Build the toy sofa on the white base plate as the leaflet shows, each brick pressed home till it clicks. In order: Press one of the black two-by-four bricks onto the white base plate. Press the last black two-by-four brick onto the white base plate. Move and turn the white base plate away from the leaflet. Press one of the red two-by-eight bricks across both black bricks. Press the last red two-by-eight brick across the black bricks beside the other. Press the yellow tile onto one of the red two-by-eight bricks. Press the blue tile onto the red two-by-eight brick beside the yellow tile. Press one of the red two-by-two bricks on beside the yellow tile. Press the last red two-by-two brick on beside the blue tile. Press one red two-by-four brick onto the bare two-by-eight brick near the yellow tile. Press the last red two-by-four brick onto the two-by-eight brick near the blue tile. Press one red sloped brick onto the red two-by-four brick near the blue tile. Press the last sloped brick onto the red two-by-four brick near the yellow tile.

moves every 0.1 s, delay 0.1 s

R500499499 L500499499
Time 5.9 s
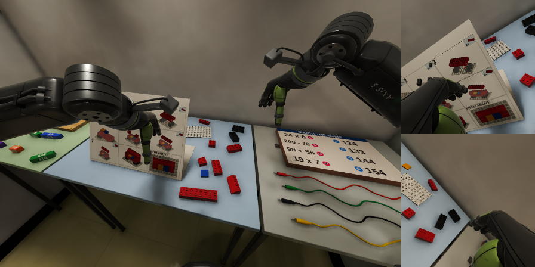C538 R556554345501600499497501600096t515488623i521606624m504606625r487607622l472604602e613543285 L465567322501600500503500400096t515512623i521394624m504394625r487393622l472396602e391534284

R499499499
R498500499500500502500
R495501498499501504500
R493502497498502506500
R489504496496502509500e501501499
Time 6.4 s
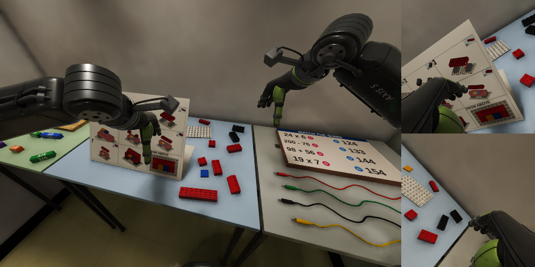C538 R554555345495600498499502600096t515488623i521606624m504606625r487607622l472604602e613543285 L465567322501600500503500400096t515512623i521394624m504394625r487393622l472396602e391534284

R487505495495503511500e502501498
R484506493494505514500e503502497
R481506492493506517500e503503497
R479506491491507519500e503503497
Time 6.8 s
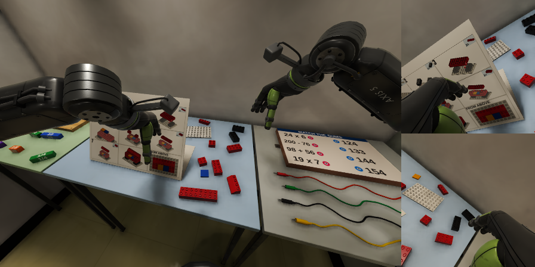C538 R546558342475596490504511599096t515488623i521606624m504606625r487607622l472604602e614544284 L465567322501600500503500400096t515512623i521394624m504394625r487393622l472396602e391534284

R477505490488508521500e503503497
R476503488486509523500e504504496
R475500488483511525500e504505496
R474498487480513527500e504506496
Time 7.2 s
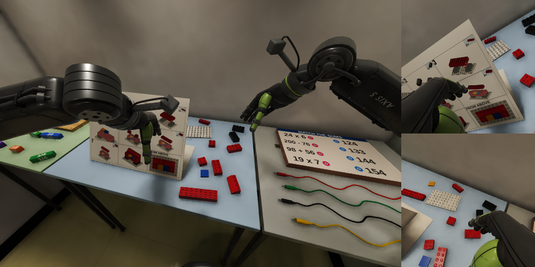C538 R535559337443579478510533594096t515488623i521606624m504606625r487607622l472604602e615546282 L465567322501600500503500400096t515512623i521394624m504394625r487393622l472396602e391534284

R474496487477515528500e505507495
R476492488474517529500e505508495
R478488490470518530500e505506494
R479485492466519531500e505506494
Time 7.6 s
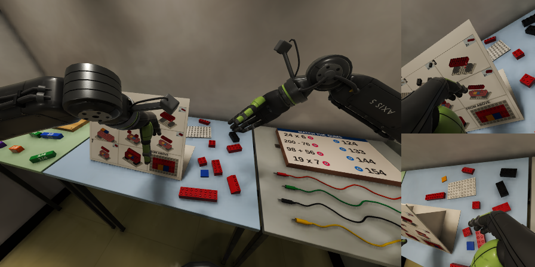C538 R523555332411537474508570571096t515488623i521606624m504606625r487607622l472604602e618548280 L465567322501600500503500400096t515512623i521394624m504394625r487393622l472396602e391534284

R482481495462520531500e506506493
R485477499458520532500e505506494
R488475504453520534500e505508494
R493471511450520536500e504508495
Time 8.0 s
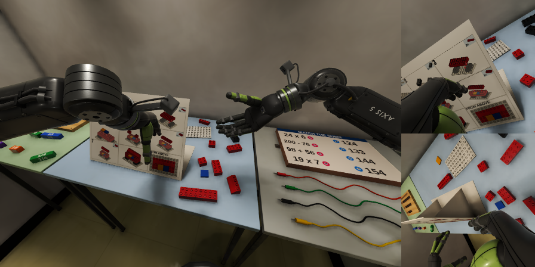C538 R515544333402480499480596518096t515488623i521606624m504606625r487607622l472604602e619551278 L465567322501600500503500400096t515512623i521394624m504394625r487393622l472396602e391534284

R497468517449519538500e503505495
R501467523451518539500e502503497
R504468527455517538500e500503500
R507470530461517535500e498502503
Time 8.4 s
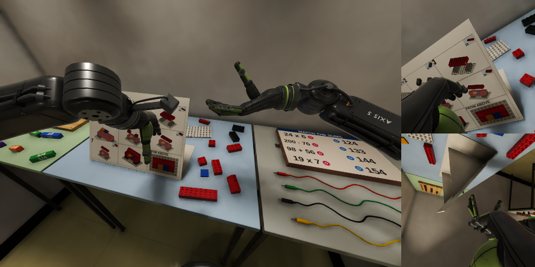C538 R516529345431449552429563468096t515488623i521606624m504606625r487607622l472604602e620553277 L465567322501600500503500400096t515512623i521394624m504394625r487393622l472396602e391534284

R508478530466516532500e495501506
R509483529470516529500
R509489528472517524500
R510497525473517521500
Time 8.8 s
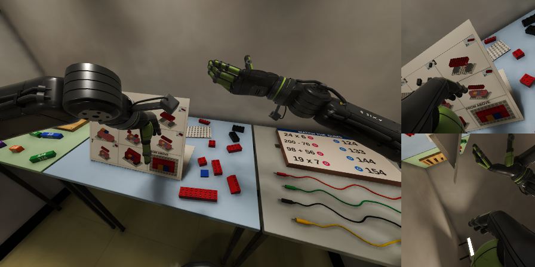C538 R522522360470462587405511472096t515488623i521606624m504606625r487607622l472604602e618552280 L465567322501600500503500400096t515512623i521394624m504394625r487393622l472396602e391534284

R510503521473517519500e491499511
R509508517472516517500e491499511
R508512511471515515500e492497510
R508512506471514515500
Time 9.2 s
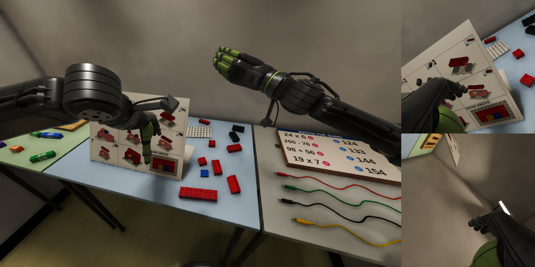C538 R527527368499498600402479498096t515488623i521606624m504606625r487607622l472604602e615551284 L465567322501600500503500400096t515512623i521394624m504394625r487393622l472396602e391534284

R508511501470513516500
R508513496469513517500
R509512492470514518500
R511512489470515519500
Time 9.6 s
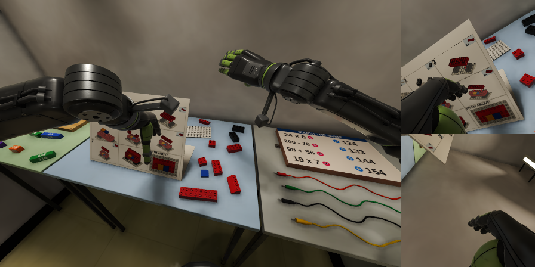C538 R532535367513543589413462531096t515488623i521606624m504606625r487607622l472604602e612547287 L465567322501600500503500400096t515512623i521394624m504394625r487393622l472396602e391534284

R514513487471516519500
R517514486472518518500
R519514485473519517500
R520514484474519516500
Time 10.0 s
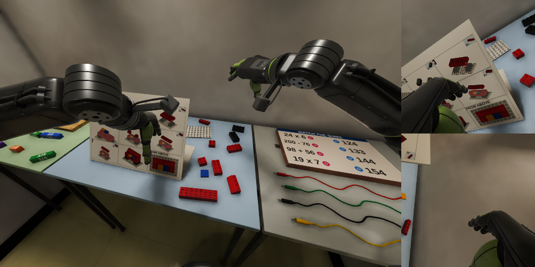C538 R539542361515579560437461567096t515488623i521606624m504606625r487607622l472604602e610545288 L465567322501600500503500400096t515512623i521394624m504394625r487393622l472396602e391534284

R521515484475520515500
R521514485478520513500
R521512485481520511500
R519511485483518509500
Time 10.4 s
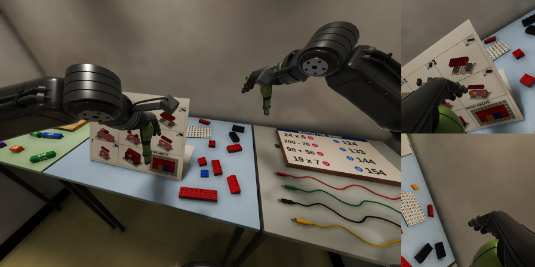C538 R548550353510596526468478592096t515488623i521606624m504606625r487607622l472604602e611544287 L465567322501600500503500400096t515512623i521394624m504394625r487393622l472396602e391534284

R517509486485516508500
R514507488487514506500
R512505490489512505500
R509504492492509503500
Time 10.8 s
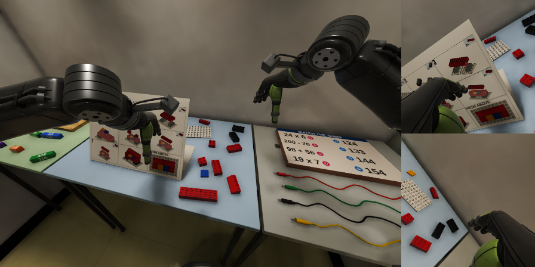C538 R554554347503600505490495599096t515488623i521606624m504606625r487607622l472604602e612544285 L465567322501600500503500400096t515512623i521394624m504394625r487393622l472396602e391534284

R506502493495507502500
R503501495497504501500
hold
hold
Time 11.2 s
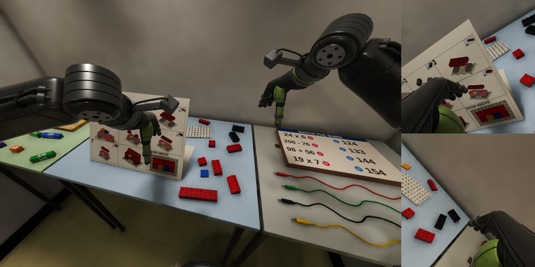C538 R556555345501600500497500600096t515488623i521606624m504606625r487607622l472604602e613544285 L465567322501600500503500400096t515512623i521394624m504394625r487393622l472396602e391534284

hold
hold
hold
R499498498
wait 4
Ri501500500r500495501
Rm501500500r500472499l501485506
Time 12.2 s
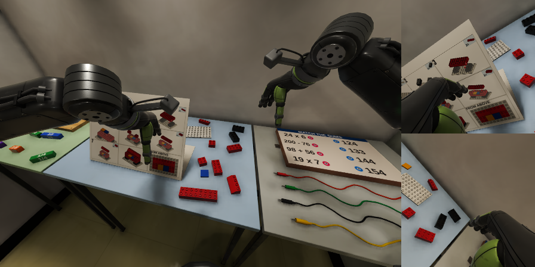C538 R555554345501600500497500600096t515488623i521606624m504606625r487607622l472604602e613543285 L465567322501600500503500400096t515512623i521394624m504394625r487393622l472396602e391534284

Ri502500500m502500500r501440477l505454502
Rr502442452l507437477
Rr505467448l506454454
Rr502492472l504482458
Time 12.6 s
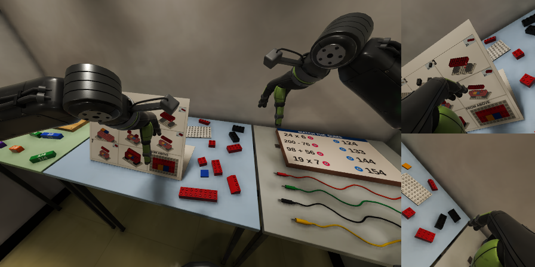C538 R555555345501600500497500600096t515488623i523606624m506606625r490542587l477545593e613543285 L465567322501600500503500400096t515512623i521394624m504394625r487393622l472396602e391534284

hold
Rr500500498l501500496
R500499505500501500500t500509501i500488501m500490500r500501496l501501498
R499499519500503500500t500512501i500485501m500488500
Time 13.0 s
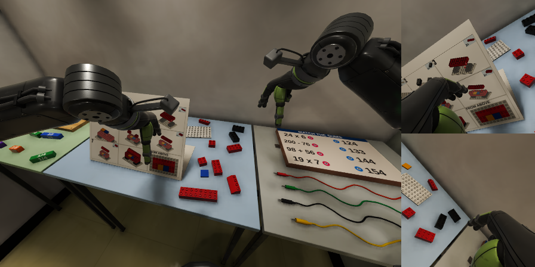C538 R555554345501600500497500600096t515488623i523605624m506606625r490539569l479538562e612543286 L465567322501600500503500400096t515512623i521394624m504394625r487393622l472396602e391534284

R498504532499506500500t500513501i501487500m500488500l500501498
R497516540500508500500t500512500i501489500m500488500
R497527542500508500500t500513500i500488500m500488500
R498534540501509500500t500512500i500489500m500488500
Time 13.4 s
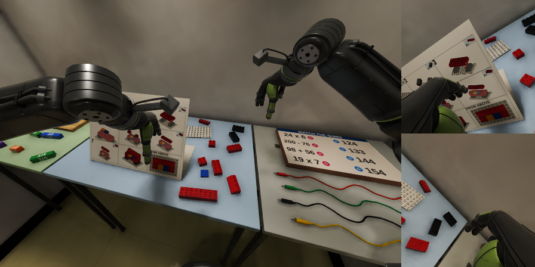C538 R555559360501600499506501600068t515505624i524586625m506589625r490540567l479539560e605545293 L465567322501600500503500400096t515512623i521394624m504394625r487393622l472396602e391534284

R498537538501509500500t500510500i500495500m500490500
R498539536501509500500t500503500i500497500m501495500
R498539536501509500500t500503500m501497500
R498538537501509500500t500505499i500495499m500497499r500500499
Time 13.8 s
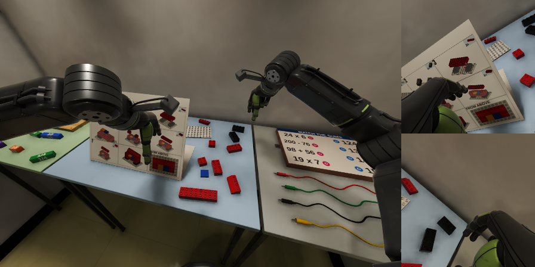C538 R554575376501600498519501598048t515515624i524578625m506578625r490540566l479539560e597552299 L465567322501600500503500400096t515512623i521394624m504394625r487393622l472396602e391534284

R498536539501509500500t500501500i500499500m500499500
R498532542501509500500
R498528540501508500500t500499500
R498524529501506500500
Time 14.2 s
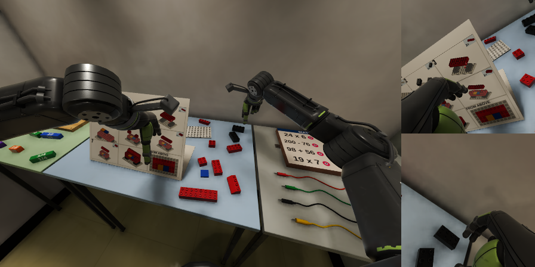C538 R553590393500600498531501595045t515517624i524576625m506577625r490540566l479539560e583556307 L465567322501600500503500400096t515512623i521394624m504394625r487393622l472396602e391534284

R499518516501504500500e482502506
R500508506e493501501
Re498502500
L500499499
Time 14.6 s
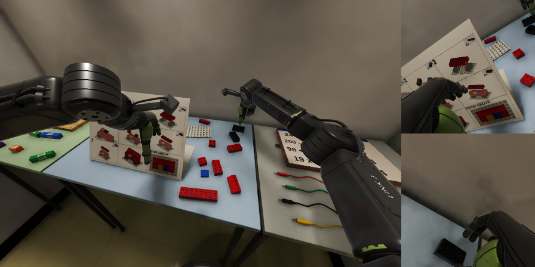C538 R553597400500600499536501593045t515517624i524576625m507577625r490540566l479539560e578558308 L465567322501600500503500400096t515512623i521394624m504394625r487393622l472396602e391534284

hold
R500498499
hold
R500501499501500500500
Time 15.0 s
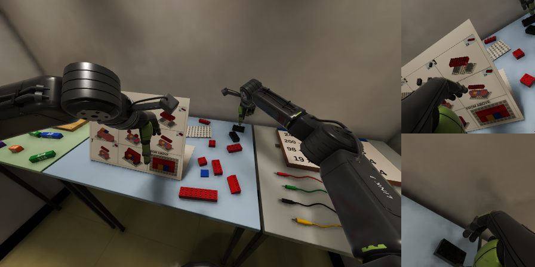C538 R553597400500600499536501593045t515517624i524576625m507577625r490540566l479539560e578557308 L465567322501600500503500400096t515512623i521394624m504394625r487393622l472396602e391534284

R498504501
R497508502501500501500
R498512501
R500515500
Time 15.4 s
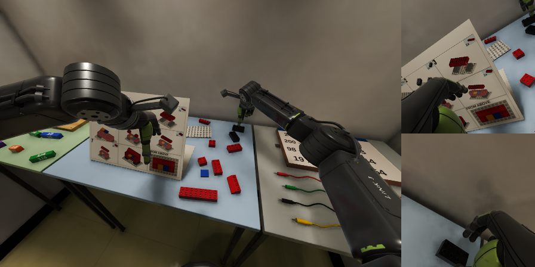C538 R552599400500600500536500593045t515517624i524576625m507577625r490540566l479539560e578559308 L465567322501600500503500400096t515512623i521394624m504394625r487393622l472396602e391534284

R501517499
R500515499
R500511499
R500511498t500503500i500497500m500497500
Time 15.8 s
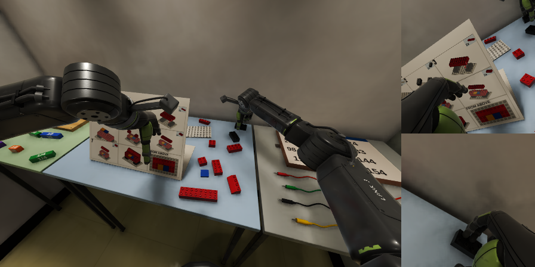C538 R552605401499600501536499593044t515517624i524576625m506576625r490540566l479539560e578562308 L465567322501600500503500400096t515512623i521394624m504394625r487393622l472396602e391534284

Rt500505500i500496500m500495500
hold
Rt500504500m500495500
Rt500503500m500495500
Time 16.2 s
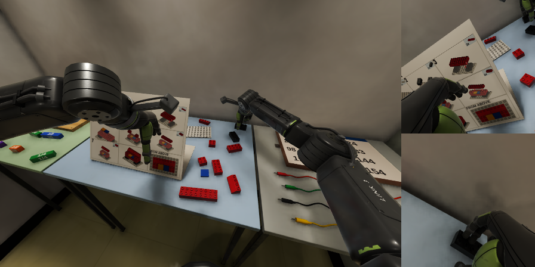C538 R552605402499600503536497593037t515521624i523574625m506572625r490540566l479539560e579563308 L465567322501600500503500400096t515512623i521394624m504394625r487393622l472396602e391534284

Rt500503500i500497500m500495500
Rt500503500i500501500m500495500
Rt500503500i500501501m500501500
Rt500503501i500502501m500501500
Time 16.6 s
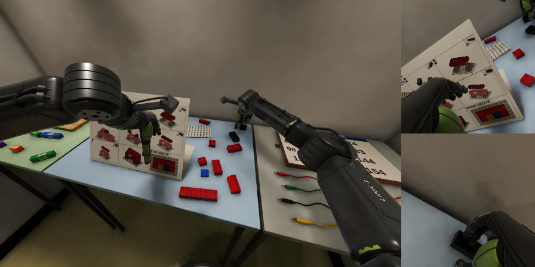C538 R552605402499600503536497593031t515525624i523574624m506568626r490540566l479539560e579563308 L465567322501600500503500400096t515512623i521394624m504394625r487393622l472396602e391534284

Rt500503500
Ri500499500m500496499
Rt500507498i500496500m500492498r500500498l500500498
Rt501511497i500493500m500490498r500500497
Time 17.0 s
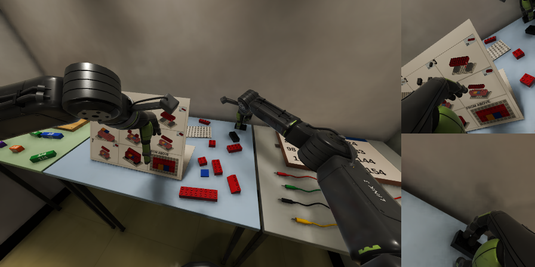C538 R552605402499600503536497593029t516528624i523575625m506569626r490540566l479539559e579563308 L465567322501600500503500400096t515512623i521394624m504394625r487393622l472396602e391534284

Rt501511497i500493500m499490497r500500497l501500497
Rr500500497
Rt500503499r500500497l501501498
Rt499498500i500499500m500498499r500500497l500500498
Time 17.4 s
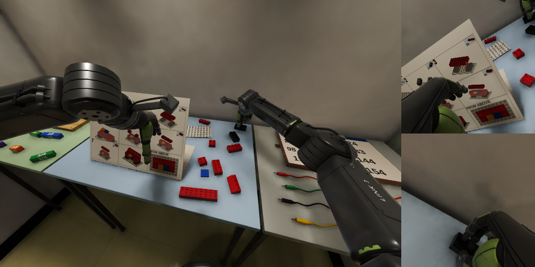C538 R552605402499600503536497593010t517539621i523569624m506560623r490540562l479539556e579563308 L465567322501600500503500400096t515512623i521394624m504394625r487393622l472396602e391534284

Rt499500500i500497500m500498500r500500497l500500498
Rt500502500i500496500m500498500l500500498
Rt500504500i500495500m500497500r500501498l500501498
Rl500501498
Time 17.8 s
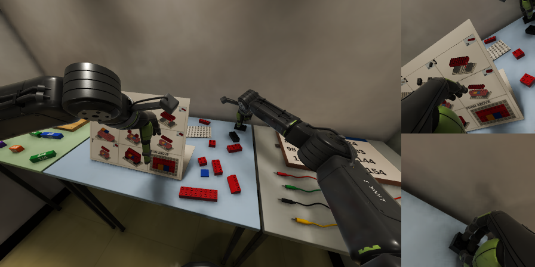C538 R552605402499600503536497593008t516540621i524569624m506557623r491540559l479540554e579563308 L465567322501600500503500400096t515512623i521394624m504394625r487393622l472396602e391534284

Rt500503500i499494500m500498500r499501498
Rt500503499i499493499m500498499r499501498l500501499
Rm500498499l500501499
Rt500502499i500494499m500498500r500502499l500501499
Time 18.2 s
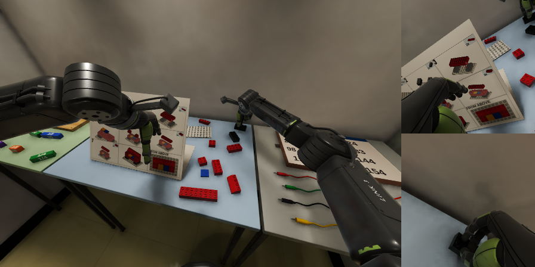C538 R552605402499600503536497593002t516544621i523566624m506555622r490541557l478541552e579563308 L465567322501600500503500400096t515512623i521394624m504394625r487393622l472396602e391534284

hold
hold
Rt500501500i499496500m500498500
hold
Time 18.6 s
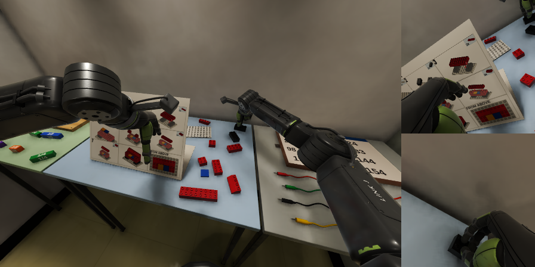C538 R552605402499600503536498593000t516545620i524564623m506554623r490543556l478542551e578563308 L465567322501600500503500400096t515512623i521394624m504394625r487393622l472396602e391534284

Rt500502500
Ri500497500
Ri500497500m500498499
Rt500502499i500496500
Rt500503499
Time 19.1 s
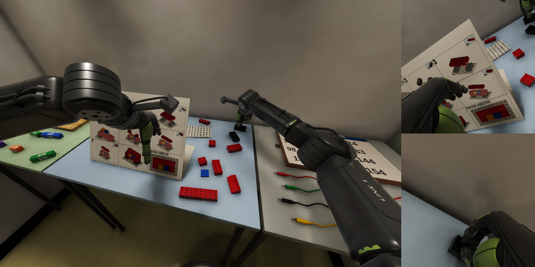C538 R552605402499600503536498593000t516545621i523562623m506552623r490543556l478542551e578563308 L465567322501600500503500400096t515512623i521394624m504394625r487393622l472396602e391534284

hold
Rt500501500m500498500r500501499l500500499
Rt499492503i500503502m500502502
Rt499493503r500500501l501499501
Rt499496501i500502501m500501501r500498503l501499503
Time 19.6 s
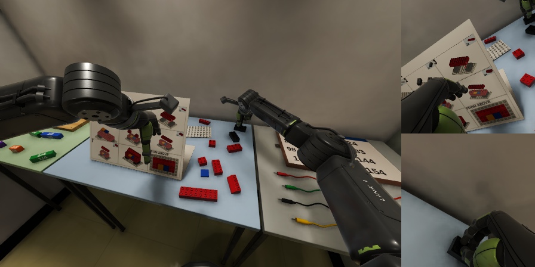C538 R552605402499600503536498593000t516542622i523561624m506552623r490544555l478542550e578563308 L465567322501600500503500400096t515512623i521394624m504394625r487393622l472396602e391534284

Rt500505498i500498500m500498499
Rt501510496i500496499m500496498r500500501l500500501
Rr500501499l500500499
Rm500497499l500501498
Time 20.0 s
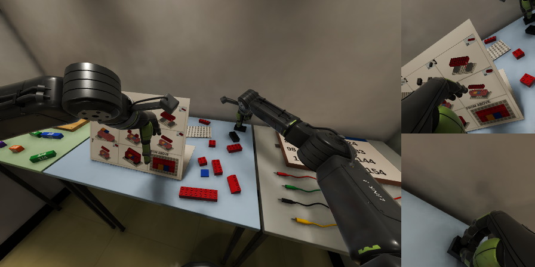C538 R552605402499600502536498593000t516545621i523560623m506551623r490542558l478541553e578563308 L465567322501600500503500400096t515512623i521394624m504394625r487393622l472396602e391534284

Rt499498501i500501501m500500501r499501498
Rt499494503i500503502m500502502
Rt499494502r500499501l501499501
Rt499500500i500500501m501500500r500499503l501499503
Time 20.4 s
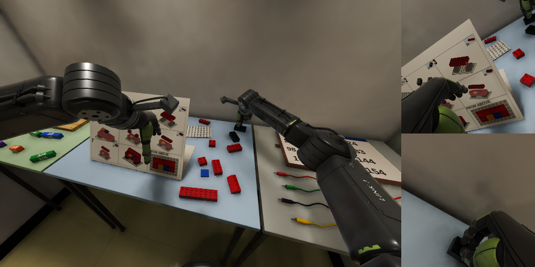C538 R552605402499600502536498593000t516542623i523560624m506552624r490543557l478542551e578563309 L465567322501600500503500400096t515512623i521394624m504394625r487393622l472396602e391534284

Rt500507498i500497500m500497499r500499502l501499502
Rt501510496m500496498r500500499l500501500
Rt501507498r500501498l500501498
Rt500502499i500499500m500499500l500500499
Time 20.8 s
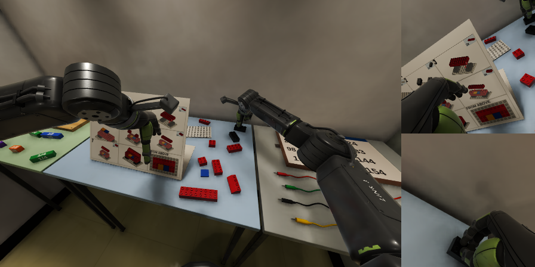C538 R552605402499600502536498593000t517545622i523559624m506551623r490542557l478542552e578563308 L465567322501600500503500400096t515512623i521394624m504394625r487393622l472396602e391534284

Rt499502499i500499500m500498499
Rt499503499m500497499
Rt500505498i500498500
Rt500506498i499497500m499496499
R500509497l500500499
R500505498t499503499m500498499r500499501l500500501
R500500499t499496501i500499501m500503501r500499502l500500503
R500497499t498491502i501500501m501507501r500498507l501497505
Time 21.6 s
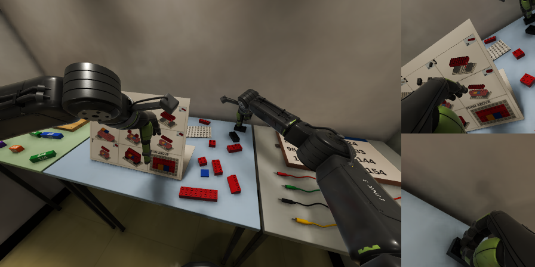C538 R552605402499600501536499593000t517545622i523557624m506551624r490542558l478541553e578562308 L465567322501600500503500400096t515512623i521394624m504394625r487393622l472396602e391534284

R500495498t498488502i501503501m500510501r500499505l501498506
R502494498500501500500t499479502i501517501m500519501
R505493499500502500500t500478501i500520501m500520501r500500502
R506495499500503500500i500515500r500500502l500500501
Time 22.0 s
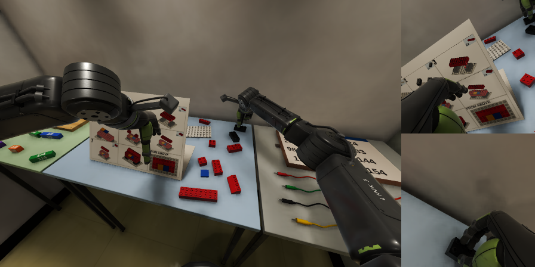C538 R553603401499600501537500593031t515524625i524571626m506570625r490541563l479539559e578561308 L465567322501600500503500400096t515512623i521394624m504394625r487393622l472396602e391534284

R506497499t500492500i500506500m500507500r500500502
R505499499
R502499499500501500500r500499501
R500499499
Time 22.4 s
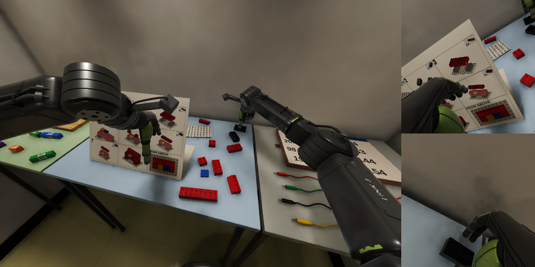C538 R555603401499600501539500592046t515516624i524577626m506577625r490541565l478539559e578561308 L465567322501600500503500400096t515512623i521394624m504394625r487393622l472396602e391534284

hold
hold
R500501499500499499500
R500503499
R500507499e499499501
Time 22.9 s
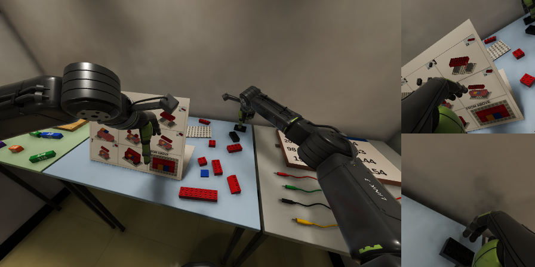C538 R555603401500600500539500592046t515516625i524577626m506577625r490540566l478539559e578561308 L465567322501600500503500400096t515512623i521394624m504394625r487393622l472396602e391534284

R500509499e499501501
R501508499
R500508498
R500503499
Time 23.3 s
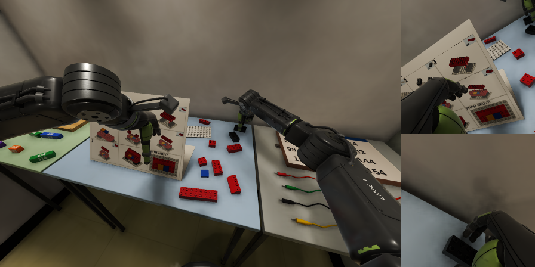C538 R555608401500600500539500592046t515516625i524577626m506577625r490540566l478539559e578562308 L465567322501600500503500400096t515512623i521394624m504394625r487393622l472396602e391534284

hold
hold
Rt500506500i500494500m500495500
hold
Ri500494500m500495500
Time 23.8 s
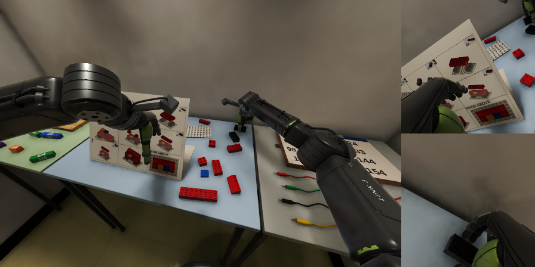C538 R555608401500600500539500592040t515519625i524574626m506574625r490540566l478539559e578563308 L465567322501600500503500400096t515512623i521394624m504394625r487393622l472396602e391534284

Rt500505500i500494500m500495500
Rt500504500i500494500m500495500
Rt500504500i500494500m500495500
Rt500500499i500498500m500495500
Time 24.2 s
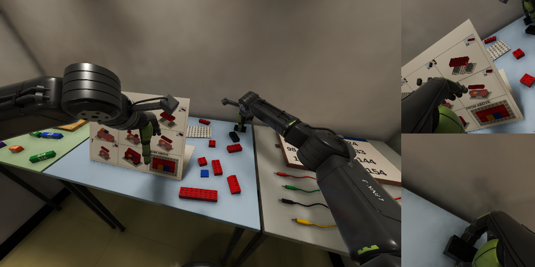C538 R555608401500600500539500592029t515523625i524568626m506568626r490540566l478539559e578563308 L465567322501600500503500400096t515512623i521394624m504394625r487393622l472396602e391534284

Rt500506499i499497499m500498499
Rt501513497i499495498m500497498r500501498l501501498
Rt501518496i499493498m500495498r500500497
Rt501516496m500494498r500500497l501501497
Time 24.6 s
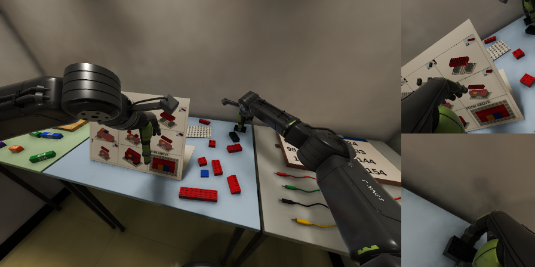C538 R555608401500600500539500592027t515524624i524567626m506567625r490540565l479539558e578563308 L465567322501600500503500400096t515512623i521394624m504394625r487393622l472396602e391534284

Ri499492498r500500497
Ri499491498r500500497l500500498
Rr500500497l500500498
hold
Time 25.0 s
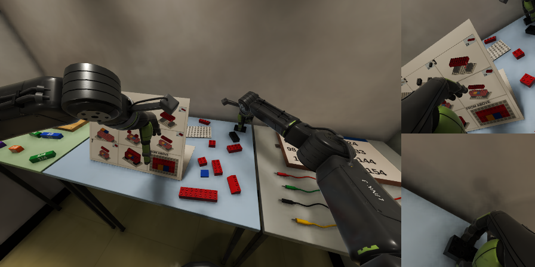C538 R555608401500600500539500592027t515525624i524567626m506568625r490540561l479540555e578563308 L465567322501600500503500400096t515512623i521394624m504394625r487393622l472396602e391534284

R500497499t502514497r500501497l500501498
R500487499
R500476499500499500500
R500473498500494500500r500501498l500501498
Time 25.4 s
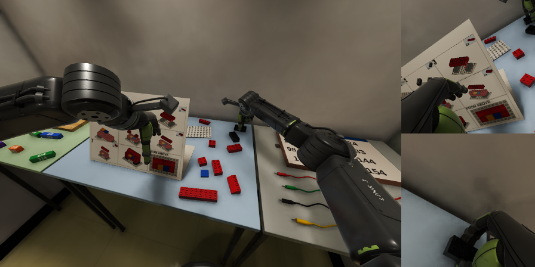C538 R555605401500600500538499592027t515525624i524566626m506567625r490541558l478541553e578560308 L465567322501600500503500400096t515512623i521394624m504394625r487393622l472396602e391534284

R500477497500488500500
R500483494500485500500
R500488490500483500500r499501499
R500493487500483500500
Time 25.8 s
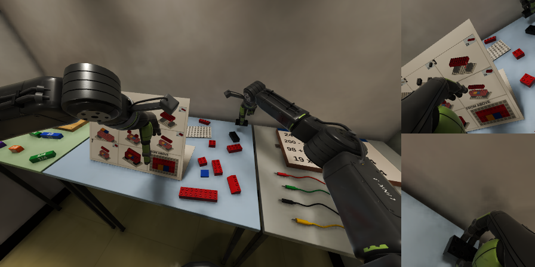C538 R555597400501600500522500598027t515525624i524566626m506567625r490542556l478542551e584558306 L465567322501600500503500400096t515512623i521394624m504394625r487393622l472396602e391534284

R499495485500483500500
R499495485500483501500
R499496485500483501500
R499497485500482500500e516500491
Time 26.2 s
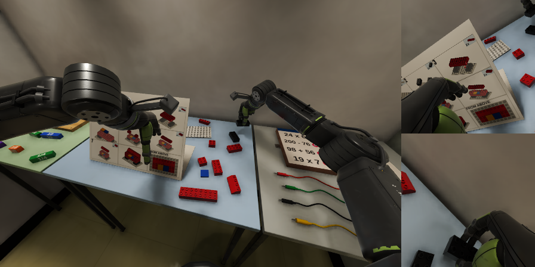C538 R554595394500600500496500600027t515525624i524566626m506567625r490542556l478542551e592560302 L465567322501600500503500400096t515512623i521394624m504394625r487393622l472396602e391534284

R499497485500482500500
R499497485500483500500
R499499486500484500500
R500498488500486500500
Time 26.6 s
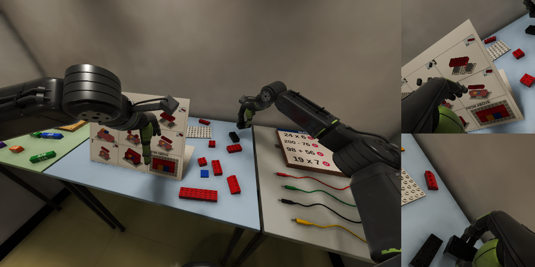C538 R554595388501600500471500596027t515525624i524566626m506567625r490542556l478542551e598561299 L465567322501600500503500400096t515512623i521394624m504394625r487393622l472396602e391534284

R499498491500490501500
R500499495500495500500
R500499498500498500500
hold
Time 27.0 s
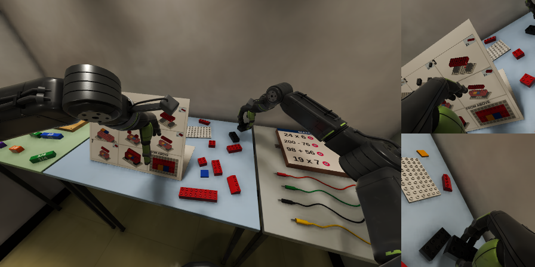C538 R554595385500600500459500591027t515525624i524566626m506567625r490542556l478542551e599562298 L465567322501600500503500400096t515512623i521394624m504394625r487393622l472396602e391534284

hold
B501501501
B505507508
B514517520
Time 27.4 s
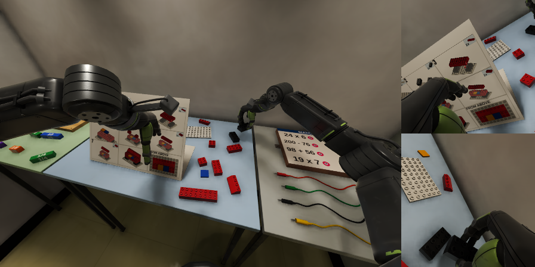C538 R554595385500600500459500591027t515525624i524566626m506567625r490542556l478542551e598562299 L465567322501600500503500400096t515512623i521394624m504394625r487393622l472396602e389534284

R496499500 B523529533
B530539544
B534545550
B534545550
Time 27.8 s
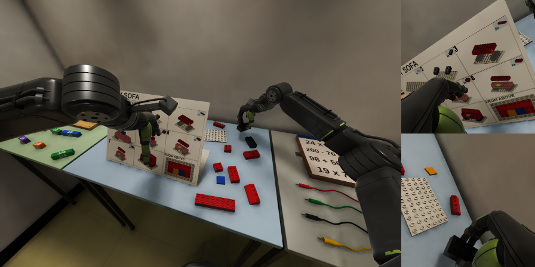C538 R553595385500600500459500591027t515525624i524566626m506567625r490542556l478542551e594562302 L464567322501600500503500400096t515512623i521394624m504394625r487393622l472396602e386535283

B531541546
B525533538
B517522526
B508510511
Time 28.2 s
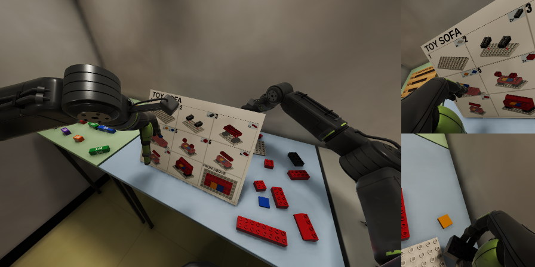C538 R554595384501600500459501591027t515525624i524566626m506567625r490542556l478542551e599562298 L465568321501600500502500400096t515512623i521394624m504394625r487393622l472396602e391534283

hold
hold
hold
hold
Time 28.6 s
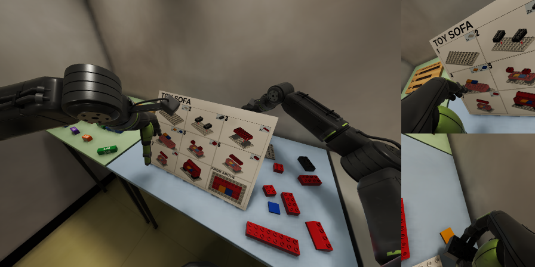C538 R554594385500600500459500591027t515525624i524566626m506567625r490542556l478542551e599562298 L465567321500600501502501400096t515512623i521394624m504394625r487393622l472396602e390534284

hold
hold
hold
hold
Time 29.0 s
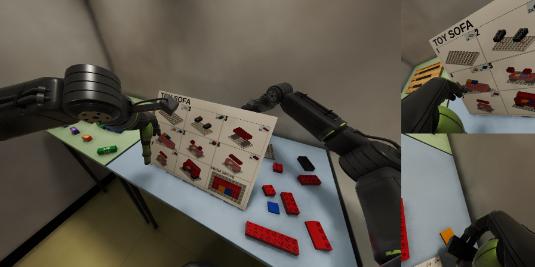C538 R554595385500600500459500591027t515525624i524566626m506567625r490542556l478542551e599562298 L465567322501600500503500400096t515512623i521394624m504394625r487393622l472396602e391534284

hold
R500499495500495500500
R499499490500490500500
R500499487500486500500
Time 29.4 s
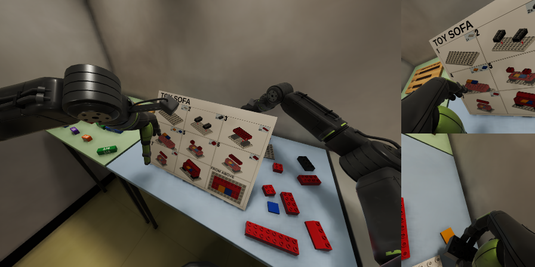C538 R554595383500600500454500589027t515525624i524566626m506567625r490542556l478542551e600562297 L465567322501600500503500400096t515512623i521394624m504394625r487393622l472396602e391534284

R500499485500483501500
R500500484500482501500
R499500483500481500500t503515497m499493498r500501500
R499501484500482500500
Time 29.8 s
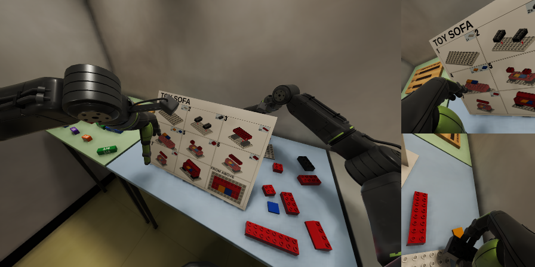C538 R553595377500600500434500575027t515525624i524566626m506567625r490542556l478542551e603564295 L465567322501600500503500400096t515512623i521394624m504394625r487393622l472396602e391534284

R499502484500482501500
R500504485500482501500
R500505486500482500500
R499508488500482500500
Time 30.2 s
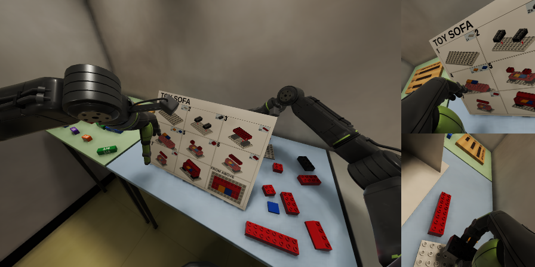C538 R553597371499600500416499554027t516525625i524566626m506567625r490543556l478542551e604566294 L465567322501600500503500400096t515512623i521394624m504394625r487393622l472396602e391534284

R499510490500483500500
R499513494499486500500
R500514497499491500500t500515496
R500508499
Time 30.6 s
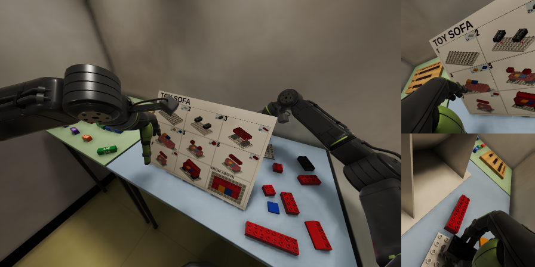C538 R553602368499600499406499534027t516525625i524566626m506567625r490543556l478542551e602569295 L465567322501600500503500400096t515512623i521394624m504394625r487393622l472396602e391534284

R500502499
hold
hold
hold
R499501498501498499500e501497500
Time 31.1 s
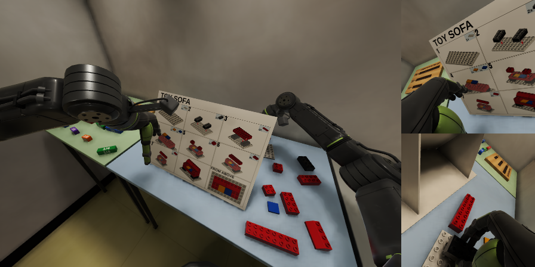C538 R553604368499600499405500533027t516525625i524566626m506567625r490543556l478542551e602569295 L465567322501600500503500400096t515512623i521394624m504394625r487393622l472396602e391534284

R499503497501497498500
R499504497
R499505498
R500504499
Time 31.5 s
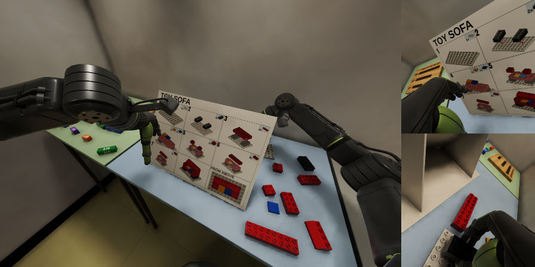C538 R553606367501600499405501530027t515525625i524566626m506567625r490543556l478542551e602569294 L465567322501600500503500400096t515512623i521394624m504394625r487393622l472396602e391534284

R500502499
R500501499
hold
hold
R500504499t502525492i498487496m500489495r500500501
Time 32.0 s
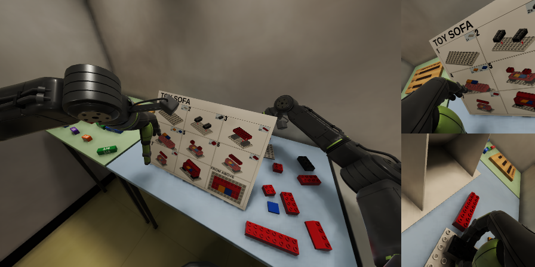C538 R553607367501600499405501530027t515525624i524566626m506567625r490543556l478542551e602570294 L465567322501600500503500400096t515512623i521394624m504394625r487393622l472396602e391534284

R500508499t504538484i497480493m500482492l500500501
R501511499t504542481i497478492m499481491
R501514498r500500499l501500500
R501516498m499481491
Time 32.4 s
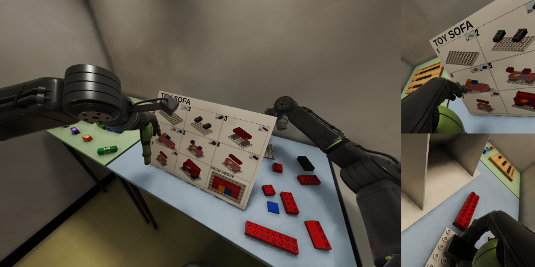C538 R553607368500600500405500530025t515526624i523566625m505566625r490543557l478542552e602571295 L465567322501600500503500400096t515512623i521394624m504394625r487393622l472396602e391535285

R501518499t505541481i497478492l500500499
R502517499
R502516499
hold
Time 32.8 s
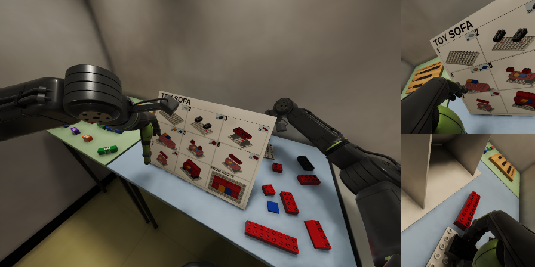C538 R553609368500600501405500530025t515526624i523565625m506566624r490543556l478542551e603571295 L465567322501600500503500400096t515512623i521394624m504394625r487393622l472396602e391535285

hold
R501509499t502522493i499489497m500490497
R500503499t500500501i500499500m500499500
R500501499t500498500i500502500m500502500
R500499499t500497500i500504500m500504500
R500497499t500493499i500508500m500509500r500499502l500500501
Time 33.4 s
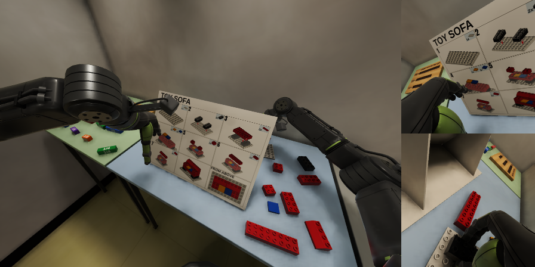C538 R553609367501600499405501530030t514523625i523567626m506567624r490543556l478542551e602571294 L465567322501600500503500400096t515512623i521394624m504394625r487393622l472396602e391534284

Ri500508500m500509501r500500504l501497503
Rt501497500i501505500m500504501r500499503l501499504
Rt501501500i501501500r500498506l501498504
R500496499r500498505l501499505
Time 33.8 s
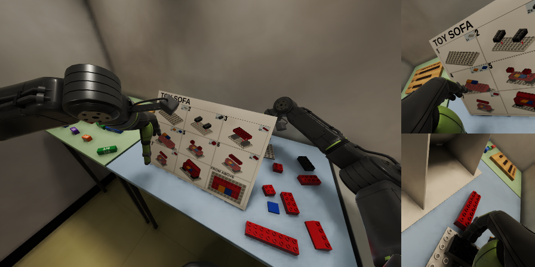C538 R553608367501600499405501530043t515517624i523575626m506576625r490542560l478540554e602571294 L465567322501600500503500400096t515512623i521394624m504394625r487393622l472396602e391534284

R500484499m501499500r500499505
R501471498500501500500t500494500i500507500m501506500r500500502l500500503
R507470495500508500500t500482500i500518500m500518500r500500502
R515476492500515500500
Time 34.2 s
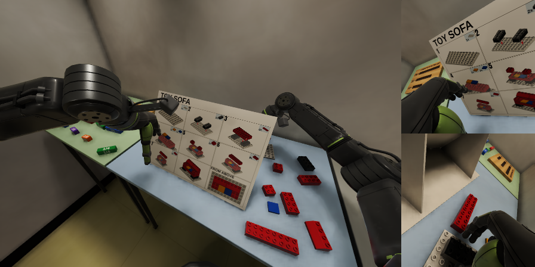C538 R553600366501600499405501532048t515515624i524579626m507578625r490540565l479539559e604567293 L465567322501600500503500400096t515512623i521394624m504394625r487393622l472396602e391534284

R523485488500518500500t500489500m500511500
R528491486500519500500e528494473
R530495485500519500500
R530496485500518500500
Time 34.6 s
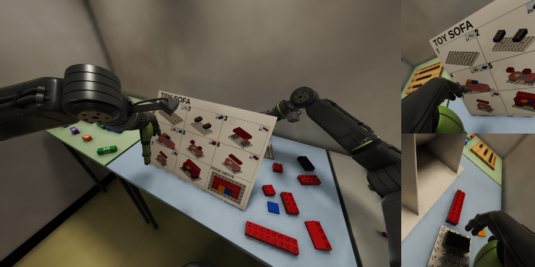C538 R564595362501600499417501556076t515501624i524592626m506593625r490540566l478539559e615565283 L465567322501600500503500400096t515512623i521394624m504394625r487393622l472396602e391534284

R529496485500518500500
R529497485500519500500
R529497485500518500500
R530497485500518500500
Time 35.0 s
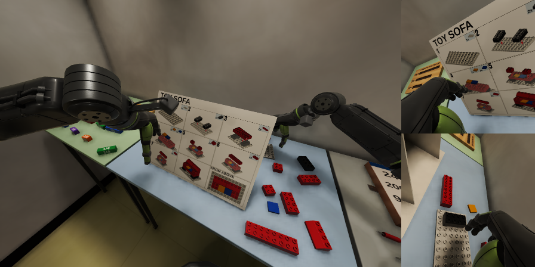C538 R576594356500600500436500577077t515501624i524592626m506593625r490540566l478539559e623563271 L465567322501600500503500400096t515512623i521394624m504394625r487393622l472396602e390534284

R529497485500518500500
R529497485500519500500
R529498485500519500500
R529499485500518500500
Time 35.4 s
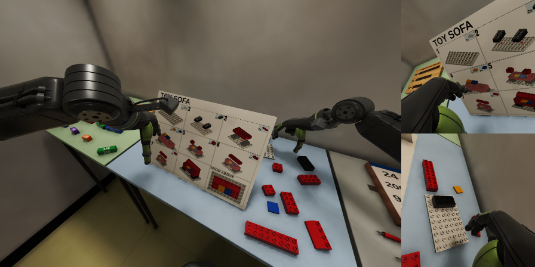C538 R589593350500600500459500591077t515501624i524592626m506593625r490540566l478539559e629560259 L465567322501600500503500400096t515512623i521394624m504394625r487393622l472396602e390534284

R529501485500518500500
R529502485500519500500
R528506485500518499500
R526509486500517499500
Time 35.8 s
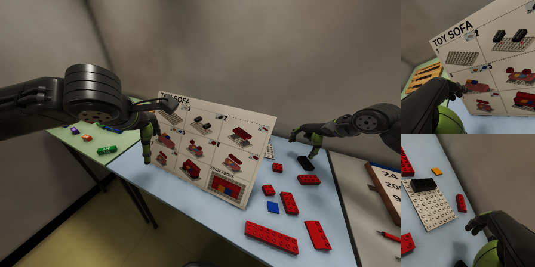C538 R602594343499600500486500599077t515501624i524592626m506593625r490540566l478539559e632557248 L465567322501600500503500400096t515512623i521394624m504394625r487393622l472396602e390534284

R518513491500514500500
R509515495500510500500
R503510498
hold
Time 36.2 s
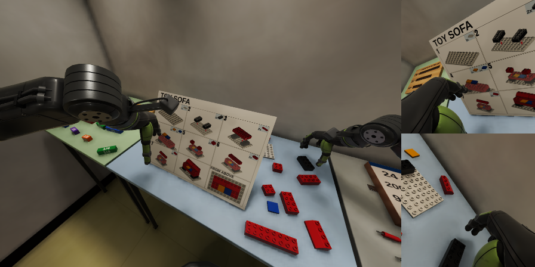C538 R609600340500600500504500600077t515501624i524592626m506593625r490540566l478539559e632556243 L465567322501600500503500400096t515512623i521394624m504394625r487393622l472396602e390534284

hold
hold
R498503499
R497508499
R498514499
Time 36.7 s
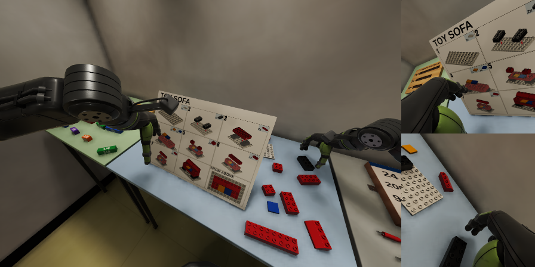C538 R609603340500600500504500600077t515501624i524592626m506593625r490540566l478539559e633556243 L465567322501600500503500400096t515512623i521394624m504394625r487393622l472396602e390534284

R499517499
R499514499
R499509499
R499504500
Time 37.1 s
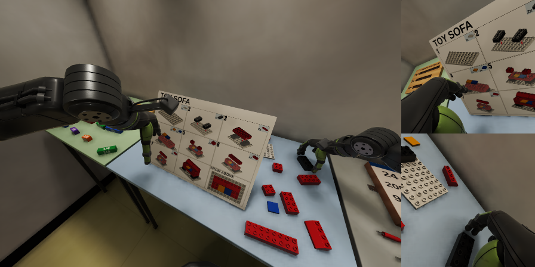C538 R609609340500600500504500600077t515501624i524592626m506593625r490540566l478539559e633557243 L465567322501600500503500400096t515512623i521394624m504394625r487393622l472396602e390534284

hold
hold
Rt500506500i500496500m500495500
hold
Rt500506500i500496500m500495500
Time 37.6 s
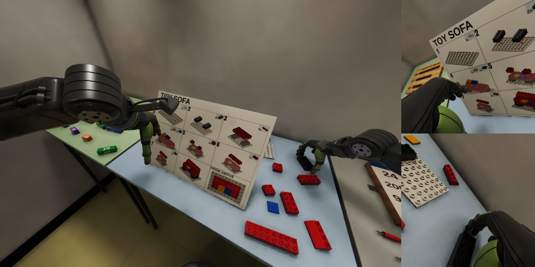C538 R609609340500600500504500600071t515504624i524590626m506590625r490540566l478539559e633557243 L465567322501600500503500400096t515512623i521394624m504394625r487393622l472396602e390534284

Rt500505500i500496500m500495500
Rt500505500i500496500m500495500
Rt500505500i500495500m500495500
Rt500499500i500495500m500501500
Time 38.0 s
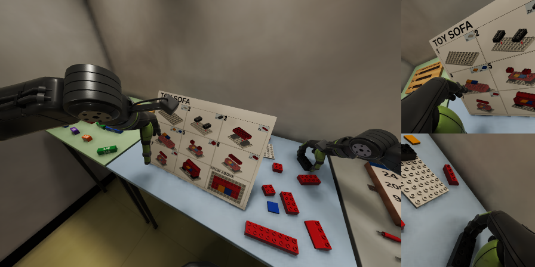C538 R609609340500600500504500600061t515509624i524585626m506585625r490540566l478539559e633557243 L465567322501600500503500400096t515512623i521394624m504394625r487393622l472396602e390534284

Rt500501500i499500500m500499500
Rt500508500i500499500m500497500r500500499l501500499
Rt501515499i499496500m500494499r500500497l501500497
Rt501516499i500493500m500493499
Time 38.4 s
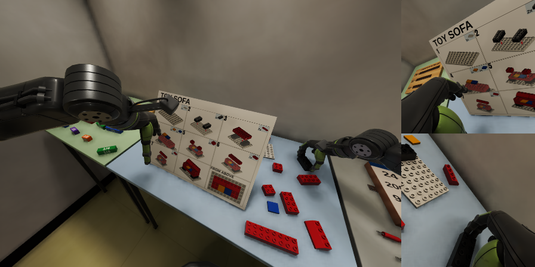C538 R609609340500600500504500600060t515510624i524585626m506585625r490540565l479539558e633557243 L465567322501600500503500400096t515512623i521394624m504394625r487393622l472396602e390534284

Rm500492499r500500497l501500497
Rt500515499i500492500m500491499r500500497l501501497
hold
Rr500500497l500500498
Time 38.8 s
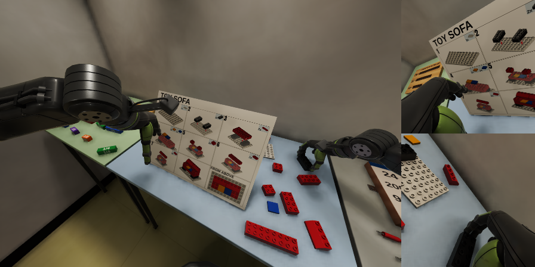C538 R609609340500600500504500600059t515510624i524584626m507584625r490540561l479540555e633557243 L465567322501600500503500400096t515512623i521394624m504394625r487393622l472396602e390534284

R499496499r500500497l500500498
R499487499
R498476500500501500500
R490469505500503500500t501516499r500501498l500501499
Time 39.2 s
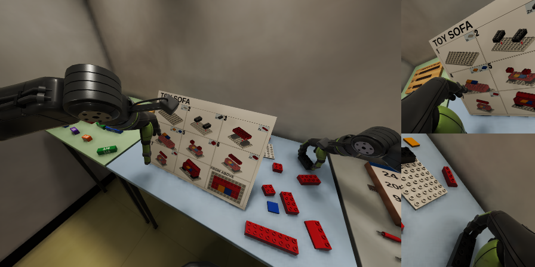C538 R609605340500600500505500600059t515510624i524584626m507584625r490540558l479540553e632557243 L465567322501600500503500400096t515512623i521394624m504394625r487393622l472396602e390534284

R480469512500505500500
R469479519500507500500e493508534
R461490524500508500500r499501499l500501499e488510543
R458497527500508500500e485511545
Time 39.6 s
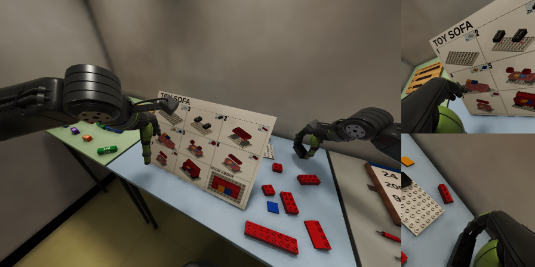C538 R597596348500600501514499599059t515510625i524584626m507584625r490541557l479541552e630560256 L465567322501600500503500400096t515512623i521394624m504394625r487393622l472396602e390535284

R457502527500508501500
R458507526500508501500r500502499
R462512523501507500500
R474517515501505500500
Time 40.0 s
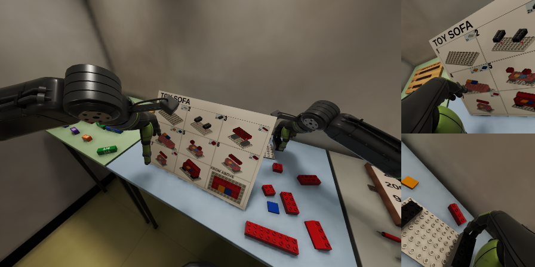C538 R580599359499600501525499597059t515510625i524584626m507584625r490543556l478542551e621565275 L465567322501600500503500400096t515512623i521394624m504394625r487393622l472396602e391534284

R487519507500503500500
R496512501500502500500
R499504499
hold
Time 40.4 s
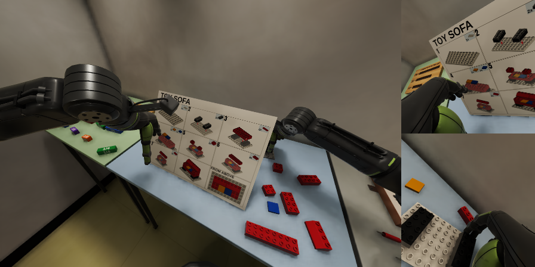C538 R576604361499600501529499596059t515510625i524584626m507584625r490543556l478542551e618568278 L465567322501600500503500400096t515512623i521394624m504394625r487393622l472396602e391534284

hold
R499501499
R499503498500501500500
R499503498
R499503499
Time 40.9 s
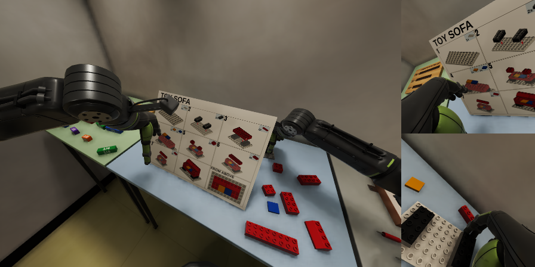C538 R576606361499600501529499596059t515510625i524584626m507584625r490543556l478542551e618568277 L465567322501600500503500400096t515512623i521394624m504394625r487393622l472396602e391534284

R499502499t502516498
R499502499
hold
hold
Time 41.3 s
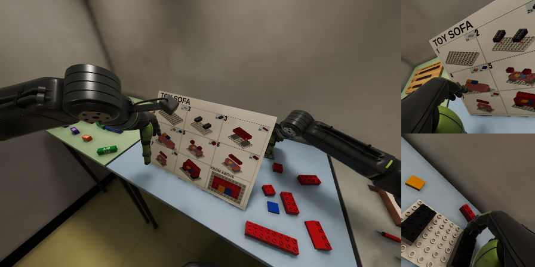C538 R576607361499600501529499596059t516510624i524584626m507584625r490543556l478542551e618569277 L465567322501600500503500400096t515512623i521394624m504394625r487393622l472396602e391534284

R500504499t502520498i499490499m499490498
R500508498t503534493i498483498m499483496r500499501l500500501
R500511498t504545487i498478496m499478494
R501514498
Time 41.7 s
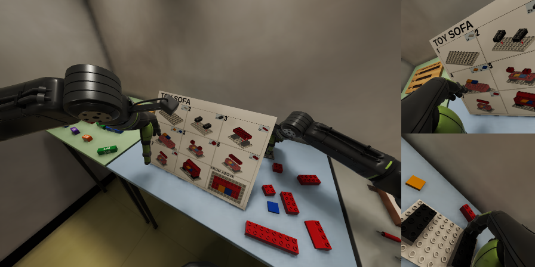C538 R576608361499600502529498596057t515511624i524583625m506583625r490542557l478542551e619569278 L465567322501600500503500400096t515512623i521394624m504394625r487393622l472396602e391535285

R501516498t504546486i498477496m499477494r500501499
R501518497l500500499
R501518497
hold
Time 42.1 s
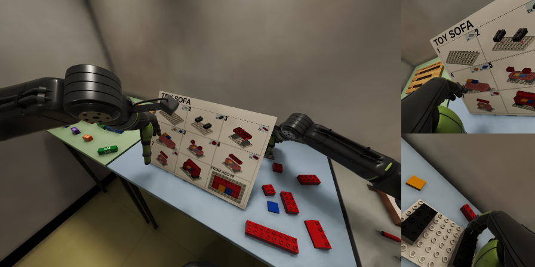C538 R576609361499600503529497596057t515511624i523583625m506583625r490543556l478542551e619570277 L465567322501600501503500400096t515512623i521394624m504394625r487393622l472396602e391535285

hold
R501516497
R501518497
R501519497
R502520497
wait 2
R501512498t501524496i499488499m500488498
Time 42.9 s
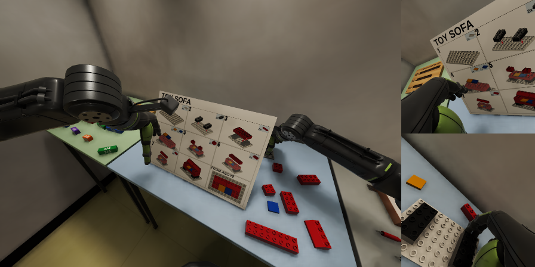C538 R577609361498600503529497596057t515511624i523583625m506583624r490543556l478542551e619570277 L465567322501600501503501400096t515512623i521394624m504394625r487393622l472396602e391535285

R500506499t499500500i500499500m500499500
R500502500t500498500i500502500m500502500
R500496500t500496500i500504500m500504500e500494502
R499485499t501489499i500510500m500510500r500499502l500499501
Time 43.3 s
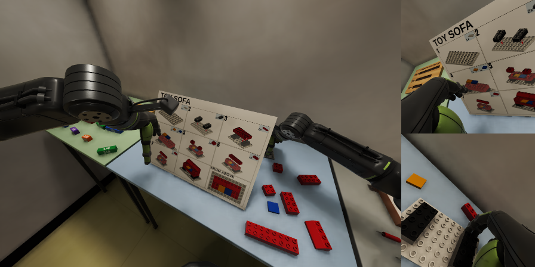C538 R576608361499600501529500596063t515508624i523586625m506586625r490543556l478541551e618569277 L465567322501600500503500400096t515512623i521394624m504394625r487393622l472396602e391534284

R499475497500500500500t500491500m500510501r500496504l501497503
R496480489497500500500t500496500i500502500m500503500r500499505l501498505
R494491481495501500500t500502500i500497500m500497500r500499503
R492497478494501500500t500503500r500501505
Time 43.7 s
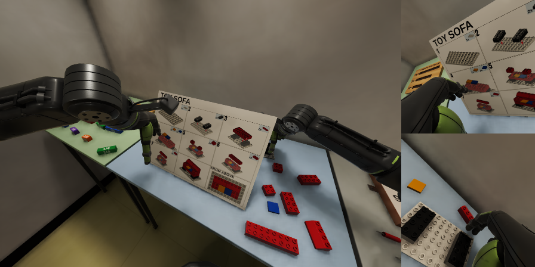C538 R575602357499600497530503595076t515501624i523592625m506592625r490541561l478539555e619566278 L465567322501600500503500400096t515512623i521394624m504394625r487393622l472396602e391534284

R492499478493500500500i501499500l500501503
R495502486
R498507494r500500502l500500502
R500511498
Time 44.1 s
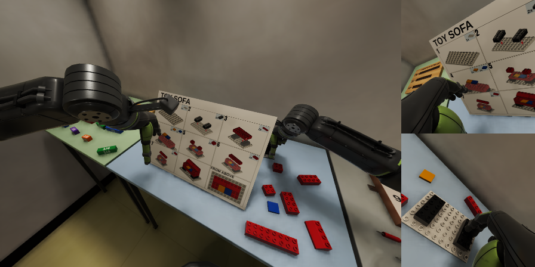C538 R573603350499600491530509595073t515503624i524591625m506590625r490541565l478540558e619566277 L465567322501600500503500400096t515512623i521394624m504394625r487393622l472396602e391534284

R501512498r500499501l501500501
R501515497m501501501r500499501l501500501
R501518497
hold
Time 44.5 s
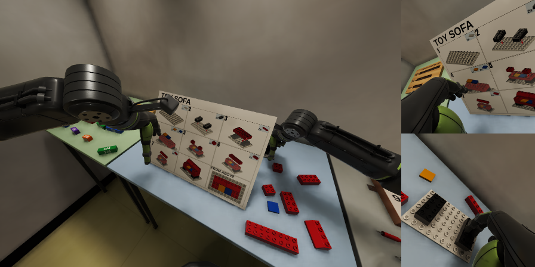C538 R573605351499600495530505595072t515503624i524589625m506590624r490540566l479539559e620567277 L465567322501600501503501400096t515512623i521394624m504394625r487393622l472396602e391535285

hold
Ri499502501
Rm501502502
Ri499503501
R501511499m501502502
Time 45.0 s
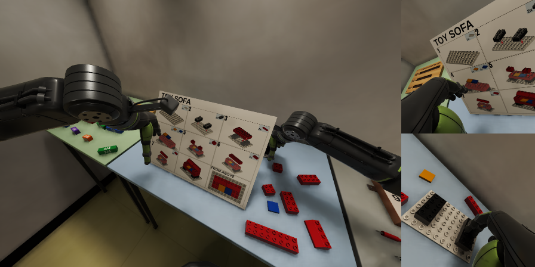C538 R573604351499600496530504595072t515503624i524589626m506590625r490540566l479539559e621567276 L465567322501600501503501400096t515512623i521394624m504394625r487393622l472396602e391535285

R501505500
R500502500i499503500m501502502
R500500500
R500497500
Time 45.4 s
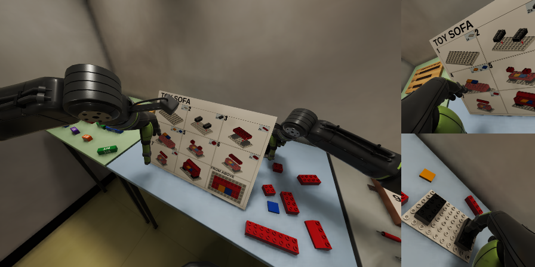C538 R573603351499600493530507595073t515503624i523590626m506590626r490540566l479539559e619567277 L465567322501600500503500400096t515512623i521394624m504394625r487393622l472396602e391534284

R501494501
R503494509501500500500i500502499
R505496517505500499500i500500499m500499499
R506498521507500498500i501498500
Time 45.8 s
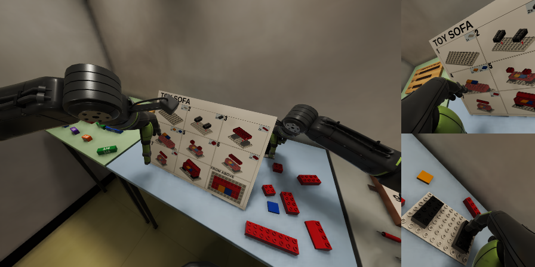C538 R574602355499600495530505595074t515503624i523592625m507592627r490540566l479539559e618566278 L465567322501600500503500400096t515512623i521394624m504394625r487393622l472396602e391534284

R506499520506500498500
R504500513504500499500m499500499
R501502504
R500508499
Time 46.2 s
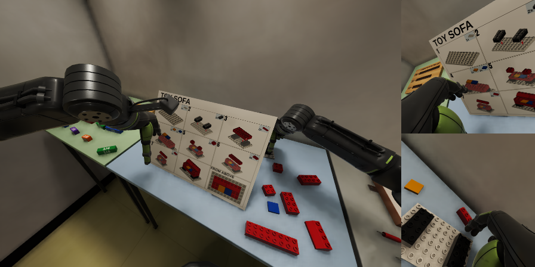C538 R576603361501600500530499595073t515503624i524590626m506591625r490540566l479539559e617567279 L465567322501600500503500400096t515512623i521394624m504394625r487393622l472396602e391534284

R500513499
R500512499e501502498
R499507499e500499500
R499502499
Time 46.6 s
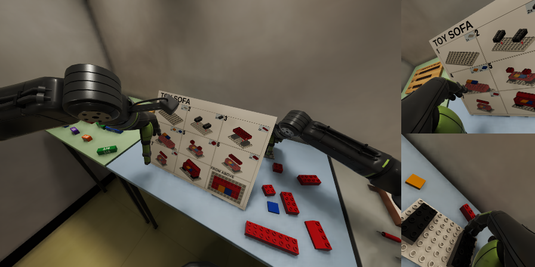C538 R576608361501600501530499595073t515503624i524590626m506591625r490540566l479539559e618568278 L465567322501600500503500400096t515512623i521394624m504394625r487393622l472396602e391534284

hold
R500499499
Rt500507501i500496500m500495500
hold
Rt500506500i500496500m500495500
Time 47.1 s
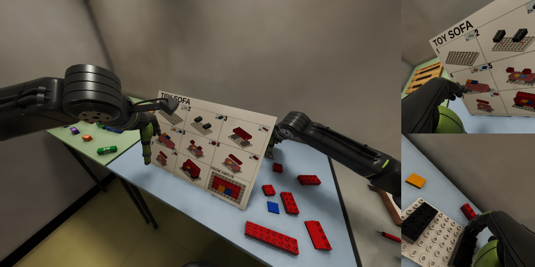C538 R576608361501600501530499595065t515507625i524587626m506587625r490540566l479539559e618568278 L465567322501600500503500400096t515512623i521394624m504394625r487393622l472396602e391534284

Rt500503500i500496500m500495500
Rt500498500i500496500m500495500
Ri500496500m500501500
Rt500510500i499498500m500497500r500500499
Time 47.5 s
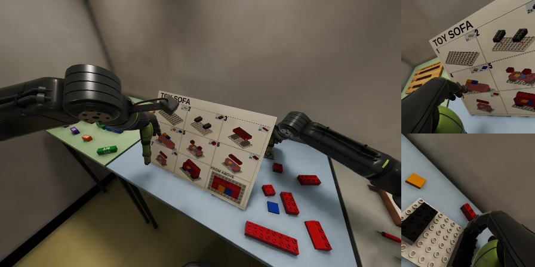C538 R576608361501600501530499595062t515507625i524584626m506584625r490540566l479539559e618568278 L465567322501600500503500400096t515512623i521394624m504394625r487393622l472396602e391534284

Rt501522498i499495500m500492499r500500497l500500497
Rt502529495i499490499m500488497
Rt502526496i499488499m500487497r500500497
Rt501526495i499486498m500485497r500500497l501501498
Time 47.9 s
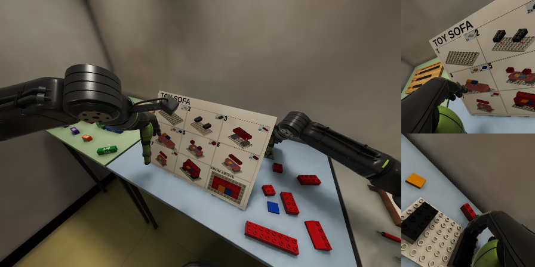C538 R576608361501600501530499595058t516512625i523585626m506584625r490540563l479540556e618568278 L465567322501600500503500400096t515512623i521394624m504394625r487393622l472396602e391534284

Rl501501498
Ri499486499r500500497l501501498
Rr500500497l500500498
hold
R499497499r500501497l500500498
R499485499
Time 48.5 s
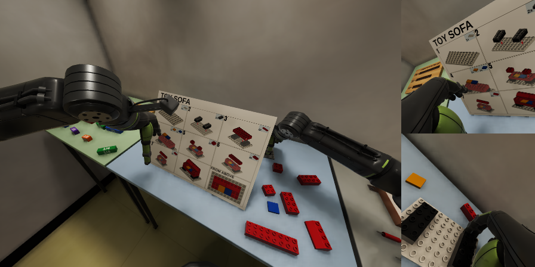C538 R576608361501600501530499595058t515511624i523584625m506584625r491540559l479540553e618568278 L465567322501600500503500400096t515512623i521394624m504394625r487393622l472396602e391534284

R501472499500499500500
R506467498500493500500r499501499l500501499
R514471497500487500500
R523480497501483500500
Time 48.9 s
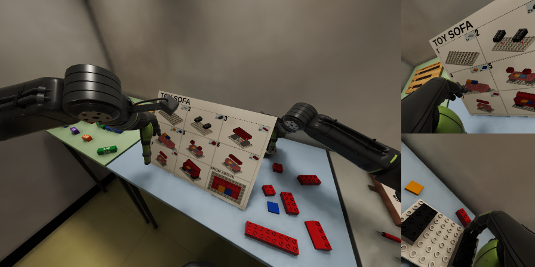C538 R578598360501600500523499597058t515511624i523584625m506584625r490541557l479541552e620564276 L465567322501600500503500400096t515512623i521394624m504394625r487393622l472396602e391534284

R530489496501481500500r500502499
R534495495500481500500
R534496496500480501500
R533498496500480501500
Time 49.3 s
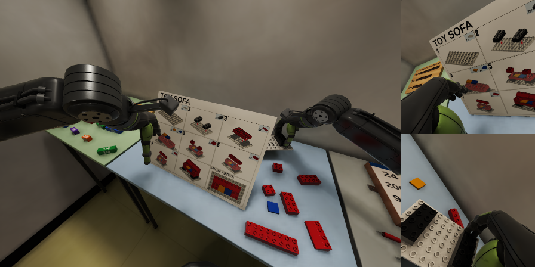C538 R591594359501600501496499600058t515511624i523584625m506584625r490543556l478542551e625562267 L465567322501600500503500400096t515512623i521394624m504394625r487393622l472396602e390534284

R533499496501481500500
R533501495501481500500
R532504495500481500500
R526511496500481500500
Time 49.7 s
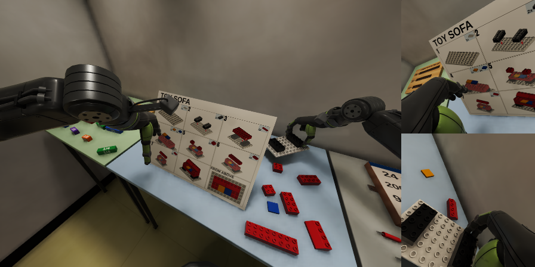C538 R605595357499600501468499595058t515511624i523584625m506584625r490543556l478542551e627562262 L465567322501600500503500400096t515512623i521394624m504394625r487393622l472396602e390535284

R518519498500482499500
R509525499500487499500
R502526499e500503499
R500516499e501500497
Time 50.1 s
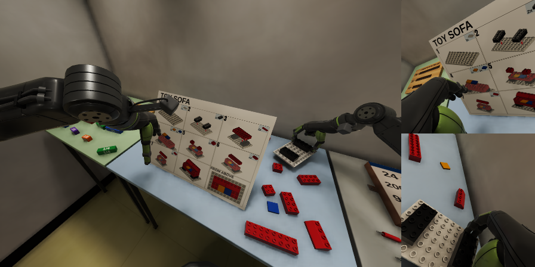C538 R612604357500600500448500585058t515511624i523584625m506584625r490543556l478542551e627564263 L465567322501600500503500400096t515512623i521394624m504394625r487393622l472396602e390535284

Re500501499
R498498499500499500500
hold
hold
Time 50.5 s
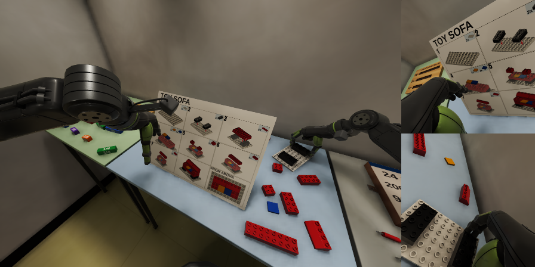C538 R612607357500600500447500585058t515511624i523584625m506584625r490543556l478542551e627565263 L465568322501600500503500400096t515512623i521394624m504394625r487393622l472396602e390535284

hold
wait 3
R499497499
hold
hold
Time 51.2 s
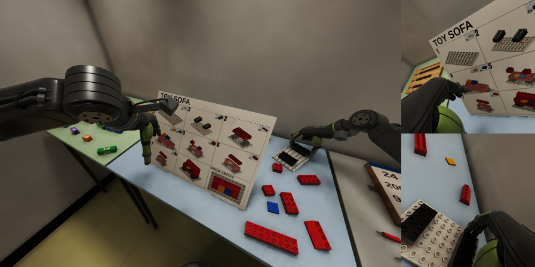C538 R612607357500600500447500585058t515511624i523584625m506584625r490543556l478542551e627565263 L465568322501600500503500400096t515512623i521394624m504394625r487393622l472396602e390535284

hold
R500501499
R500503499t501520497i500490499m499489498
R499502499t500507500i500497500m500496500
Rt500499500i500501500m500501500
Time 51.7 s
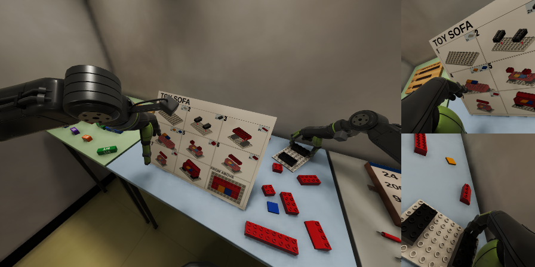C538 R612608357500600500447500585058t515510624i524584625m506584625r490543556l478542551e627565263 L465568322501600500503500400096t515512623i521394624m504394625r487393622l472396602e390535284

Rt500497500i500503500m500503500
Rt500496500i500505500m500505500
Rt500492500i500508500m500508500r500498504l500499502
Rt500495500i500504500m500504500l500498505
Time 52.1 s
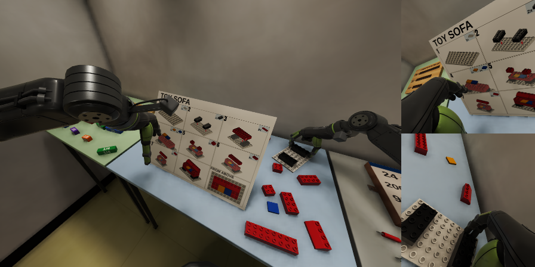C538 R612608357500600500447500585067t515506624i524588626m506588625r490543556l478542551e627565263 L465568322501600500503500400096t515512623i521394624m504394625r487393622l472396602e390535284

Ri500501500r500498507l500499504
Rt500501500m500499500r500500504
R499496499i500499500r500500504l500500502
R499484499501499500500
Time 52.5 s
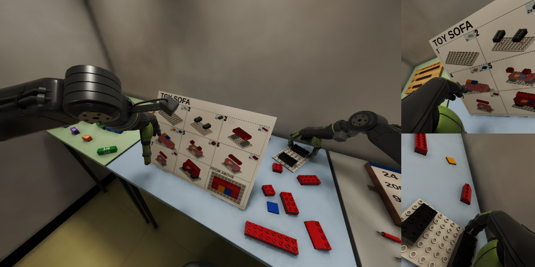C538 R612608357500600500447500585073t515503624i524591626m506591625r490541563l478540556e627565263 L465568322501600500503500400096t515512623i521394624m504394625r487393622l472396602e390535284

R498472498501497500500r500500502l500500502
R493471492500490500500r500500502
R487478484500484499500t500506500i500495500m500494500r500499502l501499502
R483487478500481499500t500512500i500488500m500488500l501499502
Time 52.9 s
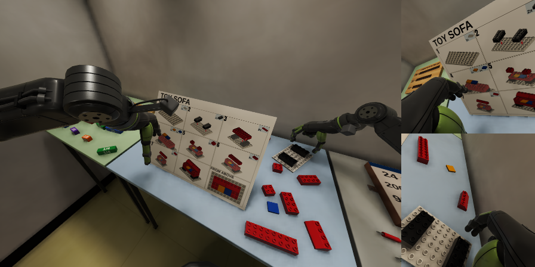C538 R610598355500600500439499579072t515503624i524590625m506591625r490541565l478540558e627563263 L465568322501600500503500400096t515512623i521394624m504394625r487393622l472396602e390535284

R481492475500481500500t500512500i500489500m500488500
R479495475500481500500t500503500i500499500m500499500
R479497474500481500500t501510499i500496500m500495499r500500498l500500499
R478497474500481500500t500501500i500498500m500498500r500500499l501500500
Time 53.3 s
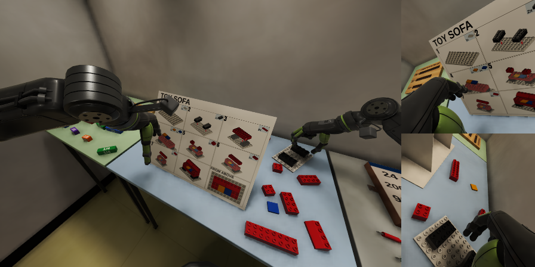C538 R602596345501600501419500559052t515514624i524581626m506581625r490540566l479539560e628562259 L465568322501600500503500400096t515512623i521394624m504394625r487393622l472396602e390535284

R479497474499481500500t501510499i499492499m500492499r500500498l500500499
R479498475499481500500t500499500i500499500m501500500r500500501l500500501
R479498475500481500500t500498500m500501500
R479498474500481500500
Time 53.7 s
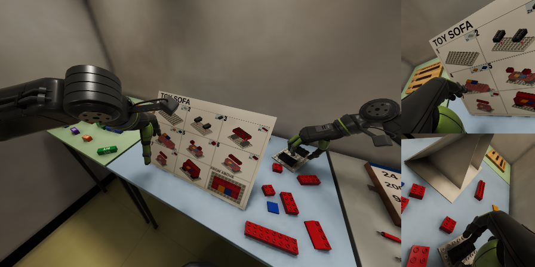C538 R593595334500600501406500534041t516520624i523576625m506576625r490540565l479539559e629562257 L465568322501600500503500400096t515512623i521394624m504394625r487393622l472396602e390535284

R479497474500481500500
R478497475500481500500
R478498475499481500500
R479498474499481500500
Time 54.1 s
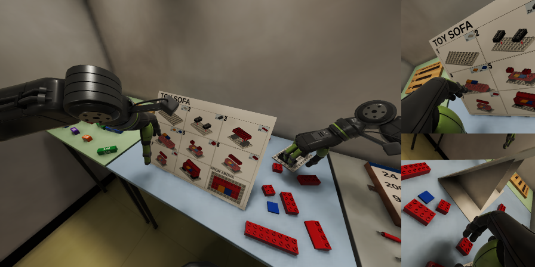C538 R584595323500600501400500506045t515517624i524577626m506577625r490540566l479539560e630562256 L465567322501600500503500400096t515512623i521394624m504394625r487393622l472396602e390535284

R479498474500481500500e500498501
R479498475500481500500e500498501
R479498475500481500500e499501503
R479499475500481500500e498500506
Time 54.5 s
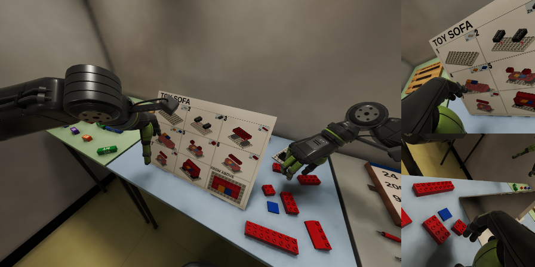C538 R576594312500600501403500478045t515517624i524577626m506577625r490540566l479539560e630561256 L465567322501600500503500400096t515512623i521394624m504394625r487393622l472396602e390534284

R478499474499481500500e498502506
R478498474499481500500
R479499475500481500500
R479500475500481500500
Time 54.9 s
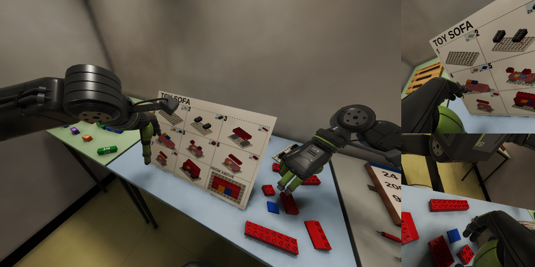C538 R567594301500600501413500451045t515517624i524577626m506577625r490540566l479539560e628563259 L465567322501600500503500400096t515512623i521394624m504394625r487393622l472396602e390535284

R479500474500481500500
R479500474500481500500
R479500475499481500500
R479501475499481500500
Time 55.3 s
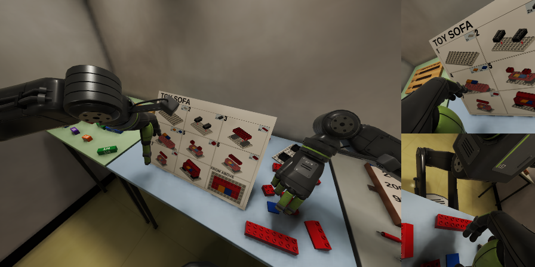C538 R558594291500600501430501428045t515517624i524577626m506577625r490540566l479539560e626565266 L465568322501600500503500400096t515512623i521394624m504394625r487393622l472396602e391535284

R480503475500482500500
R480506475500482500500
R481510477500482500500e486508521
R486514484500485500500
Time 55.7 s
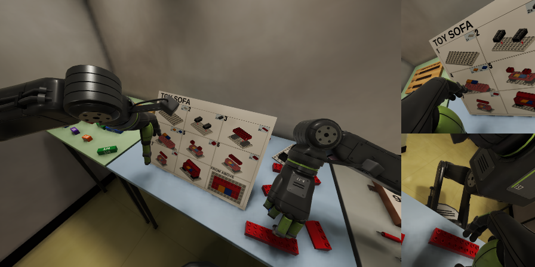C538 R549596280500600501453501412045t515517624i524577626m506577625r490540566l479539560e620569274 L465567322501600500503500400096t515512623i521394624m504394625r487393622l472396602e391535284

R492515491499490500500
R497510496499495500500
hold
hold
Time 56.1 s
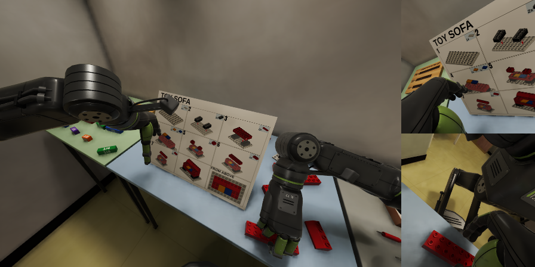C538 R546601277500600500465500406045t515517624i524577626m506577625r490540566l479539560e618571277 L465567322501600500503500400096t515512623i521394624m504394625r487393622l472396602e391534284

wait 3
R500500500
hold
hold
R500499500
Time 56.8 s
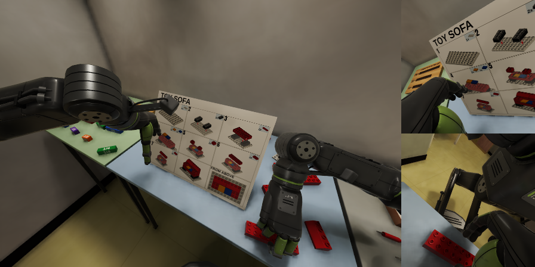C538 R547602277500600500465500406045t515517624i524577626m506577625r490540566l479539560e618571277 L465567322501600500503500400096t515512623i521394624m504394625r487393622l472396602e391534284

hold
R500500500
R501503499
R501507499
R500512499
R500515499
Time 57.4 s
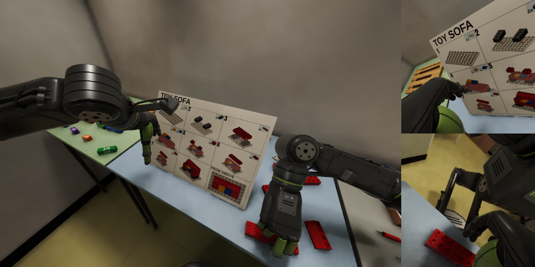C538 R547604277500600500465500406045t515517624i524577626m506577625r490540566l479539560e619573276 L465567322501600500503500400096t515512623i521394624m504394625r487393622l472396602e391534284

R500513500
R500509500
hold
hold
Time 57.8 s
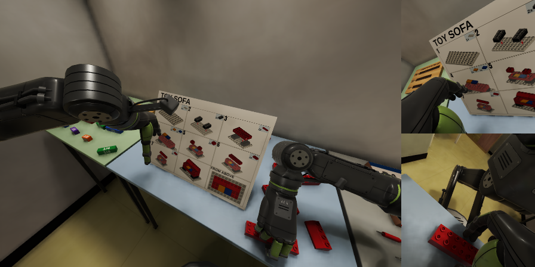C538 R547609277500600500465500406045t515517624i524577626m506577625r490540566l479539560e619574275 L465567322501600500503500400096t515512623i521394624m504394625r487393622l472396602e391535284

hold
Rt500505500i500495500m500496500
hold
Ri500494500m500495500
Rt500504500i500494500m500496500
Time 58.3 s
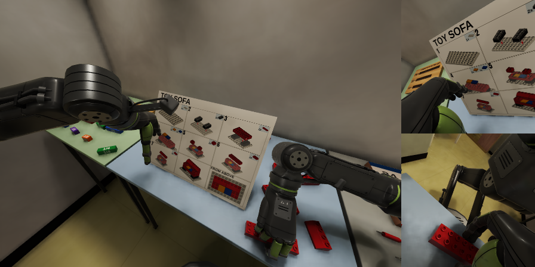C538 R547609277500600500465500406038t515521624i524573626m506574625r490540566l479539560e619574275 L465567322501600500503500400096t515512623i521394624m504394625r487393622l472396602e391534284

Ri500494500m500496500
Rt500503500i500494500m500496500
Rt500504500i500494500m500496500
Rt500499500i500499499m500496500
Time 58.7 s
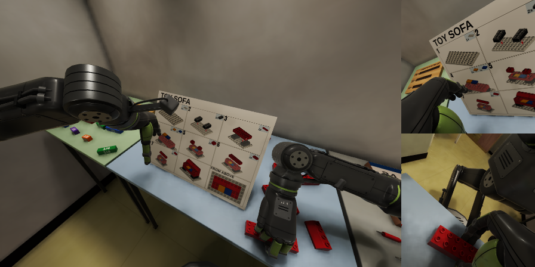C538 R547609277500600500465500406030t515523624i524567626m506569625r490540566l479539560e619574275 L465567322501600500503500400096t515512623i521394624m504394625r487393622l472396602e391534284

Ri500500499m500496500
Rt500504499i499496499m501500500
Rt500511498i499493499m500499499r500500498l500500498
Rt501516496i499491498m500496498r500500497l501500497
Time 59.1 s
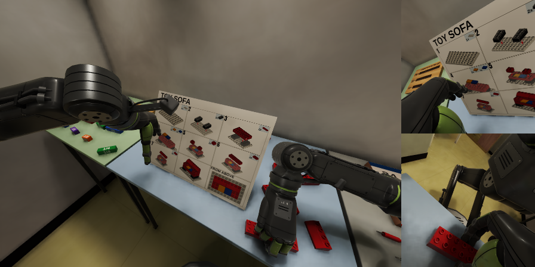C538 R547609277500600500465500406029t515522624i524566625m506567625r490540566l479539560e619574275 L465567322501600500503500400096t515512623i521394624m504394625r487393622l472396602e391534284

Rt501516497i499491498m500494498
Rt502515497r500500497l501501497
Rr500500497
Rr500500497l500500498
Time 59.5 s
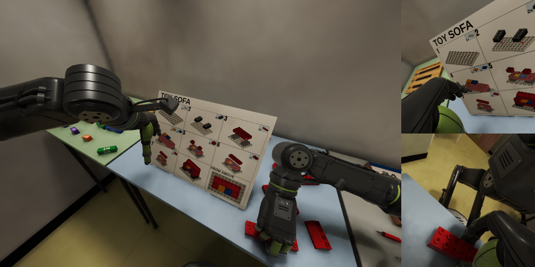C538 R547609277500600500465500406027t515524624i524565626m507567625r490540562l479540556e619574275 L465567322501600500503500400096t515512623i521394624m504394625r487393622l472396602e391534284

Rr500500497l500500498
R499492499
R499478499m499495498r500501497l500501498
R502471501501504500500
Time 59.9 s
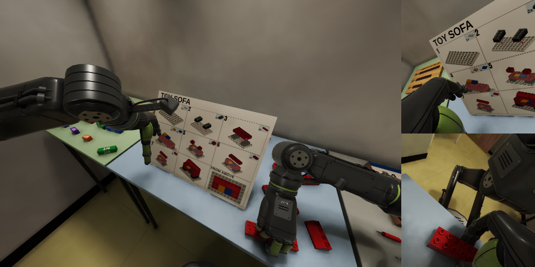C538 R547607277500600500465500407027t515524624i524565626m507567625r491540559l479540554e619573276 L465567322501600500503500400096t515512623i521394624m504394625r487393622l472396602e391534284

R507472505500510500500
R512480508500515500500i499490497r499501499l500501498
R515489511500518500500
R516495512500519500500
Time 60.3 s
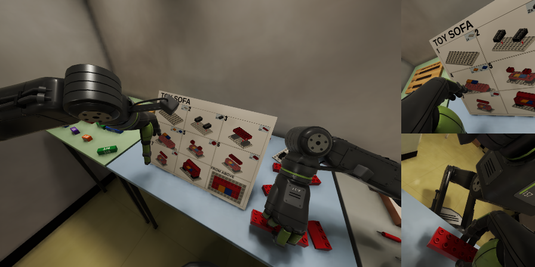C538 R551597280500600501450501414027t515524624i524565626m506567625r490541557l478541552e624567269 L465567322501600500503500400096t515512623i521394624m504394625r487393622l472396602e391535284

R515497512500519500500t503515496r500501499
R514498513500519500500
R513499514500519500500
R512501515500520500500
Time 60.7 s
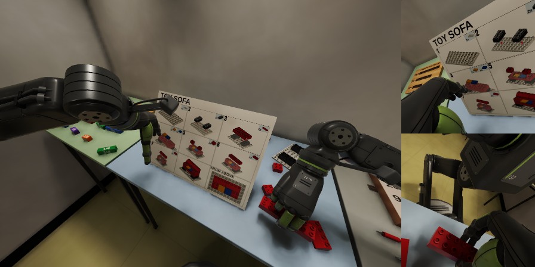C538 R557596285500600500427500431027t515524624i524565626m506567625r490542556l478541551e628564259 L465567322501600500503500400096t515512623i521394624m504394625r487393622l472396602e391535284

R511502516501520500500
R511503517501519500500
R510504518500519500500
R509505519500520500500
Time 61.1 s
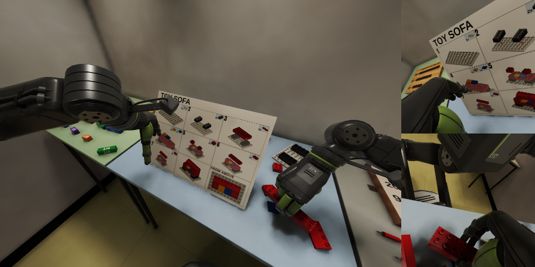C538 R562597293500600500411500455027t515524624i524565626m506567625r490542556l478541551e631561252 L465567322501600500503500400096t515512623i521394624m504394625r487393622l472396602e390535284

R508504519500520500500
R508503519501519500500
R509501519501519500500
R509500519500519500500
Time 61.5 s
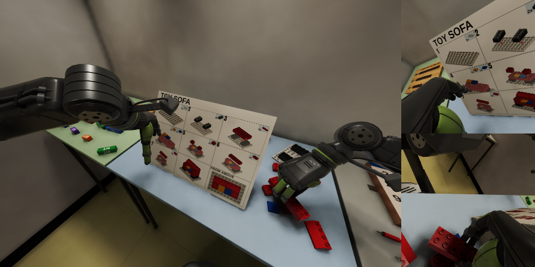C538 R566600301500600500401500483027t516524624i524565626m506567625r490542556l478541551e632559248 L465567322501600500503500400096t515512623i521394624m504394625r487393622l472396602e390535284

R508498519500519500500
R508496518500520500500
R509495518501520500500
R509494518501519500500
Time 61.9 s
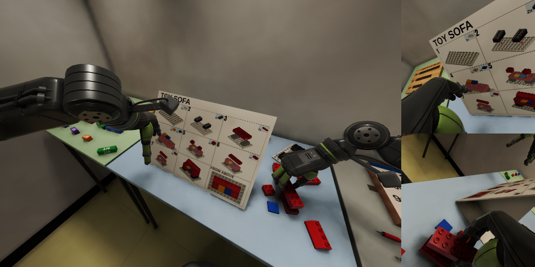C538 R570599309500600500401500513027t516524624i524565626m506567625r490542556l478541551e632558246 L465567322501600500503500400096t515512623i521394624m504394625r487393622l472396602e390534284

R510494519500519500500
R511493522500520500500
R512491525500520500500
R515489531500518500500
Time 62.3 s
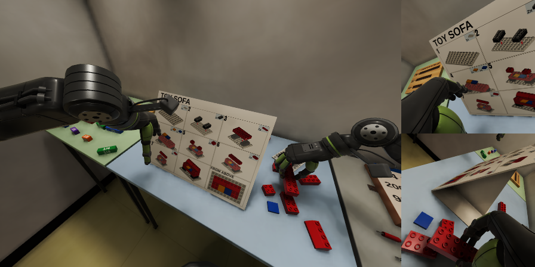C538 R575597318500600500409500541027t516524624i524565626m506567625r490542556l478541551e632558246 L465567322501600500503500400096t515512623i521394624m504394625r487393622l472396602e390534284

R519488540501515500500e495506523
R522490545501514500500e493507527
R525493545500514499500e492507527
R526497540500516499500e493503522
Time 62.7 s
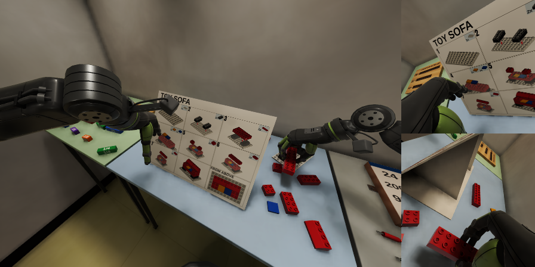C538 R584593336500600500421500561027t516524624i524565626m506567625r490542556l478541551e629561257 L465567322501600500503500400096t515512623i521394624m504394625r487393622l472396602e390535284

R524501532500518500500e495502514
R522504525501519500500
R522506521501519499500
R518509517501516499500
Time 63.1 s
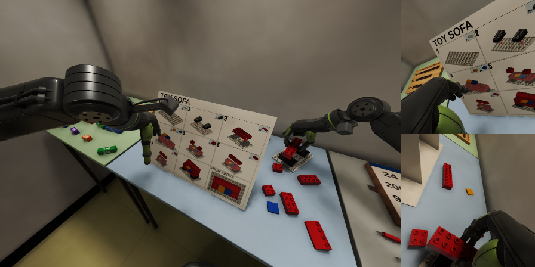C538 R595594349500600500439500580027t516524624i524565626m506567625r490542556l478541551e628562261 L465567322501600500503500400096t515512623i521394624m504394625r487393622l472396602e390535284

R512513512500512500500
R506512506500507500500
R502506501
hold
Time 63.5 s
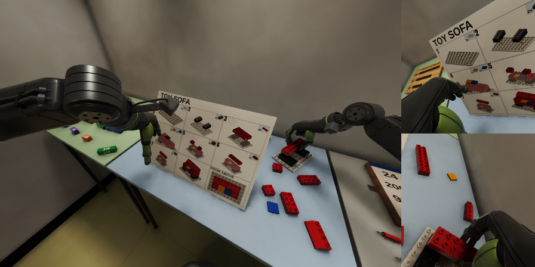C538 R599599354500600500452500588027t516524624i524565626m506567625r490542556l478541551e627563262 L465567322501600500503500400096t515512623i521394624m504394625r487393622l472396602e390535284

R499498499
hold
hold
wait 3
R498497498
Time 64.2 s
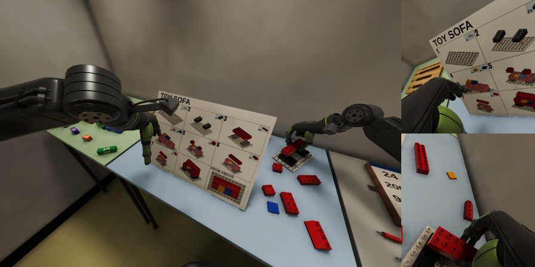C538 R600599354500600500452500588027t516524624i524565626m506567625r490542556l478541551e627563262 L465567322501600500503500400096t515512623i521394624m504394625r487393622l472396602e390535284

hold
Rt503515497i498489497m500496499r500501499
hold
hold
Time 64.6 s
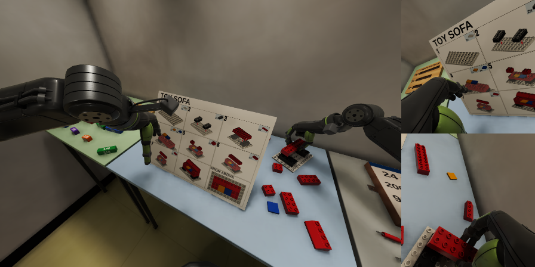C538 R599599354500600500452500588027t516524624i524565626m506566625r490543556l478541551e627563261 L465567322501600500503500400096t515512623i521394624m504394625r487393622l472396602e390535284

R500501500500499500500
R500504500499499501500
R499505500499499501500
R499505499
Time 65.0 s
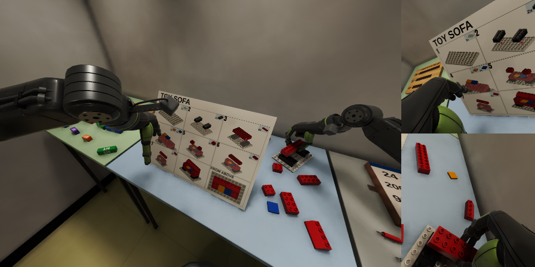C538 R599601354499600499451500587027t516524624i524565626m506566625r490543556l478541551e627564262 L465567322501600500503500400096t515512623i521394624m504394625r487393622l472396602e390535284

R499504499
R499503499
hold
hold
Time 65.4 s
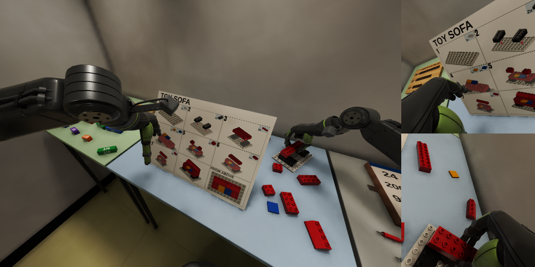C538 R599602354499600499451500587027t516524624i524565626m506566625r490543556l478541551e627564262 L465567322501600500503500400096t515512623i521394624m504394625r487393622l472396602e390535284

hold
R499499499500499500500
R499498500
R498499500
R498500499t501515497
hold
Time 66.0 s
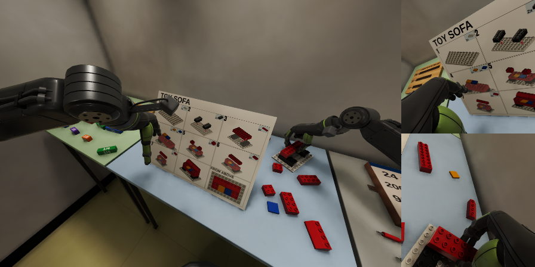C538 R599602354499600499450500587027t516524624i524565626m506566625r490543556l478541551e627564262 L465567322501600500503500400096t515512623i521394624m504394625r487393622l472396602e390535284

R500500498500499500500
hold
R501500500
R500500500
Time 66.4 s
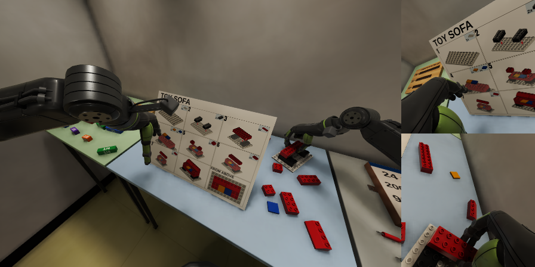C538 R599602354499600499449500586027t516524625i524565626m506566625r490543556l478541551e627564262 L465567322501600500503500400096t515512623i521394624m504394625r487393622l472396602e391535284

hold
R499500499
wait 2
R499505499t503526492i498484494m500492497r500500501l500500501
R499509498t504539484i497477491m499485494
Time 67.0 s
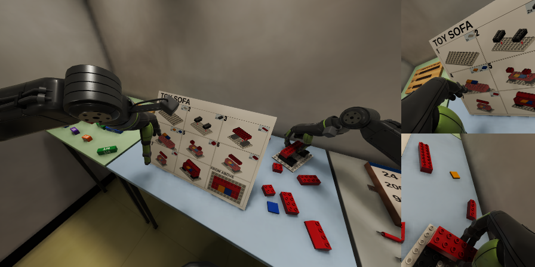C538 R599603354499600500450500586026t516524624i524564625m506566625r490543556l478541551e627565262 L465567322501600500503500400096t515512623i521394624m504394625r487393622l472396602e390535284

R500513498t505542481i496476490m499484493
R500516498t505543481i495475489m499483493
R500518497i496477491m499482492
R500520498t505542481r499500499l500500499
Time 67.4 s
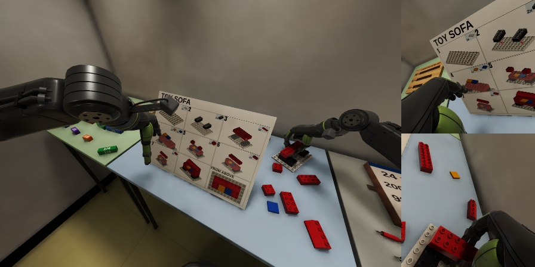C538 R600604355498600501450498586025t514525624i522564625m506565624r490543557l478542552e628565262 L465567322501600501503501400096t515512623i521394624m504394625r487393622l472396602e391535285

R501518498
hold
hold
R500509498t504534488i495483495m500486495
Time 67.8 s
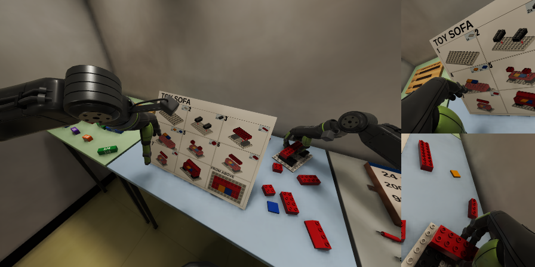C538 R600605355498600501450498586025t515525624i527564625m505565624r489543556l478542551e628565262 L465567322501600500503500400096t515512623i521394624m504394625r487393622l472396602e391535285

R500504499t501512498i498494499m500495499
R499501499t500499500i500501500m500501500
R499497500t500497500i501503500m500503500
R500485499t500496499i501505499m500505499
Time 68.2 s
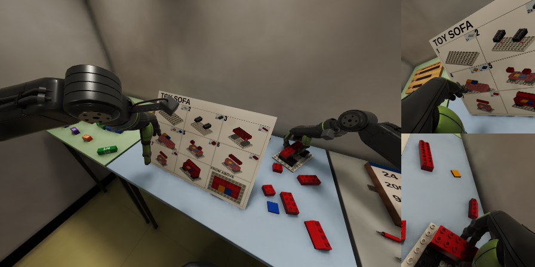C538 R599604354499600499449500586030t514522625i527566626m505567624r489543556l478542551e627565262 L465567322501600500503500400096t515512623i521394624m504394625r487393622l472396602e390535284

R501473497500500499500t500494499i500510499m500510500r500500503l501499504
R506478488496499496500t501496500i498508500m501507501r500499504l500499503
R511490480492498493500t501499500i497504500m501503501r501498507l501498506
R509502484493498494500r500499504l500499503
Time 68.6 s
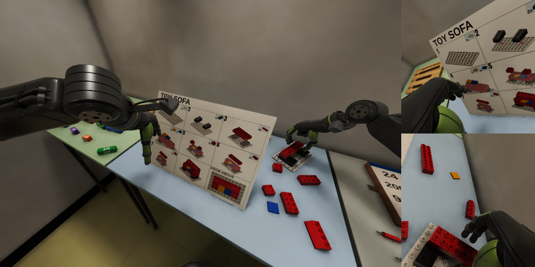C538 R602597350504600494448508585043t515517624i525575625m506575625r490541560l478540554e628563262 L465567322501600500503500400096t515512623i521394624m504394625r487393622l472396602e390535284

R503508493t500502500r500501504l500500503
R500512498r500500502l501500502
R500512498r500500502l501500502
R500516497m500501502
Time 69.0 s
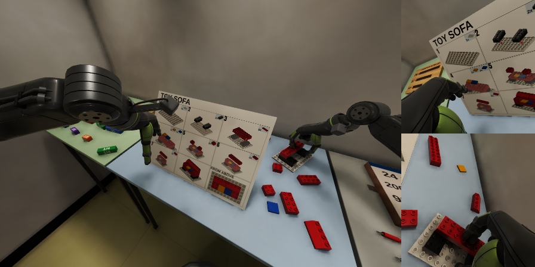C538 R603600349506600493448509585039t515519624i524573625m506573624r490541564l479539558e628563261 L465567322501600500503500400096t515512623i521394624m504394625r487393622l472396602e391535284

R500519496i500502501r500499501l500500501
R501519496497500499500m500502503r500499501
Ri500504501
Ri500505501m501503503r500500501
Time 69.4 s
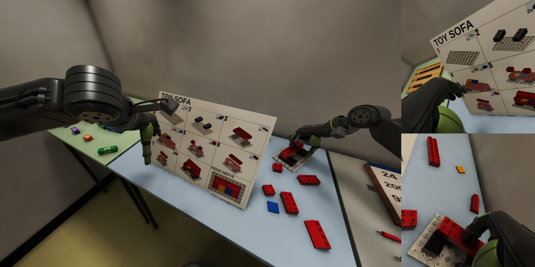C538 R604600349505600496448506585038t515519624i523572625m506573623r490540566l478539559e629563260 L465567322501600501503501400096t515512623i521394624m504394625r487393622l472396602e391535285

Ri501505502m501504504l501500501
R500515497i501506502
R495497501497498499500m501504504
R486478507500496500500i501507501m501504504e496495512
R472468517502493501500
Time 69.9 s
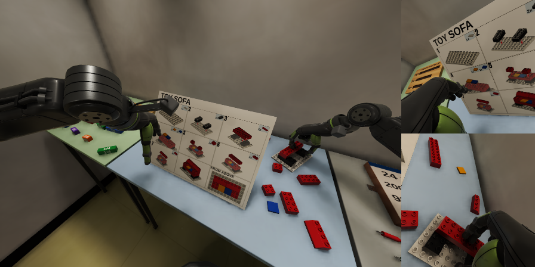C538 R601597350505600496446506584043t515519624i524577626m507577628r490540566l479539560e628562261 L465567322501600500503500400096t515512623i521394624m504394625r487393622l472396602e390535284

R459470523501490501500i500499499m500499498
R453477526500488500500i499496499m500498497
R453482527500488500500m500498498
R453487527501487501500
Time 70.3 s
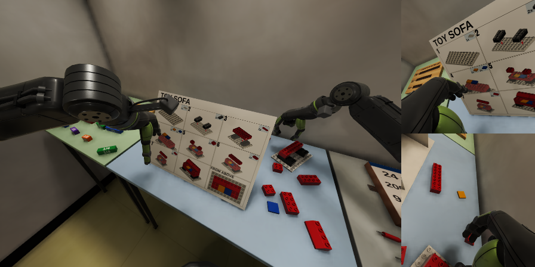C538 R583586361505600497433505574041t515519624i524575625m507575625r490540566l479539560e619562278 L465567322501600500503500400096t515512623i521394624m504394625r487393622l472396602e391534284

R452491527501486501500
R451496526501486501500
R450501525501485501500
R449507520500485501500
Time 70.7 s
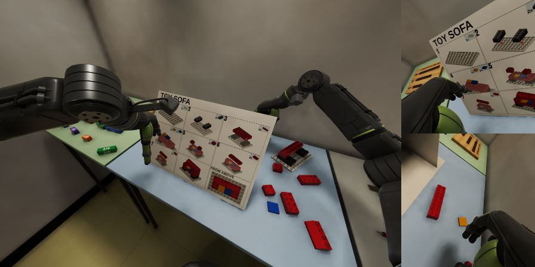C538 R562585372504600499419504558041t515519624i523575625m507575626r490540566l479539560e603561295 L465567322501600500503500400096t515512623i521394624m504394625r487393622l472396602e391534284

R449511514500486502500e466499523
R449517504501488502500e475505515
R451521495501490501500
R453526488501491501500
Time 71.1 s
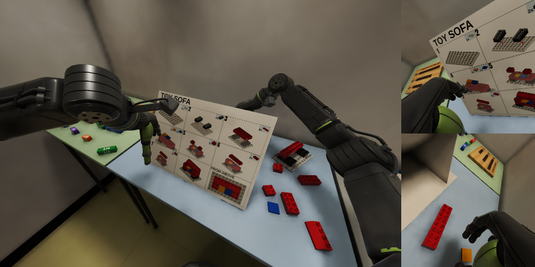C538 R540592375502600499409502542040t515519624i523575625m507575626r490540566l479539560e591563302 L465567322501600500503500400096t515512623i521394624m504394625r487393622l472396602e391534284

R456526486501492501500
R468525488500494501500
R481522492500496501500
R492514496
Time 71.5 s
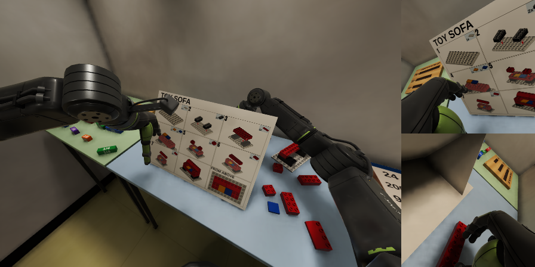C538 R526603371501600500406501533040t515519624i523575625m507575626r490540566l479539560e587570303 L465567322501600500503500400096t515512623i521394624m504394625r487393622l472396602e391534284

R498504498
hold
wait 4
R501499499
R502499499
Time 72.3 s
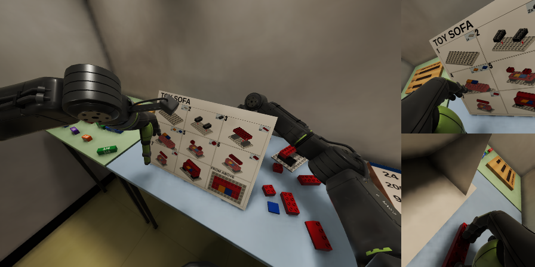C538 R525605370501600500406501533040t515519624i523575625m507575626r490540566l479539560e587571303 L465567322501600500503500400096t515512623i521394624m504394625r487393622l472396602e391534284

hold
hold
hold
Rt500498501i500503500
Rt500486502i500517499m500510500r500499505l500499501
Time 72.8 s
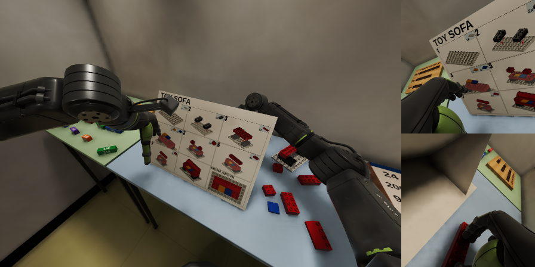C538 R526605370501600500406501533041t515519624i523575625m507575626r490540566l479539560e588571303 L465567322501600500503500400096t515512623i521394624m504394625r487393622l472396602e391534284

Rt497467497i499535493m499528496r498509529l500499514
Rt498456488i498542487m498545489r496544547l497519539
Rt501461482i498536484m498540486r494581534l492561539
Rt502475484i499522487m498524489r496574511l488583509
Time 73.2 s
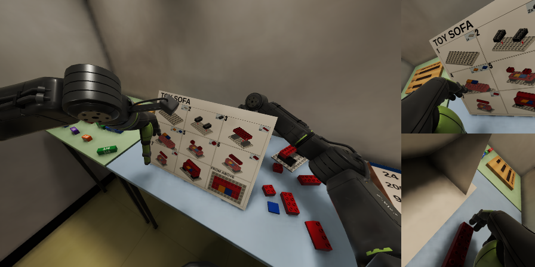C538 R526605370501600500406501533096t514475616i522620614m505617617r485581615l476559601e587571303 L465567322501600500503500400096t515512623i521394624m504394625r487393622l472396602e391534284

Rt502490491i499510493m499513491r502547490l492562488
Rr503519491l499526483
Rt500498497m500504497r503509495l502508491
R499501499t500502501m500499501r501501501l502503496
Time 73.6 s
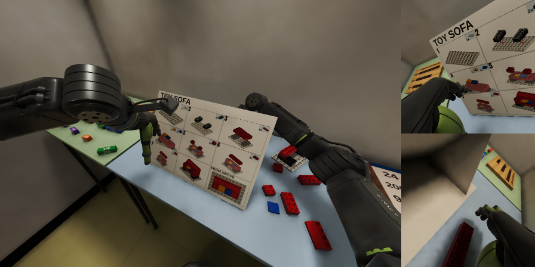C538 R526605370501600500406501533096t515464607i521629607m504630608r487630605l470620589e587571303 L465567322501600500503500400096t515512623i521394624m504394625r487393622l472396602e391534284

R499505499500500501500t500505504i500498502m500497502l500503497
R499510498t500501501i500499500m499500500
R500514499t500502502i500498502m499500500r500499500
R500514499t500499499i500500501m500501500
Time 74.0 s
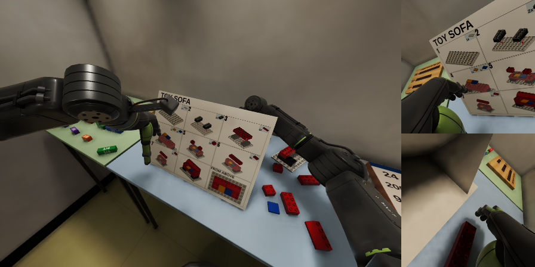C538 R525609370500600500406500533096t515467609i521628608m503629609r487628607l470623586e587574302 L465567322501600500503500400096t515512623i521394624m504394625r487393622l472396602e391534284

R500511499t500502502i500498502m501499501
R500506499t500498499i501500500m501500500
Rt500502501i500498501m500499500
Rt500499499i501500500m500499501
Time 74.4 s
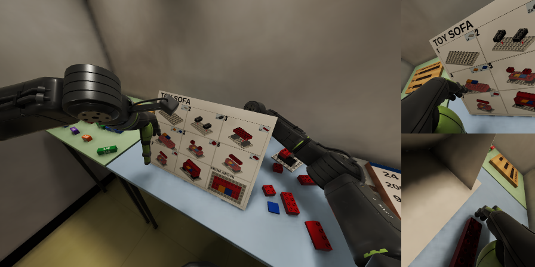C538 R525612370500600500406500533096t515467609i521627610m504628609r487628607l470623586e587575302 L465567322501600500503500400096t515512623i521394624m504394625r487393622l472396602e391534284

Rt500502503i500495504m500496504r500496504l501496505
Rt500502503m500496504
Rt500503503i500496504m500495504r500495504l501496504
Rt500503502i500496503m500495504r500494504l501496504
Rt500503502i500495504m500495504r500494504l501496504
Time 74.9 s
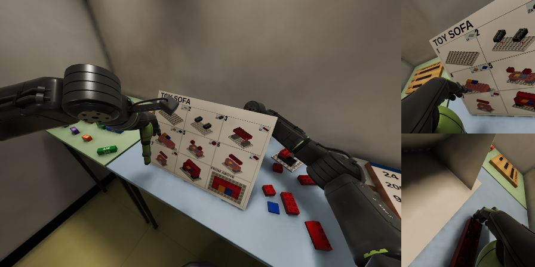C538 R525612370500600500406500533096t515470612i521622614m504623614r488623611l471618591e587575302 L465567322501600500503500400096t515512623i521394624m504394625r487393622l472396602e391534284

Ri500494504m500495504r500495504
Rt500503502i500495504m500495504r500496503l500495504
Rt500503502i500499500m500495503r500495503l500495504
Rt500498498m500494503r500495503l500495504
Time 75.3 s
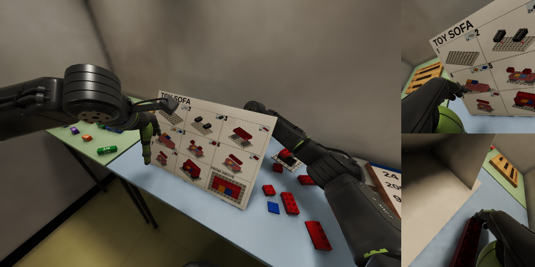C538 R525612370500600500406500533096t515473615i521618618m504617619r488617616l472613596e587575302 L465567322501600500503500400096t515512623i521394624m504394625r487393622l472396602e391534284

Rt500500499i500497502m500499500r500494504l500496503
Rt499506502i500495503m500499500
Rt500512506i500493504
Rt500513506i500493503m500498500
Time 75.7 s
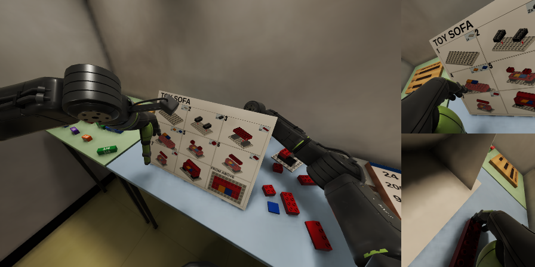C538 R525612370500600500406500533096t515473615i521616618m504616620r488610620l472608600e587575302 L465567322501600500503500400096t515512623i521394624m504394625r487393622l472396602e391534284

Rt500509504i499492503m500497501
Rt499505502i499490504m500495501
hold
Ri500490504m500494502
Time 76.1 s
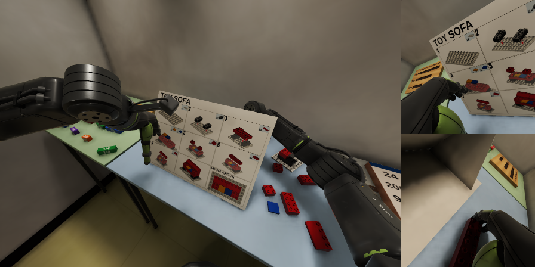C538 R525612370500600500406500533096t516478617i521618618m504617619r488610620l472608600e587575302 L465567322501600500503500400096t515512623i521394624m504394625r487393622l472396602e391534284

R500497499
R500485499
R503471500
R518465502500503500500
R536466505500508500500e518481495
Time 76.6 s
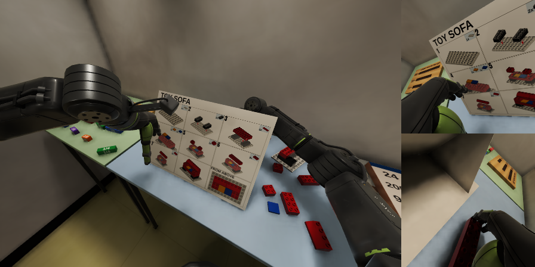C538 R527604370500600500406500533096t516478617i521618618m504617620r488610620l472608600e589571302 L465567322501600500503500400096t515512623i521394624m504394625r487393622l472396602e391534284

R547469507500511501500t498503501e523482491
R549472506500512501500
R546477503500515500500
R541480500500518500500
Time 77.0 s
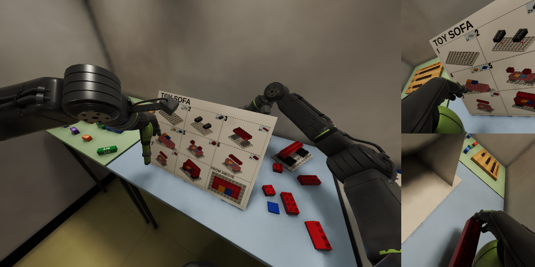C538 R546592373499600500412499548096t516477617i521617618m504617620r488610620l472608600e599565298 L465567322501600500503500400096t515512623i521394624m504394625r487393622l472396602e391534284

R535483497500519500500
R530487494499519500500t498503500i499489504
R526490493499519500500
R523491492500519499500
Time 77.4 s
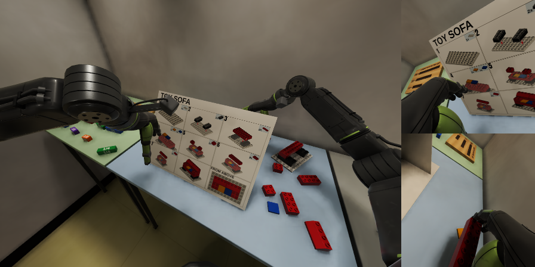C538 R561586372499600500430499571096t516478617i521617618m504617620r488610620l472608600e608563291 L465567322501600500503500400096t515512623i521394624m504394625r487393622l472396602e391534284

R520492491500519499500
R519493491500520500500
R518494491500520500500
R518495490500519500500
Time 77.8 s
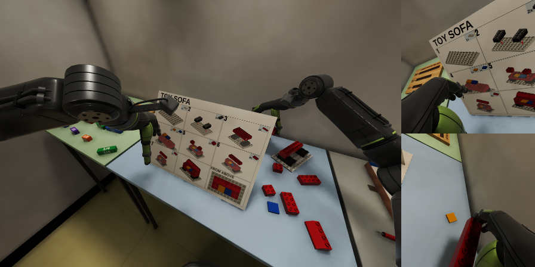C538 R570583369499600500453499588096t516478617i521617617m504617620r488610620l472608600e614562284 L465567322501600500503500400096t515512623i521394624m504394625r487393622l472396602e391534284

R517497490499519500500e512493486
R517498490499520500500e511495486
R516498490500520500500t498502501i500489505m500493502
R516499490500519500500
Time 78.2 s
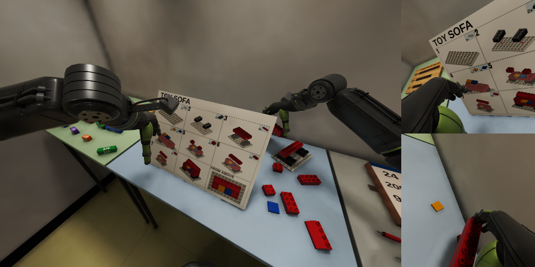C538 R577582365499600500481500598096t515478617i521617617m504617620r488610620l472608600e619560278 L465567322501600500503500400096t515512623i521394624m504394625r487393622l472396602e391534284

R516501490500519500500
R516501489500519500500
R515502489499519500500
R515503490499520500500
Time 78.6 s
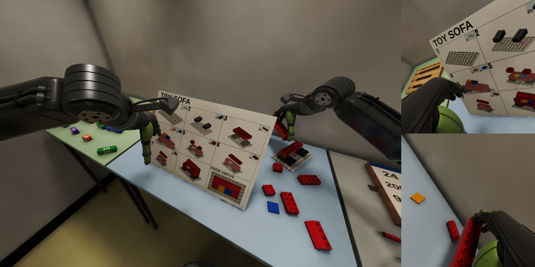C538 R585583361499600501509499600096t515477617i522617618m504616620r488610620l472608600e622560274 L465567322501600500503500400096t515512623i521394624m504394625r487393622l472396602e391534284

R514505490500520500500
R514506489500519499500
R514507488500519499500
R514507489500519500500
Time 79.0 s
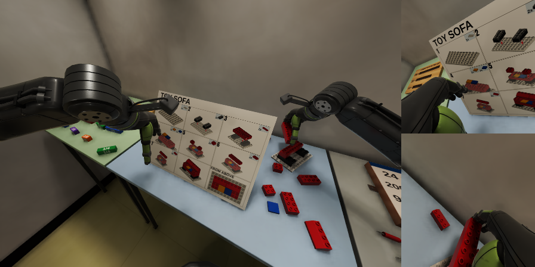C538 R591586356499600501538499593096t515477617i522617618m504616620r488610620l472608600e623560271 L465567322501600500503500400096t515512623i521394624m504394625r487393622l472396602e390534284

R514508489499519500500
R513508488499520500500
R513509489500520500500
R513508489500519500500
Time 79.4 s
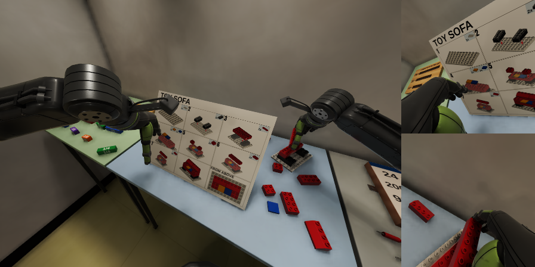C538 R597590352499600501563500577096t515477617i522617618m504616620r488610620l472608600e624561270 L465567322501600500503500400096t515512623i521394624m504394625r487393622l472396602e390534284

R513508489500519500500t499503501i499488505e501500498
R513509489500518499500e501500498
R510513492500514499500e501502498
R506515494499509500500
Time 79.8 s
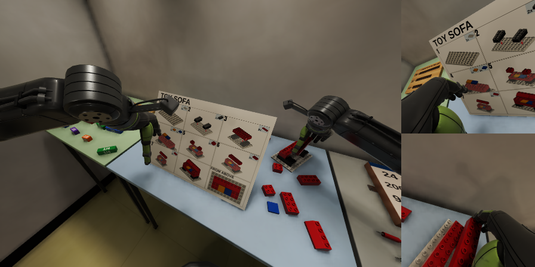C538 R603595348500600502582499558096t516477617i521617618m504616620r488610620l472608600e624562269 L465568322501600500503500400096t515512623i521394624m504394625r487393622l472396602e390535284

R502509497
R500502498500501500500
hold
R499498499
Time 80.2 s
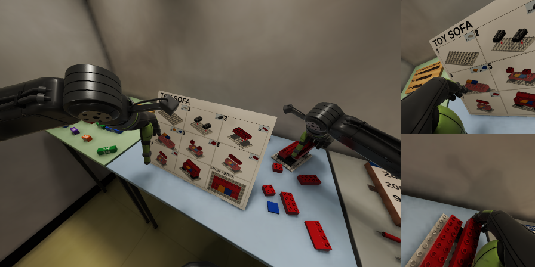C538 R604598347500600501585499553096t516477617i521617618m504616620r488610620l472608600e624563269 L465567322501600500503500400096t515512623i521394624m504394625r487393622l472396602e390534284

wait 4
R498498499
hold
hold
hold
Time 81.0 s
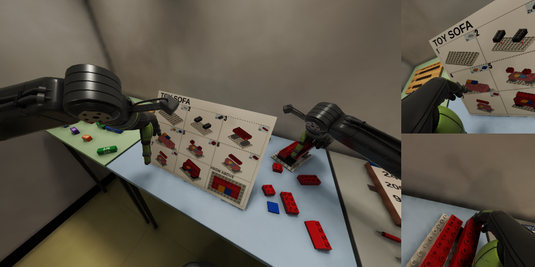C538 R604598347500600501585499553096t516477617i521617618m504616620r488610620l472608600e624563269 L465567322501600500503500400096t515512623i521394624m504394625r487393622l472396602e391534284

R498500499502501500500
R497503500503501500500
R498506500502501500500
R499508499
R499508500
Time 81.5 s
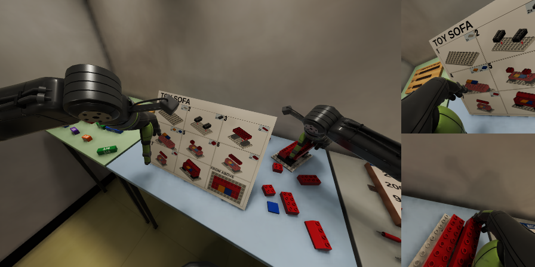C538 R603600347500600504586498552096t516477617i521617618m504616620r488610620l472608600e624564269 L465567322501600500503500400096t515512623i521394624m504394625r487393622l472396602e391534284

R499508500
R499505500
R499502500
R499501500
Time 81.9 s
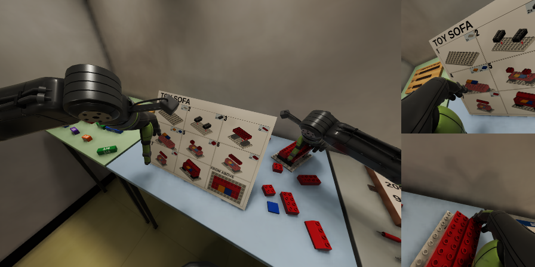C538 R603604347500600504586498552096t516477617i521617618m504616620r488610620l472608600e624565269 L465567322501600500503500400096t515512623i521394624m504394625r487393622l472396602e390534284

R499501499
R499500499
hold
hold
R499504499t498509503i500483506m501491502
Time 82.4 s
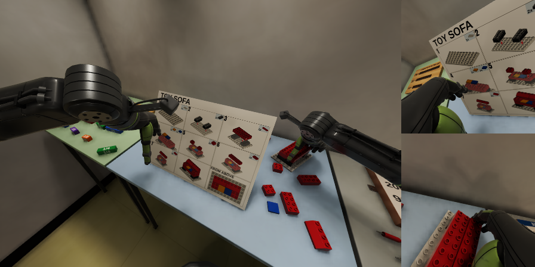C538 R603604348500600504586498552096t516477617i521617618m504616620r488610620l472608600e624565269 L465567322501600500503500400096t515512623i521394624m504394625r487393622l472396602e391534284

R499509498t498518506i500478507m501488503
R499512498
R499516498i499478507
R499519498t500525507i499483506m499492502
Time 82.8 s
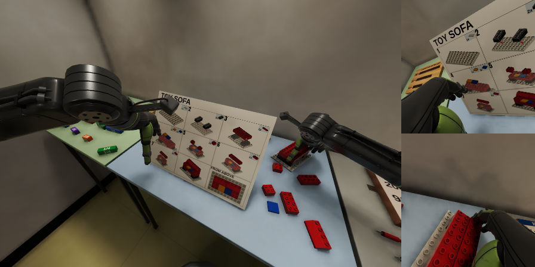C538 R604605348500600506586497551096t515477617i522617618m505616620r488610620l472608600e625565269 L465567322501600501503500400096t515512623i521394624m504394625r487393622l472396602e391535285

R499520497
R499518497
hold
hold
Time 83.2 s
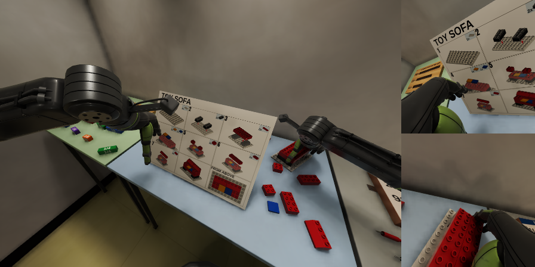C538 R603607348500600506586496552096t516479618i522619617m504618620r488610620l472608600e625566269 L465567322501600501503501400096t515512623i521394624m504394625r487393622l472396602e391535285

hold
R500508499t501513505i499490504m500495501
R500503499t499500500i500499500m500500501
R500500500t499498499i500502499m500502499r500502499l500502498
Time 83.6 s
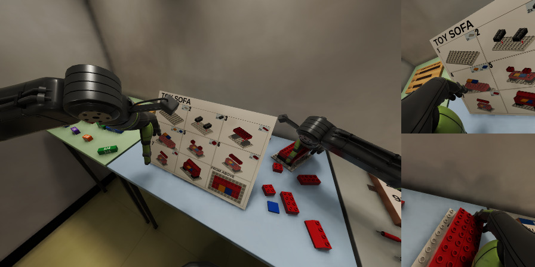C538 R603607348501600505585497552096t516478618i522621616m504619619r488610620l472608600e625566269 L465567322501600500503500400096t515512623i521394624m504394625r487393622l472396602e391535284

R499498500t500496498i500503498m500504497r500505497l500504497
Rt500492495i500507493m500508491r500516489l500510491
R499497499t499491493r500514490l499512489
Rt499494495i500503497m500504496r500510492
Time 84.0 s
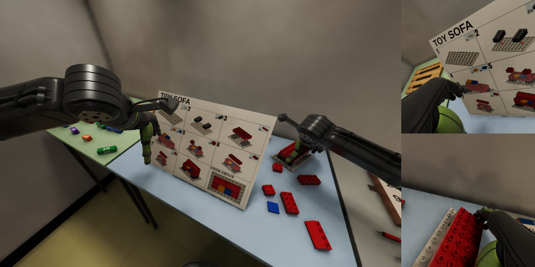C538 R603607347500600504585498552096t515470613i522627610m504626612r488623612l472617592e624566269 L465567322501600500503500400096t515512623i521394624m504394625r487393622l472396602e390534284

Ri500499501l499504497
R500497499m500499501l500501499
R500487499
R499476499l500501499
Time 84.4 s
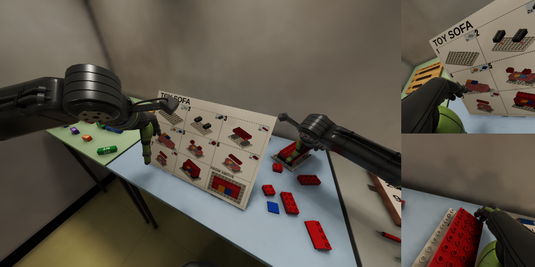C538 R603605347500600504586498552096t515468611i522626611m504626612r488626608l471621588e624565269 L465567322501600500503500400096t515512623i521394624m504394625r487393622l472396602e390534284

R499473499i500499500
R499476499
R499485499
hold
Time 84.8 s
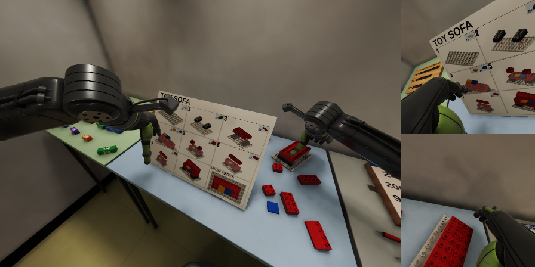C538 R603596347500600504586498552096t515468611i522625611m504626612r488626608l470622587e624563270 L465567322501600500503500400096t515512623i521394624m504394625r487393622l472396602e391534284

hold
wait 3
Rt500502502i498498503m500492503r500498501
Rt501507506i497492507m500463505r499480507l501492508
Rt501514510i495485511m501431486r500435498l503462519
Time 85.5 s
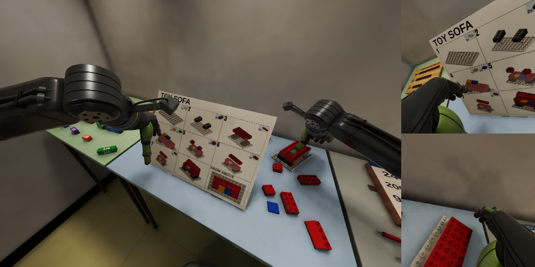C538 R603596347500600504586498552096t515470613i520623614m504613616r487621611l471620589e624563270 L465567322501600500503500400096t515512623i521394624m504394625r487393622l472396602e390534284

Rt501516510i495483510m502433468r502422472l507428504
Rt500513506m502459463r503442455l507428469
Rm501485477l505458458
Ri500498501m500496491l502489470
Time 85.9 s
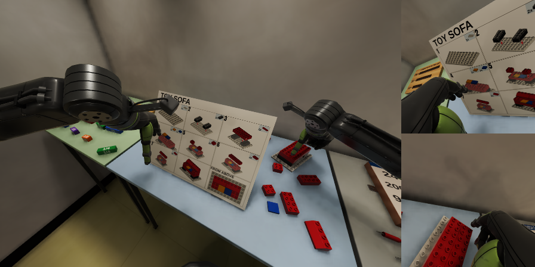C538 R603596347500600504586498552074t516487622i515606623m506545580r490541574l478539572e624563270 L465567322501600500503500400096t515512623i521394624m504394625r487393622l472396602e391534284

Rm500498494r500499496l501499491
R499498499r500500498l501500498
R495492505500498500500r500500498l501500498
R488483514500495500500r500500498e492494515
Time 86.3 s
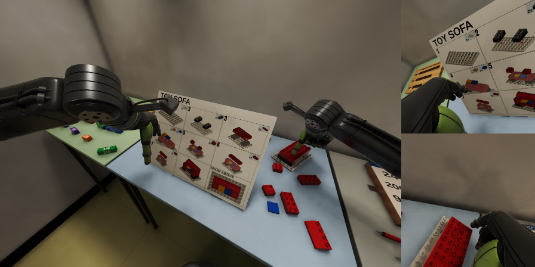C538 R602595348500600504585498553072t516488623i515606624m506543574r490540570l479538563e623563271 L465567322501600500503500400096t515512623i521394624m504394625r487393622l472396602e390534284

R480479525500490500500r500500498l500500498e486492524
R472478535500486500500t500504502i500498501r500500497l500501498
R468482540499484500500t500516501i500488502
R468487540500483499500t500517499
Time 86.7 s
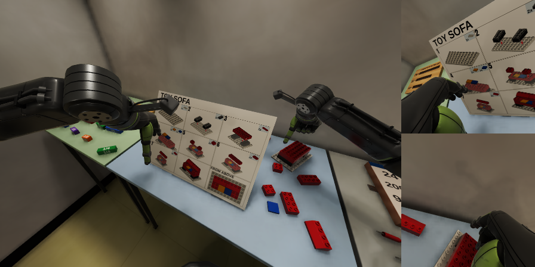C538 R592586362499600502574499567064t515493624i515601625m506543574r490540567l479539560e615560283 L465567322501600500503500400096t515512623i521394624m504394625r487393622l472396602e391534284

R472498534500481499500t500513497i500487498
R477508527501481500500t500509491i500489491
R479518521501481500500t500511484i500488484
R478525517500481500500t501510486i501489485
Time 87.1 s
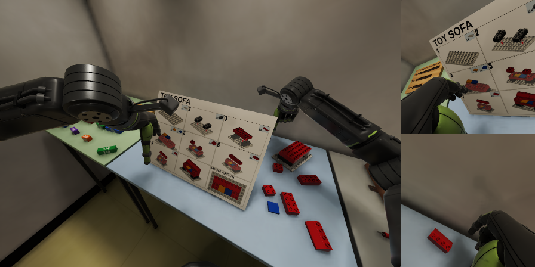C538 R581589375499600502553499585036t516511615i515583617m506543574r490540566l479539560e608562290 L465567322501600500503500400096t515512623i521394624m504394625r487393622l472396602e391534284

R470524517500481500500t499503498i500498500
R460520519500481500500t499499499i500501500e482507514
R452513521501483499500t499502499i500498498e475503519
R449507521501485499500t500510496i501489493m500500497r500500497l500500498e469501522
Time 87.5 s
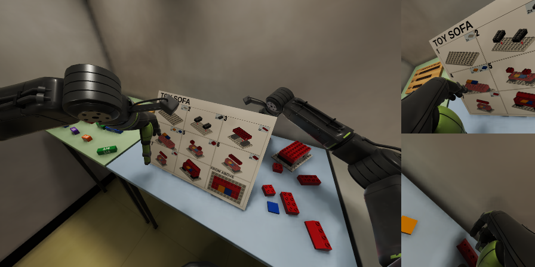C538 R565598383500600501528500596030t515515609i516579611m506543574r490540566l479539560e601565296 L465567322501600500503500400096t515512623i521394624m504394625r487393622l472396602e391534284

R448506520500486500500t501515496i502485494l500500497
R449506520500487500500t501500499i500501499m500500501r500500501l500499500
R464514515500490500500r500500502l500500501
R483522507l500500502
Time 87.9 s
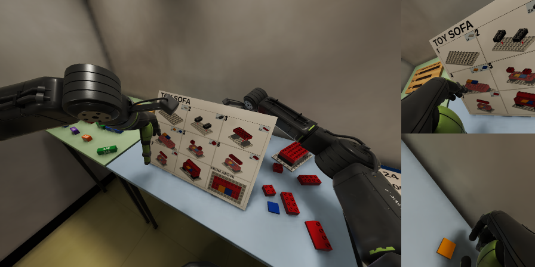C538 R545602392500600500509500600022t516521607i516573608m506543574r490540566l479539559e586566304 L465567322501600500503500400096t515512623i521394624m504394625r487393622l472396602e391534284

R497520501t500497500i500502500
R501508499501500500500
hold
hold
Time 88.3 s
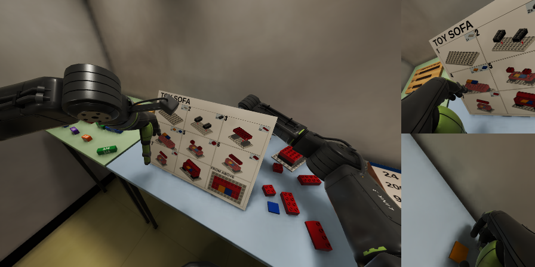C538 R544608392500600500508500600026t517519607i516575608m506543574r490540566l478539560e585568304 L465567322501600500503500400096t515512623i521394624m504394625r487393622l472396602e391534284

R500499499
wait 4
R501499499
hold
hold
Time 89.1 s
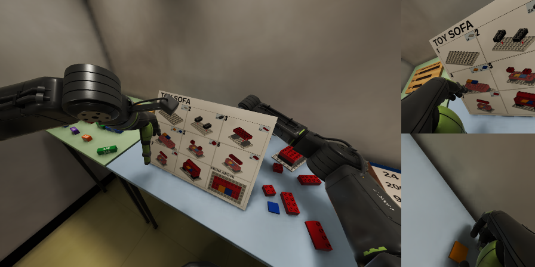C538 R544608392500600500508500600026t517519607i516575608m506543574r490540566l478539560e586569304 L465567322501600500503500400096t515512623i521394624m504394625r487393622l472396602e391534284

R500503498
R499507497
R499512498
R500514499
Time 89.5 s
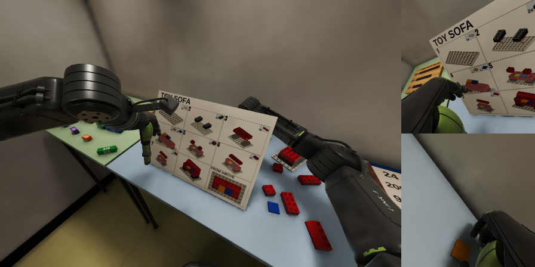C538 R544611392500600500508500600026t517519607i516575608m506543574r490540566l478539560e586570304 L465567322501600500503500400096t515512623i521394624m504394625r487393622l472396602e391534284

R500513499
R500509499
R500504499
hold
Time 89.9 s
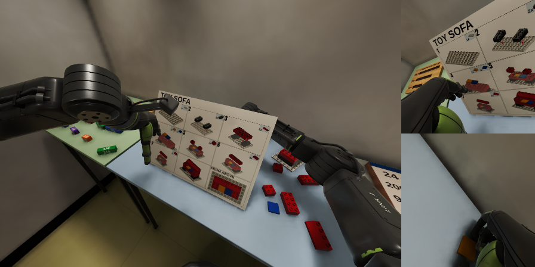C538 R544616392500600500508500600026t517519607i516575607m506543574r490540566l478539560e586572303 L465567322501600500503500400096t515512623i521394624m504394625r487393622l472396602e391534284

Rt500505499i500495500
hold
Rt500504500i500495500
Ri500495500
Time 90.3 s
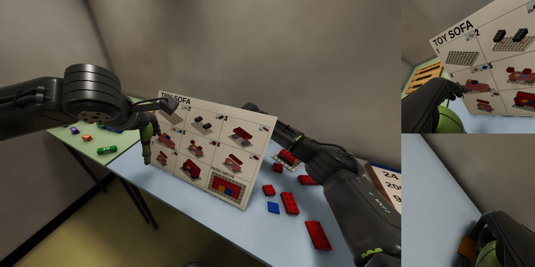C538 R544616392500600500508500600019t517523606i517571607m506543574r490540566l478539560e586572303 L465567322501600500503500400096t515512623i521394624m504394625r487393622l472396602e391534284

Ri500495500
Rt501502500i501495500
Rt500499500i500499500
Rt500502499i500498499m500500498r500500498l501500499
Rt500504498i500497498m500500497r500500497l501500497
Rm500500497
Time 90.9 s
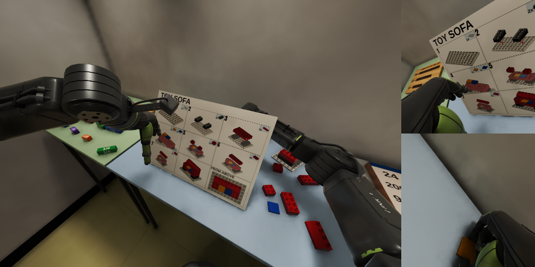C538 R544616392500600500508500600016t517524606i517567607m506543573r490540565l479539559e586572303 L465567322501600500503500400096t515512623i521394624m504394625r487393622l472396602e391534284

Rt501504499i501495499m500500497r500500497l501500497
Rt500504499m500500497r500500497
Rm500500497l501501498
R500498499i501494498m500500497r500500497l500500498
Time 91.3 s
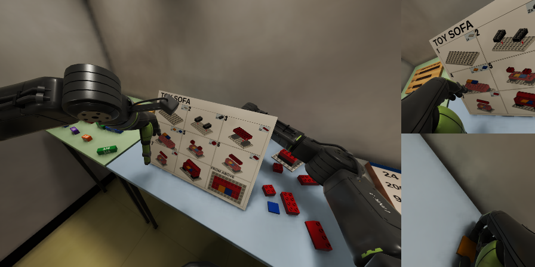C538 R544615392500600500508500600015t517525606i517567608m506543569r490540562l479539556e586572304 L465567322501600500503500400096t515512623i521394624m504394625r487393622l472396602e391534284

R500490499
R502480498500499500500m500500497r500501497l500500498e503489501
R510468492500494500500e515484496
R518461485500488500500m500500497r500501498l500501498
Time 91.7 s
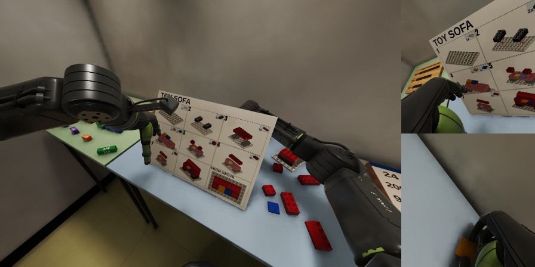C538 R545610391500600500506500600015t517525607i518567608m506543566r490540559l479540553e589568303 L465567322501600500503500400096t515512623i521394624m504394625r487393622l472396602e391534284

R521458481500484500500
R517459480500483501500
R507462480500482500500m500501499r500501499l500501499
R496464481500482500500
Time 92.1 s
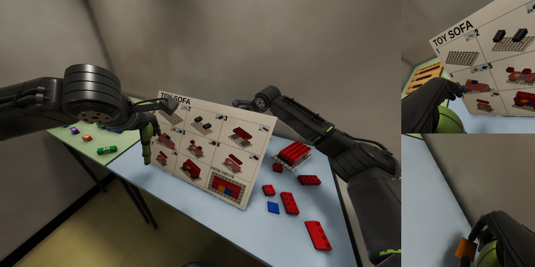C538 R552593384500600500483500599015t517525607i518567608m506543564r490541557l478540552e599563298 L465567322501600500503500400096t515512623i521394624m504394625r487393622l472396602e391534284

R486469482500483500500
R480473484500483500500m500501499r499501499
R476478486499482500500
R474482488500483500500
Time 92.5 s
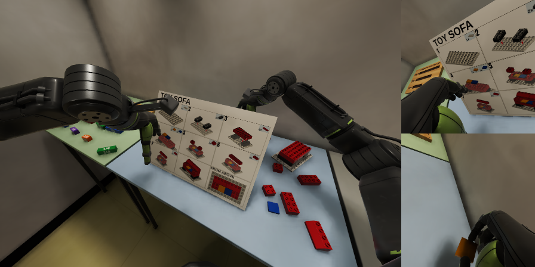C538 R546581377500600500458500591016t517525607i518567608m506545563r490542556l478541551e599559298 L465567322501600500503500400096t515512623i521394624m504394625r487393622l472396602e391534284

R478487491500486500500e492492506
R484491494500489500500
R491495497
hold
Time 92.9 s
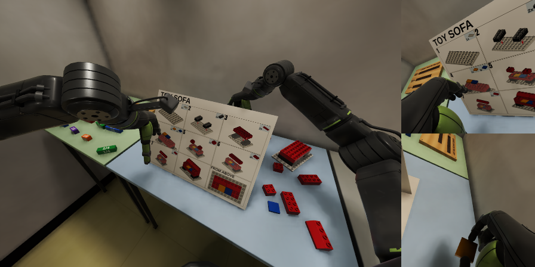C538 R538576374501600500442500581016t517525607i518567608m506545562r490542556l478541551e596556300 L465566322501600500503500400096t515512623i521394624m504394625r487393622l472396602e391534284

R500499499500500501500
hold
hold
R500498499e499500500 Le500498500
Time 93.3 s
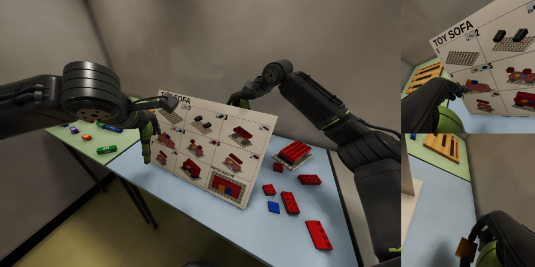C538 R537576374500600500441500581016t517525607i518567608m506545562r490542556l478541551e596556300 L465566322501600500503500400096t515512623i521394624m504394625r487393622l472396602e391534284

R500496499e499497501 L500497499e500496500
R500492499e499493500 L500492499e500493500
R500488499e499488500 L500487499e500489501
R500482499e499483500 L500482499e500483501
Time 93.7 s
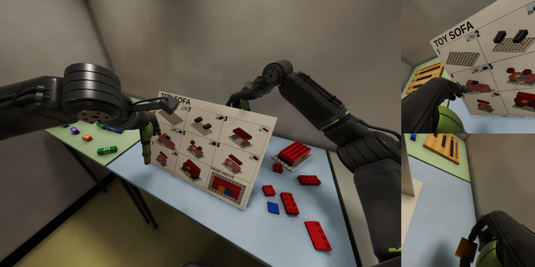C538 R538576373500600500441500581016t517525607i518567608m506545562r490542556l478541551e596556300 L465567322501600500503500400096t515512623i521394624m504394625r487393622l472396602e391533284

R500478499e499479500 L500479499e500479500
R500475499e498477501 L500475499e500478500
R500472499e498476501 L500472499e501477500
R500474499e498477501 L500474499e501478500
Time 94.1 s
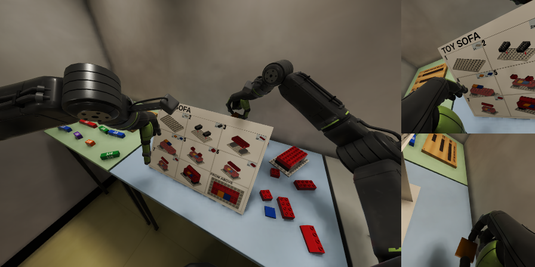C538 R538575374500600500441500581016t517525607i518567608m506545562r490542556l478541551e596555300 L465566322501600500503500400096t515512623i521394624m504394625r487393622l472396602e391533284

R500479499e499480501 L500479499e500481500
R500482499e499482500 L500482499e500482500
R500481499e499482500 L500482499e500482500
R500481498e499482500 L499481499e500482500
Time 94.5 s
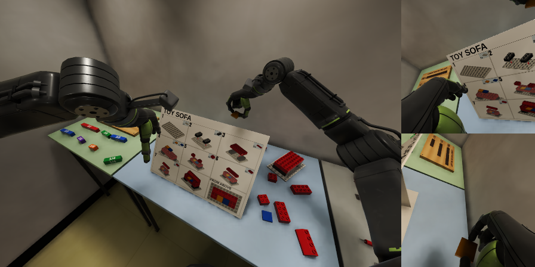C538 R538574374500600500441500581016t517525607i518567608m506545562r490542556l478541551e596555300 L465566322501600500503500400096t515512623i521394624m504394625r487393622l472396602e391532284

R500479498e499480501 L499479499e500481500
R500479499e499480501 L500479499e500481501
R500478499e499479501 L500478499e500479501
R500477499e499478501 L500477499e500478500
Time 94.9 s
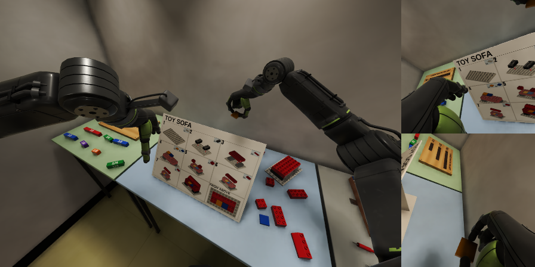C538 R538575373500600500441500581016t517525607i518567608m506545562r490542556l478541551e596555300 L465566322501600500503500400096t515512623i521394624m504394625r487393622l472396602e391533284

R500478499e499479501 L500479498e500479500
R500477499e499478501 L500477498e500479500
R499478498e499479501 L500478499e500480501
R500477498e499478501 L500477499e500479501
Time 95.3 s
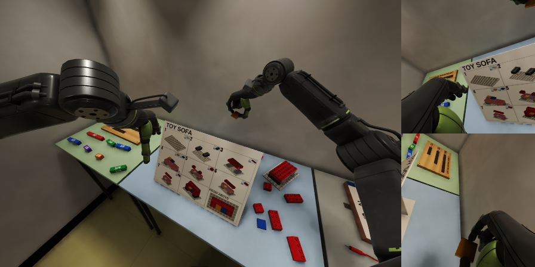C538 R538574373500600500441500581016t517525607i518567608m506545562r490542556l478541551e596555300 L465565321501600500503500400096t515512623i521394624m504394625r487393622l472396602e391532283

R500477499e499477501 L500477499e500478500
R500478499e499479501 L500478499e500479500
R500479499e499480501 L500480499e500480501
R500477499e499478501 L500477498e500479501
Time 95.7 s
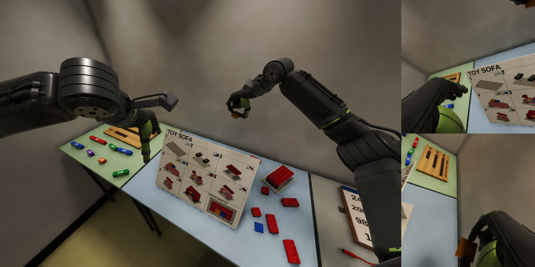C538 R537575373500600500441500581016t517525607i518567608m506545562r490542556l478541551e596555300 L465566322501600500503500400096t515512623i521394624m504394625r487393622l472396602e391532283

R500477499e499477501 L500477498e500478500
R500480498e499480500 L500480499e500480500
R500484498e500483500 L500485499e500483501
R500489498e499488500 L500489499e500488501
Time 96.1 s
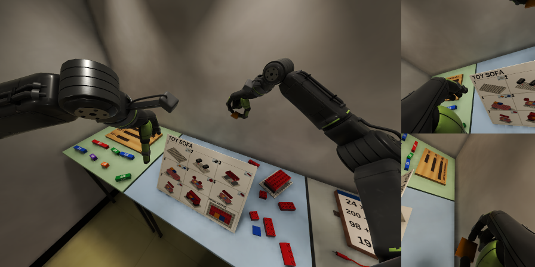C538 R537575373500600500441500581016t517525607i518567608m506545562r490542556l478541551e596556300 L465566321501600500503500400096t515512623i521394624m504394625r487393622l472396602e391533283

R500495499
hold
hold
hold
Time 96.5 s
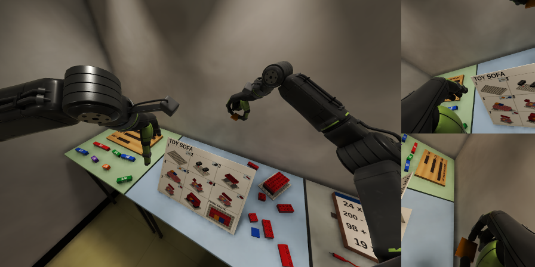C538 R538577373500600500441500581016t517525607i518567608m506545562r490542556l478541551e596557299 L465568321501600500503500400096t515512623i521394624m504394625r487393622l472396602e391534283

hold
hold
R500498499 B502501496
B506504486
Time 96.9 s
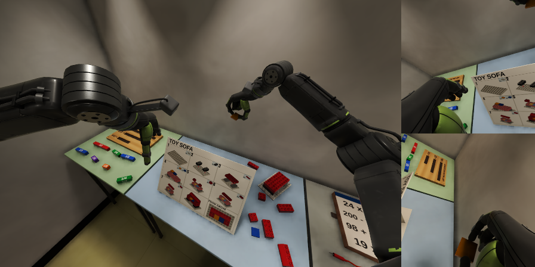C538 R537576373500600500441500581016t517525607i518567608m506545562r490542556l478541551e596557300 L465567321501600500503500400096t515512623i521394624m504394625r487393622l472396602e391534284

B510508474
B515512462
B520515452
B524517443
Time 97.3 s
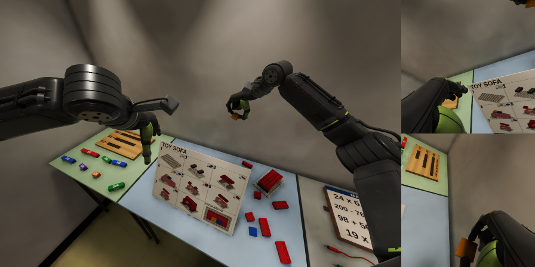C538 R537576374500600500441500581016t517525607i518567608m506545562r490542556l478541551e595557301 L465567322501600500503500400096t515512623i521394624m504394625r487393622l472396602e390534284

B527518436
B530520430
B532522425
B533522421
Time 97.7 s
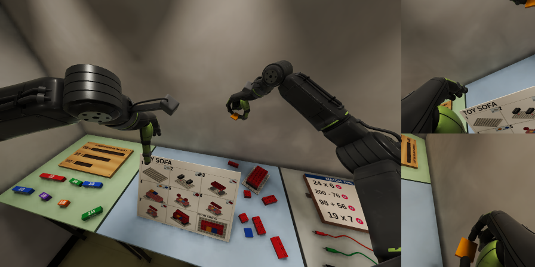C538 R537576373500600500441500581016t517525607i518567608m506545562r490542556l478541551e596557300 L465567322501600500503500400096t515512623i521394624m504394625r487393622l472396602e391534284

B533522420
B532522422
B531522425
B530520429
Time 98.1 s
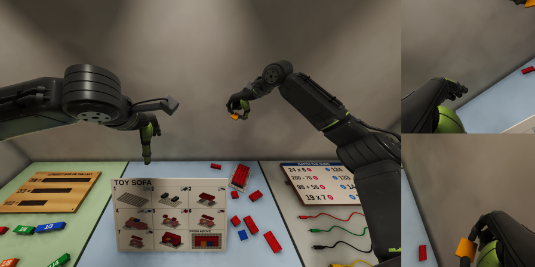C538 R538576373500600500441500581016t517525607i518567608m506545562r490542556l478541551e596557299 L465567321501600500503500400096t515512623i521394624m504394625r487393622l472396602e391534283

B527518435
B523516443
B519514453
B516512463
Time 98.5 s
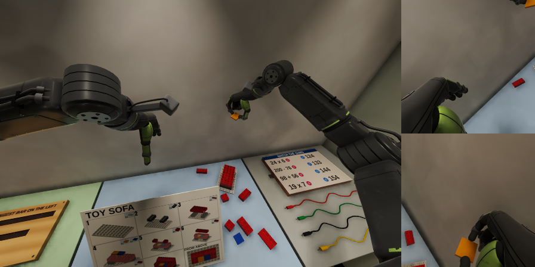C538 R538576373500600500441500581016t517525607i518567608m506545562r490542556l478541551e597557299 L465567321501600500503500400096t515512623i521394624m504394625r487393622l472396602e391534283

B511508474
Rt499503498r500501500 B506504485
hold
hold
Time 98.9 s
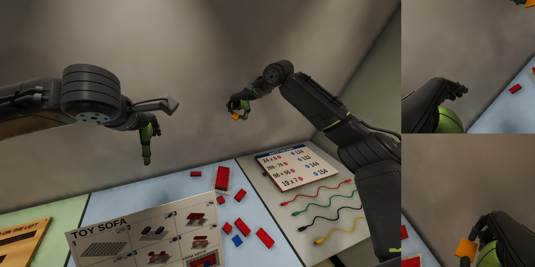C538 R538576373500600500441500581016t517525607i518567608m506545562r490543556l478541551e597557299 L465567321501600500503500400096t515512623i521394624m504394625r487393622l472396602e391534282

hold
L500499499
hold
hold
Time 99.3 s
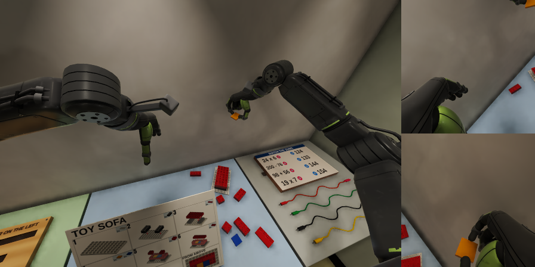C538 R537576373500600500441500581016t517525607i518567608m506545562r490543556l478541551e596557300 L465567321501600500503500400096t515512623i521394624m504394625r487393622l472396602e391534283

hold
hold
hold
hold
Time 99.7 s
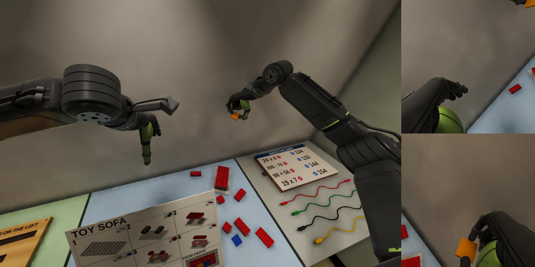C538 R537576373500600500441500581016t517525607i518567608m506545562r490543556l478541551e596557299 L465567321501600500503500400096t515512623i521394624m504394625r487393622l472396602e391534283

R497508489500496500500
R494519480500492500500
R495535480500489500500
R497547486500487500500
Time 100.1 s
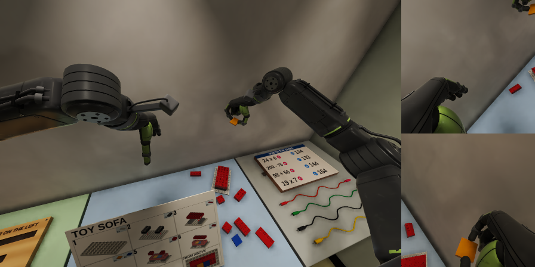C538 R536584367500600500434500575016t517525607i518567608m506545562r490543556l478541551e600562297 L465567321501600500503500400096t515512623i521394624m504394625r487393622l472396602e391534283

R497554490500486500500
R498555492500487500500
R498555492500487500500e502524492
R498555492500486500500e499523493
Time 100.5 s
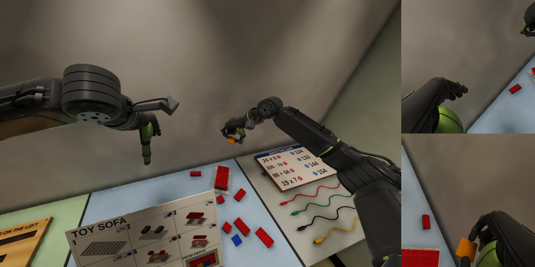C538 R535609364500600500420500560016t517525607i518567608m506545562r490543556l478541551e601574293 L465567321501600500503500400096t515512623i521394624m504394625r487393622l472396602e391534283

R498555492501486500500e496524495
R497556492501487500500e494524495
R497555491500487500500
R497553489500487500500
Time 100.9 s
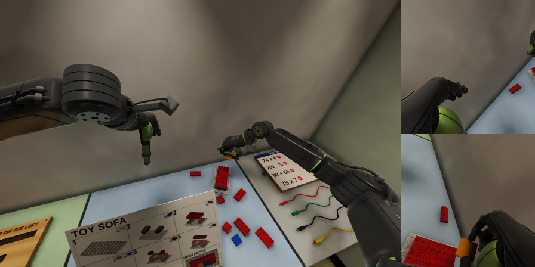C538 R534633361500600500409500542016t517525607i518567608m506545562r490543556l478541551e599584291 L465567321501600500503500400096t515512623i521394624m504394625r487393622l472396602e391534283

R495550483500486500500
R494546479501487500500
R496540485501491500500
R499532494
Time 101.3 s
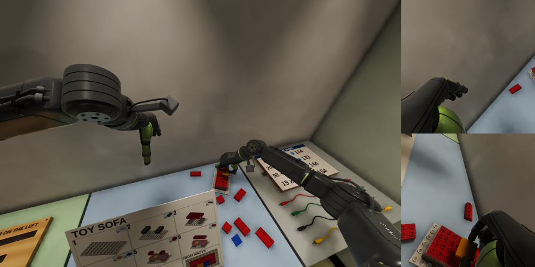C538 R532653354500600500403500526016t517525607i518567608m506545562r490543556l478541551e596593288 L465567321501600500503500400096t515512623i521394624m504394625r487393622l472396602e391534283

R500518499500499500500
hold
hold
hold
hold
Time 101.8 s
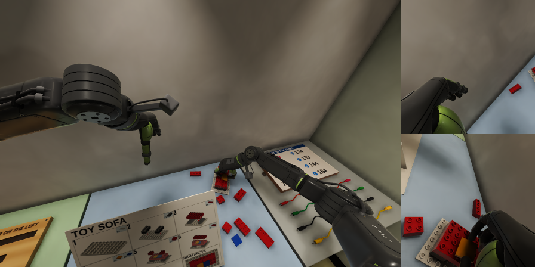C538 R532658354500600500403500525016t517525607i518567608m506545562r490543556l478541551e594596288 L465567321501600500503500400096t515512623i521394624m504394625r487393622l472396602e391534283

hold
R501500500492500502500
R502500501485499503500
R501500502482499504500
R500501502481499504500
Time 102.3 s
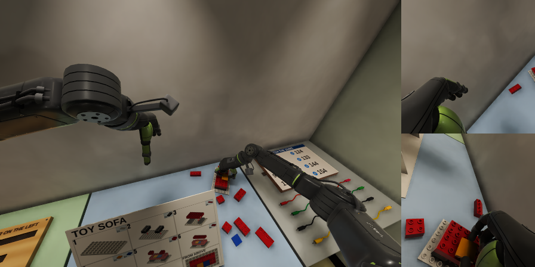C538 R532659354497599486403501524016t517525607i518567608m506545562r490543556l478541551e587595293 L465567321501600500503500400096t515512623i521394624m504394625r487393622l472396602e391534283

R500500501483499503500
R500500500486499503500
R501500499489500502500
R501501498493500501500
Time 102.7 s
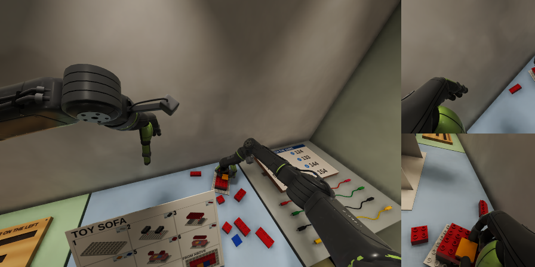C538 R532659354492592463403501523016t517525607i518567608m506545562r490543556l478541551e572592300 L465567321501600500503500400096t515512623i521394624m504394625r487393622l472396602e391534283

R501501499
R501502498
R501502498
R501502498
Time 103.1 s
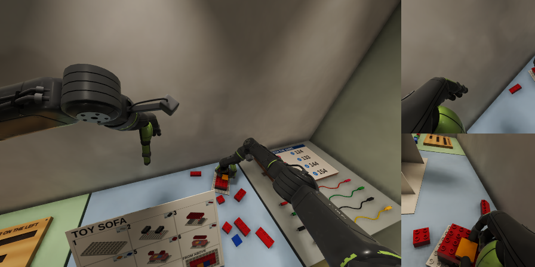C538 R533660354492591459403502523016t517525607i518567608m506545562r490543556l478541551e568591302 L465567321501600500503500400096t515512623i521394624m504394625r487393622l472396602e391534283

R500501498
hold
hold
Rt499503499
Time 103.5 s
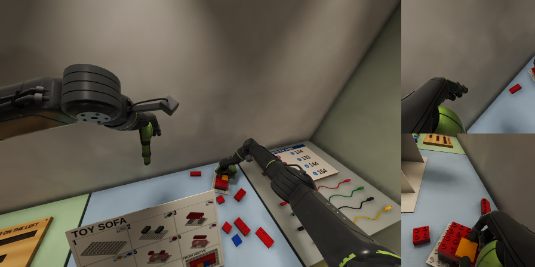C538 R533661354492591459403502523016t517525607i518567608m506545562r490543556l478541551e567591302 L465567321501600500503500400096t515512623i521394624m504394625r487393622l472396602e391534283

Rt499501500i500497499
R500498497t500499500i500501500
Rt500497500i500503500
R501495498t500495501i500505500
R500492499501500500500t499496500i499506500m500499504r500499502l500499502
R498493498507500500500m500499506r500500504l501498505
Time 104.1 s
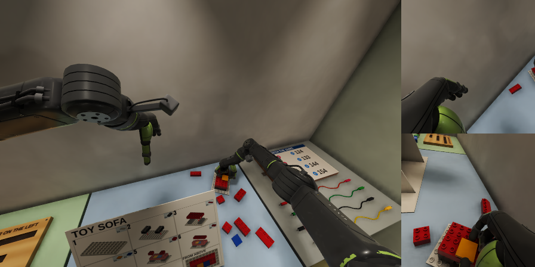C538 R533660354492591459403502523022t517521607i517571608m506545562r490543556l478541551e569591301 L465567321501600500503500400096t515512623i521394624m504394625r487393622l472396602e391534283

R496496498512501500500t500500499m500500506r500499503l500499504
R496498497514501500500m500500506r500498506e534507484
R495498498515501500500m500500505r500498505l500500502
R494498498515501500500m500499505
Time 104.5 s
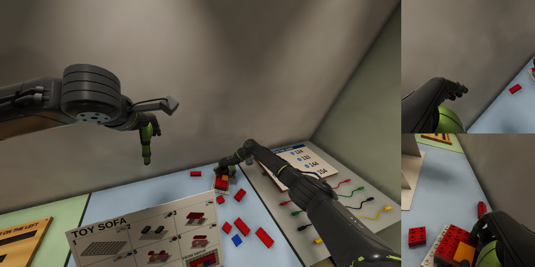C538 R531659354493597475403499523024t516520607i516574608m506544570r490541562l478540555e584594295 L465567321501600500503500400096t515512623i521394624m504394625r487393622l472396602e391534283

R493498498515501500500r500500502l501500502
R493499499515501499500r500500502
R494500498514501499500l500500502
R497502498509501500500
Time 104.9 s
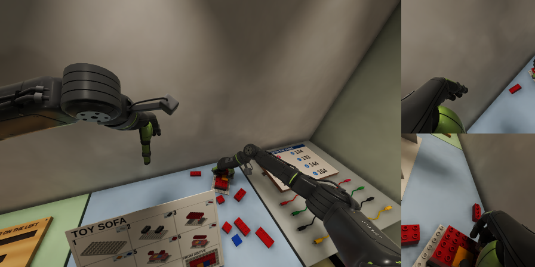C538 R528659355493600497403494524023t517520607i516574608m506543574r490540566l478540558e592597289 L465567321501600500503500400096t515512623i521394624m504394625r487393622l472396602e391534283

R499506499l500500501
R501508499
R501510498
R501511498t500499501l501499501
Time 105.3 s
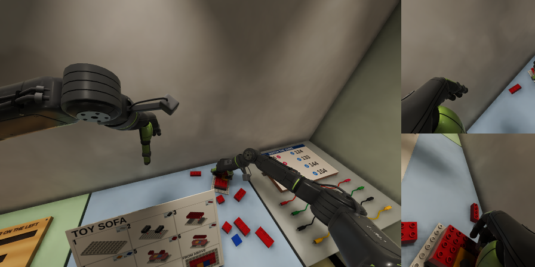C538 R528661355493600503403493524022t517521605i516574608m506543574r490540566l478540559e592598288 L465567322501600500503500400096t515512623i521394624m504394625r487393622l472396602e391534284

R501514497
Rt500498502
hold
Rt500497503
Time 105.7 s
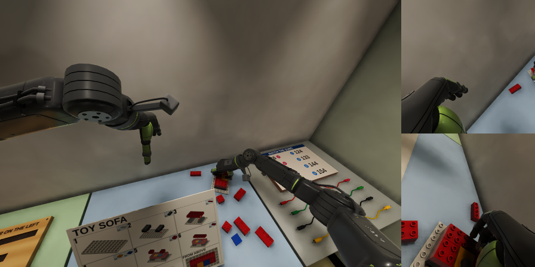C538 R528661356494600504403493524021t517522605i516574608m506543574r490540566l479539560e592598289 L465567322501600500503500400096t515512623i521394624m504394625r487393622l472396602e391535285

Rt500496504
R501509497t499496504
R501490498
R501469497500501500500t500496504
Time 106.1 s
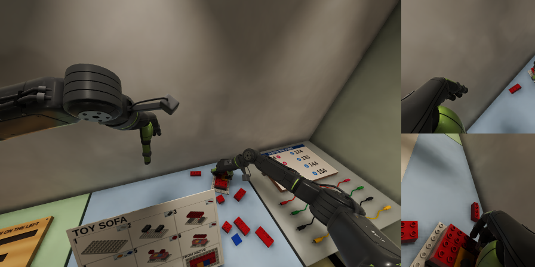C538 R528660355495600503403494524024t516520607i516574608m506543574r490540566l479539560e592597288 L465567322501600500503500400096t515512623i521394624m504394625r487393622l472396602e391534284

R502456489501505501500t500498501
R504460474500510500500t500499499i500502500e533481486
R508477459499513499500t500500498
R509493450499515499500
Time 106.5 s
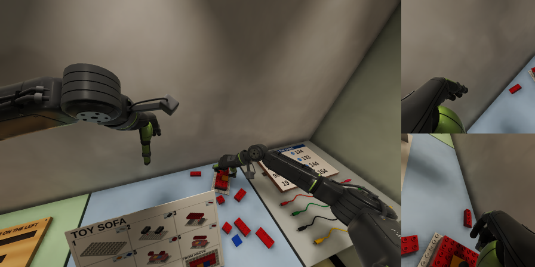C538 R530645346496600504407495536026t516518608i516575608m506543574r490540566l479539560e605590282 L465567321501600500503500400096t515512623i521394624m504394625r487393622l472396602e391534283

R509504445499516499500
R508506445498516499500
R508508445498516499500
R509508445499516500500
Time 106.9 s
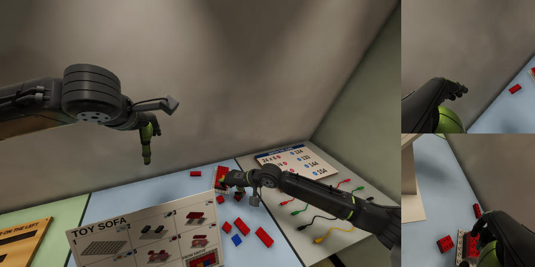C538 R534648322498600503418497557026t516518607i516576608m506543574r490540566l479539560e617589266 L465567322501600500503500400096t515512623i521394624m504394625r487393622l472396602e391534284

R509508445499516500500
R509509446498516499500
R509509446498516499500
R509510448499516499500
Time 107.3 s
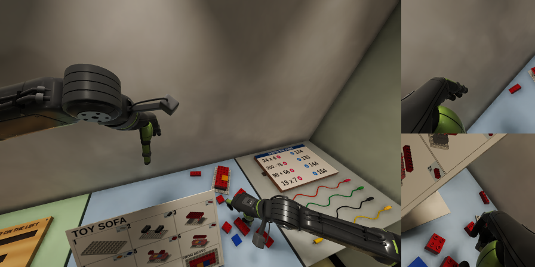C538 R538652299499600501434498575026t516518607i516576608m506543574r490540566l479539560e624589251 L465567322501600500503500400096t515512623i521394624m504394625r487393622l472396602e391534284

R508516453499516499500
R506523461499515499500
R503528477499510499500
R501529492
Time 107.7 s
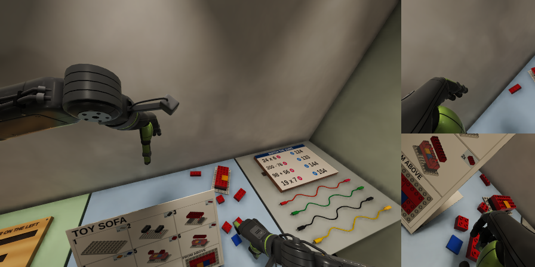C538 R540661283500600500451500587026t516518607i516576608m506543574r490540566l479539560e624593239 L465567322501600500503500400096t515512623i521394624m504394625r487393622l472396602e391534284

R500518499500501500500
R500506500
hold
hold
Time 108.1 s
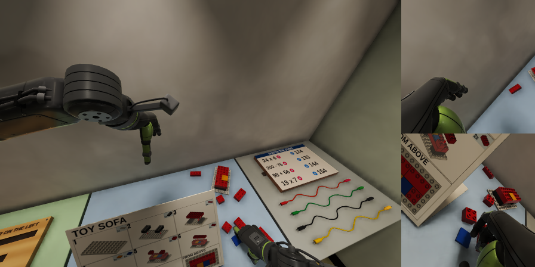C538 R540666283500600500451500587026t516518607i516576608m506543574r490540566l479539560e622595238 L465567322501600500503500400096t515512623i521394624m504394625r487393622l472396602e391534284

hold
R499507498
R499514498500499500500
R499515498
R500512498
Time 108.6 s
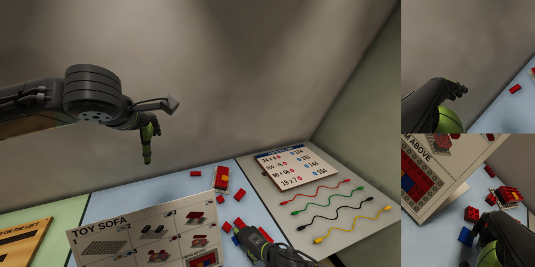C538 R540670283500600500451500587026t516518607i516576608m506543574r490540566l479539560e621597237 L465567322501600500503500400096t515512623i521394624m504394625r487393622l472396602e391534284

R501506497
R502502495
R505501490
R507501486
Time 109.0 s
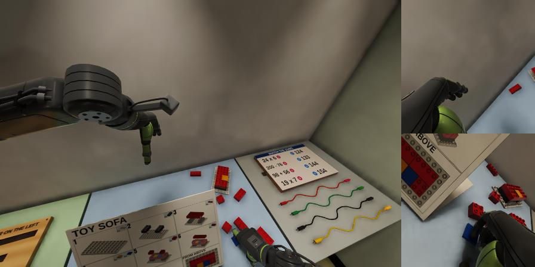C538 R540672282499600500451499587027t516518607i516576607m506543574r490540566l479539560e622597236 L465567322501600500503500400096t515512623i521394624m504394625r487393622l472396602e391534284

R508501485i500499501
R508500487e505491497
R505496492e505492500
R501491498e503494502
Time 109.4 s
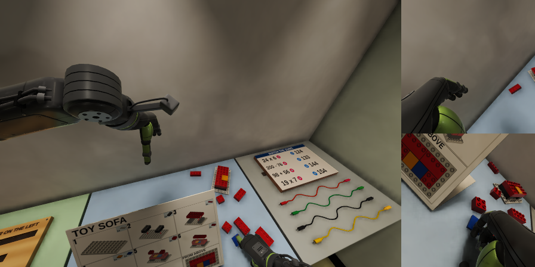C538 R544672276500600500451500587026t516518607i516575608m506543574r490540566l479539560e624593234 L465567322501600500503500400096t515512623i521394624m504394625r487393622l472396602e391534284

R496488504
R493488511
R490491515
R490494516
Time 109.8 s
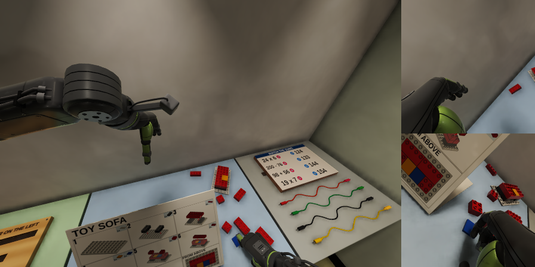C538 R542668280500600500451500587026t516518607i516575608m506543574r490540566l479539560e623594237 L465567322501600500503500400096t515512623i521394624m504394625r487393622l472396602e391534284

R494497510
hold
R500499499
hold
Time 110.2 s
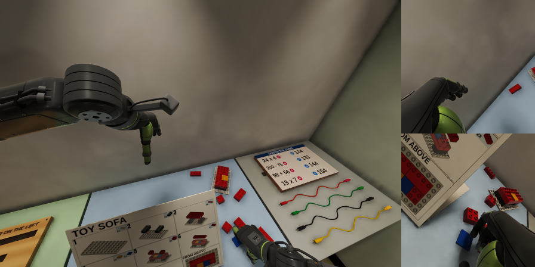C538 R540667283500600500451500587026t516518607i516575608m506543574r490540566l479539560e622596238 L465567322501600500503500400096t515512623i521394624m504394625r487393622l472396602e391534284

R500500499
R501507498
R501513496
R501514496
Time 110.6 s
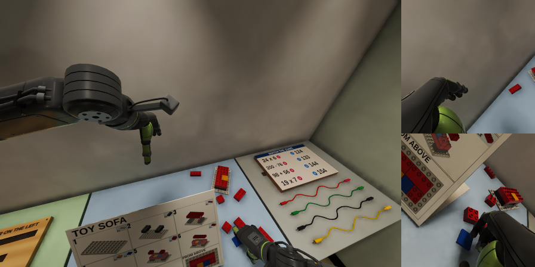C538 R540669283500600500451500587026t516518607i516575608m506543574r490540566l479539560e621597238 L465567322501600500503500400096t515512623i521394624m504394625r487393622l472396602e391534284

R500510498
R500505499
R500504498
Ri499502501
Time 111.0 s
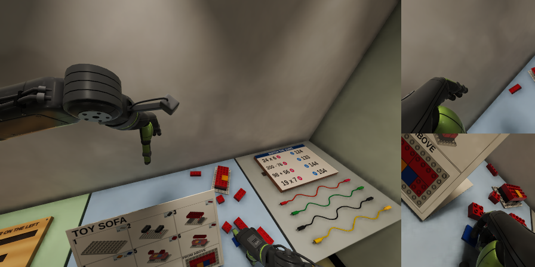C538 R540672283499600501451499587025t516518607i517574606m506543574r490540566l479539560e621598237 L465567322501600500503500400096t515512623i521394624m504394625r487393622l472396602e391534284

hold
Ri499503502
R502502495
R504502491i499503503
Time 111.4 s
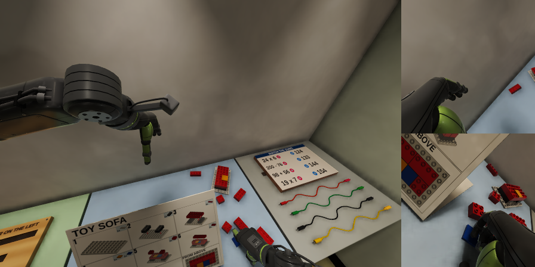C538 R540672282499600501451499587026t516518607i516576606m506543574r490540566l479539560e621598237 L465567322501600500503500400096t515512623i521394624m504394625r487393622l472396602e391534284

R506502488
R507503487
R508503487
R507504489i500498503
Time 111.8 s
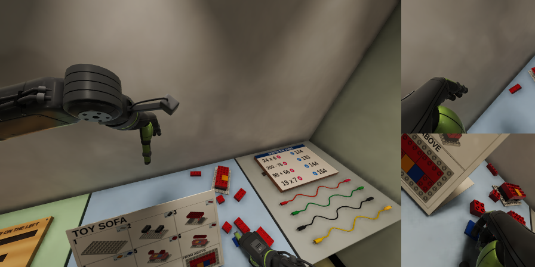C538 R543672278499600501451499587027t516518607i516578607m506543574r490540566l479539560e623595234 L465567322501600500503500400096t515512623i521394624m504394625r487393622l472396602e391534284

R504503493i500498502
hold
Ri500499500
Ri500499499
hold
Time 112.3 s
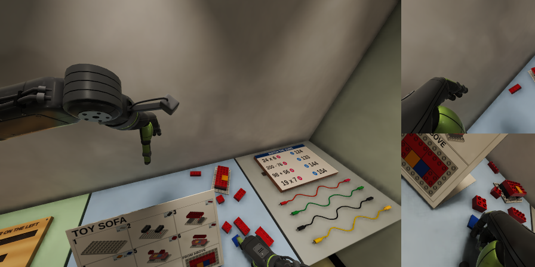C538 R543673277500600500451500587026t516518607i516575609m506543574r490540566l479539560e623594234 L465567322501600500503500400096t515512623i521394624m504394625r487393622l472396602e391534284

R500497500i500500499
R498494504
R492494515
R485496524500501500500
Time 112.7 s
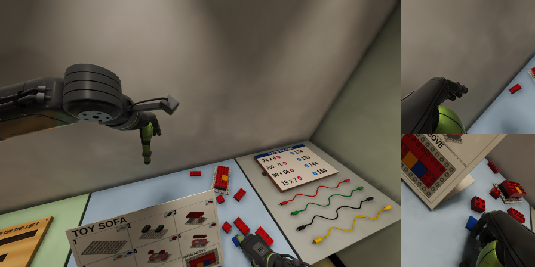C538 R542671280500600500451500587026t516518607i516575608m506543574r490540566l479539560e622595235 L465567322501600500503500400096t515512623i521394624m504394625r487393622l472396602e391534284

R486498523
R489499518
R492499514
R493499511e494506511
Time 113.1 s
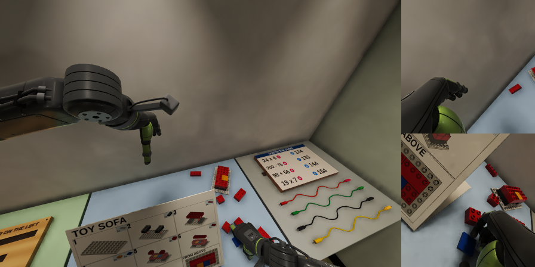C538 R537671288500600500451500587026t516518607i516575608m506543574r490540566l479539560e618601240 L465567322501600500503500400096t515512623i521394624m504394625r487393622l472396602e391534284

R496500506
R499500501
R501502497
R502503496
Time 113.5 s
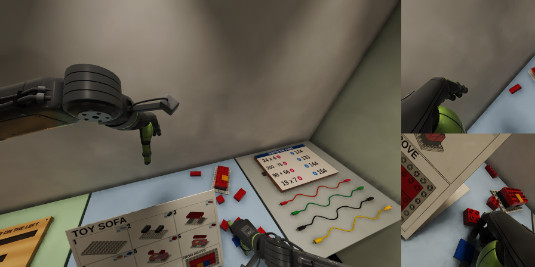C538 R536672289500600500451500587026t516518607i516575608m506543574r490540566l479539560e618602242 L465567322501600500503500400096t515512623i521394624m504394625r487393622l472396602e391534284

R501504497
R500504498
R500503499
hold
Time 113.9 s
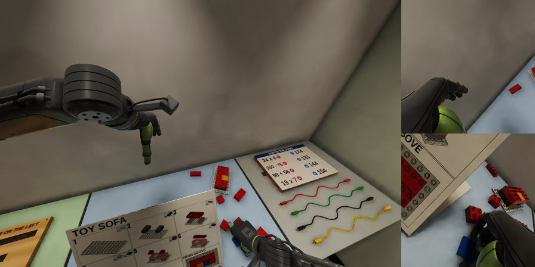C538 R537673289500600500451500587026t516518607i516575607m506543574r490540566l479539560e618602241 L465567322501600500503500400096t515512623i521394624m504394625r487393622l472396602e391534284

hold
Rt501505500i501495501
hold
hold
Ri500495500
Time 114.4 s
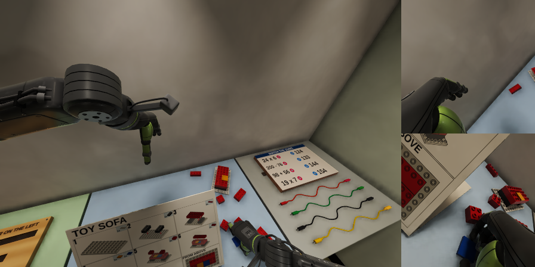C538 R537673289500600500451500587019t517522607i517571607m506543574r490540566l479539560e618602241 L465567322501600500503500400096t515512623i521394624m504394625r487393622l472396602e391534284

Ri500495500
Rt500501500i500495500
Rt500499500i500500501
Rt500502499i500499499m500500499r500500499l500500499
Rt500504499i500497499m500500497r500500497l501500497
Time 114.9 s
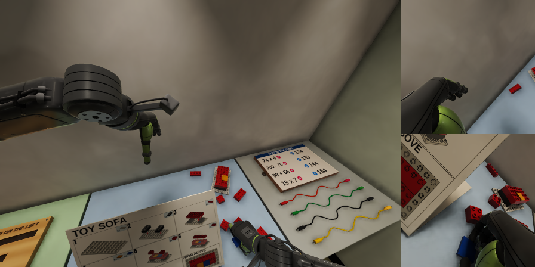C538 R537673289500600500451500587017t517523606i517567607m506543574r490540566l479539560e618602241 L465567322501600500503500400096t515512623i521394624m504394625r487393622l472396602e391534284

hold
Rt500504499i500495499m500500497r500500497l501500497
Ri501495499m500500497r500500497l501500497
Rm500500497
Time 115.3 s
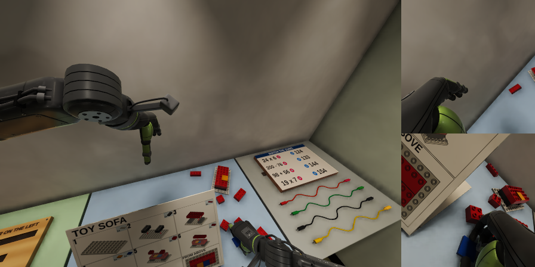C538 R537673289500600500451500587015t517525606i517567607m506543570r490540562l479539556e618602241 L465567322501600500503500400096t515512623i521394624m504394625r487393622l472396602e391534284

R500499499m500500497r500500497l500500498
R500490498m500500497r500500497l500500498
R500479499
R499463499500499500500m500500497r500501497l500501498
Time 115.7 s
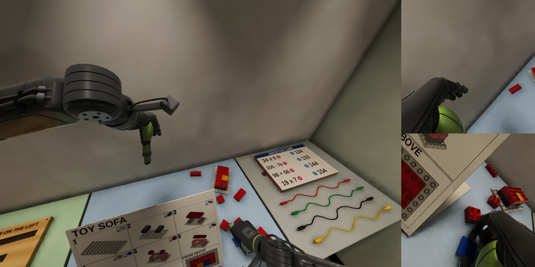C538 R537669289500600500451500587015t517525607i518567608m506544566r490540559l479539553e619601241 L465567322501600500503500400096t515512623i521394624m504394625r487393622l472396602e391534284

R499454502500497500500
R499460517500492500500
R498473534500488500500m500501498r500501499l500501499
R497483546500485500500
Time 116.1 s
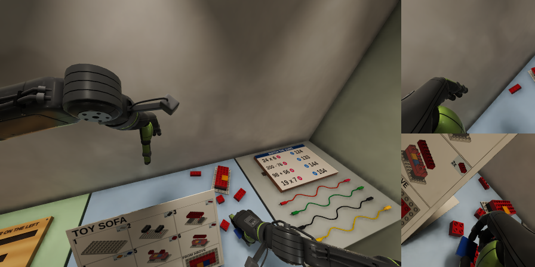C538 R537654296500600500443500582015t517525607i518567608m506544564r490541557l479540552e622594249 L465567322501600500503500400096t515512623i521394624m504394625r487393622l472396602e391534284

R497488551500484500500
R497489552500485501500r499502499l500501500
R497489551500485501500
R497489551500484500500
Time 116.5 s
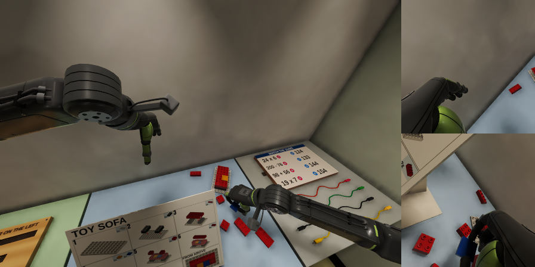C538 R536650319500600500425500567016t517525607i518567608m506545563r490543556l478541551e618591263 L465567322501600500503500400096t515512623i521394624m504394625r487393622l472396602e391534284

R497489551500484500500
R497490551500485501500
R497492551501485501500
R497494551501484500500
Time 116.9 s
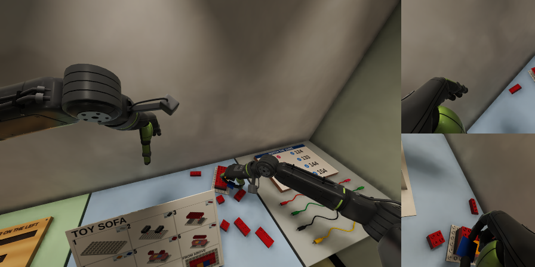C538 R535646341500600500412500548016t517525607i518567608m506545563r490543556l478542551e609590278 L465567322501600500503500400096t515512623i521394624m504394625r487393622l472396602e391534284

R497497550501484500500
R497509543501484500500
R498522533501486500500
R500529518501491500500
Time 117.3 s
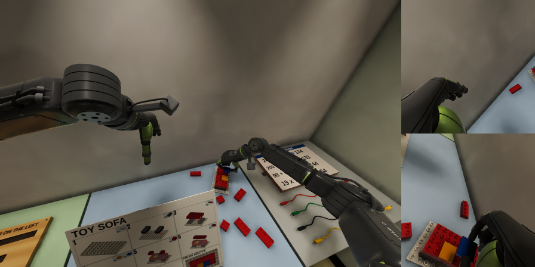C538 R534650360500600500404500527016t517525607i518567608m506545563r490543556l478542551e593592291 L465567321501600500503500400096t515512623i521394624m504394625r487393622l472396602e391534283

R501528505e484507505
R502518498
hold
hold
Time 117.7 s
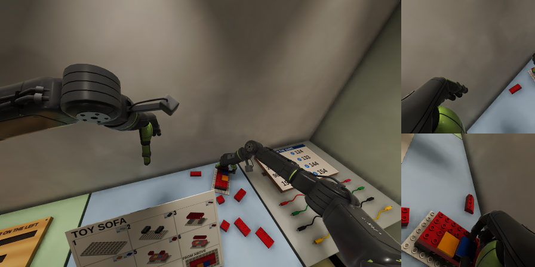C538 R534658361500600500403500524016t517525607i518567608m506545563r490543556l478542551e589594292 L465567321501600500503500400096t515512623i521394624m504394625r487393622l472396602e391534283

R500499499
hold
hold
R501501502492501498500
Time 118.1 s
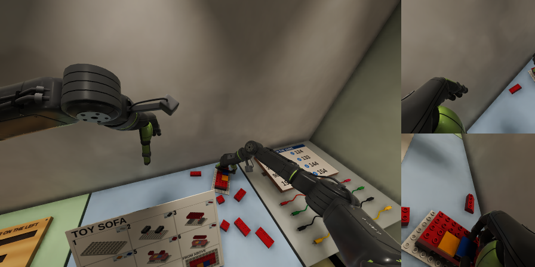C538 R534658361500600500403500524016t517525607i518567608m506545563r490543556l478542551e589594292 L465567321501600500503500400096t515512623i521394624m504394625r487393622l472396602e391534283

R502502504485501496500
R500501502488501497500
R500501499
R501503498
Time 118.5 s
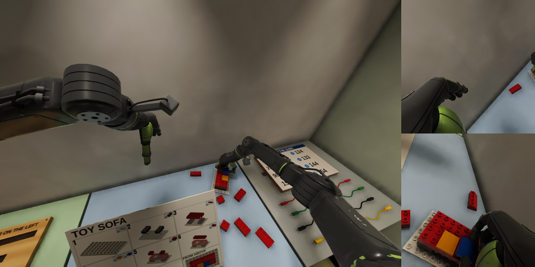C538 R535659362504599485403507525016t517525607i518567608m506545563r490543556l478542551e581592297 L465567321501600500503500400096t515512623i521394624m504394625r487393622l472396602e391534283

R501504498
R500504498
R500503498
hold
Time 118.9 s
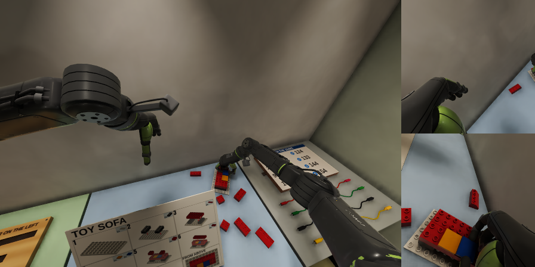C538 R535661362504599486403507525016t517525607i518567608m506545563r490543556l478542551e580592298 L465567321501600500503500400096t515512623i521394624m504394625r487393622l472396602e391534283

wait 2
Rt500501499i500497499
R500499499t500499500i500499500
Rt500498500i500502500
R500497499t500495501i500505500
R501494498t499495500
R500490498501500501500t499497500i499504500m500499503r500499502l500499502
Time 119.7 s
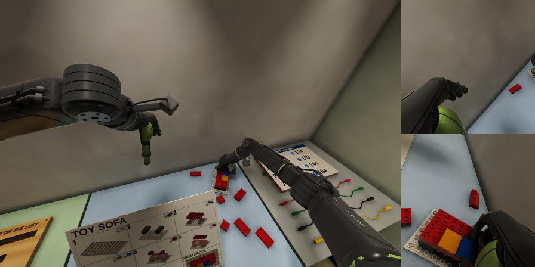C538 R535661362504599485403507525022t517521607i517571608m506545563r490543556l478542551e580592297 L465567321501600500503500400096t515512623i521394624m504394625r487393622l472396602e391534283

R496492499505499503500m500499507r500499504l501498503
R491497499509499506500m500498507r501497505l501498505
R488499498511500508500m500500506r500499506l500499503
R490499499511500507500m500500505l500500502
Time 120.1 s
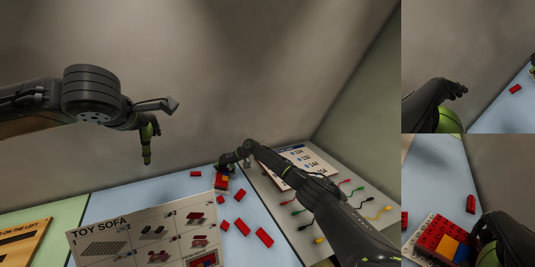C538 R531659362496600496403497524023t516520607i516573608m506543570r490540562l478539556e585595294 L465567321501600500503500400096t515512623i521394624m504394625r487393622l472396602e391534283

R494503499507500504500r500501503l500500502
R498507499r500500502
R499508498r500500502l501500502
R500510497
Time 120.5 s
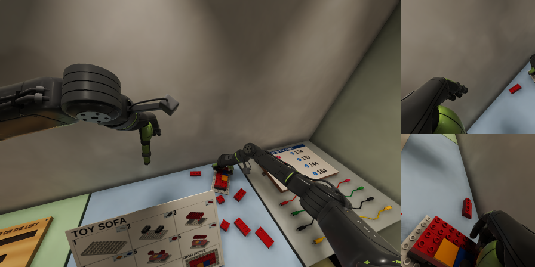C538 R529661363493600503403492524023t516521606i516573608m506543574r490541565l478539558e586597292 L465567321501600500503500400096t515512623i521394624m504394625r487393622l472396602e391534284

R501511497t501500501l500500502
R502514496l500500501
Rt501498502
hold
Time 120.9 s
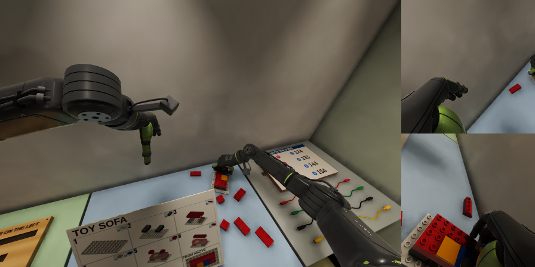C538 R530661364493600504403493524020t516523604i516573608m506543574r490541566l478539559e586598293 L465567322501600500503500400096t515512623i521394624m504394625r487393622l472396602e391535285

Rt501496503
hold
Rt501496504
R501515496t501496504
R501516496t501495504
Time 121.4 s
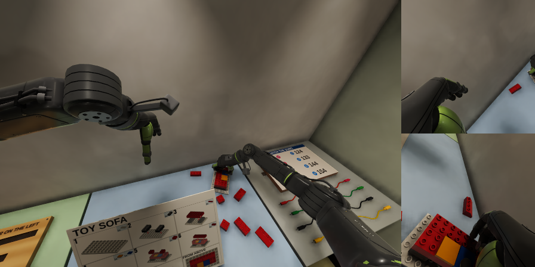C538 R530661364494600503403493524021t516522605i516573608m506543574r490541566l478539559e585597293 L465567322501600500503500400096t515512623i521394624m504394625r487393622l472396602e391535285

R502517495
R502518495
Rt501495505
Rt501494505
hold
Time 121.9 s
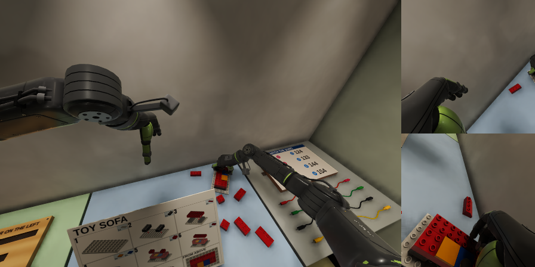C538 R529661364494600504403493524022t516521605i516573608m506543574r490541566l478539559e585598294 L465567322501600501503501400096t515512623i521394624m504394625r487393622l472396602e391535285

hold
R502496497499499501500
R501476499500500500500t502494505e513489501
R499466501
R499469498t500502498
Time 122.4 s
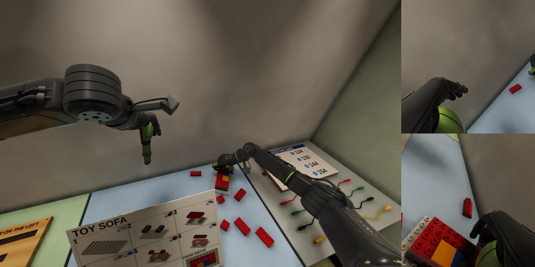C538 R529655363495600504403494524027t517516610i516573608m506543574r490541566l478539559e589594292 L465567322501600500503500400096t515512623i521394624m504394625r487393622l472396602e391534283

R500482496t499504497
R500492498t499504497
hold
R500499500
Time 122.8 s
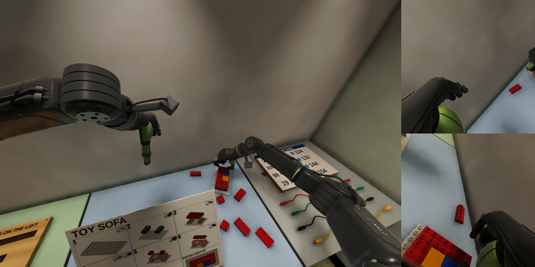C538 R529649363494600504403493525024t517519607i516573608m506543574r490541566l478539559e591592292 L465567321501600500503500400096t515512623i521394624m504394625r487393622l472396602e391534284

hold
hold
Rt500500501i500501502m500500501
Rt501496508i500508510m499501512
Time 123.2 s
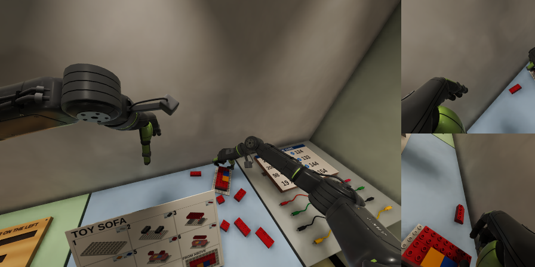C538 R529649363494600504403493524023t517520607i516573608m506543574r490541566l478539559e591592292 L465567321501600500503500400096t515512623i521394624m504394625r487393622l472396602e391534283

Rt502486515i501520516m499511532
Rt501475515i505527513m499540547
Rt498474508i507521506m501559537
Ri504508501m501544517
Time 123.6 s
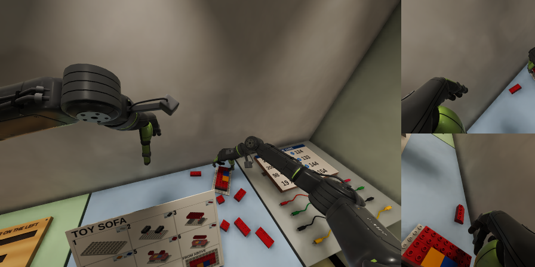C538 R529649363494600504403493524067t518500624i519600625m505566618r490541566l478539559e591592292 L465567321501600500503500400096t515512623i521394624m504394625r487393622l472396602e391534283

Rt497492499i503503500m501527502
Rm501511499
hold
R499499492500501500500t500512501i501488501m500488500
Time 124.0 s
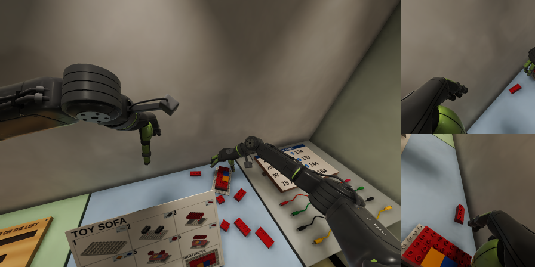C538 R529649363494600504403493524096t515488623i523604625m506605625r490541566l478539559e591592292 L465567321501600500503500400096t515512623i521394624m504394625r487393622l472396602e391534283

R499499480500503500500t500513501m500487500
R499499466499505499500t500514501i500489500m500488500
R498499456499507498500t500512500i500491499m500488500
R497501451499508498500t500513500i500490500m500488500
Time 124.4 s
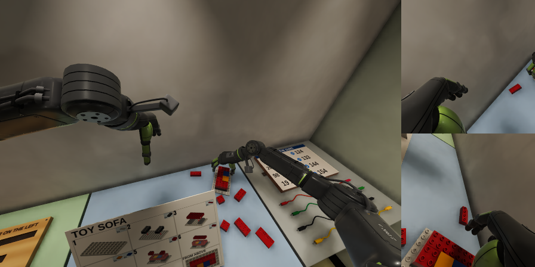C538 R529649352495600503405495530074t515503625i524591626m506592625r490541566l478539559e600593285 L465567321501600500503500400096t515512623i521394624m504394625r487393622l472396602e391534283

R497501450499509499500t500512500i500489500m500488500e527497476
R497502450498509499500t500502500i500499500m500499500e523496477
R497502450498508499500t500506500i500497500m500498500r500500498l501500499
R496503450499508499500t500498500i500499500r500499500l501500500
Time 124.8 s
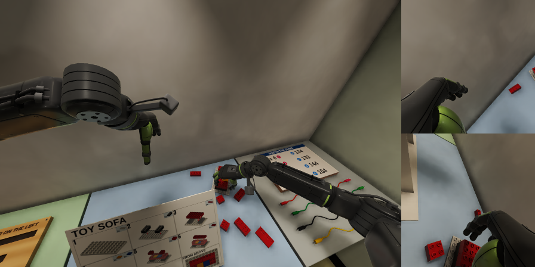C538 R528650332498600502409497542053t515513625i524582626m506581625r490541566l478539559e611592274 L465567322501600500503500400096t515512623i521394624m504394625r487393622l472396602e391534284

R497504450498508499500t500503500i500496500m500496500
R497507451498509499500i500496500m500497500r500500501
R497511452499509499500t500504500i500498500
R497514461499507499500t500500499
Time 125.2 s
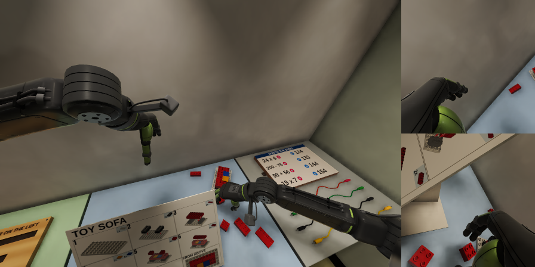C538 R526653310499600501415499553047t515516625i524578626m506578625r490540566l479539559e615595263 L465567322501600500503500400096t515512623i521394624m504394625r487393622l472396602e391534284

R499517476499505499500t500500499i500499500
R500515489t500499500
R500507495
R500501499
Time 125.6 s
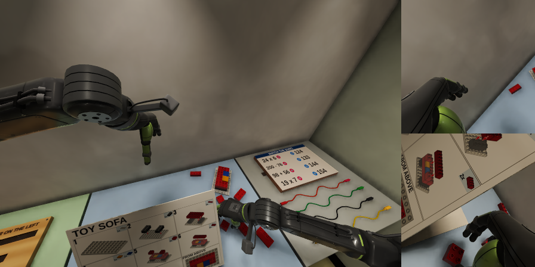C538 R526659301500600500419500558046t515516624i524577626m506577625r490540566l479539559e615599259 L465567322501600500503500400096t515512623i521394624m504394625r487393622l472396602e391535284

hold
hold
hold
R500503499
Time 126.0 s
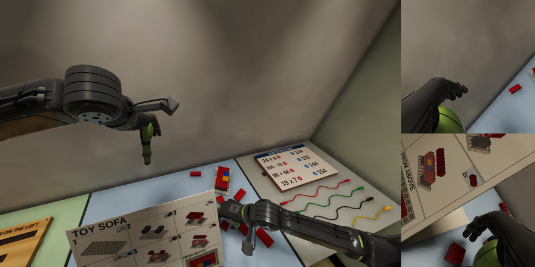C538 R526659301500600500418500558046t515516624i524577626m506577625r490540566l479539559e615599259 L465567322501600500503500400096t515512623i521394624m504394625r487393622l472396602e391534284

R500508500
R500512499
R499514499
R500513499
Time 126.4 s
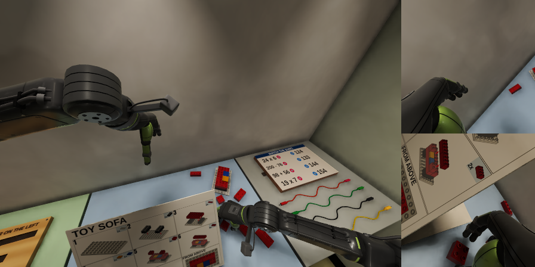C538 R526664301500600500418500558046t515516624i524577626m506577625r490540566l479539559e614600258 L465567322501600500503500400096t515512623i521394624m504394625r487393622l472396602e391534284

R500509499
R500504499
hold
hold
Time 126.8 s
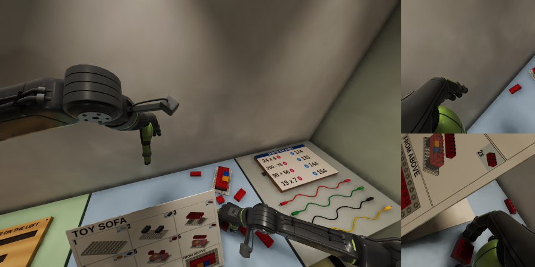C538 R526667301500600500418500558046t515516624i524577626m506577625r490540566l479539559e614601258 L465567322501600500503500400096t515512623i521394624m504394625r487393622l472396602e391534284

Rt500505500i500494500m500495500
hold
Rt500505500i500494500m500495500
Rt500504500i500494500m500495500
Rt500504500i500494500m500495500
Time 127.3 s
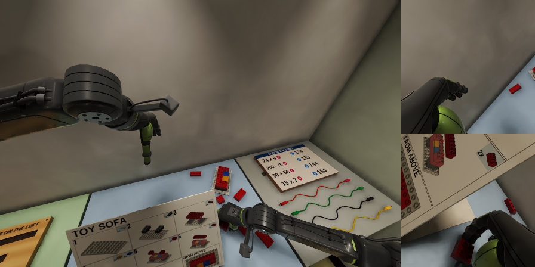C538 R526667301500600500418500558034t515522624i524569626m506571625r490540566l479539559e614601258 L465567322501600500503500400096t515512623i521394624m504394625r487393622l472396602e391534284

Rt500504500i500494500m500495500
Rt500499500i500498500m500495500
Rm500495500
Rt500507499i499496499m500499499
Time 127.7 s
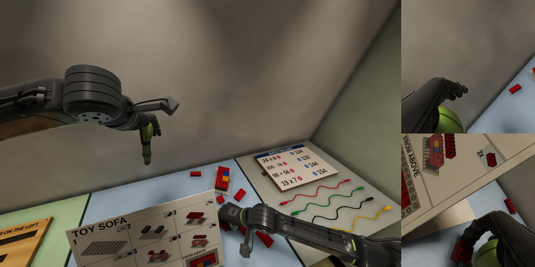C538 R526667301500600500418500558030t515521625i524566626m506566626r490540566l479539559e614601258 L465567322501600500503500400096t515512623i521394624m504394625r487393622l472396602e391534284

Rt501514497i499493498m500498498r500500497l500500498
Rt501518496i499492498m500496498
Rm500494498r500500497l500500497
Ri499491498r500500497
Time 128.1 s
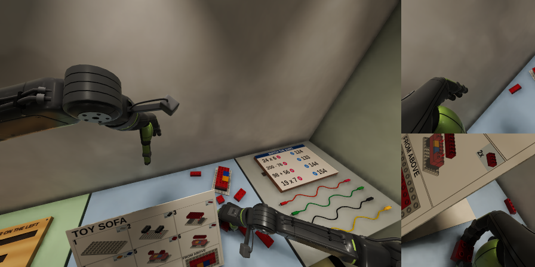C538 R526667301500600500418500558027t515524624i524565626m507567625r490540563l479539557e614601258 L465567322501600500503500400096t515512623i521394624m504394625r487393622l472396602e391534284

Rr500500497l501501498
Rr500500497l501501498
R500497499
R500486499t502515497r500501497l500500498
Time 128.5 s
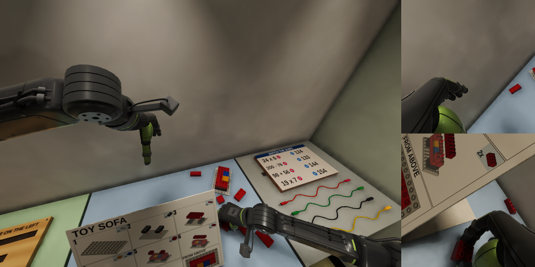C538 R526667301500600500418500558027t515524624i524565626m507567625r490540560l479540554e614601258 L465567322501600500503500400096t515512623i521394624m504394625r487393622l472396602e391534284

R500474502
R501469515500497500500i498491497m499494498r500501498l500500498
R503471529500493500500
R504475542499491500500r499501498l500501498
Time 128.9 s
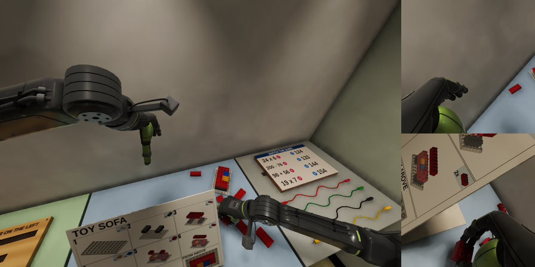C538 R526655308500600500416500554027t515524624i524565626m506566625r490541557l479540552e615596264 L465567322501600500503500400096t515512623i521394624m504394625r487393622l472396602e391534284

R505479548499490501500
R505480550499490501500
R505482550500491501500
R504490549500491501500
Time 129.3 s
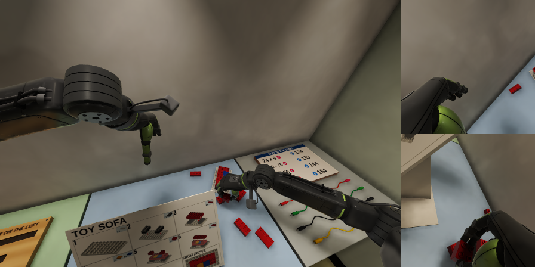C538 R529648329500600499409500542027t515524624i523565626m506566625r490542556l478541551e611590276 L465568322501600500503500400096t515512623i521394624m504394625r487393622l472396602e391534283

R504501547500491501500
R503511535500493500500
R502517520500495500500
R501512508
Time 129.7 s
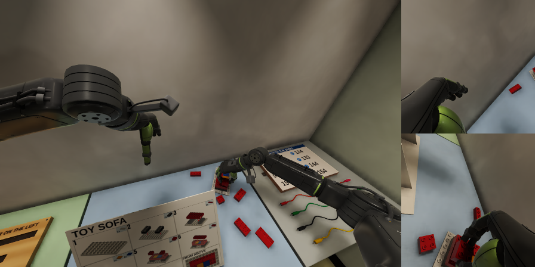C538 R530651345499600497405500532027t515524624i523565626m506566625r490542556l478541551e602592284 L465567321501600500503500400096t515512623i521394624m504394625r487393622l472396602e391534283

R501504501 L500499498
hold
hold
hold
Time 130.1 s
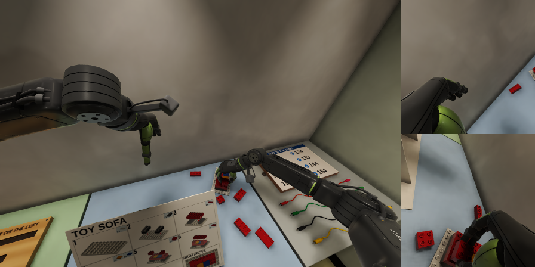C538 R531653345499600498405500531027t515524624i523565626m506566625r490542556l478541551e601593284 L465567321501600500503500400096t515512623i521394624m504394625r487393622l472396602e391534283

hold
R499502498500499499500
R499504497500498498500
R499504498
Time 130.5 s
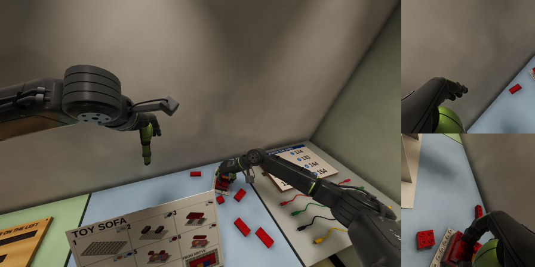C538 R530654345501600498405501530027t515524624i523565626m506566625r490542556l478541551e601593284 L465568321501600500503500400096t515512623i521394624m504394625r487393622l472396602e391534283

R500502499
R500502499
R501502499
hold
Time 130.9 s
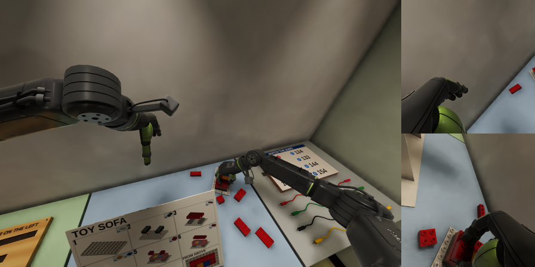C538 R530655345501600498404502529027t515524624i523565626m506566625r490542556l478541551e601593284 L465568321501600500503500400096t515512623i521394624m504394625r487393622l472396602e391534283

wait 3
R500500499
hold
hold
R501504499t504526492i499486495m500490496r500501501l500500501
R501507499t505539484i497479492m499483493
R502510498t506543481i497478491m499482492r500501500
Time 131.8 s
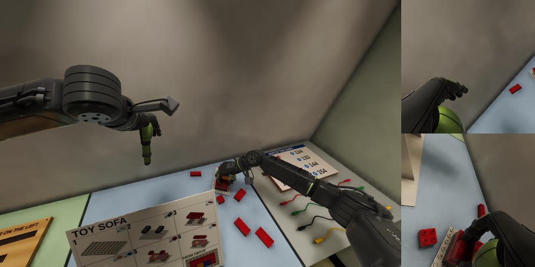C538 R530656345501600498404501530026t515524624i524564625m506566624r490542556l478541551e600594284 L465567322501600500503500400096t515512623i521394624m504394625r487393622l472396602e391534284

R502512497i497477491m499481492
R502511498l500500499
R502513497i496477491
R502514496499500499500
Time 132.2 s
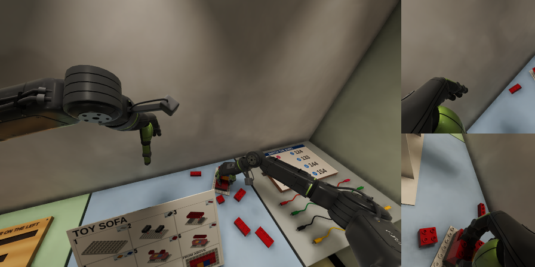C538 R531657346500600499405501530025t516525624i526564625m506565624r490543556l478541551e600595285 L465568322501600500503500400096t515512623i521394624m504394625r487393622l472396602e391535284

hold
hold
R502508498t502523493i498489497m499490497
R501504499t501500500i501500500m500499500
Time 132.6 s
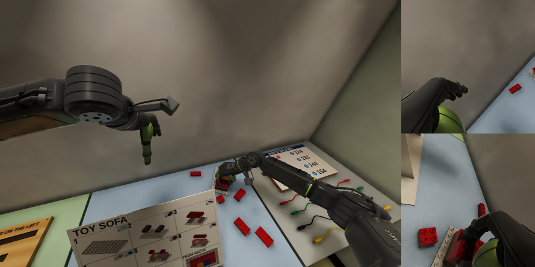C538 R531657346500600498404501530025t515524624i525564625m506565624r490543556l478541551e600595285 L465568322501600500503500400096t515512623i521394624m504394625r487393622l472396602e391535284

R500502499t500498500i500502500m500502500
R500500499t500497500i500504500m500504500
Rt500493499i500509500m500509500r500499502l500500501
Rt500495500i499510500m500509501r500498504l501497503
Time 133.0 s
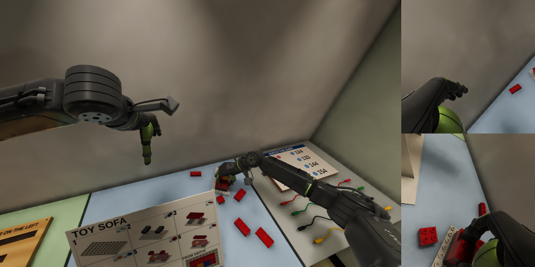C538 R530657345501600497405502530035t515520624i525569625m506570624r490543557l478541551e600594284 L465568322501600500503500400096t515512623i521394624m504394625r487393622l472396602e391534283

Rt500498500i499508500m500504501r500499503l501498505
Rt500501500i499502500r500499507l501499503
Rt500502500l501500502
Ri500498500r500499505l500501503
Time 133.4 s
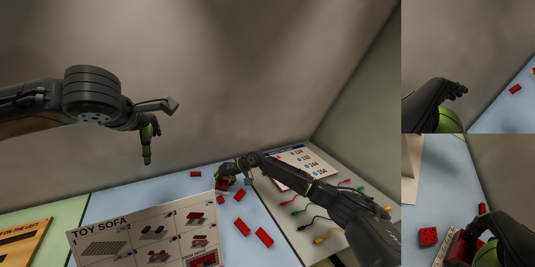C538 R530657345501600498405502530042t515518624i524575625m506575625r490541564l478539555e600594284 L465567321501600500503500400096t515512623i521394624m504394625r487393622l472396602e391534283

Ri500499500r500500502
R499498500l500500503
hold
hold
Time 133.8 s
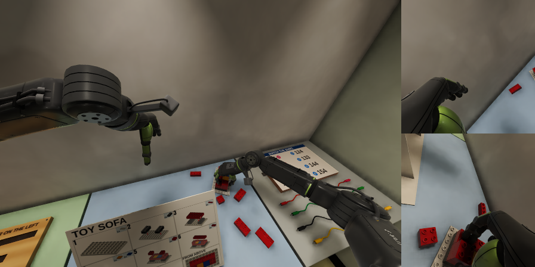C538 R530657345501600498405502530041t515519624i524574625m506574625r490540566l478539559e600594284 L465567321501600500503500400096t515512623i521394624m504394625r487393622l472396602e391534283

hold
R500485498500499500500e504491504
R500472498500497500500t500498500i500502500m500503500
R498471495501491500500
R496480489501484500500i500502500
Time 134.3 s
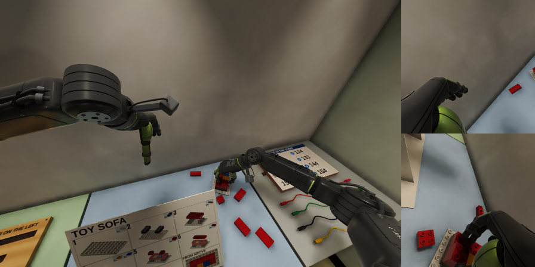C538 R530649345501600498404502526043t515518624i524575625m506576625r490540566l478539559e602590286 L465567321501600500503500400096t515512623i521394624m504394625r487393622l472396602e391534283

R494488484500481500500
R492492481500480501500
R492497479500480501500
R492500478501481500500
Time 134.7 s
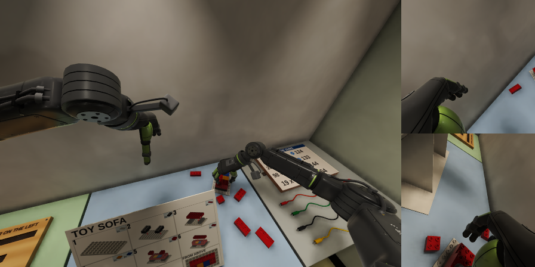C538 R528645338501600499400501498045t515517624i524577625m506577625r490540566l478539559e601589287 L465567321501600500503500400096t515512623i521394624m504394625r487393622l472396602e391534283

R492504479501481500500
R493508481500481501500
R496515487500481501500
R498521494500483500500
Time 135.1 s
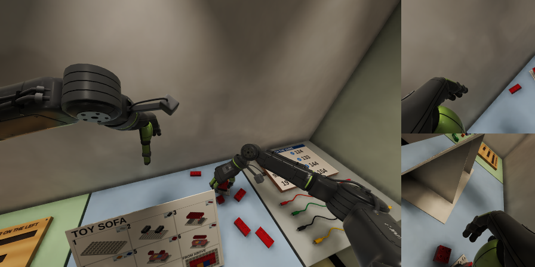C538 R524648330500600500404500470045t515517624i524577625m506577625r490540566l478539559e597592288 L465567321501600500503500400096t515512623i521394624m504394625r487393622l472396602e391534283

R500526498500490500500
R500528500
R501518500
hold
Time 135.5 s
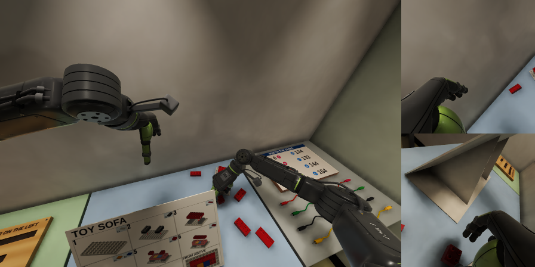C538 R524659330500600500409500459045t515517624i524577625m506577625r490540566l478539559e593596288 L465567321501600500503500400096t515512623i521394624m504394625r487393622l472396602e391534283

R500499499
hold
hold
R500499499500499500500
hold
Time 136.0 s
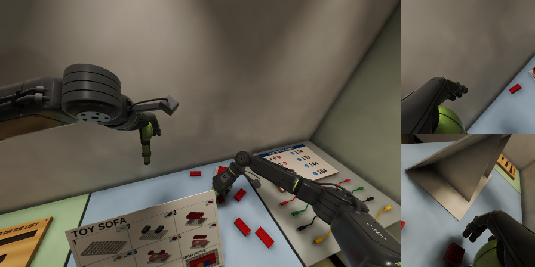C538 R524659330500600500409500459045t515517624i524577625m506577625r490540566l478539559e593596288 L465567321501600500503500400096t515512623i521394624m504394625r487393622l472396602e391534283

hold
R501502499e500498501
R502507498
R502512498
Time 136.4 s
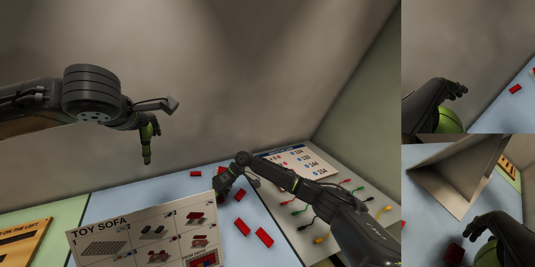C538 R525660330500600500409500458045t515517624i524577625m506577625r490540566l478539559e593596289 L465567321501600500503500400096t515512623i521394624m504394625r487393622l472396602e391534283

R500515499
R500512500
R500508499
R500504499
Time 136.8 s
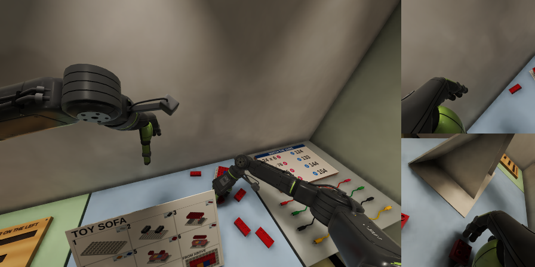C538 R525666330500600500409500458045t515517624i524577625m506577625r490540566l478539559e591598288 L465567321501600500503500400096t515512623i521394624m504394625r487393622l472396602e391534283

hold
hold
Rt500505500i500495500m500495500
hold
Rt500505500i500495500m500495500
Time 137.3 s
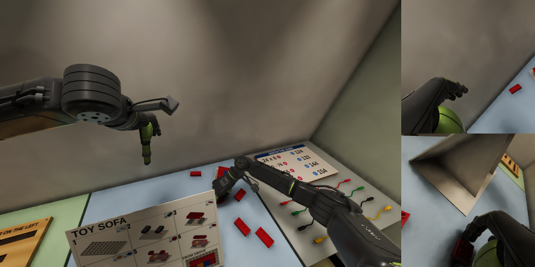C538 R525667330500600500409500458040t515519624i524574625m506575625r490540566l478539559e591598288 L465567321501600500503500400096t515512623i521394624m504394625r487393622l472396602e391534283

Rt500504500i500495500m500495500
Rt500504500i500495500m500495500
Rt500504500i500495500m500495500
Rt500501500i500495500m500495500
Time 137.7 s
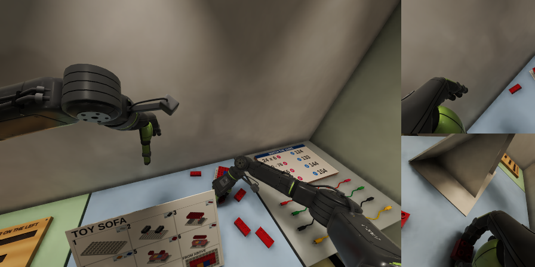C538 R525667330500600500409500458030t515524624i524568625m506569626r490540566l478539559e591598288 L465567321501600500503500400096t515512623i521394624m504394625r487393622l472396602e391534283

Rt500503499i499499499m500498499
Rt500509498i499497499m500497498r500500498l501500499
Rt501515497i499496499m500495498r500500497l501500497
Rt501515497i499494499m500494498
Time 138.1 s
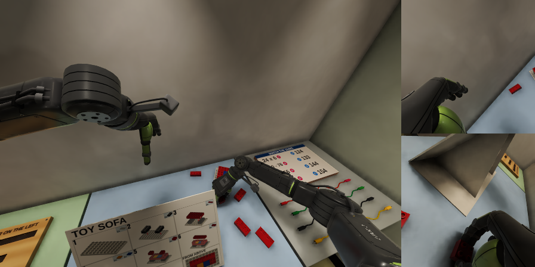C538 R525667330500600500409500458028t515524624i523567625m506567625r490540565l479539559e591598288 L465567321501600500503500400096t515512623i521394624m504394625r487393622l472396602e391534283

Ri499493499m500493498r500500497l501500497
Ri499492498r500500497
Rm499492498l501501498
Rr500500497l500500498
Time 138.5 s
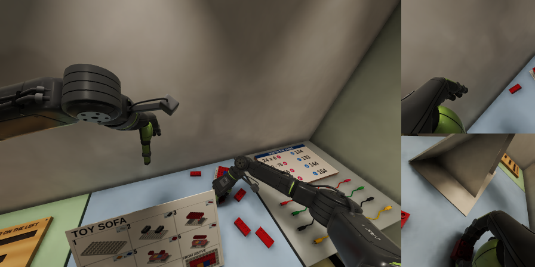C538 R525667330500600500409500458027t515525624i523567625m507567625r490540561l479539555e591598288 L465567321501600500503500400096t515512623i521394624m504394625r487393622l472396602e391534283

R500497499
R500487499t501514496r500501497l500500498
R500474499
R500461499
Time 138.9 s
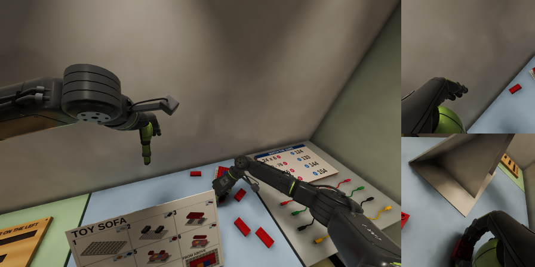C538 R525663330500600500409500458027t515525624i523567625m506567626r490541558l479540553e593597288 L465567321501600500503500400096t515512623i521394624m504394625r487393622l472396602e391534283

R501453500500501500500m500493497r500501498l500501499
R503456507500506500500e511481504
R506466516499512500500e508483504
R509480526499516500500r499502499l500501499
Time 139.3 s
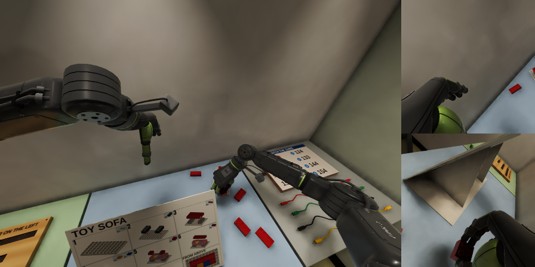C538 R526646332500600501407501464027t515525624i523567625m506567625r490542556l478541551e597589290 L465567321501600500503500400096t515512623i521394624m504394625r487393622l472396602e391534284

R511491534500517500500
R512498537500517500500
R512501538500518500500
R512505538500518500500
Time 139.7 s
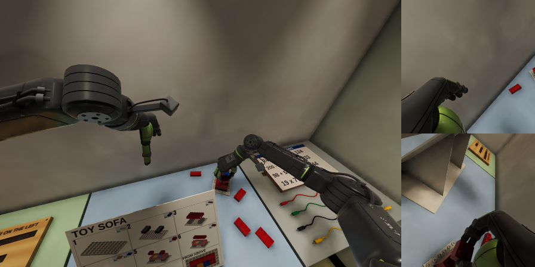C538 R530643347500600499401500488027t515525624i523567625m506567625r490543556l478542551e595588292 L465567321501600500503500400096t515512623i521394624m504394625r487393622l472396602e391534283

R512507537500518500500
R512510536500517500500
R511513534500517500500
R508516524501513500500
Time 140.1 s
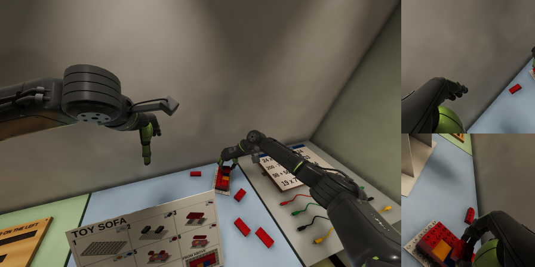C538 R535647363500600498401500514027t515525624i523567625m506567625r490543556l478542551e588588296 L465567321501600500503500400096t515512623i521394624m504394625r487393622l472396602e391534283

R504516512501509500500
R502510503
hold
R500499499
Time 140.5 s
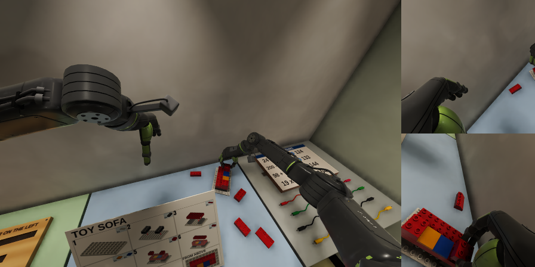C538 R537652368499600499403500526027t515525624i523567625m506567625r490543556l478542551e586590296 L465567321501600500503500400096t515512623i521394624m504394625r487393622l472396602e391534283

Rt500515497i500493498
hold
hold
R500501499
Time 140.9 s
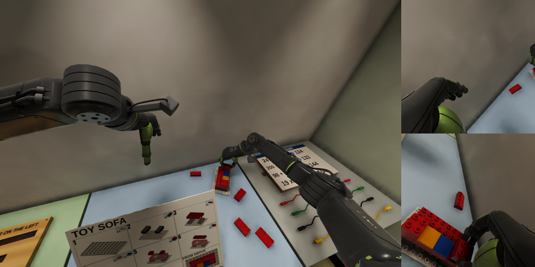C538 R537652368500600499403500525027t515525624i524566625m506567625r490543556l478542551e585590296 L465567321501600500503500400096t515512623i521394624m504394625r487393622l472396602e391534283

R499503499499500499500
R499504498
R499503498
R500503498
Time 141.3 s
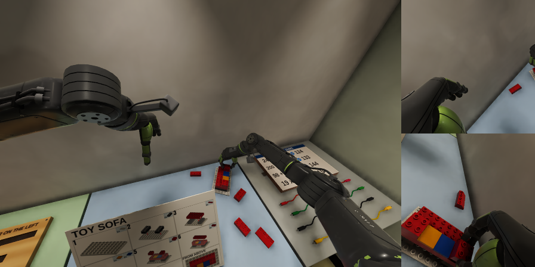C538 R537654368500600498403501525027t515525624i524566625m506567625r490543556l478542551e584591297 L465567321501600500503500400096t515512623i521394624m504394625r487393622l472396602e391534283

R500502498
hold
R500500499
hold
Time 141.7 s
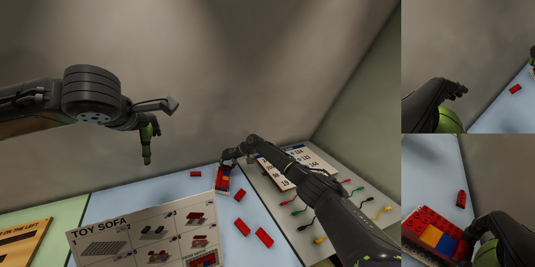C538 R537655368500600498403501525027t515525624i524566625m506567625r490543556l478542551e584591297 L465567321501600500503500400096t515512623i521394624m504394625r487393622l472396602e391534283

R500499499500499500500
hold
hold
R501503498t502519495i499492498m500492497r500500501l500500501
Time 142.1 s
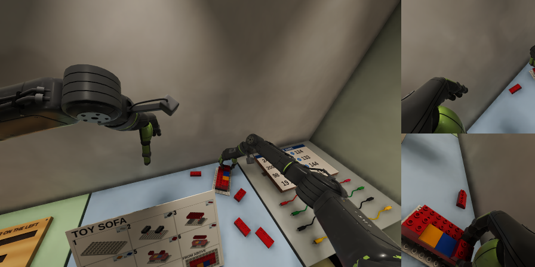C538 R537655368500600498403501525027t515525624i524566625m506567625r490543556l478542551e583591297 L465567321501600500503500400096t515512623i521394624m504394625r487393622l472396602e391534283

R501507498t503532488i498485495m500486494r500499501
R501509498t505542481i497480493m499481492e496501500
R502511497m499481492e497501501
R502511497i497479493m499480492r500501499
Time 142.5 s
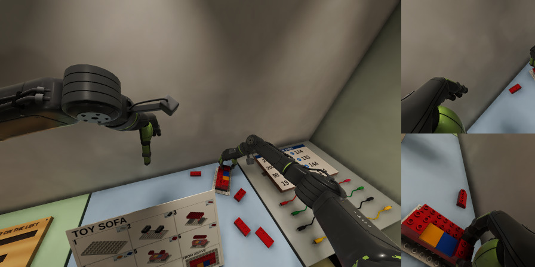C538 R537656369500600498403500525025t515526624i524566625m506566625r490542557l478542551e583591298 L465567322501600500503500400096t515512623i521394624m504394625r487393622l472396602e391534284

R502512497t505541481
R502513497m498479491l501500499
hold
hold
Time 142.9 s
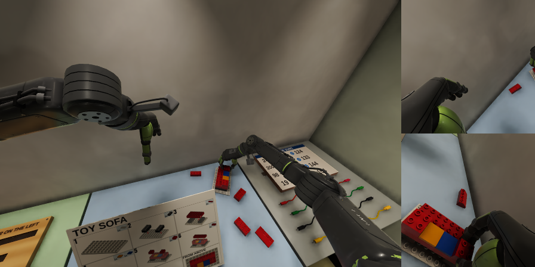C538 R537656370500600499403500525025t515526624i524566625m506566625r490543556l478542551e583591299 L465567322501600500503500400096t515512623i521394624m504394625r487393622l472396602e391535285

R502507498t502522493i498489497m501489496
R501503498t501500500i501500500m501500500l500500501
R501500499t500498500i500502500m501502500
R501498499t500497500i500504500m500504500
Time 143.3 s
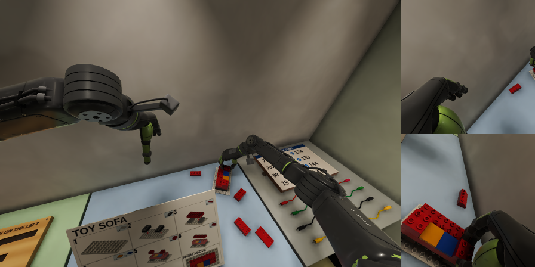C538 R537656369500600498403501524028t516524624i525567625m506567625r490543556l478542551e583591298 L465567322501600500503500400096t515512623i521394624m504394625r487393622l472396602e391534284

Rt500493500i499508500m501508500r500499502l500499501
Ri499508500m501508500r500496504l501498505
Rt500497500i500504500m500504500r500499505l500499504
Rr500499503
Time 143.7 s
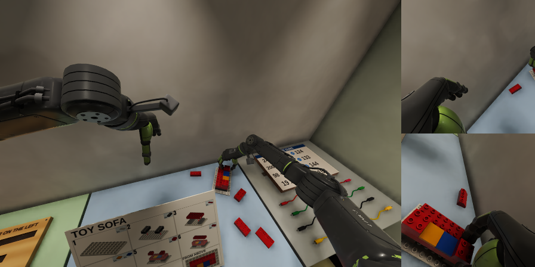C538 R537656368500600498403501525042t516518624i524575625m507575625r490541559l478540554e583590297 L465567321501600500503500400096t515512623i521394624m504394625r487393622l472396602e391534283

R500496499t500501500i500499500r500500502l501499503
R500484499500501500500r500500502
R500472496500502500500t499494500i500506500m500506500r500500502l501499503
R502471484500506500500t499482500i500518500m500518500r500500502
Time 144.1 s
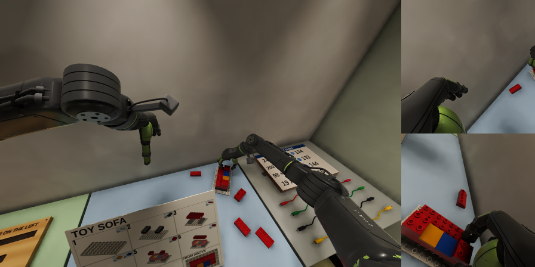C538 R537652368500600498403501526042t516518624i524575625m506575625r490541562l479539558e587588296 L465567321501600500503500400096t515512623i521394624m504394625r487393622l472396602e391534283

R504477469500510500500r500500502
R506488457501512500500t500489500r500500502l500500501
R505497450501513500500r500500502e543495466
R505503447500514500500
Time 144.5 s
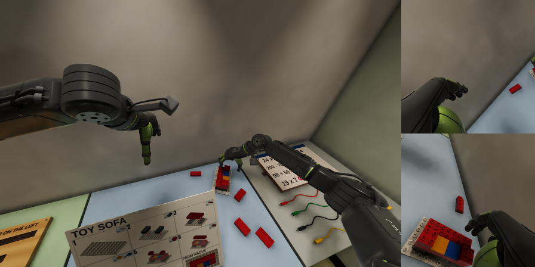C538 R539645355501600499408501540076t515501624i524592625m506593625r490541565l478539559e605587284 L465567321501600500503500400096t515512623i521394624m504394625r487393622l472396602e391534283

R504506447499514501500
R504508446499514501500
R504508447500514500500
R505508447500514500500
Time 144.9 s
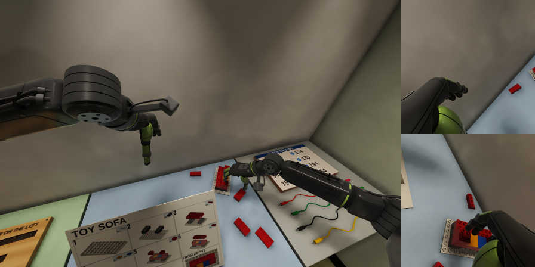C538 R541648332500600499418500558077t515501624i524592625m506593625r490541566l478539560e618585269 L465568322501600500503500400096t515512623i521394624m504394625r487393622l472396602e390534283

R505509447500514500500
R505512448500514499500
R505514450500514499500
R504516461500511500500
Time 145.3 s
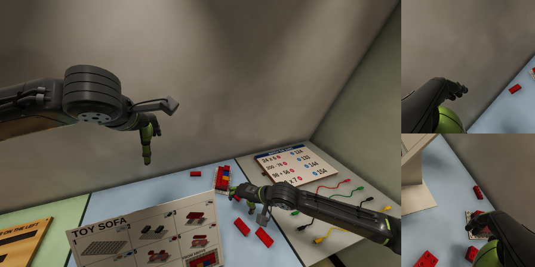C538 R543653310500600500432500573077t515501624i524592625m506593625r490541566l478539560e624585254 L465567322501600500503500400096t515512623i521394624m504394625r487393622l472396602e390535284

R502518476501508500500
R501515488
R500506496500502500500
hold
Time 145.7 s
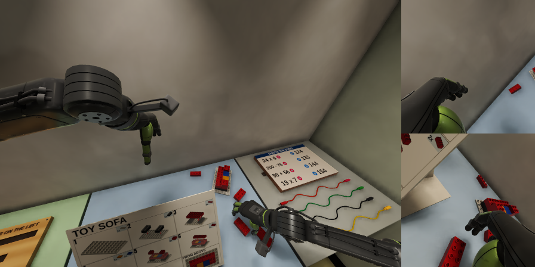C538 R544659301500600501440500580077t515501624i524592625m506593625r490541566l478539560e625587250 L465567322501600500503500400096t515512623i521394624m504394625r487393622l472396602e391535284

hold
hold
R499503498500499500500
R498508497
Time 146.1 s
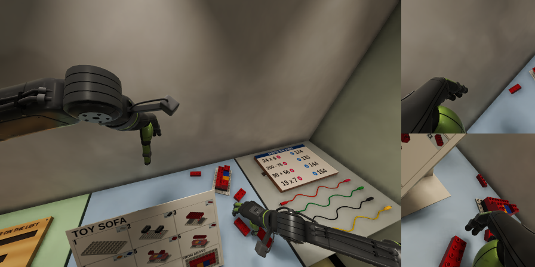C538 R544660301500600500440500580077t515501624i524592625m506593625r490541566l478539560e625588250 L465568322501600500503500400096t515512623i521394624m504394625r487393622l472396602e391535284

R499513498500499499500
R499515499
R500513499
R500509499
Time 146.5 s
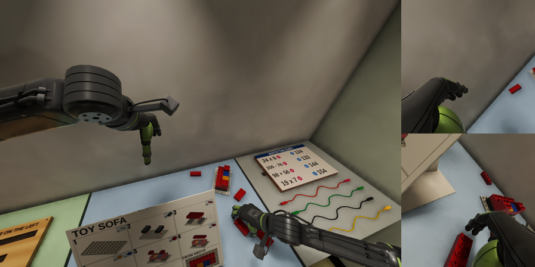C538 R544666300501600500439500579077t515501624i524592625m506593625r490541566l478539560e623591249 L465568322501600500503500400096t515512623i521394624m504394625r487393622l472396602e391535284

R500504499
hold
hold
Rt500505500i500494500m500495500
hold
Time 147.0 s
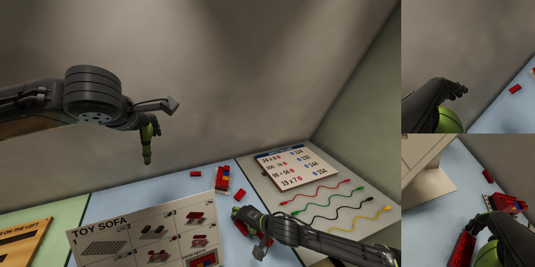C538 R544667300501600500439500579075t515502624i524591625m506592625r490541566l478539560e623592249 L465567322501600500503500400096t515512623i521394624m504394625r487393622l472396602e391535284

Ri500494500m500495500
Rt500504500i500494500m500495500
Rt500504500i500495500m500495500
Rt500504500i500495500m500495500
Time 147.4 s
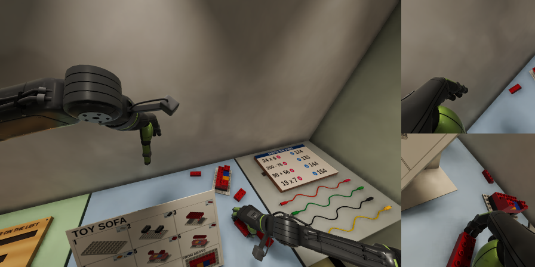C538 R544667300501600500439500579062t515507624i524583625m506585625r490541566l478539560e623591249 L465568322501600500503500400096t515512623i521394624m504394625r487393622l472396602e391535284

Rt500499500i499500500m500495500
Rt500501500i500499500m501500500
Rt500507500i500497500m500499500r500500499l501500499
Rt501514500i500494500m500497500r500500497l501500497
Rt501516499i499492499m500494499
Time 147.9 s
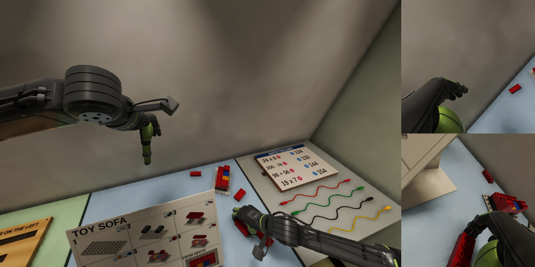C538 R544667300501600500439500579061t515507624i524583625m506583625r490541565l479539559e623591249 L465568322501600500503500400096t515512623i521394624m504394625r487393622l472396602e391535284

Rm500493499r500500497l501500497
Rt501515499i499491500m500492499r500500497l501501497
Ri499491500
Rr500500497l500500498
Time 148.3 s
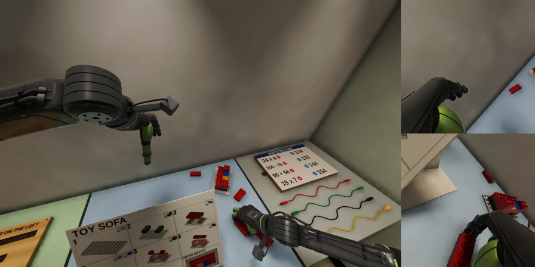C538 R544667300501600500439500579059t515509624i524582625m506583625r490541561l479540555e623591249 L465568322501600500503500400096t515512623i521394624m504394625r487393622l472396602e391535284

R499497499l500500498
R499485499r500501497l500500498
R499472502
R499470517500504500500
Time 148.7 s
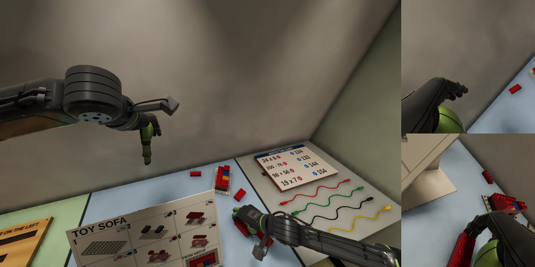C538 R544663300501600500439500579059t515509625i524582626m506583625r490541558l479540553e624589250 L465568322501600500503500400096t515512623i521394624m504394625r487393622l472396602e391535284

R499474534499508500500r499501498l500501499
R500479546500512500500e491504525
R501482549500514500500
R504479542500517500500r500501499l500501499
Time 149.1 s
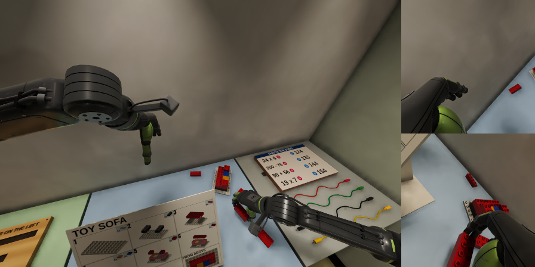C538 R544653316501600500450501587059t515508625i524582626m506583625r490542556l478541551e621590259 L465567322501600500503500400096t515512623i521394624m504394625r487393622l472396602e391534284

R506474533500519500500
R507472526501520500500
R504473522501519500500
R498477522500519499500
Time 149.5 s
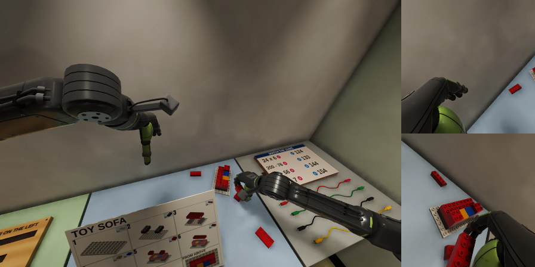C538 R547642330500600500476500597059t515509625i524582626m506583625r490543556l478542551e617591266 L465567322501600500503500400096t515512623i521394624m504394625r487393622l472396602e391534284

R490484524500519499500
R477496526500519500500
R467506527500519500500
R460514526500517499500
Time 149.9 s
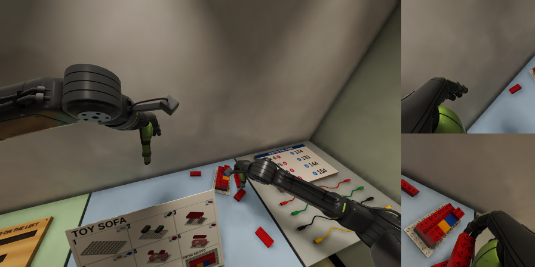C538 R540638341500600499504501600059t515509625i524582626m506583625r490543556l478542551e602599278 L465567322501600500503500400096t515512623i521394624m504394625r487393622l472396602e391534284

R458518524501515499500
R467520517501511499500
R480520510500507499500e473507510
R492513504
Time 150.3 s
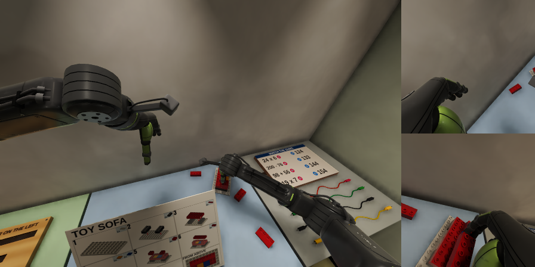C538 R526646350501600499524501597059t515509625i524582626m506583625r490543556l478542551e584606286 L465567321501600500503500400096t515512623i521394624m504394625r487393622l472396602e391534283

hold
hold
hold
R500499499
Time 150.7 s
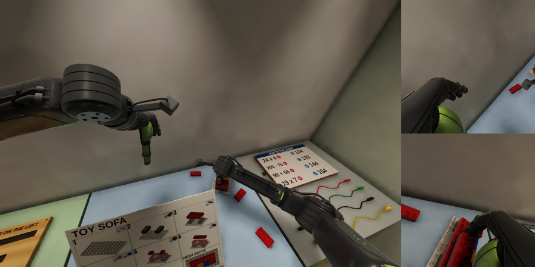C538 R524648351502600499525501597059t515509625i524582626m506583625r490543556l478542551e583606287 L465567321501600500503500400096t515512623i521394624m504394625r487393622l472396602e391534283

hold
R500499499501500501500
R500501500
R500503501502500502500
R500506501
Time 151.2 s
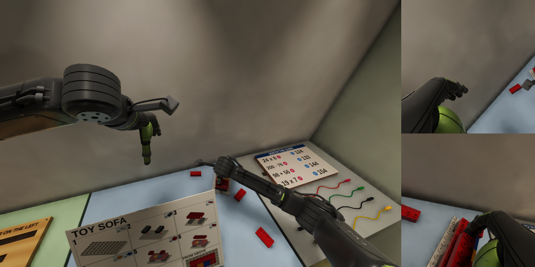C538 R524649352501600500525500597059t515509625i524582626m506583625r490543556l478542551e583606286 L465567321501600500503500400096t515512623i521394624m504394625r487393622l472396602e391534283

R501508500
R501509499
R501508499
R501506499
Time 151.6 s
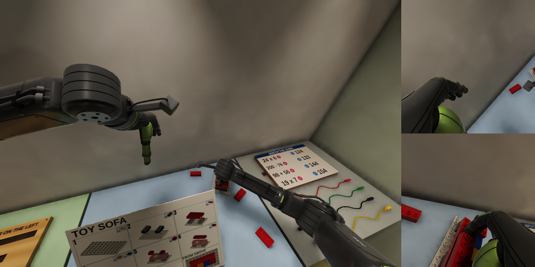C538 R524653352499600501525499597059t515509625i524582626m506583625r490543556l478542551e583608285 L465567321501600500503500400096t515512623i521394624m504394625r487393622l472396602e391534283

R501503499
R501502499
R501501499
R501501498
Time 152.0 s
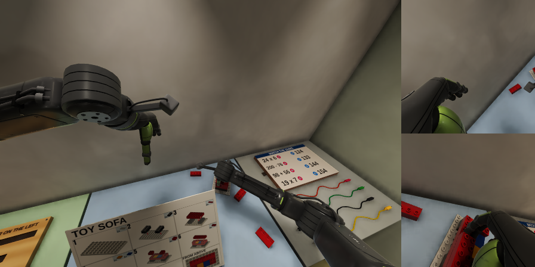C538 R524655352499600501525499597059t515508625i524582626m506583625r490543556l478542551e583608284 L465567322501600500503500400096t515512623i521394624m504394625r487393622l472396602e391534284

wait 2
R501499498500501500500
hold
R501500498500500500500
hold
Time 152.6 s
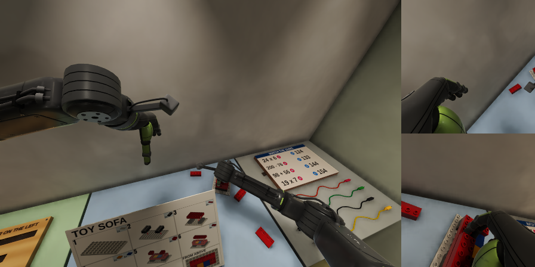C538 R524655352499600501526499597059t515508625i524582626m506583625r490543556l478542551e583608284 L465567322501600500503500400096t515512623i521394624m504394625r487393622l472396602e391534283

R501500499
hold
hold
R500500499
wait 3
R501505499t501527496i500486498m499488497r500500501l500500501
R502510498t503541490i499479496m499481495
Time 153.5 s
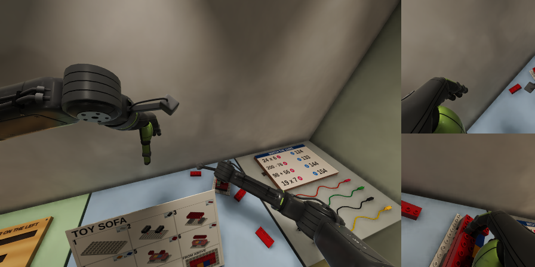C538 R525655352499600501526499597059t515508625i524582626m506582625r490543556l478542551e583608284 L465567322501600500503500400096t515512623i521394624m504394625r487393622l472396602e391534284

R502514497t503546488i499478496m499479495
R503517497t504547487i498477495m499479494
R503520496r500501499
R503520496m500479495l501500499
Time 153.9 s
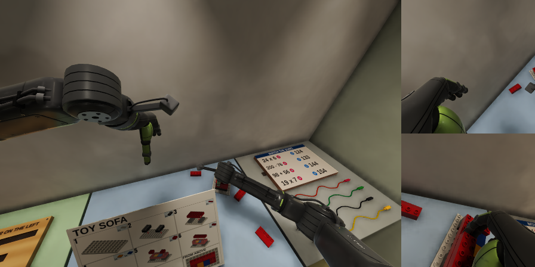C538 R525657353499600502526498597057t515509624i524581625m505581624r490543557l478542552e583609284 L465567322501600500503500400096t515512623i521394624m504394625r487393622l472396602e391535285

R503518496
hold
hold
R503517496
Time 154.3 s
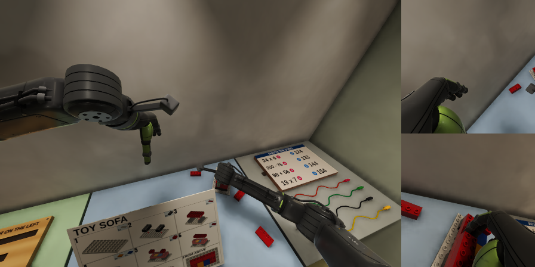C538 R525657353499600504526497597057t515509624i524580625m506581624r490543556l478542551e583610284 L465567322501600501503500400096t515512623i521394624m504394625r487393622l472396602e391535285

R503516496t503536493i498483498m500484497
R502511497t501513500i499494500m500494500
R501505499t500499500i500501500m500501500
R500501499t500497500i500503500m500503500
R499497499t500496499i500506500m500505500
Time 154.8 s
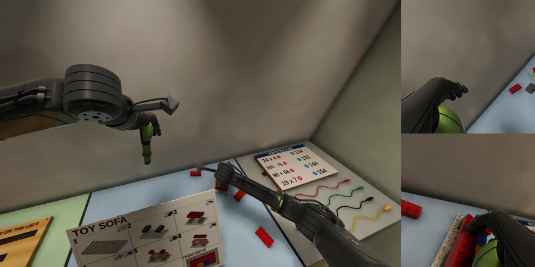C538 R525657352499600502526498597061t515505624i524581624m506582624r490543556l478542551e583609284 L465567322501600500503500400096t515512623i521394624m504394625r487393622l472396602e391534284

R499485499t500493500i500511501m500512501r500498504l500499504e501493506
R499473497t500495500i500510501m500511501r500499503l500499503e503490508
R498477488497500500500t500499500i500504500m500504500r500498507l501498505
R495490479494499500500t500503500i500499500m500498500r500499504l500500503
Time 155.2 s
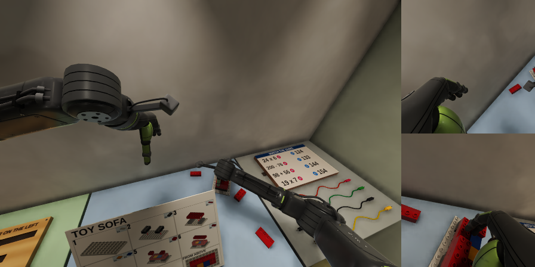C538 R524649350499600500526500597078t515500624i524592625m506593625r490542560l478540554e584607285 L465567321501600500503500400096t515512623i521394624m504394625r487393622l472396602e391534283

R494497476493499501500r500500504l500500503
R494499477494499501500r500500502l500500503
R497504485496499500500r500500502l500500502
R499509493r500500502
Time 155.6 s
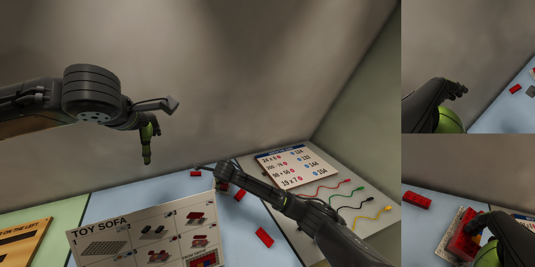C538 R522650341499600492524509597073t515502624i524590625m506590625r490541564l478540558e584608284 L465567322501600500503500400096t515512623i521394624m504394625r487393622l472396602e391534284

R501513497r500500502l501499501
R502514498r500499501l501499501
R503517496i500501500r500499501
R504520495i500502500m501502501
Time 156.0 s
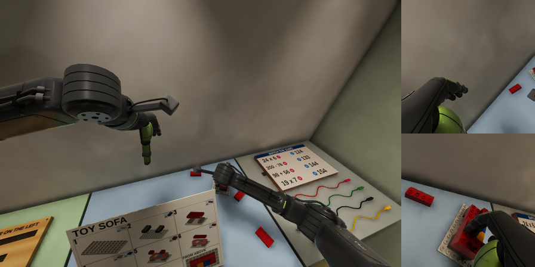C538 R522652342499600494524506597071t515503624i524588625m506589624r490540566l479539559e584610284 L465567322501600501503501400096t515512623i521394624m504394625r487393622l472396602e391534285

R504520496i500503500m501502502
hold
Ri500504500m501503502
hold
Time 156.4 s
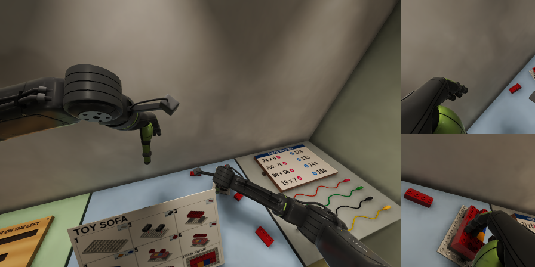C538 R522653343499600497524503597070t515503624i524588625m506588624r490540566l479539559e584610283 L465567322501600501503501400096t515512623i521394624m504394625r487393622l472396602e391535285

R504515497i499505501m501504503
R507498503497497500500i499506501m501505503e507493503
R512479511500494501500m501505503e515485506
R522470523501488501500
R529472526501483501500t500507500i500497499m500496499
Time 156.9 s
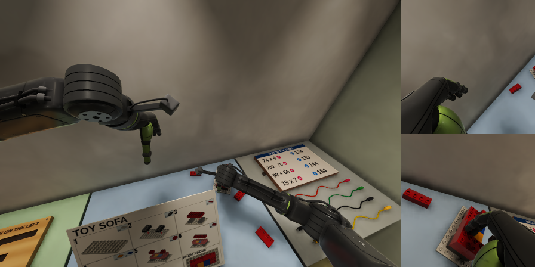C538 R525647345499600498518502598076t515503624i523593626m507593627r490540566l479539559e590605283 L465567322501600500503500400096t515512623i521394624m504394625r487393622l472396602e391534283

R528481515501481501500t500513500i501491499m499492498
R521488499501481500500t500513500i501490500m499490499
R511497482501481500500t500504500i500488500m500488499
R505503472501481500500t500503500i500494500m500495500
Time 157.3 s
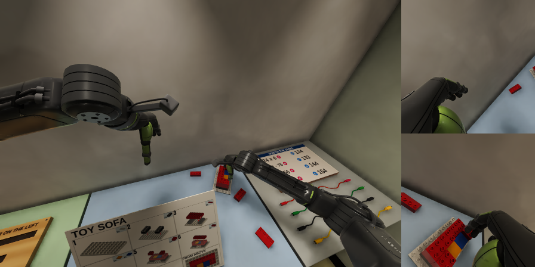C538 R535641349500600499490501599054t515515624i524584625m506584625r490540566l479539559e602598279 L465567321501600500503500400096t515512623i521394624m504394625r487393622l472396602e391534283

R501505471501481500500i500495500m500495500
R501504477500481500500t501504500m500498500r500500499
R504503483500481500500t501518497i499491499m500491498r500500498l500500498
R509503488500481500500t500506499i500496499m500496499r500500499l500500499
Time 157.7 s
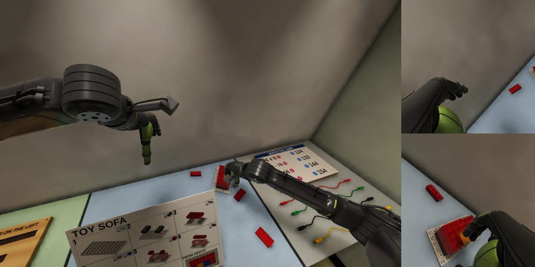C538 R536643338500600499462501593045t515518624i524577625m506578625r490540566l479539559e610594273 L465567322501600500503500400096t515512623i521394624m504394625r487393622l472396602e391534284

R517504491500481500500t500496500i500501500m500501500r500500501l500500501
R524506493501481501500e520479487
R525515494501483501500t500493501
R521524496501487500500
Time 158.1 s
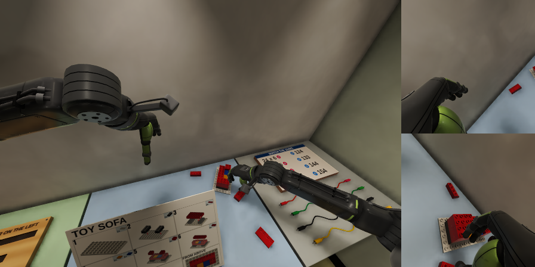C538 R544646335500600500438500578043t515518624i524576625m506577625r490540566l479539560e618587267 L465567322501600500503500400096t515512623i521394624m504394625r487393622l472396602e391534284

R512531498500493500500
R504530499
R499518499
R499505499
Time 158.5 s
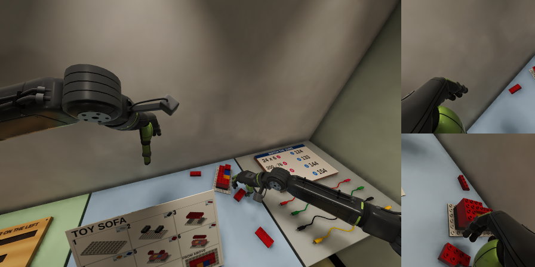C538 R548659334499600500431500572045t515517624i524577625m506577625r490540566l479539560e617590266 L465567322501600500503500400096t515512623i521394624m504394625r487393622l472396602e390534284

hold
hold
R499503498
R499508498
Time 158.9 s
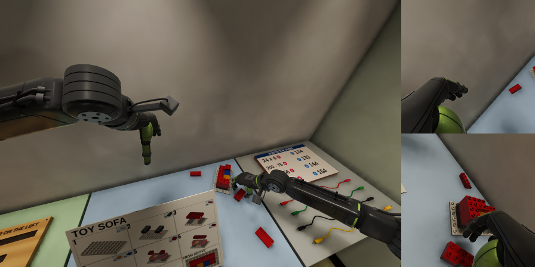C538 R548659334500600500431500573045t515517624i524577625m506577625r490540566l479539560e617590266 L465567322501600500503500400096t515512623i521394624m504394625r487393622l472396602e391534284

R499513498
R499515499
R500513499
R500509499
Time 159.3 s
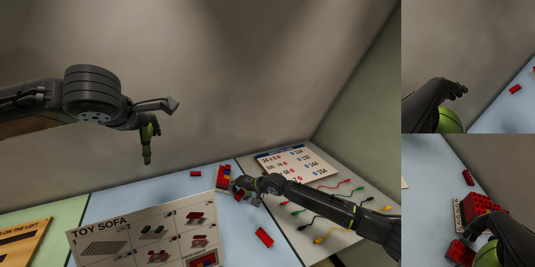C538 R548665334500600500431500573045t515517624i524577625m506577625r490540566l479539560e616593266 L465567322501600500503500400096t515512623i521394624m504394625r487393622l472396602e391534284

hold
R499500499
hold
Rt500506500i500495500m500496500
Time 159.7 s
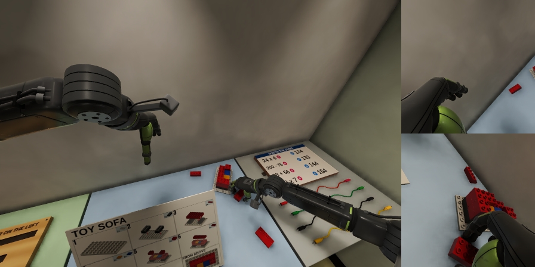C538 R548667334500600500431500573045t515517624i524577625m506577625r490540566l479539560e615593266 L465567322501600500503500400096t515512623i521394624m504394625r487393622l472396602e391534284

hold
Rm500496500
Rt500504500i500495500m500496500
Rt500504500m500496500
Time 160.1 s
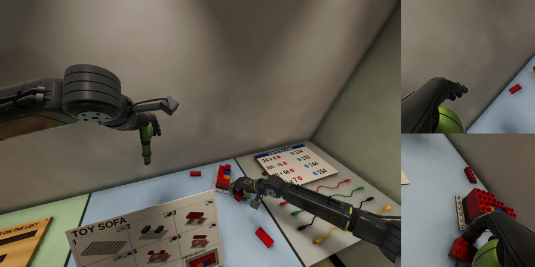C538 R548667334500600500431500573034t515523624i524571625m506572625r490540566l479539560e615593266 L465567322501600500503500400096t515512623i521394624m504394625r487393622l472396602e391534284

Ri500496500m500496500
Rt500504500i500495500m500496500
Rt500499500i500501500m500496500
Rt500503499i500499499m500499500
Rt501509498i499497499m500498499r500500498l500500498
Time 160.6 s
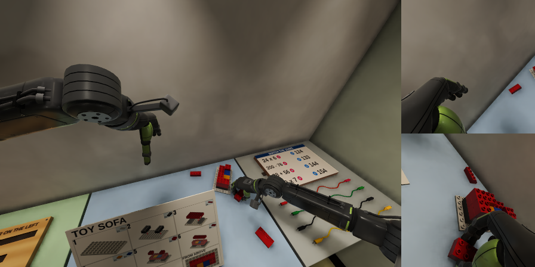C538 R548667334500600500431500573030t515523625i524568626m506568625r490540566l479539560e615593266 L465567322501600500503500400096t515512623i521394624m504394625r487393622l472396602e391534284

Rt501515496i499493498m500496498r500500497l501500497
Rt501515497m500495498
Ri499492498m500494498r500500497l501501497
Rt501513497r500500497
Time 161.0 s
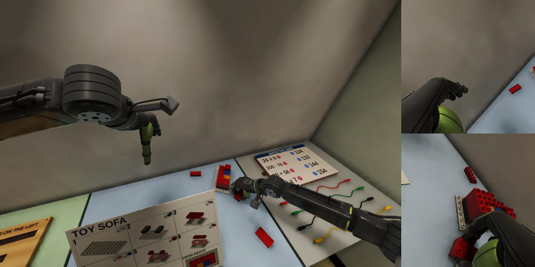C538 R548667334500600500431500573027t515526624i523568625m507568625r490540563l479539557e615593266 L465567322501600500503500400096t515512623i521394624m504394625r487393622l472396602e391534284

Rr500500497l500500498
Rr500500497l500500498
hold
R500493499r500501497l500501498
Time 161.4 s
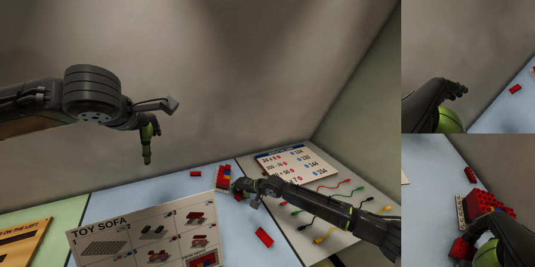C538 R548667334500600500431500573027t515526624i523568625m507568625r491540560l479540554e615593266 L465567322501600500503500400096t515512623i521394624m504394625r487393622l472396602e391534284

R500482499
R500468499
R499457499500499500500r499501498l500501498
R496454503500496500500
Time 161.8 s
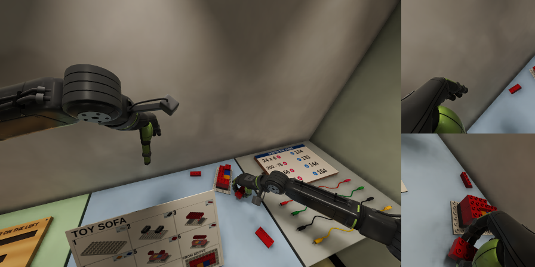C538 R548655334500600500431499572027t515526624i523568625m507568625r490541557l479541552e618588265 L465567322501600500503500400096t515512623i521394624m504394625r487393622l472396602e391534284

R492459511500491500500
R486470521500487500500m499494498r500502499
R479481532500484500500
R475490538499483500500
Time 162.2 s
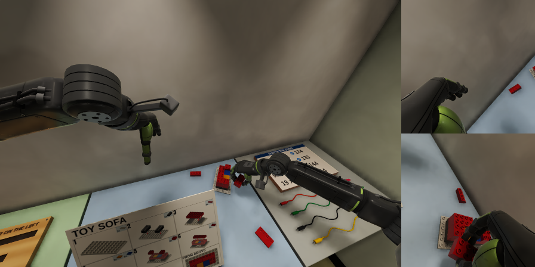C538 R543642343500600500419500559027t515526624i523568625m506568625r490543556l478542551e614586275 L465567322501600500503500400096t515512623i521394624m504394625r487393622l472396602e390534284

R475494540500483501500
R476499539500483501500
R477506537501483500500
R480513530501485500500
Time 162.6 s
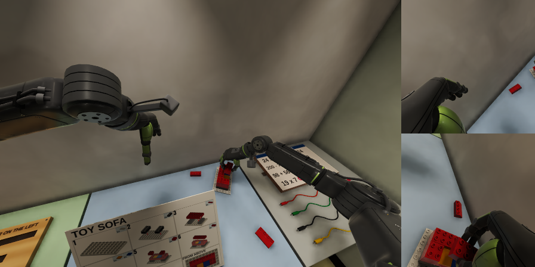C538 R532642360499600499407499537027t515526624i523568625m506568625r490543556l478542551e596588291 L465567321501600500503500400096t515512623i521394624m504394625r487393622l472396602e391534283

R488517518501490500500
R495514508501494500500
R499507501
hold
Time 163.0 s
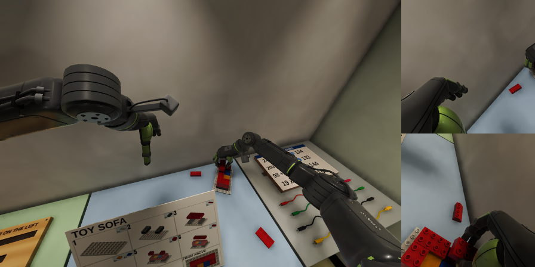C538 R529648365499600499404499527027t515526624i523568625m506568625r490543556l478542551e587590295 L465567321501600500503500400096t515512623i521394624m504394625r487393622l472396602e391534283

hold
R501499499
hold
hold
R500501501
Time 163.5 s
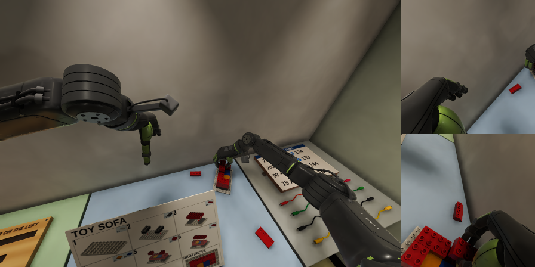C538 R529648365499600500404499527027t515526624i523568625m506568625r490543556l478542551e587590295 L465567321501600500503500400096t515512623i521394624m504394625r487393622l472396602e391534283

R501503503500500499500
R500507502e493499504
R500510499e496501502
R501511498
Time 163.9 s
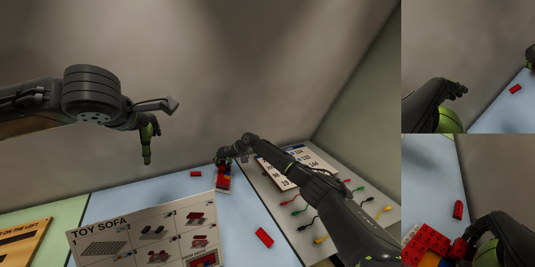C538 R529651366500600499404500527027t515526624i523568625m506568625r490543556l478542551e585590296 L465567321501600500503500400096t515512623i521394624m504394625r487393622l472396602e391534283

R501509497
R501505498
R501503498
R501502498
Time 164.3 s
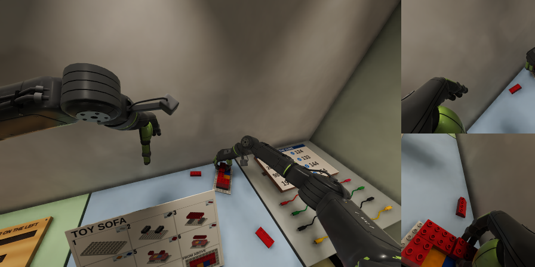C538 R530654366500600499404500527027t515526624i523568625m506568625r490543556l478542551e585592296 L465567321501600500503500400096t515512623i521394624m504394625r487393622l472396602e391534283

R501501498
R501501498
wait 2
R500500498
R499499498
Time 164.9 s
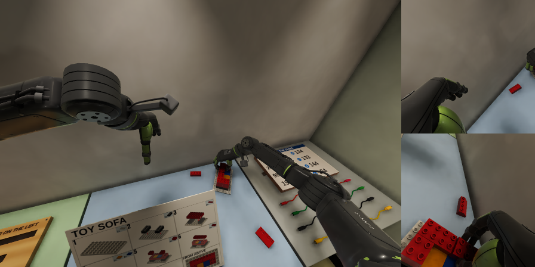C538 R530655366500600500404500527027t515526624i523568625m506568625r490543556l478542551e585592296 L465567321501600500503500400096t515512623i521394624m504394625r487393622l472396602e391534283

R499500497
Rt500513497i500493499
R501500498
R502500499
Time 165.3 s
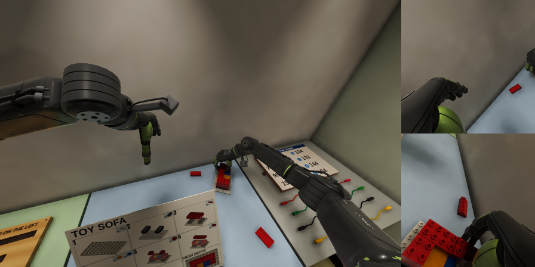C538 R529655365500600500404500527027t515526624i524568625m506568625r490543556l478542551e585592295 L465567321501600500503500400096t515512623i521394624m504394625r487393622l472396602e391534283

R501500500
R500500500
R500500499
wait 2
Rt500507498i500497499m500497499
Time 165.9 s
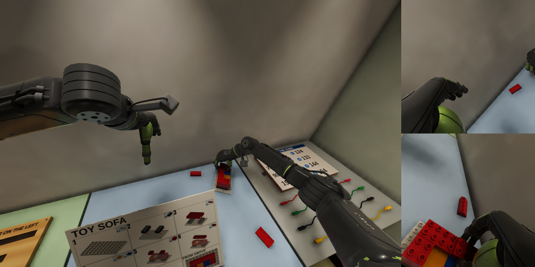C538 R530655365500600499404500527029t515525624i524569626m506569625r490543556l478542551e585592296 L465567321501600500503500400096t515512623i521394624m504394625r487393622l472396602e391534283

R500499499t501500500i500500501m500499500
Rt500498500i500502500m500502500
R500497499t500496500i500504500m500504500
R500489498t500495500i500506499m500506500r500499502l500499501
R503481499500500499500t500495500m500504500r500496503l500498505
R513484502499499494500t500497500r500499505l500499504
R522493504499498489500t500499500r500499504l500499503
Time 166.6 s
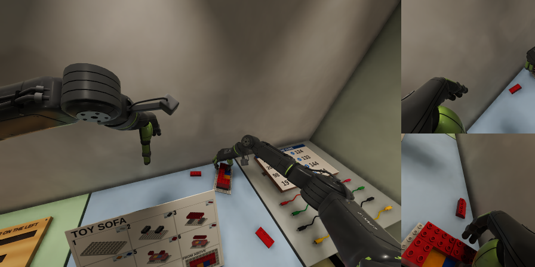C538 R531650365502600499404502527040t515519624i524574625m506574625r490540558l478540554e587589296 L465567321501600500503500400096t515512623i521394624m504394625r487393622l472396602e391534283

R517503502499499492500r500501505l501499504
R507508500l501499504
R502513497500500499500r500501503
R502515496r500500502
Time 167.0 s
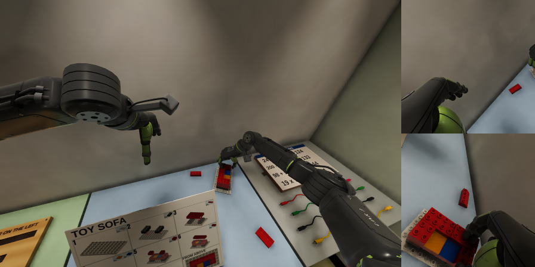C538 R537651367510599498404510525039t515519624i524573625m506574624r490541564l479539558e586588297 L465567321501600500503500400096t515512623i521394624m504394625r487393622l472396602e391534283

R504519495i500502501m500501502l500500501
R505523495m501502502r500499501
R505521496i500504501m501503503r500499501
R506520495i500506502
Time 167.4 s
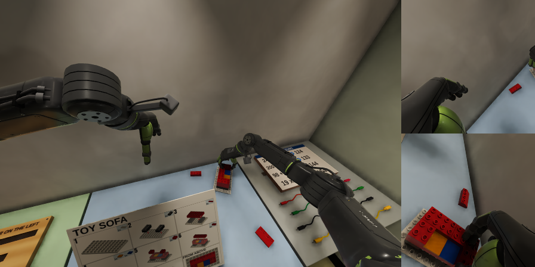C538 R537653368508600500404508526036t515519624i524570624m506571623r490541565l478539559e586590298 L465567322501600501503500400096t515512623i521394624m504394625r487393622l472396602e391535285

Ri500508502m501506504
hold
R505517495i500509502m501507504
R499499497500499498500i500510502m501507505
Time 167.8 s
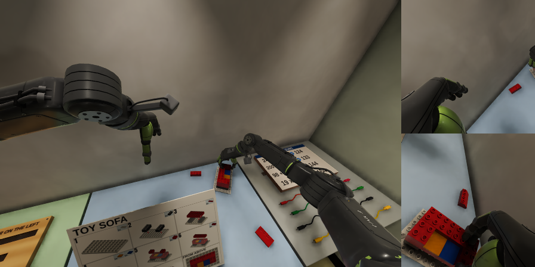C538 R537653368508600500404507526037t515519624i524571625m506572624r490540566l478539560e586590298 L465567322501600500503500400096t515512623i521394624m504394625r487393622l472396602e391535285

R490481499502498499500t500495500i500516501m501513504e505490502
R472476501505495500500t500483500i499528498m501526501
R459480500508493500500t500482500i500517498m500518498
R453496496508492500500i500506499m499507497
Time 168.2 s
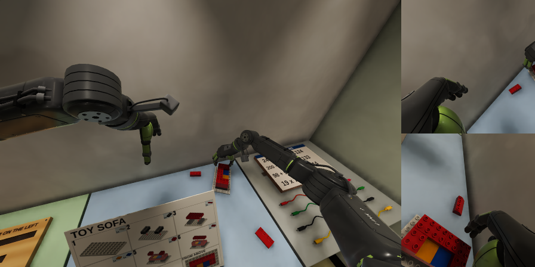C538 R526646367507599507402506520075t515506625i523597625m507595627r490540566l478539560e585587297 L465567321501600500503500400096t515512623i521394624m504394625r487393622l472396602e390534283

R453506498508492501500i501496500m499498498
R454514499508492501500
R456517500508492501500m500499500
R457518500508492502500e468509504
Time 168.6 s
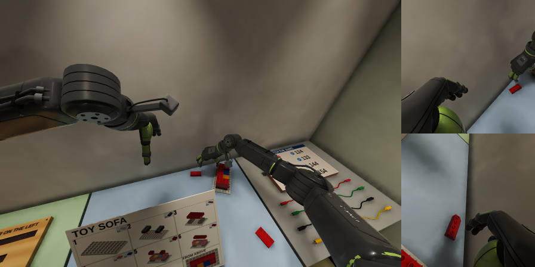C538 R507651368505598520400503508078t515500624i524593625m506594625r490540566l478539560e573592300 L465567321501600500503500400096t515512623i521394624m504394625r487393622l472396602e391534283

R459518499508492502500
R471518498506494501500
R485517498504496501500
R495510499
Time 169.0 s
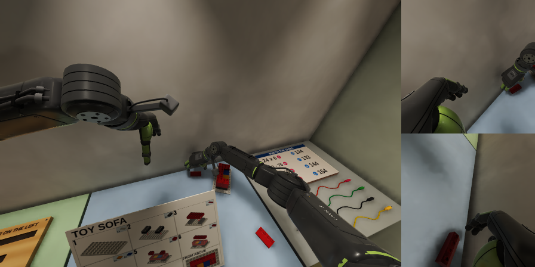C538 R494659368501596528400501499078t515500624i524593625m506593625r490540566l478539560e563595300 L465567321501600500503500400096t515512623i521394624m504394625r487393622l472396602e391534283

hold
hold
hold
hold
hold
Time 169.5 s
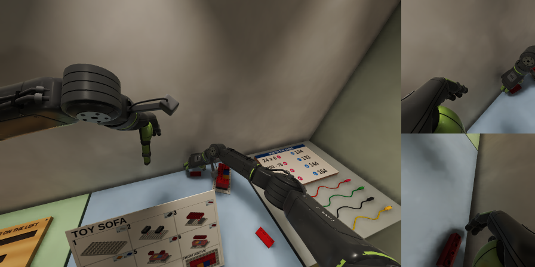C538 R493660368500596529400500499078t515500624i524593625m506593625r490540566l478539560e562596300 L465567321501600500503500400096t515512623i521394624m504394625r487393622l472396602e391534283

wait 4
R502502497501499500500
R502507496501499501500
R501512497
R500514499
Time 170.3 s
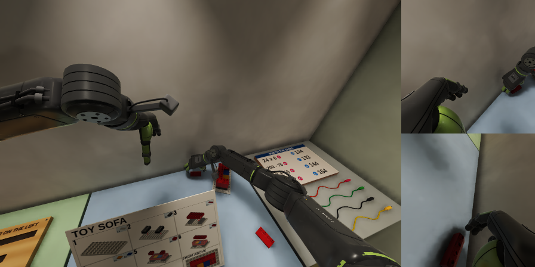C538 R493663367499596529400500498078t515500624i524593625m506593625r490540566l478539560e562598299 L465567321501600500503500400096t515512623i521394624m504394625r487393622l472396602e391534283

R500512499
R501509499
hold
hold
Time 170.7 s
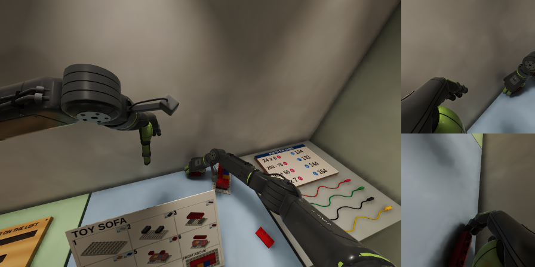C538 R493668368499596529400500498078t515500624i524593625m506593625r490540566l478539560e559599298 L465567321501600500503500400096t515512623i521394624m504394625r487393622l472396602e391534283

hold
Rt500506500i500493500m500495500
hold
Ri500493500m500495500
Rt500505500i500494500m500495500
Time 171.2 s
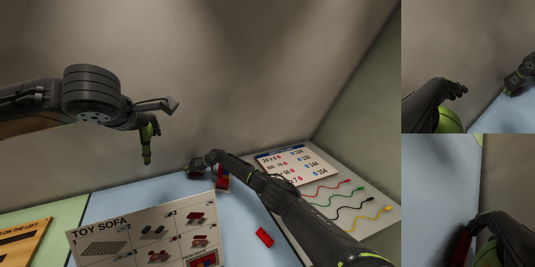C538 R493668368499596529400500498068t515505624i524587625m506589625r490540566l478539560e559599298 L465567321501600500503500400096t515512623i521394624m504394625r487393622l472396602e391534283

Rt500505500i500494500m500495500
Rt500505500i500494500m500495500
Rt501500500i500499500m500495500
Rm500495500
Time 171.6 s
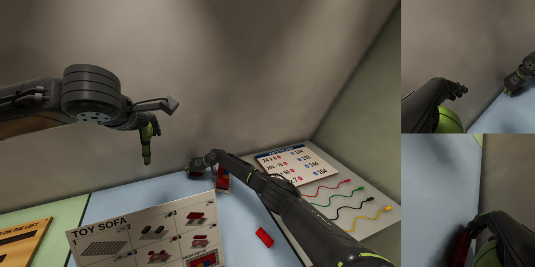C538 R493668368499596529400500498061t514507624i524583625m506584625r490540566l478539560e559599298 L465567321501600500503500400096t515512623i521394624m504394625r487393622l472396602e391534283

Rt501505500i499498500m500499499
Rt500513500i499495500m500498499r500500498l501501498
Rt500518499i499493500m500496499r500500497
Ri499492500m500494499l501500497
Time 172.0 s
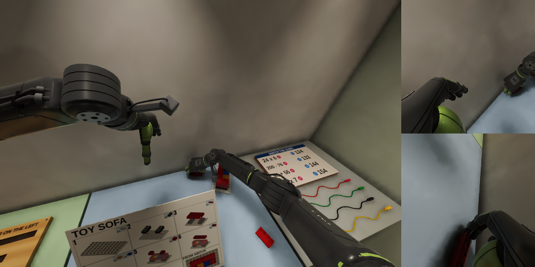C538 R493668368499596529400500498059t515508624i524583625m506583625r490540565l479539558e559599298 L465567321501600500503500400096t515512623i521394624m504394625r487393622l472396602e391534283

Ri499490500m500492499r500500497l500500497
Rr500500497
Rr500500497l500500498
Rm500493499r500500497l501501498
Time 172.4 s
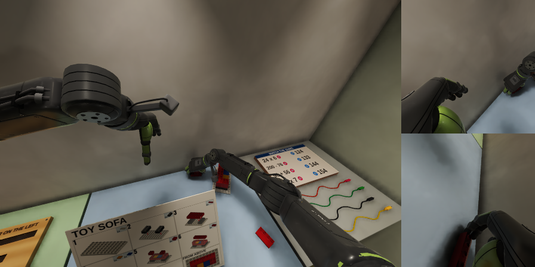C538 R493667368499596529400500498058t514509624i524582626m506582625r490540561l479540555e559599298 L465567321501600500503500400096t515512623i521394624m504394625r487393622l472396602e391534283

hold
R501494499500501500500r500501497l500501498
R501486499500504500500
R503481499500509500500
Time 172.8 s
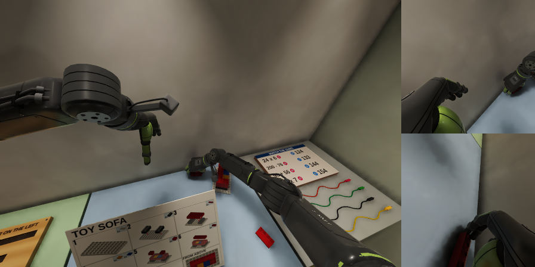C538 R493665368500596529400500500058t514509624i524582626m506582625r491541558l479541552e561598298 L465567321501600500503500400096t515512623i521394624m504394625r487393622l472396602e391534283

R508484499500514500500i499491499r499501499l500501499
R513489499500518500500
R515492499500519500500
R515492499499519501500t501515499i499490499m500497500r500501499l500500499e517496498
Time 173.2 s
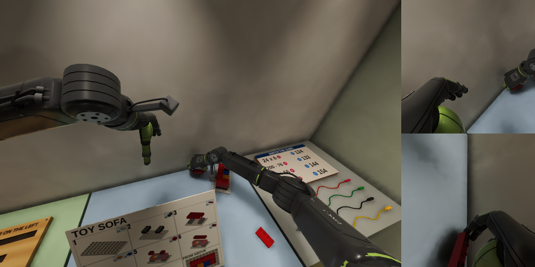C538 R498660368507595529403500524057t514509624i524583626m506580625r490542557l478542552e570597298 L465567321501600500503500400096t515512623i521394624m504394625r487393622l472396602e391534283

R514491499499520501500
R514489500500520500500
R513488499499520500500
R512488499499519501500
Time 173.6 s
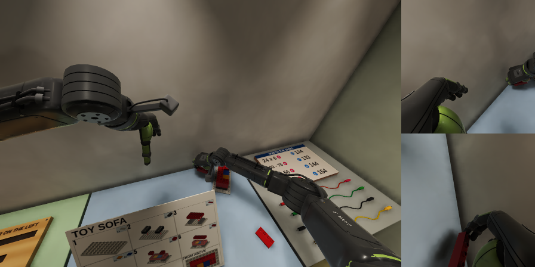C538 R504656368514596525414500551057t514510624i524583626m506580625r490542556l478542551e576597296 L465567321501600500503500400096t515512623i521394624m504394625r487393622l472396602e391534283

R511487500500519501500
R511487500500519500500
R511486500500520500500
R510487499499520500500
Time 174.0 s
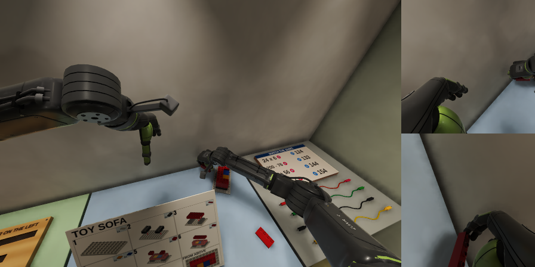C538 R509651368520596520432499573057t514510624i524583626m506580625r490542556l478542551e577599295 L465567321501600500503500400096t515512623i521394624m504394625r487393622l472396602e391534283

R510486499499519500500
R510486500500519500500
R511486500500519500500
R512488500500519500500
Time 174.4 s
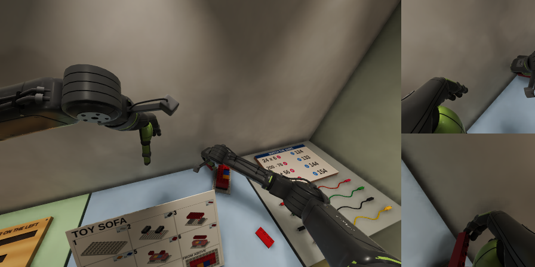C538 R513646368524596513456499590057t514510624i524583626m506580625r490542556l478542551e575599295 L465567321501600500503500400096t515512623i521394624m504394625r487393622l472396602e391534283

R513489500500519500500
R514491499500519500500
R515493500500519500500t503515499r500501500
R516498500500519500500
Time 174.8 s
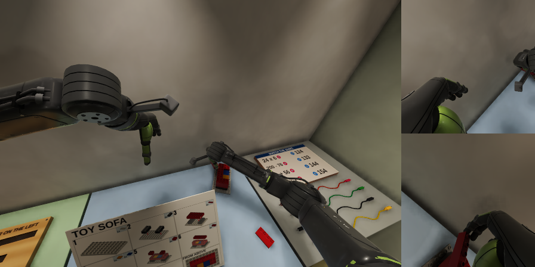C538 R519642368526596506483498598057t514510624i524583626m506580625r490542556l478542551e573600295 L465567321501600500503500400096t515512623i521394624m504394625r487393622l472396602e391534283

R517502500500519500500
R516505500500519500500
R515507500500519500500e492501502
R512509499500517500500
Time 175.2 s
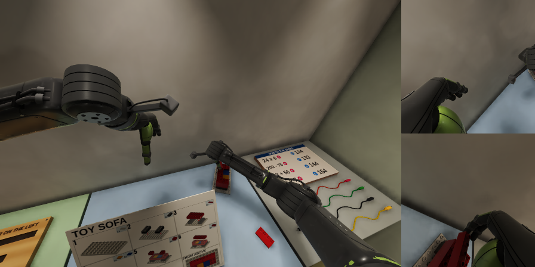C538 R526644368526596499511498599057t515510624i524583626m506580625r490543556l478542551e571601295 L465567321501600500503500400096t515512623i521394624m504394625r487393622l472396602e391534283

R507511499500512500500
R502510499500507500500
R501505499500503500500
hold
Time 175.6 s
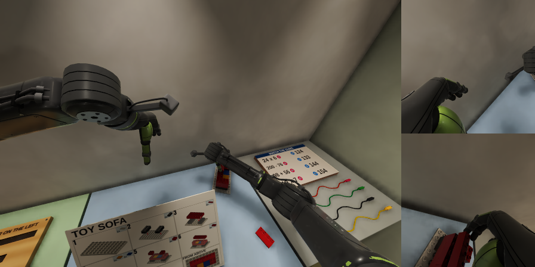C538 R528648368526597495524499597057t515510624i524583626m506580625r490543556l478542551e568602295 L465567321501600500503500400096t515512623i521394624m504394625r487393622l472396602e391534283

hold
R499500500502501493500
R498502501503502487500
R497502501502502490500
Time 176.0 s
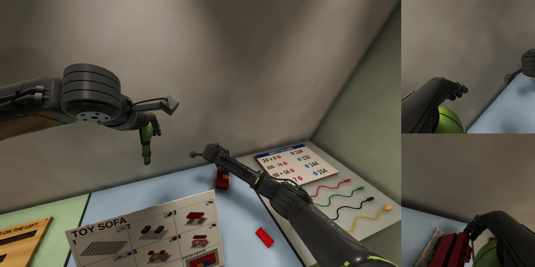C538 R527649369534594497525494597057t515510624i524583626m506580625r490543556l478542551e564601296 L465567321501600500503500400096t515512623i521394624m504394625r487393622l472396602e391534283

R499501500
R500501499
R502501498
R502502498
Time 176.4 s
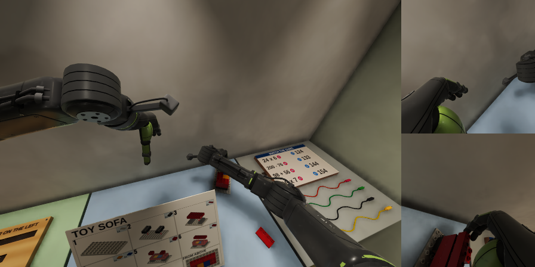C538 R527649369537593497526493596057t515510624i524583626m506580625r490543556l478542551e562601296 L465567321501600500503500400096t515512623i521394624m504394625r487393622l472396602e391534283

R501502499t500515499
hold
hold
R501501499
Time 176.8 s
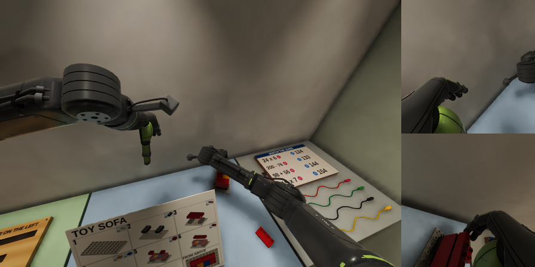C538 R527650369538593497526492596057t513510624i524583626m506580625r490543556l478542551e562602296 L465567321501600500503500400096t515512623i521394624m504394625r487393622l472396602e391534283

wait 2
R500499499t503515499
R500498499
R500499499
R500500498
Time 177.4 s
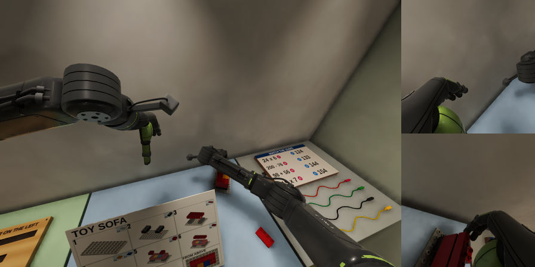C538 R527650369537593497526493596057t514510624i524583626m506580625r490543556l478542551e562602296 L465567321501600500503500400096t515512623i521394624m504394625r487393622l472396602e391534283

hold
R501500498
R502500499
R502500500
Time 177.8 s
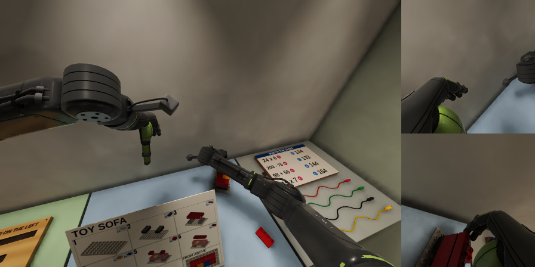C538 R527650369537593497525493596057t514510624i524583626m506580625r490543556l478542551e562602296 L465567321501600500503500400096t515512623i521394624m504394625r487393622l472396602e391534283

hold
R501500499
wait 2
R501499499t501507500i499495500m500499500
Rt501500500i500500501m500500501
R501498499t500498500i500502500m500502500
R501496499t500496500i500504500m500505500
R501487499t500493500i500507499m500511499r500499502l500499501
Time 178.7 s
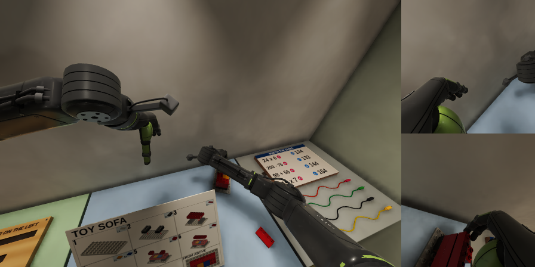C538 R527650369537593497526493596060t514508624i524585626m506581626r490543556l478542551e562602296 L465567321501600500503500400096t515512623i521394624m504394625r487393622l472396602e391534283

R501478498500500501500t500495500m500509500r500500504l501497503
R501482494500499506500t501498500i500503500m500505500r500499504l501498505
R502492490499499511500i499500500r500497504
R504499487498499513500r500498504l500500502e521504492
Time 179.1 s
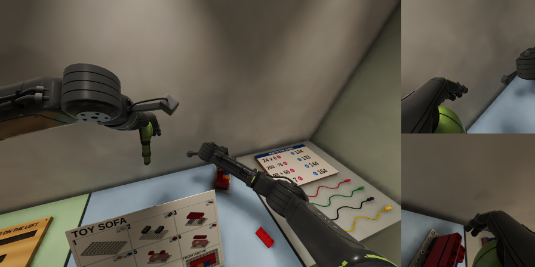C538 R527644367532595497525494597073t515503624i524591625m506591625r490542560l479539555e567602295 L465567321501600500503500400096t515512623i521394624m504394625r487393622l472396602e391534283

R504499487497499513500r500499505l500500502
R503498487497498513500
R503499487497498513500l500500502
R503499487498499514500
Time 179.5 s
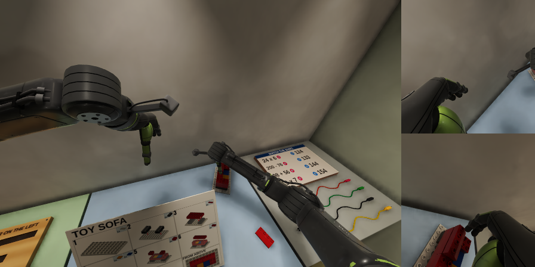C538 R527644362513599494523503597072t515503624i523590625m506591625r490540565l478539557e576604291 L465568321501600500503500400096t515512623i521394624m504394625r487393622l472396602e391534283

R503500488498499513500l501500502
R503504492
R503509496
R503514497500500501500
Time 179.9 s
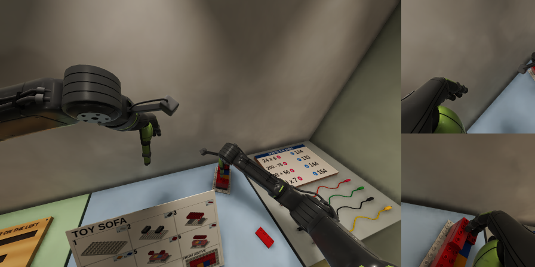C538 R528646358499600491521509597072t515503624i523590625m506591625r490540566l479539559e580607287 L465567321501600500503500400096t515512623i521394624m504394625r487393622l472396602e391534283

R505515497
R507520495
R508523495
R508522495i500501501
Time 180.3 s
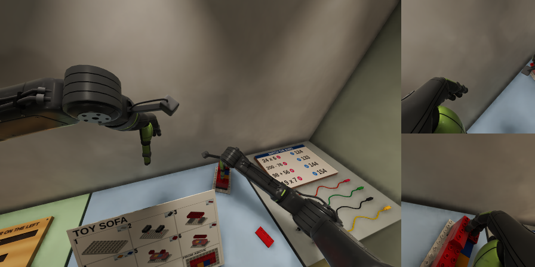C538 R529648359497600496520505598072t515503624i524589625m506591625r490540566l479539559e583608286 L465567322501600501503501400096t515512623i521394624m504394625r487393622l472396602e391535285

R507521495494501498500i499502501
hold
Ri498503501
R505517496493501498500i497503501
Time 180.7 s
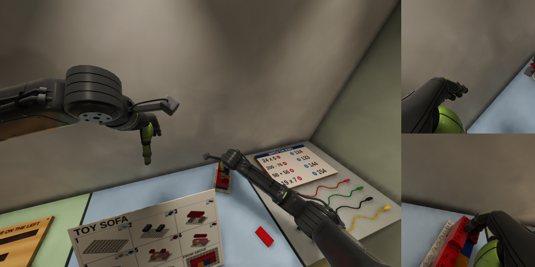C538 R530648360497600498520503598071t515503624i525589625m506591625r490540566l479539559e583609285 L465567322501600501503501400096t515512623i521394624m504394625r487393622l472396602e391535285

R503502497496501499500i497504501
R501487500499500500500e502494505
R500484502500500500500i497501500
R499488500500500500500i500499500
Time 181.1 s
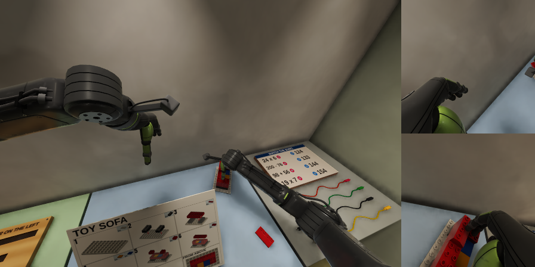C538 R529645358497600499520502598074t515503624i523593626m506591625r490540566l479539559e584607285 L465568322501600500503500400096t515512623i521394624m504394625r487393622l472396602e391534283

Ri501498500
hold
hold
hold
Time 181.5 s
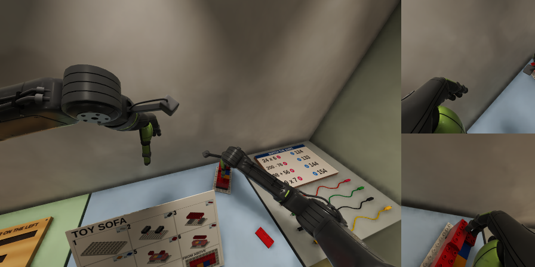C538 R529644358497600498520503598073t515503624i523591626m506591625r490540566l479539559e584607285 L465567321501600500503500400096t515512623i521394624m504394625r487393622l472396602e391534284

R500500500
R500500500
hold
hold
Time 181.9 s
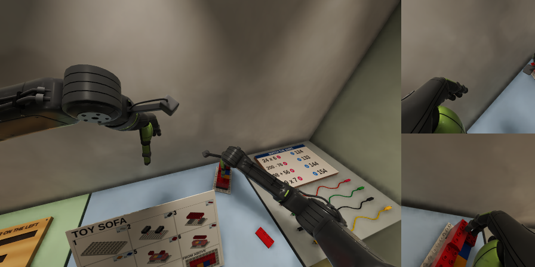C538 R529644358497600498520503598073t515503624i523591626m506591625r490540566l479539559e584607285 L465567321501600500503500400096t515512623i521394624m504394625r487393622l472396602e391534283

hold
Rt500498500i499502500m500494499
Rt500494500i497507500m499477491
Rt500489500i494512499m499458470
Rt500487499i493511498m500462456
Ri495507498m501479464
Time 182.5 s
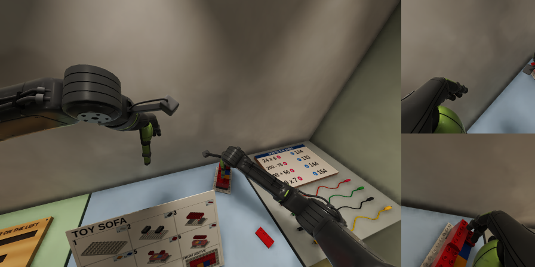C538 R529644358497600498520503598069t515494625i519601625m505555605r490540566l479539559e584607285 L465567321501600500503500400096t515512623i521394624m504394625r487393622l472396602e391534283

Rm501494483
Rm501498493
Rm500500495
R501498498500501500500
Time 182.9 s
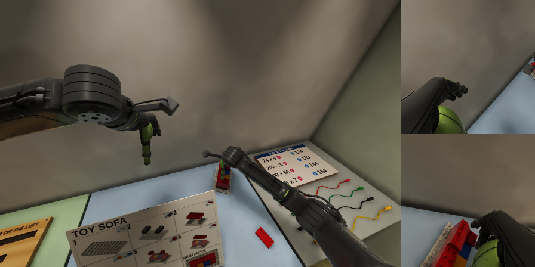C538 R529644358497600498520503598071t515488623i515606624m506543577r490540566l479539559e584607285 L465567321501600500503500400096t515512623i521394624m504394625r487393622l472396602e391534283

R505490491500503500500
R509483482501506500500
R517485470501509499500
R522493459501511499500t500510502i500495502
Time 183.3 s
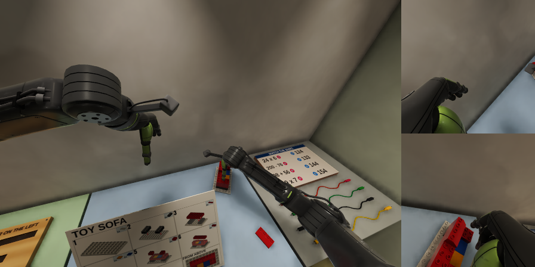C538 R532640353497600499526502596072t515488623i515606624m506544574r490540566l479539559e587607282 L465567321501600500503500400096t515512623i521394624m504394625r487393622l472396602e391534283

R525502454500513499500t500516501i500489502
R526508454500513499500t500515499i500489502e522507473
R526511455501513499500t500510494i500488496e522505471
R525513454500513499500t500510488i500490492e520505469
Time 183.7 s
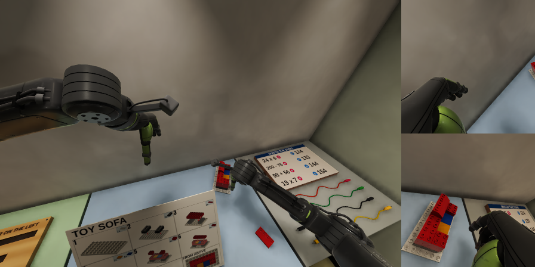C538 R542641335498600501544500590050t515504624i515594626m506544574r490540566l479539559e597611270 L465567322501600500503500400096t515512623i521394624m504394625r487393622l472396602e391534284

R525514454500513499500t501510484i500489485e518505468
R525515455500513498500t500505491i501489486e518503468
R524515455500513498500t500505493i500496492e517501468
R524514455500513499500i501497496e516498467
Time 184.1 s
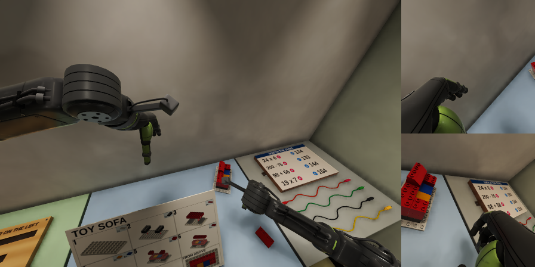C538 R553647315500600502560499580031t516514609i516578610m506544574r490540566l479539559e605612256 L465567322501600500503500400096t515512623i521394624m504394625r487393622l472396602e391534284

R524514455500513499500t500502499i500500501e517496467
R524514456500513498500t500501500i500498499e516493468
R522518460500513498500t500504499m500500499
R518522466500512499500t501507498i501495498m500500497r500500497l500500498
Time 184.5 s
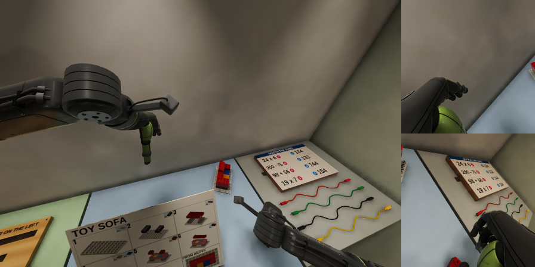C538 R563654297502600502575497567028t516517607i516577609m506544574r490540566l479539559e612609242 L465567322501600500503500400096t515512623i521394624m504394625r487393622l472396602e391534284

R510527480500508499500t500500499i500500499m501500500r500500501l500500501
R503526493500504499500t500497500i500501500m500500501r500500501l500500501
R500516499
R500505500
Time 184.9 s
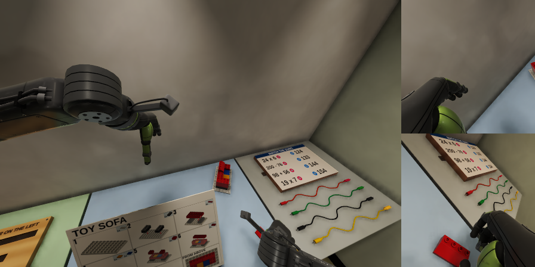C538 R567665290503600502581496558026t516519606i516576607m506544574r490540566l479539560e611610237 L465567322501600500503500400096t515512623i521394624m504394625r487393622l472396602e391535284

hold
hold
hold
hold
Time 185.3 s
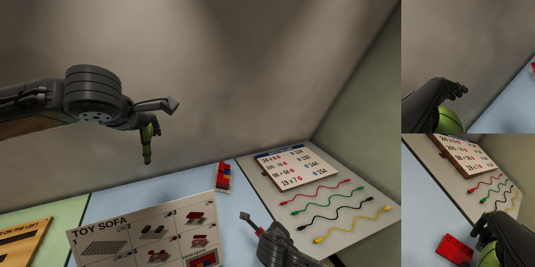C538 R567665290503600502581496559027t516518606i516576608m506544574r490540566l479539560e611610236 L465567322501600500503500400096t515512623i521394624m504394625r487393622l472396602e391535284

R499502499
R498507499
R499511499
R500513499
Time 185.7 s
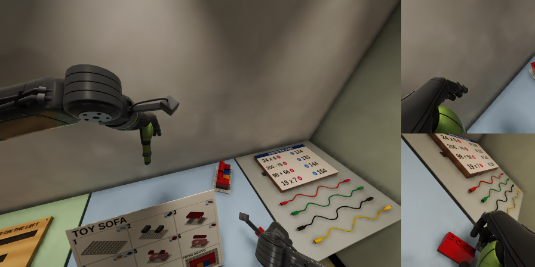C538 R567668290503600502581496559027t516518606i516576608m506544574r490540566l479539560e610611236 L465567322501600500503500400096t515512623i521394624m504394625r487393622l472396602e391534284

R500512499
R500509499e499501502
R499504499
hold
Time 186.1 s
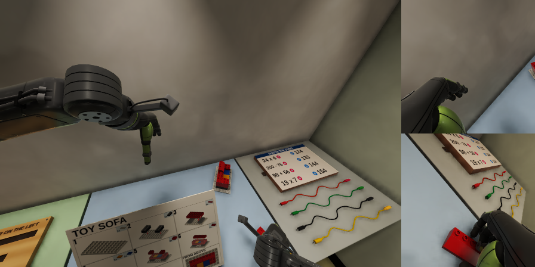C538 R567672290503600503581496559027t516518606i516576608m506544573r490540566l479539560e610612236 L465567322501600500503500400096t515512623i521394624m504394625r487393622l472396602e391534284

hold
Rt501504500i501495500
hold
Rt500504500i500495500
Ri500495500
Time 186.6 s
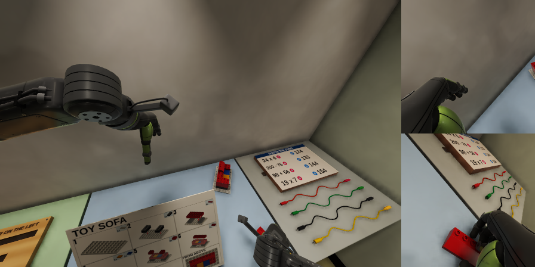C538 R566672290503600503581496559022t517521606i517572608m506544573r490540566l479539560e610612236 L465567322501600500503500400096t515512623i521394624m504394625r487393622l472396602e391534284

Rt500502500i500495500
Ri501495500
Rt501503500i501495500
Rt500499500i500499500
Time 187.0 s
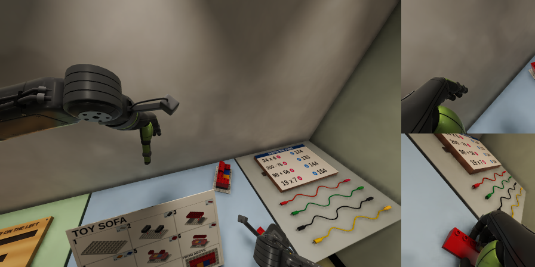C538 R566672290503600503581496559017t517523606i518566608m506544573r490540566l479539560e610612236 L465567322501600500503500400096t515512623i521394624m504394625r487393622l472396602e391534284

Rt500502499i500498498m500499500r500500499l500500499
Rt500505498i500495497m500500497r500500497l500500497
Rt500506498i501494497l501500497
Rm500500497r500500497
R501500499i501494498m500500497r500500497l501501497
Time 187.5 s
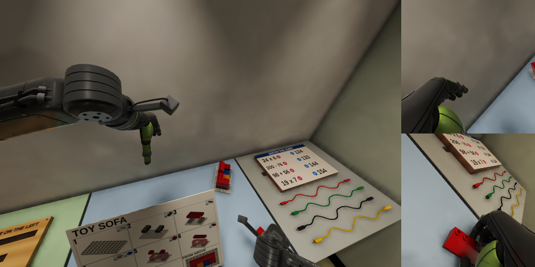C538 R566672290503600502581496559016t517524606i517567607m506544570r490540563l479539557e610612236 L465567322501600500503500400096t515512623i521394624m504394625r487393622l472396602e391534284

Rm500500497
Rm500500497r500500497l500500498
R501499499m500500497r500500497l500500498
R501491499
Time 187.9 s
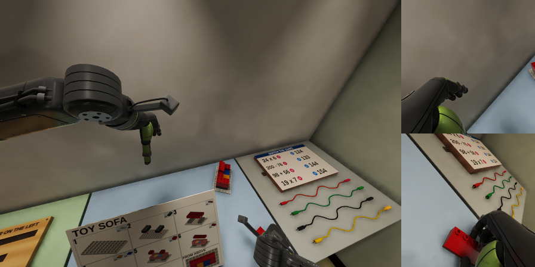C538 R566672290503600502581497559016t517525607i517567608m506544566r491540560l479540554e610612236 L465567322501600500503500400096t515512623i521394624m504394625r487393622l472396602e391534284

R501484499500497500500m500500497r500501497l500501498
R500486500499479500500
R500494501499460499500
R500498500499450499500m500501499r499501499l500501499
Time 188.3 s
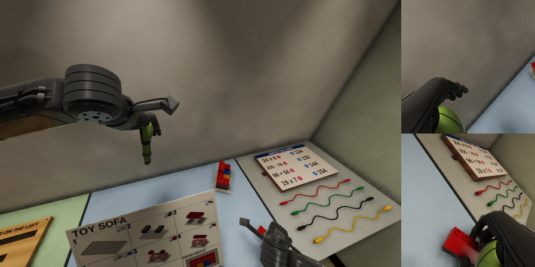C538 R567667290503600502560497580016t517525607i517567608m506544563r491541557l479541552e618603236 L465567322501600500503500400096t515512623i521394624m504394625r487393622l472396602e391534284

R500499499499448499500
R499499499499447499500
R498497501499450499500r500502499
R491490512499463500500
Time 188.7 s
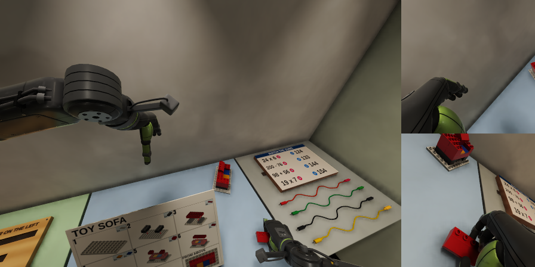C538 R566667290504600502489498599016t517525607i517567608m506545563r490542556l478541551e629582238 L465567322501600500503500400096t515512623i521394624m504394625r487393622l472396602e390534284

R484483525499476501500
R478478535500481501500
R475476538500482501500e495503526
R475476539500482501500e493504529
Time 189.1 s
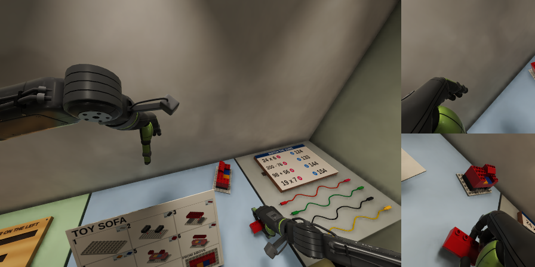C538 R558660304502600502458499591016t517525607i517567608m506545563r490543556l478541551e628580246 L465567322501600500503500400096t515512623i521394624m504394625r487393622l472396602e391534284

R475476539500481501500
R475476538500481501500
R475476538500481501500
R475476538499481501500
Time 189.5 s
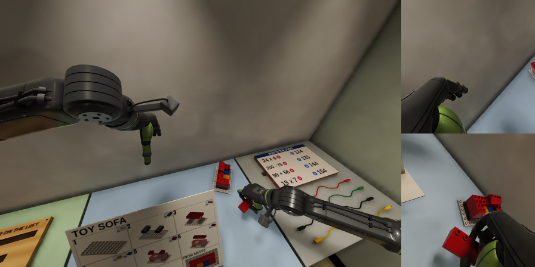C538 R548650321501600502435499576016t517525607i517567608m506545563r490543556l478541551e624583259 L465567322501600500503500400096t515512623i521394624m504394625r487393622l472396602e391534284

R474477538499481501500
R474477539500481501500
R474479539500481501500
R474481540500481501500
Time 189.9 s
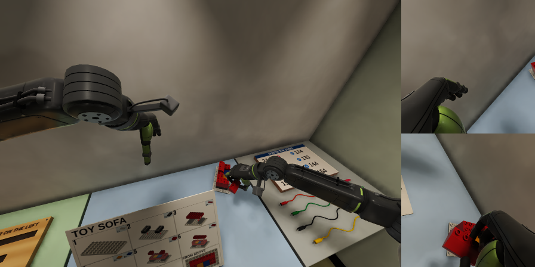C538 R537641338499600501416499555016t517525607i517567608m506545563r490543556l478541551e614583276 L465567322501600500503500400096t515512623i521394624m504394625r487393622l472396602e391534284

R474486539500481501500
R476499536500480501500
R479514531500482500500
R488524518500488500500
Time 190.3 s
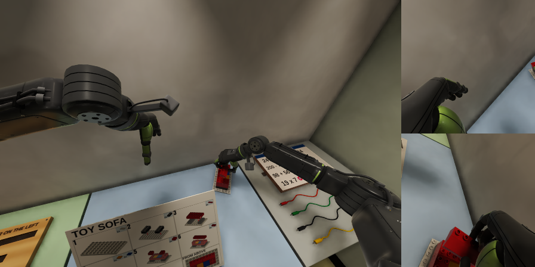C538 R527641354498600499404498530016t517525607i517567608m506545563r490543556l478541551e598586291 L465567321501600500503500400096t515512623i521394624m504394625r487393622l472396602e391534283

R496526506501494500500
R502517499
R502505498
hold
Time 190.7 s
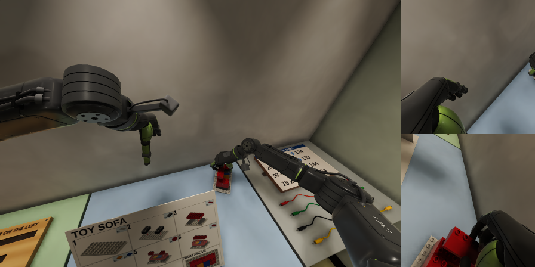C538 R526648356498600500403498524016t517525607i517567608m506545563r490543556l478541551e594589292 L465567321501600500503500400096t515512623i521394624m504394625r487393622l472396602e391534283

hold
hold
R500502498
R499504497500499500500
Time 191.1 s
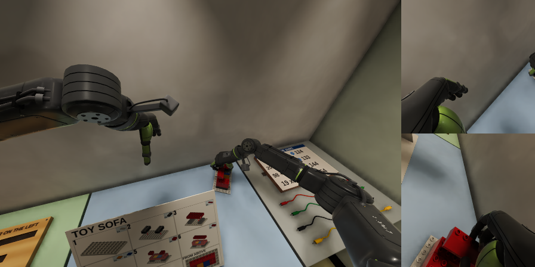C538 R526649356498600500403498525016t517525607i517567608m506545563r490543556l478541551e594590292 L465567321501600500503500400096t515512623i521394624m504394625r487393622l472396602e391534283

R500508497
R500512499
R500512499
R499509500
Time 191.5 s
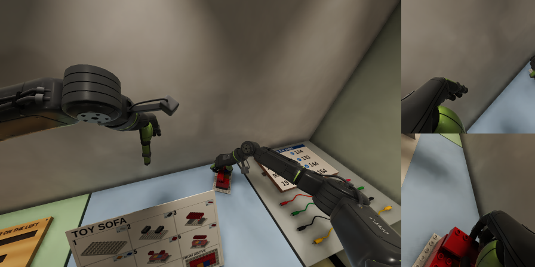C538 R526654355498600500403498523016t517525607i517567608m506545563r490543556l478541551e592592292 L465567321501600500503500400096t515512623i521394624m504394625r487393622l472396602e391534283

R500505500
R500502500
R501501499
R501502499
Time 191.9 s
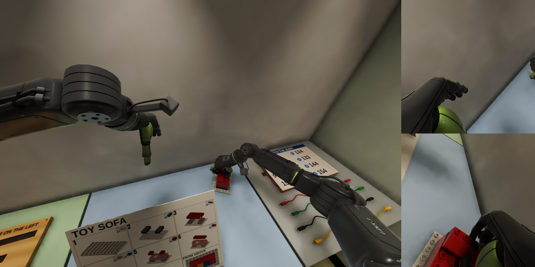C538 R526655356498600500403498523016t517525607i517567608m506545563r490543556l478541551e591593291 L465567321501600500503500400096t515512623i521394624m504394625r487393622l472396602e391534283

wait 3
Rt500502499i501497500
R500500499t499500500i500499500
Rt500498500i500502500
Rt499495500i499504500
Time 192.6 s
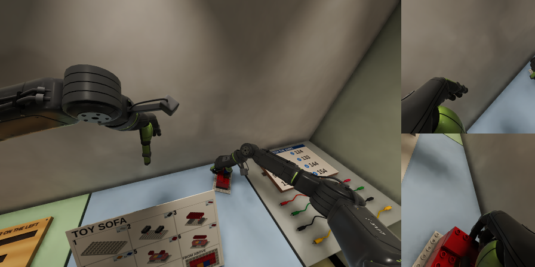C538 R526656356498600500403498524017t517524607i517568608m506545563r490543556l478541551e591593292 L465567322501600500503500400096t515512623i521394624m504394625r487393622l472396602e391534283

Rt499495500i499505500
R500498499i499504500m500500502r500499501l500499501
Rt500499500m500499506r500499502l501498503
Rm500498507r500498506l500498505
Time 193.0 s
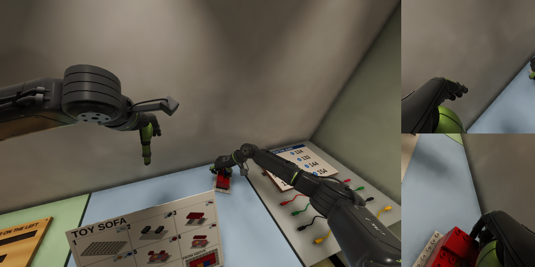C538 R526656356498600500403498523024t516520607i516573608m506544565r490542557l478540552e591593291 L465567321501600500503500400096t515512623i521394624m504394625r487393622l472396602e391534283

Rm500499507r500499504
Rm500500505r500499507
R500493499m500500503r500499505l501500502
R500484499m500501503r500499503e505490503
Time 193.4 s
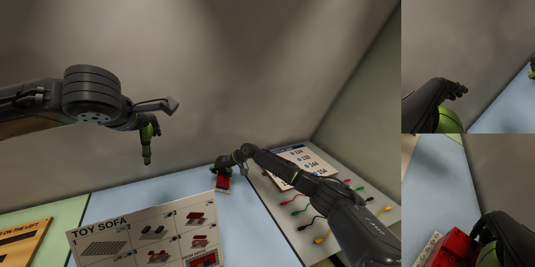C538 R526655356498600500403498523023t516520607i516573608m506543572r490541564l478539556e592593291 L465567321501600500503500400096t515512623i521394624m504394625r487393622l472396602e391534283

R493483497500500499500r500500501l501500502
R482493493501500498500m500500501l500500502
R479504492501500498500t500501500r500500501
R489509495
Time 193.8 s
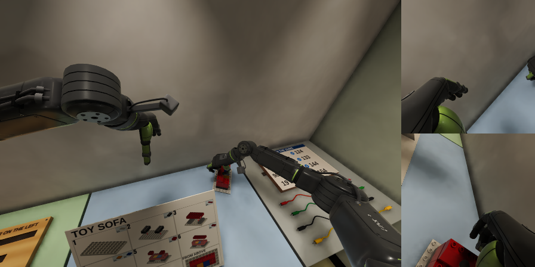C538 R521652354500600501403500524023t516520607i516573608m506544574r490540566l479539559e591590293 L465567321501600500503500400096t515512623i521394624m504394625r487393622l472396602e391534283

R499511497l500500501
R505515496
R507520496
R508523495t501497503
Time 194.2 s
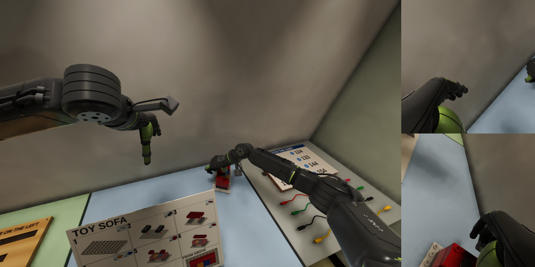C538 R521654355500600502403500524018t516525604i516573608m506543574r490540566l478539560e591592294 L465567322501600501503501400096t515512623i521394624m504394625r487393622l472396602e391534285

R507524495t501494504
Rt501493505
Rt502491506
Rt502490506
Rt502488507
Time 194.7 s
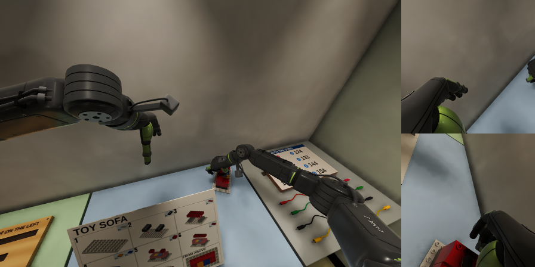C538 R521654355500600503403500524018t516526603i516573608m506543574r490540566l478539560e591592294 L465567322501600501503501400096t515512623i521394624m504394625r487393622l472396602e391535285

R504515496t502487507
R503503497t502487506
R503491498499500500500t501475509i499511508
R502479498t500470513i499516516
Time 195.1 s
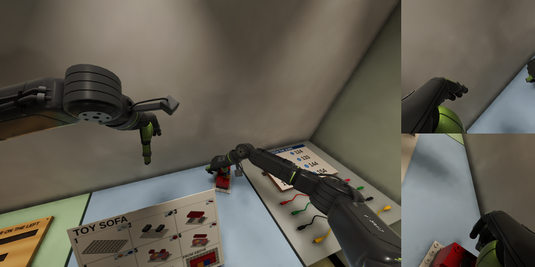C538 R522653354502600501403501524025t517518608i516573608m506543574r490540566l478539560e592591293 L465567322501600500503500400096t515512623i521394624m504394625r487393622l472396602e391534284

R503467494501500501500t500473512i499514514
R505458487t498496508e519481497
R509456478t499508504
R513457470t499513501
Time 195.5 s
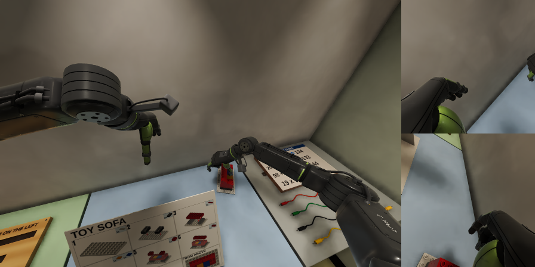C538 R523639350501600503403500524058t516493623i515590624m506543574r490540566l478539560e600583291 L465567321501600500503500400096t515512623i521394624m504394625r487393622l472396602e391534283

R515467467t500508500
R515480469
R511491477t499501500
hold
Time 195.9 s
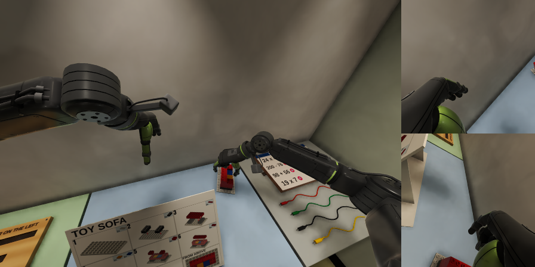C538 R529627337501600503403500524047t515504623i515590624m506543574r490540566l478539560e610579284 L465567321501600500503500400096t515512623i521394624m504394625r487393622l472396602e391534284

R500499497
Rt501500500
Rt501500500
hold
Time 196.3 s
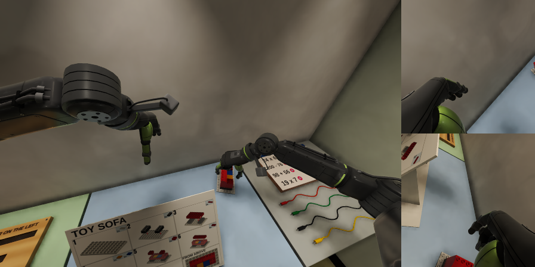C538 R529627336501600502403500524047t515504623i515590624m506543574r490540566l478539560e610579283 L465567322501600500503500400096t515512623i521394624m504394625r487393622l472396602e391534283

hold
hold
hold
hold
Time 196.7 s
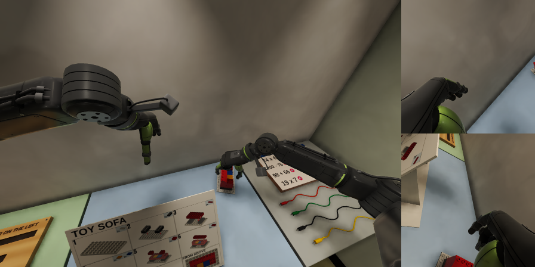C538 R529627336501600502403500524047t515504623i515590624m506543574r490540566l478539560e610579283 L465567321501600500503500400096t515512623i521394624m504394625r487393622l472396602e391534283

hold
hold
hold
hold
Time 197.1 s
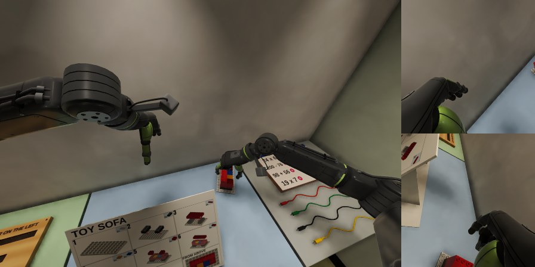C538 R529627336501600502403500524047t515504623i515590624m506543574r490540566l478539560e610579283 L465567321501600500503500400096t515512623i521394624m504394625r487393622l472396602e391534283

hold
hold
hold
hold
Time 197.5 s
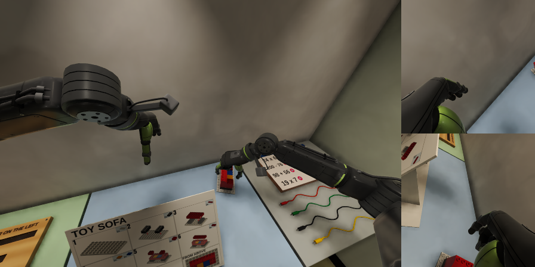C538 R529627336501600502403500524047t515504623i515590624m506543574r490540566l478539560e610579283 L465567321501600500503500400096t515512623i521394624m504394625r487393622l472396602e391534283

done
